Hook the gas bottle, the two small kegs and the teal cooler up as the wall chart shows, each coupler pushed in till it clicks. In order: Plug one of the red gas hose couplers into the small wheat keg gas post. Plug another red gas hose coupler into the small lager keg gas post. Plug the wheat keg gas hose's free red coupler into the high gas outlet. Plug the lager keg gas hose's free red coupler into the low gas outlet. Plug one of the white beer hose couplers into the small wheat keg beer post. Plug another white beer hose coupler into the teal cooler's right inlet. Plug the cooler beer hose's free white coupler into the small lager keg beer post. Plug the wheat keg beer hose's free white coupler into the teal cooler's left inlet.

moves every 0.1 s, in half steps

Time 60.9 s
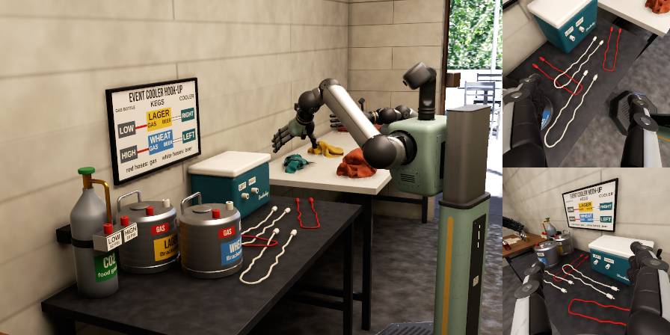C513 R598595855403508477477503597126t500425645i523574647m500574647r477574647e731624893 L540595737484573566599508515126t500576645i523426647m500426647r477426647e596585647

R502498500 L502498500
R502496500 L502494500
R502486500e500488500 L502486500e500488500
R504472499e502474500 L504474499e500474500
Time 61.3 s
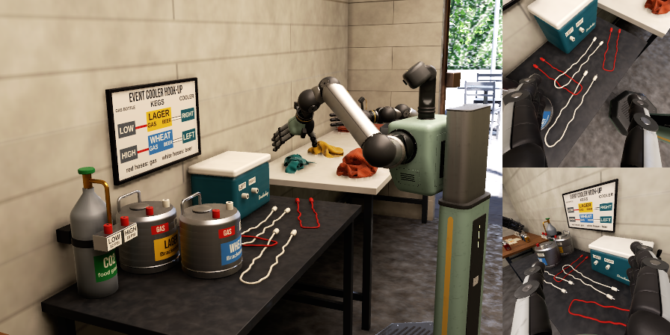C513 R598593855403508477477503597126t500425645i523574647m500574647r477574647e731623893 L540593738484573566599508515126t500576645i523426647m500426647r477426647e596584647

R504460499e500462500 L504460499e500462500
R504452497e496458503 L504450497e498456502
R502452500e494458503 L502450500e496456503
R502458500e498462500 L502458500e496460501
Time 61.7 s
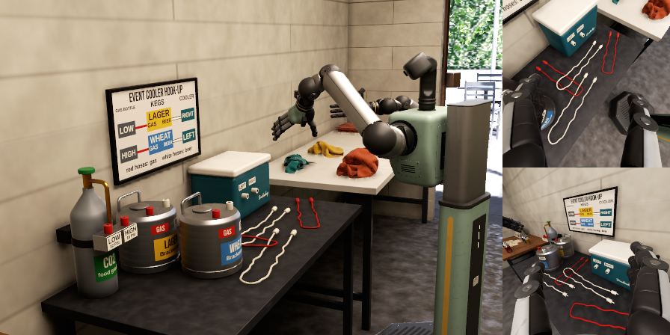C513 R598583855403508477477503597126t500425645i523574647m500574647r477574647e731614893 L540583737484573566599508515126t500576645i523426647m500426647r477426647e596575648

R502458500e500460500 L502458500e498460500
R504458499e500460500 L504458499e500460500
R504462499e500464500 L504462499e500464500
R504466499e500466500 L504466499e500466500
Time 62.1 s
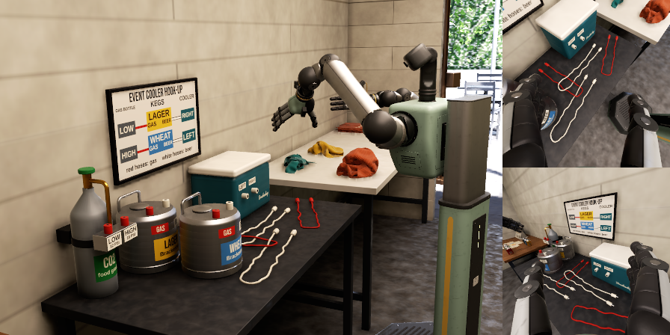C513 R598574855403508477477503597126t500425645i523574647m500574647r477574647e731606893 L540575737484573566599508515126t500576645i523426647m500426647r477426647e596567648

R502466500e500466500 L502466500e500466500
R502464500e500466500 L502464500e498466500
R502462498e498466500 L502462500e498464500
R502462498e500464500 L502462500e500464500
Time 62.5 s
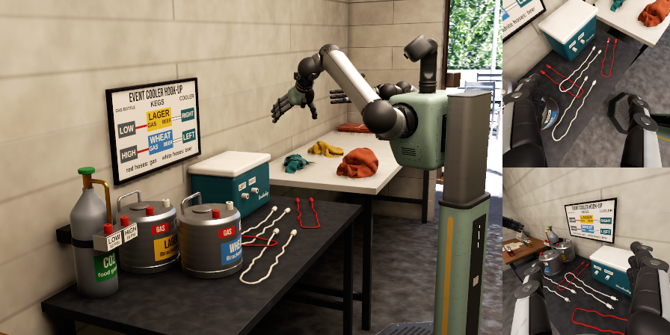C513 R598566855403508477477503597126t500425645i523574647m500574647r477574647e731598893 L540567738484573566599508515126t500576645i523426647m500426647r477426647e595559648

R504462499e500462500 L504462497e500462500
R504464499e502466500 L504462497e500464500
R504462499e500466500 L504462499e498464500
R502464500e502464498 L502466500e500466500
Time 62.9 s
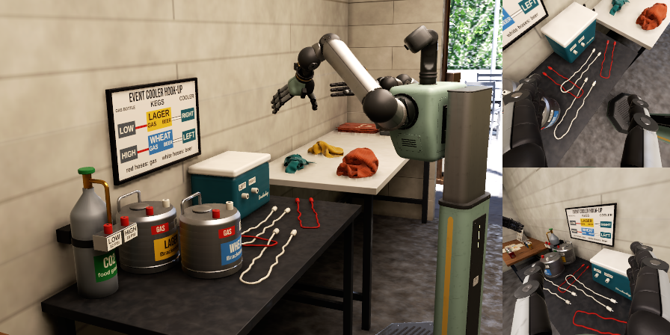C513 R598558855403508477477503597126t500425645i523574647m500574647r477574647e731590893 L540559737484573566599508515126t500576645i523426647m500426647r477426647e596551648

R502474500e506468497 L502474500e502468498
R502486500e504482497 L502486500
L504494499
hold
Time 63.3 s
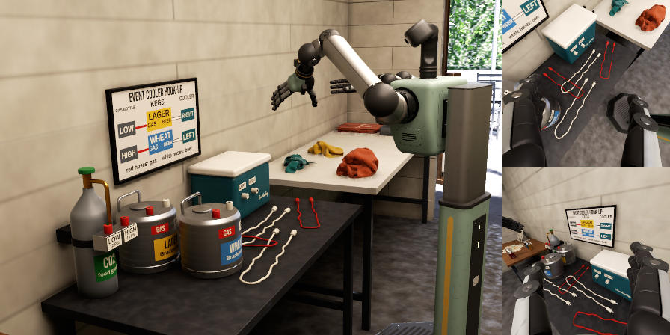C513 R598556855403508477477503597126t500425645i523574647m500574647r477574647e731585893 L540556737484573566599508515126t500576645i523426647m500426647r477426647e596547647

hold
hold
L497524507t500499500i500501500m500501500r500501500e514498496
L490556512498500500500t500496500i500504500m500504500r500504500e517500495
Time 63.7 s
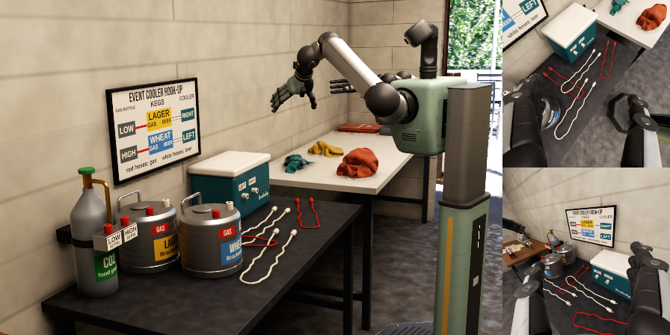C513 R598556855403508477477503597126t500425645i523574647m500574647r477574647e731585893 L539561739484574566599508515126t500575645i523427647m500427647r477427647e597547647

L484582517492500499500t500492500i500508500m500508500r500508500e500504500
L477596522487498496500t500490500i500510500m500510500r500510500
L469606523483498495500t500489500i500510500m500510500r500510500
L465610522479498495500t500491500i500510500m500510500r500510500
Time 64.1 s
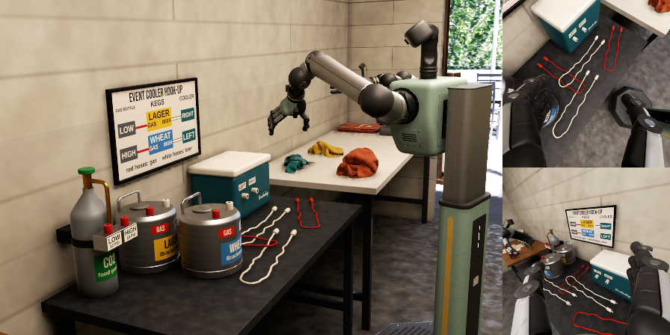C513 R598556855403508477477503597126t500425645i523574647m500574647r477574647e731586893 L534579743486580559599506515110t500565645i523437647m500437647r477437647e593547648

L467610520475498496500t500493500i500511500m500511500r500511500
L471608519475498494500t500494500i500511500m500511500r500511500
L477612522475498494500t500494500i500511500m500511500r500511500
L482610525475500496500t500493500i500511500m500511500r500511500
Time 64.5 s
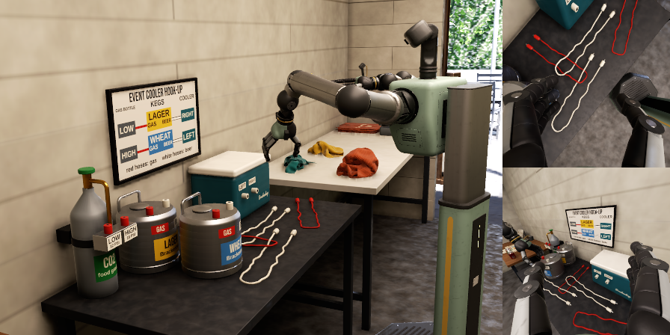C513 R598556855403508477477503597126t500425645i523574647m500574647r477574647e731585893 L526608748491591541599504514088t500557646i523452647m500452647r477452647e577548656

L486608527475506496500t500492499i500511500m500511500r500511500
L490602528477516498500t500491499i500512500m500512500r500512500
L493580521482534499500t500491500i500512500m500512500r500512500
L496552513486546500500t500490500i500512500m500512500r500512500
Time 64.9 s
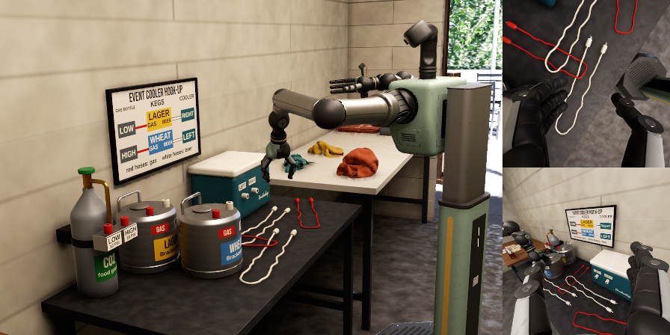C513 R598556855403508477477503597126t500425645i523574647m500574647r477574647e731585893 L524628753499596528600502495065t500548645i523465647m500465647r477465647e561558668

R506498497 L501528506492536501500t500490500i500512500m500512500r500512500
L503512504496522501500t500490500i500512500m500512500r500512500
L502504502498514502500t500490500i500511500m500511500r500511500
L502504502498512502500t500489500i500506500m500506500r500506500
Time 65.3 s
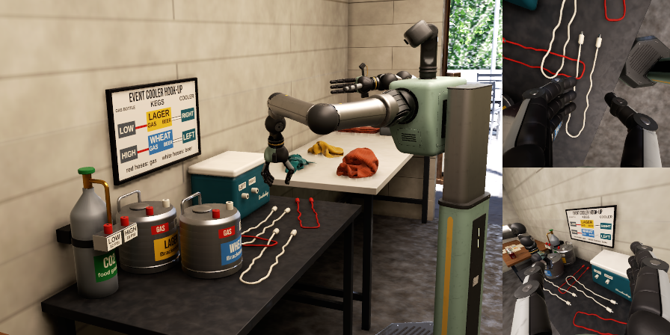C513 R598556855403508477477503597126t500425645i523574647m500574647r477574647e732585893 L524631754503597525597503478041t500537645i523478647m500478647r477478647e557563672

L502506502500512500500t500488500i500504500m500504500r500504500
L502506502500512500500t500488500e491504508
L502506502498512500500t500494500e491506509
L502506502498514500500t500491497i500505498m500505498r500505498e490508512
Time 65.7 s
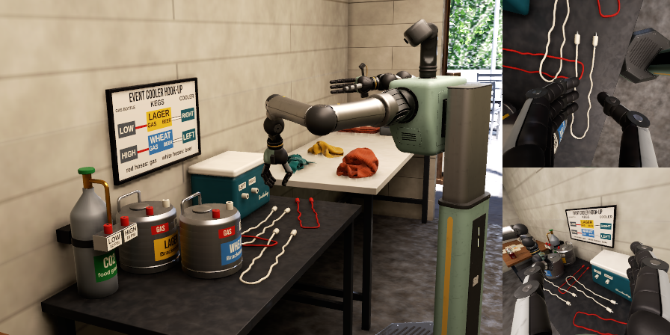C513 R598556855403508477477503597126t500425645i523574647m500574647r477574647e732585893 L524633755505597524595503468028t500526645i523481647m500481647r477481647e555563673

Re498500502 L502508502498518500500t500498500i500500499m500500499r500500499e490496514
L501514504496530501500t500495500i500499500m500499500r500499500e485496519
Re498502502 L499520506496548503500t500492498i500503499m500503499r500503499e476490530
L499528508494562503500t500482493i500509497m500509497r500509497e474490539
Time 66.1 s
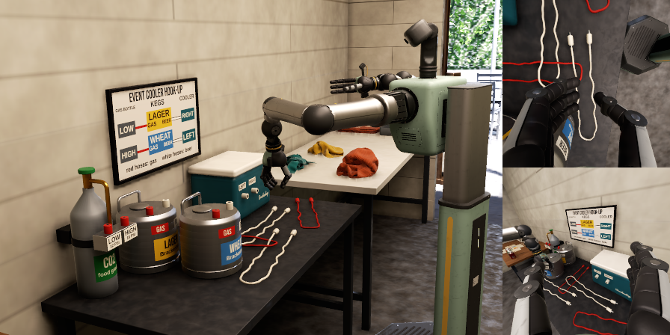C513 R598556855403508477477503597126t500425645i523574647m500574647r477574647e732585893 L523636756509598520587502450019t500519644i523483646m500483646r477483646e553564676

L499532508493572505500t500499501i500499501m500499501r500499501e470486543
L497532507493570505500t500504502e471486545
L499530504495562505500i500494502m500494502r500494502e475494536
L503530504495560505500e480494538
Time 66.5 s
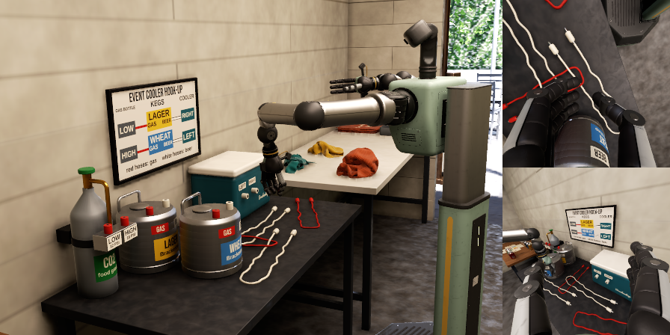C513 R598556855403508477477503597126t500425645i523574647m500574647r477574647e732585893 L522643757513599510551502414020t500519644i523482647m500482647r477482647e548561685

L503528506497558507500e483486535
L501526506499558506500e485482531
L501526506497558507500e484484529
L503528504497558509500
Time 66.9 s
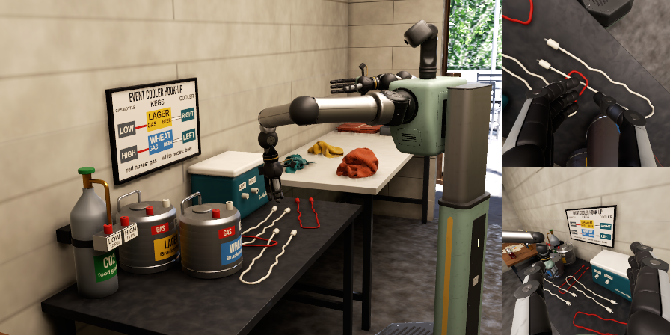C513 R598556855403508477477503597126t500425645i523574647m500574647r477574647e732585893 L522649758511599502508501400022t500520645i523481647m500481647r477481647e544558692

L503528504499558508500
L503528504501558506500
L503528504501558506500
L502526502501556506500
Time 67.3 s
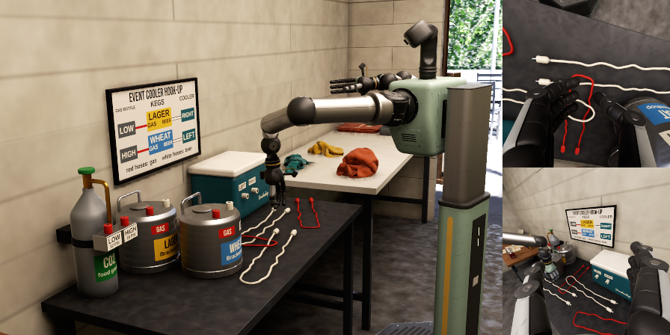C513 R598556855403508477477503597126t500425645i523574647m500574647r477574647e732585893 L522656759506600498464500407022t500520645i523481647m500481647r477481647e543559695

L502526502503558506500
L502528502503558506500
L500528502503558506500
L502528502503558504500
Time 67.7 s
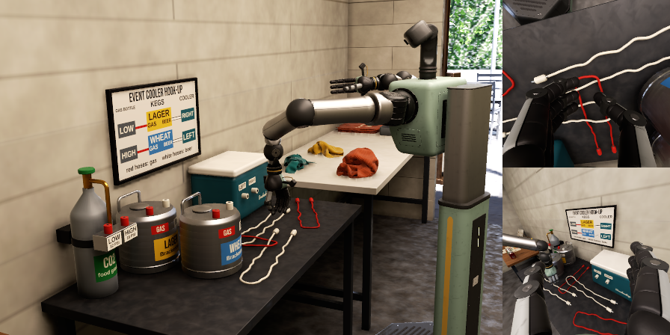C513 R598556855403508477477503597126t500425645i523574647m500574647r477574647e732585893 L522663760502600498427500431022t500520645i523481647m500481647r477481647e542561697

L502526502503558504500
L500526502503558504500
L502528500502560502500
L502528500502558502500e496498511
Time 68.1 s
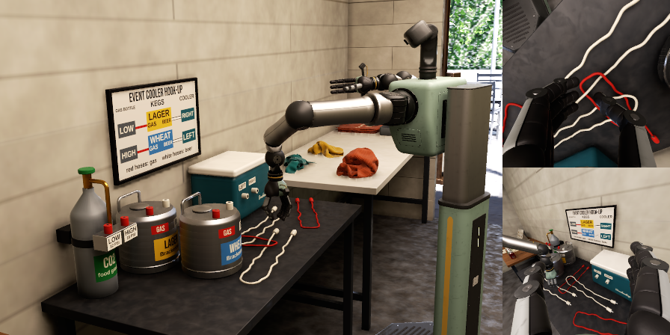C513 R598556855403508477477503597126t500425645i523574647m500574647r477574647e732585893 L522669760500600499405500470022t500520645i523481647m500481647r477481647e541563698

L500528500502558502500e496506513
L500526502502558502500e497518509
L502530500500558500500
L502532500500556500500
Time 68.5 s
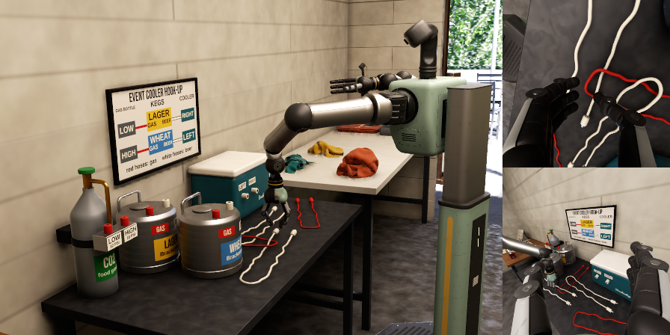C513 R598556855403508477477503597126t500425645i523574647m500574647r477574647e732585893 L521676761500600499401500514022t500520645i523481647m500481647r477481647e541565700

L502536500500554500500
L500542498502546502500
L502546498502534502500
L502532498500518500500
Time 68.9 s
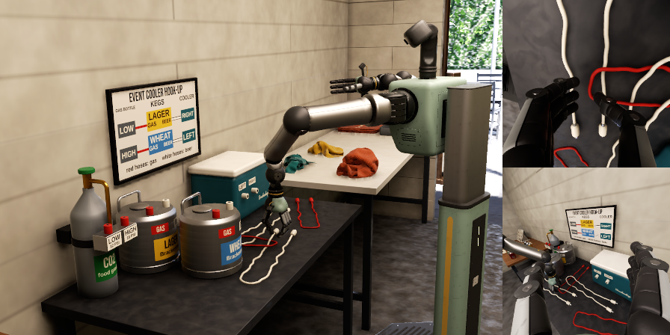C513 R598556855403508477477503597126t500425645i523574647m500574647r477574647e732585893 L522686761500600500410500543022t500520645i523481647m500481647r477481647e540568703

L502510498500506500500
L502500500
hold
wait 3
L504496499
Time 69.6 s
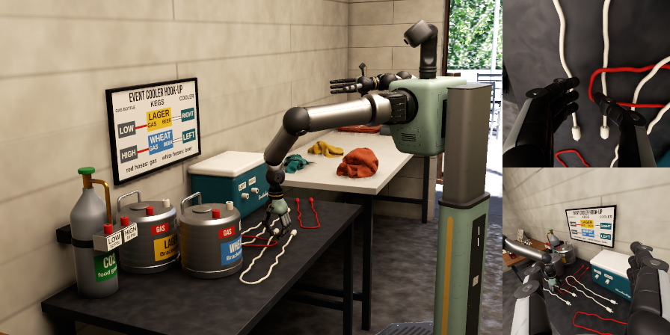C513 R598556855403508477477503597126t500425645i523574647m500574647r477574647e732585893 L521687761500600500410500544022t500520645i523481647m500481647r477481647e540569704

hold
hold
hold
L494518503t500498500i500503500m500503500r500503500
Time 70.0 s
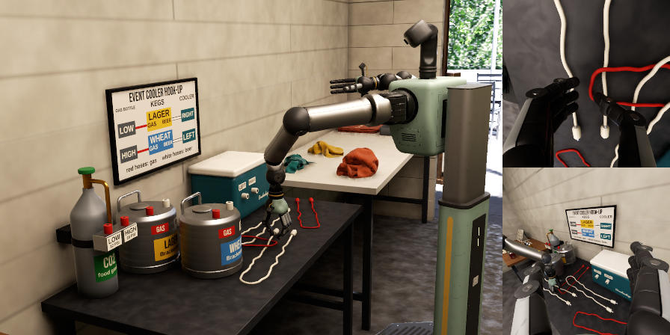C513 R598556855403508477477503597126t500425645i523574647m500574647r477574647e732585893 L522686761500600500410500544022t500520645i523481647m500481647r477481647e540569704

L491538506t500496499i500502499m500502499r500502499
L493542505t500487495i500507498m500507498r500507498
L496534503t500499500i500501500m500501500r500501500
L500518500500500500500t500493498i500504499m500504499r500504499
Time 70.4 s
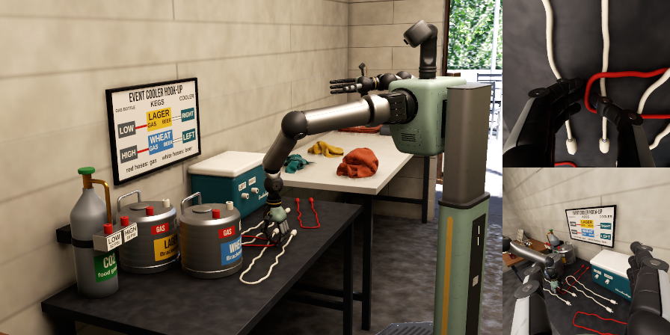C513 R598556855403508477477503597126t500425645i523574647m500574647r477574647e732585893 L520695762500600500410500544011t500514643i523485646m500485646r477485646e539573709

L502504500t500504502i500498501m500498501r500498501
Lt500504502i500499501m500499501r500499501
hold
hold
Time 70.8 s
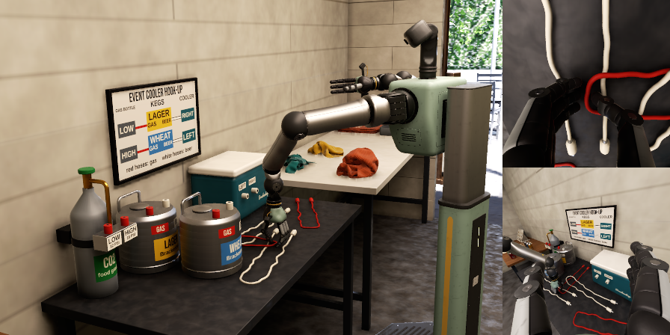C513 R598556855403508477477503597126t500425645i523574647m500574647r477574647e732585893 L520695762500600500410500544015t500517645i523484647m500484647r477484647e539573709

L502502500
L502506500
L502506498
L502506498
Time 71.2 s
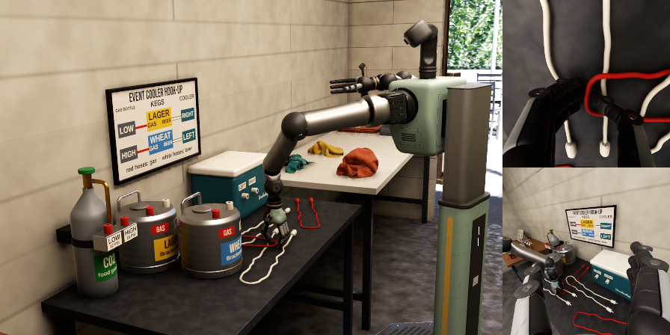C513 R598556855403508477477503597126t500425645i523574647m500574647r477574647e732585893 L520697762500600500410500544016t500517645i523484647m500484647r477484647e539574710

L502508498
L502498500
hold
hold
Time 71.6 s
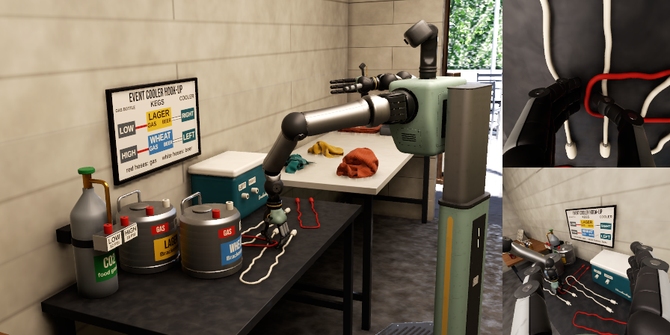C513 R598556855403508477477503597126t500425645i523574647m500574647r477574647e732585893 L520697762500600500410500544016t500517645i523484647m500484647r477484647e539574710

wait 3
Li500501500m500501500r500501500
Lt500497500i500504500m500504500r500504500
Lt500495500i500505500m500505500r500505500
Li500505500m500505500r500505500
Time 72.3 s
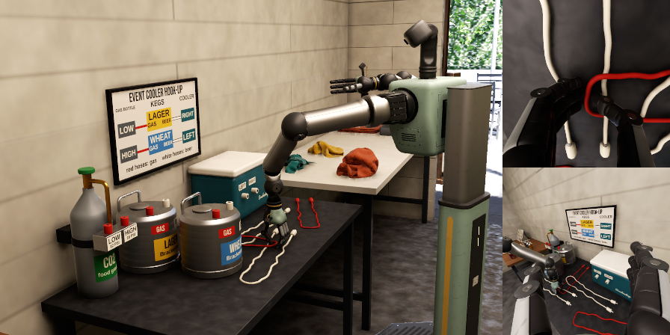C513 R598556855403508477477503597126t500425645i523574647m500574647r477574647e732585893 L520697762500600500410500544011t500516645i523487647m500487647r477487647e539574710

Lt500495500i500505500m500505500r500505500
Lt500495500i500505500m500505500r500505500
L502500498t500495500i500506500m500506500r500506500
Lt500494499i500506499m500507499r500506499
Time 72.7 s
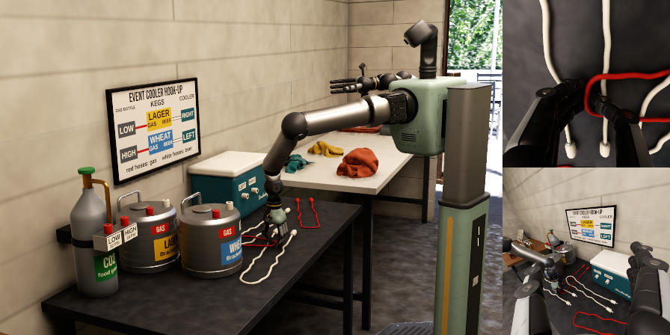C513 R598556855403508477477503597126t500425645i523574647m500574647r477574647e732585893 L520697762500600500410500544006t500514646i523492647m500490648r477491647e539574710

L502500498t500498499i500506499m500508499r500507499
Li500507499m500509499r500507499
Lt500496498i500502499m500504498r500502499
L500500500t500481492i500509496m500510495r500509496
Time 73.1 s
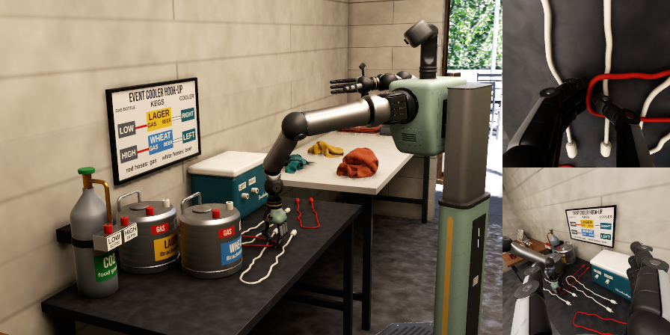C513 R598556855403508477477503597126t500425645i523574647m500574647r477574647e732585893 L520697762501600500410500544006t500516647i523495648m500493648r477495648e539574710

Lt500468483i500515492m500517491r500515492
Lt500462476i500520489m500522488r500520489
hold
Li500518490r500517490
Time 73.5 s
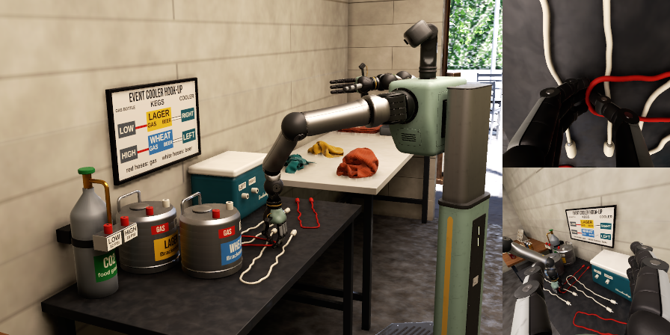C513 R598556855403508477477503597126t500425645i523574647m500574647r477574647e732585893 L520697762500600500410500544005t500513646i523496646m500491648r477498646e539574710

Lm500523489
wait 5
L500500498
hold
hold
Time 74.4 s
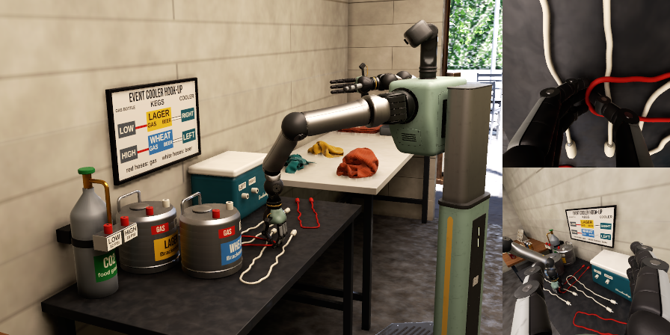C513 R598556855403508477477503597126t500425645i523574647m500574647r477574647e732585893 L520697762500600500410500544005t500513646i523497646m500491648r477498646e539574710

L512488510
L524474521502500502500
L540464534505500503500
L555458542505500503500
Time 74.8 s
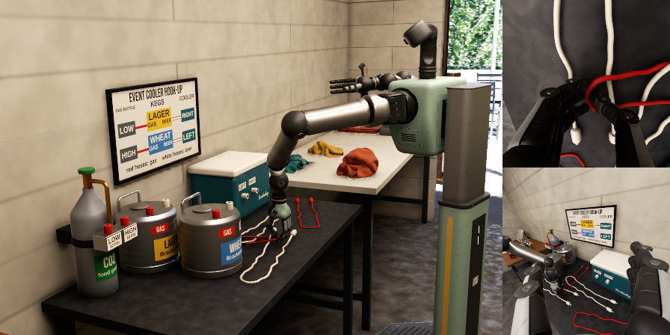C513 R598556855403508477477503597126t500425645i523574647m500574647r477574647e732585893 L526691768499600502410498544005t500513646i523497646m500491648r477500645e539572709

L569456550504500501500r500514492
L579460552506500501500
L585466553507500503500r500510494e495494529
L589466553e490490540
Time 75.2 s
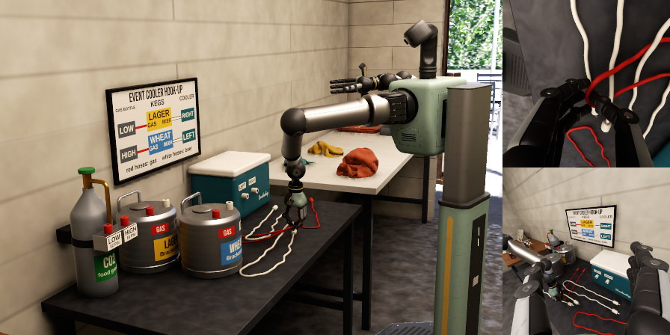C513 R598556855403508477477503597126t500425645i523574647m500574647r477574647e732585893 L543683779496600506410494544005t500513646i523497646m500491648r477504643e538570711

L587462551504500501500e491490542
L584454545507500503500
L570434535509500505500
L554416524511500504500
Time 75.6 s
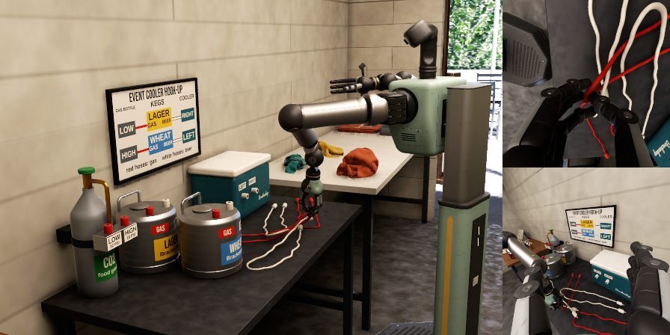C513 R598556855403508477477503597126t500425645i523574647m500574647r477574647e732585893 L559671787493599511411489543005t500512645i523499645m500489648r477512638e537568719

L534402513511500502500r500501500
L514398502509500503500
L499396494507500503500e506450465
L490396487507502503500e513450455
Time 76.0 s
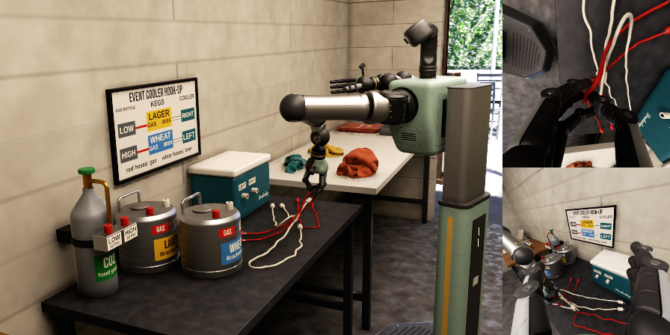C513 R598556855403508477477503597126t500425645i523574647m500574647r477574647e732585893 L561649787490598518411483543005t500512645i523499645m500489648r477512639e537558713

L483400484507502503500e515462443
L476400479507500503500e520470438
L470400478507500503500e522470438
L466406479507500503500e527466441
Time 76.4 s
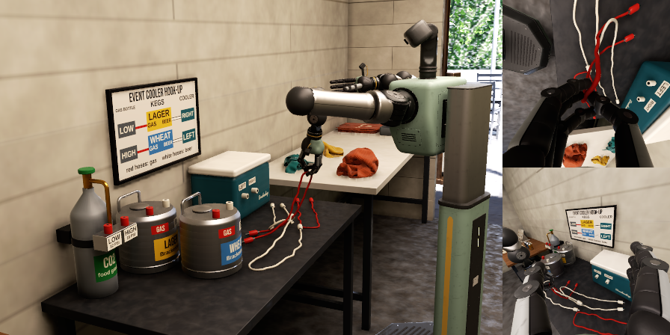C513 R598556855403508477477503597126t500425645i523574647m500574647r477574647e732585893 L555627783488597523412479542005t500512645i523499645m500489648r477512639e542551699

L458408480507500505500e529464443
L452408481507500505500e528476449
L442414481505500503500e522486460
L434424480505502503500e519490469
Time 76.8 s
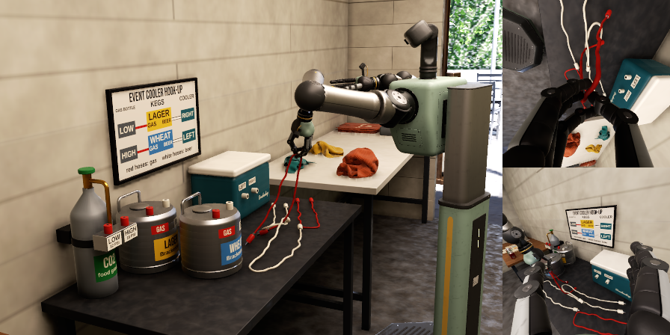C513 R598556855403508477477503597126t500425645i523574647m500574647r477574647e732585893 L544608779485595527412474540005t500512645i523499645m500489648r477512639e548546687

L424432482505502503500e516488475
L416442483505500503500e512488486
L410454484503498504500e507484495
L402466485e501482506
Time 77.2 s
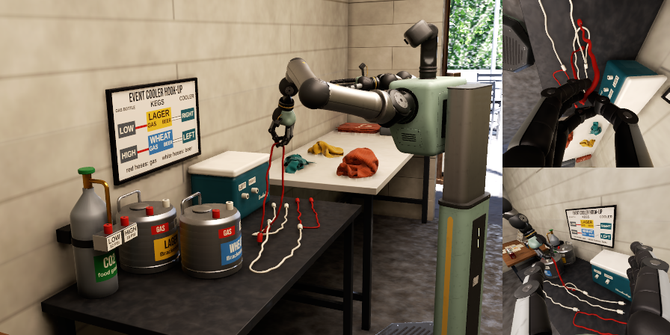C513 R598556855403508477477503597126t500425645i523574647m500574647r477574647e732585893 L525596775484594530413472540005t500512645i523499645m500489648r477512639e551544683

L399480488501500504500
L399492490
L403504487
L412514484498498502500
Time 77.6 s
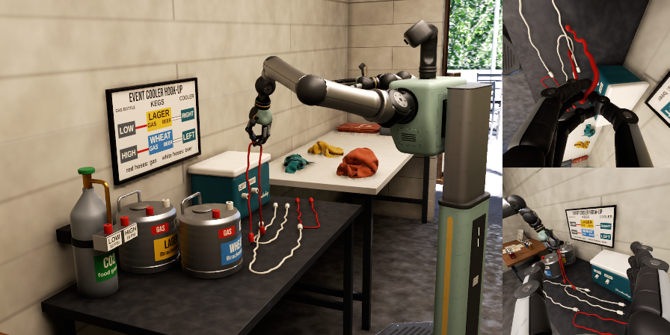C513 R598556855403508477477503597126t500425645i523574647m500574647r477574647e732585893 L503596773484594531413472540005t500512645i523499645m500489648r477512639e550541687

L434526482
L459530484496500501500
L482520489
hold
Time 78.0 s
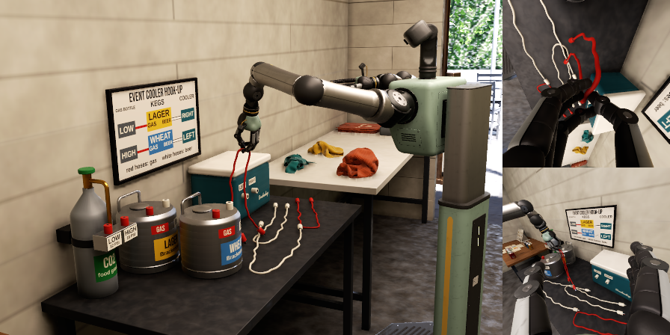C513 R598556855403508477477503597126t500425645i523574647m500574647r477574647e732585893 L494601770485594529413473541005t500512645i523499645m500489648r477512639e548541690

hold
hold
hold
hold
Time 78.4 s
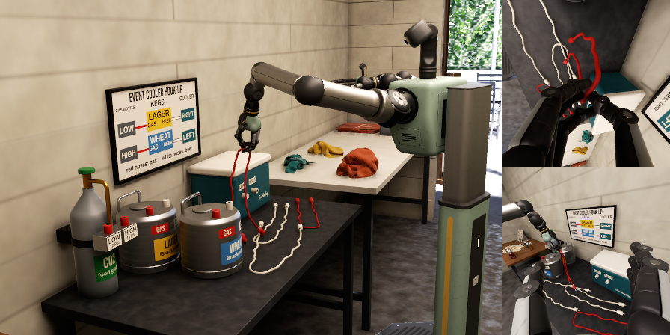C513 R598556855403508477477503597126t500425645i523574647m500574647r477574647e732585893 L495600770484594529413473540005t500512645i523499645m500489648r477512639e548542690

L483486507
L460472517e492466540
L441462526500500502500e488454563
L428456532
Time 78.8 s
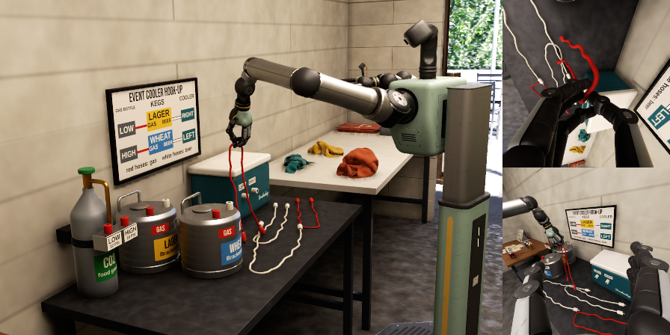C513 R598556855403508477477503597126t500425645i523574647m500574647r477574647e732585893 L485595775484594529413473540005t500511645i523499645m500489648r477512639e547536697

L417458536
L411468539
L413494536498500502500
L422520533
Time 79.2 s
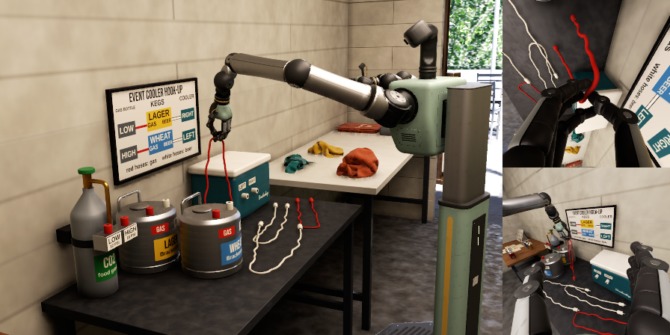C513 R598556855403508477477503597126t500425645i523574647m500574647r477574647e732585893 L466591784485594529413474541005t500511645i523499645m500489648r477512639e543530723

L466550516
L513574494498498502500
L552574471498498500500
L577562463
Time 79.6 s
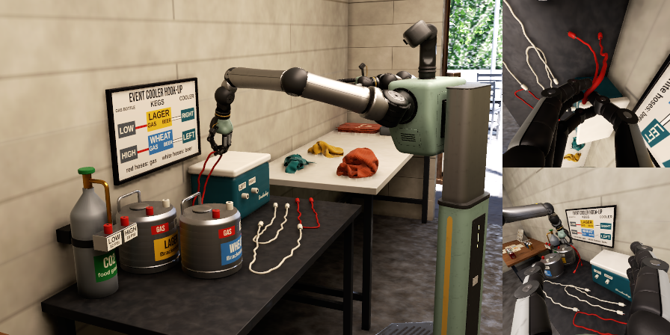C513 R598556855403508477477503597126t500425645i523574647m500574647r477574647e732585893 L469607782485595527412474541005t500511645i523499645m500489648r477512639e540537720

L587556464498500498500e511524401
L590552465497500496500
L592548467497500496500
L593546463495500497500
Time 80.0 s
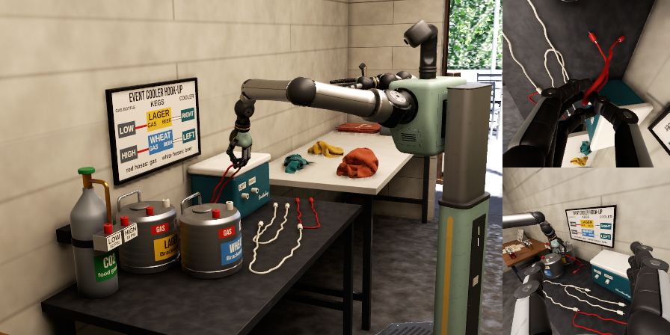C513 R598556855403508477477503597126t500425645i523574647m500574647r477574647e732585893 L488618774486596525412476541005t500511645i523499645m500489648r477512639e543543699

L593546461495500497500
L591548461497500496500
L589550463497500494500
L586552466495500495500
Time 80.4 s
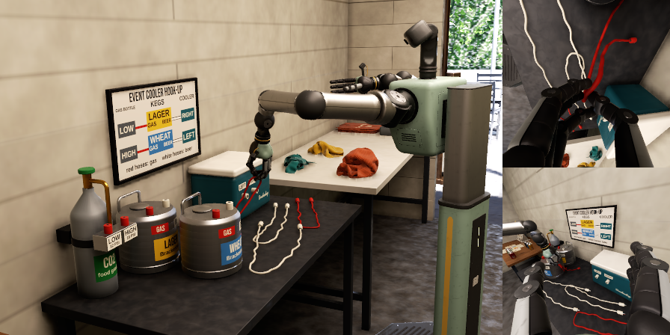C513 R598556855403508477477503597126t500425645i523574647m500574647r477574647e732585893 L507630765488597522412479542005t500511645i523499645m500489648r477512639e548553685

L584558468495500497500
L582562469495500497500
L578568469493500495500
L574572472493500495500
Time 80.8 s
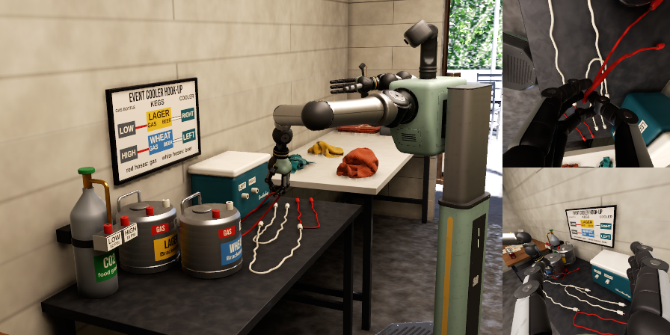C513 R598556855403508477477503597126t500425645i523574647m500574647r477574647e732585893 L524645759490598518411483543005t500511645i523500645m500489648r477512639e553560677

L565576475495500497500
L561582476493500497500
Re500502500 L555590479491500495500e490516512
L546590485491500495500
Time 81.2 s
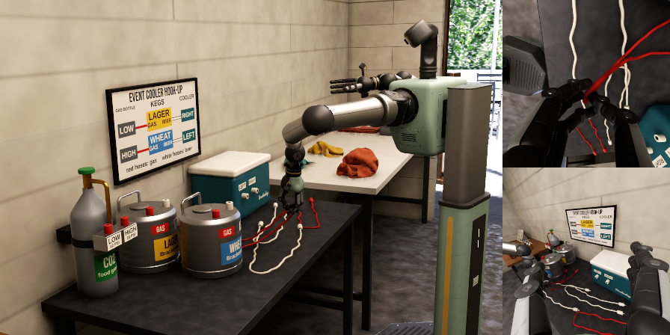C513 R598556855403508477477503597126t500425645i523574647m500574647r477574647e732585893 L536663754493599513411488543005t500511645i523500645m500489648r477512639e553564677

L546602485489500494500
L541598487489500494500
L533590489489500494500
L525580490491500493500e477532546
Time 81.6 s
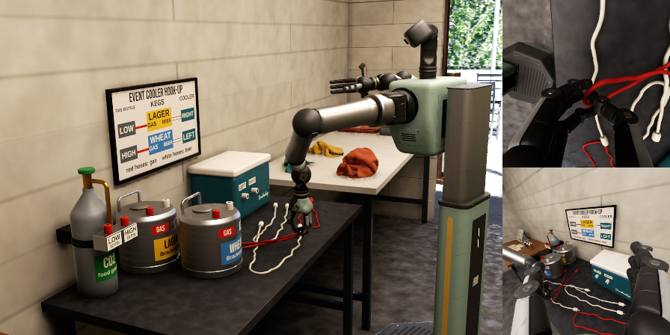C513 R598556855403508477477503597126t500425645i523574647m500574647r477574647e732585893 L544685752498600504410497544005t500511645i523500645m500489648r477512639e546568687

L517564493491500495500e484536537
L512546496
L506524499498500498500
hold
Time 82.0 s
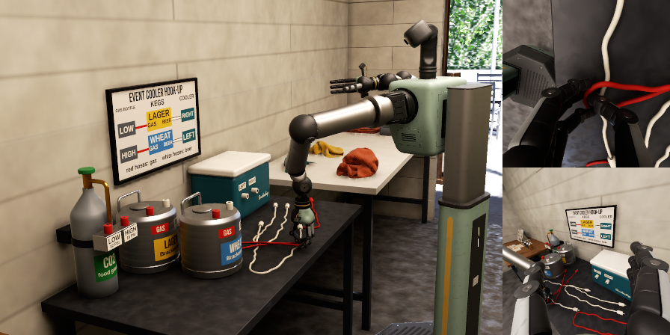C513 R598556855403508477477503597126t500425645i523574647m500574647r477574647e732585893 L546694751500600500410500544005t500511645i523500645m500489648r477512639e544574693

hold
L514492510
L530488524500496502500
L544484537500490500500
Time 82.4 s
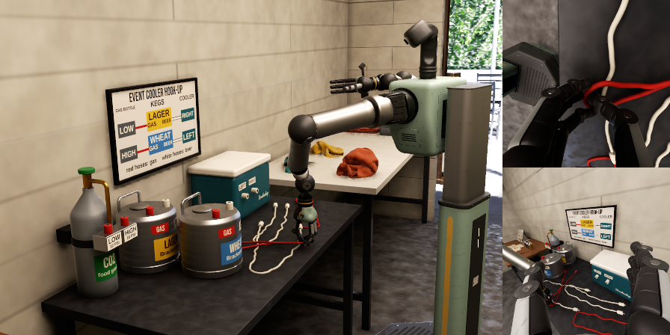C513 R598556855403508477477503597126t500425645i523574647m500574647r477574647e732585893 L550693755500600500409500542005t500511645i523500645m500489648r477512639e543574695

L554482546500484500500
L560486557500480500500
L561492563500476500500
L557500568500476498500e482518588
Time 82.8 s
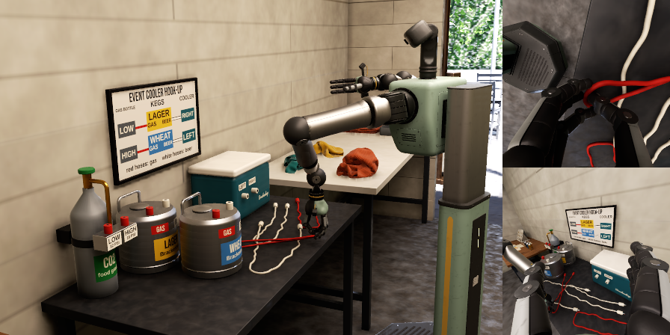C513 R598556855403508477477503597126t500425645i523574647m500574647r477574647e732585893 L563691768500600500404500526005t500511645i523500645m500489648r477512639e540577707

L550506569500478498500
L543510568500478500500
L536516561500482500500
L526516549500488500500
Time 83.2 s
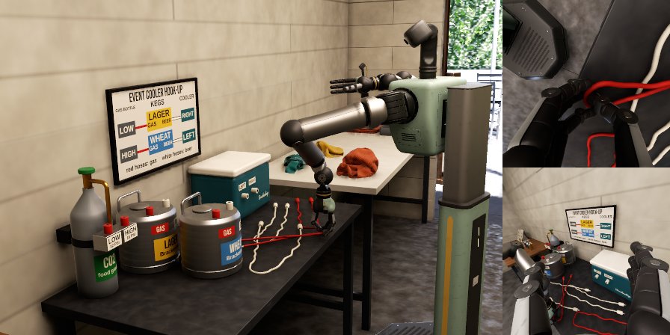C513 R598556855403508477477503597126t500425645i523574647m500574647r477574647e732585893 L572694782500600500401500512005t500511645i523500645m500489648r477512639e538583725

L518512536
L509506517
hold
hold
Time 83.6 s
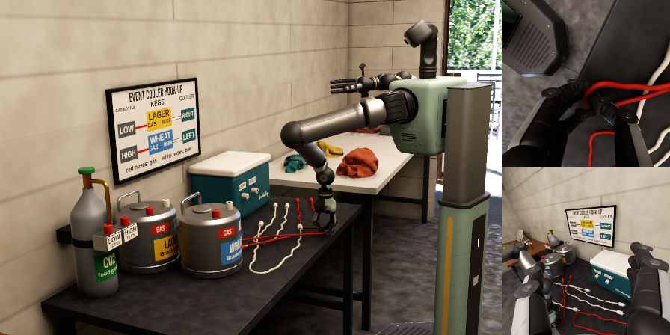C513 R598556855403508477477503597126t500425645i523574647m500574647r477574647e732585893 L573695786500600500401500510005t500511645i523500645m500489648r477512639e539585731

hold
hold
hold
L500500498
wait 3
Lt500470481i500510494m500521490r500496501
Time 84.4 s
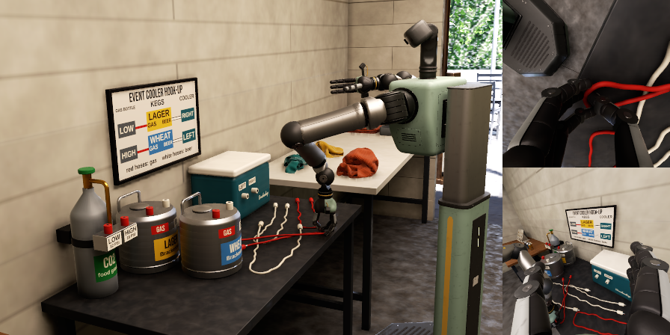C513 R598556855403508477477503597126t500425645i523574647m500574647r477574647e732585893 L573695785500600500401500511005t500511645i523500645m500489648r477512639e539585731

Lt500489492i500494499m500505496r500481506
Lt500512499i500481502m500487499r500465508
Lt500522500i500475502m500481499r500463506
Lt500525501i500474502m500480499r500468504
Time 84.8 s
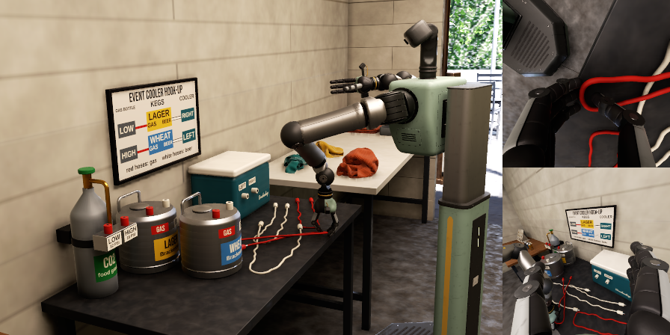C513 R598556855403508477477503597126t500425645i523574647m500574647r477574647e732585893 L573695785500600500401500511028t500522644i523481646m500476647r477480646e539585731

Lt500516501m500488500r500482501
Li500491500m500496500r500493500
Lt500502500i500497500r500499500
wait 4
L502484498
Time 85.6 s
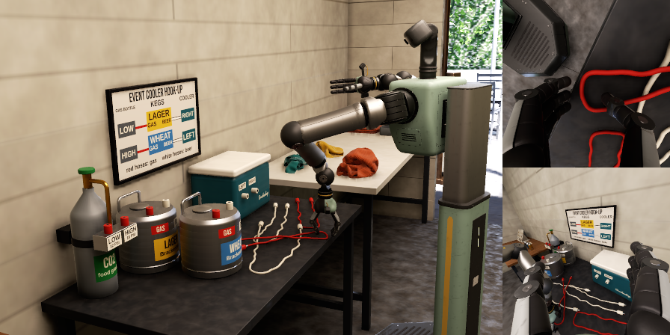C513 R598556855403508477477503597126t500425645i523574647m500574647r477574647e732585893 L573695785500600500401500511047t500533645i523469646m500469646r477469647e539585731

L502458500
L497438509502490498500e491462495
L491430522505476495500
L487436534507462493500
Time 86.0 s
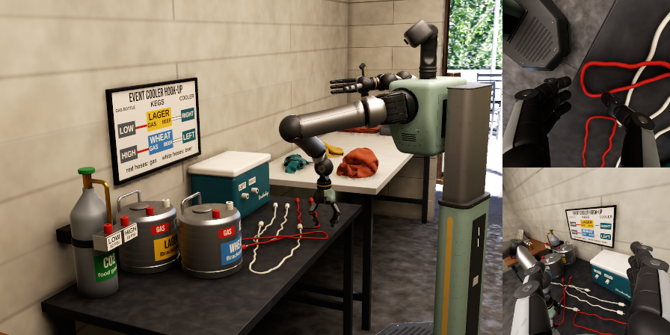C513 R598556855403508477477503597126t500425645i523574647m500574647r477574647e732585893 L572683788501600502400501502047t500533645i523469646m500469646r477469647e537578729

L484456537507450493500
L484472539509446492500
L484478541511446494500
L484480541512446496500
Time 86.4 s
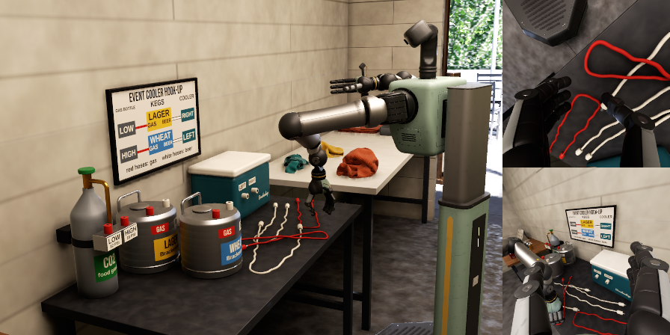C513 R598556855403508477477503597126t500425645i523574647m500574647r477574647e732585893 L569676797504599511407508464047t500533645i523469646m500469646r477469647e537576727

L484482541512444496500
L484482541512444498500e499496506
L484482541512446498500
L487482543512446500500
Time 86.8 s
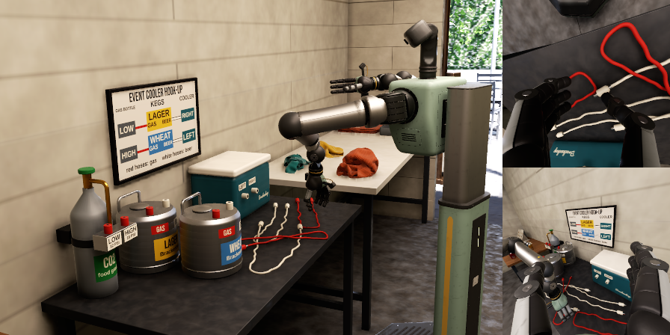C513 R598556855403508477477503597126t500425645i523574647m500574647r477574647e732585893 L565672806500598520430515430047t500533645i523469646m500469646r477469647e537576727

L488484540511444502500
L491484542511444504500
L491482546511444504500
L493482546511446504500
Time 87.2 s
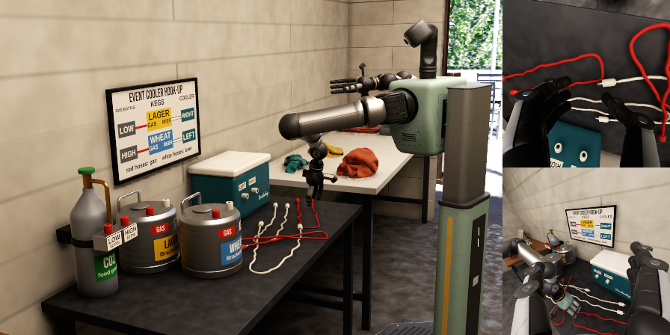C513 R598556855403508477477503597126t500425645i523574647m500574647r477574647e732585893 L562668816488596526465520409047t500533645i523469646m500469646r477469647e537578735

L493484546509446505500e509496569
L493486548505446505500
L492486552503448504500e517484591
L490488552500458502500e520468590
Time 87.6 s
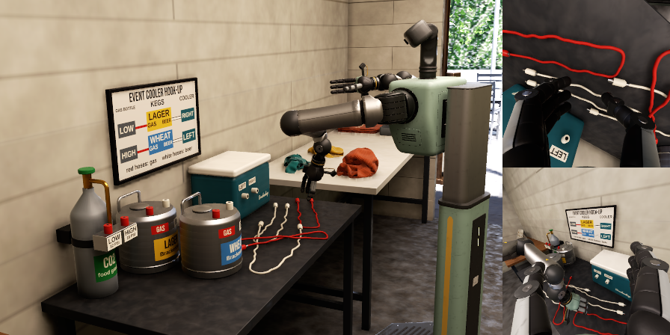C513 R598556855403508477477503597126t500425645i523574647m500574647r477574647e732585893 L560665827475594523503524403047t500533645i523469646m500469646r477469647e540576751

L488488551500472500500e520460574
L490490538500484500500e516474550
L494494515
hold
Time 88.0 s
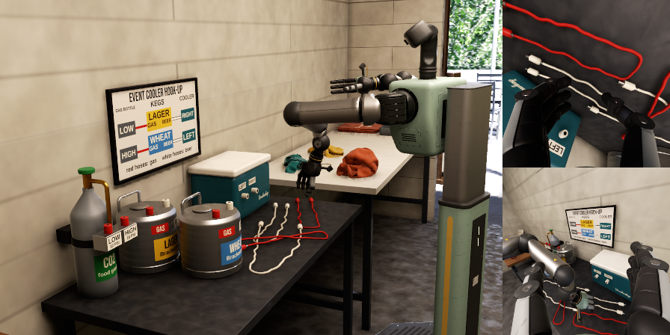C513 R598556855403508477477503597126t500425645i523574647m500574647r477574647e732585893 L558664836472594518517524404047t500533645i523469646m500469646r477469647e543570763

hold
hold
hold
hold
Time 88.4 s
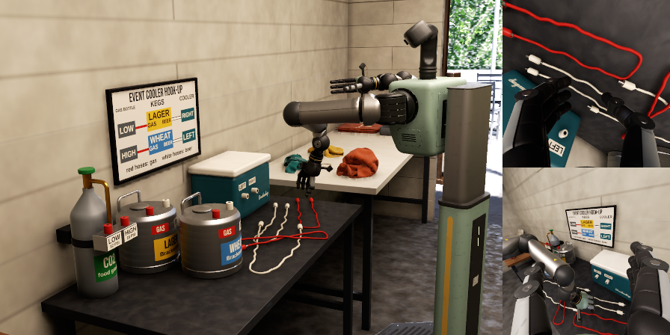C513 R598556855403508477477503597126t500425645i523574647m500574647r477574647e732585893 L558663835472594519517524404047t500533645i523469646m500469646r477469647e543570762

B501507506
B503520518
B505534530
B506545539
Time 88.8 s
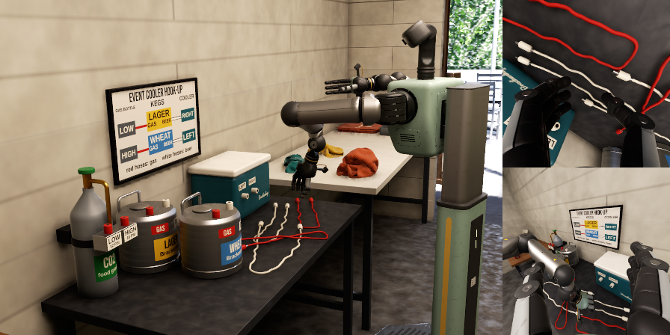C513 R589556847404507472472503596126t500425645i523574647m500574647r477574647e717585891 L549663825470594517521524405047t500533645i523469646m500469646r477469647e536570750

B507553546
B507558552
B507558552
B507557550
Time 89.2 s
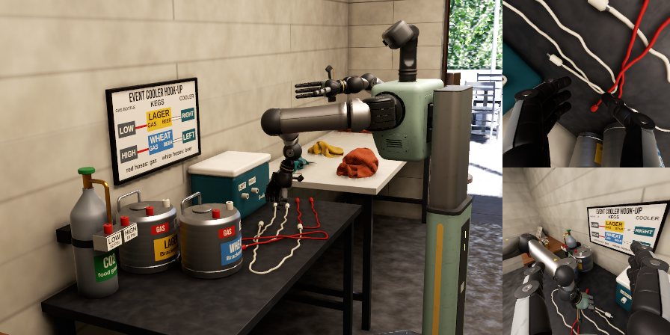C513 R555556815410508458458503591126t500425645i523574647m500574647r477574647e679585879 L520664788469594513536524410047t500533645i523469646m500469646r477469647e520570713

B506551545
B505542538
B504531528
B503517516
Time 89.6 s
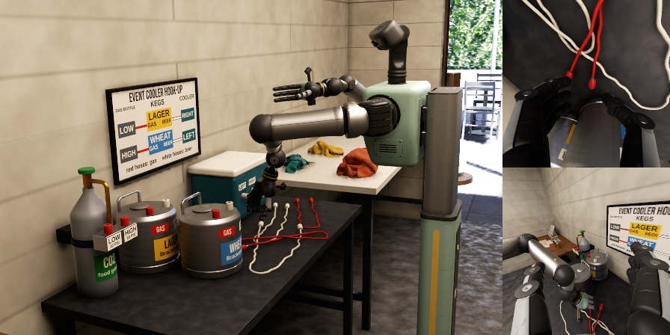C513 R536556789415508449449502586126t500425645i523574647m500574647r477574647e650585867 L504664759468594510545524414047t500533645i523469646m500469646r477469647e512570683

hold
hold
hold
hold
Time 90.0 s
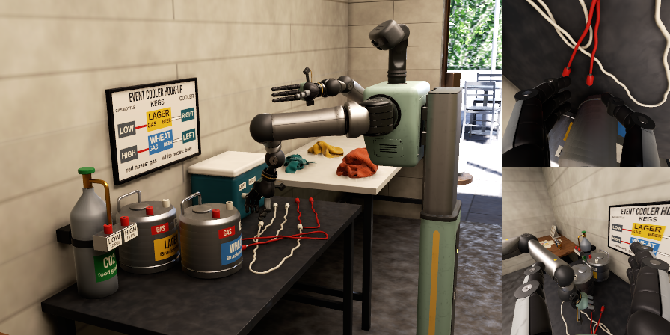C513 R535556788415507447447503585126t500425645i523574647m500574647r477574647e648585866 L503663756467594509546524415047t500533645i523469646m500469646r477469647e511570682

hold
hold
hold
hold
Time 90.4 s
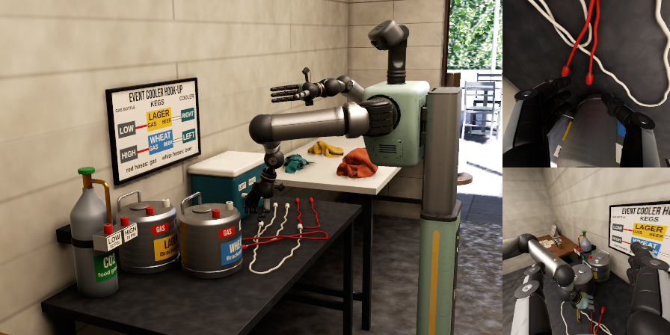C513 R534556786415508447447503585126t500425645i523574647m500574647r477574647e648585866 L502664755467594509547524415047t500533645i523469646m500469646r477469647e511570681

hold
hold
L483510495500500498500
L465522494499500494500
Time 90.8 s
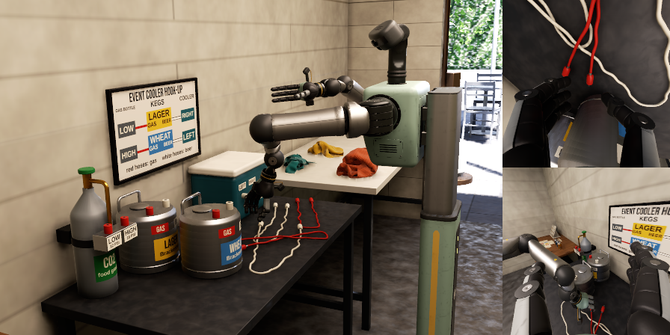C513 R534556787415508447447503585126t500425645i523574647m500574647r477574647e648585866 L501664755468594508547523415047t500533645i523469646m500469646r477469647e511571681

L455538495496502486500
L451550496495504483500
L458556489495502481500
L469554481495502483500
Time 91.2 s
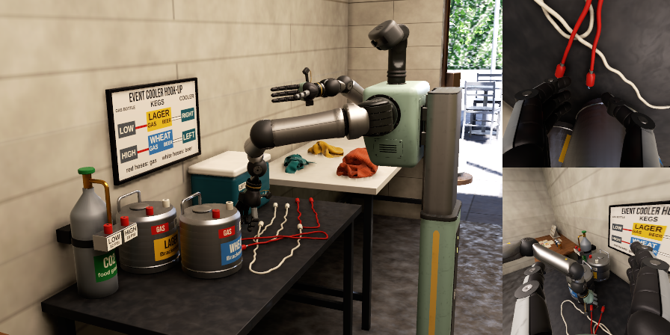C513 R534556787415508447447503585126t500425645i523574647m500574647r477574647e648585866 L491675754480598505548514413047t500533645i523469646m500469646r477469647e512576682

L481548483496502488500
L490536487499502494500
L497520492
hold
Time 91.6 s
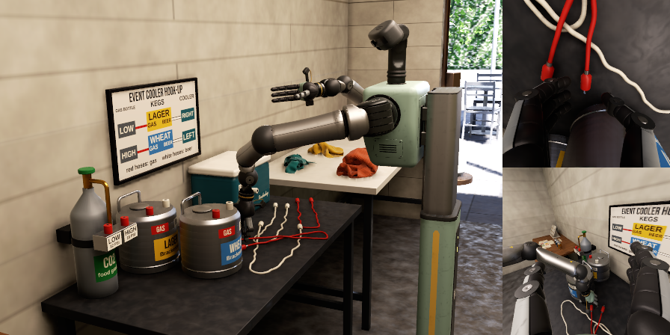C513 R534556787415508447447503585126t500425645i523574647m500574647r477574647e648585866 L488683752487599503548509413047t500533645i523469646m500469646r477469647e513580684

hold
hold
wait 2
L501498496
hold
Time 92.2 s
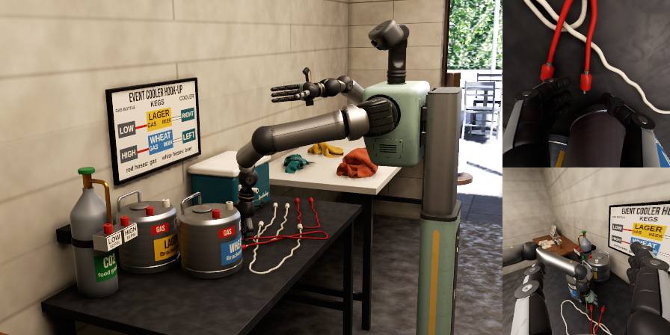C513 R534556787415508447447503585126t500425645i523574647m500574647r477574647e648585866 L488684752487599503548509413047t500533645i523469646m500469646r477469647e513581684

L502498498
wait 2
L498518498501500494500t500497500i500503500m500503500r500503500
L496538499504500489500t500495500i500504500m500505500r500505500
L496544499506500489500i500504500r500505500e506522513
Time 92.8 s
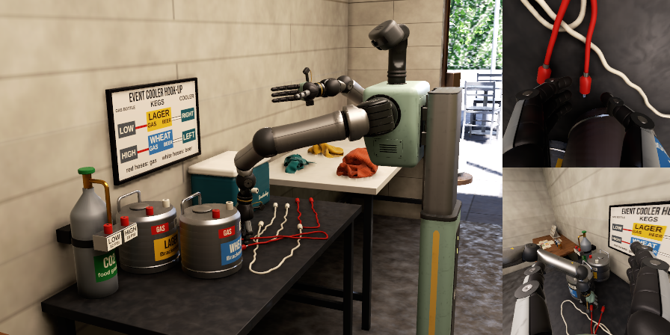C513 R534556787415508447447503585126t500425645i523574647m500574647r477574647e648585866 L488688752491599504548508413043t500531645i523471646m500471646r477471647e514583684

L496540501507500491500t500499500i500500501m500500501r500501500
L498532502t500491498i500505499m500504499r500504499
L502524500t500499500i500501500m500501500r500501500
L502512498t500496499i500502499m500503499r500502499
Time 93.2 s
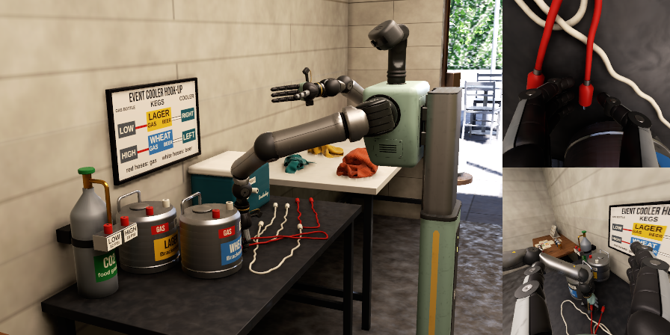C513 R534556787415508447447503585126t500425645i523574647m500574647r477574647e648585866 L487696752496600507549508413034t500525644i523474646m500474646r477475646e515587687

Lt500488497i500507499m500508499r500507499
Lt500499500i500501500m500501500r500501500
Lt500503501i500500501r500499501
Lt500503502i500499501m500500501r500499501
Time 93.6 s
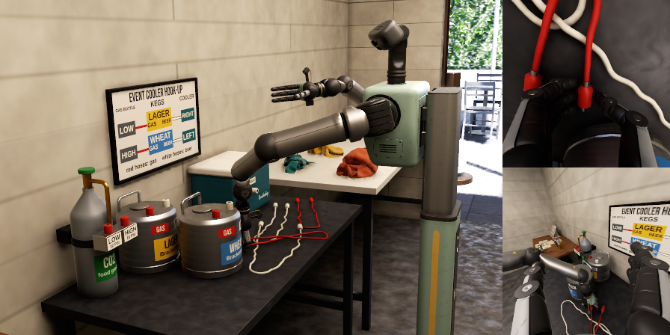C513 R534556787415508447447503585126t500425645i523574647m500574647r477574647e648585866 L487696752495600507549509413028t500522644i523477646m500477646r477477646e515587687

Lt500498502i500504501m500504501r500504501
Lt500497501i500505500
Lt500495500i500505500m500505500r500505500
Lt500494500i500506500m500506500r500506500
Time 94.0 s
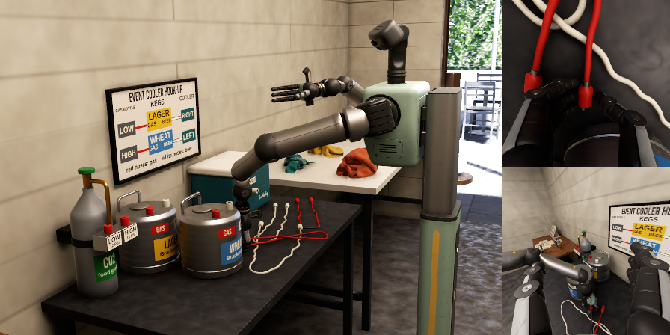C513 R534556787415508447447503585126t500425645i523574647m500574647r477574647e648585866 L487696752495600507549509413023t500521645i523480647m500480647r477481647e515587687

Li500505500m500506500r500506500
Lt500497500i500505500m500503500r500506500
L502500498t500500499i500506500m500501499r500506500
L502502498i500505500r500506500
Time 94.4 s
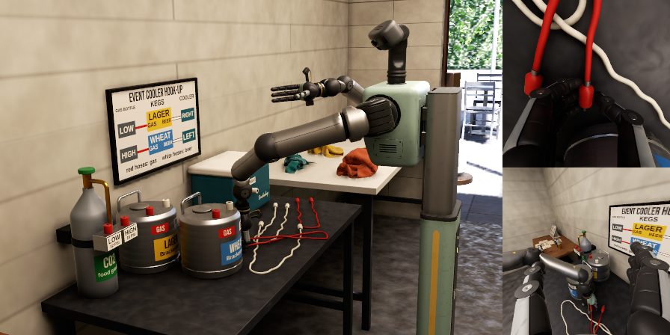C513 R534556787415508447447503585126t500425645i523574647m500574647r477574647e648585866 L487696752495600507549509413019t500519645i523486647m500482648r477487647e515587687

L502504498i500501500r500506500
L502504498r500506500
L502504498t500493498i500505498m500504499r500503498
Lt500480492i500512495m500511496r500509495
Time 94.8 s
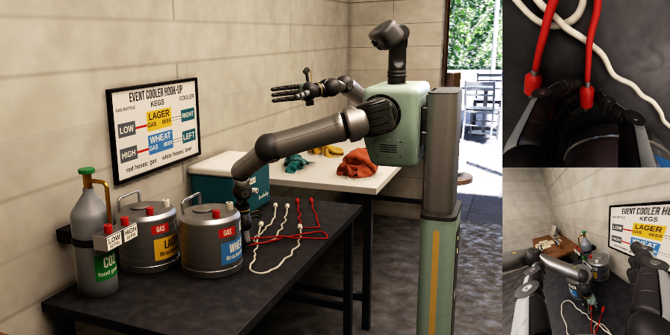C513 R534556787415508447447503585126t500425645i523574647m500574647r477574647e648585866 L487696752495600507549509413019t500519644i523487647m500483647r477491648e515588687

Lt500469484i500518492m500517494r500515492
Lt500467481i500519491m500518492r500517491
Lt500468482i500518492m500518493
hold
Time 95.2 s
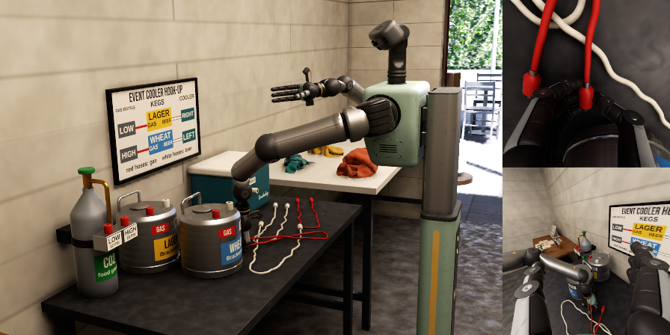C513 R534556787415508447447503585126t500425645i523574647m500574647r477574647e648585866 L487697752495600507549508413015t500517644i523489646m500484646r477492646e515588687

L502504500
hold
hold
L500502500
hold
L502504500
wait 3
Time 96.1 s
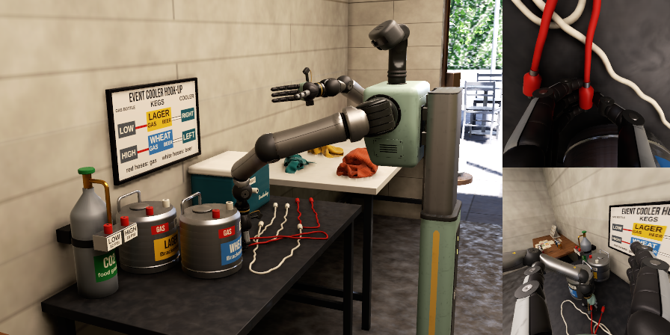C513 R534556787415508447447503585126t500425645i523574647m500574647r477574647e648585866 L487697752495600507549508413015t500517644i523489646m500484646r477492646e515588687

L504472499
L506440501502500498500
L511410504505500493500
L523394506506500487500
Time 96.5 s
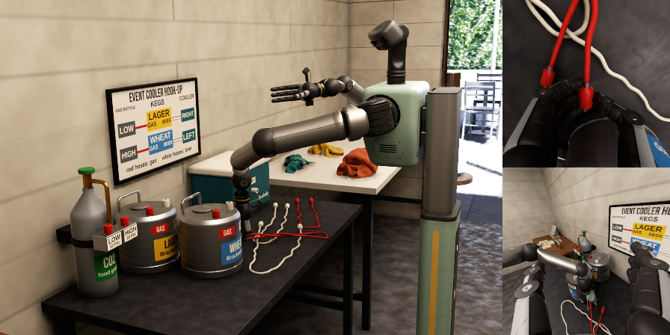C513 R534556787415508447447503585126t500425645i523574647m500574647r477574647e648585866 L489682753498600509549509413015t500517644i523489646m500484646r477492646e513582683

L530384509509500480500e490446473
L532382511514500473500e490448475
L536382512517498467500e494458473
L541388514520494462500e497460470
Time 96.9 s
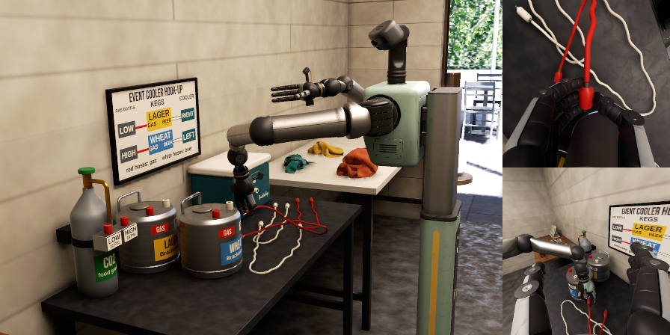C513 R534556787415508447447503585126t500425645i523574647m500574647r477574647e648585866 L497657756518596519551508415015t500517644i523489646m500484646r477492646e511571676

L541390514523480464500e499466456
L540392510523466466500e500480437
L539396502523456468500
L531398493524452470500
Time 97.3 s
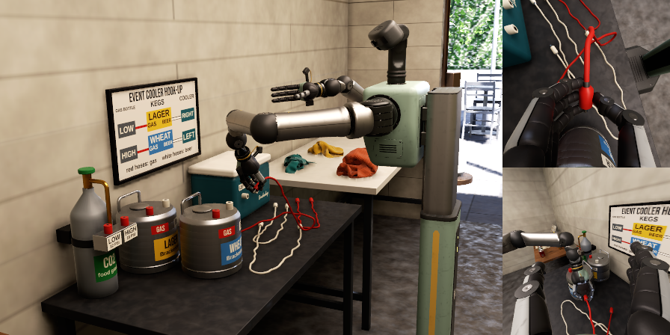C513 R534556787415508447447503585126t500425645i523574647m500574647r477574647e648585866 L505634758531586541574506433015t500517644i523489646m500484646r477492646e512567661

L516404475526452474500
L501412457531450477500
L475438435533450479500
L456466418534452482500
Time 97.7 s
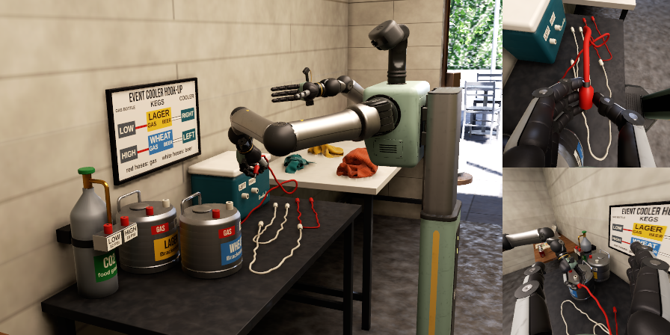C513 R534556787415508447447503585126t500425645i523574647m500574647r477574647e648585866 L502618748523569569594504466015t500517644i523489646m500484646r477492646e521571634

L447486409534452486500
L444496406535454490500
L443500400538464494500
L444502393540476496500
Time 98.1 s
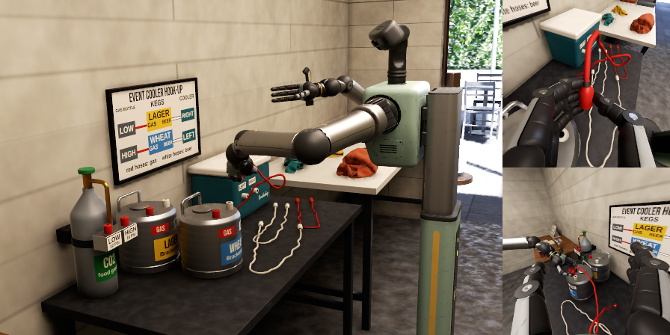C513 R534556786415508447447503585126t500425645i523574647m500574647r477574647e648585866 L489617727503546589600501496015t500517644i523489646m500484646r477492646e541572610

L446504389540488498500
L445506387540498498500
L448508389536502500500
L450512391533502501500
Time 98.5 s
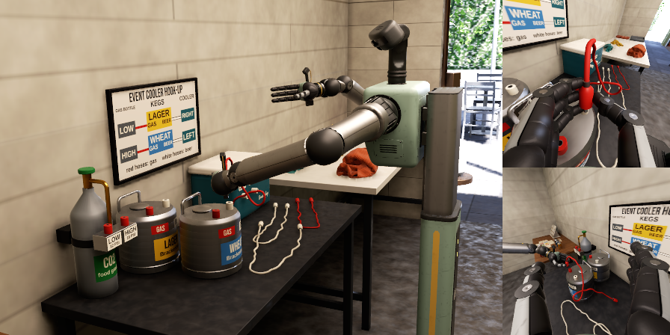C513 R534556787415508447447503585126t500425645i523574647m500574647r477574647e648585866 L477618703501520598600500499015t500517644i523489646m500484646r477492646e549571603

L454528404524502500500
L460546425514502500500
L473552472506500499500
L487548508
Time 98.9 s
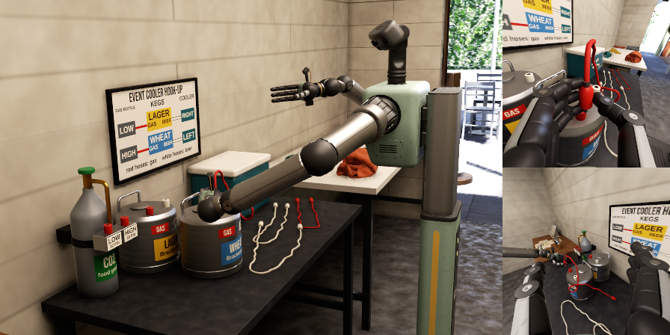C513 R534556786415508447447503585126t500425645i523574647m500574647r477574647e648585866 L469628690502510599600499498015t500517644i523489646m500484646r477492646e546579607

L499528516
hold
hold
hold
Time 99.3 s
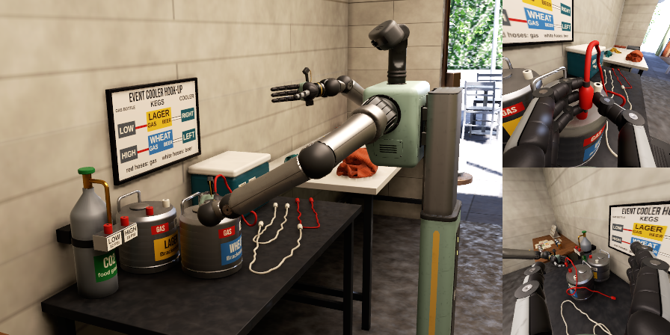C513 R534556786415508447447503585126t500425645i523574647m500574647r477574647e648585866 L468630692502510599600499498015t500517644i523489646m500484646r477492646e544582609

hold
hold
L503498504502500500500
L503496506
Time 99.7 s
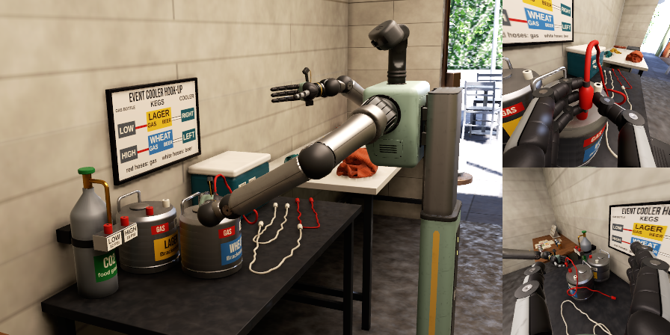C513 R534556787415508447447503585126t500425645i523574647m500574647r477574647e648585866 L468631692502510599600499498015t500517644i523489646m500484646r477492646e544582609

L503496506
hold
hold
hold
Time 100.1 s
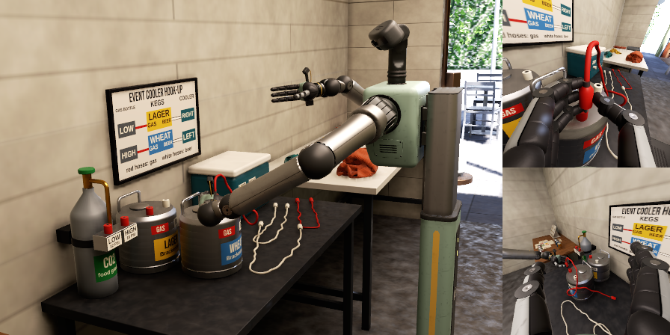C513 R534556786415508447447503585126t500425645i523574647m500574647r477574647e648585866 L468630693502510599600499498015t500517644i523489646m500484646r477492646e544582609

Lr500509496
Lr500491499
hold
Li500519491m500520492r500491498
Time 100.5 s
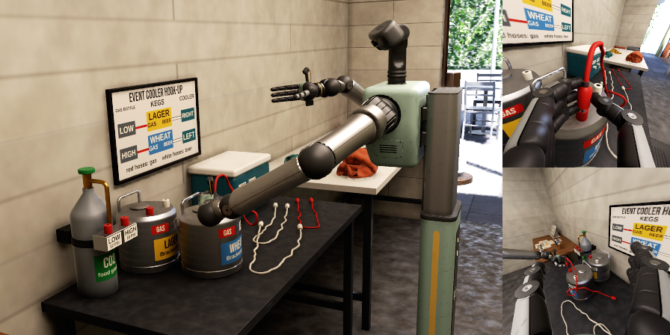C513 R534556786415508447447503585126t500425645i523574647m500574647r477574647e648585866 L468630693502510599600499498015t500513643i523487647m500481647r477484645e544582609

Lt500473484m500522491r500492498
Li500521490m500524490r500488500
Lt500475485r500485501
Lt500476486i499521490r500489502
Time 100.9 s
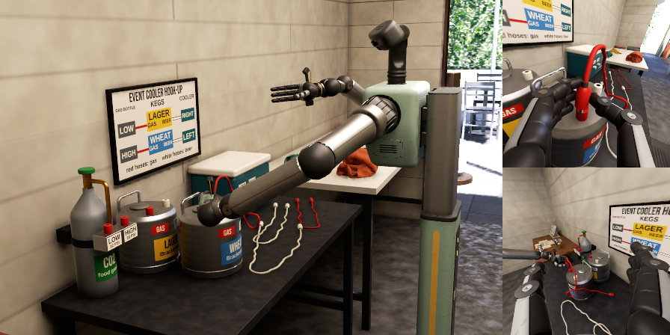C513 R534556786415508447447503585126t500425645i523574647m500574647r477574647e648585866 L468630693502510600600499498015t500512642i523487647m500479647r477471645e544582609

hold
hold
hold
hold
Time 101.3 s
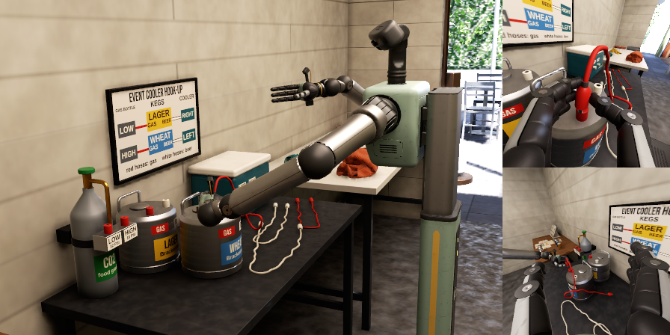C513 R534556787415508447447503585126t500425645i523574647m500574647r477574647e648585866 L468630693502510600600499498015t500512642i523487647m500479647r477467646e544582609

hold
hold
hold
hold
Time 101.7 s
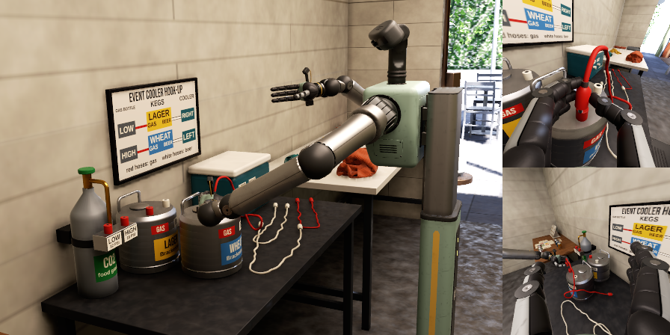C513 R534556786415508447447503585126t500425645i523574647m500574647r477574647e648585866 L468630693502510600600499498015t500512642i523487647m500479647r477467646e544582609

hold
hold
hold
hold
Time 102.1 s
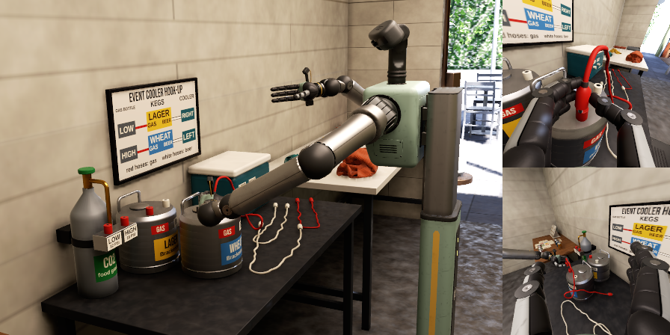C513 R534556786415508447447503585126t500425645i523574647m500574647r477574647e648585866 L468630693502510599600499498015t500512642i523487647m500479647r477467646e544582609

hold
hold
hold
hold
hold
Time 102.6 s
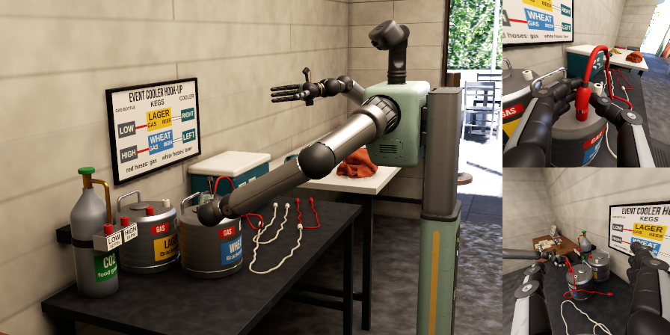C513 R534556786415508447447503585126t500425645i523574647m500574647r477574647e648585866 L468630693502510600600499498015t500512642i523487647m500479647r477467646e544582609

hold
hold
hold
hold
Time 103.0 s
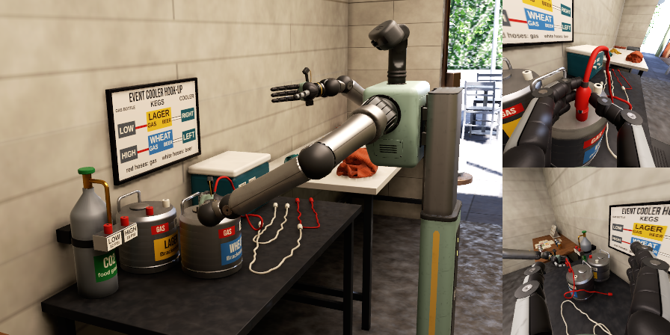C513 R534556786415508447447503585126t500425645i523574647m500574647r477574647e648585866 L468630693502510600600499498015t500511642i523487647m500479647r477467646e544582609

hold
hold
hold
hold
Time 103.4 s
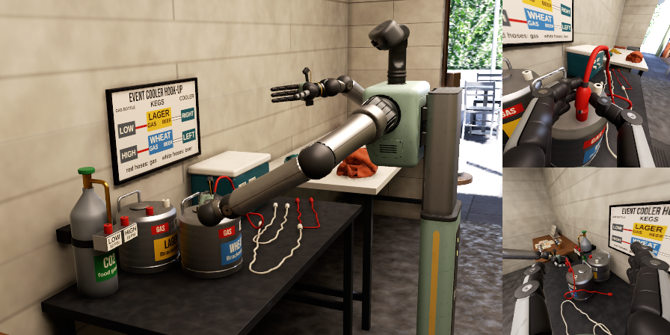C513 R534556786415508447447503585126t500425645i523574647m500574647r477574647e648585866 L468630693502510599600499498015t500511641i523487647m500479647r477467646e544582609

hold
hold
hold
hold
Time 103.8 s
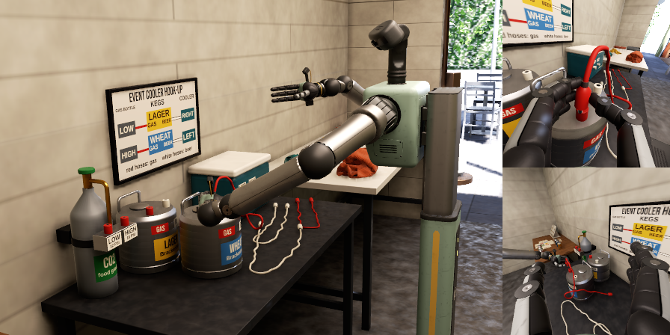C513 R534556786415508447447503585126t500425645i523574647m500574647r477574647e648585866 L468630693502510600600499498015t500511641i523487647m500479647r477467646e544582609

hold
hold
hold
hold
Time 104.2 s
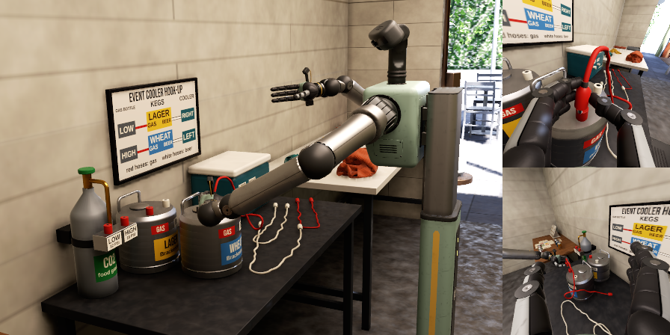C513 R534556786415508447447503585126t500425645i523574647m500574647r477574647e648585866 L468630693502510599600499498014t500511641i523487647m500479647r477467646e544582609

hold
hold
hold
hold
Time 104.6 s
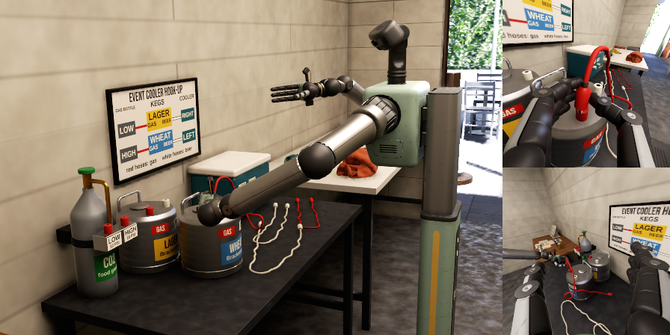C513 R534556786415508447447503585126t500425645i523574647m500574647r477574647e648585866 L468630693502510600600499498014t500511641i523487647m500479647r477467646e544582609

hold
hold
hold
hold
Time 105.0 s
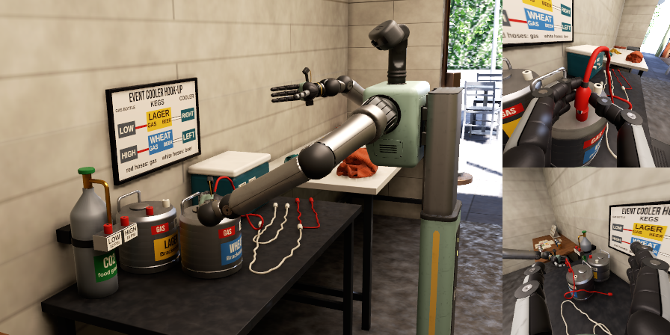C513 R534556786415508447447503585126t500425645i523574647m500574647r477574647e648585866 L468630693502510600600499498014t500511641i523487647m500479647r477467646e544582609

hold
hold
hold
hold
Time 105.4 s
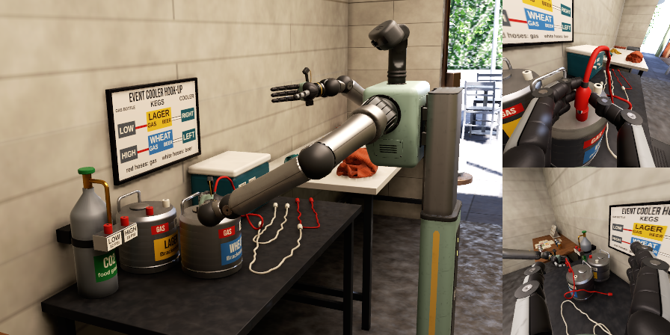C513 R534556786415508447447503585126t500425645i523574647m500574647r477574647e648585866 L468630693502510600600499498014t500511641i523487647m500479647r477467646e544582609

hold
hold
hold
hold
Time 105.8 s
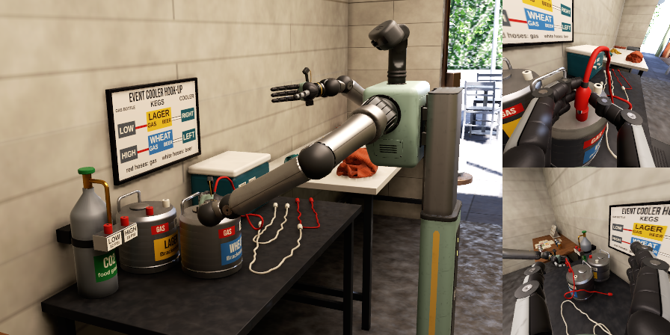C513 R534556786415508447447503585126t500425645i523574647m500574647r477574647e648585866 L468630693502510600600499498014t500511641i523487647m500479647r477467646e544582609

hold
hold
hold
hold
hold
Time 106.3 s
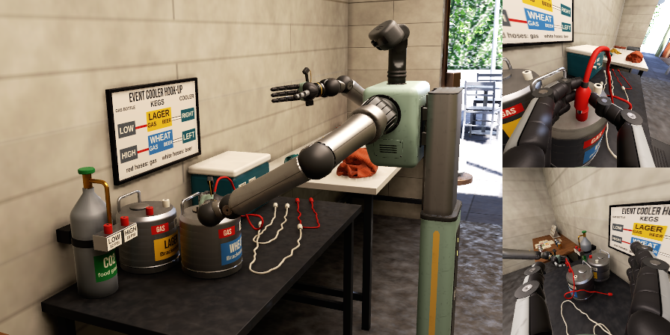C513 R534556786415508447447503585126t500425645i523574647m500574647r477574647e648585866 L468630693502510600600499498014t500511641i523487647m500479647r477467646e544582609

hold
hold
hold
hold
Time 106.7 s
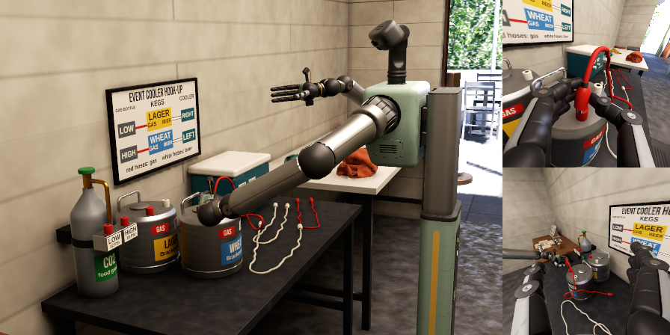C513 R534556786415508447447503585126t500425645i523574647m500574647r477574647e648585866 L468630693502510600600499498014t500511641i523487647m500479647r477467646e544582609

hold
hold
hold
hold
hold
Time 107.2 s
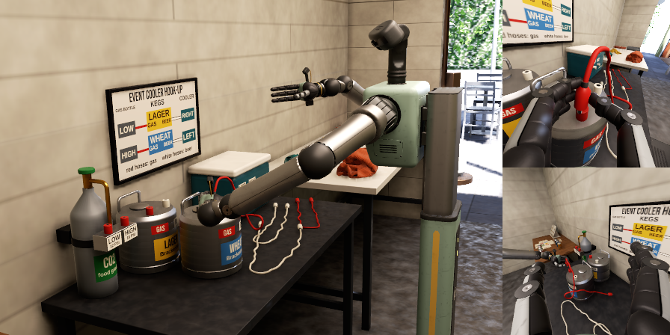C513 R534556786415508447447503585126t500425645i523574647m500574647r477574647e648585866 L468630693502510600600499498014t500511641i523487647m500479647r477467646e544582609

hold
hold
hold
hold
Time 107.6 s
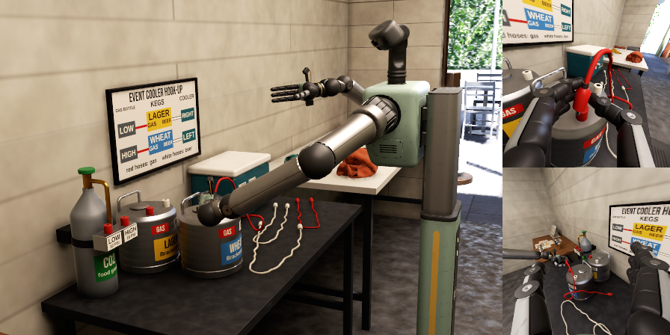C513 R534556786415508447447503585126t500425645i523574647m500574647r477574647e648585866 L468630693502510599600499498014t500510641i523489647m500479647r477467646e544582609

hold
hold
hold
hold
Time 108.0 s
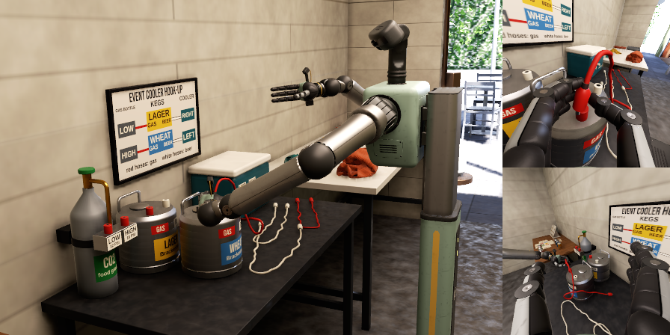C513 R534556787415508447447503585126t500425645i523574647m500574647r477574647e648585866 L468630693502510600600499498014t500510641i523489647m500479647r477467646e544582609

hold
hold
hold
hold
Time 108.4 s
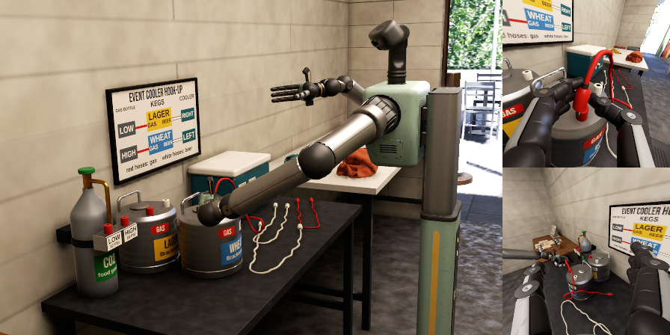C513 R534556787415508447447503585126t500425645i523574647m500574647r477574647e648585866 L468630693502510599600499498014t500510641i523489647m500479647r477467646e544582609

hold
hold
hold
hold
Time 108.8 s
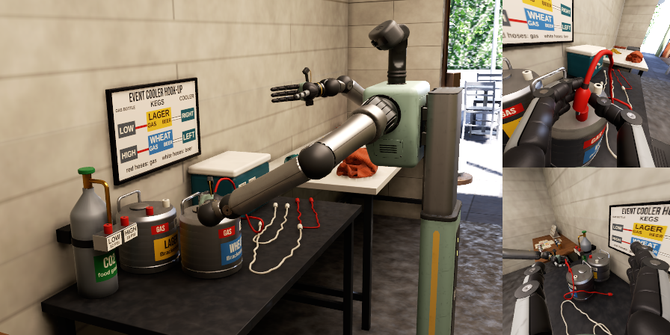C513 R534556786415508447447503585126t500425645i523574647m500574647r477574647e648585866 L468630693502510599600499498014t500510641i523489647m500479647r477467646e544582609

hold
hold
hold
hold
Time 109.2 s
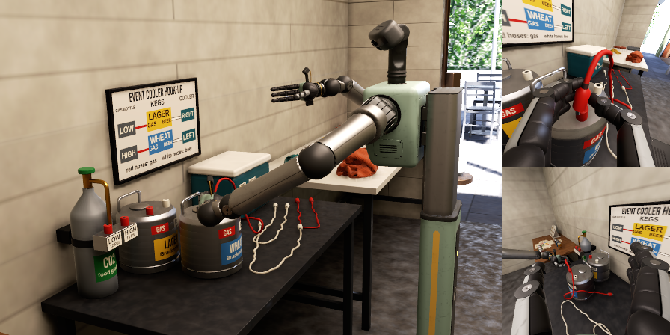C513 R534556787415508447447503585126t500425645i523574647m500574647r477574647e648585866 L468630693502510600600499498014t500510641i523489647m500479647r477467646e544582609

L504498514505500491500
L506498525509500480500
L507500529511500478500
L504500526509500480500
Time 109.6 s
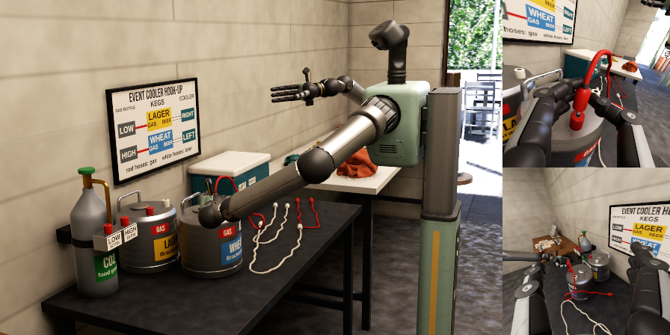C513 R534556787415508447447503585126t500425645i523574647m500574647r477574647e648585866 L469630697503504600599486497014t500510641i523489647m500479647r477467646e544586611

L505498515
hold
hold
hold
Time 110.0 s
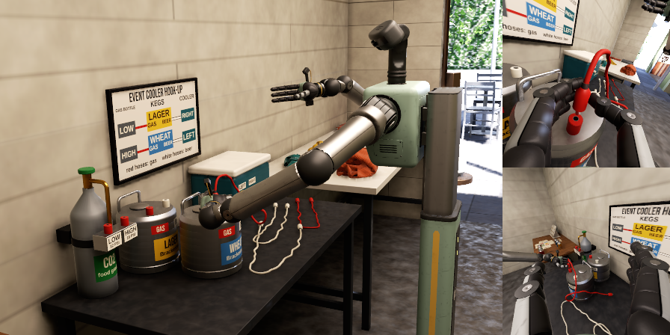C513 R534556786415508447447503585126t500425645i523574647m500574647r477574647e648585866 L469630699503503600599483497014t500510641i523489647m500479647r477467646e544587611

hold
hold
hold
L504498499
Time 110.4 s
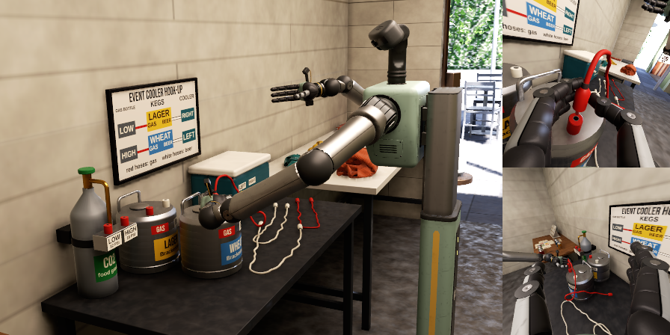C513 R534556787415508447447503585126t500425645i523574647m500574647r477574647e648585866 L469630699503503600599483497014t500510641i523489647m500479647r477467646e544587611

hold
hold
hold
L502500502502500498500
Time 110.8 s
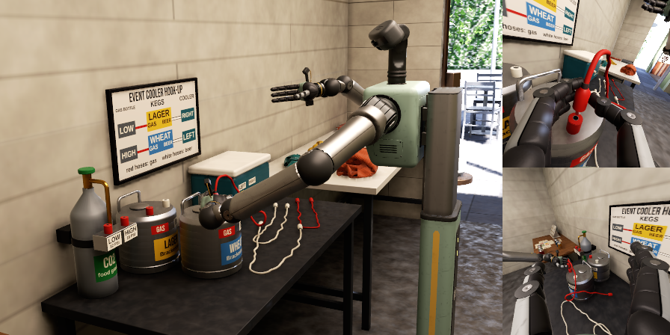C513 R534556787415508447447503585126t500425645i523574647m500574647r477574647e648585866 L469630698503503600599483497014t500510641i523489647m500479647r477467646e544587611

L502502502e503512504
L502504502e503512504
L502504500e501510504
L502506500500500500500e499508504
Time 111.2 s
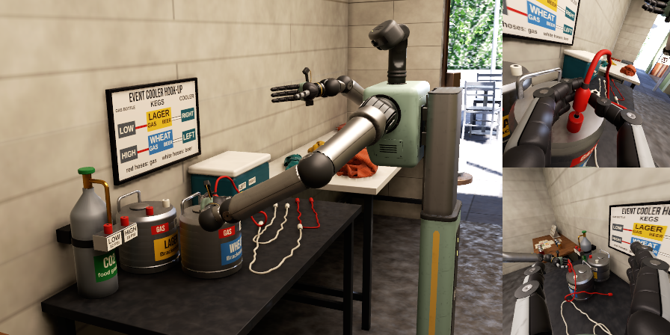C513 R534556787415508447447503585126t500425645i523574647m500574647r477574647e648585866 L469632698503502600598482497014t500510641i523489647m500479647r477467646e544589612

L502508502e501506504
L502508502e497510507
L502510502e499508506
L502510500e501508506
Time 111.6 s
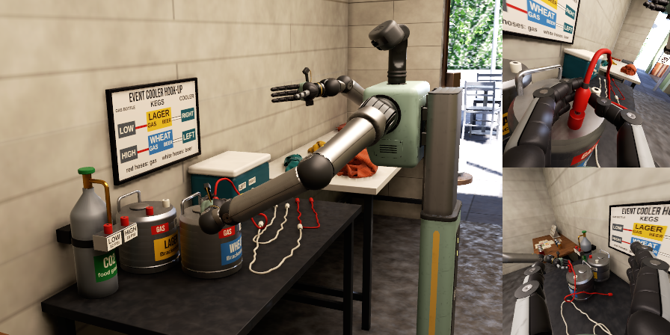C513 R534556786415508447447503585126t500425645i523574647m500574647r477574647e648585866 L469634699503502600598482497014t500510641i523489647m500479647r477467646e544590612

L502510500e499514508
L502514502
L502518500
L502514500
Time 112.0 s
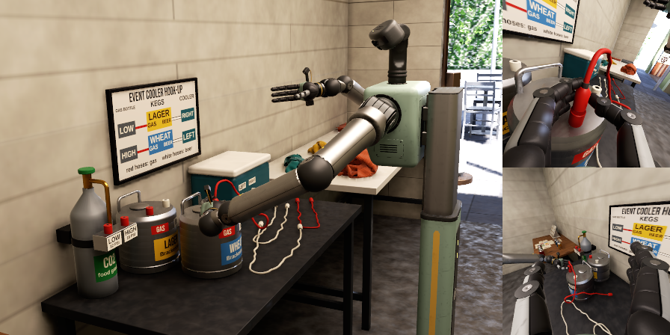C513 R534556787415508447447503585126t500425645i523574647m500574647r477574647e648585866 L469636699503502600598483497014t500510641i523489647m500479647r477467646e544592613

L504518499
L502522500
L502526500
L502528500
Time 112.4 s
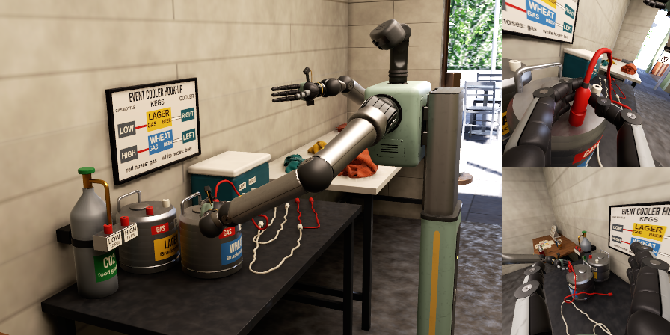C513 R534556787415508447447503585126t500425645i523574647m500574647r477574647e648585866 L469637699503502600599484497014t500510641i523489647m500479647r477467646e543593614

L502532500
L504530499
L504536499
L500500500497500496500
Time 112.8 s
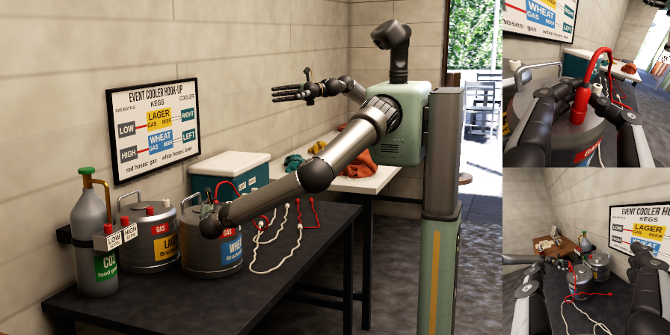C513 R535556787415507447447503585126t500425645i523574647m500574647r477574647e648585866 L469637699503501600599484497013t500510641i523489647m500479647r477467646e543594615

hold
hold
hold
hold
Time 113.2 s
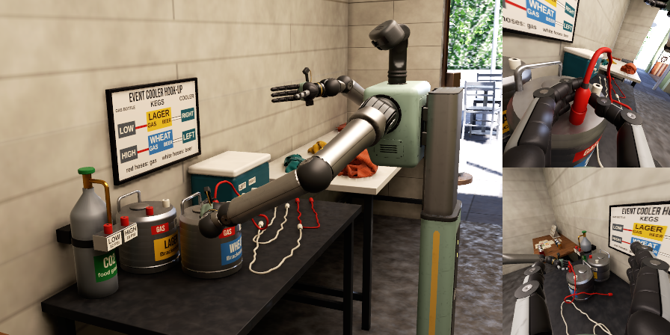C513 R534556787415508447447503585126t500425645i523574647m500574647r477574647e648585866 L469637699503502600598483497014t500510641i523489647m500479647r477467646e543593614

hold
L502500502500498498500
L502498502
L502496502
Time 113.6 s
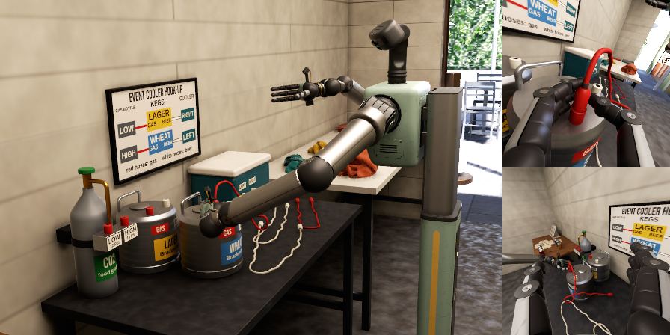C513 R534556786415508447447503585126t500425645i523574647m500574647r477574647e648585866 L469637699503502600598482498014t500510641i523489647m500479647r477467646e544593614

hold
L502494500
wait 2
R508512515488504488500t500503500i500497500m500497500r500497500 L502498502t500517505i500486500m500498499r500510501
R513524532474510476500t500507500i500493500m500493500r500493500 L502500502t500524505i500481499m500494498r500506500
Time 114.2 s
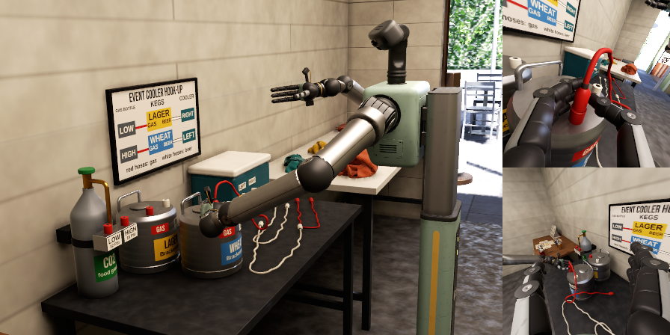C513 R534557788415509448448508585126t500425645i523573647m500573647r477573647e649585866 L469637698503502600598482498015t500511641i523488646m500479648r477469646e544593613

R517534546462514466500t500510500i500490500m500490500r500490500 L504500501498500500500t500531504i500474498m500490498r500502500
R521542553455518459500t500511500i500490500m500490500r500490500 L506500497t500521502i500483500m500488499r500497500
R522546559450522455500t500509499i500490499m500490499r500490499 L503498481t500507500i500494501m500494501r500497500
R522548559450524455500t500507500i500490500m500490500r500490500 L502496463t500498500i500501501
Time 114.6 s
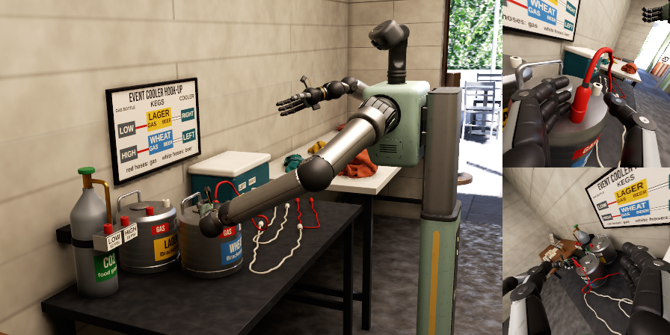C513 R537565798413517454465543583108t500436646i523562647m500562647r477562647e663579866 L469637698503503600598482498050t500536645i523466646m500469646r477469647e544592613

R519548558450524455500t500506500i500489500m500489500r500489500 L501494445i500503501
R520546560448528456500t500506500i500489500m500489500r500489500 L501492431m500501500
R520548562449530458500t500507500i500489500m500489500r500489500 L500484423496502501500r500501500
R522548559451530459500t500508499i500489500m500489500r500489500 L502476425492502501500i500501500
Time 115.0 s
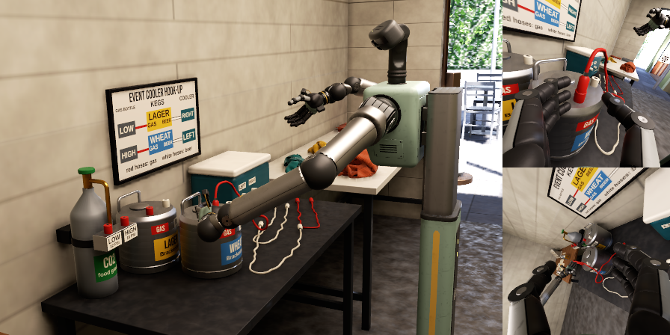C513 R541576811412531463501578562088t500443646i523549647m500549647r477549647e674569865 L469636685503503600598482498048t500534645i523468647m500468647r477468647e546589610

R521544555454530463500t500508499i500489500m500489500r500489500 L500468439484500501500
R518540552458530466500t500509500i500488500m500488500r500488500 L503462453476500500500
R515536546463528470500t500510500i500490500m500490500r500490500 L502460463474500500500
R515528540470524476500t500510500i500495500m500495500r500495500 L504466473478500500500
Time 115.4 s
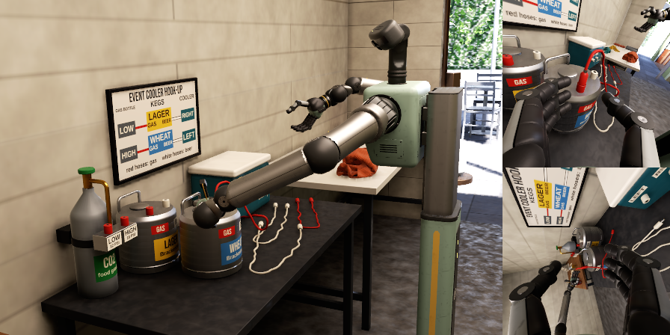C513 R545587824415544470538589524064t500453645i523534647m500534647r477534647e680562863 L468628671503520598598482501047t500533645i523469647m500469647r477469647e547576606

R513524532476520479500t500510500i500497500m500497500r500497500 L503472479482500501500
R513524528477520481500t500510500i500498500m500498500r500498500 L503472481484500501500
R511524531475522482500t500502500 L503468483484500501500
R514528536472526478500t500513498i500492499m500492499r500492499 L503464483482500501500
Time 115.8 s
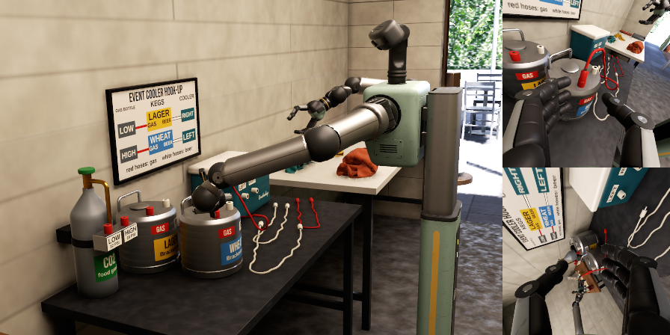C513 R547593831418551475553585500051t500463645i523531647m500531647r477531647e681560862 L468622667502532595598483503047t500533645i523469647m500469647r477469647e547568605

R517532540472528476500t500502500i500499500m500499500r500499500 L501462484480500499500
R517536546468534475500 L501458484480502499500
R519542554461542472500t500500501i500503500m500503500r500503500 L501458484484502501500
R520546560458546468500t500501500 L502466489
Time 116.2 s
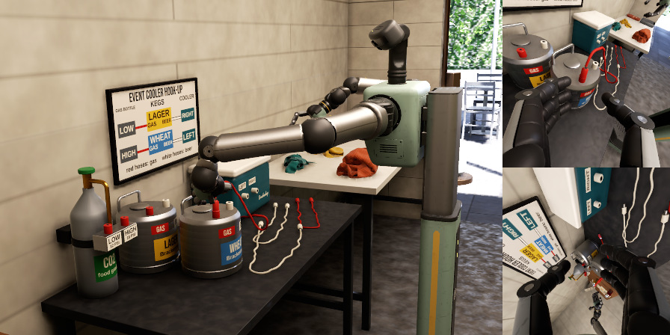C513 R550601841423561481563569464046t500466645i523530647m500530647r477530647e681560862 L468614662502545589599484506047t500533645i523469647m500469647r477469647e544564607

R522548559458550468500 L503482495496502501500
R522548559459552470500
R522548561461554470500
R522548561463556471500 L502498502
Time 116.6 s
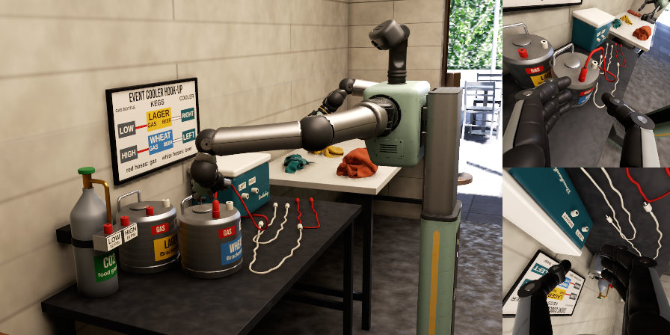C513 R555612855433573488553536423046t500467645i523531647m500531647r477531647e677567864 L468612661503547588599484505047t500533645i523469647m500469647r477469647e543563608

R522550561465558473500
R522550559465560473500
R522550559468562475500
R522550559472562474500
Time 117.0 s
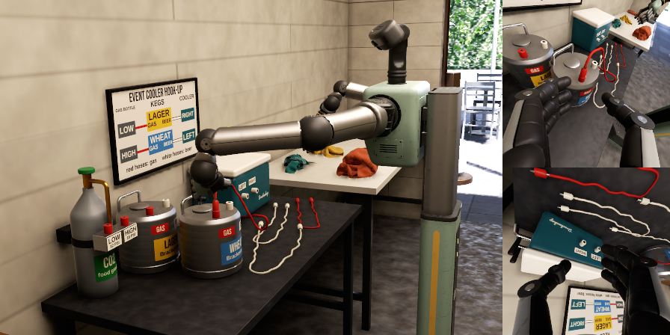C513 R559624868445583495516505401046t500467645i523531647m500531647r477531647e671575865 L468612661503547588599484505047t500533645i523469647m500469647r477469647e543563608

R522550559472564476500e461520506
R521548557474564478500e467498507
R522548559476566479500e465494508
R521550557478568479500e464498506
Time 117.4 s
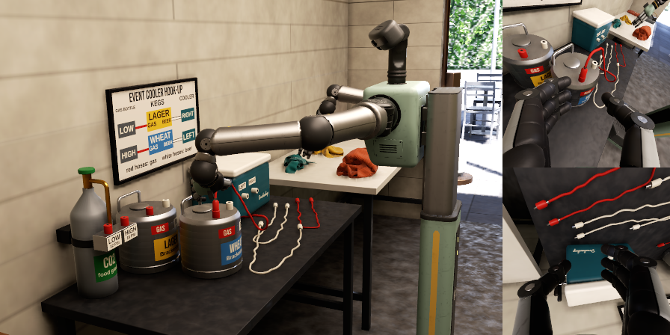C513 R564635882459591501467486407046t500467645i523531647m500531647r477531647e664576866 L468612661503547588599484505047t500533645i523469647m500469647r477469647e543563608

R523554555481568481500e461498506
R521556553483570480500e456500505
R518558550487570482500e454504503
R517560546489570483500e450508502
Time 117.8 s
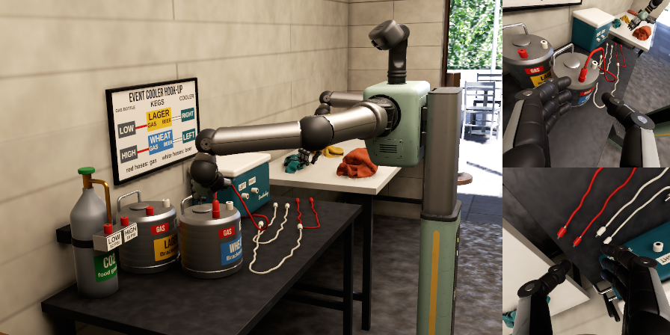C513 R568648894475597506422484439046t500467645i523531647m500531647r477531647e655576867 L468612661503547588599484505047t500533645i523469647m500469647r477469647e543563608

R517564542491570483500e445506501
R514570538494570485500e441516497
R512572535496570486500e437516496
R513582530496558488500
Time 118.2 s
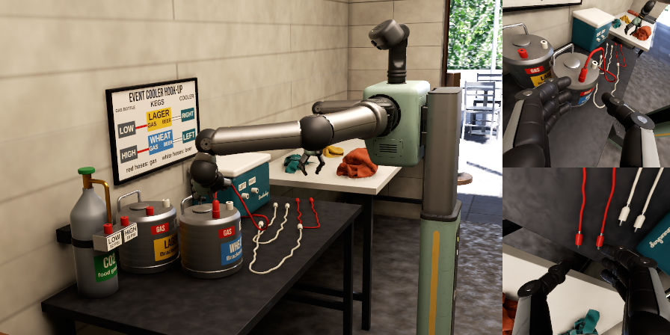C513 R572663903491599509401492488046t500467645i523531647m500531647r477531647e643578867 L468612661503547588599484505047t500533645i523469647m500469647r477469647e543562608

R510588527499530494500
R511592518
R508576511
R505550503
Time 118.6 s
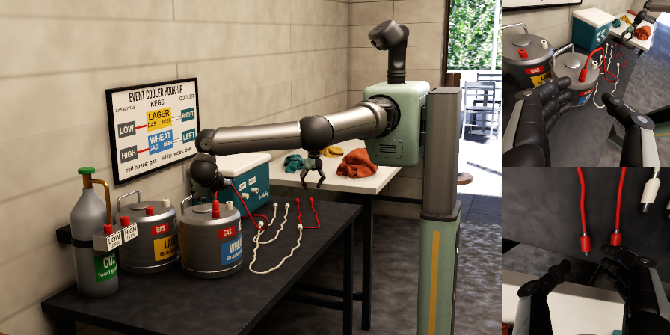C513 R573682907495599509400495502046t500467645i523531647m500531647r477531647e636586865 L468612661503547588599484505047t500533645i523469647m500469647r477469647e543563608

R502522500
hold
hold
hold
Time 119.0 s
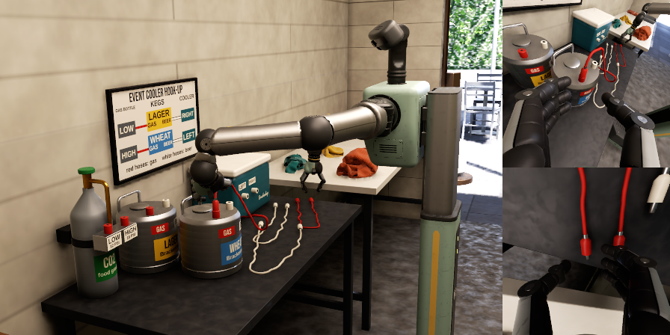C513 R573685907495599509400495501046t500467645i523531647m500531647r477531647e635587864 L468612661503547588599484505047t500533645i523469647m500469647r477469647e543563608

hold
hold
R504498499
R504496499
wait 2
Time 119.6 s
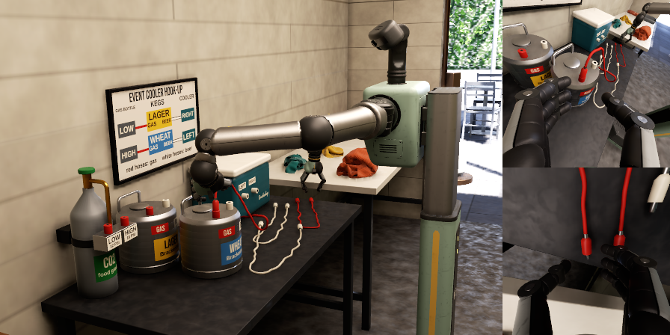C513 R574684907495599509400495501046t500467645i523531647m500531647r477531647e636587864 L468612661503547588599484505047t500533645i523469647m500469647r477469647e543563608

hold
R501522496t500503500i500497500m500497500r500497500
R501542492500502500500t500505500i500495500m500495500r500495500
R499550494t500505500
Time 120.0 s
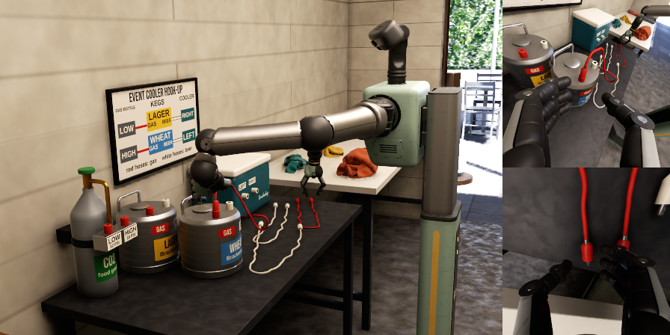C513 R574690906495599509400495502040t500470645i523528647m500528647r477528646e634589863 L468612661503547588599484505047t500533645i523469647m500469647r477469647e543563608

R498548498500502500500i500499500m500499500r500499500
R502542500t500514496i500493498m500493498r500493498
R502528502t500501500i500499500m500499500r500499500
R502514502t500510497i500494499m500494499r500494499
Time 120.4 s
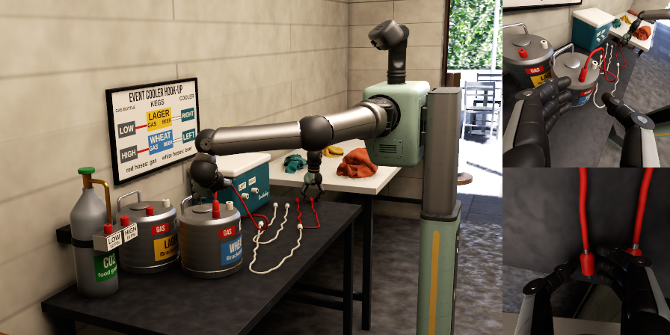C513 R573699907496599509400495503029t500477644i523524646m500524646r477524646e630594861 L468612661503547588599484505047t500533645i523469647m500469647r477469647e543563608

Rt500496501i500502501m500502501r500502501
hold
hold
Rt500499501i500499500m500499500r500499500
R504502499t500502501i500496500m500495500r500495500
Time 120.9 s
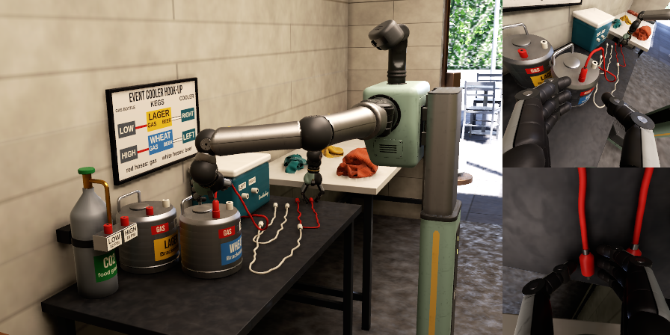C513 R573699907495599509400495503031t500476644i523525646m500525646r477525646e630594861 L468612661503547588599484505047t500533645i523469647m500469647r477469647e543563608

hold
R502504500t500503501i500496500m500496500r500496500
Rt500503501i500496500m500495500r500495500
Rt500503500i500496500
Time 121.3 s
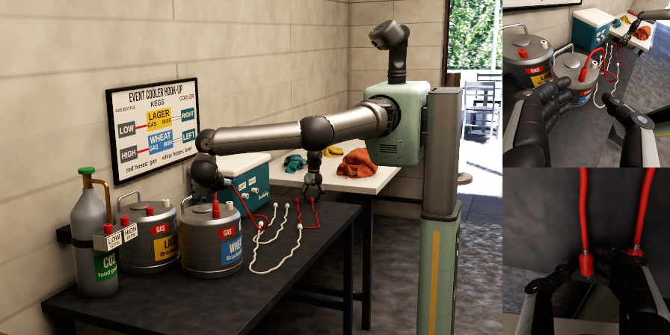C513 R573698907496599509400496503023t500478645i523520646m500519646r477519646e629594861 L468612661503547588599484505047t500533645i523469647m500469647r477469647e543563608

Rt500504500i500496500m500495500r500496500
Rt500505500i500496500m500495500r500495500
Ri500496500m500500501
Rt500499500i500496500m500501500r500495500
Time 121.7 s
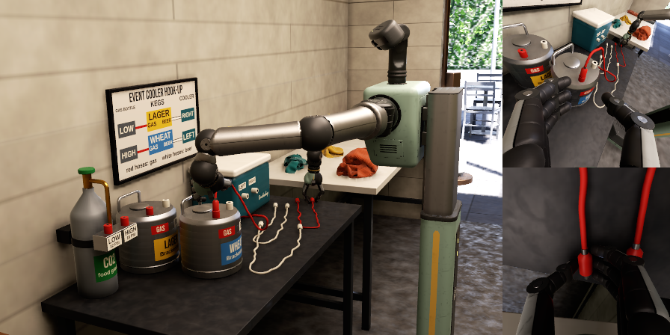C513 R573698907496599509400496503019t500480645i523515646m500517647r477514646e629594861 L468612661503547588599484505047t500533645i523469647m500469647r477469647e543563608

Ri500496500r500495500
R498504500i500496500r500495500
Ri500496500r500495500
Ri500496500r500495500
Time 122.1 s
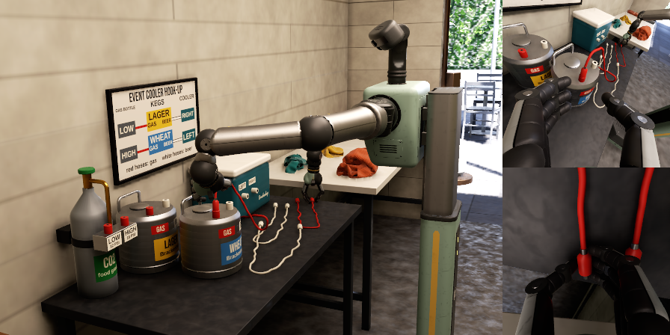C513 R573698907496599509400496503022t500478645i523511646m500517647r477510647e629594861 L468612661503547588599484505047t500533645i523469647m500469647r477469647e543563608

R502504500i500495500r500494500
Ri500495500
Rt500513496i500495498m500493498r500494497
Rt500526489i500489495m500486495r500489494
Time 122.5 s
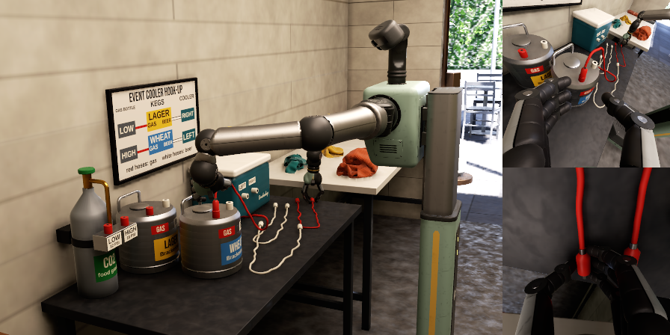C513 R573698907495599509400495503021t500478645i523509647m500517647r477506647e629594861 L468612661503547588599484505047t500533645i523469647m500469647r477469647e543563608

Rt500535481i500483491m500481492r500484490
Ri500482491m500483493r500482490
hold
R506506499
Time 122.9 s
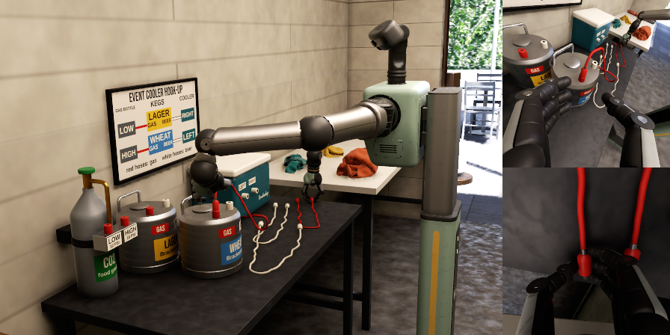C513 R573698907495599509400495503015t500481644i523509646m500514646r477506646e629594861 L468612661503547588599484505047t500533645i523469647m500469647r477469647e543563608

hold
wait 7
R502476498
R499448494500502500500
R487418492494510501500
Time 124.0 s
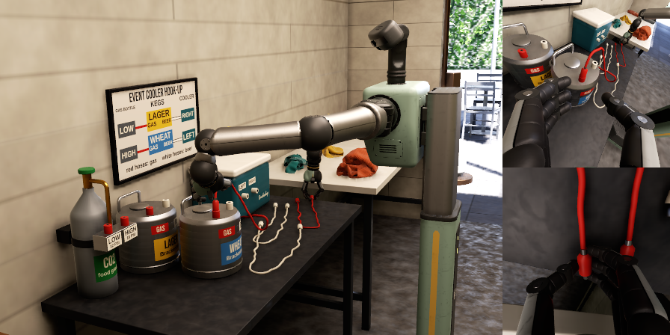C513 R572693906495599509400495504015t500481644i523509646m500514646r477506646e632592862 L468612661503547588599484505047t500533645i523469647m500469647r477469647e543563608

R481404485488520500500t500527486i500485493m500485494r500484492
R475400482478532503500t500524488i500486494m500487495r500486493
R475408482472542504500t500527486i500484493m500485494r500484492
R474416480469546507500t500530484i500483492m500483493r500482491e460456500
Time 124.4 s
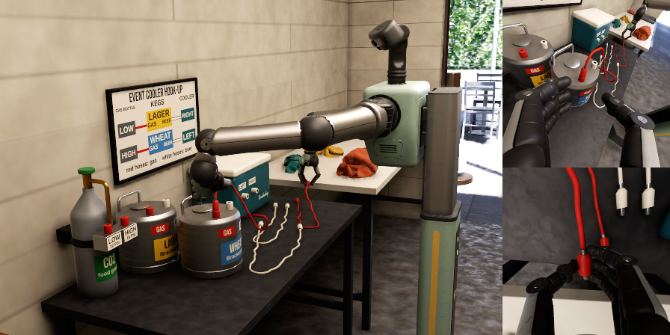C513 R567673903494600497404495527015t500481644i523509646m500514646r477506646e629584863 L468612661503547588599484505047t500533645i523469647m500469647r477469647e543563608

R474418480469548509500t500532483i500482491e472450502 L502498502
R477420483472548513500e495460507
R476422479474548514500e516470510
R476422477475548518500e539480514
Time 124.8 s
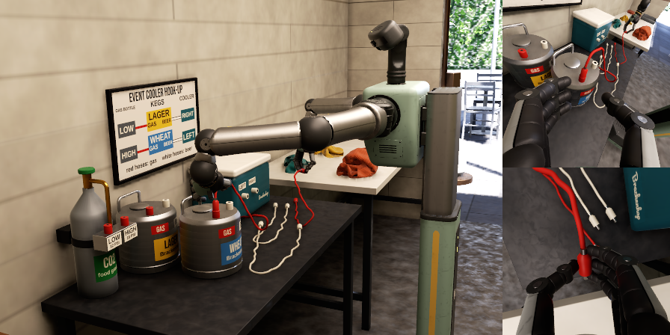C513 R561656898480596481421496561015t500481644i523509646m500514646r477506646e629575865 L468612661503547588599484505047t500533645i523469647m500469647r477469647e543563608

R476424477475546520500
R474424478477548524500
R472426476480548526500
R474424476482546527500
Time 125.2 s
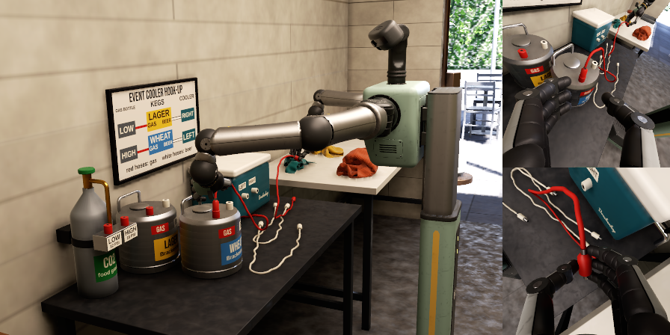C513 R554639893457587477448497585015t500481644i523509646m500514646r477506646e645574868 L468612661503547588599484505047t500533645i523469647m500469647r477469647e543563608

R474422474486548529500
R474424474488548528500
R471426472489546530500
R471430472492538528500
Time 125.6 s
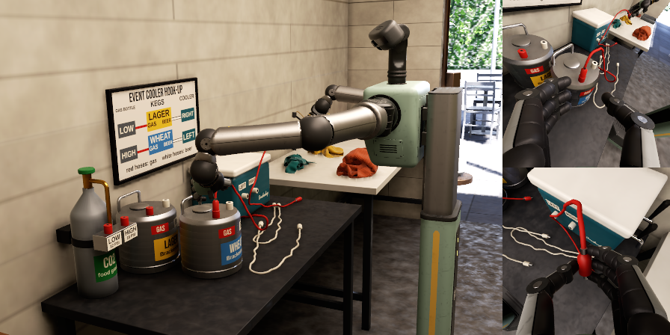C513 R547623888434574490482498598015t500481644i523509646m500514646r477506646e664573867 L468612661503547588599484505047t500533645i523469647m500469647r477469647e543563608

R476438476495530521500
R476444477497526519500e516498497
R477450481498518512500e495530497
R481454485499510506500e473554498
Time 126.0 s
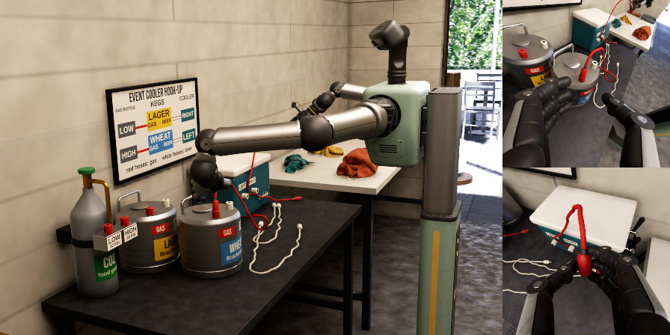C513 R540610883424565502502499600015t500481644i523509646m500514646r477506646e667574866 L468612661503547588599484505047t500533645i523469647m500469647r477469647e543562608

R488468490501504504500e471548498
R495482495e482528499
hold
hold
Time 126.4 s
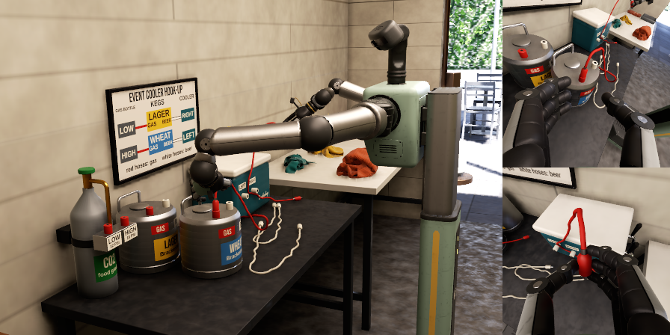C513 R538606882423564504503498600015t500481644i523509646m500514646r477506646e664580866 L468612661503547588599484505047t500533645i523469647m500469647r477469647e543563608

hold
hold
hold
hold
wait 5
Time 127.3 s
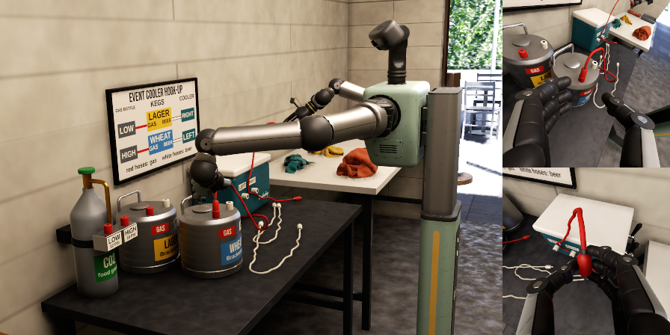C513 R538606881423564503503498600015t500481644i523509646m500514646r477506646e664580866 L468612661503547588599484505047t500533645i523469647m500469647r477469647e543563608

hold
B501505505
B504513514
R499496496500502502500 B507523525
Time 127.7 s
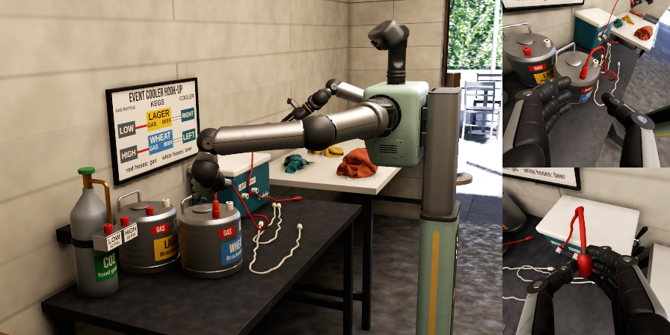C513 R532606877423564501500499600015t500481644i523509646m500514646r477506646e659580864 L468611655500547588599485508047t500533645i523469647m500469647r477469647e543563604

B509532535
R496496488 B511540543
B513547550
R504498497500500500500 B514554558
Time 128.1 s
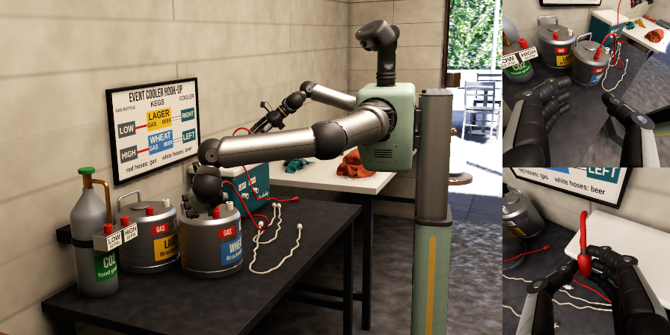C513 R498606845423564491487499599015t500481644i523509646m500514646r477506646e630580852 L466612616488547587596484522047t500533645i523469647m500469647r477469647e547563580

R504498497 B514559564
B515562568
Rt500527487i500484493m500485495r500484493 B515563569
Rt500524489i500486494m500487495r500486494 B516567573
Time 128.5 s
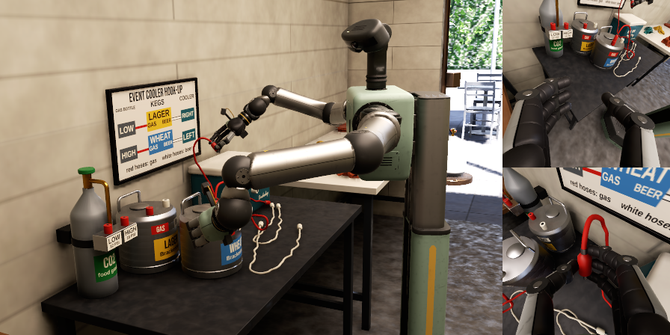C513 R459606790427564475467499594015t500481644i523510647m500514646r477506646e587580825 L475612559470547583590484541047t500533645i523469647m500469647r477469647e562563541

R504496497t500527486i500484492m500485494r500484492 B516565571
Rt500530484i500482491m500483493r500483491 B516564569
Rt500532483i500481491r500482491 B514560565
B513555559
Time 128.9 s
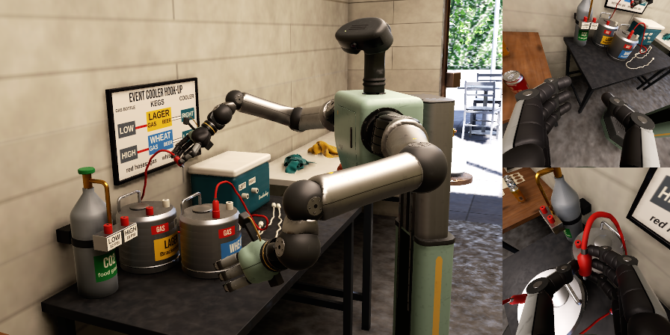C513 R431606728434564461448499586015t500481644i523510647m500514646r477506646e549580789 L494613505454547575579484559047t500533645i523469647m500469647r477469647e584563506

Rr500482491 B513549554
B512543548
B509535539
B507526528
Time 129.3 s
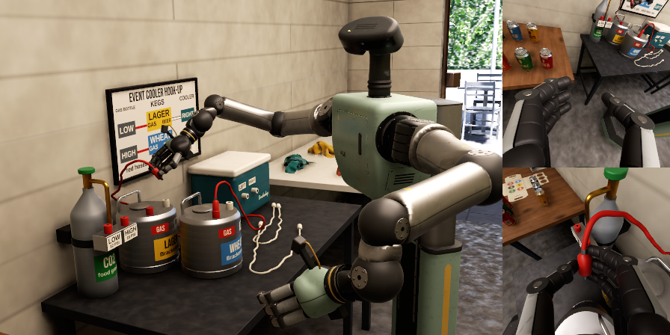C513 R421606685440564452437499578015t500481644i523510647m500514646r477506646e528580760 L513612473444547568571484569047t500533645i523469647m500469647r477469647e603563485

B505517519
B502507509
hold
hold
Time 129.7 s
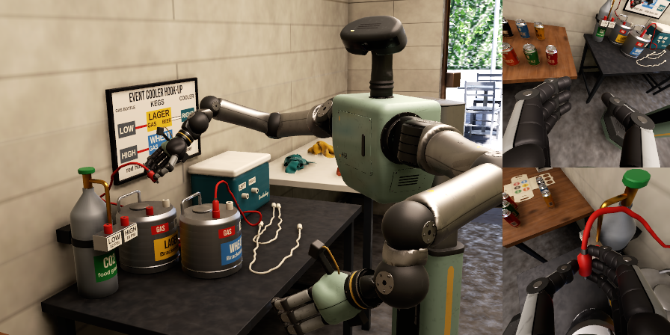C513 R420606679441564451435499576015t500481644i523510647m500514646r477506646e523580752 L517612469442547567569485571047t500533645i523469647m500469647r477469647e609563480

hold
hold
hold
hold
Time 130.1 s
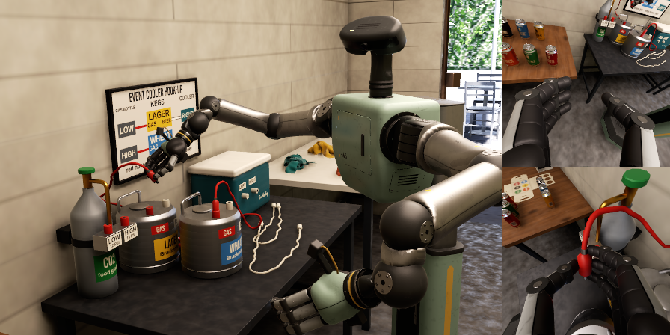C513 R420606678441564451435499576015t500481644i523510647m500514646r477506646e523580752 L517612469442547567569484571047t500533645i523469647m500469647r477469647e608563480

hold
hold
hold
hold
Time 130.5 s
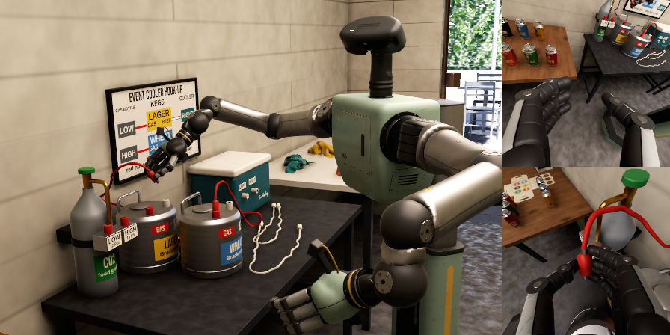C513 R420606679441564451435499576015t500481644i523510647m500514646r477506646e523580752 L517612469442547567569484571047t500533645i523469647m500469647r477469647e608563480

hold
hold
hold
R516490526e516502510
R530484546498500502500e536494523
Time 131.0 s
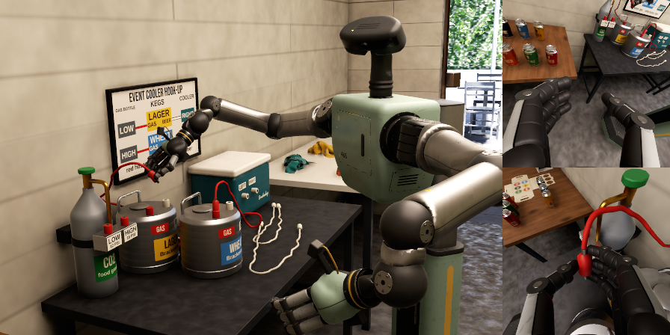C513 R420606679441564451435499576015t500481644i523510647m500514646r477506646e524580753 L517612469442547567569484571047t500533645i523469647m500469647r477469647e608563480

R530486546497500505500e545488527
R521490533495500507500e540492522
R516494526493498507500e533504515
R516494522493498507500e532526509
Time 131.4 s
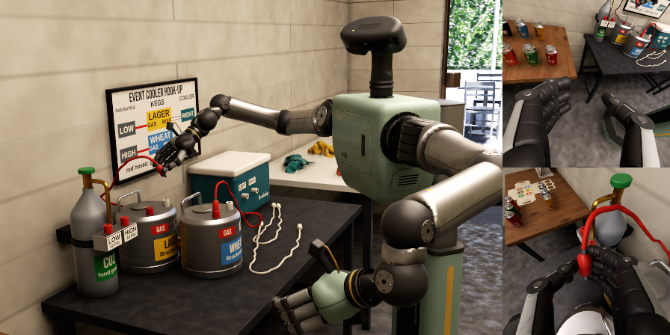C513 R425603688438560448435499576015t500481644i523510647m500514646r477506646e534578759 L517612469442547567569484571047t500533645i523469647m500469647r477469647e608563480

R516494524493500507500
R517494528495500507500
R519494527495500507500e517556489
R519496527493502507500e518564485
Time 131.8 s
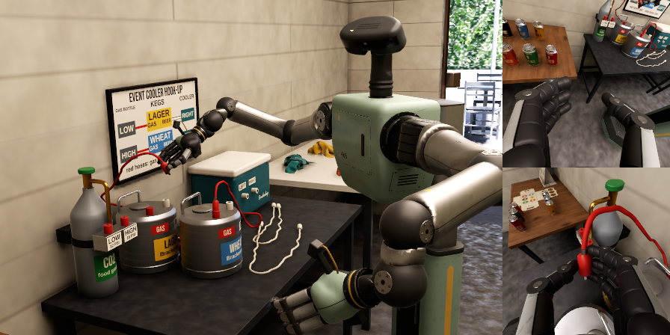C513 R429602693436554446435499576015t500481644i523510647m500514646r477506646e539590758 L517612469442547567569484571047t500533645i523469647m500469647r477469647e608563480

R521500545488510514500
R523508565483522521500
R513516559487540520500
R499520531492552515500
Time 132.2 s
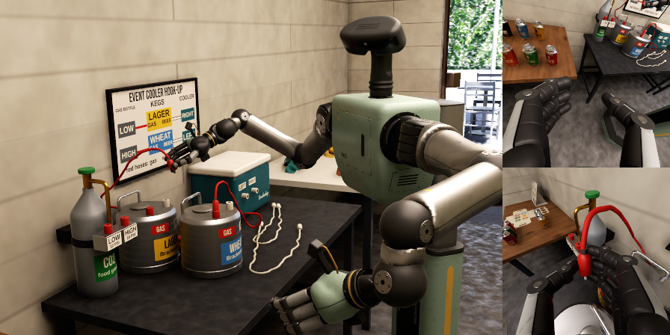C513 R432604705421540454449500586015t500481644i523510647m500514646r477506646e552611751 L517612469442547567569484571047t500533645i523469647m500469647r477469647e608563480

R487518508494558513500
R482520499496560511500
R483516495498554511500
R487512494498544511500
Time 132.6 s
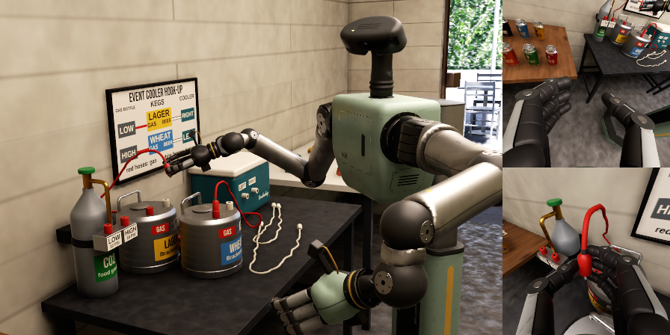C513 R428607706407533485484500599015t500481644i523510647m500514646r477506646e556626740 L517612469442547567569484571047t500533645i523469647m500469647r477469647e608563480

R487512496498540511500e500570413
R489510496499534508500e495560416
R493508495501528506500e489536443
R493506497501524506500e479514469
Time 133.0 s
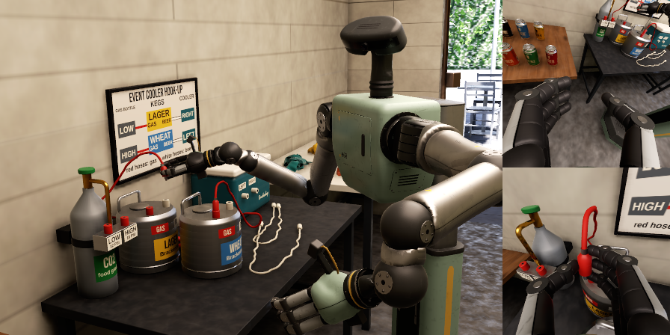C513 R425610706405527513514501599015t500481644i523510647m500514646r477506646e556638724 L517612469442547567569484571047t500533645i523469647m500469647r477469647e608563480

R492506499501524506500e466504479
R492508501501524506500e450498478
R492510501501526506500e436504457
R490512500501530506500e431514426
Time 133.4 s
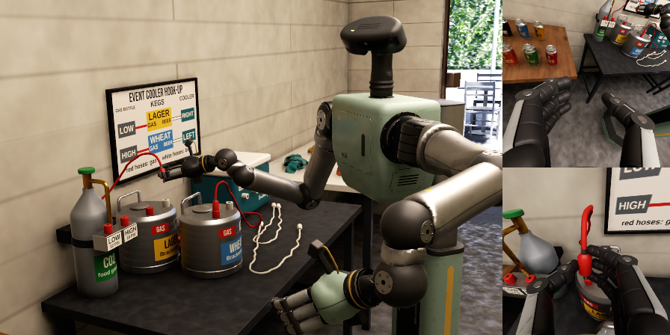C513 R423612706408524530531502595015t500481644i523510647m500514646r477506646e547639718 L517612469442547567569484571047t500533645i523469647m500469647r477469647e608563480

R489512498503532506500e435518399
R489512498505534505500e444518379
R484516501505544507500e445514345
R476526502508552511500e449500330
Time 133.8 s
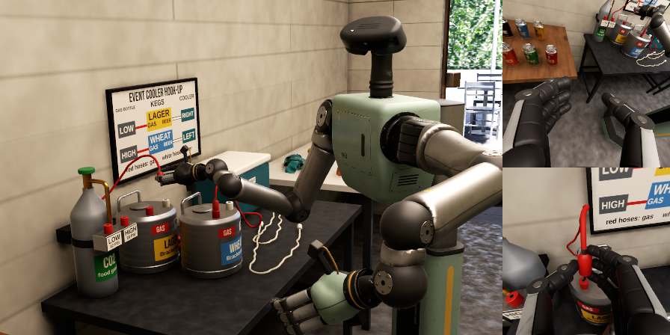C513 R421615706418519554555502583015t500481644i523510647m500514646r477506647e536643692 L517612469442547567569484571047t500533645i523469647m500469647r477469647e608563480

R462546506510542515500e467492370
R454562514512524514500e480490438
R459560523510510511500
R470548525
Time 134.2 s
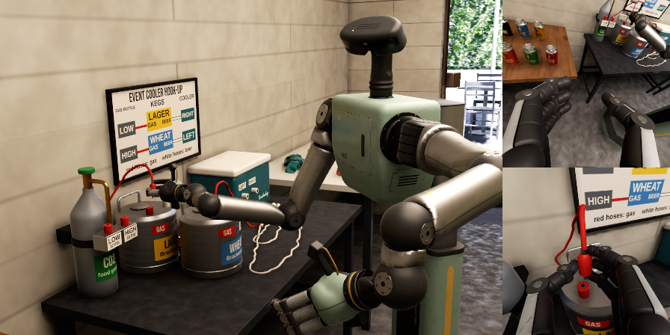C513 R412627709430508571571501570015t500481644i523509647m500514646r477506647e531642676 L517612469442547567569484571047t500533645i523469647m500469647r477469647e609563480

R484524517
hold
hold
hold
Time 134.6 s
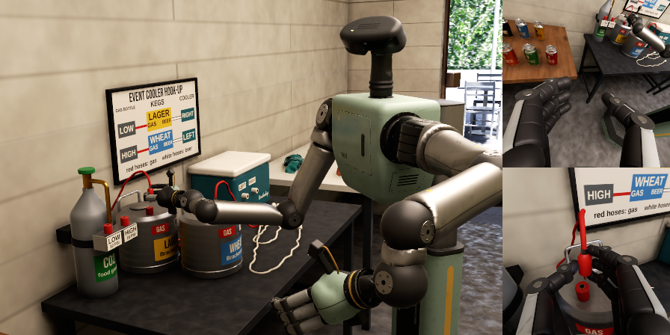C513 R410630710430507571571502570015t500481644i523509647m500514646r477506647e530642676 L517612469442547567569484571047t500533645i523469647m500469647r477469647e608563480

hold
Rr500502499
Rr500509499
Rt500531483m500482492r500509499
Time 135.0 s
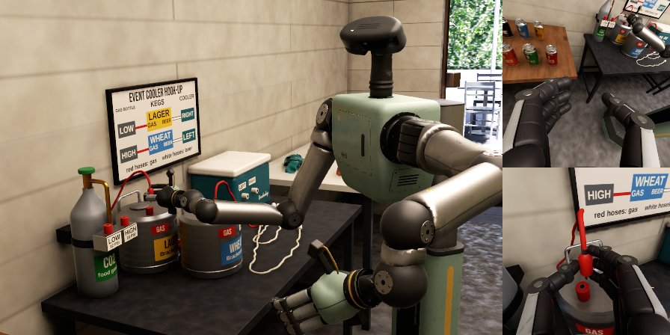C513 R410630710430508571571502570015t500483643i523510647m500516647r477511647e530642676 L517612469442547567569484571047t500533645i523469647m500469647r477469647e608563480

Rt500529484i500480490m500479491r500509498
Rt500526485m500477490r500509498
Ri500478489m500475489r500510498
Rt500523487m500473488r500514500
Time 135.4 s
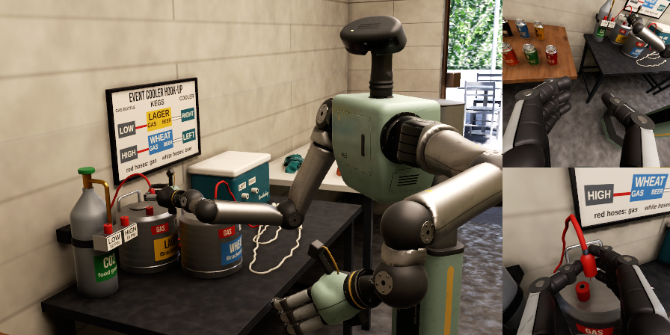C513 R410630710430508571571502570014t500487641i523511648m500520648r477522644e530642676 L517612469442547567569484571047t500533645i523469647m500469647r477469647e608563480

hold
hold
hold
hold
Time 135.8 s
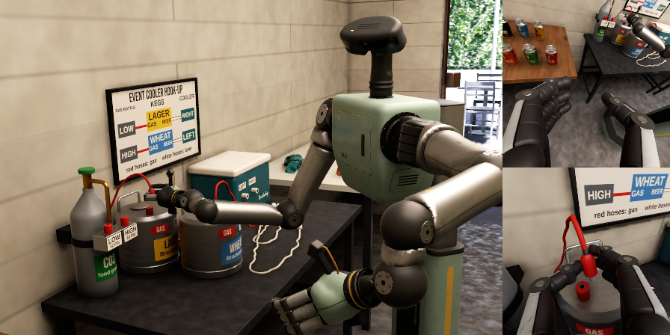C513 R410630710430508571571502570014t500487641i523511648m500520648r477532645e530642676 L517612469442547567569484571047t500533645i523469647m500469647r477469647e608563480

hold
hold
hold
hold
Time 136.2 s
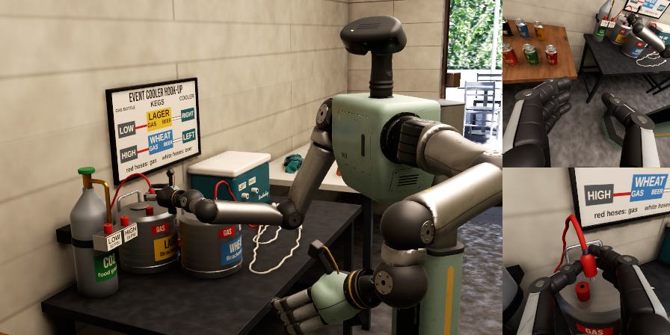C513 R410630710430507571571502570014t500487641i523511648m500520648r477533645e530642676 L517612469442547567569484571047t500533645i523469647m500469647r477469647e608563480

R500500502500500502500
R498502500499500504500
R497502496499500506500
R497504496499500508500
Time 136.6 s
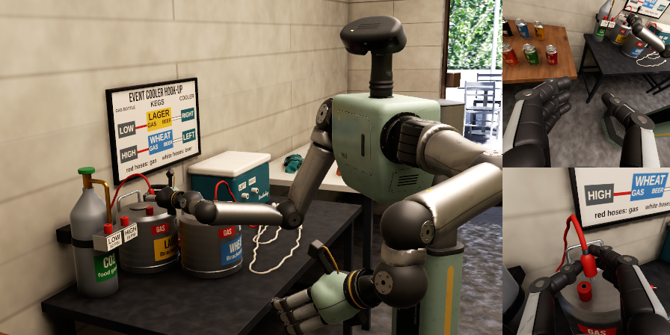C513 R409631710430506571571504570014t500487641i523511648m500520648r477533645e530642676 L517612469442547567569484571047t500533645i523469647m500469647r477469647e608563480

R497504496500500510500
R497504496500500510500
R495504497500500510500
R495506497498500511500
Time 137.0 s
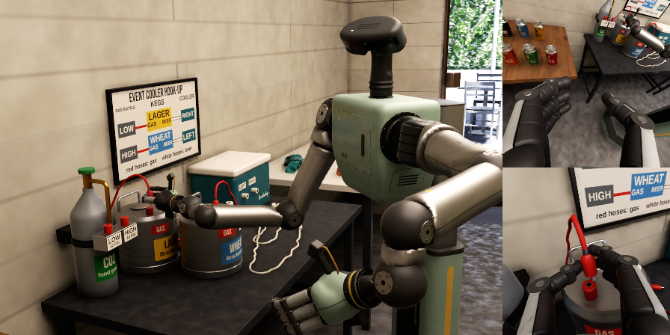C513 R408632708430502571571509570014t500487641i523511648m500520648r477533645e530642675 L517612469442547567569484571047t500533645i523469647m500469647r477469647e608563480

R497506496497500509500
R498506498
R498506500500500502500
R500510500
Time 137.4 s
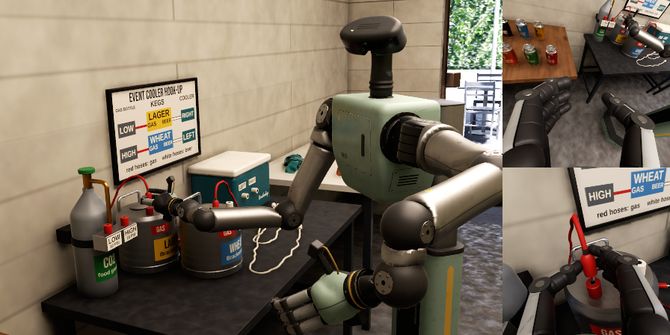C513 R407633707430500571571513570014t500487641i523511648m500520648r477533645e529641674 L517612469442547567569484571047t500533645i523469647m500469647r477469647e608563480

R502512502
R503510504
R502510502
R502512502
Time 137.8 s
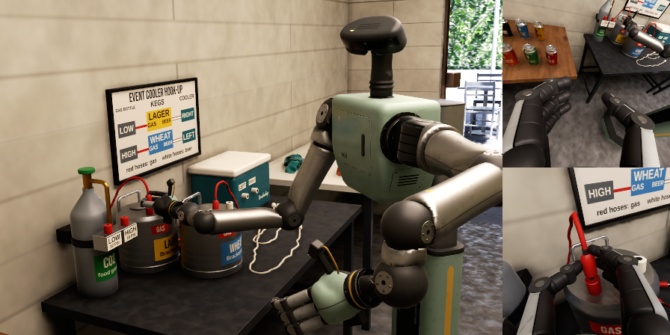C513 R407635707430499571570513570014t500487641i523511648m500520648r477533645e530641673 L517612469442547567569484571047t500533645i523469647m500469647r477469647e608563480

R500514502
R500518502500500500500
R500520502
R500518502
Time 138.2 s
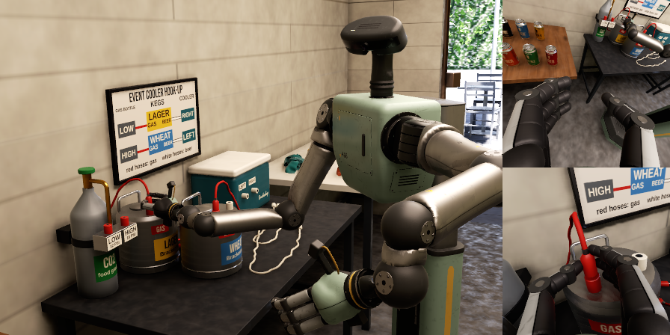C513 R407637707430498571570513570014t500487641i523511648m500520648r477533645e529641673 L517612469442547567569484571047t500533645i523469647m500469647r477469647e608563480

R502522502
R500526502
R501530504
R500534502
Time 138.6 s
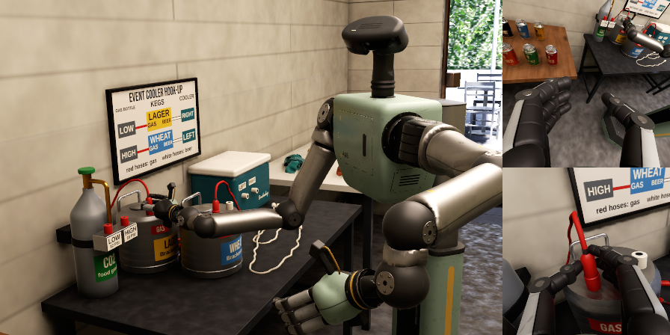C513 R407638707430497571570513570014t500487641i523511648m500520648r477533645e529641673 L518612469442547567569484571047t500533645i523469647m500469647r477469647e608563480

R500530502
R502536502
R500540502r500498502
R497504505500500500500
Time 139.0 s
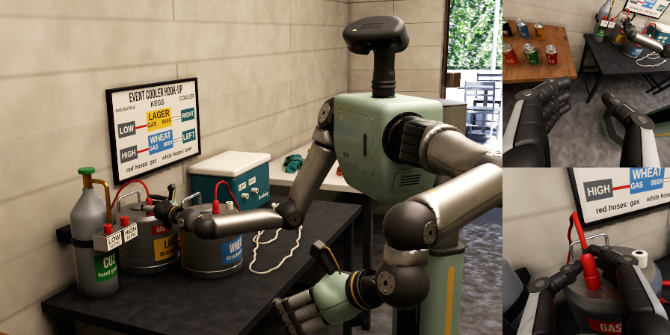C513 R407639707430496571570514570014t500487641i523511648m500520648r477533645e529641673 L518612469442547567569484571047t500533645i523469647m500469647r477469647e608563480

R500502502497500496500
hold
hold
hold
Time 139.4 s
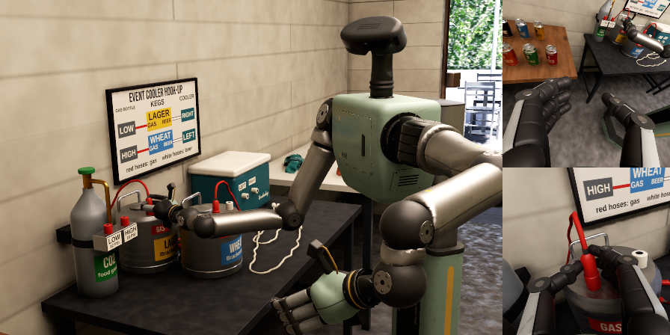C513 R407638707430498571570513570014t500488641i523511648m500520648r477531647e530641673 L517612469442547567569484571047t500533645i523469647m500469647r477469647e608563480

hold
R502502502500498498500
hold
R502500502500500498500
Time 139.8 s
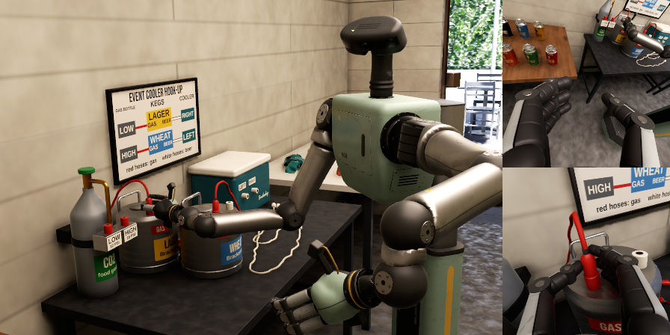C513 R407638707429498571570513570014t500488641i523511648m500520648r477531647e530642673 L517612469442547567569484571047t500533645i523469647m500469647r477469647e608563480

R502498502
hold
hold
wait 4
Rt500487505i500512499m500502499r500491500
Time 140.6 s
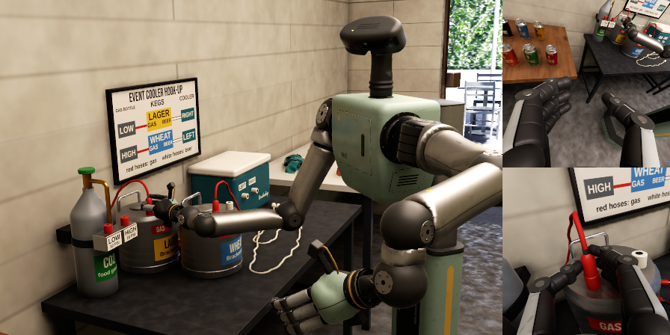C513 R407638707430499571570513570014t500488641i523511648m500520648r477531647e530642673 L517612469442547567569484571047t500533645i523469647m500469647r477469647e608563480

Rt500480505i500517498m500507499r500495500
Rt500474504i500523497m500511498r500500499
Ri500519499m500514498r500507499
Rt500488499i500512500m500512499r500511499
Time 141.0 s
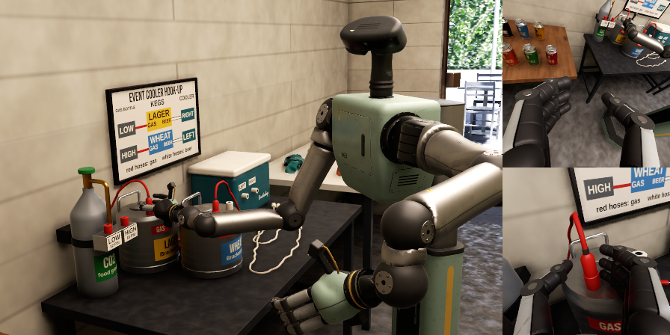C513 R407638707430499571570512570045t500467646i523531645m500529646r477529646e530642673 L517612469442547567569484571047t500533645i523469647m500469647r477469647e608563480

Rt500492499i500509501m500510500r500511500
R503500504t500492499i500508501m500510501r500511500
Rt500491500i500508501m500509501r500509500
hold
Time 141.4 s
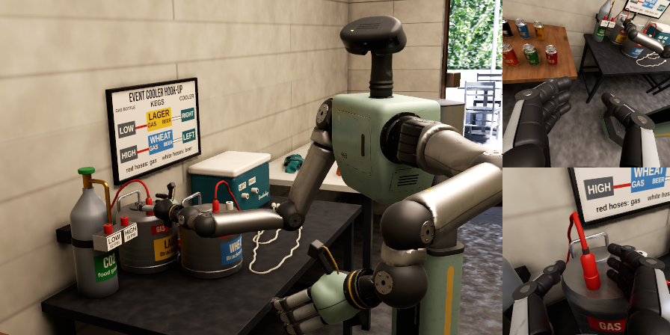C513 R407638707430499571570512570064t500459645i523540646m500540646r477540646e530642673 L517612469442547567569484571047t500533645i523469647m500469647r477469647e608563480

Rt500496500
hold
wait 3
R513500492
R532500471
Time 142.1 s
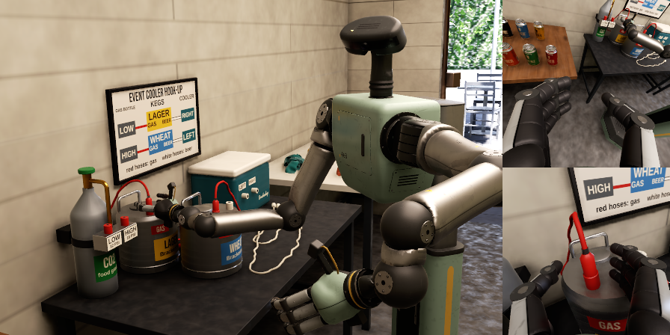C513 R408638706430499571570513570073t500454645i523544647m500545647r477544646e531642673 L517612469442547567569484571047t500533645i523469647m500469647r477469647e608563480

R544486461500500498500
R545462464499498496500
R530432483502490489500
R511408508509478478500e510508549
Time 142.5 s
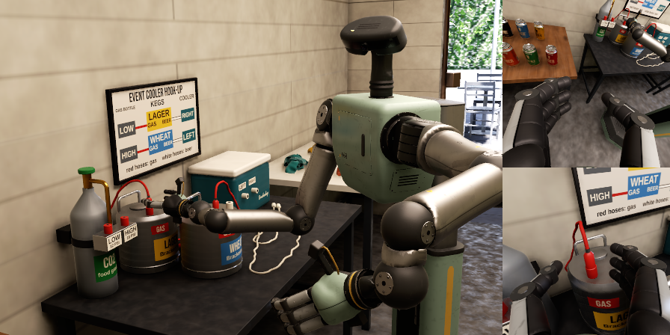C513 R416633699428501569569511571073t500454645i523544647m500545647r477544646e538645671 L517612469442547567569484571047t500533645i523469647m500469647r477469647e608563480

R498400523516466473500
R496414525524458472500
R498430523530456475500
R497438519533454480500
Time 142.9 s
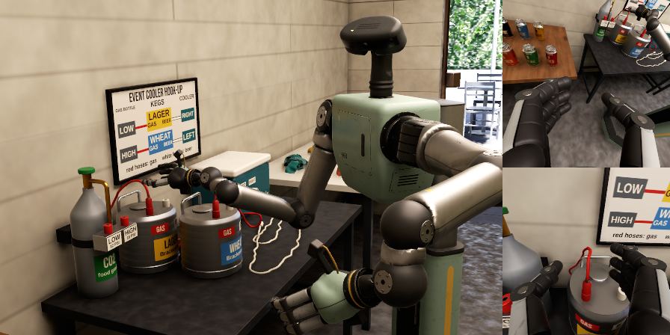C513 R415612703412509546544483588073t500453645i523544647m500545647r477545646e540645691 L517612469442547567569484571047t500533645i523469647m500469647r477469647e608563480

R495446521534456484500
R496454525535460488500e530462639
R494462525533462491500e529450633
R491470530533460491500e524448612
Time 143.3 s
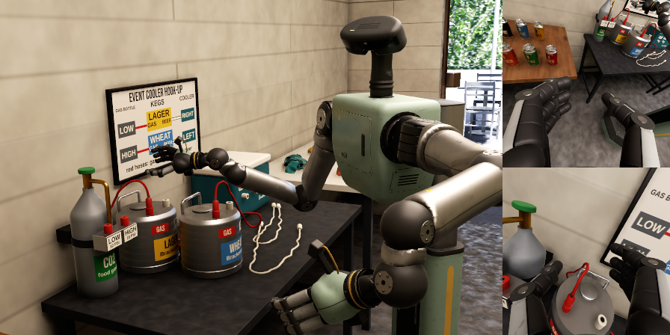C513 R414602707403510520514456589073t500453645i523544647m500545647r477545646e546638719 L517612469442547567569484571047t500533645i523469647m500469647r477469647e608562480

R490478536535460490500e513446593
R488488540537458490500e506438588
R487498545537456492500e501428585
R487506547539456492500
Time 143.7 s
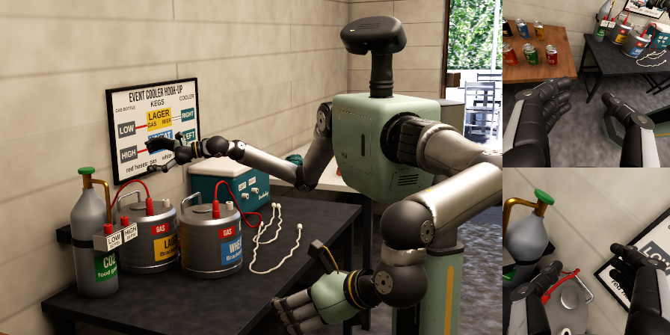C513 R411599714401514494486432572073t500453645i523544647m500545647r477545646e549625739 L517612469442547567569484571047t500533645i523469647m500469647r477469647e608563480

R487514545541458491500
R486518541543458493500
R488520538543458493500
R489520534543460493500
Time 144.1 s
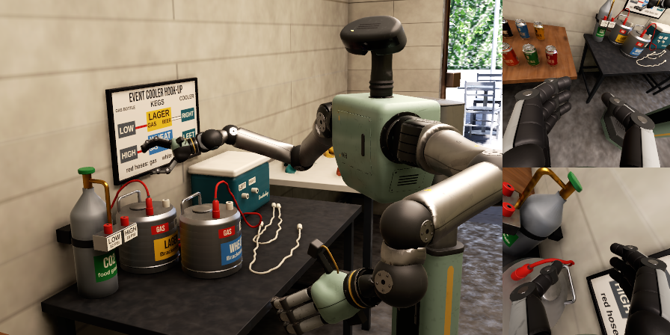C513 R408603722408526470464415538073t500453645i523544647m500545647r477545646e546608752 L517612469442547567569484571047t500533645i523469647m500469647r477469647e608563480

R489520532544460495500
R491522530544462495500
R495522529544462495500
R498518527538468496500
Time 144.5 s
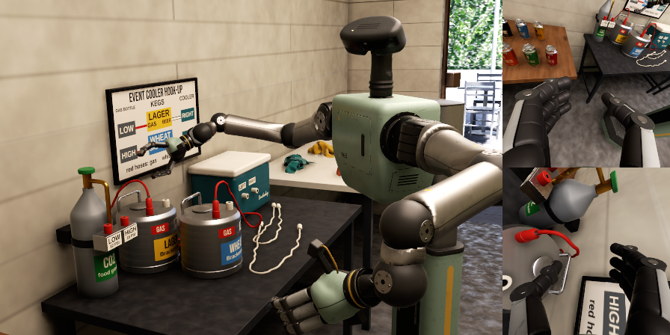C513 R406609728421542455455411495073t500453645i523544647m500545647r477545646e539587758 L517612469442547567569484571047t500533645i523469647m500469647r477469647e608563480

R501512520528478498500
R503510516522482498500
R503508518522484498500
R505510519524484498500
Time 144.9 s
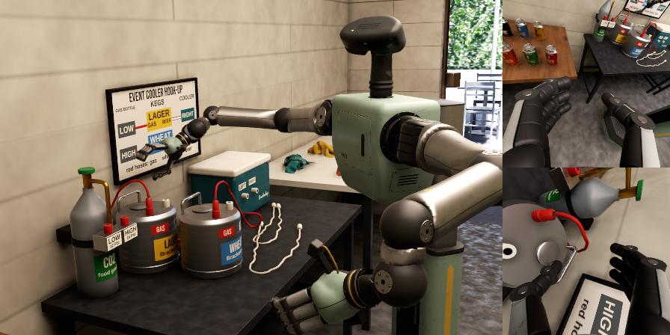C513 R406612733429552453457415471073t500453645i523544647m500545647r477545646e534575759 L517612469442547567569484571047t500533645i523469647m500469647r477469647e608563480

R507514519528480498500e460512478
R509516519530478497500e451520473
R511516517534476497500e449510472
R517516520542470495500e449486474
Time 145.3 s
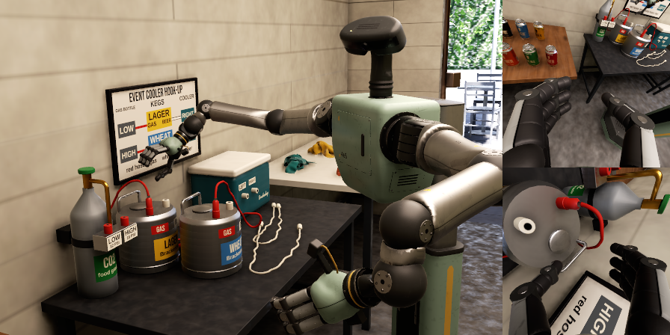C513 R407616738438564455462425446073t500453645i523544647m500545647r477545646e525577754 L517612469442547567569484571047t500533645i523469647m500469647r477469647e608563480

R526516522548466494500
R532512523550466496500
R535512519550468496500e489478498
R542510520552468496500e503478506
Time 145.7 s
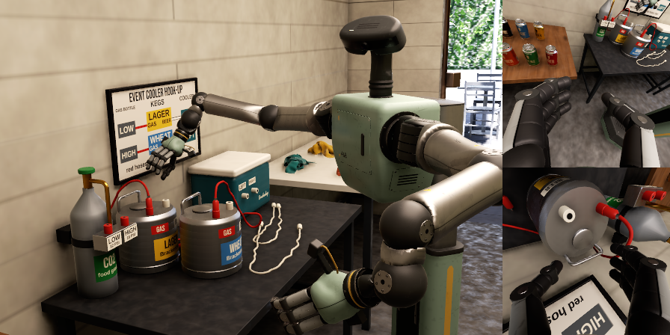C513 R414619743450580467478452415073t500453645i523544647m500545647r477545646e521571752 L517612469442547567569484571047t500533645i523469647m500469647r477469647e608563480

R545506515552470496500
R551504512552472494500
R555504512552472494500
R560502511554474495500
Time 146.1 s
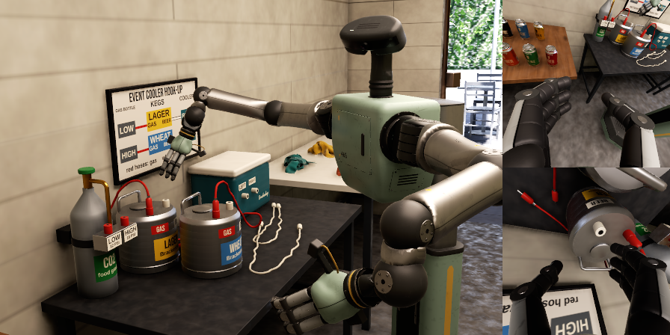C513 R424621746459591491498489401073t500453645i523544647m500545647r477545646e525568755 L517612469442547567569484571047t500533645i523469647m500469647r477469647e608563480

R575504512554476493500
R592508518550480494500
R601518526540488496500
R598530533522494497500
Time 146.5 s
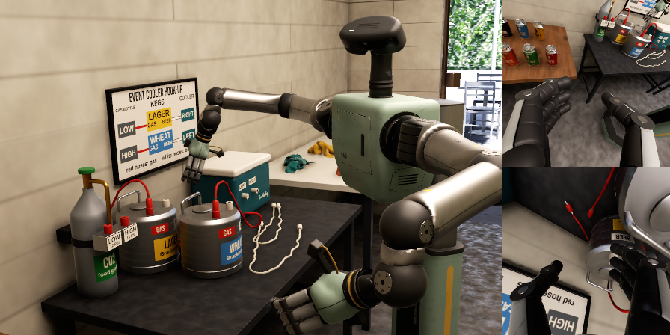C513 R443623751461590519513526404073t500453645i523544647m500545647r477545646e539561762 L517612469442547567569484571047t500533645i523469647m500469647r477469647e608563480

R583538535508496497500
R556542534502498500500
R528534526500500500500
R512518512
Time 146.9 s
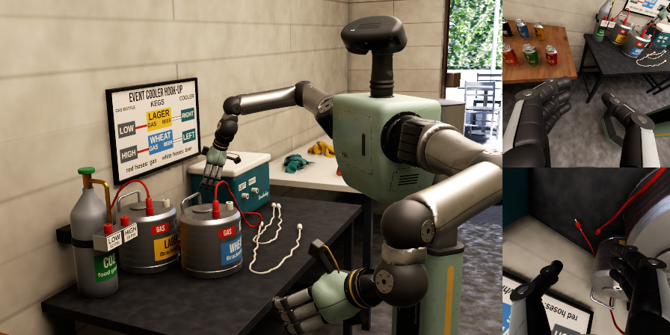C513 R456632758462590522515530406073t500453645i523544647m500545647r477545646e551552765 L517612469442547567569484571047t500533645i523469647m500469647r477469647e608563480

hold
R502498502
hold
B502498499
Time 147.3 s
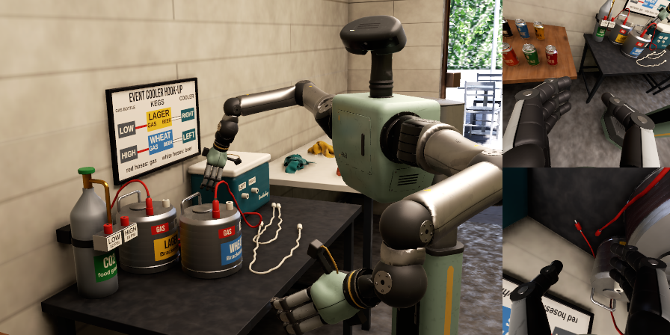C513 R456632758462590522515529406073t500453645i523544647m500545647r477545646e552551765 L517612469442547567569484571047t500533645i523469647m500469647r477469647e608563480

B507489494
B515477487
B523466482
B530457477
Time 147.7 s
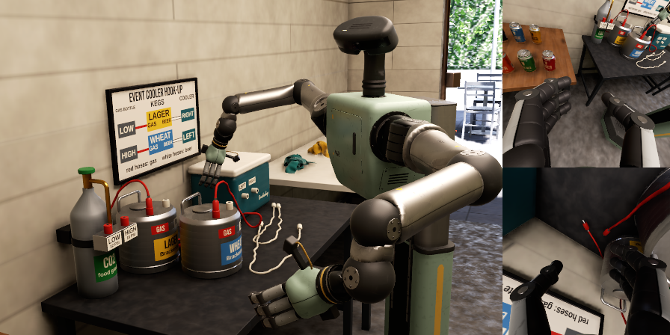C513 R453631769462590524511530405073t500453645i523544647m500545647r477545646e548552773 L504612478444546569571484568047t500533645i523469647m500469647r477469647e595563487

B532453475
B531454475
B529457477
B523465481
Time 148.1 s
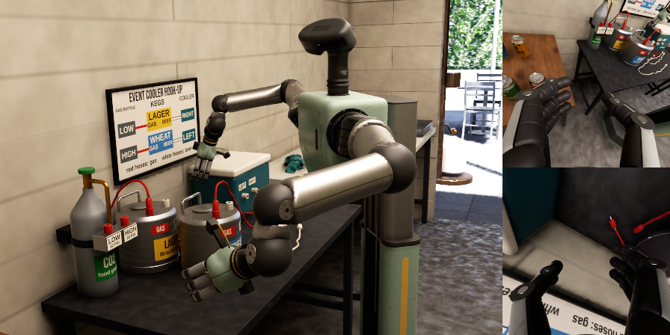C513 R445633794465590526505529404073t500453645i523544647m500545647r477545646e540551792 L476612500450547572576484563047t500533645i523469647m500469647r477469647e565563504

B516476486
B508488493
hold
hold
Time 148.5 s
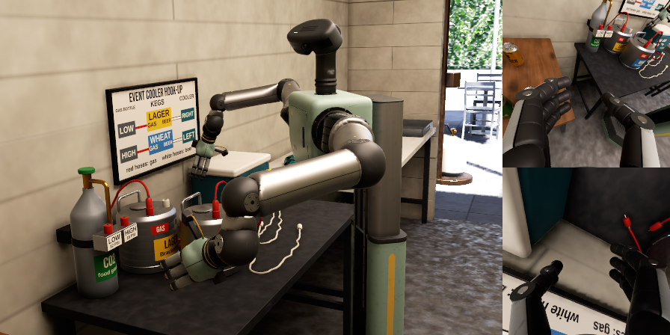C513 R443633806466590527502529404073t500453645i523544647m500545647r477545646e539551799 L464612512452547574578485561047t500533645i523469647m500469647r477469647e556563510

hold
hold
hold
hold
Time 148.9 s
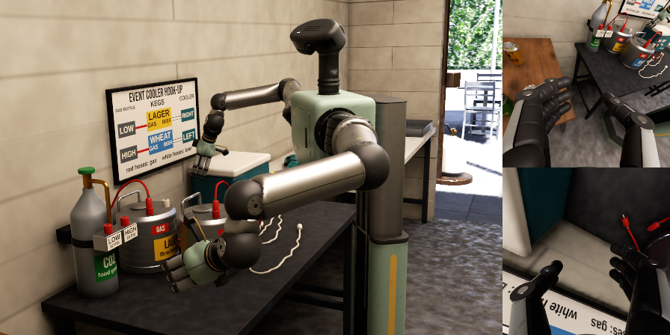C513 R443632805465590527502529404073t500453645i523544647m500545647r477545646e538551799 L464612511452547574578484561047t500533645i523469647m500469647r477469647e556563510

hold
hold
hold
R489522496500504498500i500501500r500501500
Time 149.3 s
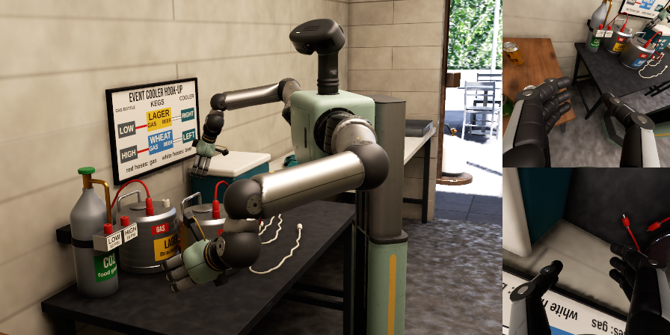C513 R443632805465590527502529404073t500453645i523544647m500545647r477545646e538551799 L465612511452547574578484561047t500533645i523469647m500469647r477469647e556563510

R470550491499508494500t500498500i500503500m500502500r500502500
R451570484496512486500
R441578473493514481500
R441574445486508478500
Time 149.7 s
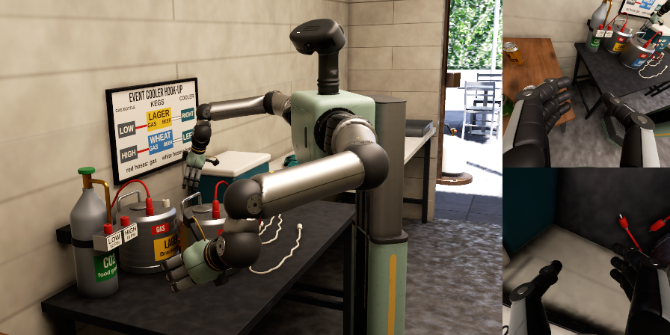C513 R433646801476594526497526404076t500452645i523547647m500546647r477546646e520566797 L464612511452547574578484561047t500533645i523469647m500469647r477469647e556563510

R449560421482500479500e393572454
R461560409480500477500e394544446
R471564409479504473500e395522438
R485572421477516469500e396508430
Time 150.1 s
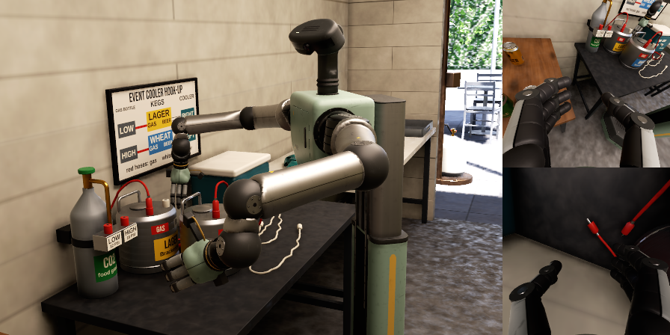C513 R424661783495599512499512401077t500452645i523547647m500546647r477546646e498577785 L464612511452547574578484561047t500533645i523469647m500469647r477469647e556563510

R498580436478528465500e391508414
R505572457482534466500e402512406
R509562468485534472500e411522401
R509552478491528481500e433526409
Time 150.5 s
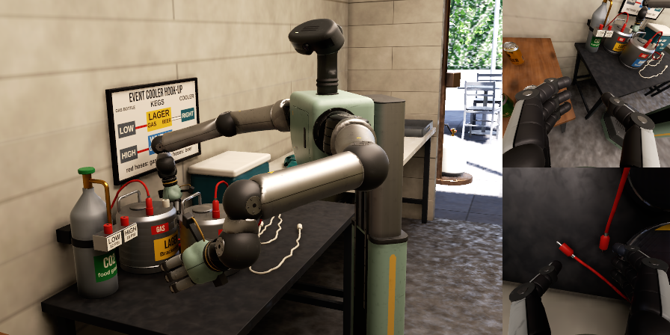C513 R425677771520598496477501403077t500452645i523547647m500546647r477546646e477579766 L464612511452547574578484561047t500533645i523469647m500469647r477469647e556562510

R509550480496520488500e453532424
R508534489499510494500e474524451
R506514497
hold
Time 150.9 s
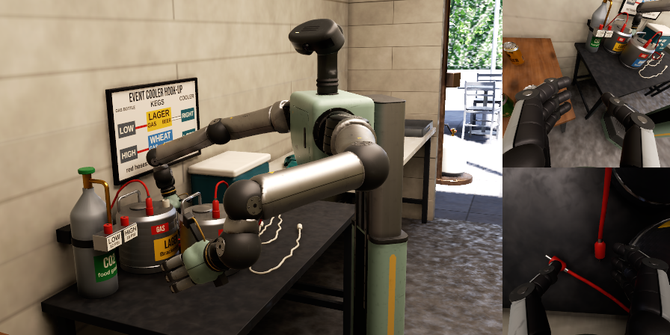C513 R425684768526596492468501405077t500452645i523547647m500546647r477546646e471584756 L464612510452547574578484561047t500533645i523469647m500469647r477469647e557563510

hold
hold
hold
hold
R506500499
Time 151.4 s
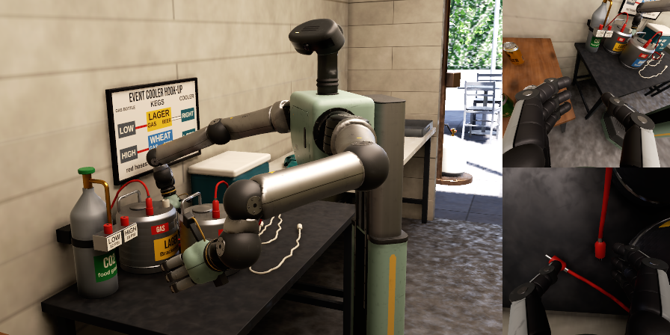C513 R425684768525596492468501405077t500452645i523547647m500546647r477546646e471584756 L464612510452547574578484561047t500533645i523469647m500469647r477469647e556563510

hold
hold
R508518499498502500500
R512536496e498516490
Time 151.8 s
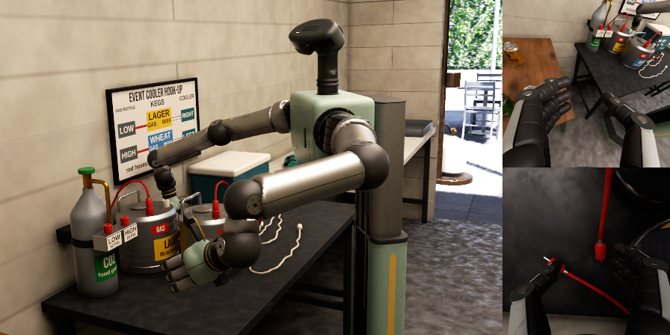C513 R426687768525596491467500406077t500452645i523547647m500546647r477546646e471585756 L465612510452547574578484561047t500533645i523469647m500469647r477469647e556562510

R515544494e501514496
R513540494e501512494
R512534496e500516490
R508522499e500516490
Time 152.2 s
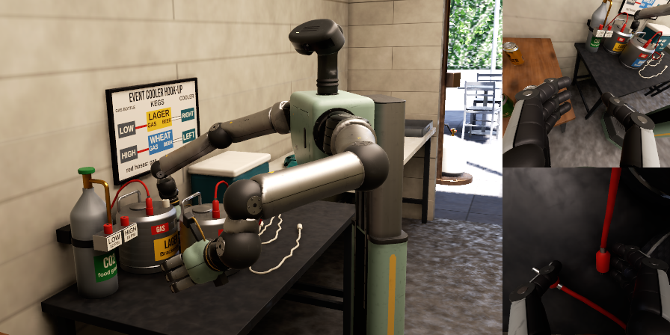C513 R428696767525596491467500406077t500452645i523547647m500546647r477546646e472588755 L464612511452547574578484561047t500533645i523469647m500469647r477469647e556563510

R506512501e501510492
Re501504494
hold
hold
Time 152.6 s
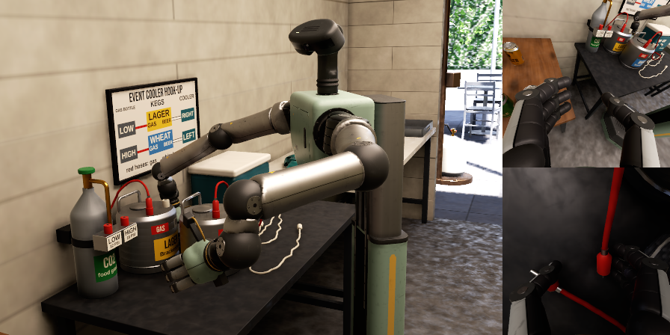C513 R429697767525596491467500406077t500452645i523547647m500546647r477546646e472588755 L464612510452547574578484561047t500533645i523469647m500469647r477469647e556563510

hold
hold
hold
R502496500
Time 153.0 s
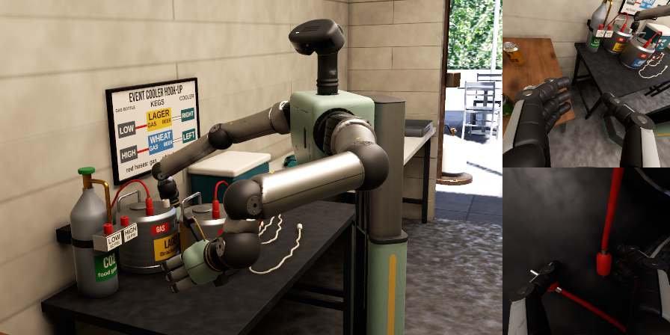C513 R429697767525596491467500406077t500452645i523547647m500546647r477546646e472588755 L464612510452547574578484561047t500533645i523469647m500469647r477469647e556563510

hold
R502498502
hold
hold
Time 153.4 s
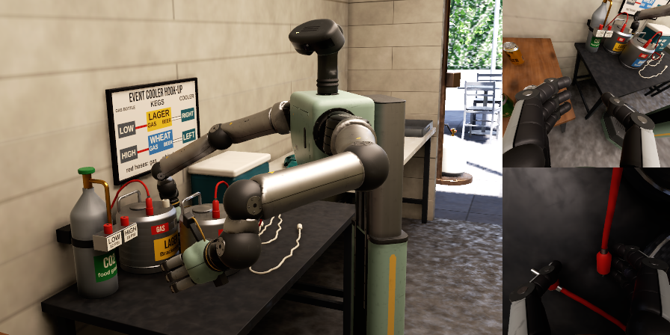C513 R428697767525596491467500406077t500452645i523547647m500546647r477546646e472588755 L464612510452547574578484561047t500533645i523469647m500469647r477469647e556563510

hold
Rt500504500i500497500m500497500r500496500
Rt500505500i500496500m500495500r500495500
Ri500496500r500495500
Rt500504500i500495500m500495500r500495500
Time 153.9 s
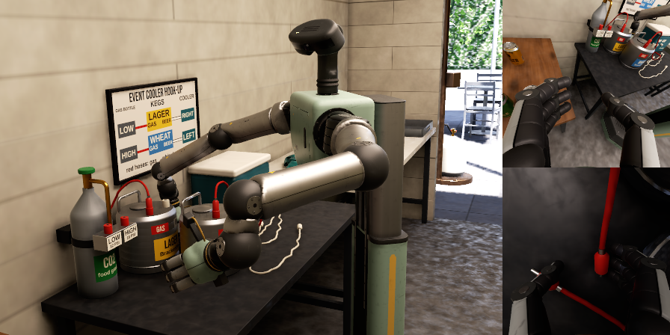C513 R428697767525596491467500406069t500456645i523544647m500542647r477542646e472589755 L464612510452547574578484561047t500533645i523469647m500469647r477469647e556563510

Rt500504500i500495500m500495500r500495500
Rt500504500i500495500m500495500r500495500
Rt500505500i500495500m500495500r500495500
Rt500505500i500495500m500495500r500495500
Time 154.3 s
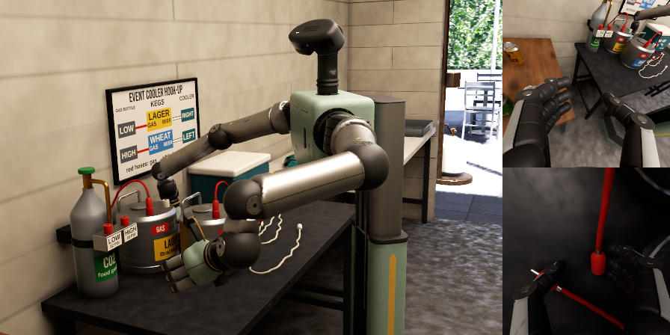C513 R428697767525596491467500406059t500460645i523538647m500537647r477536646e472589755 L464612510452547574578484561047t500533645i523469647m500469647r477469647e556563510

Rt500505500i500495500m500495500r500495500
Rt500505500i500495500m500495500r500495500
Rt500505500i500495500m500495500r500495500
Rt500505500i500495500m500495500r500495500
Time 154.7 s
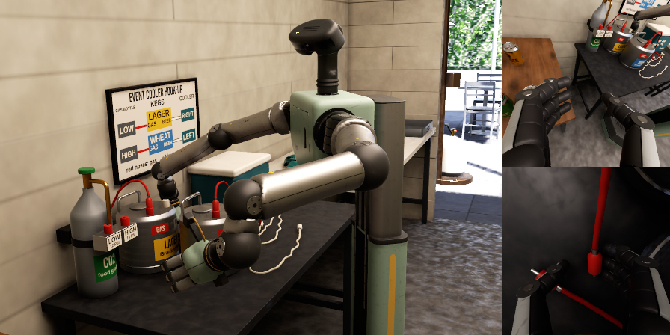C513 R428697767525596491467500406049t500465645i523532647m500532647r477531646e472589755 L464612510452547574578484561047t500533645i523469647m500469647r477469647e556563510

Rt500505500i500494500m500495500r500495500
Rt500505500i500494500m500495500r500495500
Rt500505500i500494500m500495500r500495500
Rt500505500i500494500m500495500r500496500
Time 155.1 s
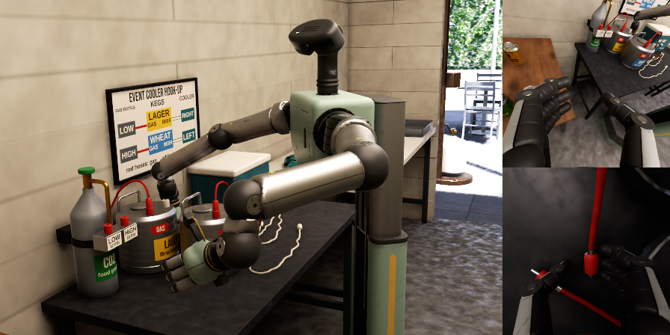C513 R428697767525596491467500406038t500470645i523526647m500526647r477525646e472589755 L464612510452547574578484561047t500533645i523469647m500469647r477469647e556563510

Rt500505500i500494500m500495500r500495500
Rt500505500i500494500m500495500r500496500
Rt500505500i500494500m500495500r500496500
Rt500505500i500494500m500495500r500496500
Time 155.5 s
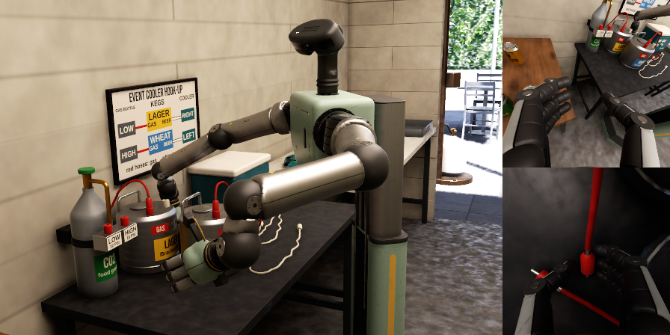C513 R428697767525596491467500406027t500476645i523519647m500520647r477520646e472589755 L464612510452547574578484561047t500533645i523469647m500469647r477469647e556563510

Rt500505500i500494500m500495500r500496501
Rt500505500i500494500m500494500r500496500
Rt500505500i500494500m500494500r500495500
Rt500501500i500494500m500499500r500494500
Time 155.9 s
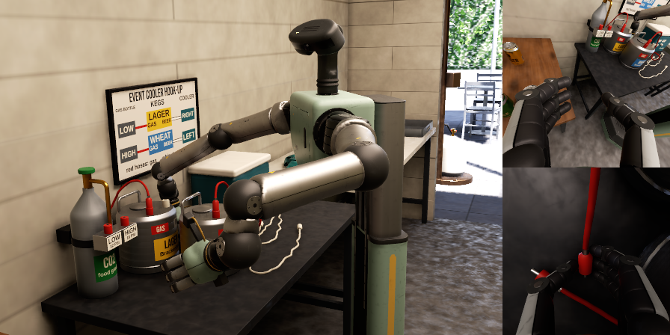C513 R428697767525596491467500406019t500480645i523513647m500516647r477516647e472589755 L464612510452547574578484561047t500533645i523469647m500469647r477469647e556563510

R504500499i500494500r500495500
R504504499i500499499r500495500
R504504499r500494500
R504504499
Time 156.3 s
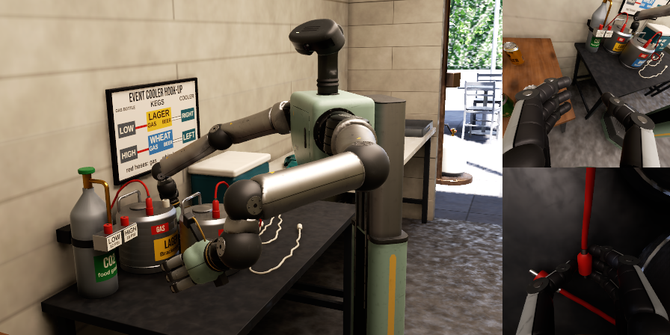C513 R428697766525596491467500406020t500479645i523512647m500516647r477510647e472589754 L465612510452547574578484561047t500533645i523469647m500469647r477469647e556563510

R506506501r500495500
R507504503t500502499m500498499r500499499
Rt500515494i500492497m500492497r500494497
Rt500527487i500485494m500485494r500488494
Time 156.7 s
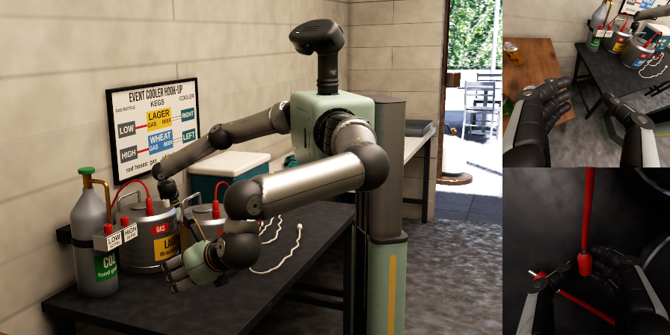C513 R428697766525596491467499406017t500481645i523511646m500516646r477508646e472589755 L464612510452547574578484561047t500533645i523469647m500469647r477469647e556563510

Rt500534481i500481491m500481492r500483492
R505502503i500481491m500481492
R505504503
hold
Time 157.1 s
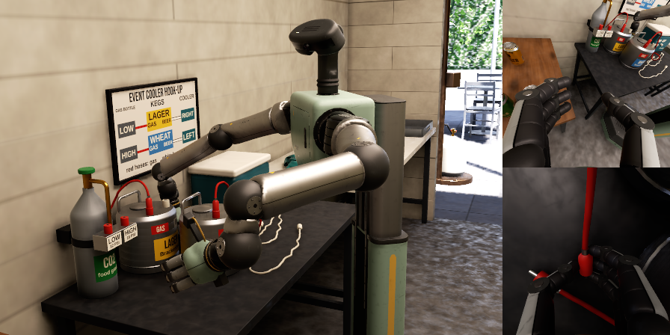C513 R428697766525596491467500406015t500482644i523511646m500515646r477507645e472589754 L465612510452547574578484561047t500533645i523469647m500469647r477469647e556563510

hold
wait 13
R506504501
hold
R504504501500500500500
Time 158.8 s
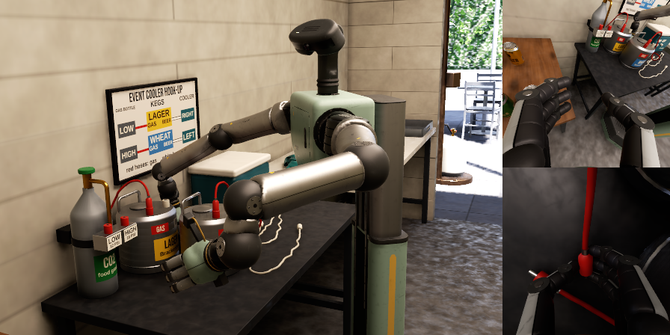C513 R428697766525596491467500406015t500482644i523511646m500515646r477507645e472589755 L464612510452547574578484561047t500533645i523469647m500469647r477469647e556563510

hold
hold
hold
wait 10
R505472505
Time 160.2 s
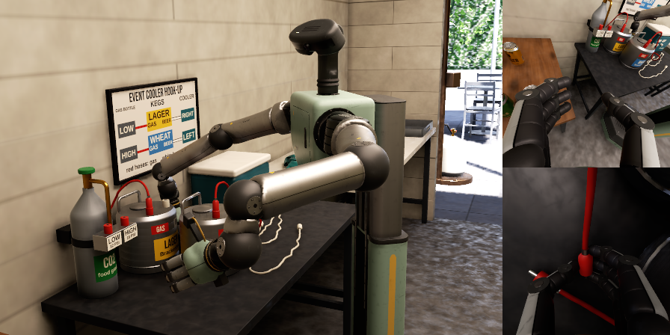C513 R429697766525596491467500406015t500482644i523511646m500515646r477507645e472589755 L464612510452547574578484561047t500533645i523469647m500469647r477469647e556563510

R508444513500496500500
R515418528500488502500t500529485i500484493m500483493r500485493
R521404543503478504500t500524489i500487495m500486495r500488495e532424564
R528406560503464506500t500524488i500486494e538422561
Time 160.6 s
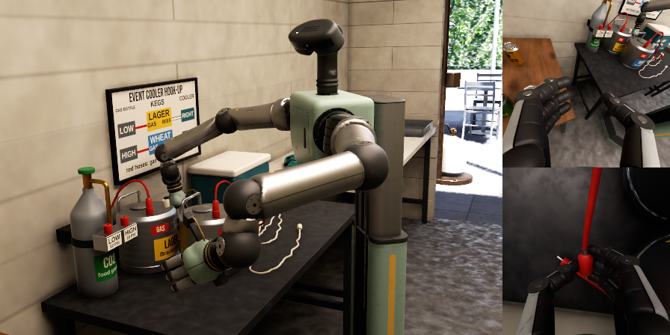C513 R431679774523597495479500402015t500482644i523511646m500516647r477507646e478576768 L464612511452547574578484561047t500533645i523469647m500469647r477469647e556563510

R533416570505452507500t500523489i500487494r500489495
R524424561508444509500
R511426541510442513500
R494426511510444515500t500526487i500485494m500484494r500487494
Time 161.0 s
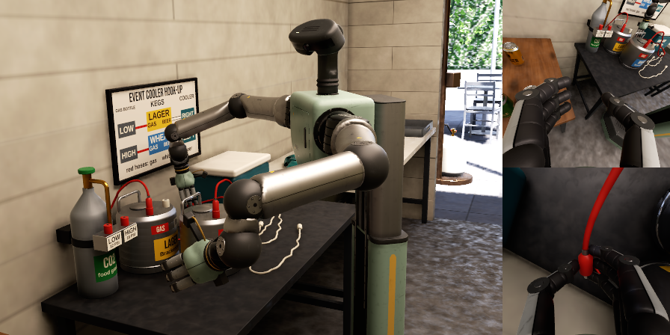C513 R435662785514599509521506402015t500482644i523511646m500516647r477507646e490563781 L464612511452547574578484561047t500533645i523469647m500469647r477469647e556563510

R480428487513444516500t500525488m500485494
R471432470515446518500t500524488i500486494r500488494
R465436461515446520500t500523489i500487494m500486495r500489495
R465438457516448524500
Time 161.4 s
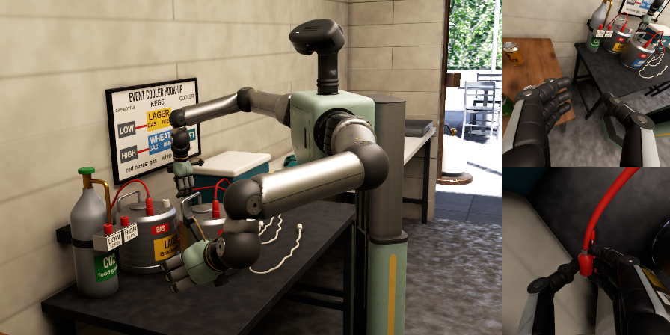C513 R427648778493597522557522421016t500482644i523511646m500516647r477507646e497558786 L464612510452547574578484561047t500533645i523469647m500469647r477469647e556563510

R464440453518450525500
R462442449520452525500e509480503
R459442446523452527500e502484500
R456442442523454529500e502488500
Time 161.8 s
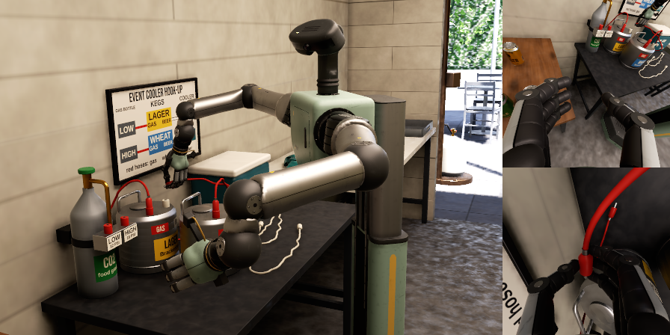C513 R418634767465589529574546451016t500482644i523511646m500516647r477507646e500555788 L464612511452547574578484561047t500533645i523469647m500469647r477469647e556563510

R454444439525454530500e495494497
R454446439527458530500e491494493
R453444435529458532500e484498490
R451446433531460531500e480498487
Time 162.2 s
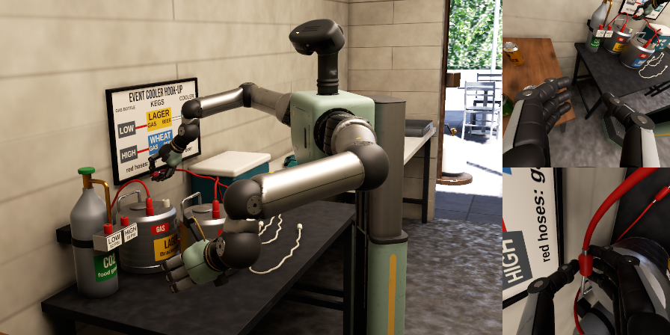C513 R407623754439573530572567483016t500482644i523511646m500516647r477507646e499553786 L464612511452547574578484561047t500533645i523469647m500469647r477469647e556563510

R450446431534464533500t500524488i500486494m500485494r500488494e475494482
R450444429536466533500t500527486i500484493m500483493r500486494e468490477
R451444425539466530500t500530483i500482492m500482492r500485492e461490472
R451446421543468528500t500531482m500481492r500484492e458486464
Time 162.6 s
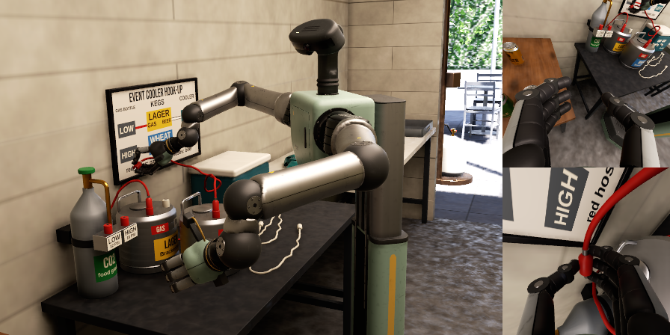C513 R394609736415545527552581527015t500483644i523511646m500516646r477507646e492551781 L464612511452547574578484561047t500533645i523469647m500469647r477469647e556563510

R452448417545470527500e455480459
R458450412547472525500e451470449
R463454407550474520500e442456430
R470460401553478516500e442456414
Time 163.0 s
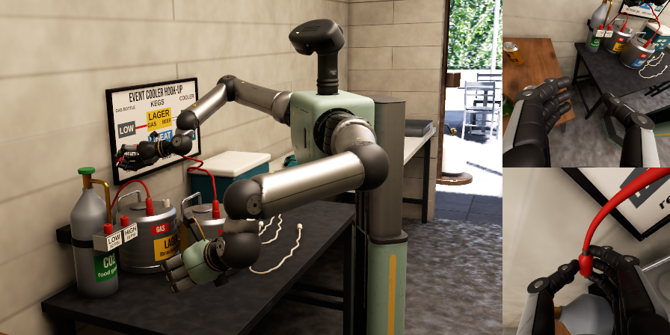C513 R384599715405521521530571564015t500483644i523511646m500516646r477507646e480545769 L464612511452547574578484561047t500533645i523469647m500469647r477469647e556563510

R482470398555480514500e442464406
R502488396556480507500e445486412
R520506400555482503500t500526487i500484494m500484494r500487494e451518425
R542528410554486497500t500522490i500487495m500486495r500489495
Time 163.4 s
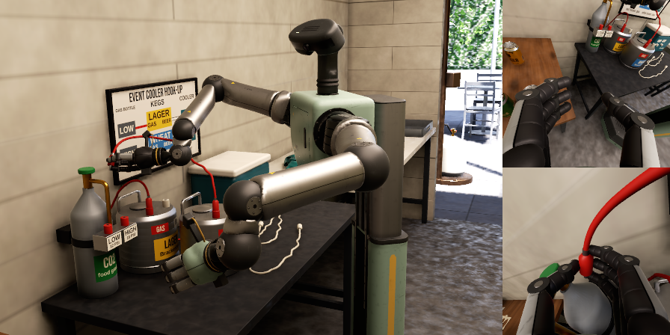C513 R385597692401509514516538591015t500483644i523511646m500516647r477507646e469543752 L464612510452547574578484561047t500533645i523469647m500469647r477469647e556563510

R558546420554488493500
R564562429547490492500t500524489i500486494m500485494r500488495e483636484
R562570431539492492500t500527486i500484493m500483493r500486494e492626477
R547578442527496492500t500530484i500482492m500481493r500485493e489590457
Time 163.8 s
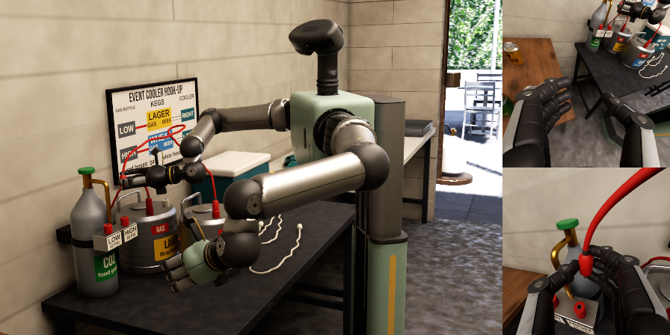C513 R396610678401512511512508599015t500483644i523511646m500516647r477507646e465573747 L464612511452547574578484561047t500533645i523469647m500469647r477469647e557563510

R528582447515496495500t500531482i500482491m500481492r500484492
R506576465508498499500
R490556485
R488530500
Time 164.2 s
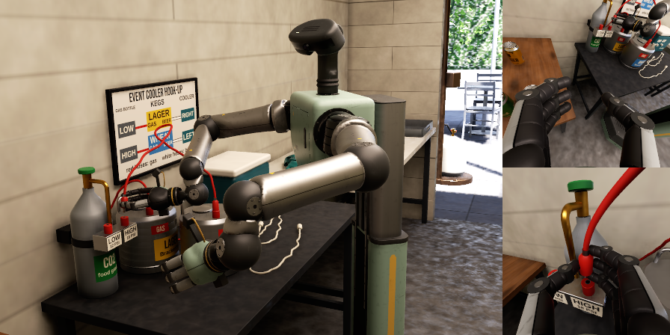C513 R397627669401512510510499599015t500483644i523511646m500516647r477507646e461577735 L464612510452547574578484561047t500533645i523469647m500469647r477469647e556563510

hold
hold
hold
hold
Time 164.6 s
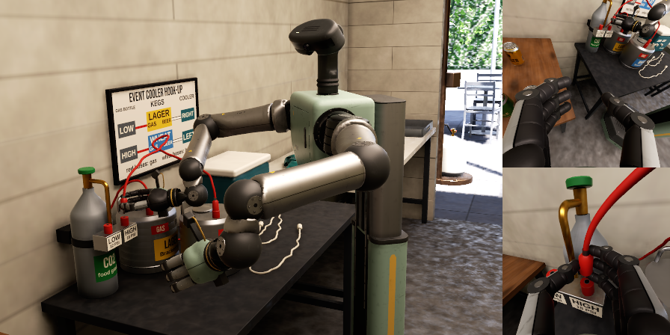C513 R397627670401513510510500599015t500483644i523511646m500516647r477507646e461577734 L465612510452547574578484561047t500533645i523469647m500469647r477469647e557563510

hold
hold
R503498504
Rr500510500
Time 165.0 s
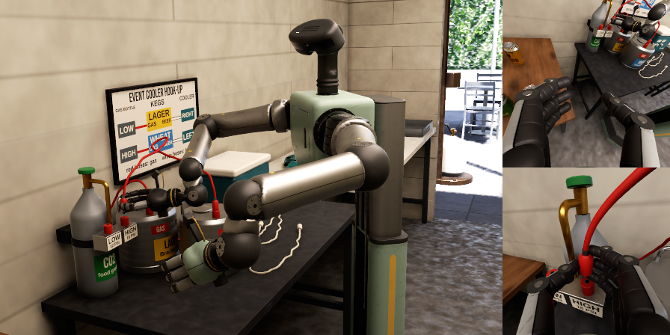C513 R397627670401513510510500599015t500483644i523511646m500516647r477507646e461577734 L464612510452547574578484561047t500533645i523469647m500469647r477469647e557563510

Rr500509499
Rm500480492r500509499
Rt500528484i500481491m500478491r500509498
Rm500477490r500509498
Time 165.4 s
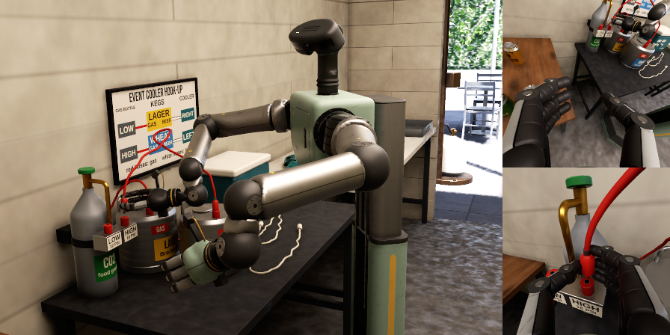C513 R397627670401513510510500599015t500486642i523512646m500518647r477518644e461576734 L464612510452547574578484561047t500533645i523469647m500469647r477469647e557563510

Rt500527485r500513500
Rr500513502
hold
hold
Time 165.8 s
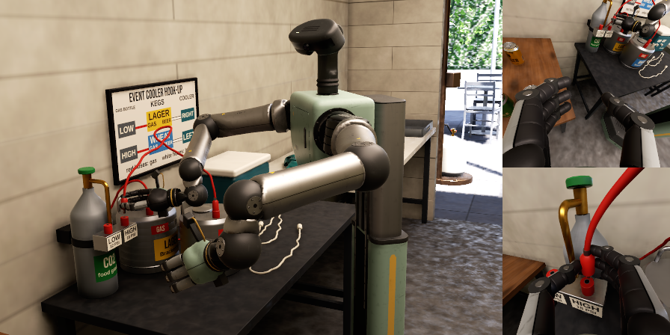C513 R397627670401513510510500599015t500485642i523512646m500518647r477531646e461576734 L464612510452547574578484561047t500533645i523469647m500469647r477469647e557563510

hold
hold
hold
hold
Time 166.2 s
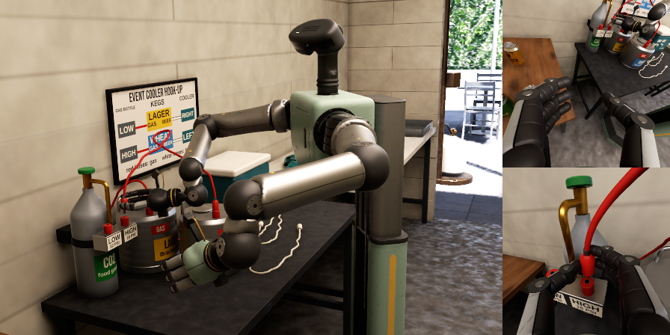C513 R397627670401513510510500599015t500485642i523512646m500518647r477532646e461576734 L464612510452547574578484561047t500533645i523469647m500469647r477469647e557563510

hold
hold
hold
hold
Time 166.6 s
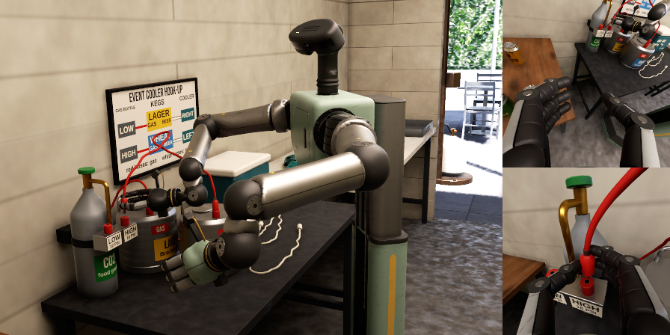C513 R397627670401513510510500599015t500485642i523512646m500518647r477532646e461576734 L464612510452547574578484561047t500533645i523469647m500469647r477469647e557563510

hold
hold
hold
hold
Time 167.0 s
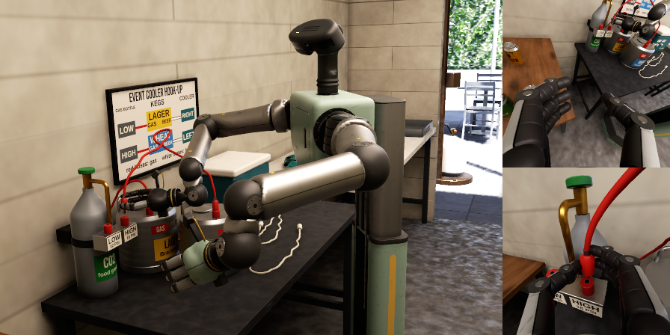C513 R397627670401513510510500599015t500485642i523512646m500518647r477532646e461576734 L464612510452547574578484561047t500533645i523469647m500469647r477469647e557563510

hold
hold
hold
hold
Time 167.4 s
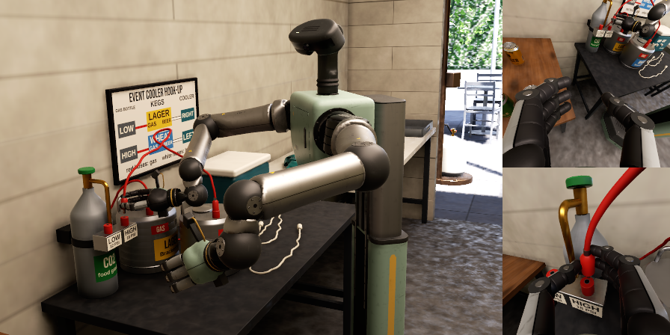C513 R397627670401513510510500599015t500486642i523512646m500518647r477532646e461576734 L464612510452547574578484561047t500533645i523469647m500469647r477469647e557563510

hold
hold
hold
R502500500502500498500
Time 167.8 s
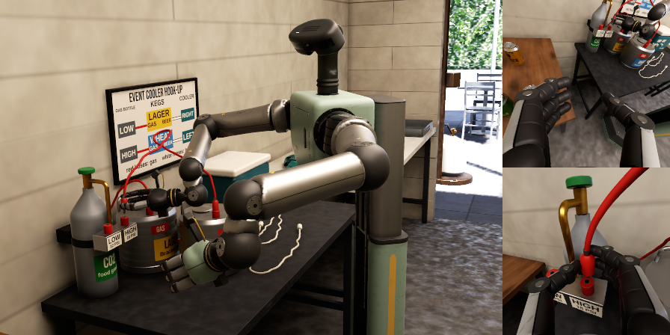C513 R397627670401513510510500599015t500486642i523512646m500518647r477532646e461576734 L464612510452547574578484561047t500533645i523469647m500469647r477469647e557563510

R500502498501500494500
R500504498501500492500
R500504500503500493500
R500504500503500493500
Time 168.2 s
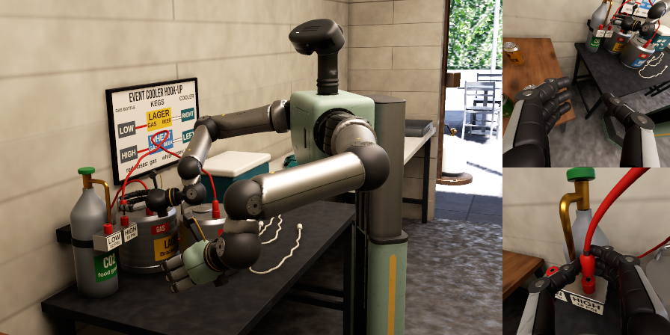C513 R397628669402518511511498599015t500486642i523512646m500518647r477532646e461578735 L464612510452547574578484561047t500533645i523469647m500469647r477469647e557563510

R500506500
R500508500
R502508502
R502508502
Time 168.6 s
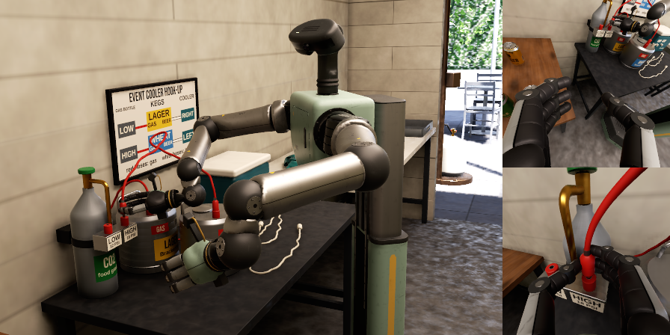C513 R396630669402519511510497599015t500486642i523512646m500518647r477532646e461578734 L464612510452547574578484561047t500533645i523469647m500469647r477469647e557563510

R503510504
R503510504500500498500
R502512502
R500516502
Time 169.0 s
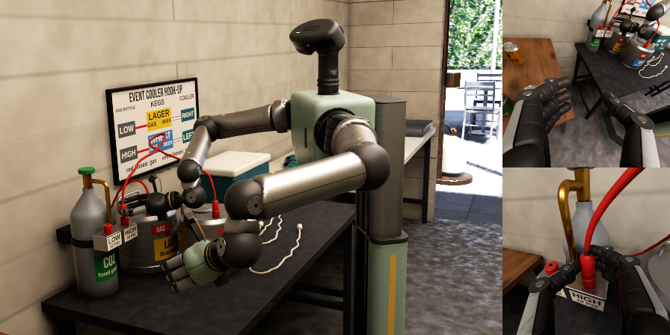C513 R396632669403519511511497599015t500486642i523512647m500518647r477532646e460578733 L465612510452547574578484561047t500533645i523469647m500469647r477469647e556563510

R500518502
R502516502
R503520504
R503524504
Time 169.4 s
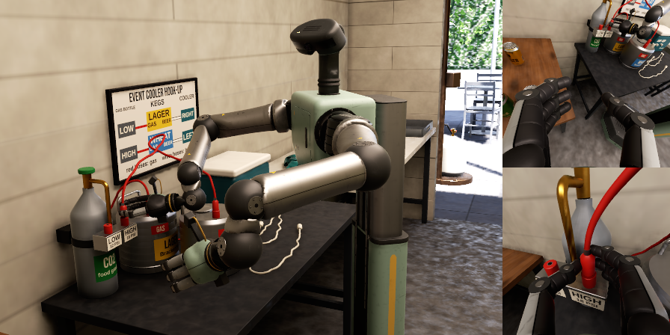C513 R396633669402518511511498599015t500486642i523512647m500518647r477532646e460577731 L465612510452547574578484561047t500533645i523469647m500469647r477469647e556563510

R503528504
R503528504r500499501
R503528504
R503534504
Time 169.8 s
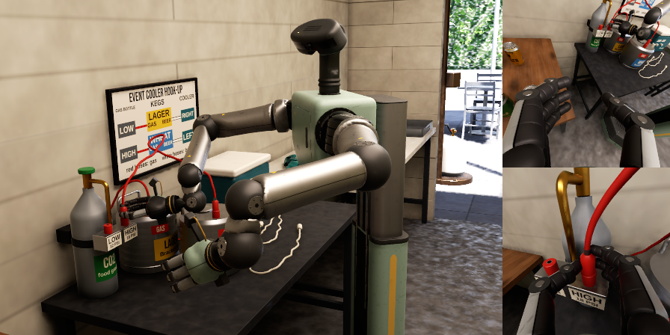C513 R396634669402517511511498599015t500486642i523513647m500519647r477531647e460577730 L465612510452547574578485561047t500533645i523469647m500469647r477469647e556563510

R503538504
R500500502499500496500
R501500504
hold
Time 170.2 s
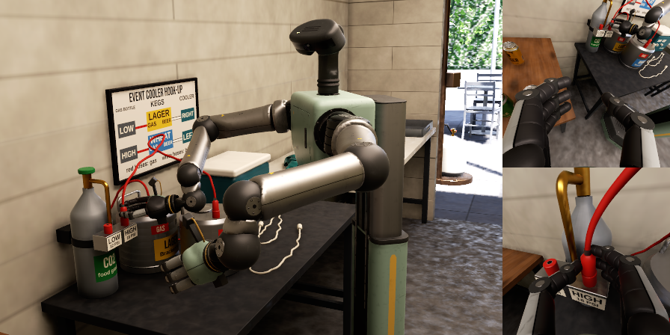C513 R396634668402518511511498599015t500487642i523513647m500519647r477531647e460577731 L464612510452547574578484561047t500533645i523469647m500469647r477469647e556563510

hold
hold
hold
R503500504502498498500
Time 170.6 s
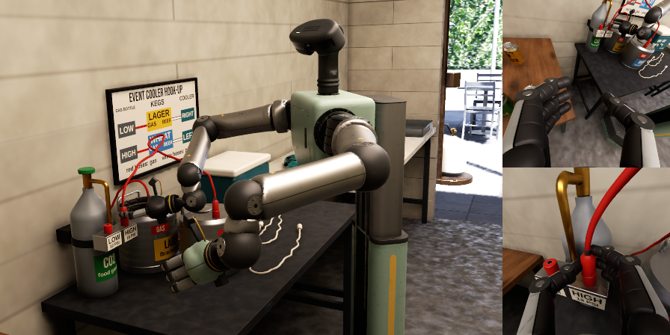C513 R396634668402519511511498599015t500487642i523513647m500519647r477531647e460577731 L465612510452547574578484561047t500533645i523469647m500469647r477469647e556563510

R503498504
hold
R503496504
hold
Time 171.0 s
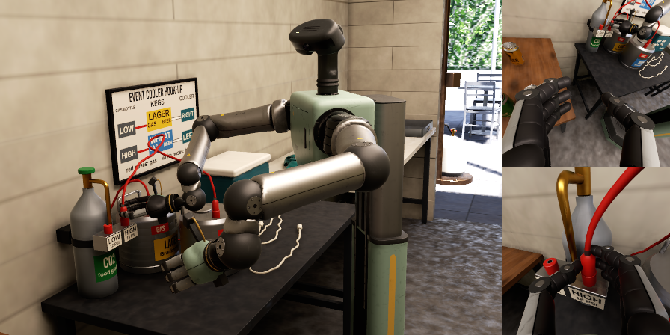C513 R396634668402519510510497599015t500486642i523513647m500519647r477531647e460577731 L464612510452547574578484561047t500533645i523469647m500469647r477469647e557563510

hold
Rt500514494i500489496m500487496
R502498502t500499500i500499500m500499500
Ri500501500m500501500r500501500
R506498501
R528496500t500500499i500501500m500501500r500502500
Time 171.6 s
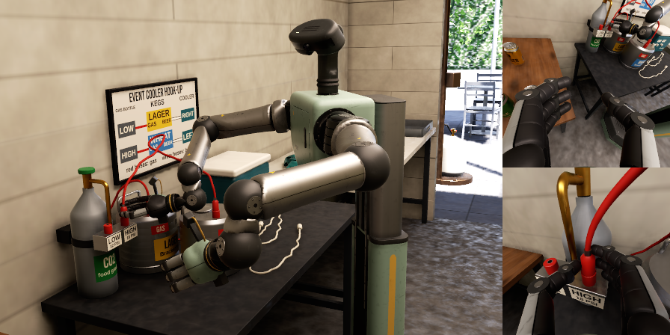C513 R397633668402519510510497599019t500484643i523515647m500521648r477532647e460578732 L464612510452547574578484561047t500533645i523469647m500469647r477469647e557563510

R554486495r500502500
R562464492498500498500t500495500i500504499m500504499r500506500
R551438490494498499500t500488502i500511499m500509499r500508500
R522412488481492497500t500485502i500515499m500510499r500509500
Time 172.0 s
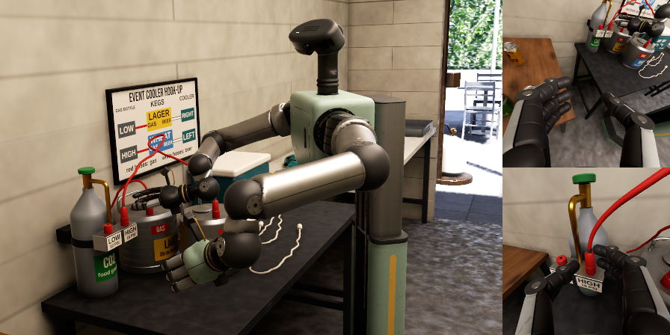C513 R408624666403522508509501600030t500479643i523521647m500526647r477538647e467592740 L465612510452547574578484561047t500533645i523469647m500469647r477469647e557563510

R494390487469488495500i500512500r500505500
R480384487452484491500t500492501m500503500r500502500
R480386487439480487500t500495501r500499500
R483392493431480487500r500498500e516406574
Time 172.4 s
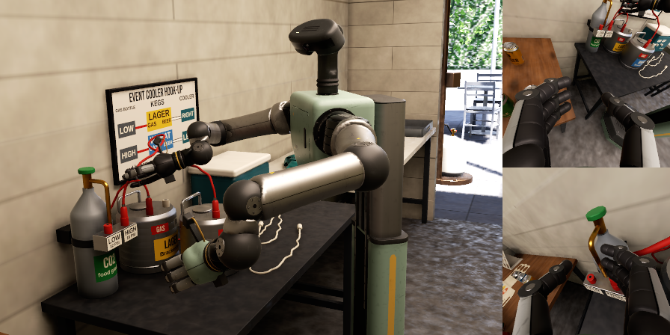C513 R403600662405528487499538592044t500469644i523530647m500531647r477541647e469585751 L464612510452547574578484561047t500533645i523469647m500469647r477469647e556563510

R486402498427484487500r500497500
R487408508427488487500r500497500
R487416518427490487500r500497500
R485424535427496487500r500497500
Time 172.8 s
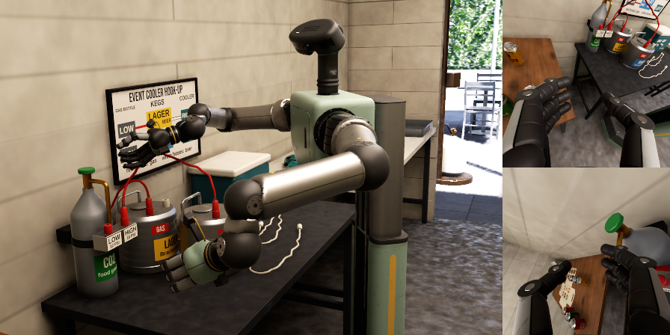C513 R400582664409524465499581559045t500468645i523530647m500531647r477537647e476574766 L465612510452547574578484561047t500533645i523469647m500469647r477469647e556563510

R484430551427502487500r500497500
R482436566427506485500r500497500e552494557
R484442579429512485500r500497500
R487448593431518485500r500497500
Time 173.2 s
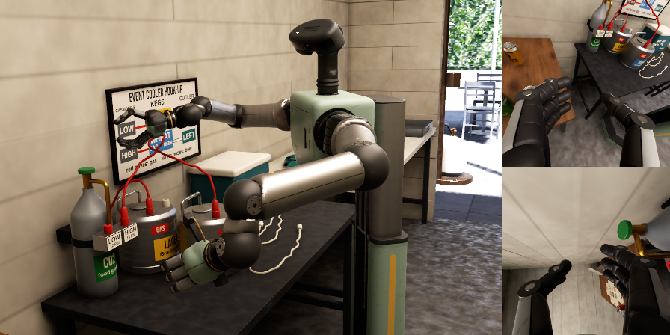C513 R396568679409514462512599507045t500468645i523530647m500531647r477534647e487573778 L464612510452547574578484561047t500533645i523469647m500469647r477469647e556563510

R486458603432524482500r500496500
R487466609436528482500
R488472613438532482500
R490478615442534481500
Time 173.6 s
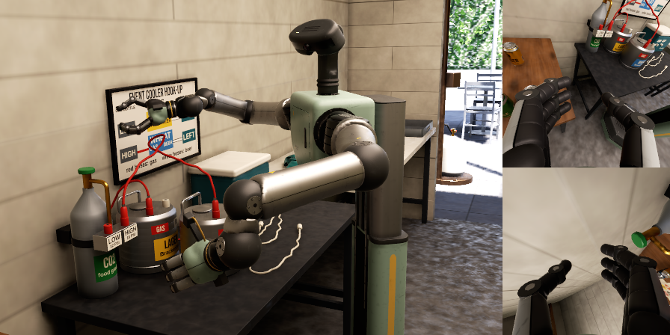C513 R393561703403511477521588457045t500468645i523530647m500531647r477531647e498571787 L464612510452547574578484561047t500533645i523469647m500469647r477469647e556563510

R490484617446536480500
R492490617448538480500
R497496618448540480500e513480506
R501506617448540478500e509480505
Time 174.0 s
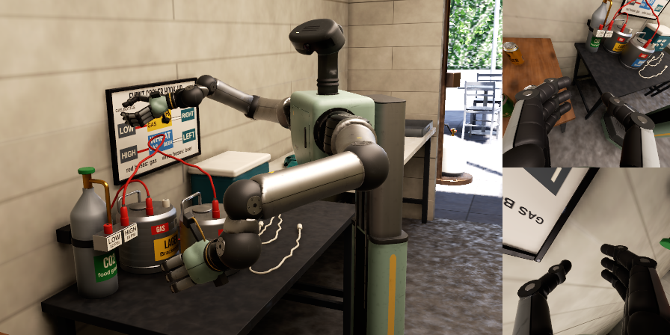C513 R391559729402521499514560421045t500468645i523530647m500531647r477531647e504567790 L464612510452547574578484561047t500533645i523469647m500469647r477469647e556562510

R504516615448540478500
R512530614448540478500
R519542608446538478500
R526556597446538478500
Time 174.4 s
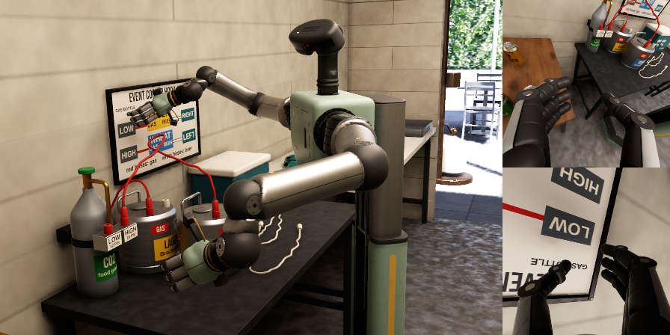C513 R394568753409539514495523403045t500468645i523530647m500531647r477531647e509564792 L464612511452547574578484561047t500533645i523469647m500469647r477469647e556563510

R532568588444538477500
R538580575444538477500
R542588560444538479500
R546596547446540478500
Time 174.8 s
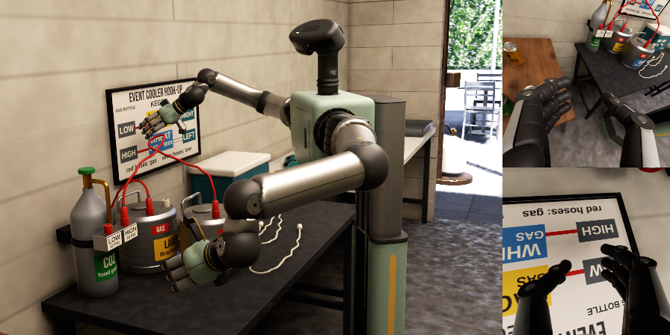C513 R403586768422561517467485407045t500468645i523530647m500531647r477531647e516563795 L464612511452547574578484561047t500533645i523469647m500469647r477469647e556563510

R548598537446540478500
R547600529446544478500
R545598525448546478500
R540598522450550478500
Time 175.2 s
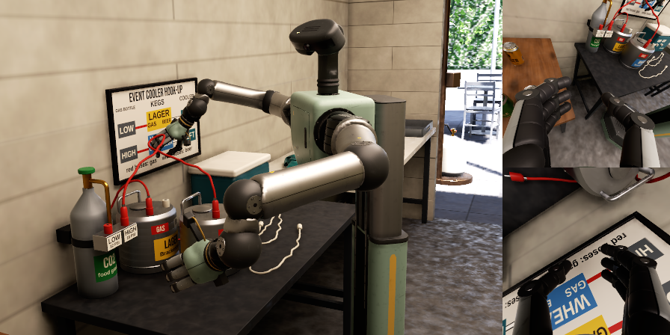C513 R412606774437577514439462431045t500468645i523530647m500531647r477531647e521562797 L465612511452547574578484561047t500533645i523469647m500469647r477469647e556563510

R535592519454554479500
R531588515458556478500
R529584516462558478500
R525580514466562479500
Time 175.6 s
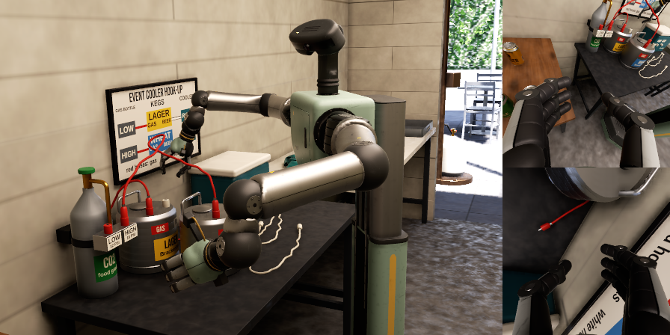C513 R420629778458590510410460483045t500468645i523530647m500531647r477531647e519565796 L464612511452547574578484561047t500533645i523469647m500469647r477469647e556563510

R522576513471566480500
R520576511474568480500
R518576509478568479500e450524480
R516580510482568479500e450528476
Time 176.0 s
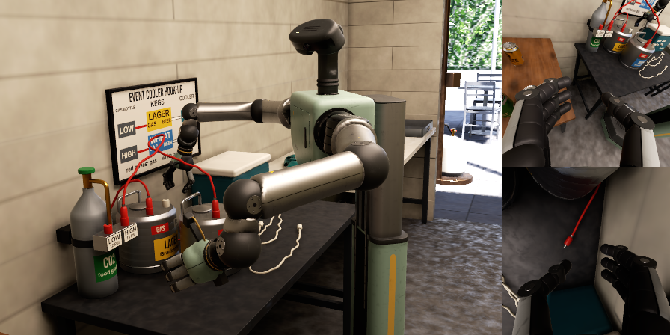C513 R424646780478597509410476537045t500468645i523530647m500531647r477531647e511570793 L464612511452547574578484561047t500533645i523469647m500469647r477469647e556563510

R514584510486570478500e445530470
R515598508492568477500e442530465
R514604510497564478500e439534459
R512606510499552482500e447542458
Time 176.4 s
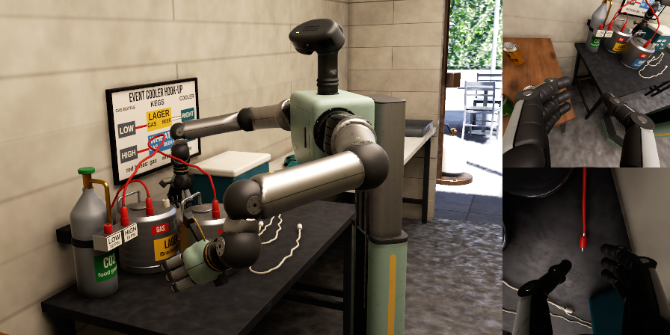C513 R427668782499600509437492577045t500468645i523530647m500531647r477531647e499577786 L464612511452547574578484561047t500533645i523469647m500469647r477469647e556562510

R511604508500540488500
R507586505501522494500
R507562503501510496500
R504530501
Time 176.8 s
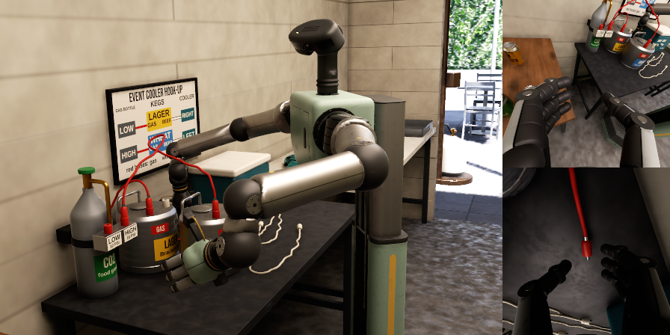C513 R429685783507599509450495586045t500468645i523530647m500531647r477531647e492586779 L464612511452547574578484561047t500533645i523469647m500469647r477469647e556563510

R502508502
R500498502
hold
R502502500t500501500i500498500m500498500r500498500
R502520502498500502500t500505500i500495500m500495500r500495500
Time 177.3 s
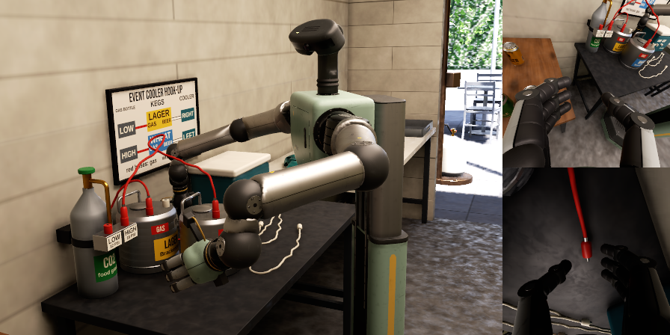C513 R429686783506599510449495586045t500468645i523530647m500531647r477531647e491586778 L464612511452547574578484561047t500533645i523469647m500469647r477469647e556563510

R503538504m500495500r500495500
R503546504t500505500i500496500m500496500r500496500
R503546504500498502500t500508498i500496499m500495499r500495499
R505538503t500501500i500499500m500499500r500499500
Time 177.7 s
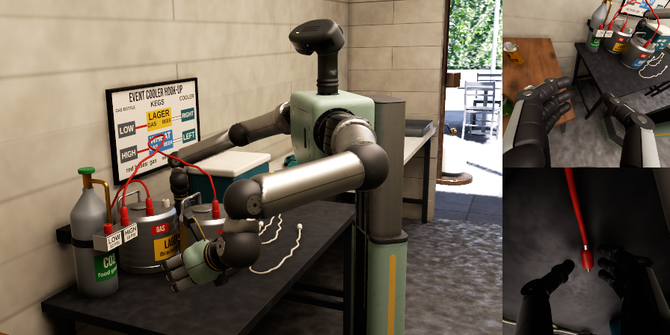C513 R429695784505599509449495586034t500473645i523525646m500525647r477525647e490591776 L464612511452547574578484561047t500533645i523469647m500469647r477469647e556563510

R505526503
R502512502t500498501
R502504502
hold
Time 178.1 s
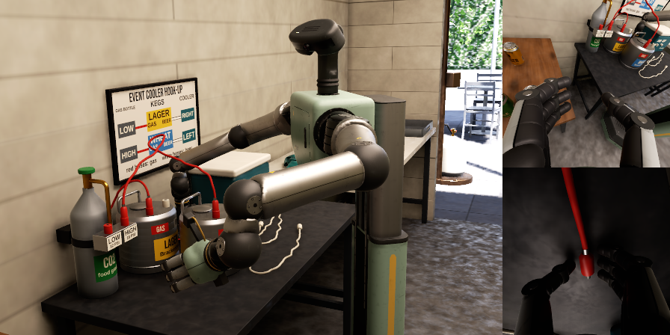C513 R429698784505599509449495586033t500474644i523525646m500525647r477525647e490592775 L465612510452547574578484561047t500533645i523469647m500469647r477469647e556563510

hold
Rt500500501i500499500m500498500r500498500
Rt500504501i500495500m500495500r500495500
Rm500495500r500495500
Rt500505500i500495500m500495500r500495500
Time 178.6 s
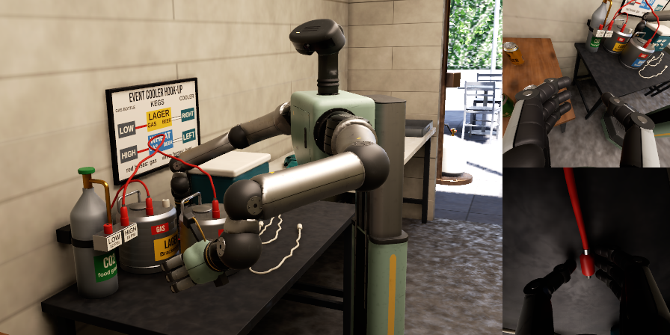C513 R429698784505599509449495586027t500476645i523521646m500521647r477521647e490592775 L465612510452547574578484561047t500533645i523469647m500469647r477469647e556563510

Rt500506500i500495500m500495500r500495500
Rt500506500i500495500m500495500r500495500
Rt500506500i500495500m500495500r500495500
Rt500506500i500495500m500495500r500495500
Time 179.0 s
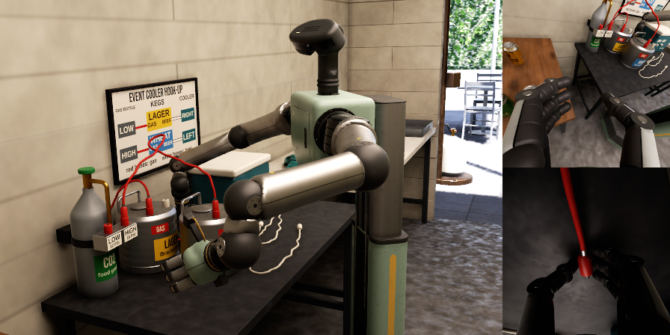C513 R429698784505600509449495586019t500480645i523516647m500517647r477515647e490592775 L465612510452547574578484561047t500533645i523469647m500469647r477469647e556563510

Rt500501500i500495500m500499500r500495500
Ri500495500r500495500
Ri500495500m500500499r500494500
Ri500495500r500494499
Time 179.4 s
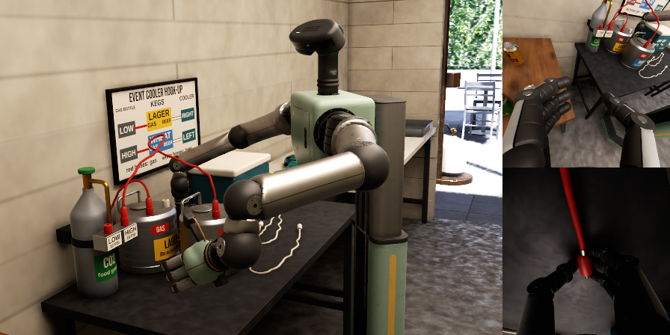C513 R429698784505600509449495586020t500479645i523511647m500517647r477511647e490592775 L465612510452547574578484561047t500533645i523469647m500469647r477469647e556563510

R503502504i500498500r500494499
Rt500508498i500497499m500496499r500496499
R502504502t500521491i500491495m500489496r500491495
Rt500533483i500484492m500483493r500485492
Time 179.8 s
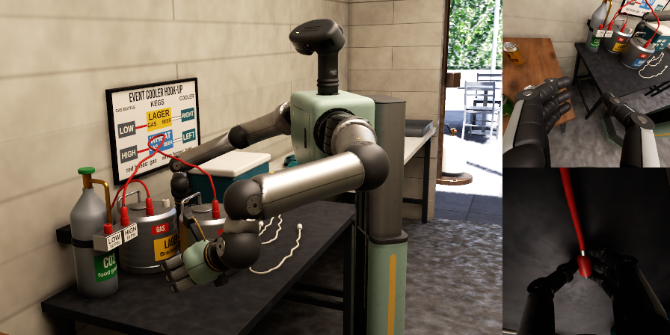C513 R429698784505599509449495586016t500481645i523509646m500515646r477508646e490592775 L464612510452547574578484561047t500533645i523469647m500469647r477469647e556563510

Rt500535480i500482491m500482492r500483491
Rr500482492
Rt500533481
R503504504
hold
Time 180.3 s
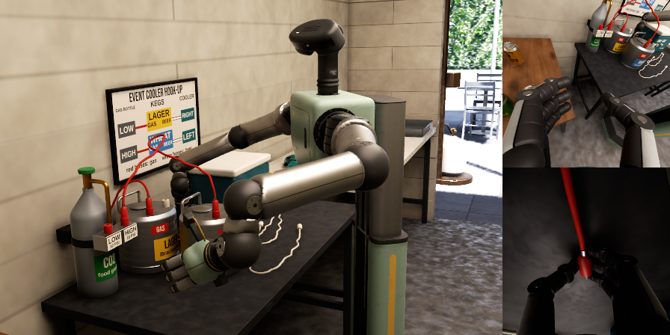C513 R429698784505599509449495586015t500482644i523509646m500515646r477508646e490593775 L465612510452547574578484561047t500533645i523469647m500469647r477469647e556563510

hold
hold
hold
R504504501
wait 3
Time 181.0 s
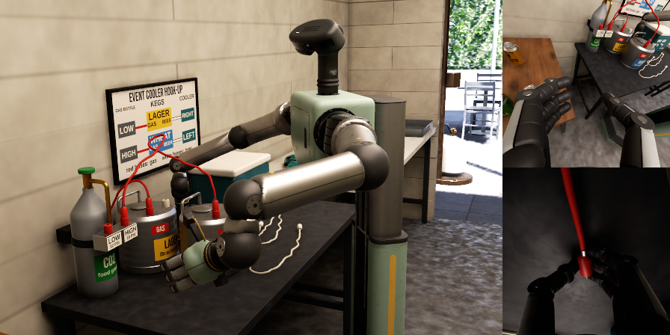C513 R429698784505599509449494586015t500482644i523509646m500515646r477508646e490593775 L464612510452547574578484561047t500533645i523469647m500469647r477469647e556563510

R502472502
R503440504
R499410504503498504500
R500390502505496507500t500528485i500485493m500485494r500485492
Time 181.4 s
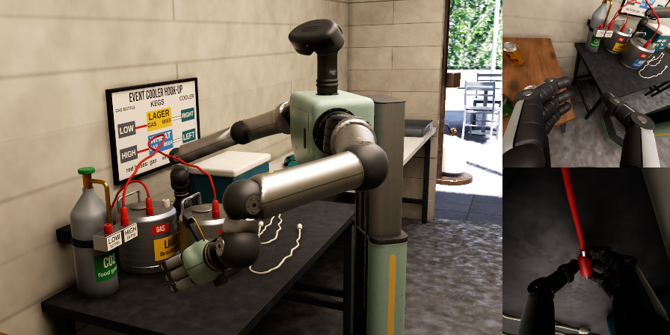C513 R428687785504599510448493585015t500482644i523509646m500515646r477508647e493587780 L464612511452547574578484561047t500533645i523469647m500469647r477469647e556563510

R501380504509492509500t500525488i500487495m500486495r500487494
R499378504514488512500t500528485i500485493m500484494r500485492
R497378505517486516500t500531483i500483492m500483493r500483492
R497380505519482519500t500533481i500482491m500482492r500482491e535444529
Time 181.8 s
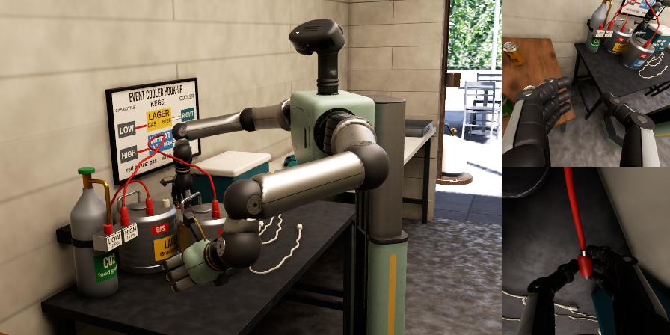C513 R428661785493598520443480579015t500482644i523509646m500515646r477508646e502576788 L464612511452547574578484561047t500533645i523469647m500469647r477469647e556563510

R499378504520478523500e546440531
R501378504521476527500e551448530
R501382504521474529500e557462525
R496380503519474529500
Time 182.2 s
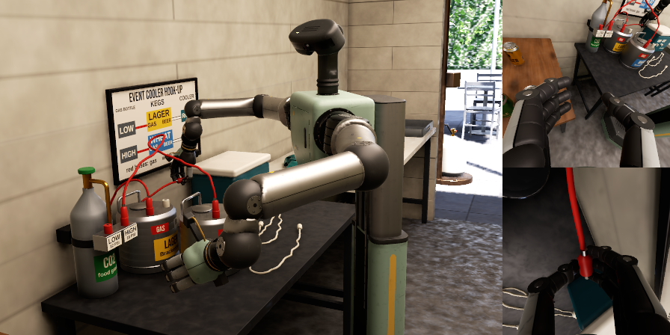C513 R426634786469590531436455563015t500482644i523509646m500515646r477508646e514565795 L464612511452547574578484561047t500533645i523469647m500469647r477469647e556563510

R493384495515474528500
R486382486513474528500
R480388475509476529500
R474392462506478527500
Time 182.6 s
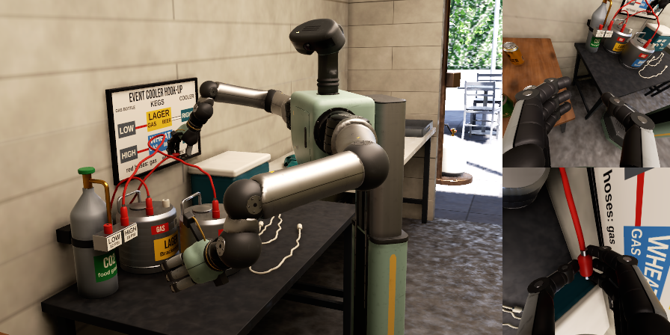C513 R423608783444577531437436545015t500482644i523509646m500515646r477508646e524561798 L464612511452547574578484561047t500533645i523469647m500469647r477469647e556562510

R468400450504480524500
R462408439500480524500
R458418428498480523500
R457424422496482523500
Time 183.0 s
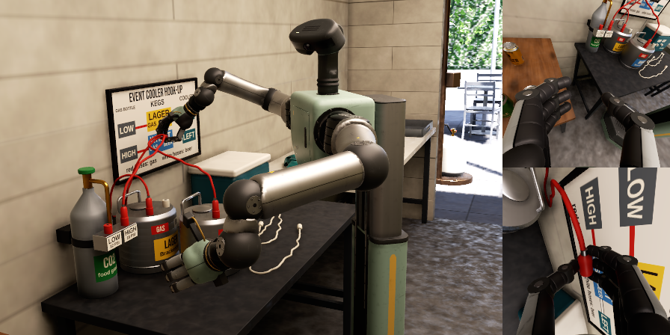C513 R414588770428565522444425535015t500482644i523509646m500515646r477508646e521560797 L464612511452547574578484561047t500533645i523469647m500469647r477469647e556562510

R452432415491484522500
R452440413489486520500
R451448409487490520500e446490476
R448452405485490519500
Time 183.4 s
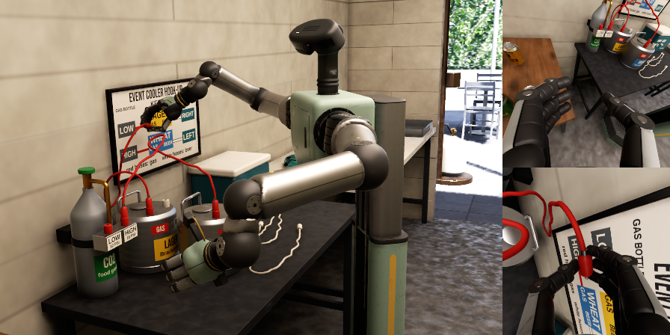C513 R402575750417554510452420535015t500482644i523509646m500515646r477508646e509559792 L464612511452547574578484561047t500533645i523469647m500469647r477469647e556563510

R448456403483492519500
R448464401480494517500
R448470401479498518500
R448472401477500518500
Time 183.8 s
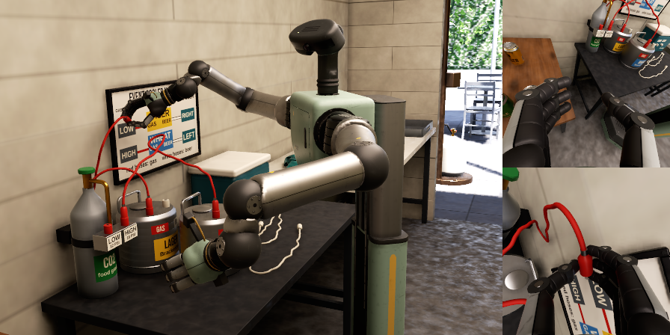C513 R389566727410544500461420545015t500482644i523509646m500515646r477508646e495558784 L464612511452547574578484561047t500533645i523469647m500469647r477469647e556563510

R449476399474502516500
R449478397472504517500e434500444
R451482396472506517500
R453482394470508517500
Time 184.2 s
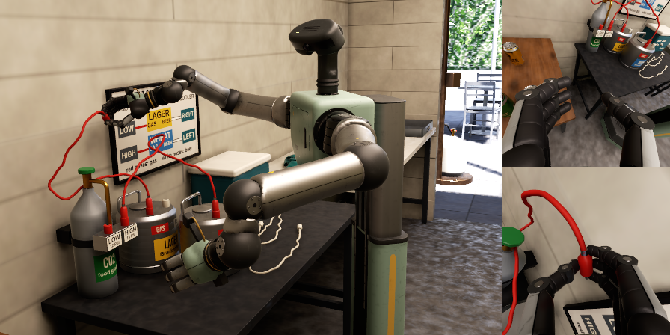C513 R377561704405532496472426562015t500482644i523509646m500515646r477508646e480558772 L464612510452547574578484561047t500533645i523469647m500469647r477469647e556563510

R455486394468512515500e433540411
R456490390466516516500e431566396
R458500389464520516500e442576390
R464508390464522518500e457560397
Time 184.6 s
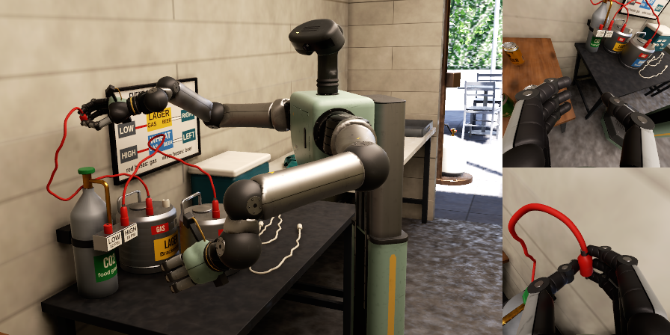C513 R366559679402521500488442580015t500482644i523509646m500515646r477508646e466570750 L464612510452547574578484561047t500533645i523469647m500469647r477469647e556563510

R476522388462526518500e464528400
R491534392462530516500e468498392
R513556403462534516500e474484391
R534576420462536518500e482486389
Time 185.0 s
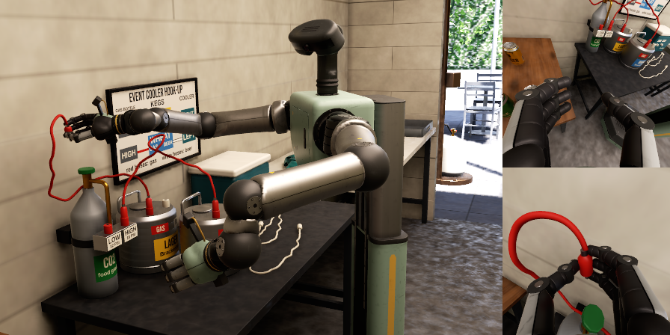C513 R363565658402513515509463593015t500482644i523509646m500515646r477508646e459573726 L464612510452547574578484561047t500533645i523469647m500469647r477469647e557563510

R553588449464536518500e490490400
R565594475466536514500e497496407
R567598491469534511500
R566602495475530508500
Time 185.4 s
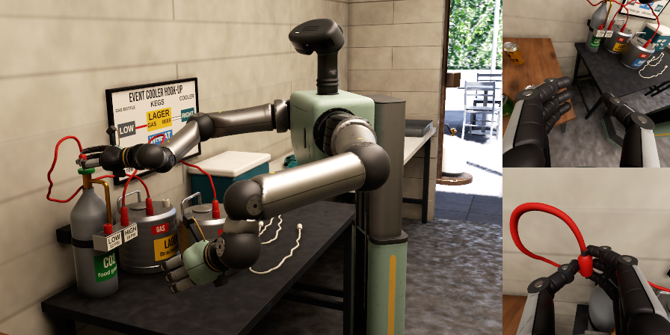C513 R376588648409510540540493591015t500482644i523509646m500515646r477508646e457572708 L464612510452547574578484561047t500533645i523469647m500469647r477469647e557562510

R563604500481526507500e512528435
R557606503485520505500e513536443
R542608508488514502500e514550461
R526602512494510501500e516558471
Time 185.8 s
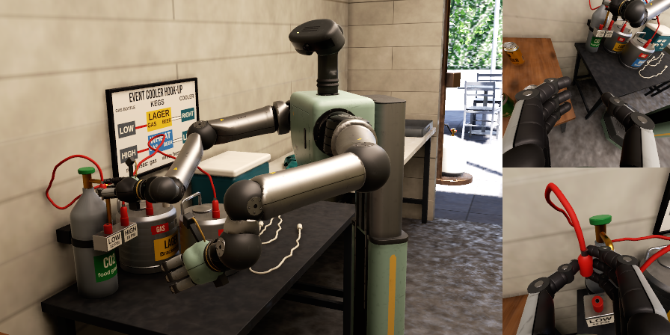C513 R388611648416511552553506584015t500483644i523509646m500515646r477508646e460579697 L464612510452547574578484561047t500533645i523469647m500469647r477469647e557563510

R509584517e517554477
R495562517e514546486
R494532513e511530492
hold
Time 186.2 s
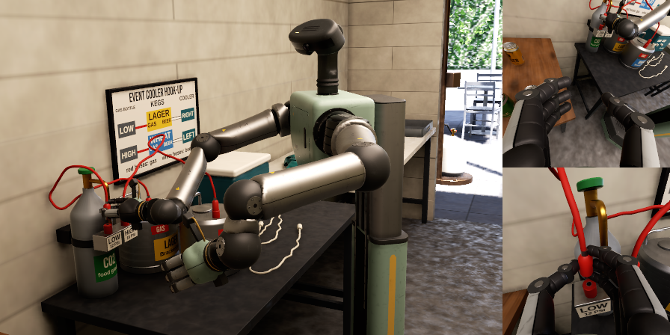C513 R388626651417512554555507583015t500483644i523509646m500515646r477508646e462587694 L464612510452547574578484561047t500533645i523469647m500469647r477469647e557563510

hold
hold
hold
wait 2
R501496504
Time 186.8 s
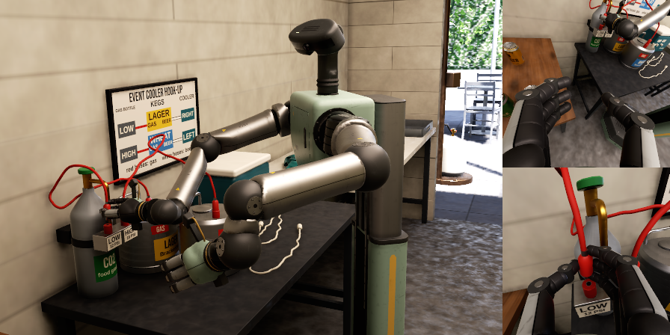C513 R388626651417512554555507583015t500483644i523509646m500515646r477508646e462587694 L464612510452547574578484561047t500533645i523469647m500469647r477469647e557563510

hold
hold
hold
Rt500532482r500509500
Rr500509499
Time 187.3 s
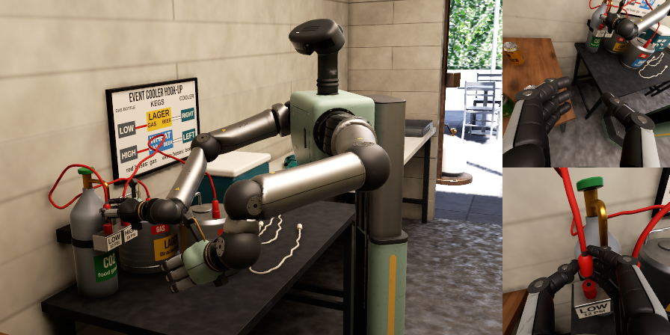C513 R388625651417512554555507583015t500483644i523509646m500516646r477510646e462587694 L464612510452547574578484561047t500533645i523469647m500469647r477469647e557563510

Rm500481492r500509498
Rt500529483m500478491r500509498
Rr500509498
Rm500476491r500513501
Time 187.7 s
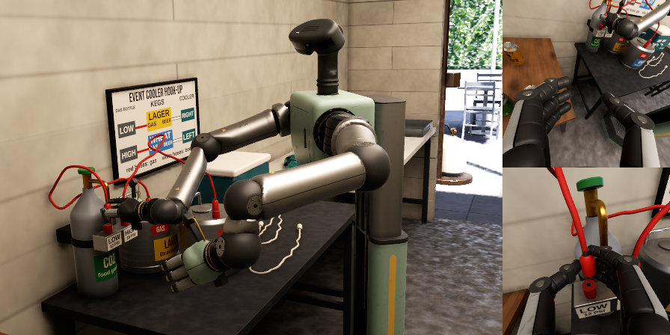C513 R388625651417512554555507583015t500486643i523510646m500518647r477521644e462587694 L464612510452547574578484561047t500533645i523469647m500469647r477469647e557563510

Rt500528484r500513502
hold
hold
hold
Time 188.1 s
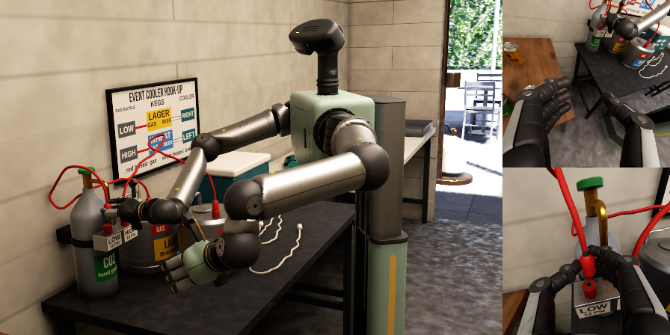C513 R388625651417512554555507583015t500486643i523510646m500518647r477533646e462587694 L464612510452547574578484561047t500533645i523469647m500469647r477469647e557563510

R500502502498500498500
R498506500497500496500
R498508500497500496500
R500508498497498496500e508518487
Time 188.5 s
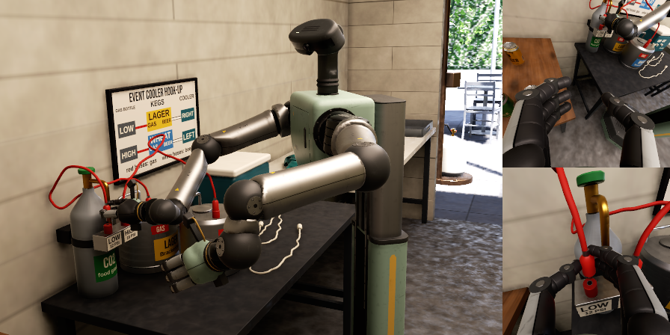C513 R387627651417514554555507583015t500486643i523510646m500518647r477533646e463589694 L464612510452547574578484561047t500533645i523469647m500469647r477469647e557563510

R500508500499498496500
R500508500500500498500
R500508502
R502510502
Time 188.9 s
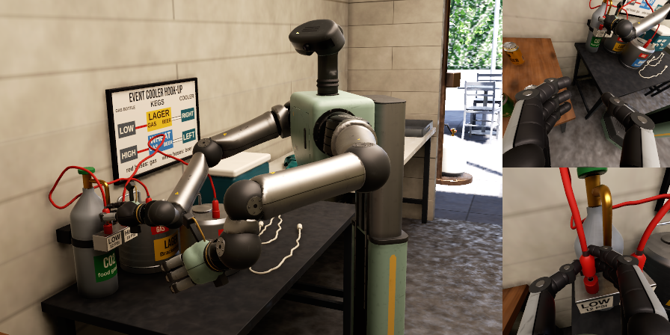C513 R387629650417516554555506583015t500486643i523510646m500518647r477533646e464591693 L464612510452547574578484561047t500533645i523469647m500469647r477469647e557563510

R504510501
R505514503e512518484
R503518504e512520486
R503522504
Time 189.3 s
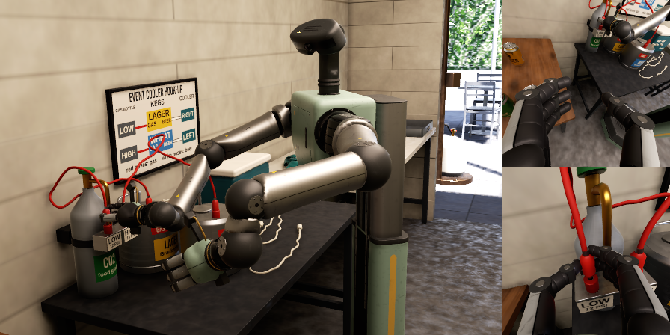C513 R387630650417515554555507583015t500486643i523510646m500518647r477533646e465592691 L465612510452547574578485561047t500533645i523469647m500469647r477469647e557562510

R503526504r500499500
R503532504
R498502502500500498500
R501500504
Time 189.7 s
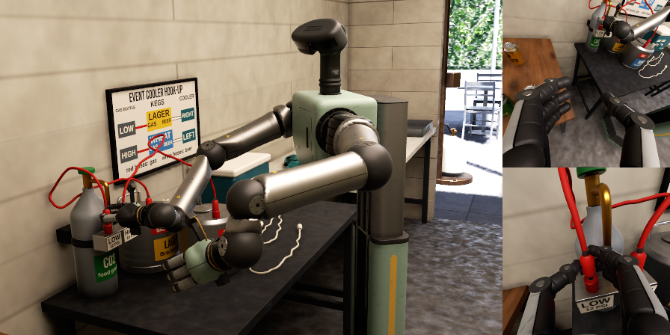C513 R387629650417515554555507583015t500486643i523510646m500519647r477533646e465593690 L465612510451547574578485561047t500533645i523469647m500469647r477469647e556563510

hold
hold
hold
hold
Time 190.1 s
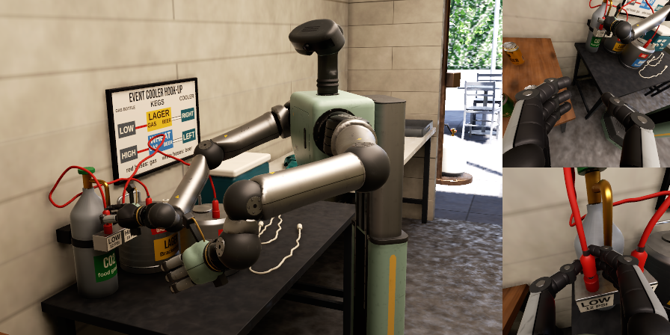C513 R387630650417516554555507583015t500486643i523511647m500519647r477533646e465592691 L464612510452547574578484561047t500533645i523469647m500469647r477469647e557563510

R503494504500500498500
R503494504
R503494504
R503494504
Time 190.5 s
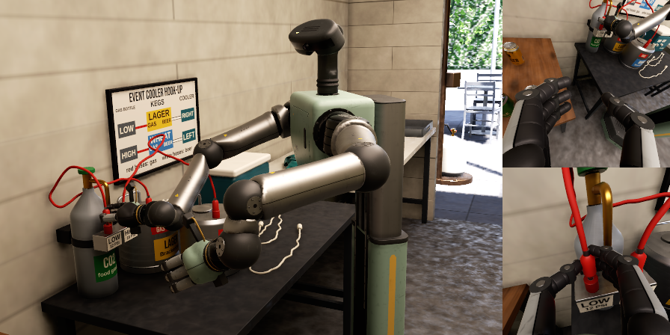C513 R387630650417516554556506583015t500487643i523511647m500519647r477533646e464592691 L464612510452547574578484561047t500533645i523469647m500469647r477469647e557563510

hold
hold
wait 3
R504498501
hold
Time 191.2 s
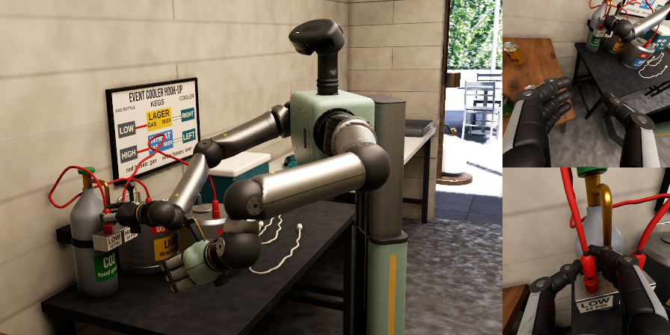C513 R387629650417516554555506583015t500487643i523511647m500519647r477533646e464591691 L464612510452547574578484561047t500533645i523469647m500469647r477469647e557563510

hold
hold
R503486504
R503478504
R503482504
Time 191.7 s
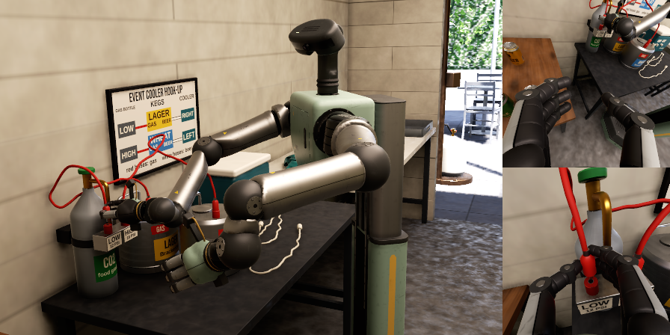C513 R387627650417516554556506583015t500487643i523511647m500519647r477533646e464589692 L464612510452547574578484561047t500533645i523469647m500469647r477469647e557563510

hold
hold
hold
hold
R502500502
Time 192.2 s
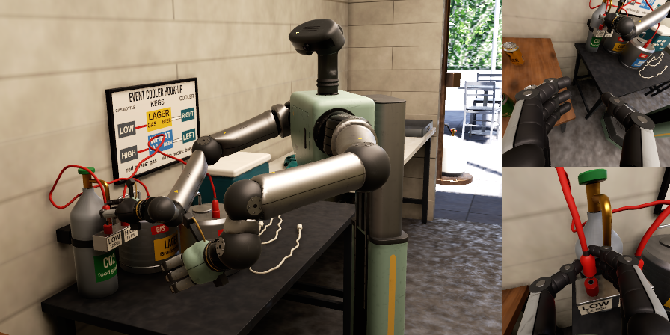C513 R387626650417516554556506583015t500487643i523511647m500519647r477533646e463589692 L464612510452547574578484561047t500533645i523469647m500469647r477469647e557563510

R502502502
R500504502498498502500
R500506502
R501506504498500500500
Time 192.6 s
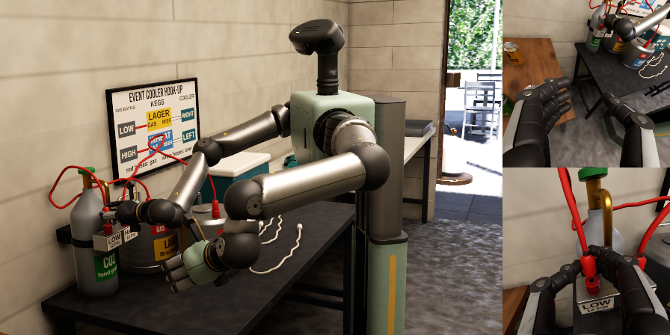C513 R387628650417516553555507583015t500487643i523511647m500519647r477533646e464590692 L464612510452547574578484561047t500533645i523469647m500469647r477469647e557563510

R503506504
R503506504
R502508502
R502510502
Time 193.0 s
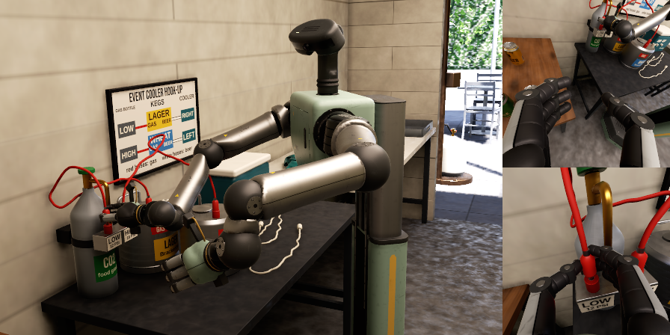C513 R386630650417517554555508583015t500487643i523511647m500519647r477533646e464592691 L464612510452547574578484561047t500533645i523469647m500469647r477469647e557563510

R502510502
R503510504
R503512504
R501514504
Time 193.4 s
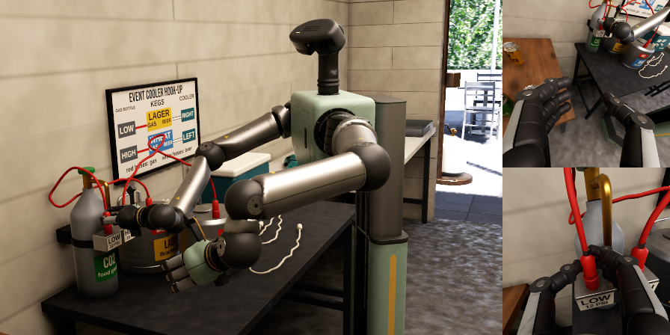C513 R387632650417516553555508583015t500487643i523511647m500519647r477533646e465594691 L465612510452547574578484561047t500533645i523469647m500469647r477469647e557563510

R501514504e514520484
R503516504
R503520504500500500500
R501522504
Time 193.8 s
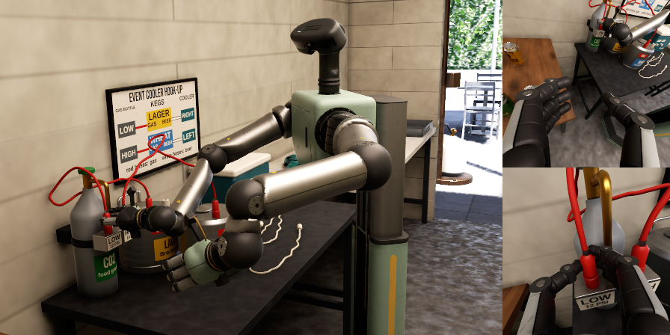C513 R387633650417516553555508583015t500487643i523511647m500519647r477533646e467596689 L465612510452547574578485561047t500533645i523469647m500469647r477469647e556562510

R503526504e516526485
R503524504
R501528504
R498502502500500500500
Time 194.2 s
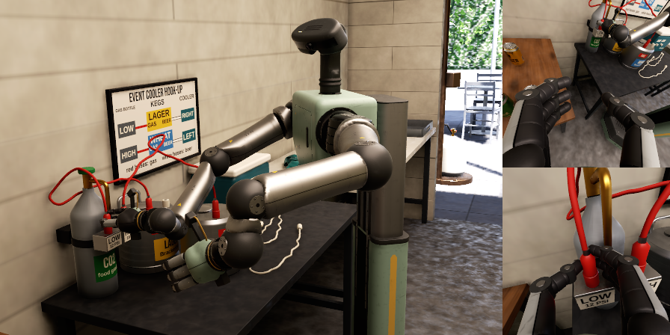C513 R387633650417515554555508583015t500487643i523511647m500519647r477533646e468598687 L465612510451547574578485561047t500533645i523469647m500469647r477469647e556562510

R501500504500500498500
hold
Rm500474490
hold
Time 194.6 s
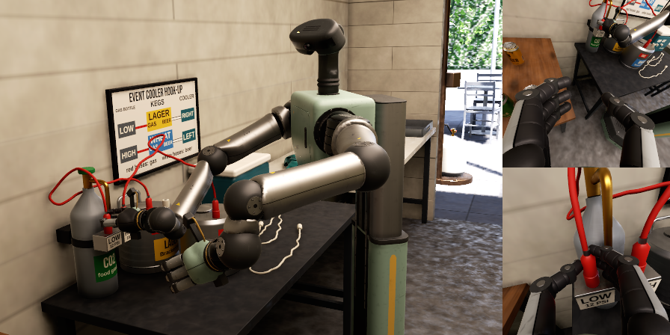C513 R386633650417515554555508583015t500487642i523511647m500520648r477533646e468596687 L465612510452547574578484561047t500533645i523469647m500469647r477469647e556562510

hold
hold
R503498504500500498500
hold
R501496504
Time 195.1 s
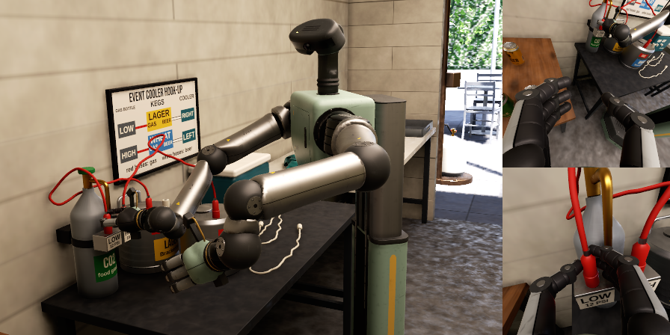C513 R387633650417516554555508583015t500487642i523511647m500520648r477533646e467596687 L464612510452547574578484561047t500533645i523469647m500469647r477469647e557562510

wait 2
Rt500514494i500489496m500486496
Rt500501500i500499500m500499500
Rt500499500i500501500m500501500r500501500
R501498506
Rt500499499i500500499m500500499r500502500
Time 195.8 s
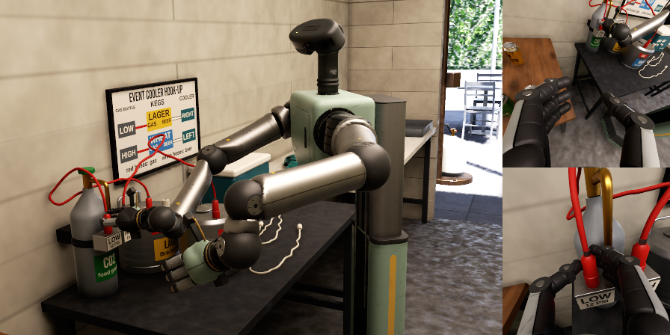C513 R386633650417516554555508583019t500485643i523513647m500522648r477533646e467596687 L465612510452547574578484561047t500533645i523469647m500469647r477469647e557562510

Ri500501500m500501500r500502500
Rt500495500i500505500m500505500r500506500
Rt500487501i500513499m500508499r500509500
Rt500481502i500518499m500509499r500510500
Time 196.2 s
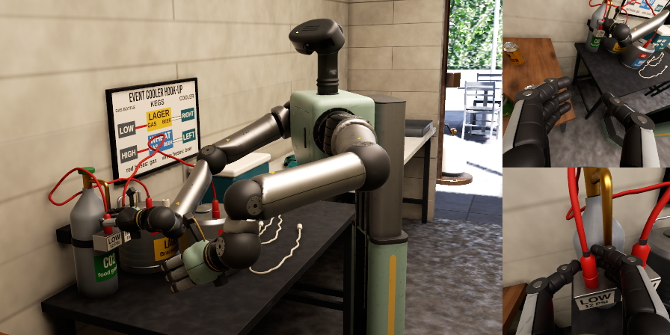C513 R386633650417516554555507583027t500481643i523517647m500525648r477538646e467596687 L464612510452547574578484561047t500533645i523469647m500469647r477469647e557562510

Rt500486501m500506499
Rt500492501i500508500r500503500
Rm500501500r500499501
Rr500498500
Rr500497500
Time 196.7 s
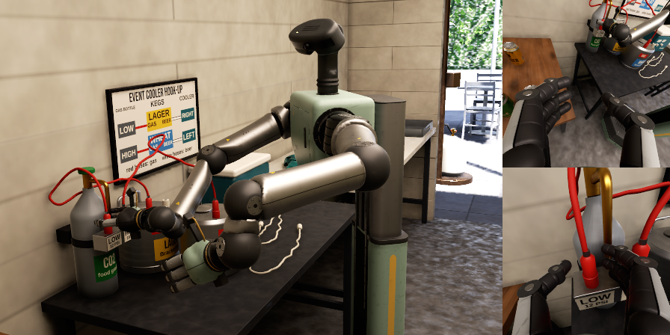C513 R386633650417516554555507583046t500468644i523531646m500531647r477543647e467596687 L464612510452547574578484561047t500533645i523469647m500469647r477469647e557562510

R517494493r500497500
R539490478r500497500
R545478464500498500500r500497500
R535464454502494498500r500497500
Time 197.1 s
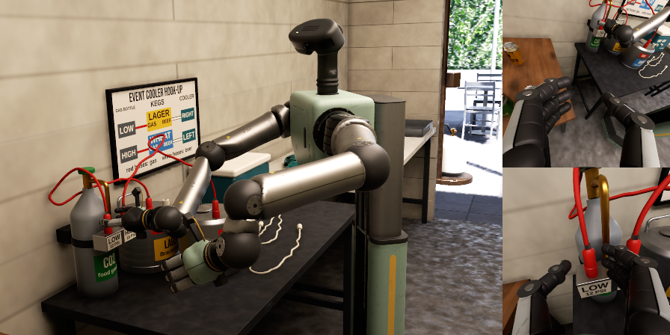C513 R392631645417516553554507584046t500467645i523531646m500531647r477540646e466591684 L464612510452547574578484561047t500533645i523469647m500469647r477469647e557562510

R507446454511482490500r500497500
R474430464523462482500r500497500
R471412484531456479500r500497500
R501394506531458481500r500496500
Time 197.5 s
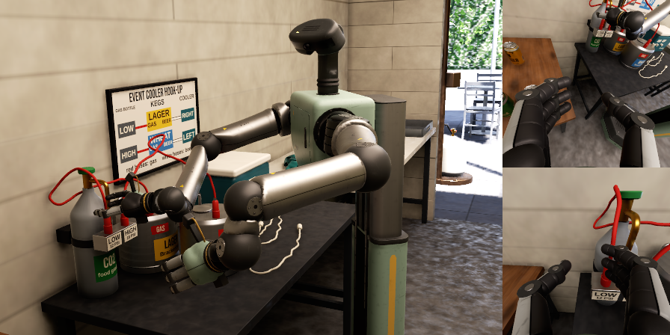C513 R390617636409520536534488593046t500467645i523531646m500531647r477537646e462583692 L464612510452547574578484561047t500533645i523469647m500469647r477469647e557562510

R536390521526468484500
R560398531520480489500r500496500e481414574
R569404538515486494500e489420573
R568410548509488494500r500497500e497438580
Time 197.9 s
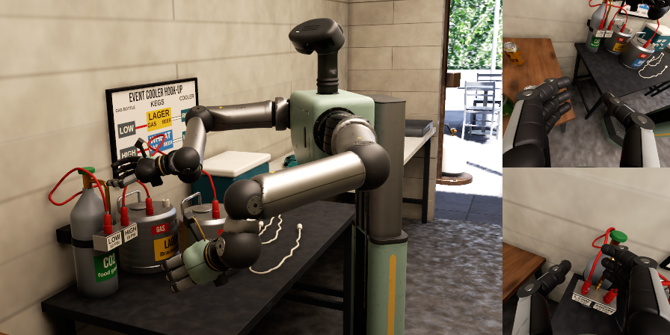C513 R400595642405524521514470594046t500467645i523531646m500531647r477533647e457563710 L465612510452547574578484561047t500533645i523469647m500469647r477469647e557562510

R558412556505486495500e504456586
R546408558502484498500e510470588
R532418550500488498500e511482567
R520434539
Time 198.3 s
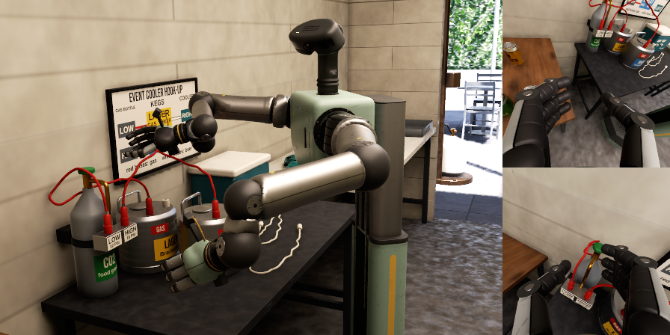C513 R410576652404527511502468595046t500467645i523531646m500531647r477532647e459555729 L464612511452547574578484561047t500533645i523469647m500469647r477469647e557562510

R512458522
R506484509
hold
hold
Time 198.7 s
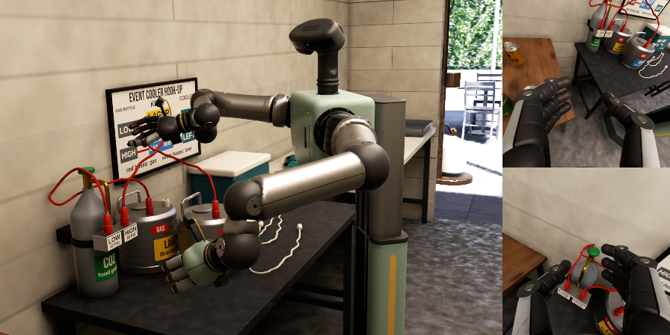C513 R412571655404527511502467595046t500467645i523531646m500531647r477532647e460554732 L464612510452547574578484561047t500533645i523469647m500469647r477469647e556562510

R503498504
hold
B500499499
B498495492
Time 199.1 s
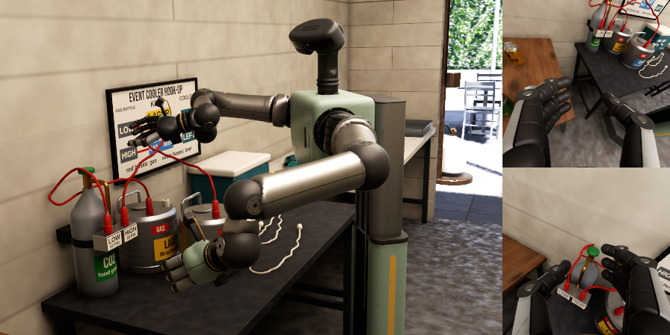C513 R412570655404527512502467595046t500467645i523531646m500531647r477532647e460553732 L464612511452547574578484561047t500533645i523469647m500469647r477469647e556562510

B494487479
B490478463
B487469450
B484463441
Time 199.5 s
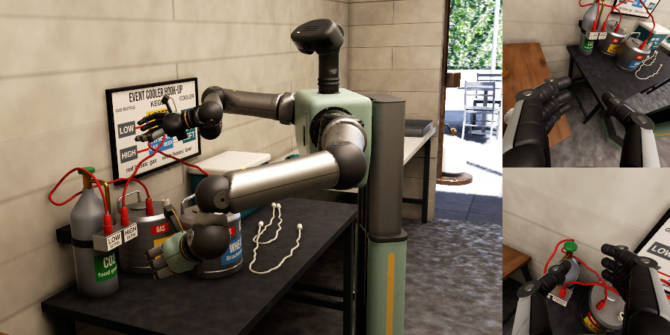C513 R415571681406527522512467594046t500467645i523531646m500531647r477532647e471553753 L452612531460547579584484552047t500533645i523469647m500469647r477469647e544562521

B481459434
B479457429
B480458430
B481461434
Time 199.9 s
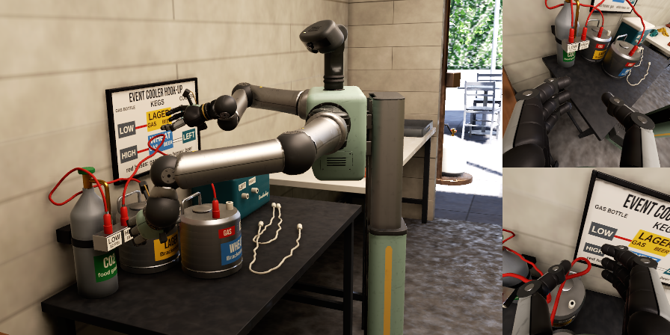C513 R427571726412527538529468590046t500467645i523531646m500531647r477532647e499553790 L437612573475547585592484536047t500533645i523469647m500469647r477469647e523562549

B483464440
B487471452
B491479465
B494487479
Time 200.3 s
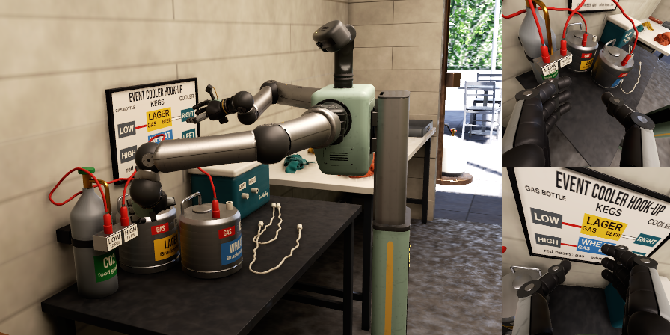C513 R447571767419527553544468584046t500467645i523531646m500531647r477532647e524553813 L429611615490547588597485519047t500533645i523469647m500469647r477469647e511562572

hold
hold
hold
hold
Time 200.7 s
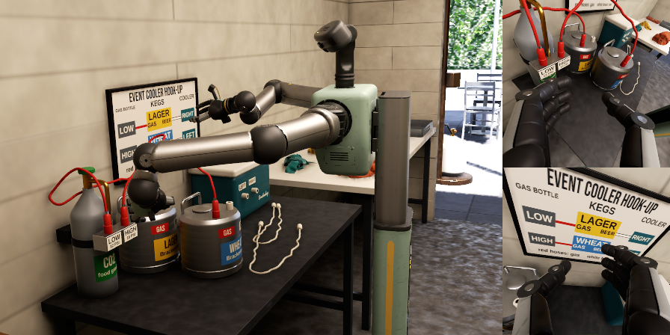C513 R448571768420527554545467583046t500467645i523531646m500531647r477532647e526553815 L429612616491547588597484518047t500533645i523469647m500469647r477469647e510562574

hold
R508498509
hold
hold
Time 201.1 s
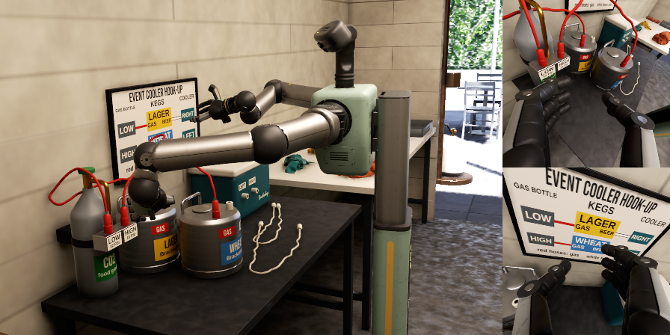C513 R449571770420527554546468583046t500467645i523531646m500531647r477532647e526553815 L429612617491547588597484518047t500533645i523469647m500469647r477469647e510562573

hold
hold
R507522519502498500500
R512548539504496499500
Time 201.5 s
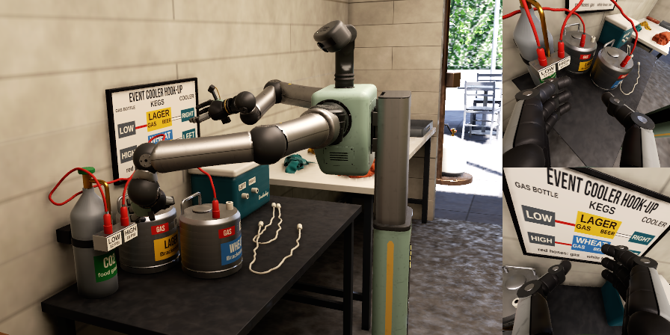C513 R449572770420527554545467583046t500467645i523531646m500531647r477532647e527554816 L429612616491547588597484518047t500533645i523469647m500469647r477469647e510562573

R511572553514486498500
R510588561526474496500
R515588556533466493500
R520582547539462488500
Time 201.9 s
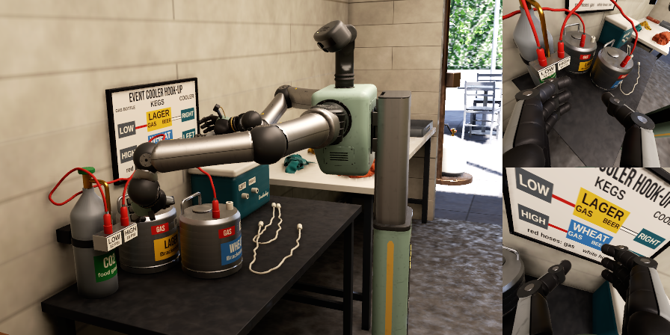C513 R450590782413522544529451582046t500467645i523531646m500531647r477532647e541561830 L429612617491547588597484518047t500533645i523469647m500469647r477469647e510562573

R524570535536462486500
R529566528532464485500
R533564529532466485500
R543572526533462480500
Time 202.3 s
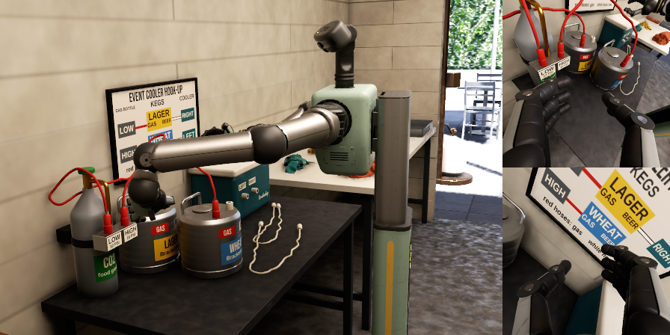C513 R455605788406524525501429571046t500467645i523531646m500531647r477531647e566580841 L429612617491547588597484518047t500533645i523469647m500469647r477469647e510562573

R554588524536458472500
R563596526535456464500
R568594534532458460500
R567592540530464457500
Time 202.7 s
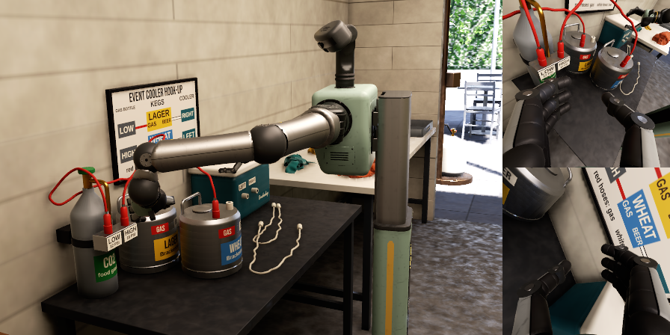C513 R468626794410543504463418544046t500467645i523531646m500531647r477531647e588575846 L429612617491547588597484518047t500533645i523469647m500469647r477469647e510562574

R568592544527466451500
R564586546524472450500
R563584551522478446500
R562584549519482442500e460484500
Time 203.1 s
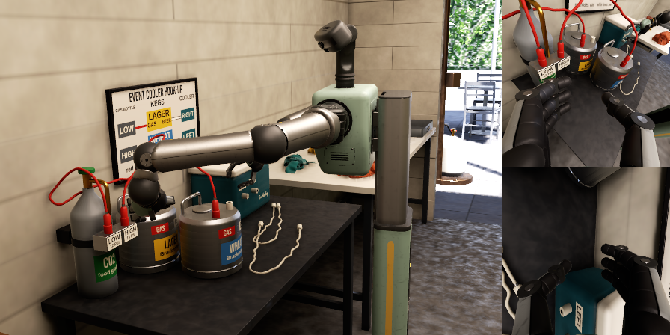C513 R483647803432573497428433518046t500467645i523531646m500531647r477531647e593571846 L429612617491547588597484518047t500533645i523469647m500469647r477469647e510562574

R562584549518486438500e435490498
R559584549518492434500e407502491
R554586546515500431500e386510484
R549586541513504439500e389514477
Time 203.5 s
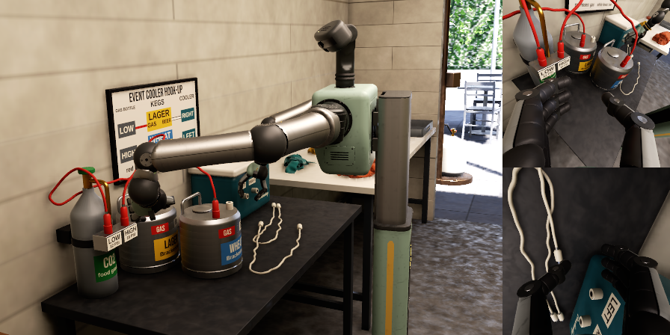C513 R498666814474596503404474507046t500467645i523531646m500531647r477531647e577570845 L429612617491547588597484518047t500533645i523469647m500469647r477469647e510562574

R544588537511506452500
R533578529507506468500
R523564519503504483500
R514542510501502494500
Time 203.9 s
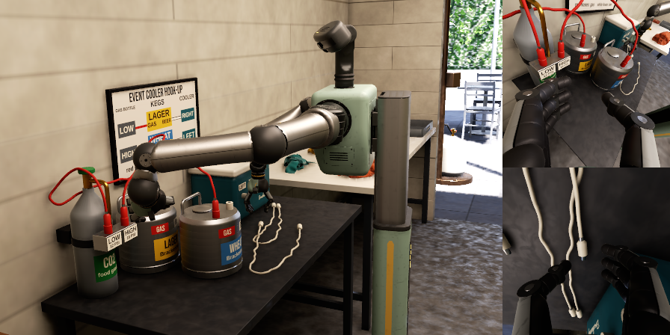C513 R506683820500600508400499510046t500467645i523531646m500531647r477531647e564576841 L429612617491547588597484518047t500533645i523469647m500469647r477469647e510562574

hold
R500502502
hold
hold
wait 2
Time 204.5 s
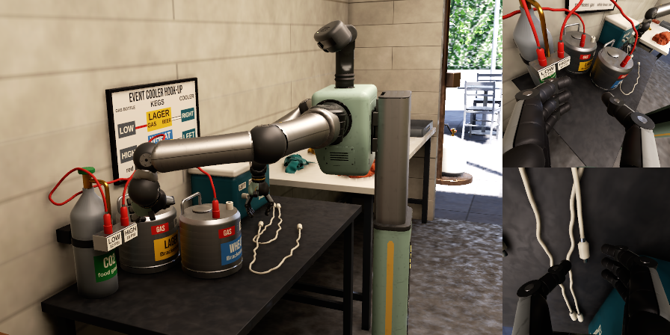C513 R506686821501600508401500510046t500467645i523531646m500531647r477531647e564577841 L429612617491547588597484518047t500533645i523469647m500469647r477469647e510562574

R500498500
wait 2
R502502502m500499500
R507518503498500500500t500503500i500496500m500496500r500496500
R509534503494500501500t500504500i500495500m500495500r500495500
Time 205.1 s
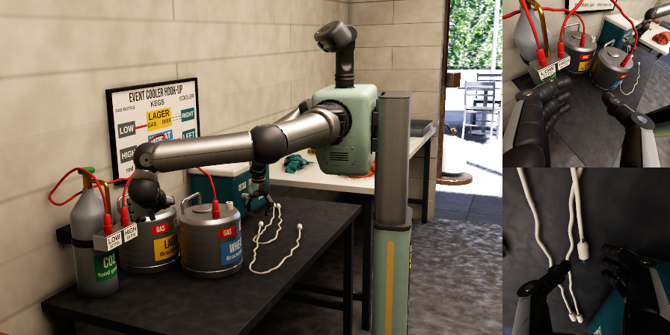C513 R506686821501600508401500510046t500467645i523531646m500531647r477531647e564578841 L429612617491547588597484518047t500533645i523469647m500469647r477469647e510562574

R507540503t500504500m500495500r500495500
R501536504496500501500t500504500i500497500r500496500
R494530501t500508498i500496499m500495499r500496499
R490524502t500501500i500499500m500499500r500499500
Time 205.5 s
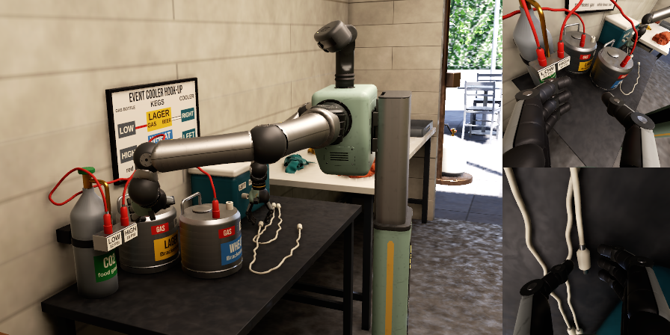C513 R506696821501600505401500510035t500473644i523526646m500525647r477525646e563582839 L429612617491547588597484518047t500533645i523469647m500469647r477469647e510562574

R490516502t500503500i500498500m500498500r500498500
R492510501t500499501i500500501m500501500r500500501
hold
Rr500501500
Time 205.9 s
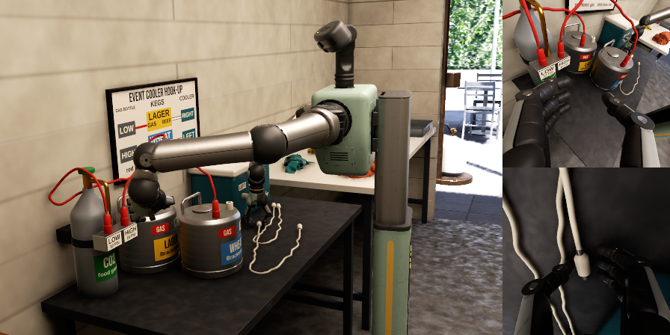C513 R504698821501600505401500510033t500474645i523525647m500524646r477525647e561583838 L429612617491547588597484518047t500533645i523469647m500469647r477469647e510562574

hold
hold
hold
Rt500503500i500496500m500497500r500496500
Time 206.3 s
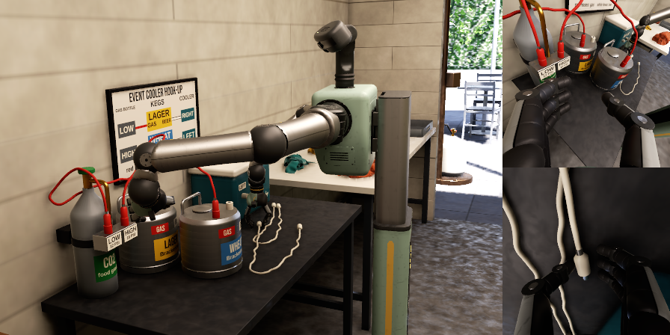C513 R504698821501600505401500510034t500474645i523525647m500525646r477525647e561583838 L429612617491547588597484518047t500533645i523469647m500469647r477469647e510562574

Rt500505500i500494500m500496500r500495500
Rm500496500r500495500
Rt500504500i500494500m500496500r500495500
Rt500504500i500494500m500496500r500495500
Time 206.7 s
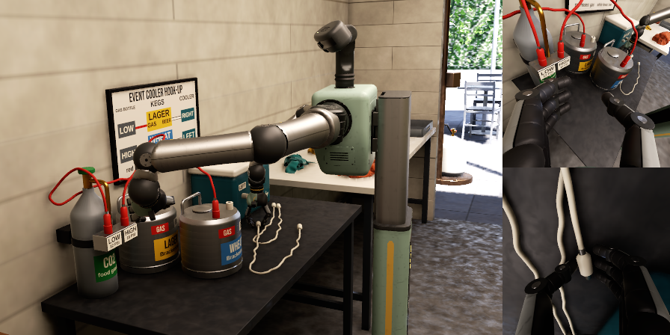C513 R504698821501600505401500510024t500478645i523518647m500520646r477519647e561583838 L429612617491547588597484518047t500533645i523469647m500469647r477469647e510562574

Rt500504500i500494500m500496500r500495500
Rt500504500i500494500m500496500r500495500
Rt500504500i500494500m500495500r500495500
R502502502t500499500i500494500m500501500r500495500
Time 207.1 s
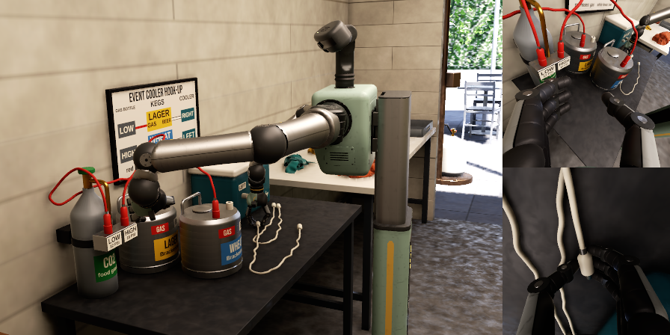C513 R504698821500600505401500510019t500481645i523512647m500517647r477514647e561583838 L429612617491547588597484518047t500533645i523469647m500469647r477469647e510562574

R502504502i500494500m500501500r500499500
R502506502t500508497i500496498m500496498r500497498
Rt500522491i500491495m500488496r500491496
Rt500533482i500486492m500482493r500484493
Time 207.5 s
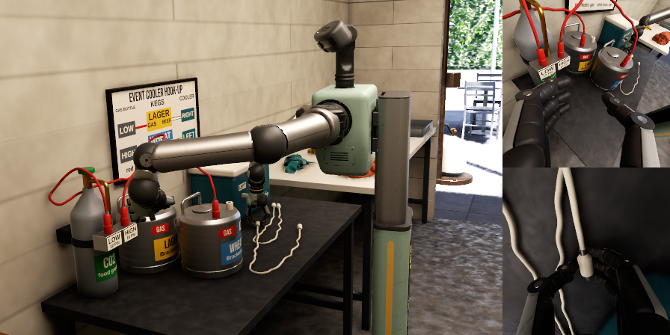C513 R504699821500600505401500510017t500482644i523509646m500516646r477513646e561584838 L429612616491547588597484518047t500533645i523469647m500469647r477469647e510562574

Rt500534481i500483492m500481493r500483493
Rt500532482
Ri500482492r500483492
R504504501
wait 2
R504506501
hold
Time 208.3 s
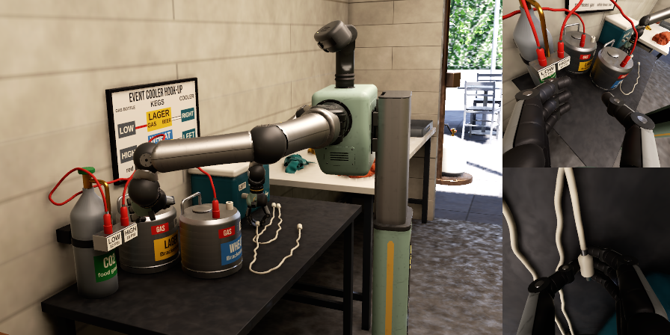C513 R504699821500600505401500510015t500483644i523509646m500516646r477512646e561584838 L429612616491547588597484518047t500533645i523469647m500469647r477469647e510562574

R504504501
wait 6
R504506501
hold
hold
hold
R501476496
R500448488
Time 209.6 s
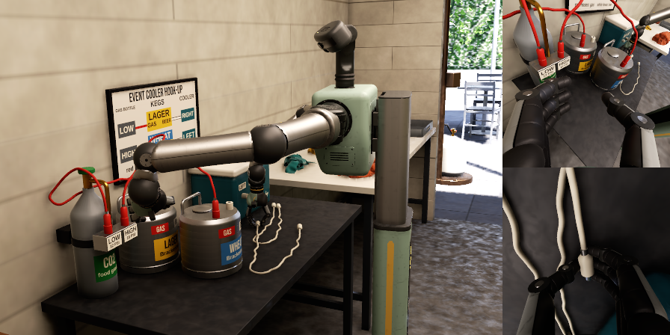C513 R504697821500600505401500510015t500483644i523510646m500517646r477512646e561583838 L429612617491547588597484518047t500533645i523469647m500469647r477469647e510562574

R493424471494504501500
R488412451484508503500
R486410437473514506500
R485414430463518510500e529476514
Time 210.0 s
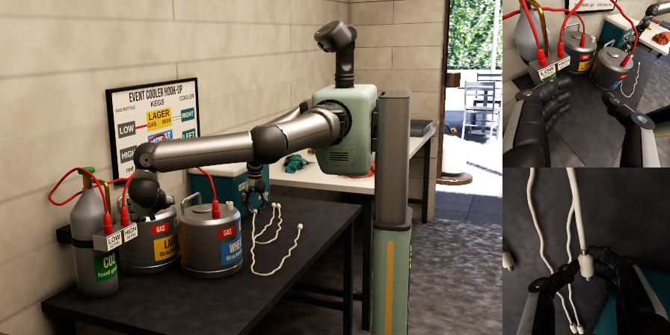C513 R501679811497600493401499516015t500483644i523510646m500517646r477512646e565577841 L429612616491547588597484518047t500533645i523469647m500469647r477469647e510562574

R482418428455520511500e537480514
R480420424454520514500e543486513
R481424422454518514500
R481422420452516516500
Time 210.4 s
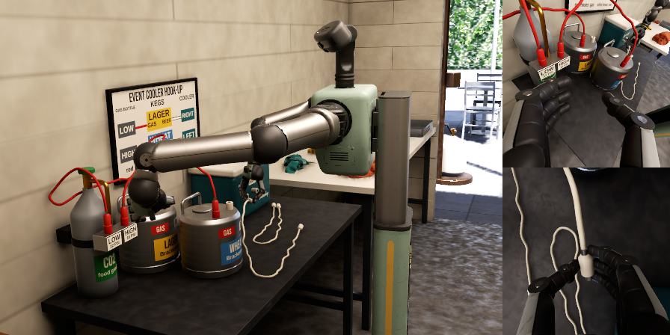C513 R496662793485592463405497532015t500483644i523510646m500517646r477512646e574574844 L429612617491547588597484518047t500533645i523469647m500469647r477469647e510562574

R483424420452514516500
R483424422452512516500
R483424422452512516500
R483424420452510516500
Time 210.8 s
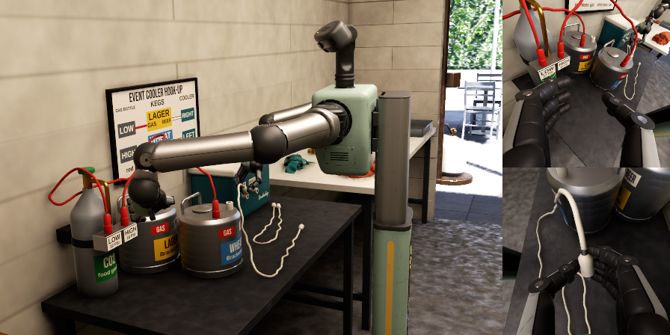C513 R492645775470571436409500542015t500483644i523510646m500517646r477512646e583575845 L429612617491547588597484518047t500533645i523469647m500469647r477469647e510562574

R483430418452508518500
R482434414452508518500e504518497
R483438407452506516500
R483448404454504515500
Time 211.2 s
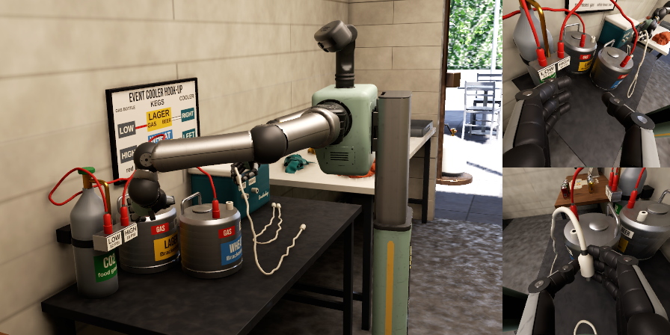C513 R487631758460546420411503546015t500483644i523510646m500517646r477512646e584579845 L429612617491547588597484518047t500533645i523469647m500469647r477469647e510562574

R482464400456502513500
R481480394457500511500
R478508400467500509500e438572465
R478530412479502507500
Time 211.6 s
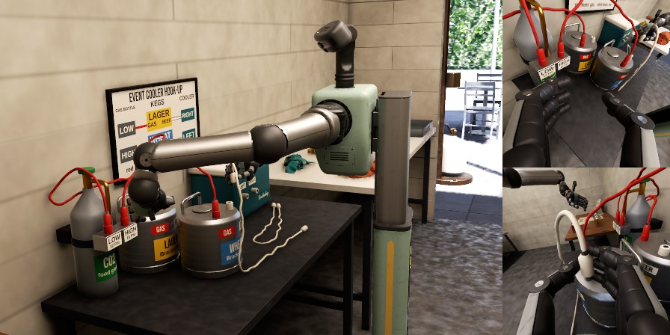C513 R482625732457513411411510544015t500483644i523510646m500517646r477512646e574592840 L429612617491547588597484518047t500533645i523469647m500469647r477469647e510562574

R481540434488502504500
R487538458
R495524481
hold
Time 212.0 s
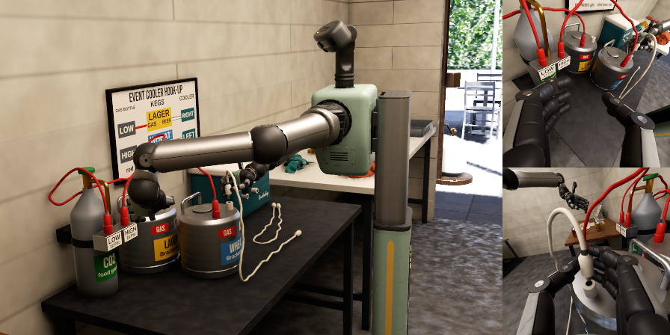C513 R478632721457508410411511544015t500483644i523510646m500517646r477512646e567601834 L429612616491547588597484518047t500533645i523469647m500469647r477469647e510562573

hold
hold
hold
R502498500
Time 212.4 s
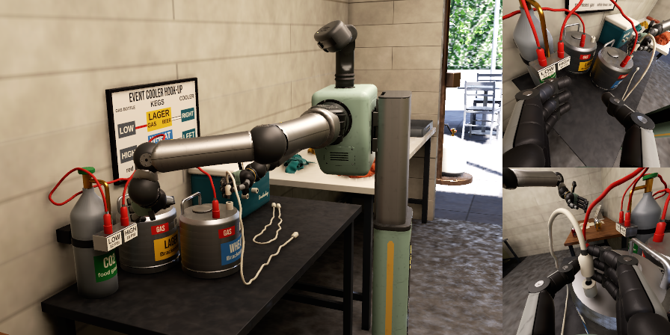C513 R478632722457509410411511544015t500483644i523510646m500517646r477512646e567601834 L429612617491547588597484518047t500533645i523469647m500469647r477469647e510562574

hold
hold
Rr500511500
Rr500509498
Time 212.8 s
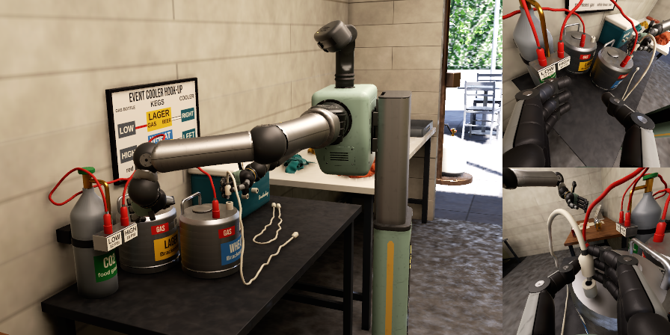C513 R478632721457509410411511544015t500485643i523510647m500518647r477517646e567601834 L429612617491547588597484518047t500533645i523469647m500469647r477469647e510562574

Rm500480492r500508498
Rt500527484i500480490m500476490r500508497
Rr500511499
Rt500525486m500474489r500513501
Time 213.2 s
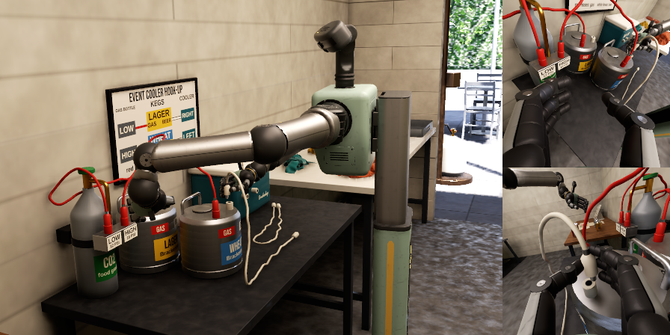C513 R478632721457509410411511544015t500488642i523512648m500521648r477528643e567601834 L429612616491547588597484518047t500533645i523469647m500469647r477469647e510562574

Ri499479489r500507502
hold
hold
R504500501498500498500
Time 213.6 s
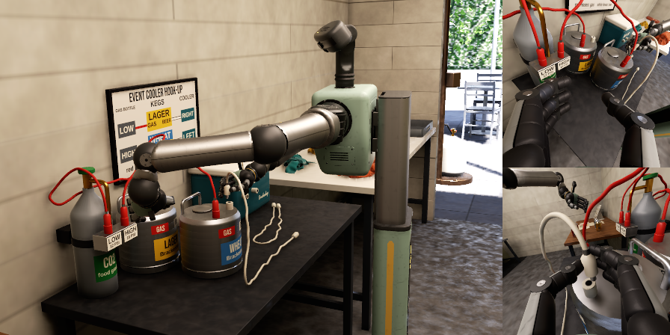C513 R478632721457508410411511544015t500488642i523512648m500521648r477533645e567601834 L429612616491547588597484518047t500533645i523469647m500469647r477469647e510562574

R506502499496500499500
R508504497494500499500
R509506494493500497500
R509506494493500497500
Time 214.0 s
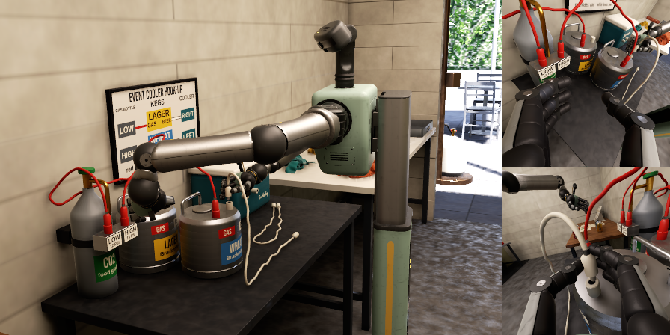C513 R480634720457506410411514544015t500488642i523512648m500521648r477533645e567603833 L429612617491547588597484518047t500533645i523469647m500469647r477469647e510562574

R508504497
R506506499498500498500
R504508499
R502510502498500500500
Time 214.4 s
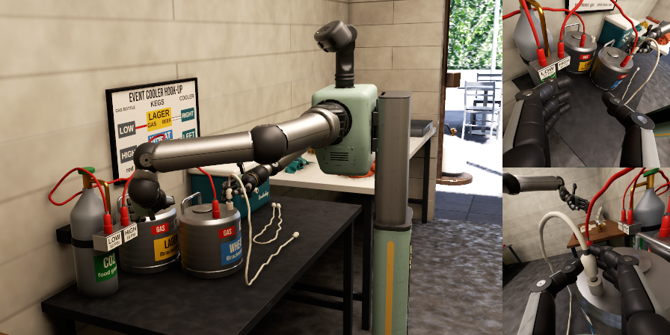C513 R480636720457505410411516543015t500488642i523512648m500521648r477533645e567605832 L429612616491547588597484518047t500533645i523469647m500469647r477469647e510562574

R502510502
R502510502
R502512502
R502514502
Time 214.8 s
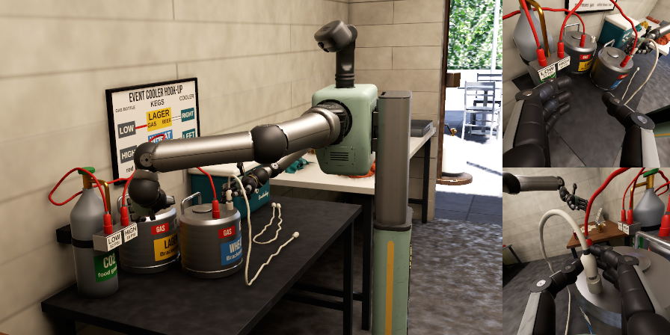C513 R480637720457504410411515543015t500488642i523512648m500521648r477533645e567606832 L429612617491547588597484518047t500533645i523469647m500469647r477469647e510562574

R502518502
R502516502
R504518501
R502522502
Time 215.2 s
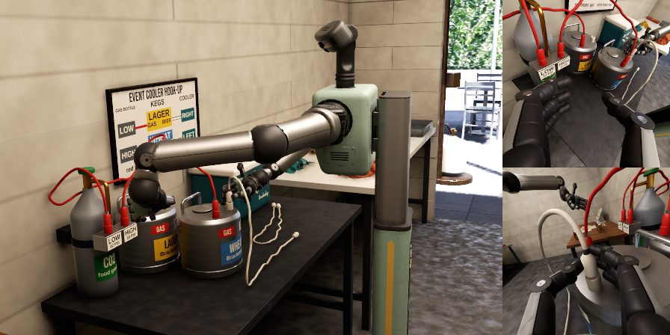C513 R480638720457503410411515543015t500488642i523512648m500521648r477533645e567607831 L429612617491547588597484518047t500533645i523469647m500469647r477469647e510562574

R502526502
R502528502
R502526502
R503530504
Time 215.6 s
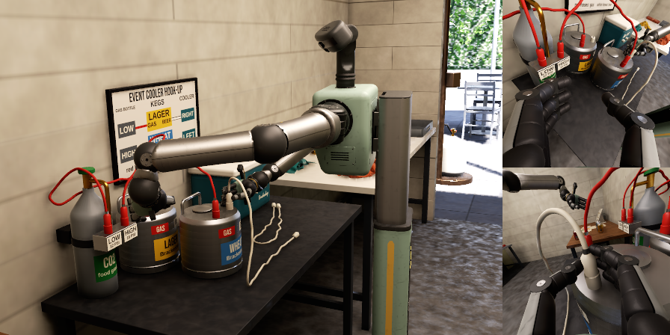C513 R480640720457502410411514543015t500488642i523512648m500521648r477533645e567607830 L429612617491547588597484518047t500533645i523469647m500469647r477469647e510562574

R503534504
R503540504r500499501
R502500502501500496500
hold
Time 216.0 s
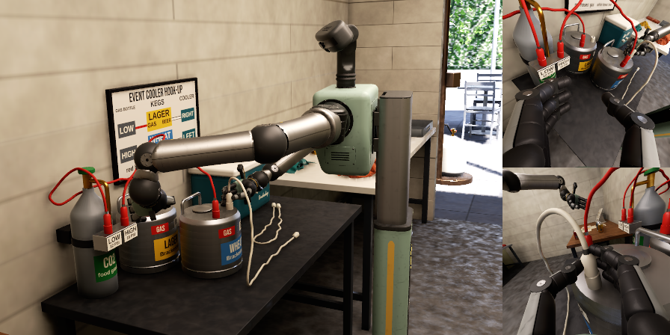C513 R480639720457503410411515543015t500488642i523512648m500521648r477533646e567608830 L429612617491547588597484518047t500533645i523469647m500469647r477469647e510562574

hold
hold
hold
hold
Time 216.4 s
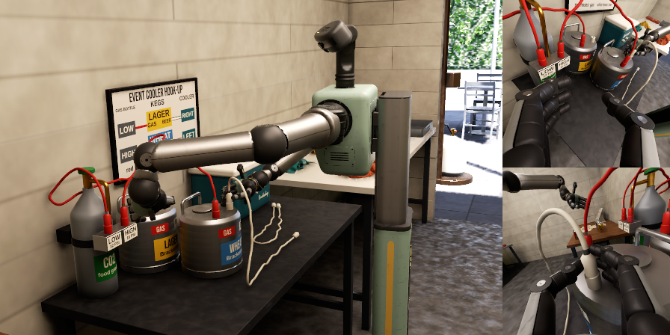C513 R480639720457503410411515543015t500488642i523512647m500521648r477532646e567607831 L429612616491547588597484518047t500533645i523469647m500469647r477469647e510562574

R502500502502500498500
R502498502
R502496502
R502494502
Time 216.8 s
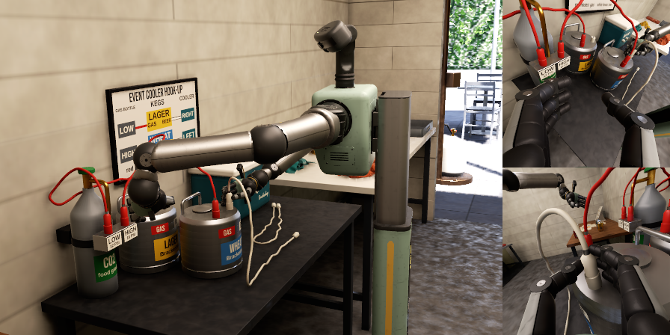C513 R480639720457504410411516543015t500488642i523512647m500521648r477532646e568607831 L429612616491547588597484518047t500533645i523469647m500469647r477469647e510562574

hold
hold
R502498502t500486504i500512499m500501499r500490501
Rt500479504i500517499m500505499r500493501
R502500502t500474503i500521498m500508498r500497500
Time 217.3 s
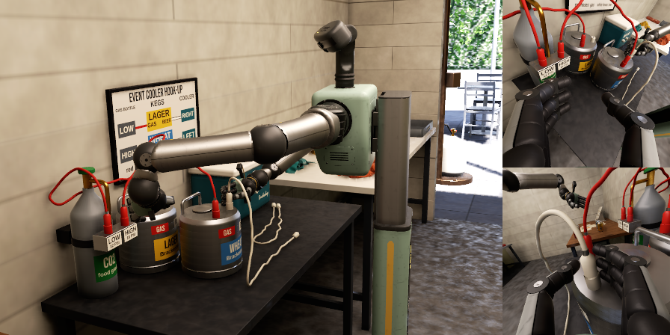C513 R480639720457504410411516543028t500477645i523522646m500523647r477527647e568607831 L429612617491547588597484518047t500533645i523469647m500469647r477469647e510562574

R507502505t500482501i500513499m500508498
R516500526t500495500i500504500m500504500
R529498554t500502500i500498501m500501501
R537504581502500500500t500504500m500499501
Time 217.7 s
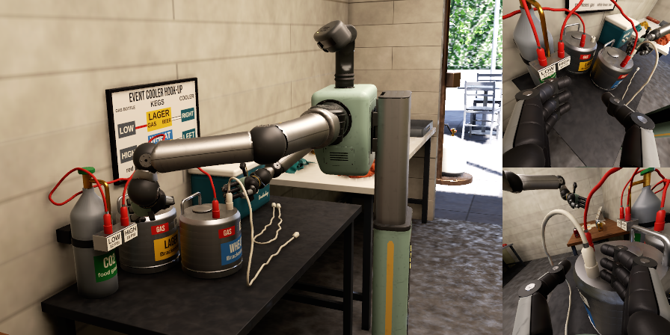C513 R483639726457504410411516543044t500467645i523530646m500529646r477528646e572604834 L429612616491547588597484518047t500533645i523469647m500469647r477469647e510562574

R538512597508498499500e550450536
R535520608521494495500e541432538
R529526607535488490500
R524526599546486486500
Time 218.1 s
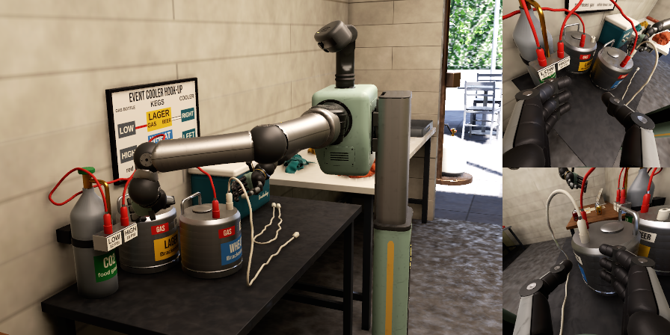C513 R491645751463524410410512541041t500469645i523528647m500528647r477528646e582591842 L429612617491547588597484518047t500533645i523469647m500469647r477469647e510562574

R521524594554484485500
R523526596557484487500
R525528603557486487500
R527530607551488488500
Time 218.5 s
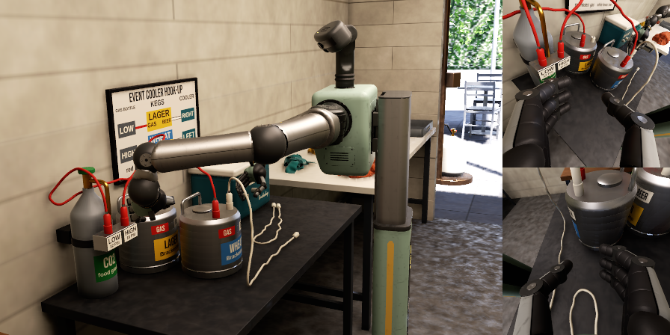C513 R496651773475561425407506535041t500469645i523528647m500528647r477528646e584579845 L429612617491547588597484518047t500533645i523469647m500469647r477469647e510562574

R528532611547490488500e492468503
R528534611539492492500e498472502
R526534611534494495500e502480502
R528534611530496495500e503488504
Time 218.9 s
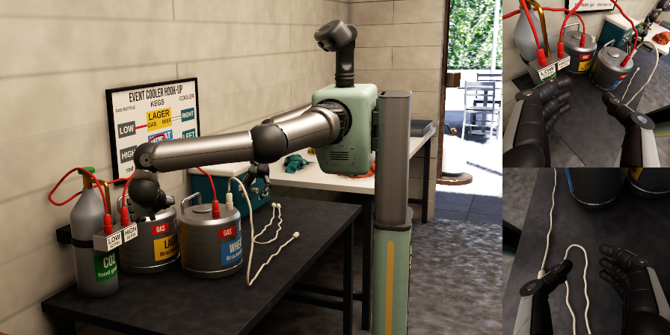C513 R502659797482580443405502532041t500469645i523528647m500528647r477528646e585573846 L429612617491547588597484518047t500533645i523469647m500469647r477469647e510562574

R532532610528496496500
R534532610526496496500
R535532608524496496500
R539534607526494496500
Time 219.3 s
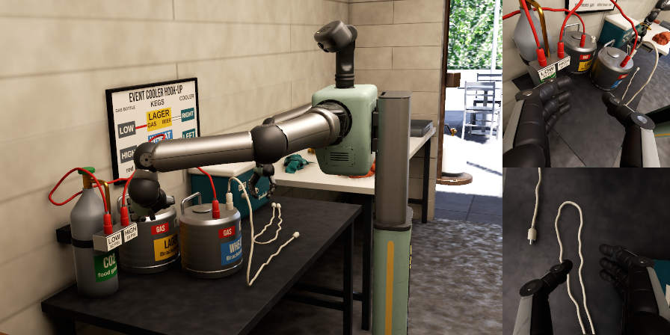C513 R510667822486590458404499529041t500469645i523528647m500528647r477528646e588571846 L429612617491547588597484518047t500533645i523469647m500469647r477469647e510562574

R541532605528490498500
R543532606534486497500
R545532602538484494500
R545534602539482494500e498494500
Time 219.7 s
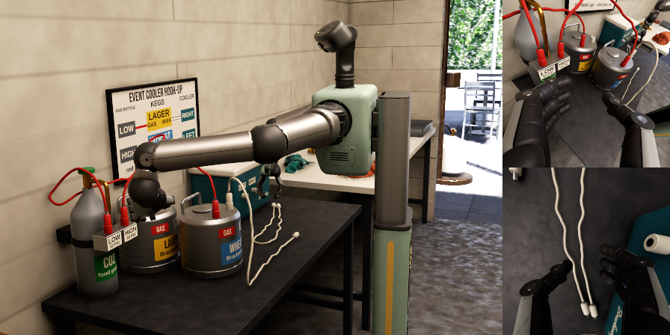C513 R519674845493598481402496517041t500469645i523528647m500528647r477528646e590571846 L429612617491547588597484518047t500533645i523469647m500469647r477469647e510562574

R542536599538482496500
R538540599530486497500
R535544590520490497500
R519542570
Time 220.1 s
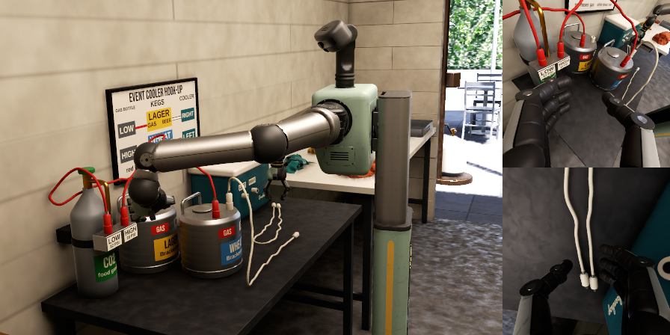C513 R527683866497600498400497507041t500469645i523528647m500528647r477528646e590572846 L429612617491547588597484518047t500533645i523469647m500469647r477469647e510562574

R507538545504500501500
R502522522
R503506506502500500500
hold
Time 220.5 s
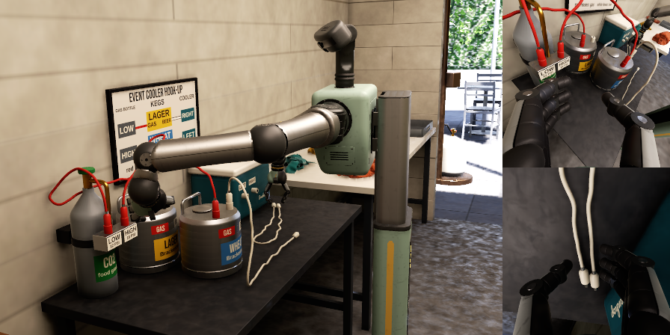C513 R527687871497600500400497507041t500469645i523528647m500528647r477528646e587574846 L429612617491547588597484518047t500533645i523469647m500469647r477469647e510562574

R502498498
hold
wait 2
R500498498
hold
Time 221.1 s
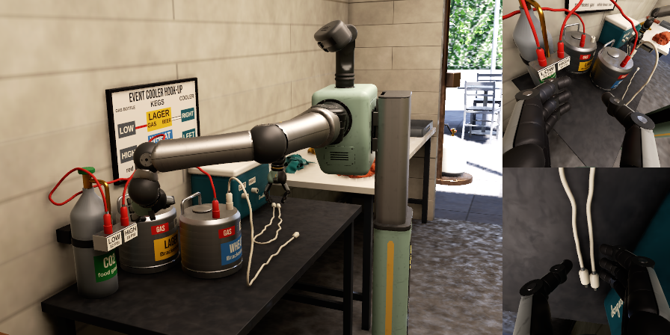C513 R527687871497600500400497507041t500469645i523528647m500528647r477528646e587574846 L429612617491547588597484518047t500533645i523469647m500469647r477469647e510562574

hold
R502500500
hold
R498504498t500504500i500496500m500496500r500497500
R491514493t500508500i500493500m500493500r500493500
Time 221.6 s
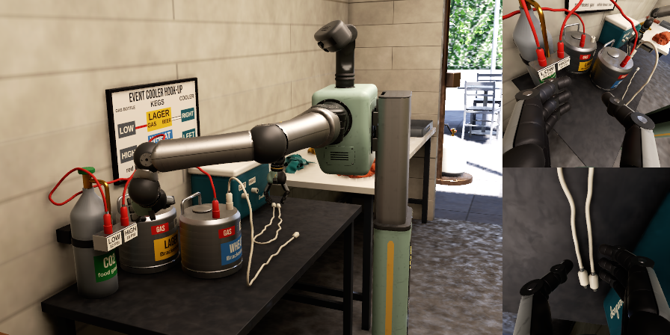C513 R526688870496600500400496507038t500471645i523526647m500526647r477527646e586575846 L429612617491547588597484518047t500533645i523469647m500469647r477469647e510562574

R487520492t500511500i500490500m500490500r500490500
R487524492t500504499i500498500m500498500r500499500
R489524494t500515495i500492498m500492498r500493498
R493524497t500503500i500498500m500498500r500498500
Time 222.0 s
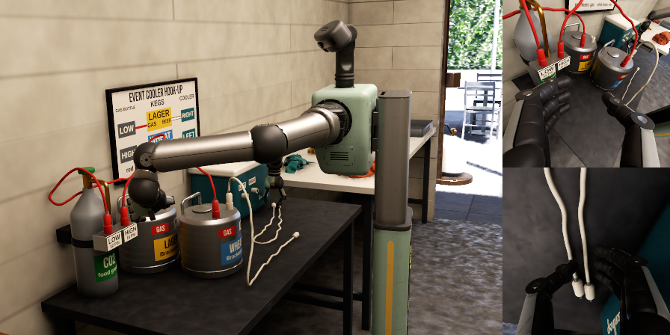C513 R523694869497600500400497507019t500482643i523519646m500519646r477519646e582577845 L429612617491547588597484518047t500533645i523469647m500469647r477469647e510562574

R497518496t500503500i500496500m500496500r500496500
R502508498t500498502i500501501m500501501r500500501
Rt500512496i500493498m500493498r500494498
Rt500500501i500499500m500499500r500500501
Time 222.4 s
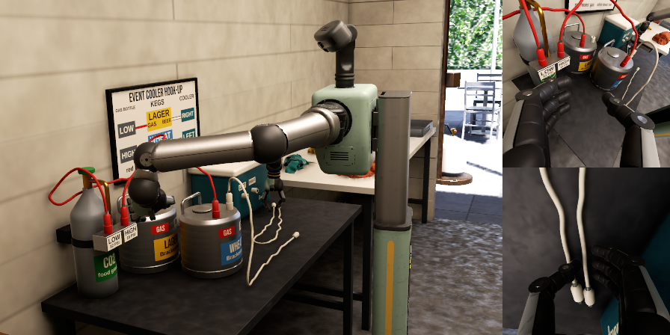C513 R523696868497600500400497507011t500486643i523515646m500515646r477516645e581579845 L429612617491547588597484518047t500533645i523469647m500469647r477469647e510562574

Rt500504499i500498500m500498500r500498500
Rt500495502i500502501m500502501r500501501
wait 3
R502498502
hold
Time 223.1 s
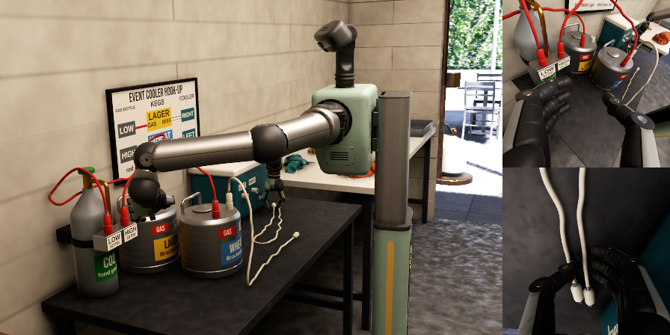C513 R523695868497600500400497507016t500483645i523516646m500516646r477516646e581579845 L429612617491547588597484518047t500533645i523469647m500469647r477469647e510562574

hold
hold
R502502500
R502506500500498500500
R502508500
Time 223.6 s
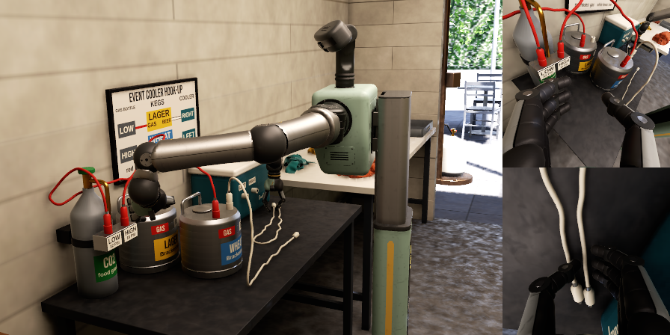C513 R523696869497600500400497506016t500483645i523516646m500516646r477516646e581579844 L429612617491547588597484518047t500533645i523469647m500469647r477469647e510562574

R502510500
R502510500
R502508500
R502506500
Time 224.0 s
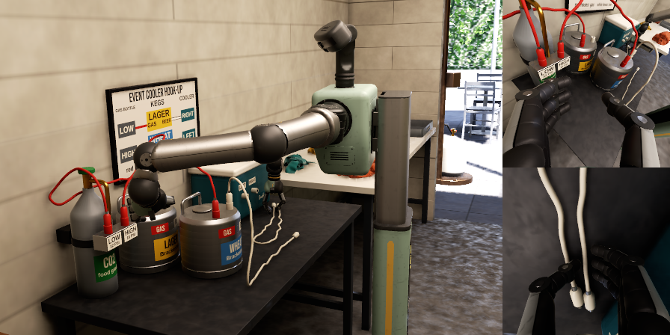C513 R523698869497600500400497506016t500483645i523516646m500516646r477516646e580580844 L429612617491547588597484518047t500533645i523469647m500469647r477469647e510562574

R502504500
R502498500
hold
hold
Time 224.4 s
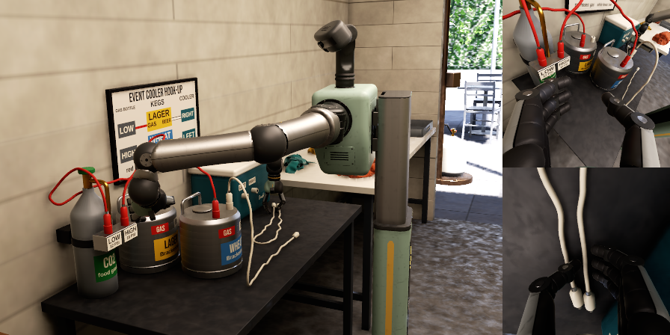C513 R523698869497600500400497506016t500483645i523516646m500516646r477516646e580580844 L429612617491547588597484518047t500533645i523469647m500469647r477469647e510562574

hold
hold
hold
R504498499t500498500i500502500m500502500r500501500
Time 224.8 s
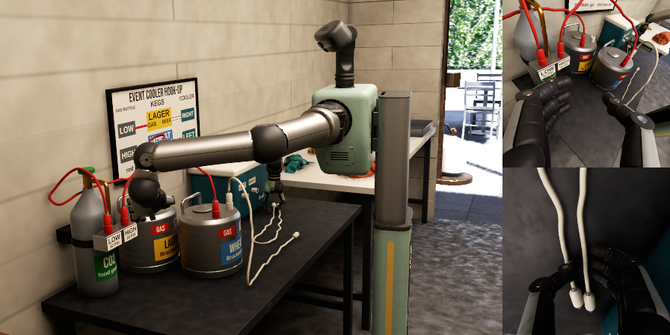C513 R523698869497600500400497506016t500483645i523516646m500516646r477516646e580580844 L429612617491547588597484518047t500533645i523469647m500469647r477469647e510562574

R508498499t500495500i500505500m500505500r500505500
R512498498500502500500t500491500i500508500m500508500r500508500
R514498500t500489500i500510500m500510500r500511500
R518500499500502500500t500488500i500511500m500512500r500512500
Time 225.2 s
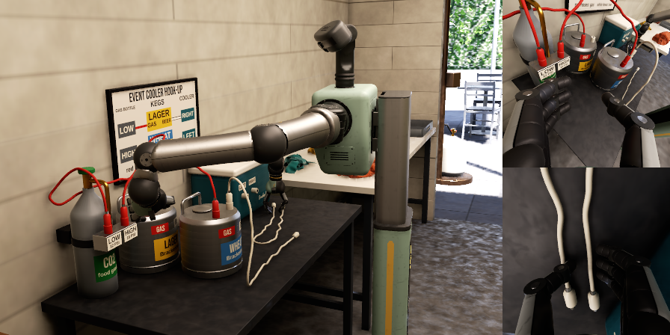C513 R526698868497600500400497507033t500474645i523525646m500525647r477525646e581580844 L429612617491547588597484518047t500533645i523469647m500469647r477469647e510562574

R524500498500502500500t500487500i500512500m500512500r500512500
R526498498500504500500t500487500i500512500m500512500r500512500
R524498498t500485500i500512500m500512500r500512500
R524498500500502500500t500487500i500512500m500512500r500512500
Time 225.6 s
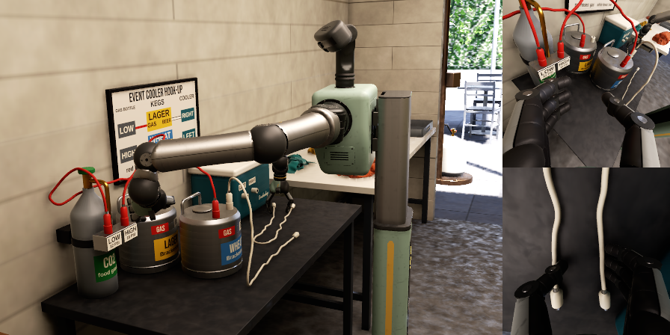C513 R531698868497600500400497509061t500460645i523539647m500539647r477539647e586579845 L429612617491547588597484518047t500533645i523469647m500469647r477469647e510562574

R524498500500504500500t500487500i500512500m500512500r500512500
R524500500t500488500i500512500m500512500r500512500
R524500498500502500500t500488500i500511500m500511500r500511500
R524500498500502500500t500492500r500509500
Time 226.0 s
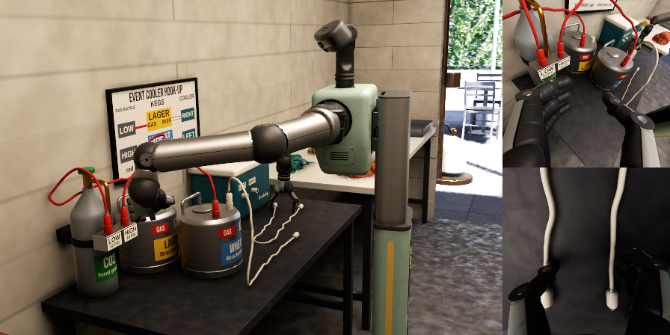C513 R536698868497600500401497511088t500447645i523553647m500553647r477553647e590578846 L429612617491547588597484518047t500533645i523469647m500469647r477469647e510562574

R526500498500504500500r500507500
R524500498
R524500498500502500500
R526500500500504500500r500499500
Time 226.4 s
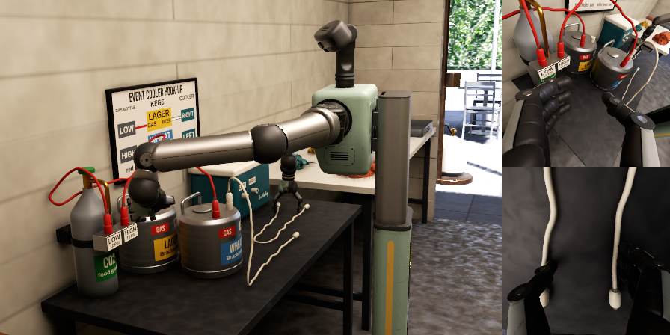C513 R541698867497600501401497513093t500445645i523555647m500556647r477558647e595577846 L429612617491547588597484518047t500533645i523469647m500469647r477469647e510562574

R526500498t500498500r500497500
R526500500500502500500t500498499
R524500498500502500500t500498499m500499500
R524500498500504500500t500498499
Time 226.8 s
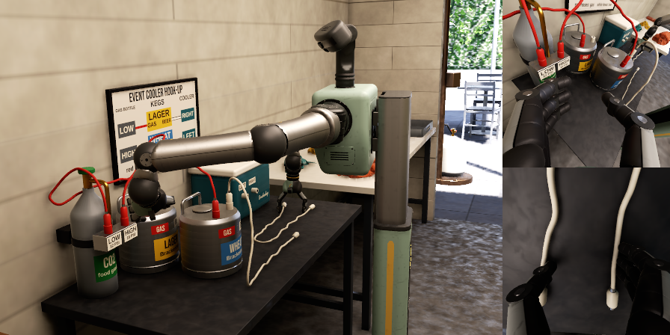C513 R546698867497600501401497516094t500443645i523556647m500555647r477556647e599575846 L429612617491547588597484518047t500533645i523469647m500469647r477469647e510562574

R524500498
R522500498500502500500
R518500499t500499500
R512500500i500498500
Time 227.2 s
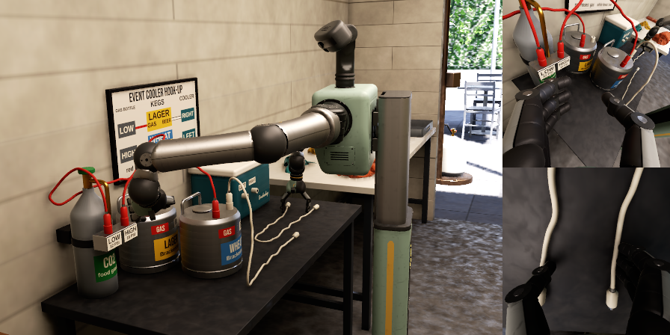C513 R549698867497600501402497517094t500443644i523556647m500555647r477556647e602574846 L429612617491547588597484518047t500533645i523469647m500469647r477469647e510562574

R508500501
hold
Rt500500501
hold
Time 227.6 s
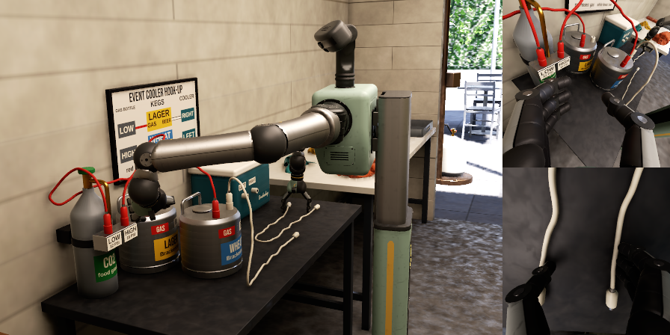C513 R550698867497600501402497517095t500442645i523555646m500555647r477556647e603574845 L429612617491547588597484518047t500533645i523469647m500469647r477469647e510562574

Rt500501501i500498500
R500496500t500502500i500497500m500498500r500499500
R496482503t500505500i500494500m500495500r500495500
R489468506t500509500i500492500m500491500r500492500
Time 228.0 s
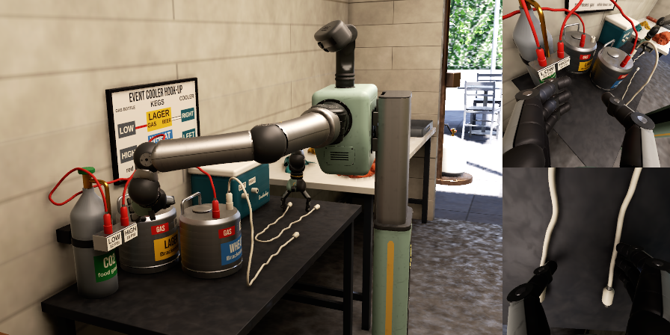C513 R550696867497600501402497517089t500445645i523552646m500552647r477553647e603574846 L429612617491547588597484518047t500533645i523469647m500469647r477469647e510562574

R486462514502502500500t500511500i500490500m500489500r500489500
R485464523i500489500m500489500r500489500
R489470530504502499500t500507500i500488500m500489500r500488500
R491478534506500501500t500505500i500488500m500488500r500488500
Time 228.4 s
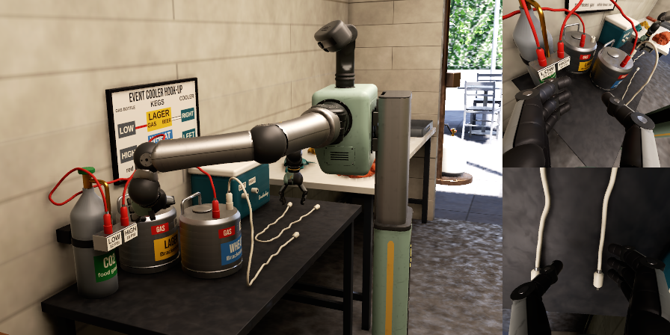C513 R546689873497600503402496518067t500454645i523539646m500539647r477540647e603572846 L429612617491547588597484518047t500533645i523469647m500469647r477469647e510562574

R492484540506500501500t500506500i500495500m500495500r500489500
R495490543506502499500t500507500i500495500m500495500r500495500
R495492543506502499500t500509500i500496500m500496500r500496500
R495494543506502501500t500500499i500499500m500499500r500499500
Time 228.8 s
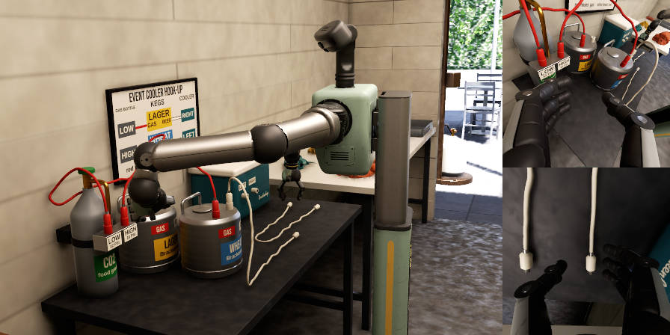C513 R545687882497600508402496519053t500462645i523533646m500532647r477532647e600573846 L429612617491547588597484518047t500533645i523469647m500469647r477469647e510562574

R496500539506500501500t500514498i500492499m500492499r500491499
R497502533t500501500i500499500m500499500r500499500
R499502520t500504500i500499500
Rt500501500
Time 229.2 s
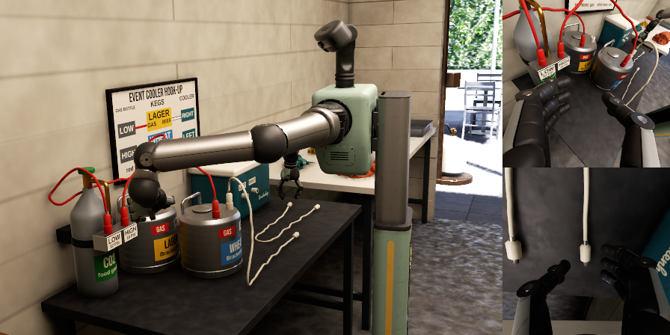C513 R544687888497599510402495519046t500466645i523530646m500530647r477530647e597574846 L429612617491547588597484518047t500533645i523469647m500469647r477469647e510562574

Rm500501500
Rt500501500
R504502499500502500500t500501500i500499500m500498500r500498500
R504516501500506500500t500505500i500496500m500495500r500495500
R505532503502510500500r500495500
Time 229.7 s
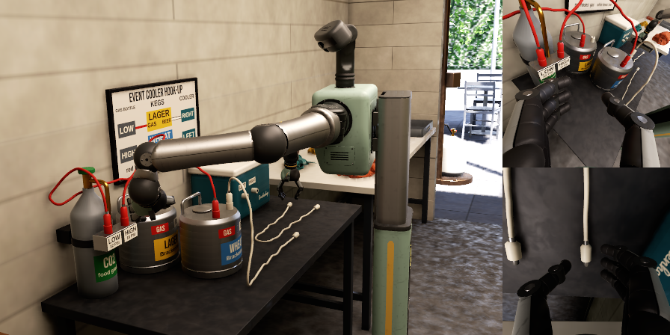C513 R544689888497599510402495521043t500468645i523529646m500529647r477529647e597575846 L429612617491547588597484518047t500533645i523469647m500469647r477469647e510562574

R503540504502512500500i500496500m500496500r500496500e473514498
R503538504500510500500t500503500i500499500
R503528504t500513497i500493499m500493499r500493499
R502520500t500502500i500499500m500499500r500499500
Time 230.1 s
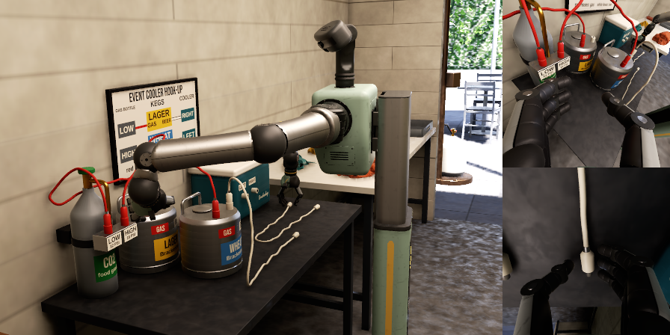C513 R545697889498599510404495527033t500474644i523525646m500525646r477524647e592578845 L429612617491547588597484518047t500533645i523469647m500469647r477469647e510562574

R502510500t500508498i500496499m500496499r500496499
Rt500496501i500502500m500502500r500503500
hold
Ri500502501
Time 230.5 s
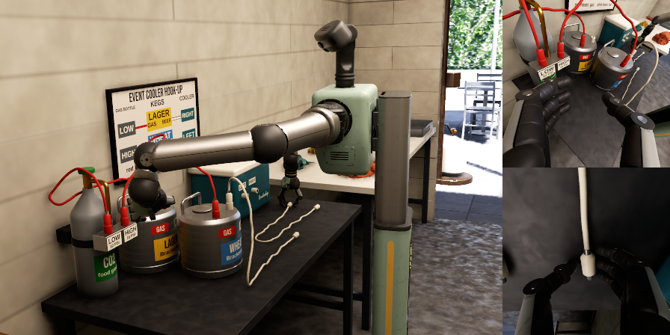C513 R545698889498599511404495527030t500476644i523524646m500523646r477524646e591579845 L429612617491547588597484518047t500533645i523469647m500469647r477469647e510562574

Rt500500501i500500501m500499501r500499501
Rt500504501i500496501m500496501r500496501
hold
R500500500t500505500i500495500m500495500r500494500
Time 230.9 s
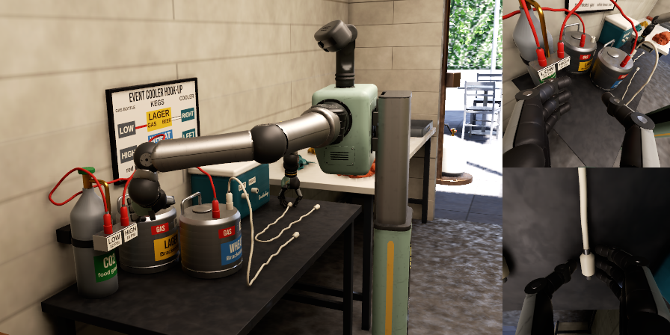C513 R545698889498599511404495527026t500477645i523522647m500521647r477521647e591579845 L429612617491547588597484518047t500533645i523469647m500469647r477469647e510562574

Rt500505500i500494500m500494500r500494500
Rt500506500i500494500m500494500r500494500
Ri500495500m500494500r500494500
Rt500500499i500494500m500499500r500494500
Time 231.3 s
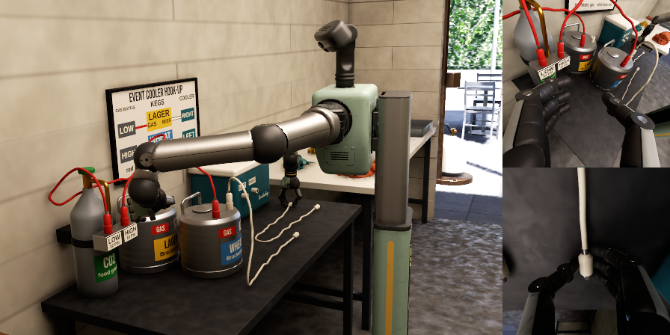C513 R545698889498599511404495527019t500481646i523516647m500517648r477515647e591579845 L429612617491547588597484518047t500533645i523469647m500469647r477469647e510562574

R502502500i500494500r500494500
R502504500i500494500r500496500
Ri500494500r500499499
Rt500500501i500494500m500500499
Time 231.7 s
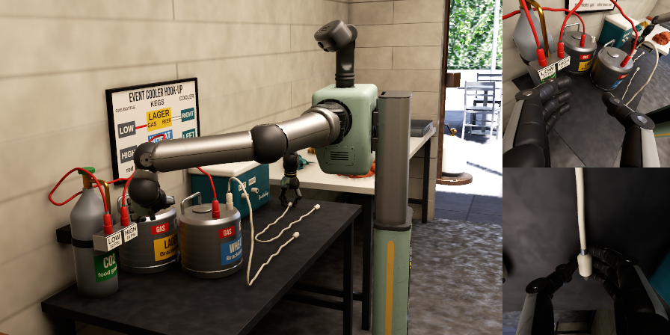C513 R544698890498599511404495527020t500479645i523511647m500517647r477512647e591579845 L429612617491547588597484518047t500533645i523469647m500469647r477469647e510562574

Rt500499500i500499499m500498499r500497499
R506506499t500513496i500493497m500491497r500491497
Rt500526488i500487494m500485495r500485494
Rt500534481i500482491m500481492r500481491
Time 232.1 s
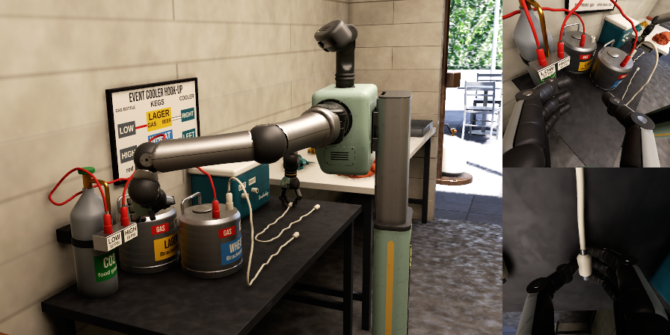C513 R544698889498599510404495527017t500480645i523509646m500515646r477509646e591579845 L429612617491547588597484518047t500533645i523469647m500469647r477469647e510562574

Rm500481492r500481491
Rt500532482
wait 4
R504506499
hold
R504504499
hold
hold
hold
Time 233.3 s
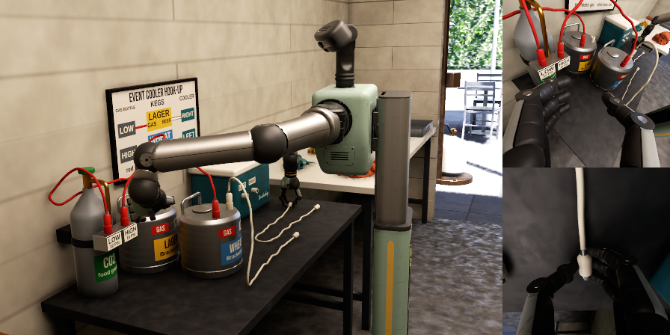C513 R544699890498599511404495527015t500481644i523509646m500515646r477508646e591579845 L429612617491547588597484518047t500533645i523469647m500469647r477469647e510562574

R502476500
R500452498500496500500
R489434494500482500500t500529485i500484493m500483493r500484492
R481428485502466498500t500524489i500487495m500486495r500486494
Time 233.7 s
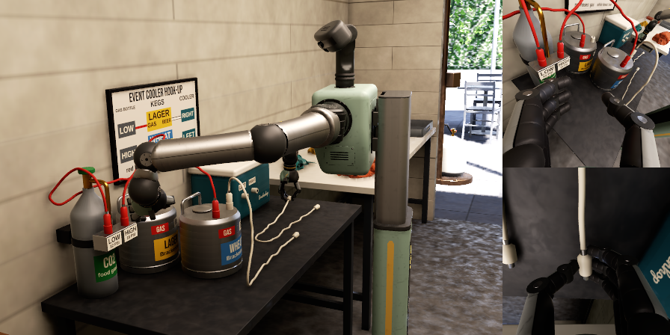C513 R543688889497599511402495518015t500481644i523509646m500515646r477509646e595575846 L429612617491547588597484518047t500533645i523469647m500469647r477469647e510562574

R471440470500454498500t500522490i500488495m500487495r500487495
R467460457500448498500t500524489i500486494m500486495r500486494
R466474451499446496500i500487494
R465478449499446496500t500523489r500487494
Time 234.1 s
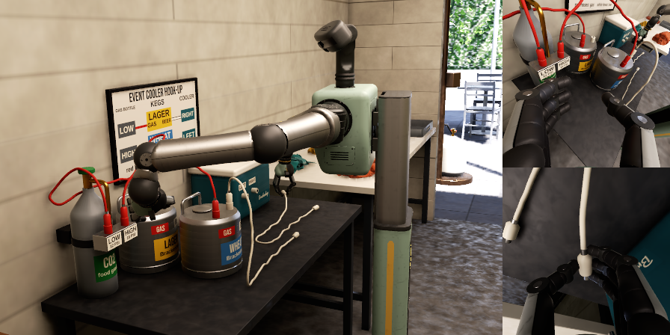C513 R535680879496599509402498479016t500481644i523509646m500515647r477509646e597571846 L429612617491547588597484518047t500533645i523469647m500469647r477469647e510562574

R467478447500444498500
R471480446500446498500
R471478446500446498500
R471476446497446496500
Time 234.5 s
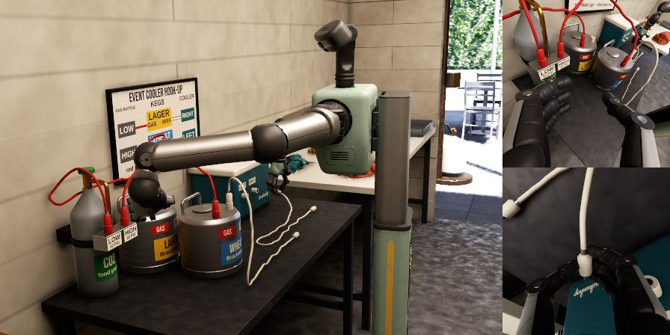C513 R528675867494600507420499441016t500481644i523509646m500515647r477509646e597570846 L429612617491547588597484518047t500533645i523469647m500469647r477469647e510562574

R477472447497446496500
R480468449500446498500e490488502
R474474462500454498500e476488502
R462486476500464498500
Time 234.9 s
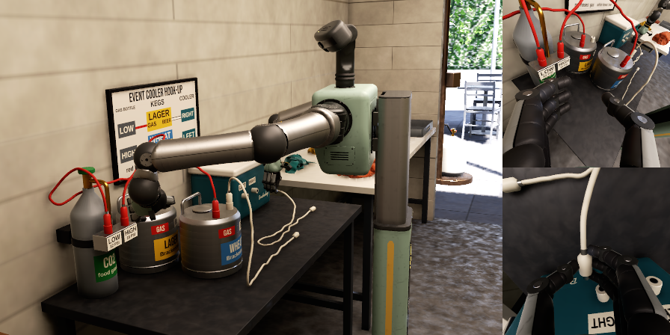C513 R522670858494600504447500415016t500481644i523509646m500515647r477509646e594568847 L429612617491547588597484518047t500533645i523469647m500469647r477469647e510562574

R459504494500480498500
R465520508
R481516509
R497504505
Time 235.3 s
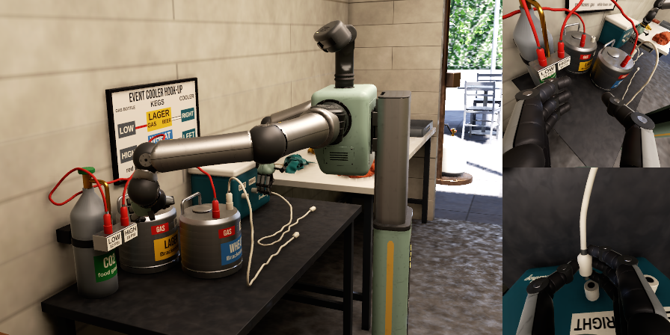C513 R515672859495600503452500413016t500481644i523509646m500515647r477509646e585570846 L429612617491547588597484518047t500533645i523469647m500469647r477469647e510562574

R502498500500500502500
hold
Rr500507500
Rr500509499
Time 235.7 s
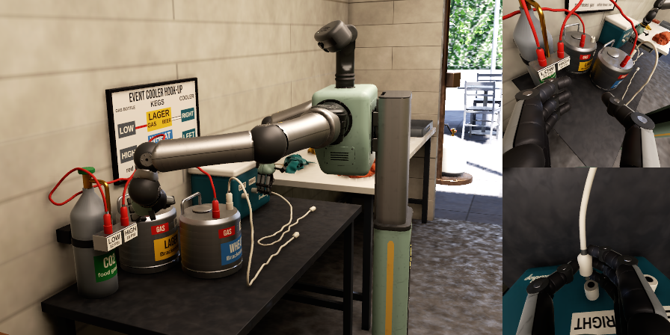C513 R515672858494600504452500412016t500482644i523509646m500515647r477512647e586570846 L429612617491547588597484518047t500533645i523469647m500469647r477469647e510562574

Rt500522490r500509499
Rr500509498
Rm500483493r500512500
Rr500515501
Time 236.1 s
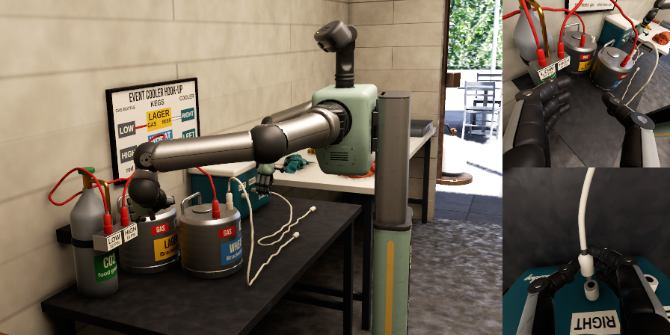C513 R515672858494600504452500412015t500483643i523510647m500517647r477524645e586570846 L429612617491547588597484518047t500533645i523469647m500469647r477469647e510562574

Rt500520491r500511502
hold
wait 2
R500498500
R496496501500498502500
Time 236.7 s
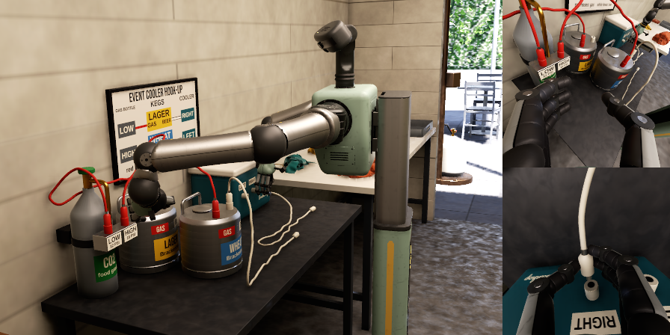C513 R515672858494600504452500412015t500483643i523510647m500517647r477532647e586570846 L429612617491547588597484518047t500533645i523469647m500469647r477469647e510562574

R492496501503498504500
R492496503503500504500
R492496503501500504500
R492498503
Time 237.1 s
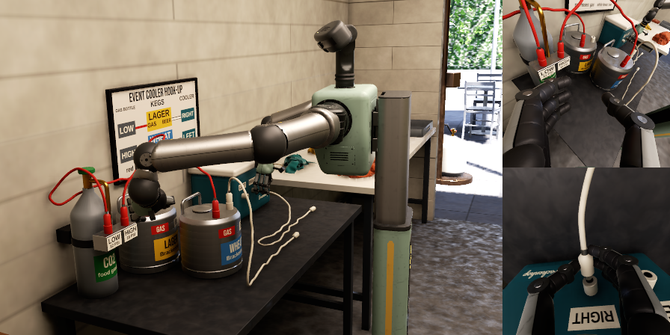C513 R513672859491600505452500412015t500483643i523510647m500517647r477532647e586570846 L429612617491547588597484518047t500533645i523469647m500469647r477469647e510562574

R492498503
R490498504
R491498506
R491498506
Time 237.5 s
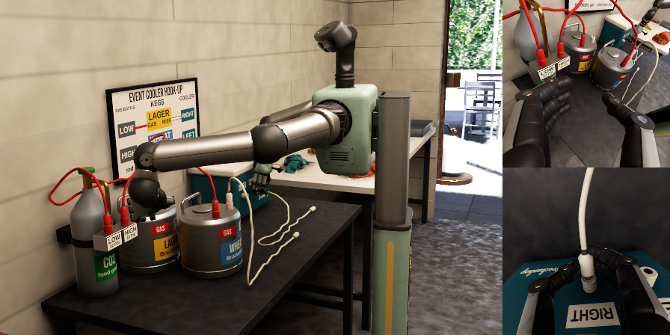C513 R511672860492600505452500412015t500483643i523510647m500517647r477532647e584570846 L429612617491547588597484518047t500533645i523469647m500469647r477469647e510562574

R487498506
R485498508
R485500508
R485498508
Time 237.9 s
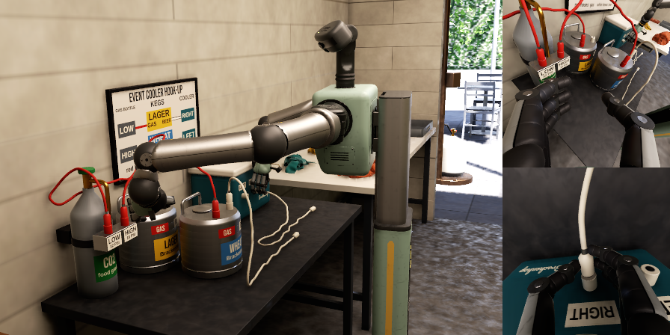C513 R510672861492600504452500412015t500484643i523510647m500517647r477532647e582570846 L429612617491547588597484518047t500533645i523469647m500469647r477469647e510562574

R481496509
R478498512
R474498512
R472496513
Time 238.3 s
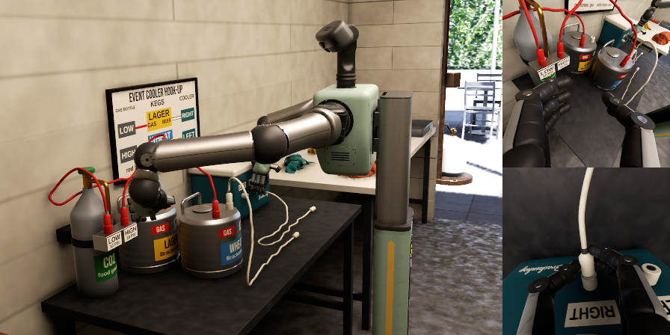C513 R509672861493600504452500412015t500484643i523511647m500517647r477532647e580571845 L429612616491547588597484518047t500533645i523469647m500469647r477469647e510562574

R500500500500500502500
hold
hold
hold
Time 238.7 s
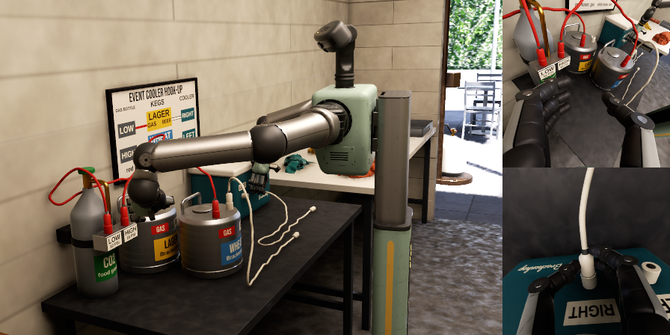C513 R509672861492600504452500412015t500484643i523511647m500517647r477532647e581570846 L429612617491547588597484518047t500533645i523469647m500469647r477469647e510562574

hold
R502500500
R502498498500500502500
R504498497
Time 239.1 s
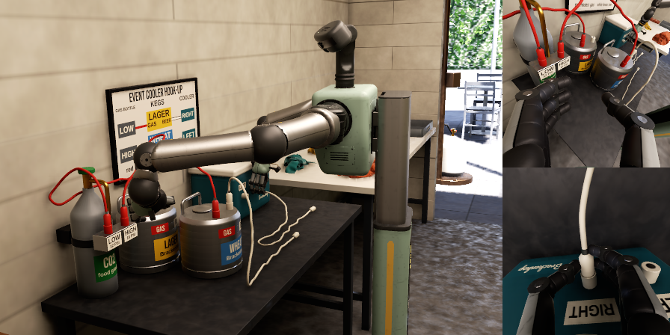C513 R509672861492600505452500412015t500484643i523511647m500517647r477532647e581570846 L429612617491547588597484518047t500533645i523469647m500469647r477469647e510562574

R506498497
hold
hold
R504500497t500492502i500513499m500505499r500490499
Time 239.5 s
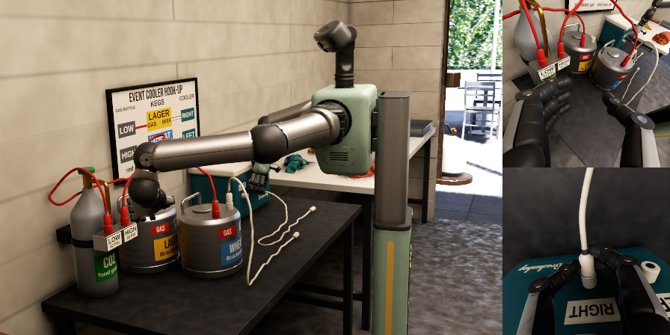C513 R509672861491599505452500412015t500484643i523511647m500517647r477532647e582570846 L429612617491547588597484518047t500533645i523469647m500469647r477469647e510562574

R502500498t500486502i500518499m500510499r500493500
Rt500480503i500522499m500514499r500498500
R502494500t500482501i500516500m500513500r500505500
R504470499t500492500i500507501m500507500r500505500
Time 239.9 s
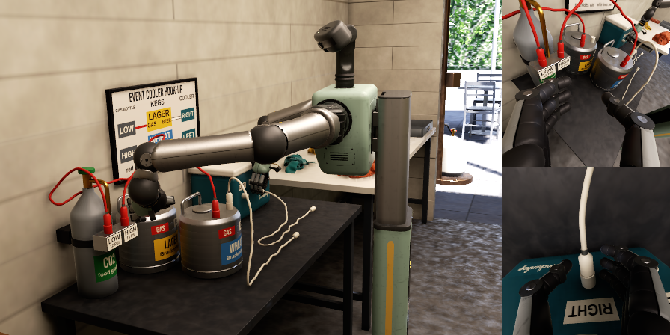C513 R509671861491600505452500412047t500466645i523532646m500531646r477529647e582570846 L429612617491547588597484518047t500533645i523469647m500469647r477469647e510562574

R510446500t500499500i500501501m500502500
R524450510501504504500t500502500
R538472520502512510500i500498500m500499500
R563502524501526518500i500499500
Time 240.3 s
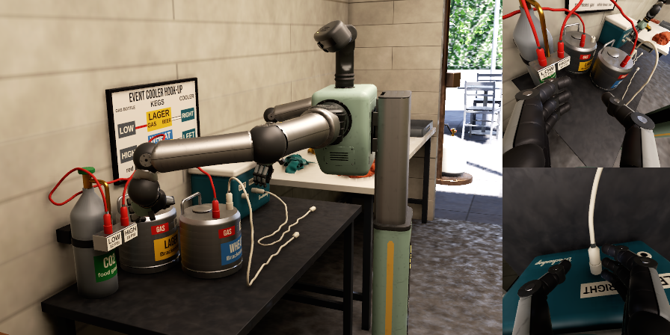C513 R514662863486599506446498416047t500467645i523532647m500531646r477531647e591567847 L429612617491547588597484518047t500533645i523469647m500469647r477469647e510562574

R578524520496542525500
R586528517492552524500
R583526515486554516500
R577526512481554507500
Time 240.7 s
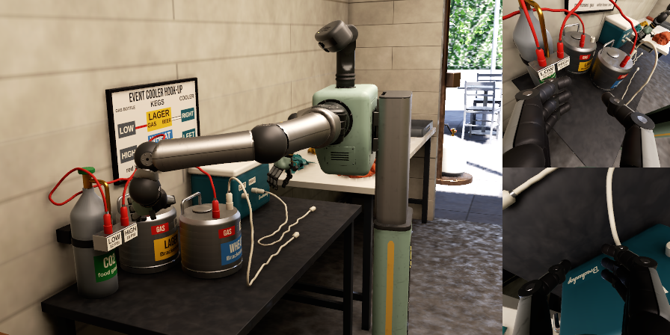C513 R530668867475597507423485438046t500467645i523531647m500531646r477531647e613566844 L429612617491547588597485518047t500533645i523469647m500469647r477469647e510562574

R575526510480556499500
R570524509483556495500
R568524509486558490500
R564522508488558488500
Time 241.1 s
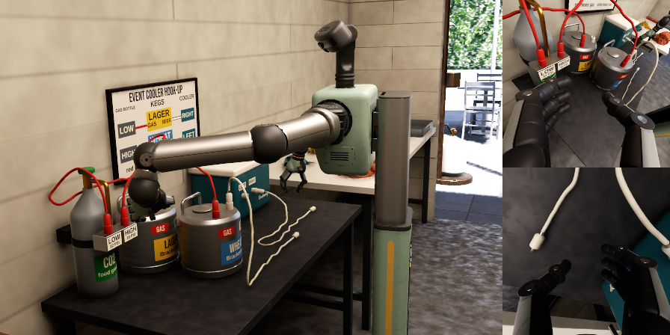C513 R547674869483598505403483485046t500467645i523531647m500531646r477531647e620565842 L429612617491547588597484518047t500533645i523469647m500469647r477469647e510562574

R560522507492556485500
R558522505496558486500
R553522504498558488500
R553524502502556489500
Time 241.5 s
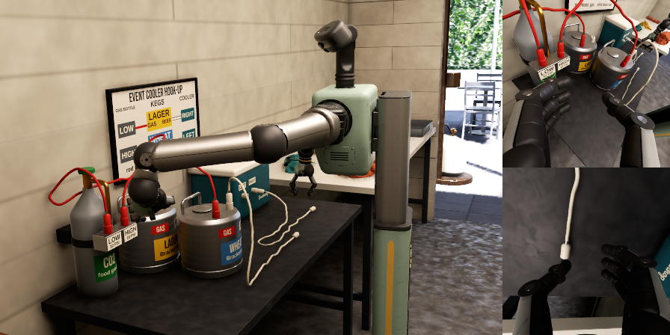C513 R560679870495600507404493528046t500467645i523531647m500531646r477531647e620565842 L429612617491547588597484518047t500533645i523469647m500469647r477469647e510562574

R553526502505550491500
R549530502505536495500
R541532504504522497500
R525520502502512500500
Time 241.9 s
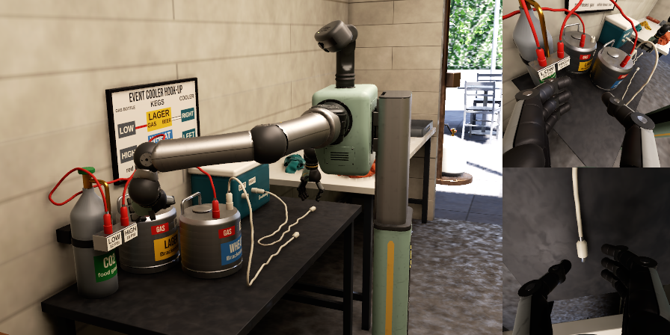C513 R570686871501599511414495551046t500467645i523531647m500531646r477531647e621565842 L429612617491547588597484518047t500533645i523469647m500469647r477469647e510562574

hold
hold
hold
R501518496t500504500i500496500m500497500r500496500
R503538493500498500500t500506500i500495500m500495500r500495500
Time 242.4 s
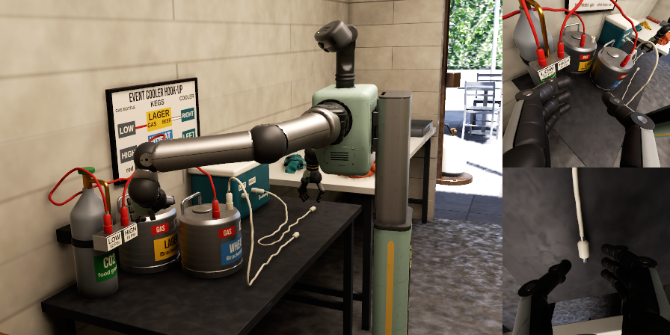C513 R570688870500599511414495551045t500468645i523531647m500531646r477530647e621565842 L429612617491547588597484518047t500533645i523469647m500469647r477469647e510562574

R503544495i500495500r500495500
R504542497t500504499i500498500m500499500r500498500
R502534500t500513496i500493498m500494499r500493498
R504524501t500502500i500499500m500500501r500499500
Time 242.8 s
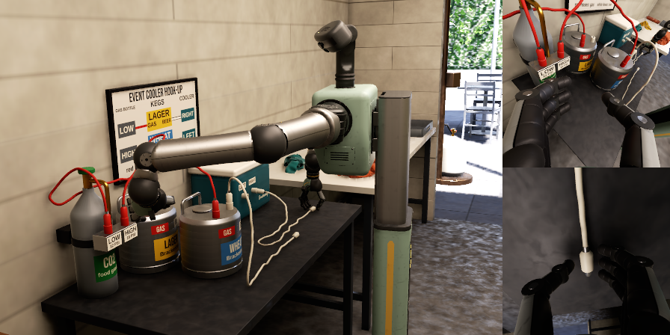C513 R570696870501599511414495551036t500473645i523526647m500527646r477526647e616568844 L429612617491547588597484518047t500533645i523469647m500469647r477469647e510562574

R502512502t500499500m500499500
hold
hold
Rt500497501
hold
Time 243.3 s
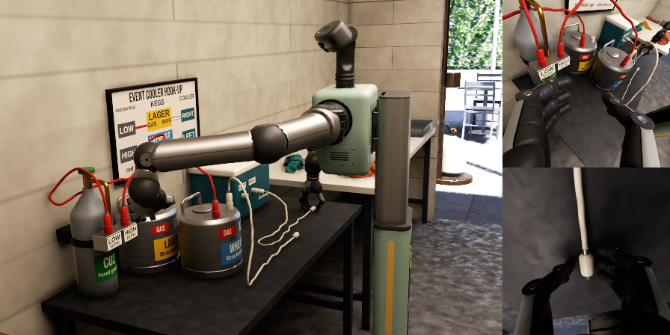C513 R570698870500599511414495551033t500474645i523525647m500525646r477525647e615569844 L429612617491547588597484518047t500533645i523469647m500469647r477469647e510562574

Rt500497501
Rt500502501i500496500m500497500r500497500
Rt500504500i500495500m500496500r500495500
Ri500495500m500496500r500495500
Rt500505500i500495500m500496500r500495500
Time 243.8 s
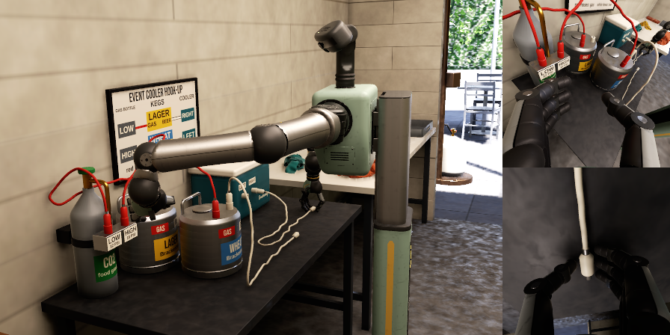C513 R570698870501599511414495551027t500477645i523521647m500522646r477520647e615569844 L429612617491547588597484518047t500533645i523469647m500469647r477469647e510562574

R502500500t500505500i500495500m500496500r500495500
Rt500505500i500495500m500496500r500495500
Rt500505500i500495500m500496500r500495500
Rt500505500i500495500m500496500r500495500
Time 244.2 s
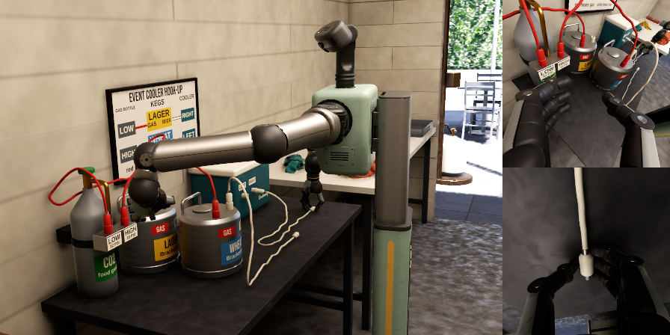C513 R570698870501599511414495551019t500481645i523515647m500518647r477515647e615569844 L429612617491547588597484518047t500533645i523469647m500469647r477469647e510562574

Rt500499500i500495500m500501500r500495500
R500502500t500499500i500495500m500501500r500494500
R500504500i500499500r500494500
R502504500r500494500
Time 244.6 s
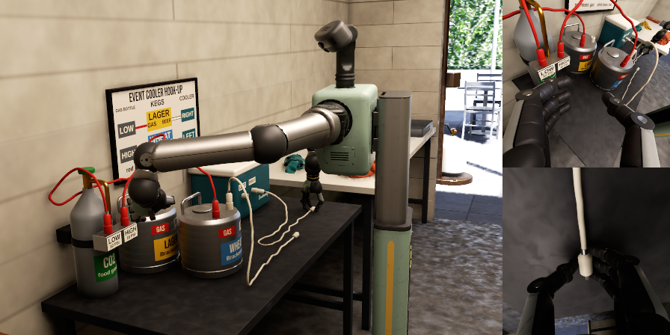C513 R570698870500599511414495551021t500480645i523512647m500519647r477511648e615569844 L429612617491547588597484518047t500533645i523469647m500469647r477469647e510562574

Rt500506498i500496499m500497499r500496498
Rt500520492i500489496m500490497r500490495
Rt500531484i500483493m500483494r500484492
Rt500534480i500481491m500483493r500481490
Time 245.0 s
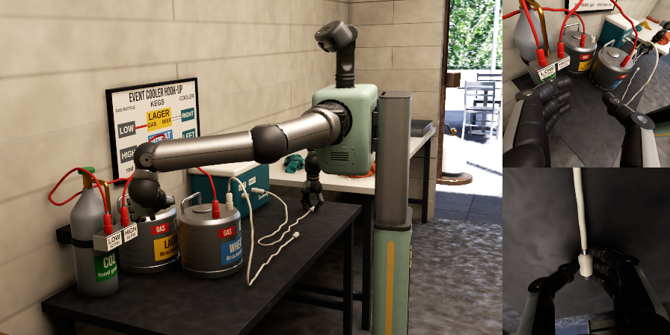C513 R570698870500599511414494551015t500483644i523511646m500516646r477510647e615569844 L429612617491547588597484518047t500533645i523469647m500469647r477469647e510562574

R504504499t500533481m500483493
hold
Rr500481491
hold
R504506499
hold
R504504499
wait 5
R504506499
hold
R504504499
hold
hold
hold
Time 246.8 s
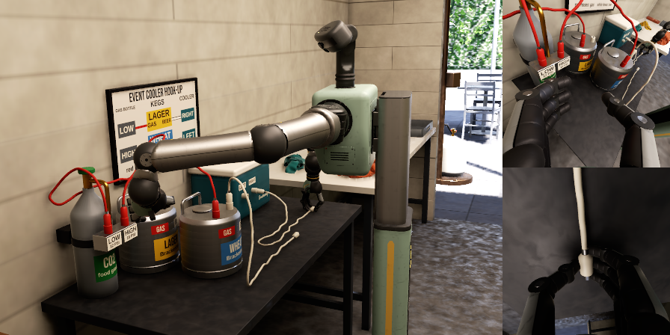C513 R570699870500599511414494551015t500483644i523511646m500516646r477510647e615569844 L429612617491547588597484518047t500533645i523469647m500469647r477469647e510562574

R502474498
R501444494
R492416489t500529484i500483493m500485494r500483492
R483398480t500526487i500485494m500487495r500484493
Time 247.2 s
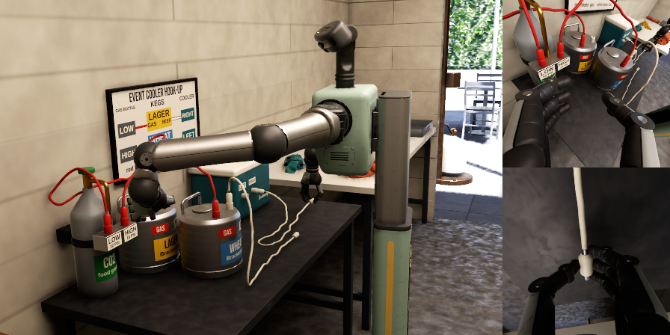C513 R569685868500599511414494550015t500483644i523511647m500516646r477510647e621565842 L429612617491547588597484518047t500533645i523469647m500469647r477469647e510562574

R469392473498500500500t500529484i500483492m500485494r500483492
R460398464492500501500t500532481i500481491m500483493r500481491
R446410452485498505500
R434426442479498507500
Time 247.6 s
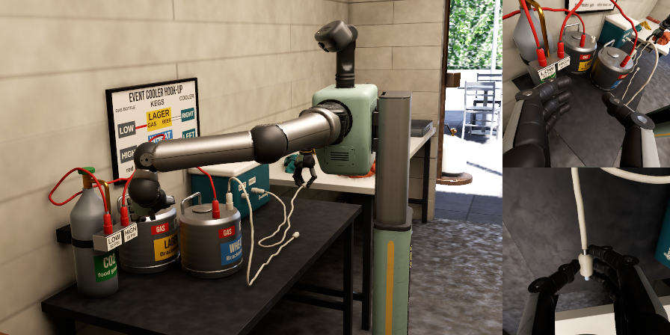C513 R558664859497600504414495550015t500483644i523511647m500516646r477510647e625562840 L429612617491547588597484518047t500533645i523469647m500469647r477469647e510562574

R427438435473498510500t500532482
R422448429467496511500
R420458430466496514500
R415462426464496514500
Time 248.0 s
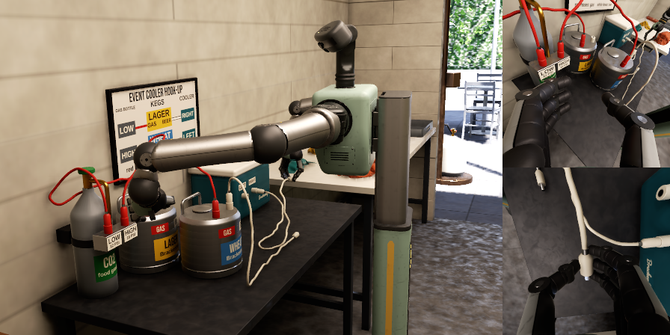C513 R540654843488597481413499549015t500483644i523511647m500516646r477510647e619563843 L429612617491547588597484518047t500533645i523469647m500469647r477469647e510562574

R417466426464496514500
R415468426464496516500t500527486i500484493m500486495r500484493
R415470426464496516500t500526487m500487495
R419474426464496514500t500524488i500485494r500485494
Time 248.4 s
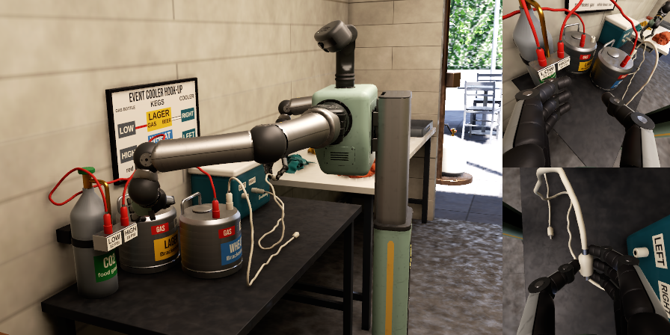C513 R521647827479587455411502546015t500483644i523511647m500516646r477510647e609566845 L429612617491547588597484518047t500533645i523469647m500469647r477469647e510562574

R417474426464496514500i500486494m500488496
R415476426466496516500t500526487i500484493m500486495r500484493e444508507
R415476424466498516500t500523489i500486494m500488496r500486494e444510505
R417476426466498516500t500526487i500484493m500486495r500484493
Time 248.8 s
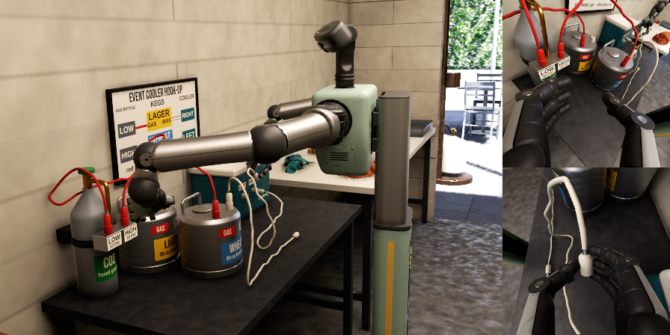C513 R502641810473570434409504542016t500483644i523511647m500517646r477510647e597568847 L429612617491547588597484518047t500533645i523469647m500469647r477469647e510562574

R419480426464496514500t500529484i500482492m500484494r500482491
R417480426464496516500t500532482i500481491m500483493r500480491
R415480424464498516500
R415480424464498516500
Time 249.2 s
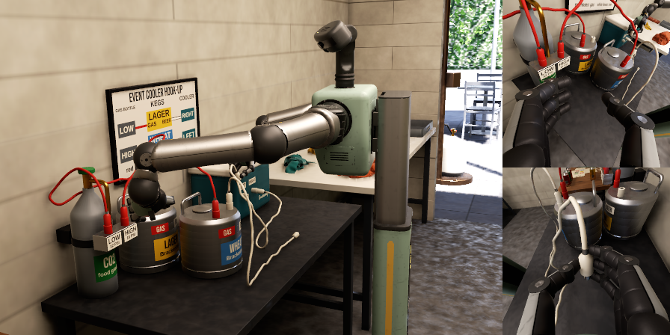C513 R482636793469547417408506538015t500483644i523511647m500516646r477510647e583575845 L429612617491547588597484518047t500533645i523469647m500469647r477469647e510562574

R415480424466498516500
R415480426466498514500
R415480426466498514500
R415480424470498513500e422556456
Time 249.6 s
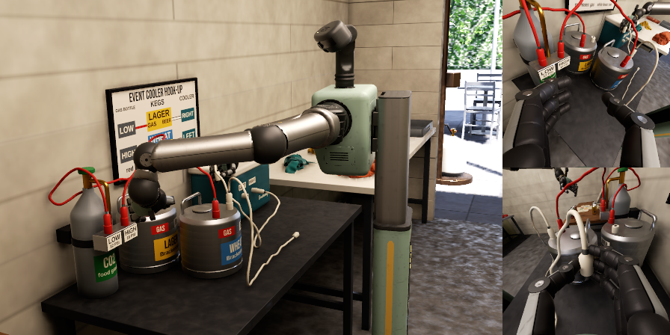C513 R463632776468521408406505534015t500483644i523511647m500516646r477510647e566587839 L429612617491547588597484518047t500533645i523469647m500469647r477469647e510562574

R417480424476500512500e422544454
R417480422481500509500
R415482423486502504500
R415482423492502503500
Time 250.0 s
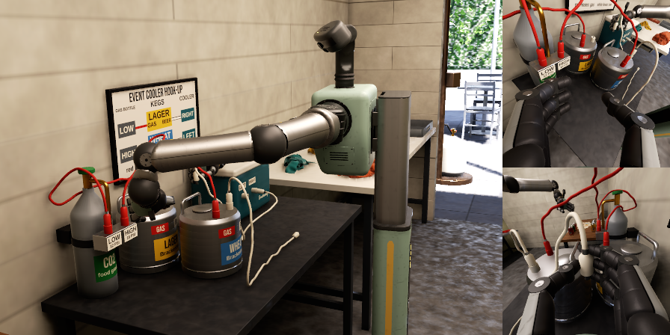C513 R443628758468508406406505532015t500483644i523511647m500516646r477510647e548595828 L429612617491547588597484518047t500533645i523469647m500469647r477469647e510562573

R417486422
R418492420
R425506421
R435518425
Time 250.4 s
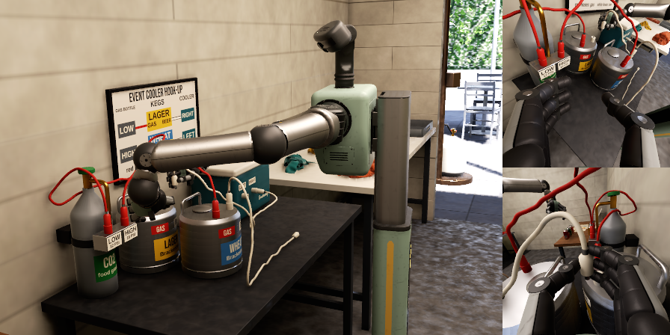C513 R426628741468507405405504532015t500483644i523511647m500516646r477511647e530596811 L429612616491547588597484518047t500533645i523469647m500469647r477469647e510562573

R456528440
R475530457
R491518481
R501504496
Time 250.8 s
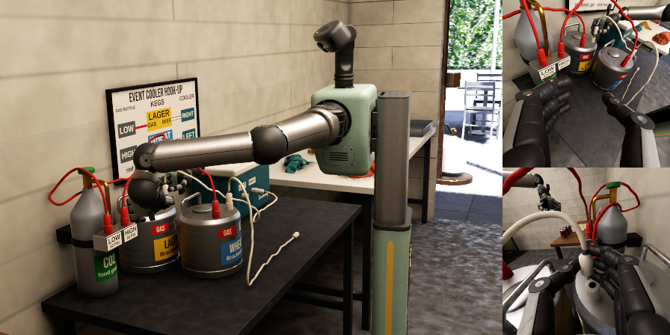C513 R420633733468507406406504533015t500484644i523511647m500517646r477511647e522597799 L429612616491547588597484518047t500533645i523469647m500469647r477469647e511562573

hold
R504498501500502498500
hold
hold
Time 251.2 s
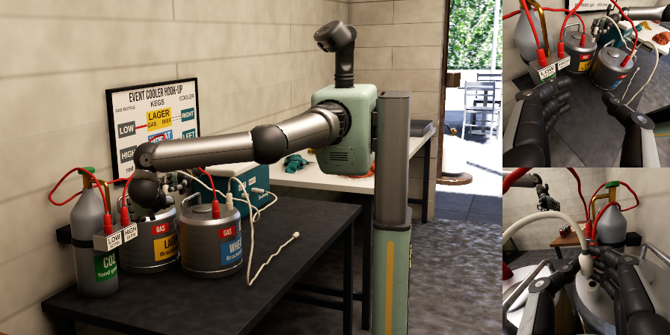C513 R420633733467508406406504533015t500484644i523511647m500517646r477511647e523597799 L429612616491547588597484518047t500533645i523469647m500469647r477469647e510562573

hold
hold
hold
hold
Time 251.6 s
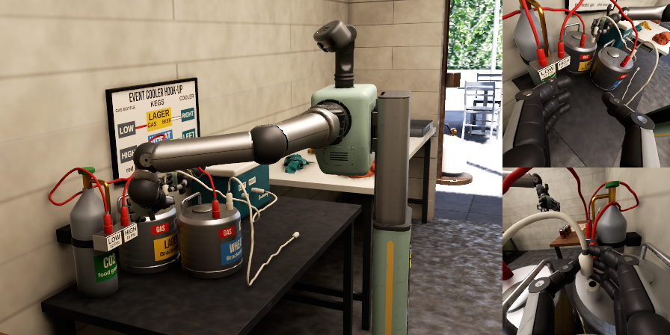C513 R420633733467508406406504533015t500484644i523511647m500517646r477511647e523597799 L429612616491547588597484518047t500533645i523469647m500469647r477469647e510562573

hold
hold
Rr500484493
Rr500510500
Rr500509499
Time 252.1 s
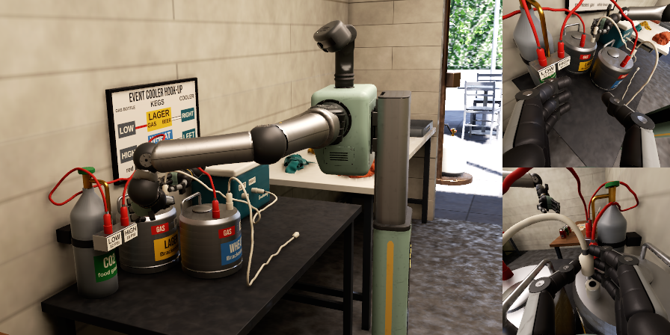C513 R420633733467508406406504533015t500486643i523511647m500518647r477516648e523597799 L429612616491547588597484518047t500533645i523469647m500469647r477469647e510562573

Rt500530482m500481492r500509498
Rt500527484i500479490m500477491r500508498
Rt500524486m500473489r500509497
Rt500522487i499480490r500511498
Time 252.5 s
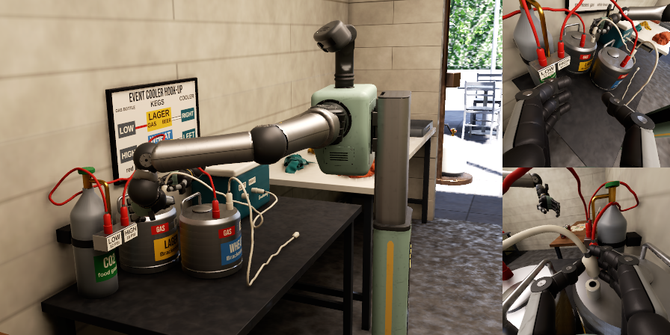C513 R420633733467508406406504533015t500490641i523511647m500523648r477527645e523597799 L429612616491547588597484518047t500533645i523469647m500469647r477469647e510562573

Rt500522488i499481491r500511501
hold
hold
hold
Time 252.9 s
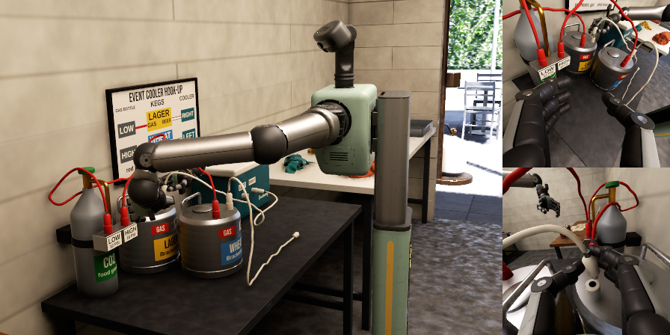C513 R420633733467508406406504533015t500490641i523511647m500523648r477536647e523597799 L429612616491547588597484518047t500533645i523469647m500469647r477469647e510562573

hold
hold
hold
hold
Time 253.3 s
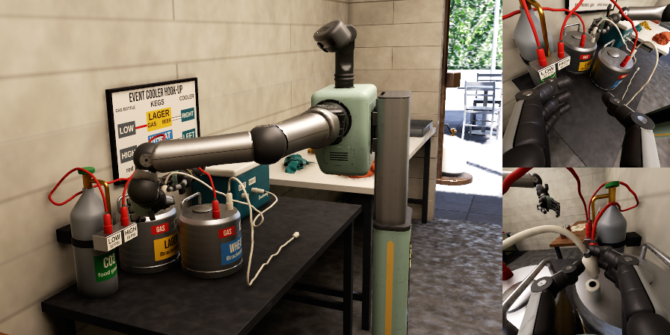C513 R420633733467508406406504533015t500490641i523511647m500523648r477536647e523597799 L429612616491547588597484518047t500533645i523469647m500469647r477469647e510562573

hold
hold
hold
hold
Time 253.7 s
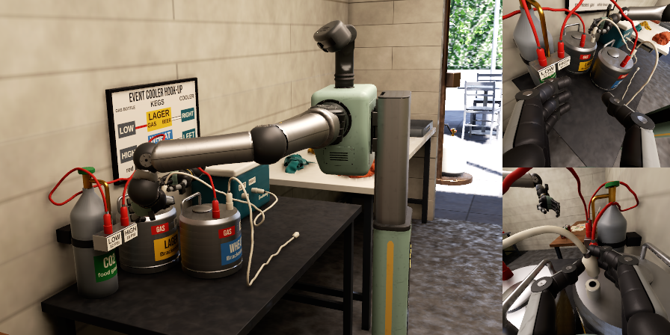C513 R420633733467508406406504533015t500490641i523511647m500523648r477536647e523597799 L429612616491547588597484518047t500533645i523469647m500469647r477469647e510562573

hold
hold
hold
hold
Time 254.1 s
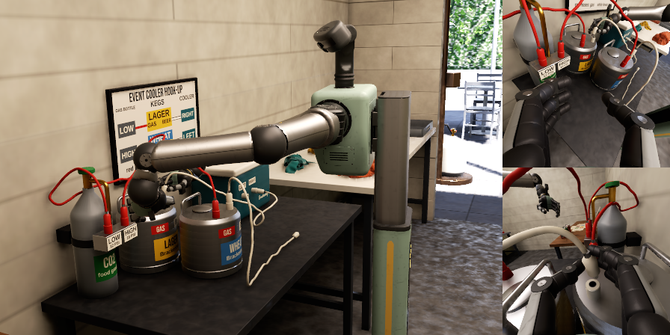C513 R420633733467508406406504533015t500490641i523510647m500523648r477536647e523597799 L429612616491547588597484518047t500533645i523469647m500469647r477469647e510562573

hold
hold
hold
hold
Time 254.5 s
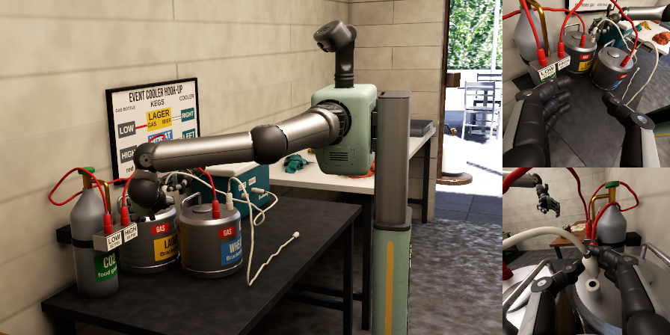C513 R420633733467508406406504533015t500490641i523510647m500523648r477536647e523597799 L429612616491547588597484518047t500533645i523469647m500469647r477469647e510562573

R505492503504500487500
R505486505510498474500
R505484505512498472500
R507488503510500476500
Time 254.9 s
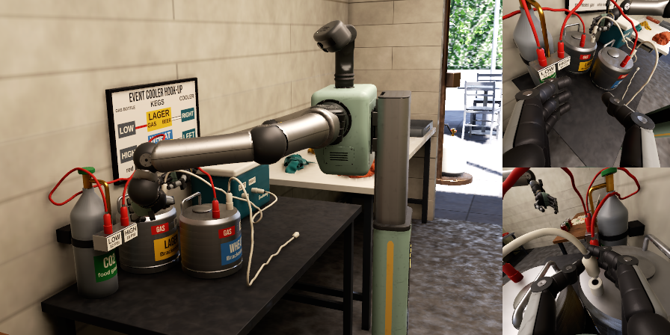C513 R420632734470519407407518534015t500490641i523510646m500523648r477536647e521592801 L429612616491547588597484518047t500533645i523469647m500469647r477469647e510562573

R506492501506500485500
R504496501501500494500
hold
hold
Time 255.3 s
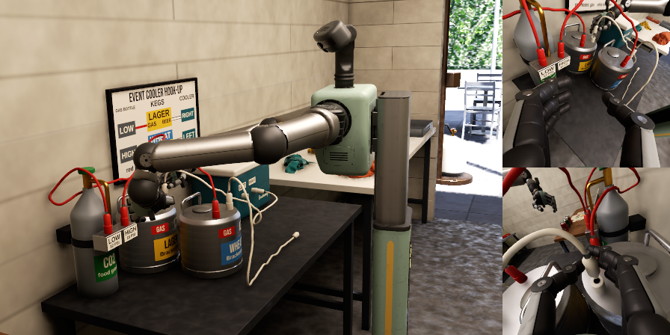C513 R421631734471522407408522534015t500490641i523510646m500523648r477536647e521590801 L429612616491547588597484518047t500533645i523469647m500469647r477469647e510562573

hold
hold
hold
hold
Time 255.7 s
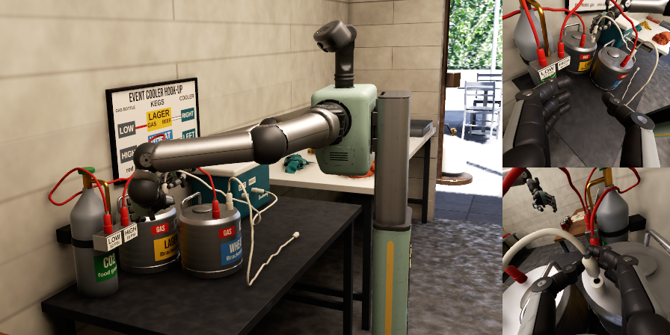C513 R421631734471522407408521534015t500490641i523510646m500523648r477536647e521590801 L429612616491547588597484518047t500533645i523469647m500469647r477469647e510562573

hold
hold
hold
hold
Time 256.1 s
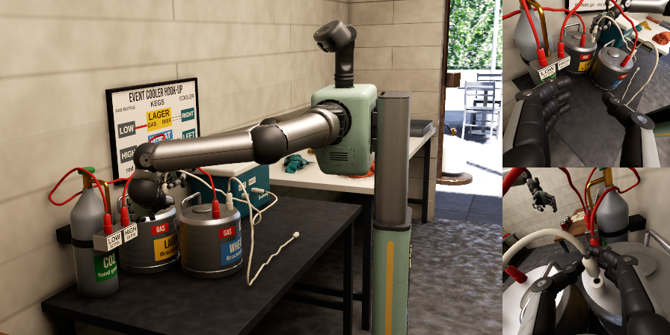C513 R421631734471522407408521534015t500490641i523509646m500523648r477536647e521590801 L429612616491547588597484518047t500533645i523469647m500469647r477469647e510562573

hold
hold
hold
hold
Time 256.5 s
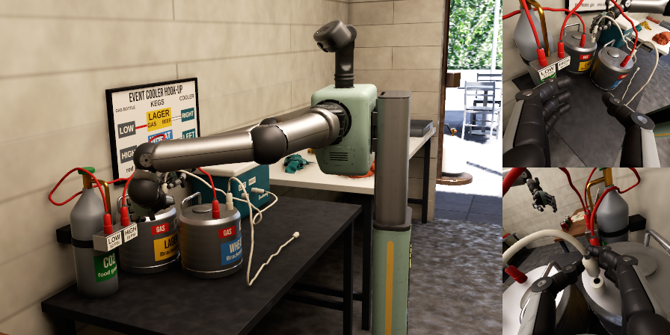C513 R421631734471522407408521534015t500490641i523509646m500523648r477536647e521590801 L429612616491547588597484518047t500533645i523469647m500469647r477469647e510562573

hold
hold
hold
hold
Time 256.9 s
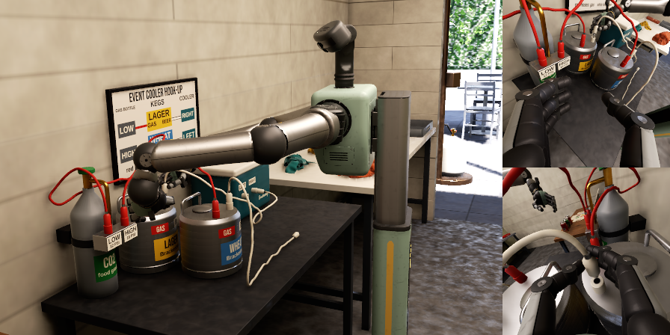C513 R421631734471522407408521534015t500490641i523509646m500523648r477536647e521590801 L429612616491547588597484518047t500533645i523469647m500469647r477469647e510562573

hold
hold
hold
R504500499504500497500
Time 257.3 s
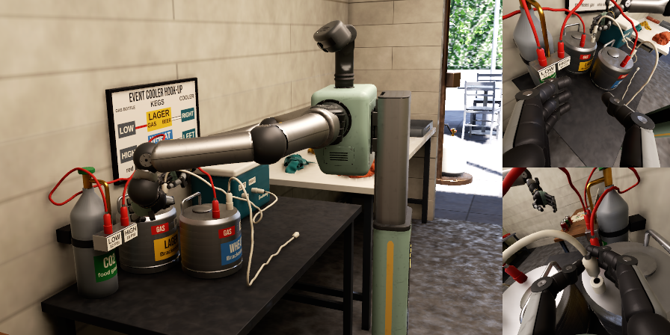C513 R421631734471522407408522534015t500490641i523509646m500523648r477536647e521590801 L429612616491547588597484518047t500533645i523469647m500469647r477469647e510562573

R504504499507500495500
R506504499507500495500e494486499
R504506501506500497500
R505508503
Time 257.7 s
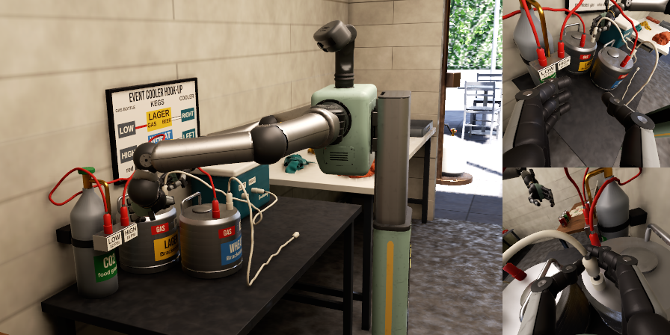C513 R421633734472527408409522535015t500490641i523509646m500523648r477536647e520588801 L429612616491547588597484518047t500533645i523469647m500469647r477469647e510562573

R504508501
R504510499
R504510499
R504510499
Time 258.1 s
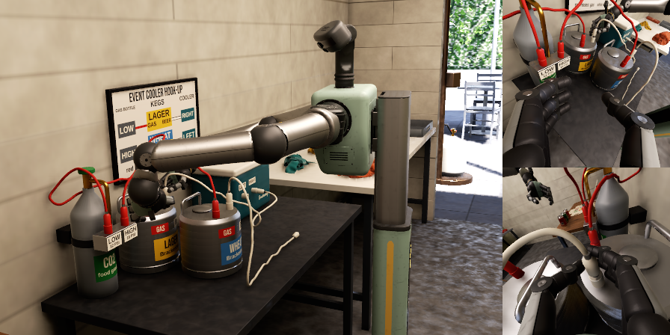C513 R421635734471527408409522535015t500490641i523508646m500523648r477536647e520589800 L429612617491547588597484518047t500533645i523469647m500469647r477469647e510562573

R504512499
R504514499
R504518499
R504516497
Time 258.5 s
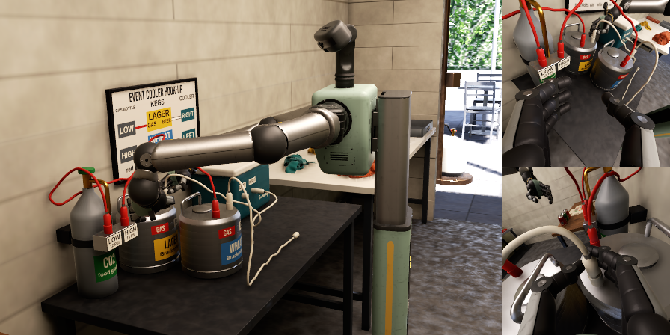C513 R421637734471527408409521535015t500490641i523508646m500523648r477536647e519589799 L429612617491547588597484518047t500533645i523469647m500469647r477469647e510562573

R504520499
R504522499
R504526499
R504530499
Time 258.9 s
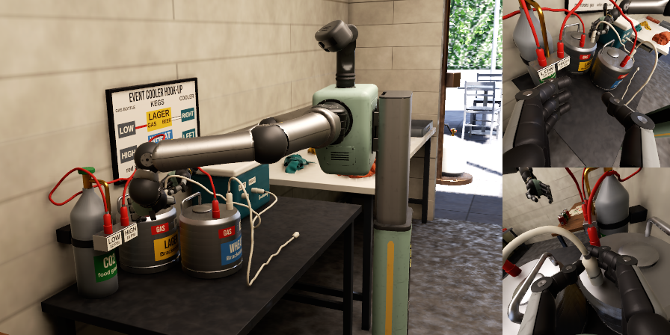C513 R421638734471527408409521535015t500490641i523508646m500523648r477536647e519590798 L429612616491547588597484518047t500533645i523469647m500469647r477469647e510562574

R504534499
R504532501
R506536501
R500500502500500500500r500496501
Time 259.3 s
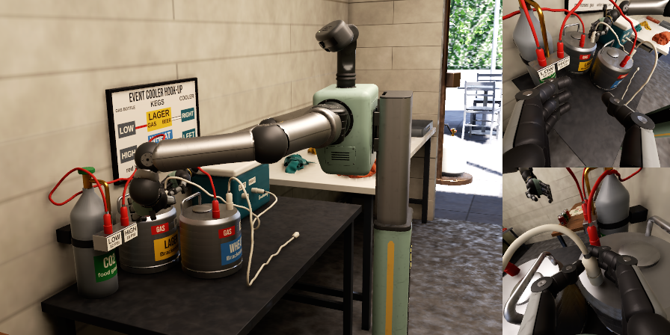C513 R421638734471526408408520534015t500490641i523509646m500523648r477536647e518590797 L429612616491547588597485518047t500533645i523469647m500469647r477469647e510562574

R502500502501502496500
hold
hold
hold
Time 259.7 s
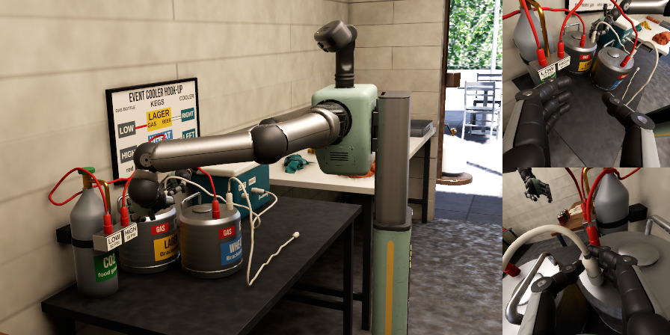C513 R421638734471527408409521535015t500490641i523509646m500523648r477533648e519590798 L429612617491547588597484518047t500533645i523469647m500469647r477469647e510562573

hold
R504502501500500498500
R504500501
R504498501
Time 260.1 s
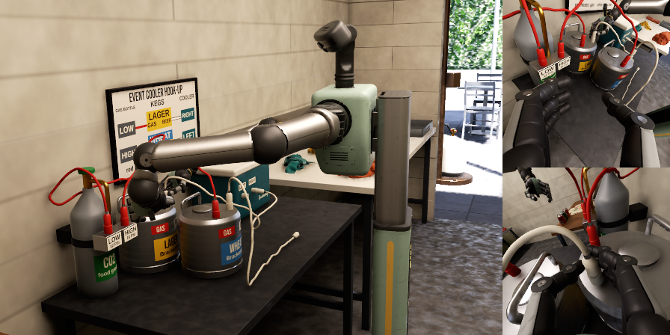C513 R421638734471528408409522535015t500490641i523509646m500523648r477533648e519590798 L429612616491547588597484518047t500533645i523469647m500469647r477469647e510562573

R504496501
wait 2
R504496501
R504494501
R506494501
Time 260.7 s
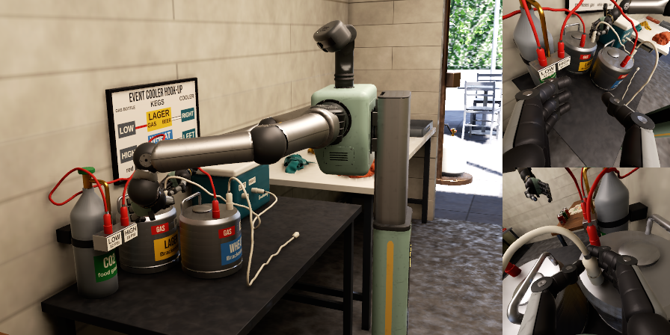C513 R421638734471528408409522535015t500490641i523509646m500523648r477533648e519590799 L429612616491547588597484518047t500533645i523469647m500469647r477469647e510562573

hold
hold
R506496501t500502500i500505499m500495499r500485499
R508498501t500481504i500518500m500499498r500486498
R506500501t500474504i500521499m500502498r500489498
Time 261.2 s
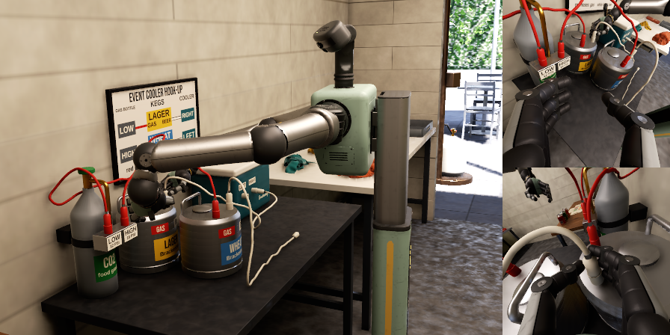C513 R421638734471528408409522535019t500488642i523514646m500525648r477531648e520590800 L429612616491547588597484518047t500533645i523469647m500469647r477469647e511562573

R509500505500500498500t500469502i500523499m500506497r500493497
R516492526t500484501i500511500m500508499r500495497
R527482552t500496500i500503501m500506500
R544474572t500503500r500500499
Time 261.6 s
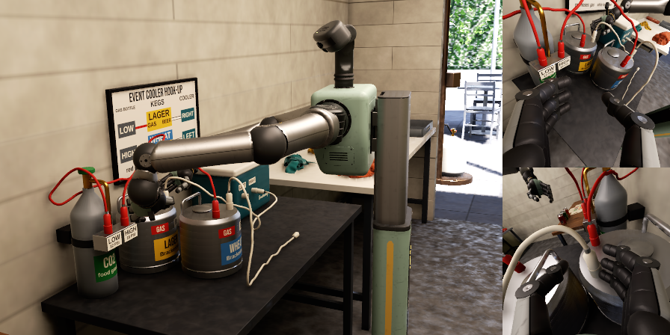C513 R423636739471528408409522535050t500463645i523533646m500531646r477526645e522589804 L429612616491547588597484518047t500533645i523469647m500469647r477469647e511562573

R562470581t500504500m500500501r500504501
R585472574503498504500r500505501
R601474561506496509500e591492591
R612486553511496517500e603490587
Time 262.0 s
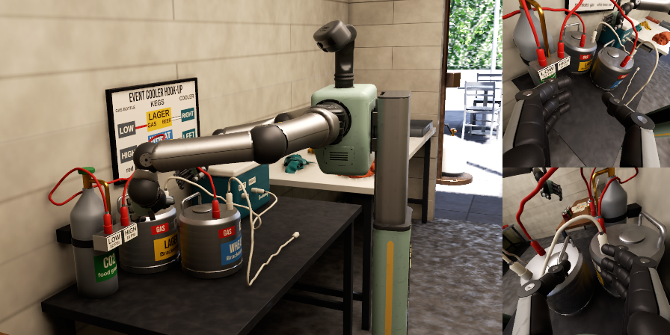C513 R440630755471529409408519535047t500467645i523531647m500531647r477530646e540588824 L429612617491547588597484518047t500533645i523469647m500469647r477469647e510562573

R615500546516494522500e603488573
R616512542520494521500e601482561
R616520542523496515500e600474553
R614526539523498506500
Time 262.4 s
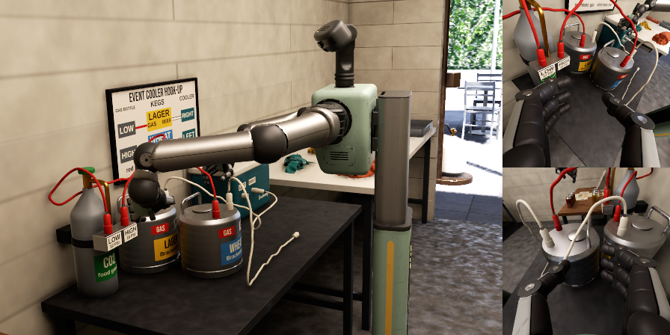C513 R465633765468538413406500534046t500467645i523531647m500531647r477530646e564584839 L429612617491547588597484518047t500533645i523469647m500469647r477469647e510562573

R611532535524498500500
R611536533525498494500
R610542531527500490500
R608546527530502485500
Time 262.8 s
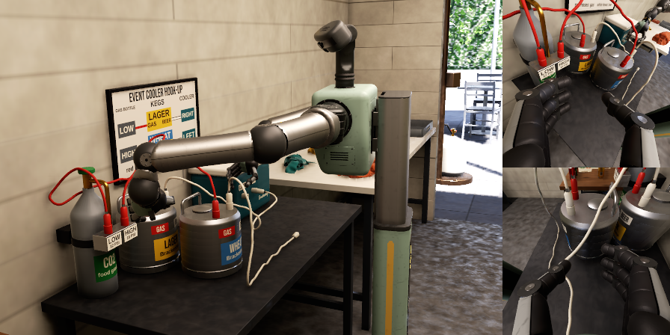C513 R489641772470555422406496534046t500467645i523531647m500531647r477530646e584578845 L429612617491547588597484518047t500533645i523469647m500469647r477469647e510562574

R607550523534502482500
R602552520537502480500
R602558516541502477500
R600562514545502477500
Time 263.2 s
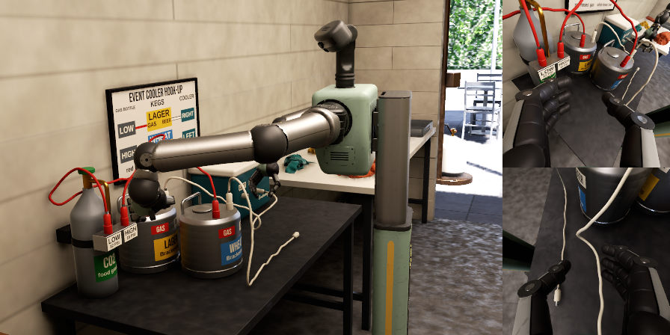C513 R512653777478578442407501535046t500467645i523531647m500531647r477530646e595574846 L429612617491547588597484518047t500533645i523469647m500469647r477469647e510562574

R599566512549504478500
R595570509554506481500e476510500
R590574508554506483500
R578578508547506488500
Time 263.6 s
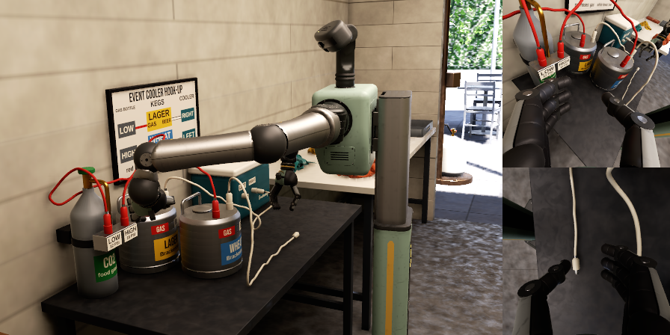C513 R533669780490597477408500539046t500467645i523531647m500531647r477531646e591576846 L429612617491547588597484518047t500533645i523469647m500469647r477469647e510562574

R566582506535504492500
R545574505522502497500
R525558504510502498500
R511532502
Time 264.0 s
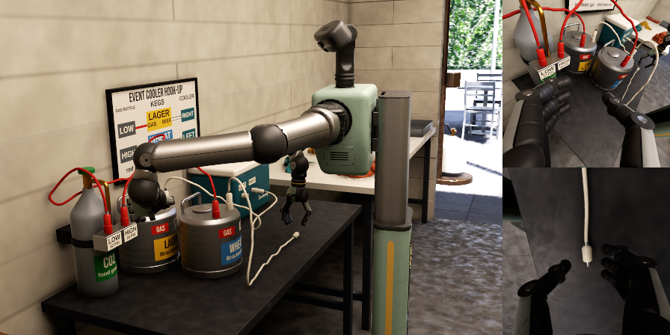C513 R543685782493600495409496541046t500467645i523531647m500531647r477531646e586585844 L429612617491547588597484518047t500533645i523469647m500469647r477469647e510562574

hold
hold
hold
hold
R502500500
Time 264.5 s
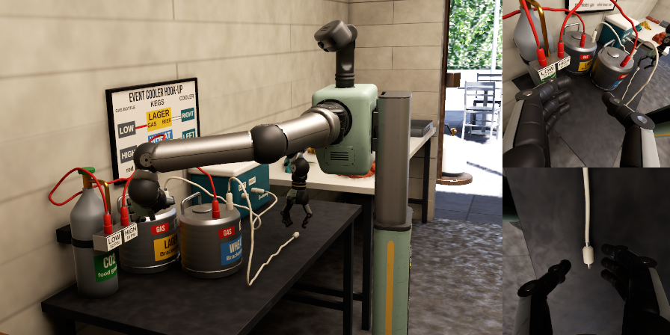C513 R544686782493600495409496541046t500467645i523531647m500531647r477531646e586586844 L429612617491547588597484518047t500533645i523469647m500469647r477469647e510562574

R500502500
hold
R500500500
hold
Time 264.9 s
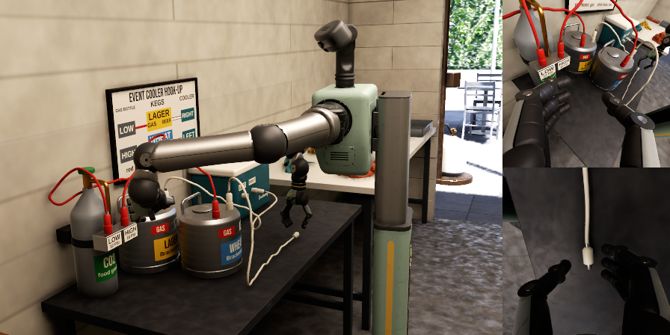C513 R543687781493600495409496541046t500467645i523531647m500531647r477531646e585586843 L429612617491547588597484518047t500533645i523469647m500469647r477469647e510562574

hold
R503516504510500496500t500502500i500498500m500499500r500499500
R501534504519500493500t500505500i500495500m500495500r500496500
R499542504521500493500t500505500i500495500e423540472
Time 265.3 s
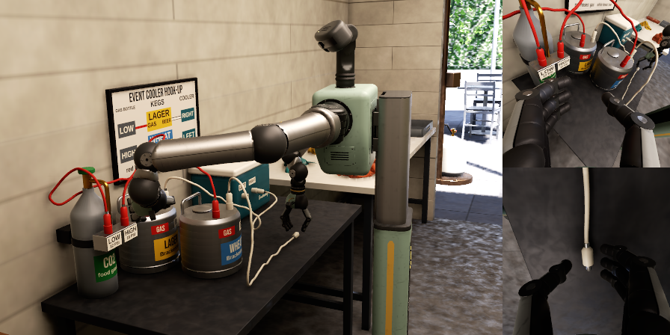C513 R543691782496600504409495541041t500469645i523528647m500529647r477529646e579590841 L429612617491547588597484518047t500533645i523469647m500469647r477469647e510562574

R501540504519500493500t500505500i500496500m500495500r500496501
R501534504512500496500t500505499m500498500r500498500
R503526504t500514496i500493498m500493498r500494499
R505514503502500500500t500502500i500499500m500499500r500499500
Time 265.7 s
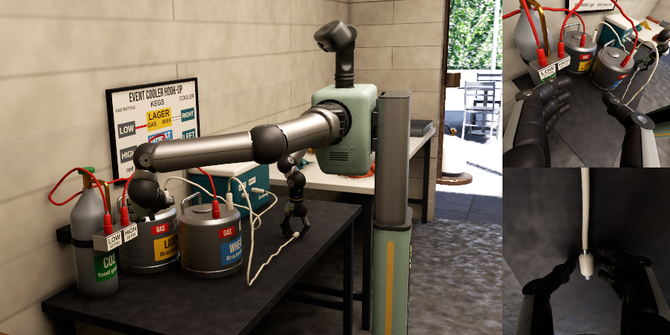C513 R543698783499599511409495540027t500478644i523523646m500523646r477524646e571596838 L429612617491547588597484518047t500533645i523469647m500469647r477469647e510562574

Rt500498500
Rt500494502
hold
Rt500500501i500498500m500499500r500498500
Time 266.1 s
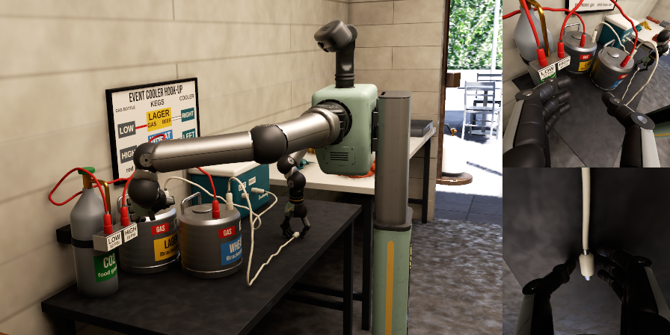C513 R543698783499599511409495540031t500475645i523525647m500524646r477525647e570596837 L429612616491547588597484518047t500533645i523469647m500469647r477469647e510562574

Rt500504500i500495500m500495500r500495500
hold
Rt500505500i500495500m500495500r500495500
Rt500504500i500495500m500495500r500495500
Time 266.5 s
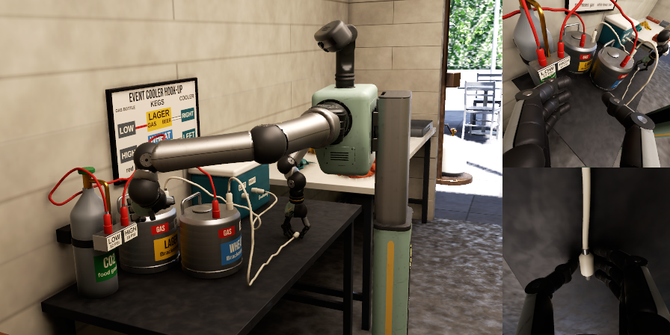C513 R543698783499599511409495540023t500479645i523519647m500519647r477520647e570596837 L429612616491547588597484518047t500533645i523469647m500469647r477469647e510562574

Rt500504500i500495500m500495500r500495500
R500502502t500504500i500495500m500495500r500495500
Rt500499500i500495500m500500499r500495500
R502504502t500499500i500495500m500501500r500495500
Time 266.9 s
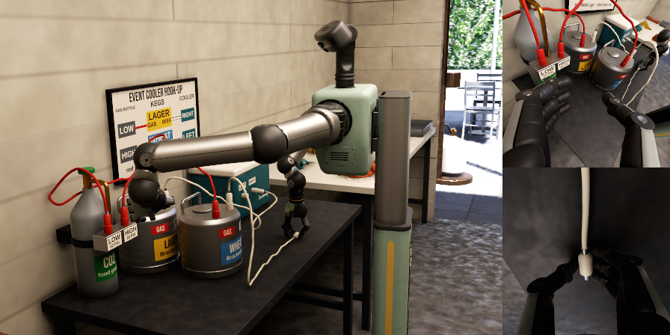C513 R543698783499599511409495540020t500480645i523514647m500517647r477514647e570596837 L429612616491547588597484518047t500533645i523469647m500469647r477469647e510562574

Ri500495500r500495500
Ri500495500r500495500
Ri500495500r500494500
R504504501500500500500i500494500r500494500
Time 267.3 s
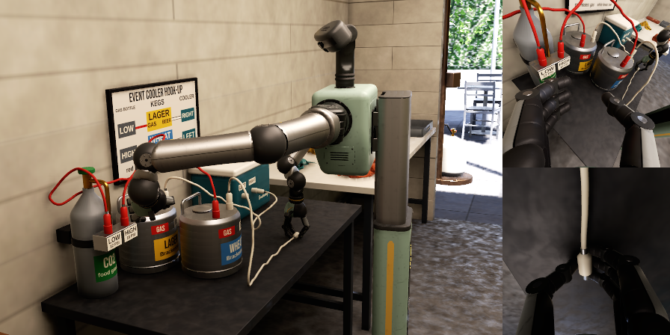C513 R543698783499599511409494540022t500478645i523512647m500518647r477510647e571596837 L429612616491547588597484518047t500533645i523469647m500469647r477469647e510562574

Rr500494500
Ri500494500r500499499
Rt500508497i500496498m500496498r500495497
Rt500521491i500489495m500489496r500488494
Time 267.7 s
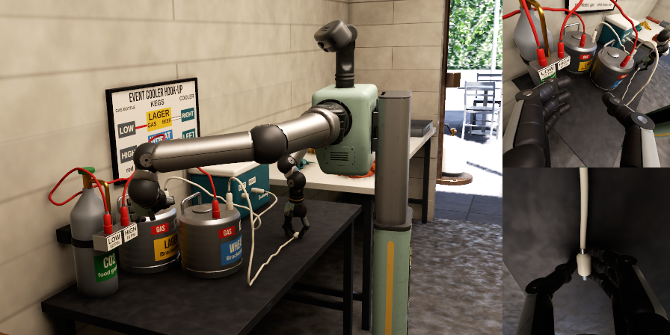C513 R543698783498599511409494540020t500479645i523510647m500516646r477508647e571596838 L429612616491547588597484518047t500533645i523469647m500469647r477469647e510562574

R506504499t500532483i500483491m500483493r500482491
Rt500533482i500481491m500484494r500480490
R506504499
hold
hold
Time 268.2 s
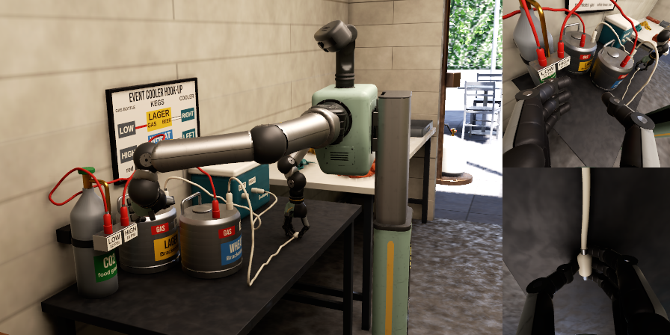C513 R543698783498599511409494540015t500481644i523510646m500514646r477508647e571596838 L429612616491547588597484518047t500533645i523469647m500469647r477469647e510562574

R504504501
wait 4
R504506501
hold
hold
R499476508
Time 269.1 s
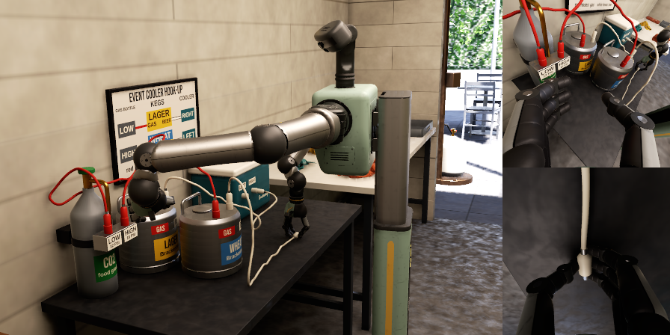C513 R543698783499599511409494540015t500481644i523509646m500514646r477508647e571596838 L429612616491547588597484518047t500533645i523469647m500469647r477469647e510562574

R497448517498494500500
R491428530494478503500
R490422538490460504500t500526487i500484493m500487495r500483492
R486424541489450506500t500524489i500486494m500489496r500485493
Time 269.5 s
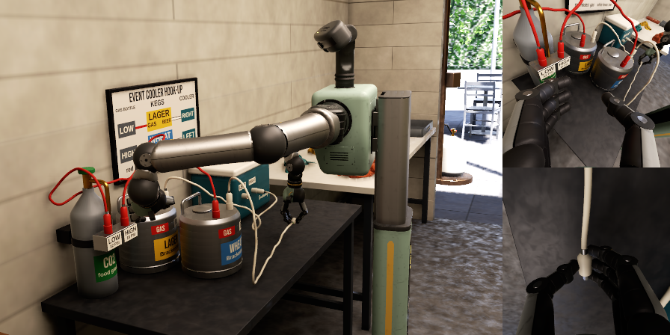C513 R540682790495600505402494521015t500481644i523510647m500515646r477508647e580586843 L429612617491547588597484518047t500533645i523469647m500469647r477469647e510562574

R482430541489444508500t500527487i500484493m500487495r500483492
R479438544491442509500t500530484i500482491m500485494r500481491
R475444549495442509500t500531483i500481491m500484493r500480490
R470452553499442506500
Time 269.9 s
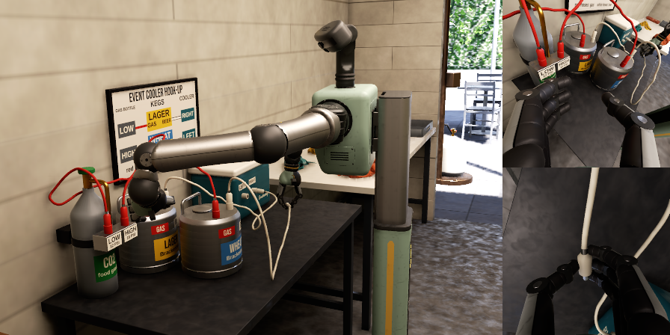C513 R536671798489599497402489484015t500481644i523510647m500515646r477508647e596574846 L429612617491547588597484518047t500533645i523469647m500469647r477469647e510562574

R467456558503442506500
R465464560507442503500
R461470563509440503500
R459476561510442500500
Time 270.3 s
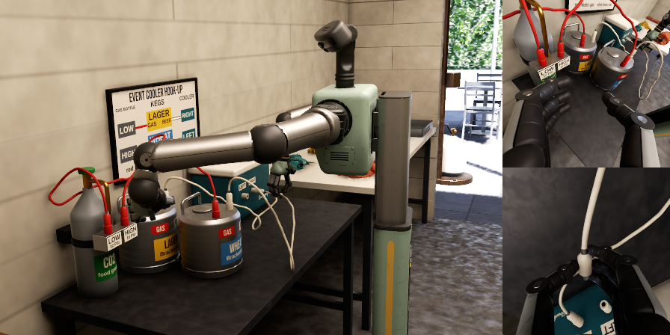C513 R526662813489599495422488438015t500481643i523510647m500515646r477508647e598570846 L429612617491547588597484518047t500533645i523469647m500469647r477469647e510562574

R459482559514444498500e462494502
R454494564515444495500t500529485i500482492m500485494r500482491
R446508567515450494500t500524489i500485493m500488496r500485493
R441534562511468494500
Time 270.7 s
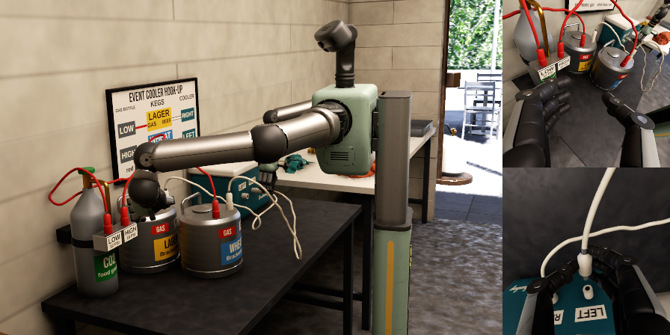C513 R515662827493600502451498413016t500481644i523510647m500515646r477508647e589570846 L429612617491547588597484518047t500533645i523469647m500469647r477469647e510562574

R440552554506486497500t500527487i500484492m500487495r500483492
R448552541504496499500t500530484i500482491m500485493r500481490
R462538528t500531483i500481491m500484493r500480490
R480520513
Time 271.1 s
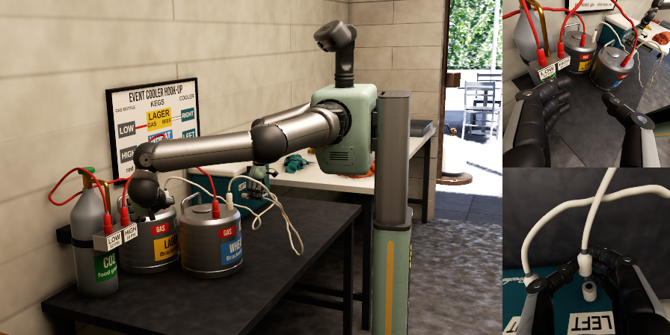C513 R504672835495600503454501411015t500482643i523510647m500515646r477508647e577575845 L429612617491547588597484518047t500533645i523469647m500469647r477469647e510562574

R496506503500500502500t500529485i500482492m500485494r500482491
Rt500526487i500484492m500487495r500483492
Rt500522490i500486494m500489496r500486493
hold
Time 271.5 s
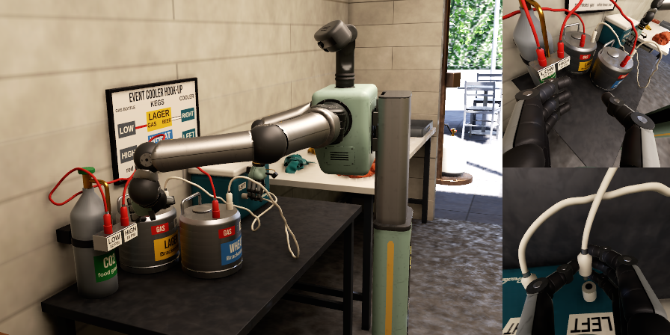C513 R504672835494600504455500411016t500481644i523510647m500515646r477508647e576575844 L429612617491547588597484518047t500533645i523469647m500469647r477469647e510562573

hold
hold
hold
hold
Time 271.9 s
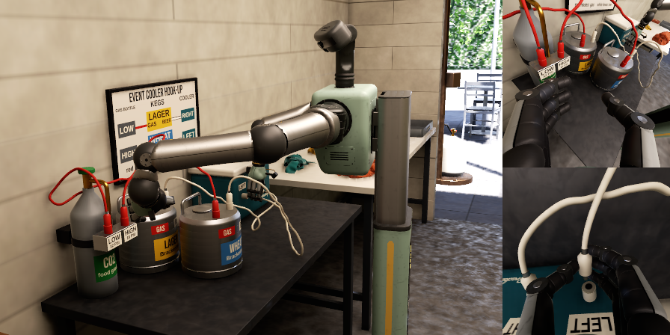C513 R504673835494600504455500411016t500481644i523510647m500515646r477508647e576575844 L429612617491547588597484518047t500533645i523469647m500469647r477469647e510562574

hold
hold
hold
hold
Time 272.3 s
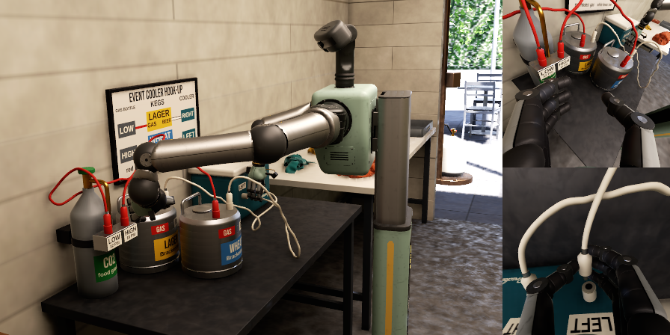C513 R504673835494600504455500411016t500481644i523510647m500515646r477508647e576575844 L429612617491547588597484518047t500533645i523469647m500469647r477469647e510562574

hold
hold
hold
hold
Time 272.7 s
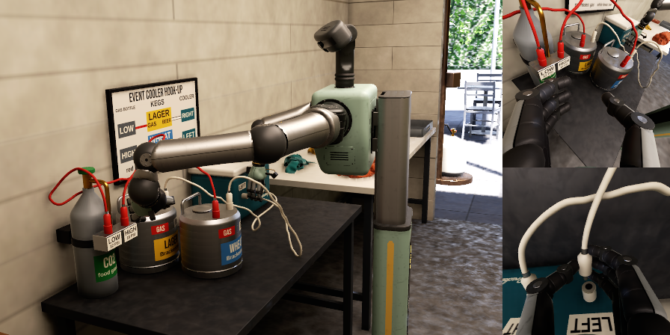C513 R504673835494600504455500411016t500481644i523510647m500515646r477508647e576575844 L429612617491547588597484518047t500533645i523469647m500469647r477469647e510562574

hold
Rr500494497
Rr500509499
hold
Rr500509498
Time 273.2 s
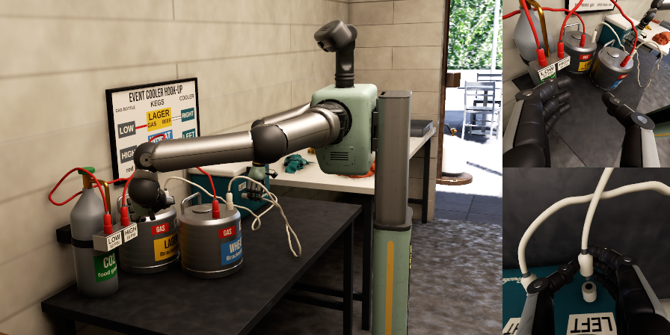C513 R504673835494600504455500411016t500483643i523510647m500517646r477514646e576575844 L429612617491547588597484518047t500533645i523469647m500469647r477469647e510562574

Rt500520491m500486494r500509498
Rt500519491i500485493m500485494r500513500
Rr500515502
hold
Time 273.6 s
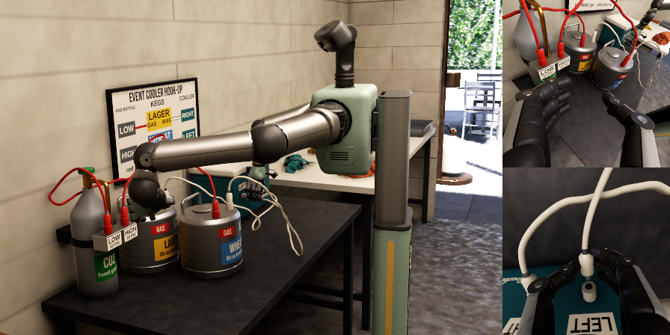C513 R504673835494600504455500411015t500484643i523511647m500517647r477527646e576575844 L429612617491547588597484518047t500533645i523469647m500469647r477469647e510562574

hold
hold
hold
hold
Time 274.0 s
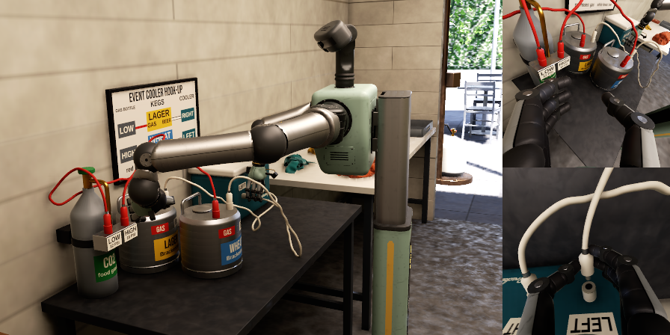C513 R504673835494600504455500411015t500484643i523511647m500517647r477533647e576575844 L429612617491547588597484518047t500533645i523469647m500469647r477469647e510562574

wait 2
R500498502
R497496505
R493494505500498502500
R493494505
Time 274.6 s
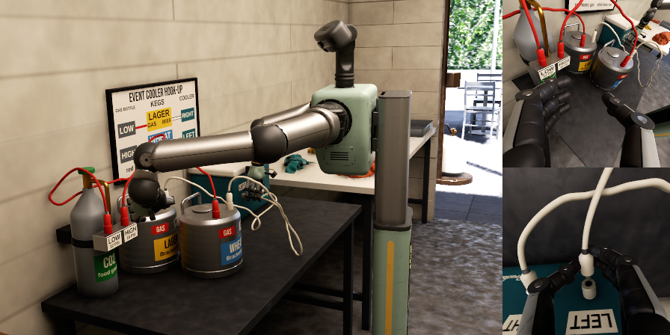C513 R503672836493600504455500411015t500484643i523511647m500517647r477533647e576575844 L429612617491547588597484518047t500533645i523469647m500469647r477469647e510562574

R495496505
R495496505500500502500
R493498505
R493498505
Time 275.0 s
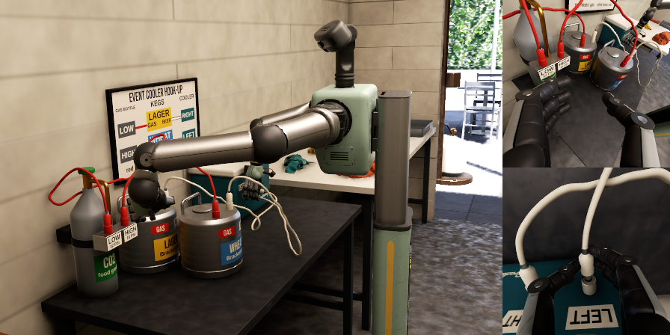C513 R501672837492600504455500411015t500484643i523511647m500517647r477533647e575575844 L429612617491547588597484518047t500533645i523469647m500469647r477469647e510562574

R493498505
R493498505
R491498506
R489498506
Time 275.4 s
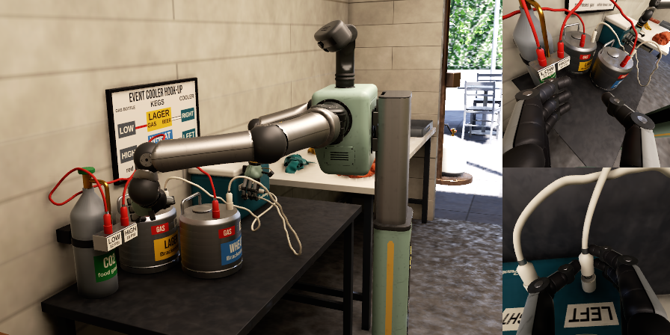C513 R500672838493600504455500411015t500484643i523511647m500517647r477533647e573575844 L429612617491547588597484518047t500533645i523469647m500469647r477469647e510562574

R487498508
R485498508
R487498508
R483498509
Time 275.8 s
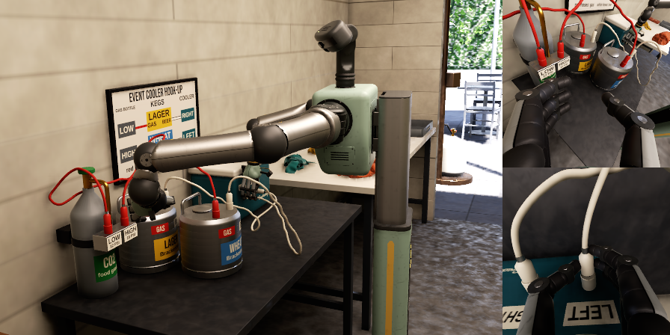C513 R498672838494600504455500411015t500484643i523511647m500517647r477533647e572576843 L429612616491547588597484518047t500533645i523469647m500469647r477469647e510562574

R479498509
R478498512
R474496512
R470496515
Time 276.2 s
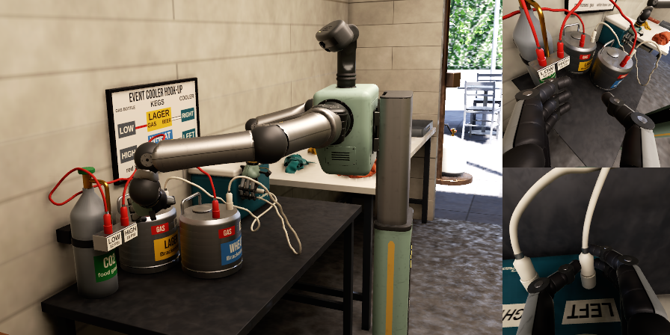C513 R497672839494600503455500410015t500484643i523512647m500518647r477533647e570576843 L429612616491547588597484518047t500533645i523469647m500469647r477469647e510562574

R504504501500500500500
hold
hold
hold
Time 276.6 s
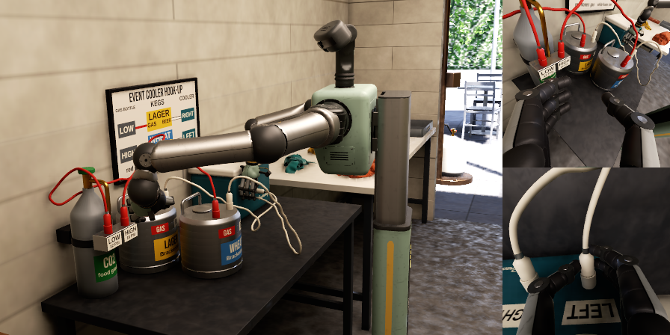C513 R497672839494600504455501411015t500484643i523512647m500518647r477533647e570576843 L429612617491547588597484518047t500533645i523469647m500469647r477469647e510562574

R502502500
hold
hold
R504502499
R506502499
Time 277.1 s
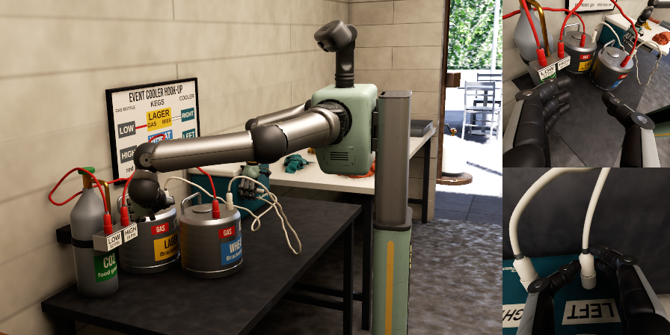C513 R497672839494600504455501411015t500484643i523511647m500518647r477533647e571576843 L429612617491547588597484518047t500533645i523469647m500469647r477469647e510562574

hold
hold
Rt500490503i500513499m500506500r500490500
R504502499t500484503i500518499m500511500r500493500
Rt500478503i500521498m500515500r500498500
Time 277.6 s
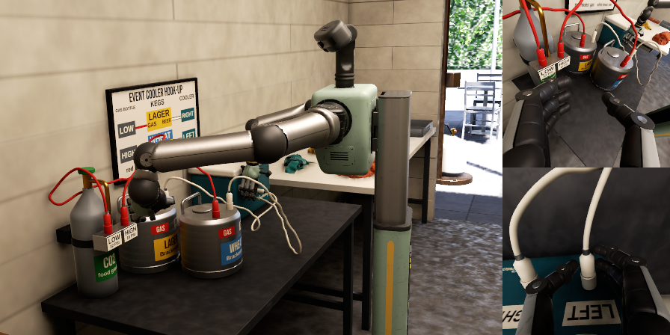C513 R498672839494600504455501411030t500476645i523523646m500524647r477526647e571576843 L429612617491547588597484518047t500533645i523469647m500469647r477469647e510562574

R502498500t500484501i500515500r500504500
R504478499t500493500i500506500m500505500
R506454499t500500499i500501501
R508432499m500499500e505470505
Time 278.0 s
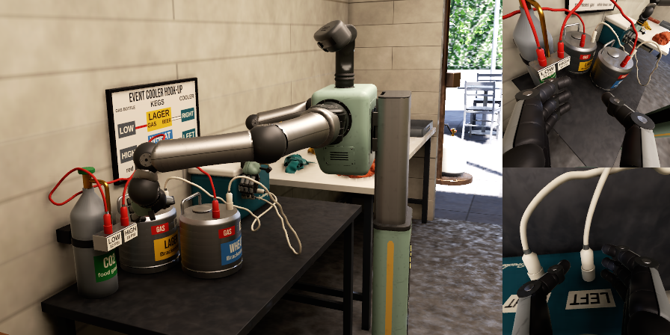C513 R498665839494600503456500410048t500466645i523532646m500532647r477531647e572574844 L429612617491547588597484518047t500533645i523469647m500469647r477469647e510562574

R514422498502500502500e513450508
R536420494512500512500t500501500i500499500e557448515
R562428492522500521500e594466515
R578446492524500524500
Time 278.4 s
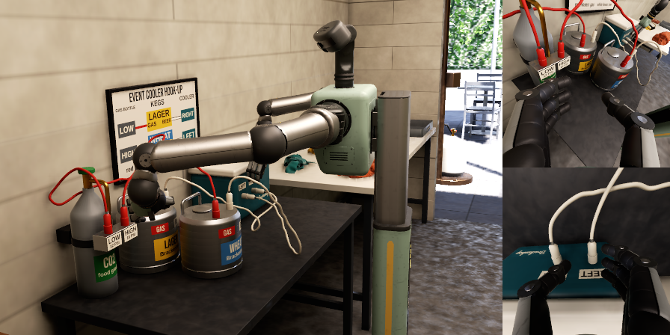C513 R507649837483597515455506411046t500467645i523531647m500531647r477531647e585565846 L429612617491547588597484518047t500533645i523469647m500469647r477469647e510562574

R576462492522502523500
R562478494514502514500
R544486497507500507500
R524494498503500504500
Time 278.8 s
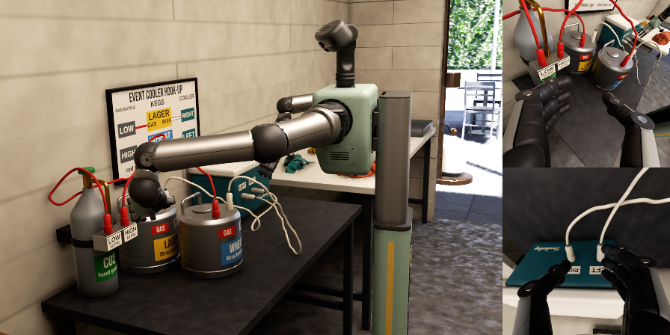C513 R519644836473593524454510412046t500467645i523531647m500531647r477531647e603564846 L429612617491547588597484518047t500533645i523469647m500469647r477469647e510562574

hold
hold
hold
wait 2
R504500501
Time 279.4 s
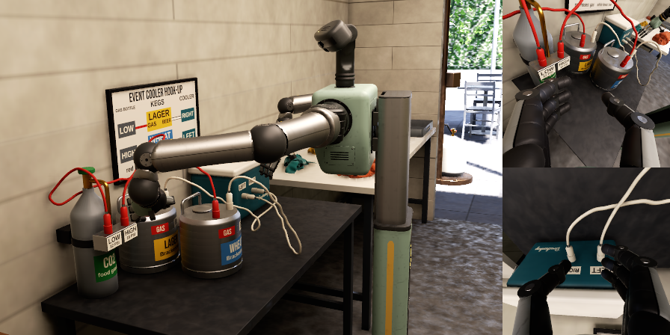C513 R519644836473593524454509412046t500467645i523531647m500531647r477531647e604564846 L429612617491547588597484518047t500533645i523469647m500469647r477469647e510562574

hold
hold
hold
hold
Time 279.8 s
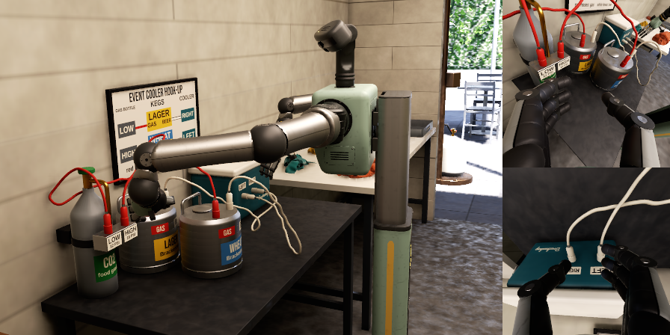C513 R519645836473593524454509412046t500467645i523531647m500531647r477531647e605564846 L429612617491547588597484518047t500533645i523469647m500469647r477469647e510562574

hold
hold
hold
hold
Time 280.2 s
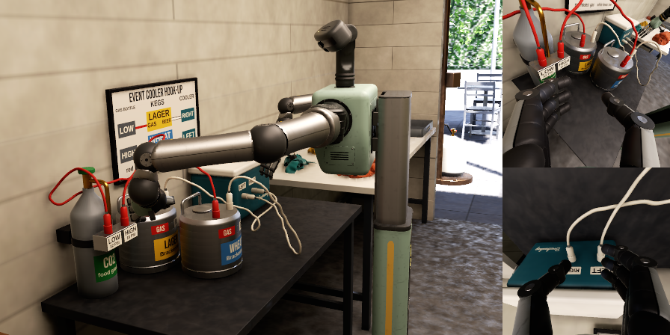C513 R519645836473593524454509412046t500467645i523531647m500531647r477531647e605564846 L429612617491547588597484518047t500533645i523469647m500469647r477469647e510562574

done
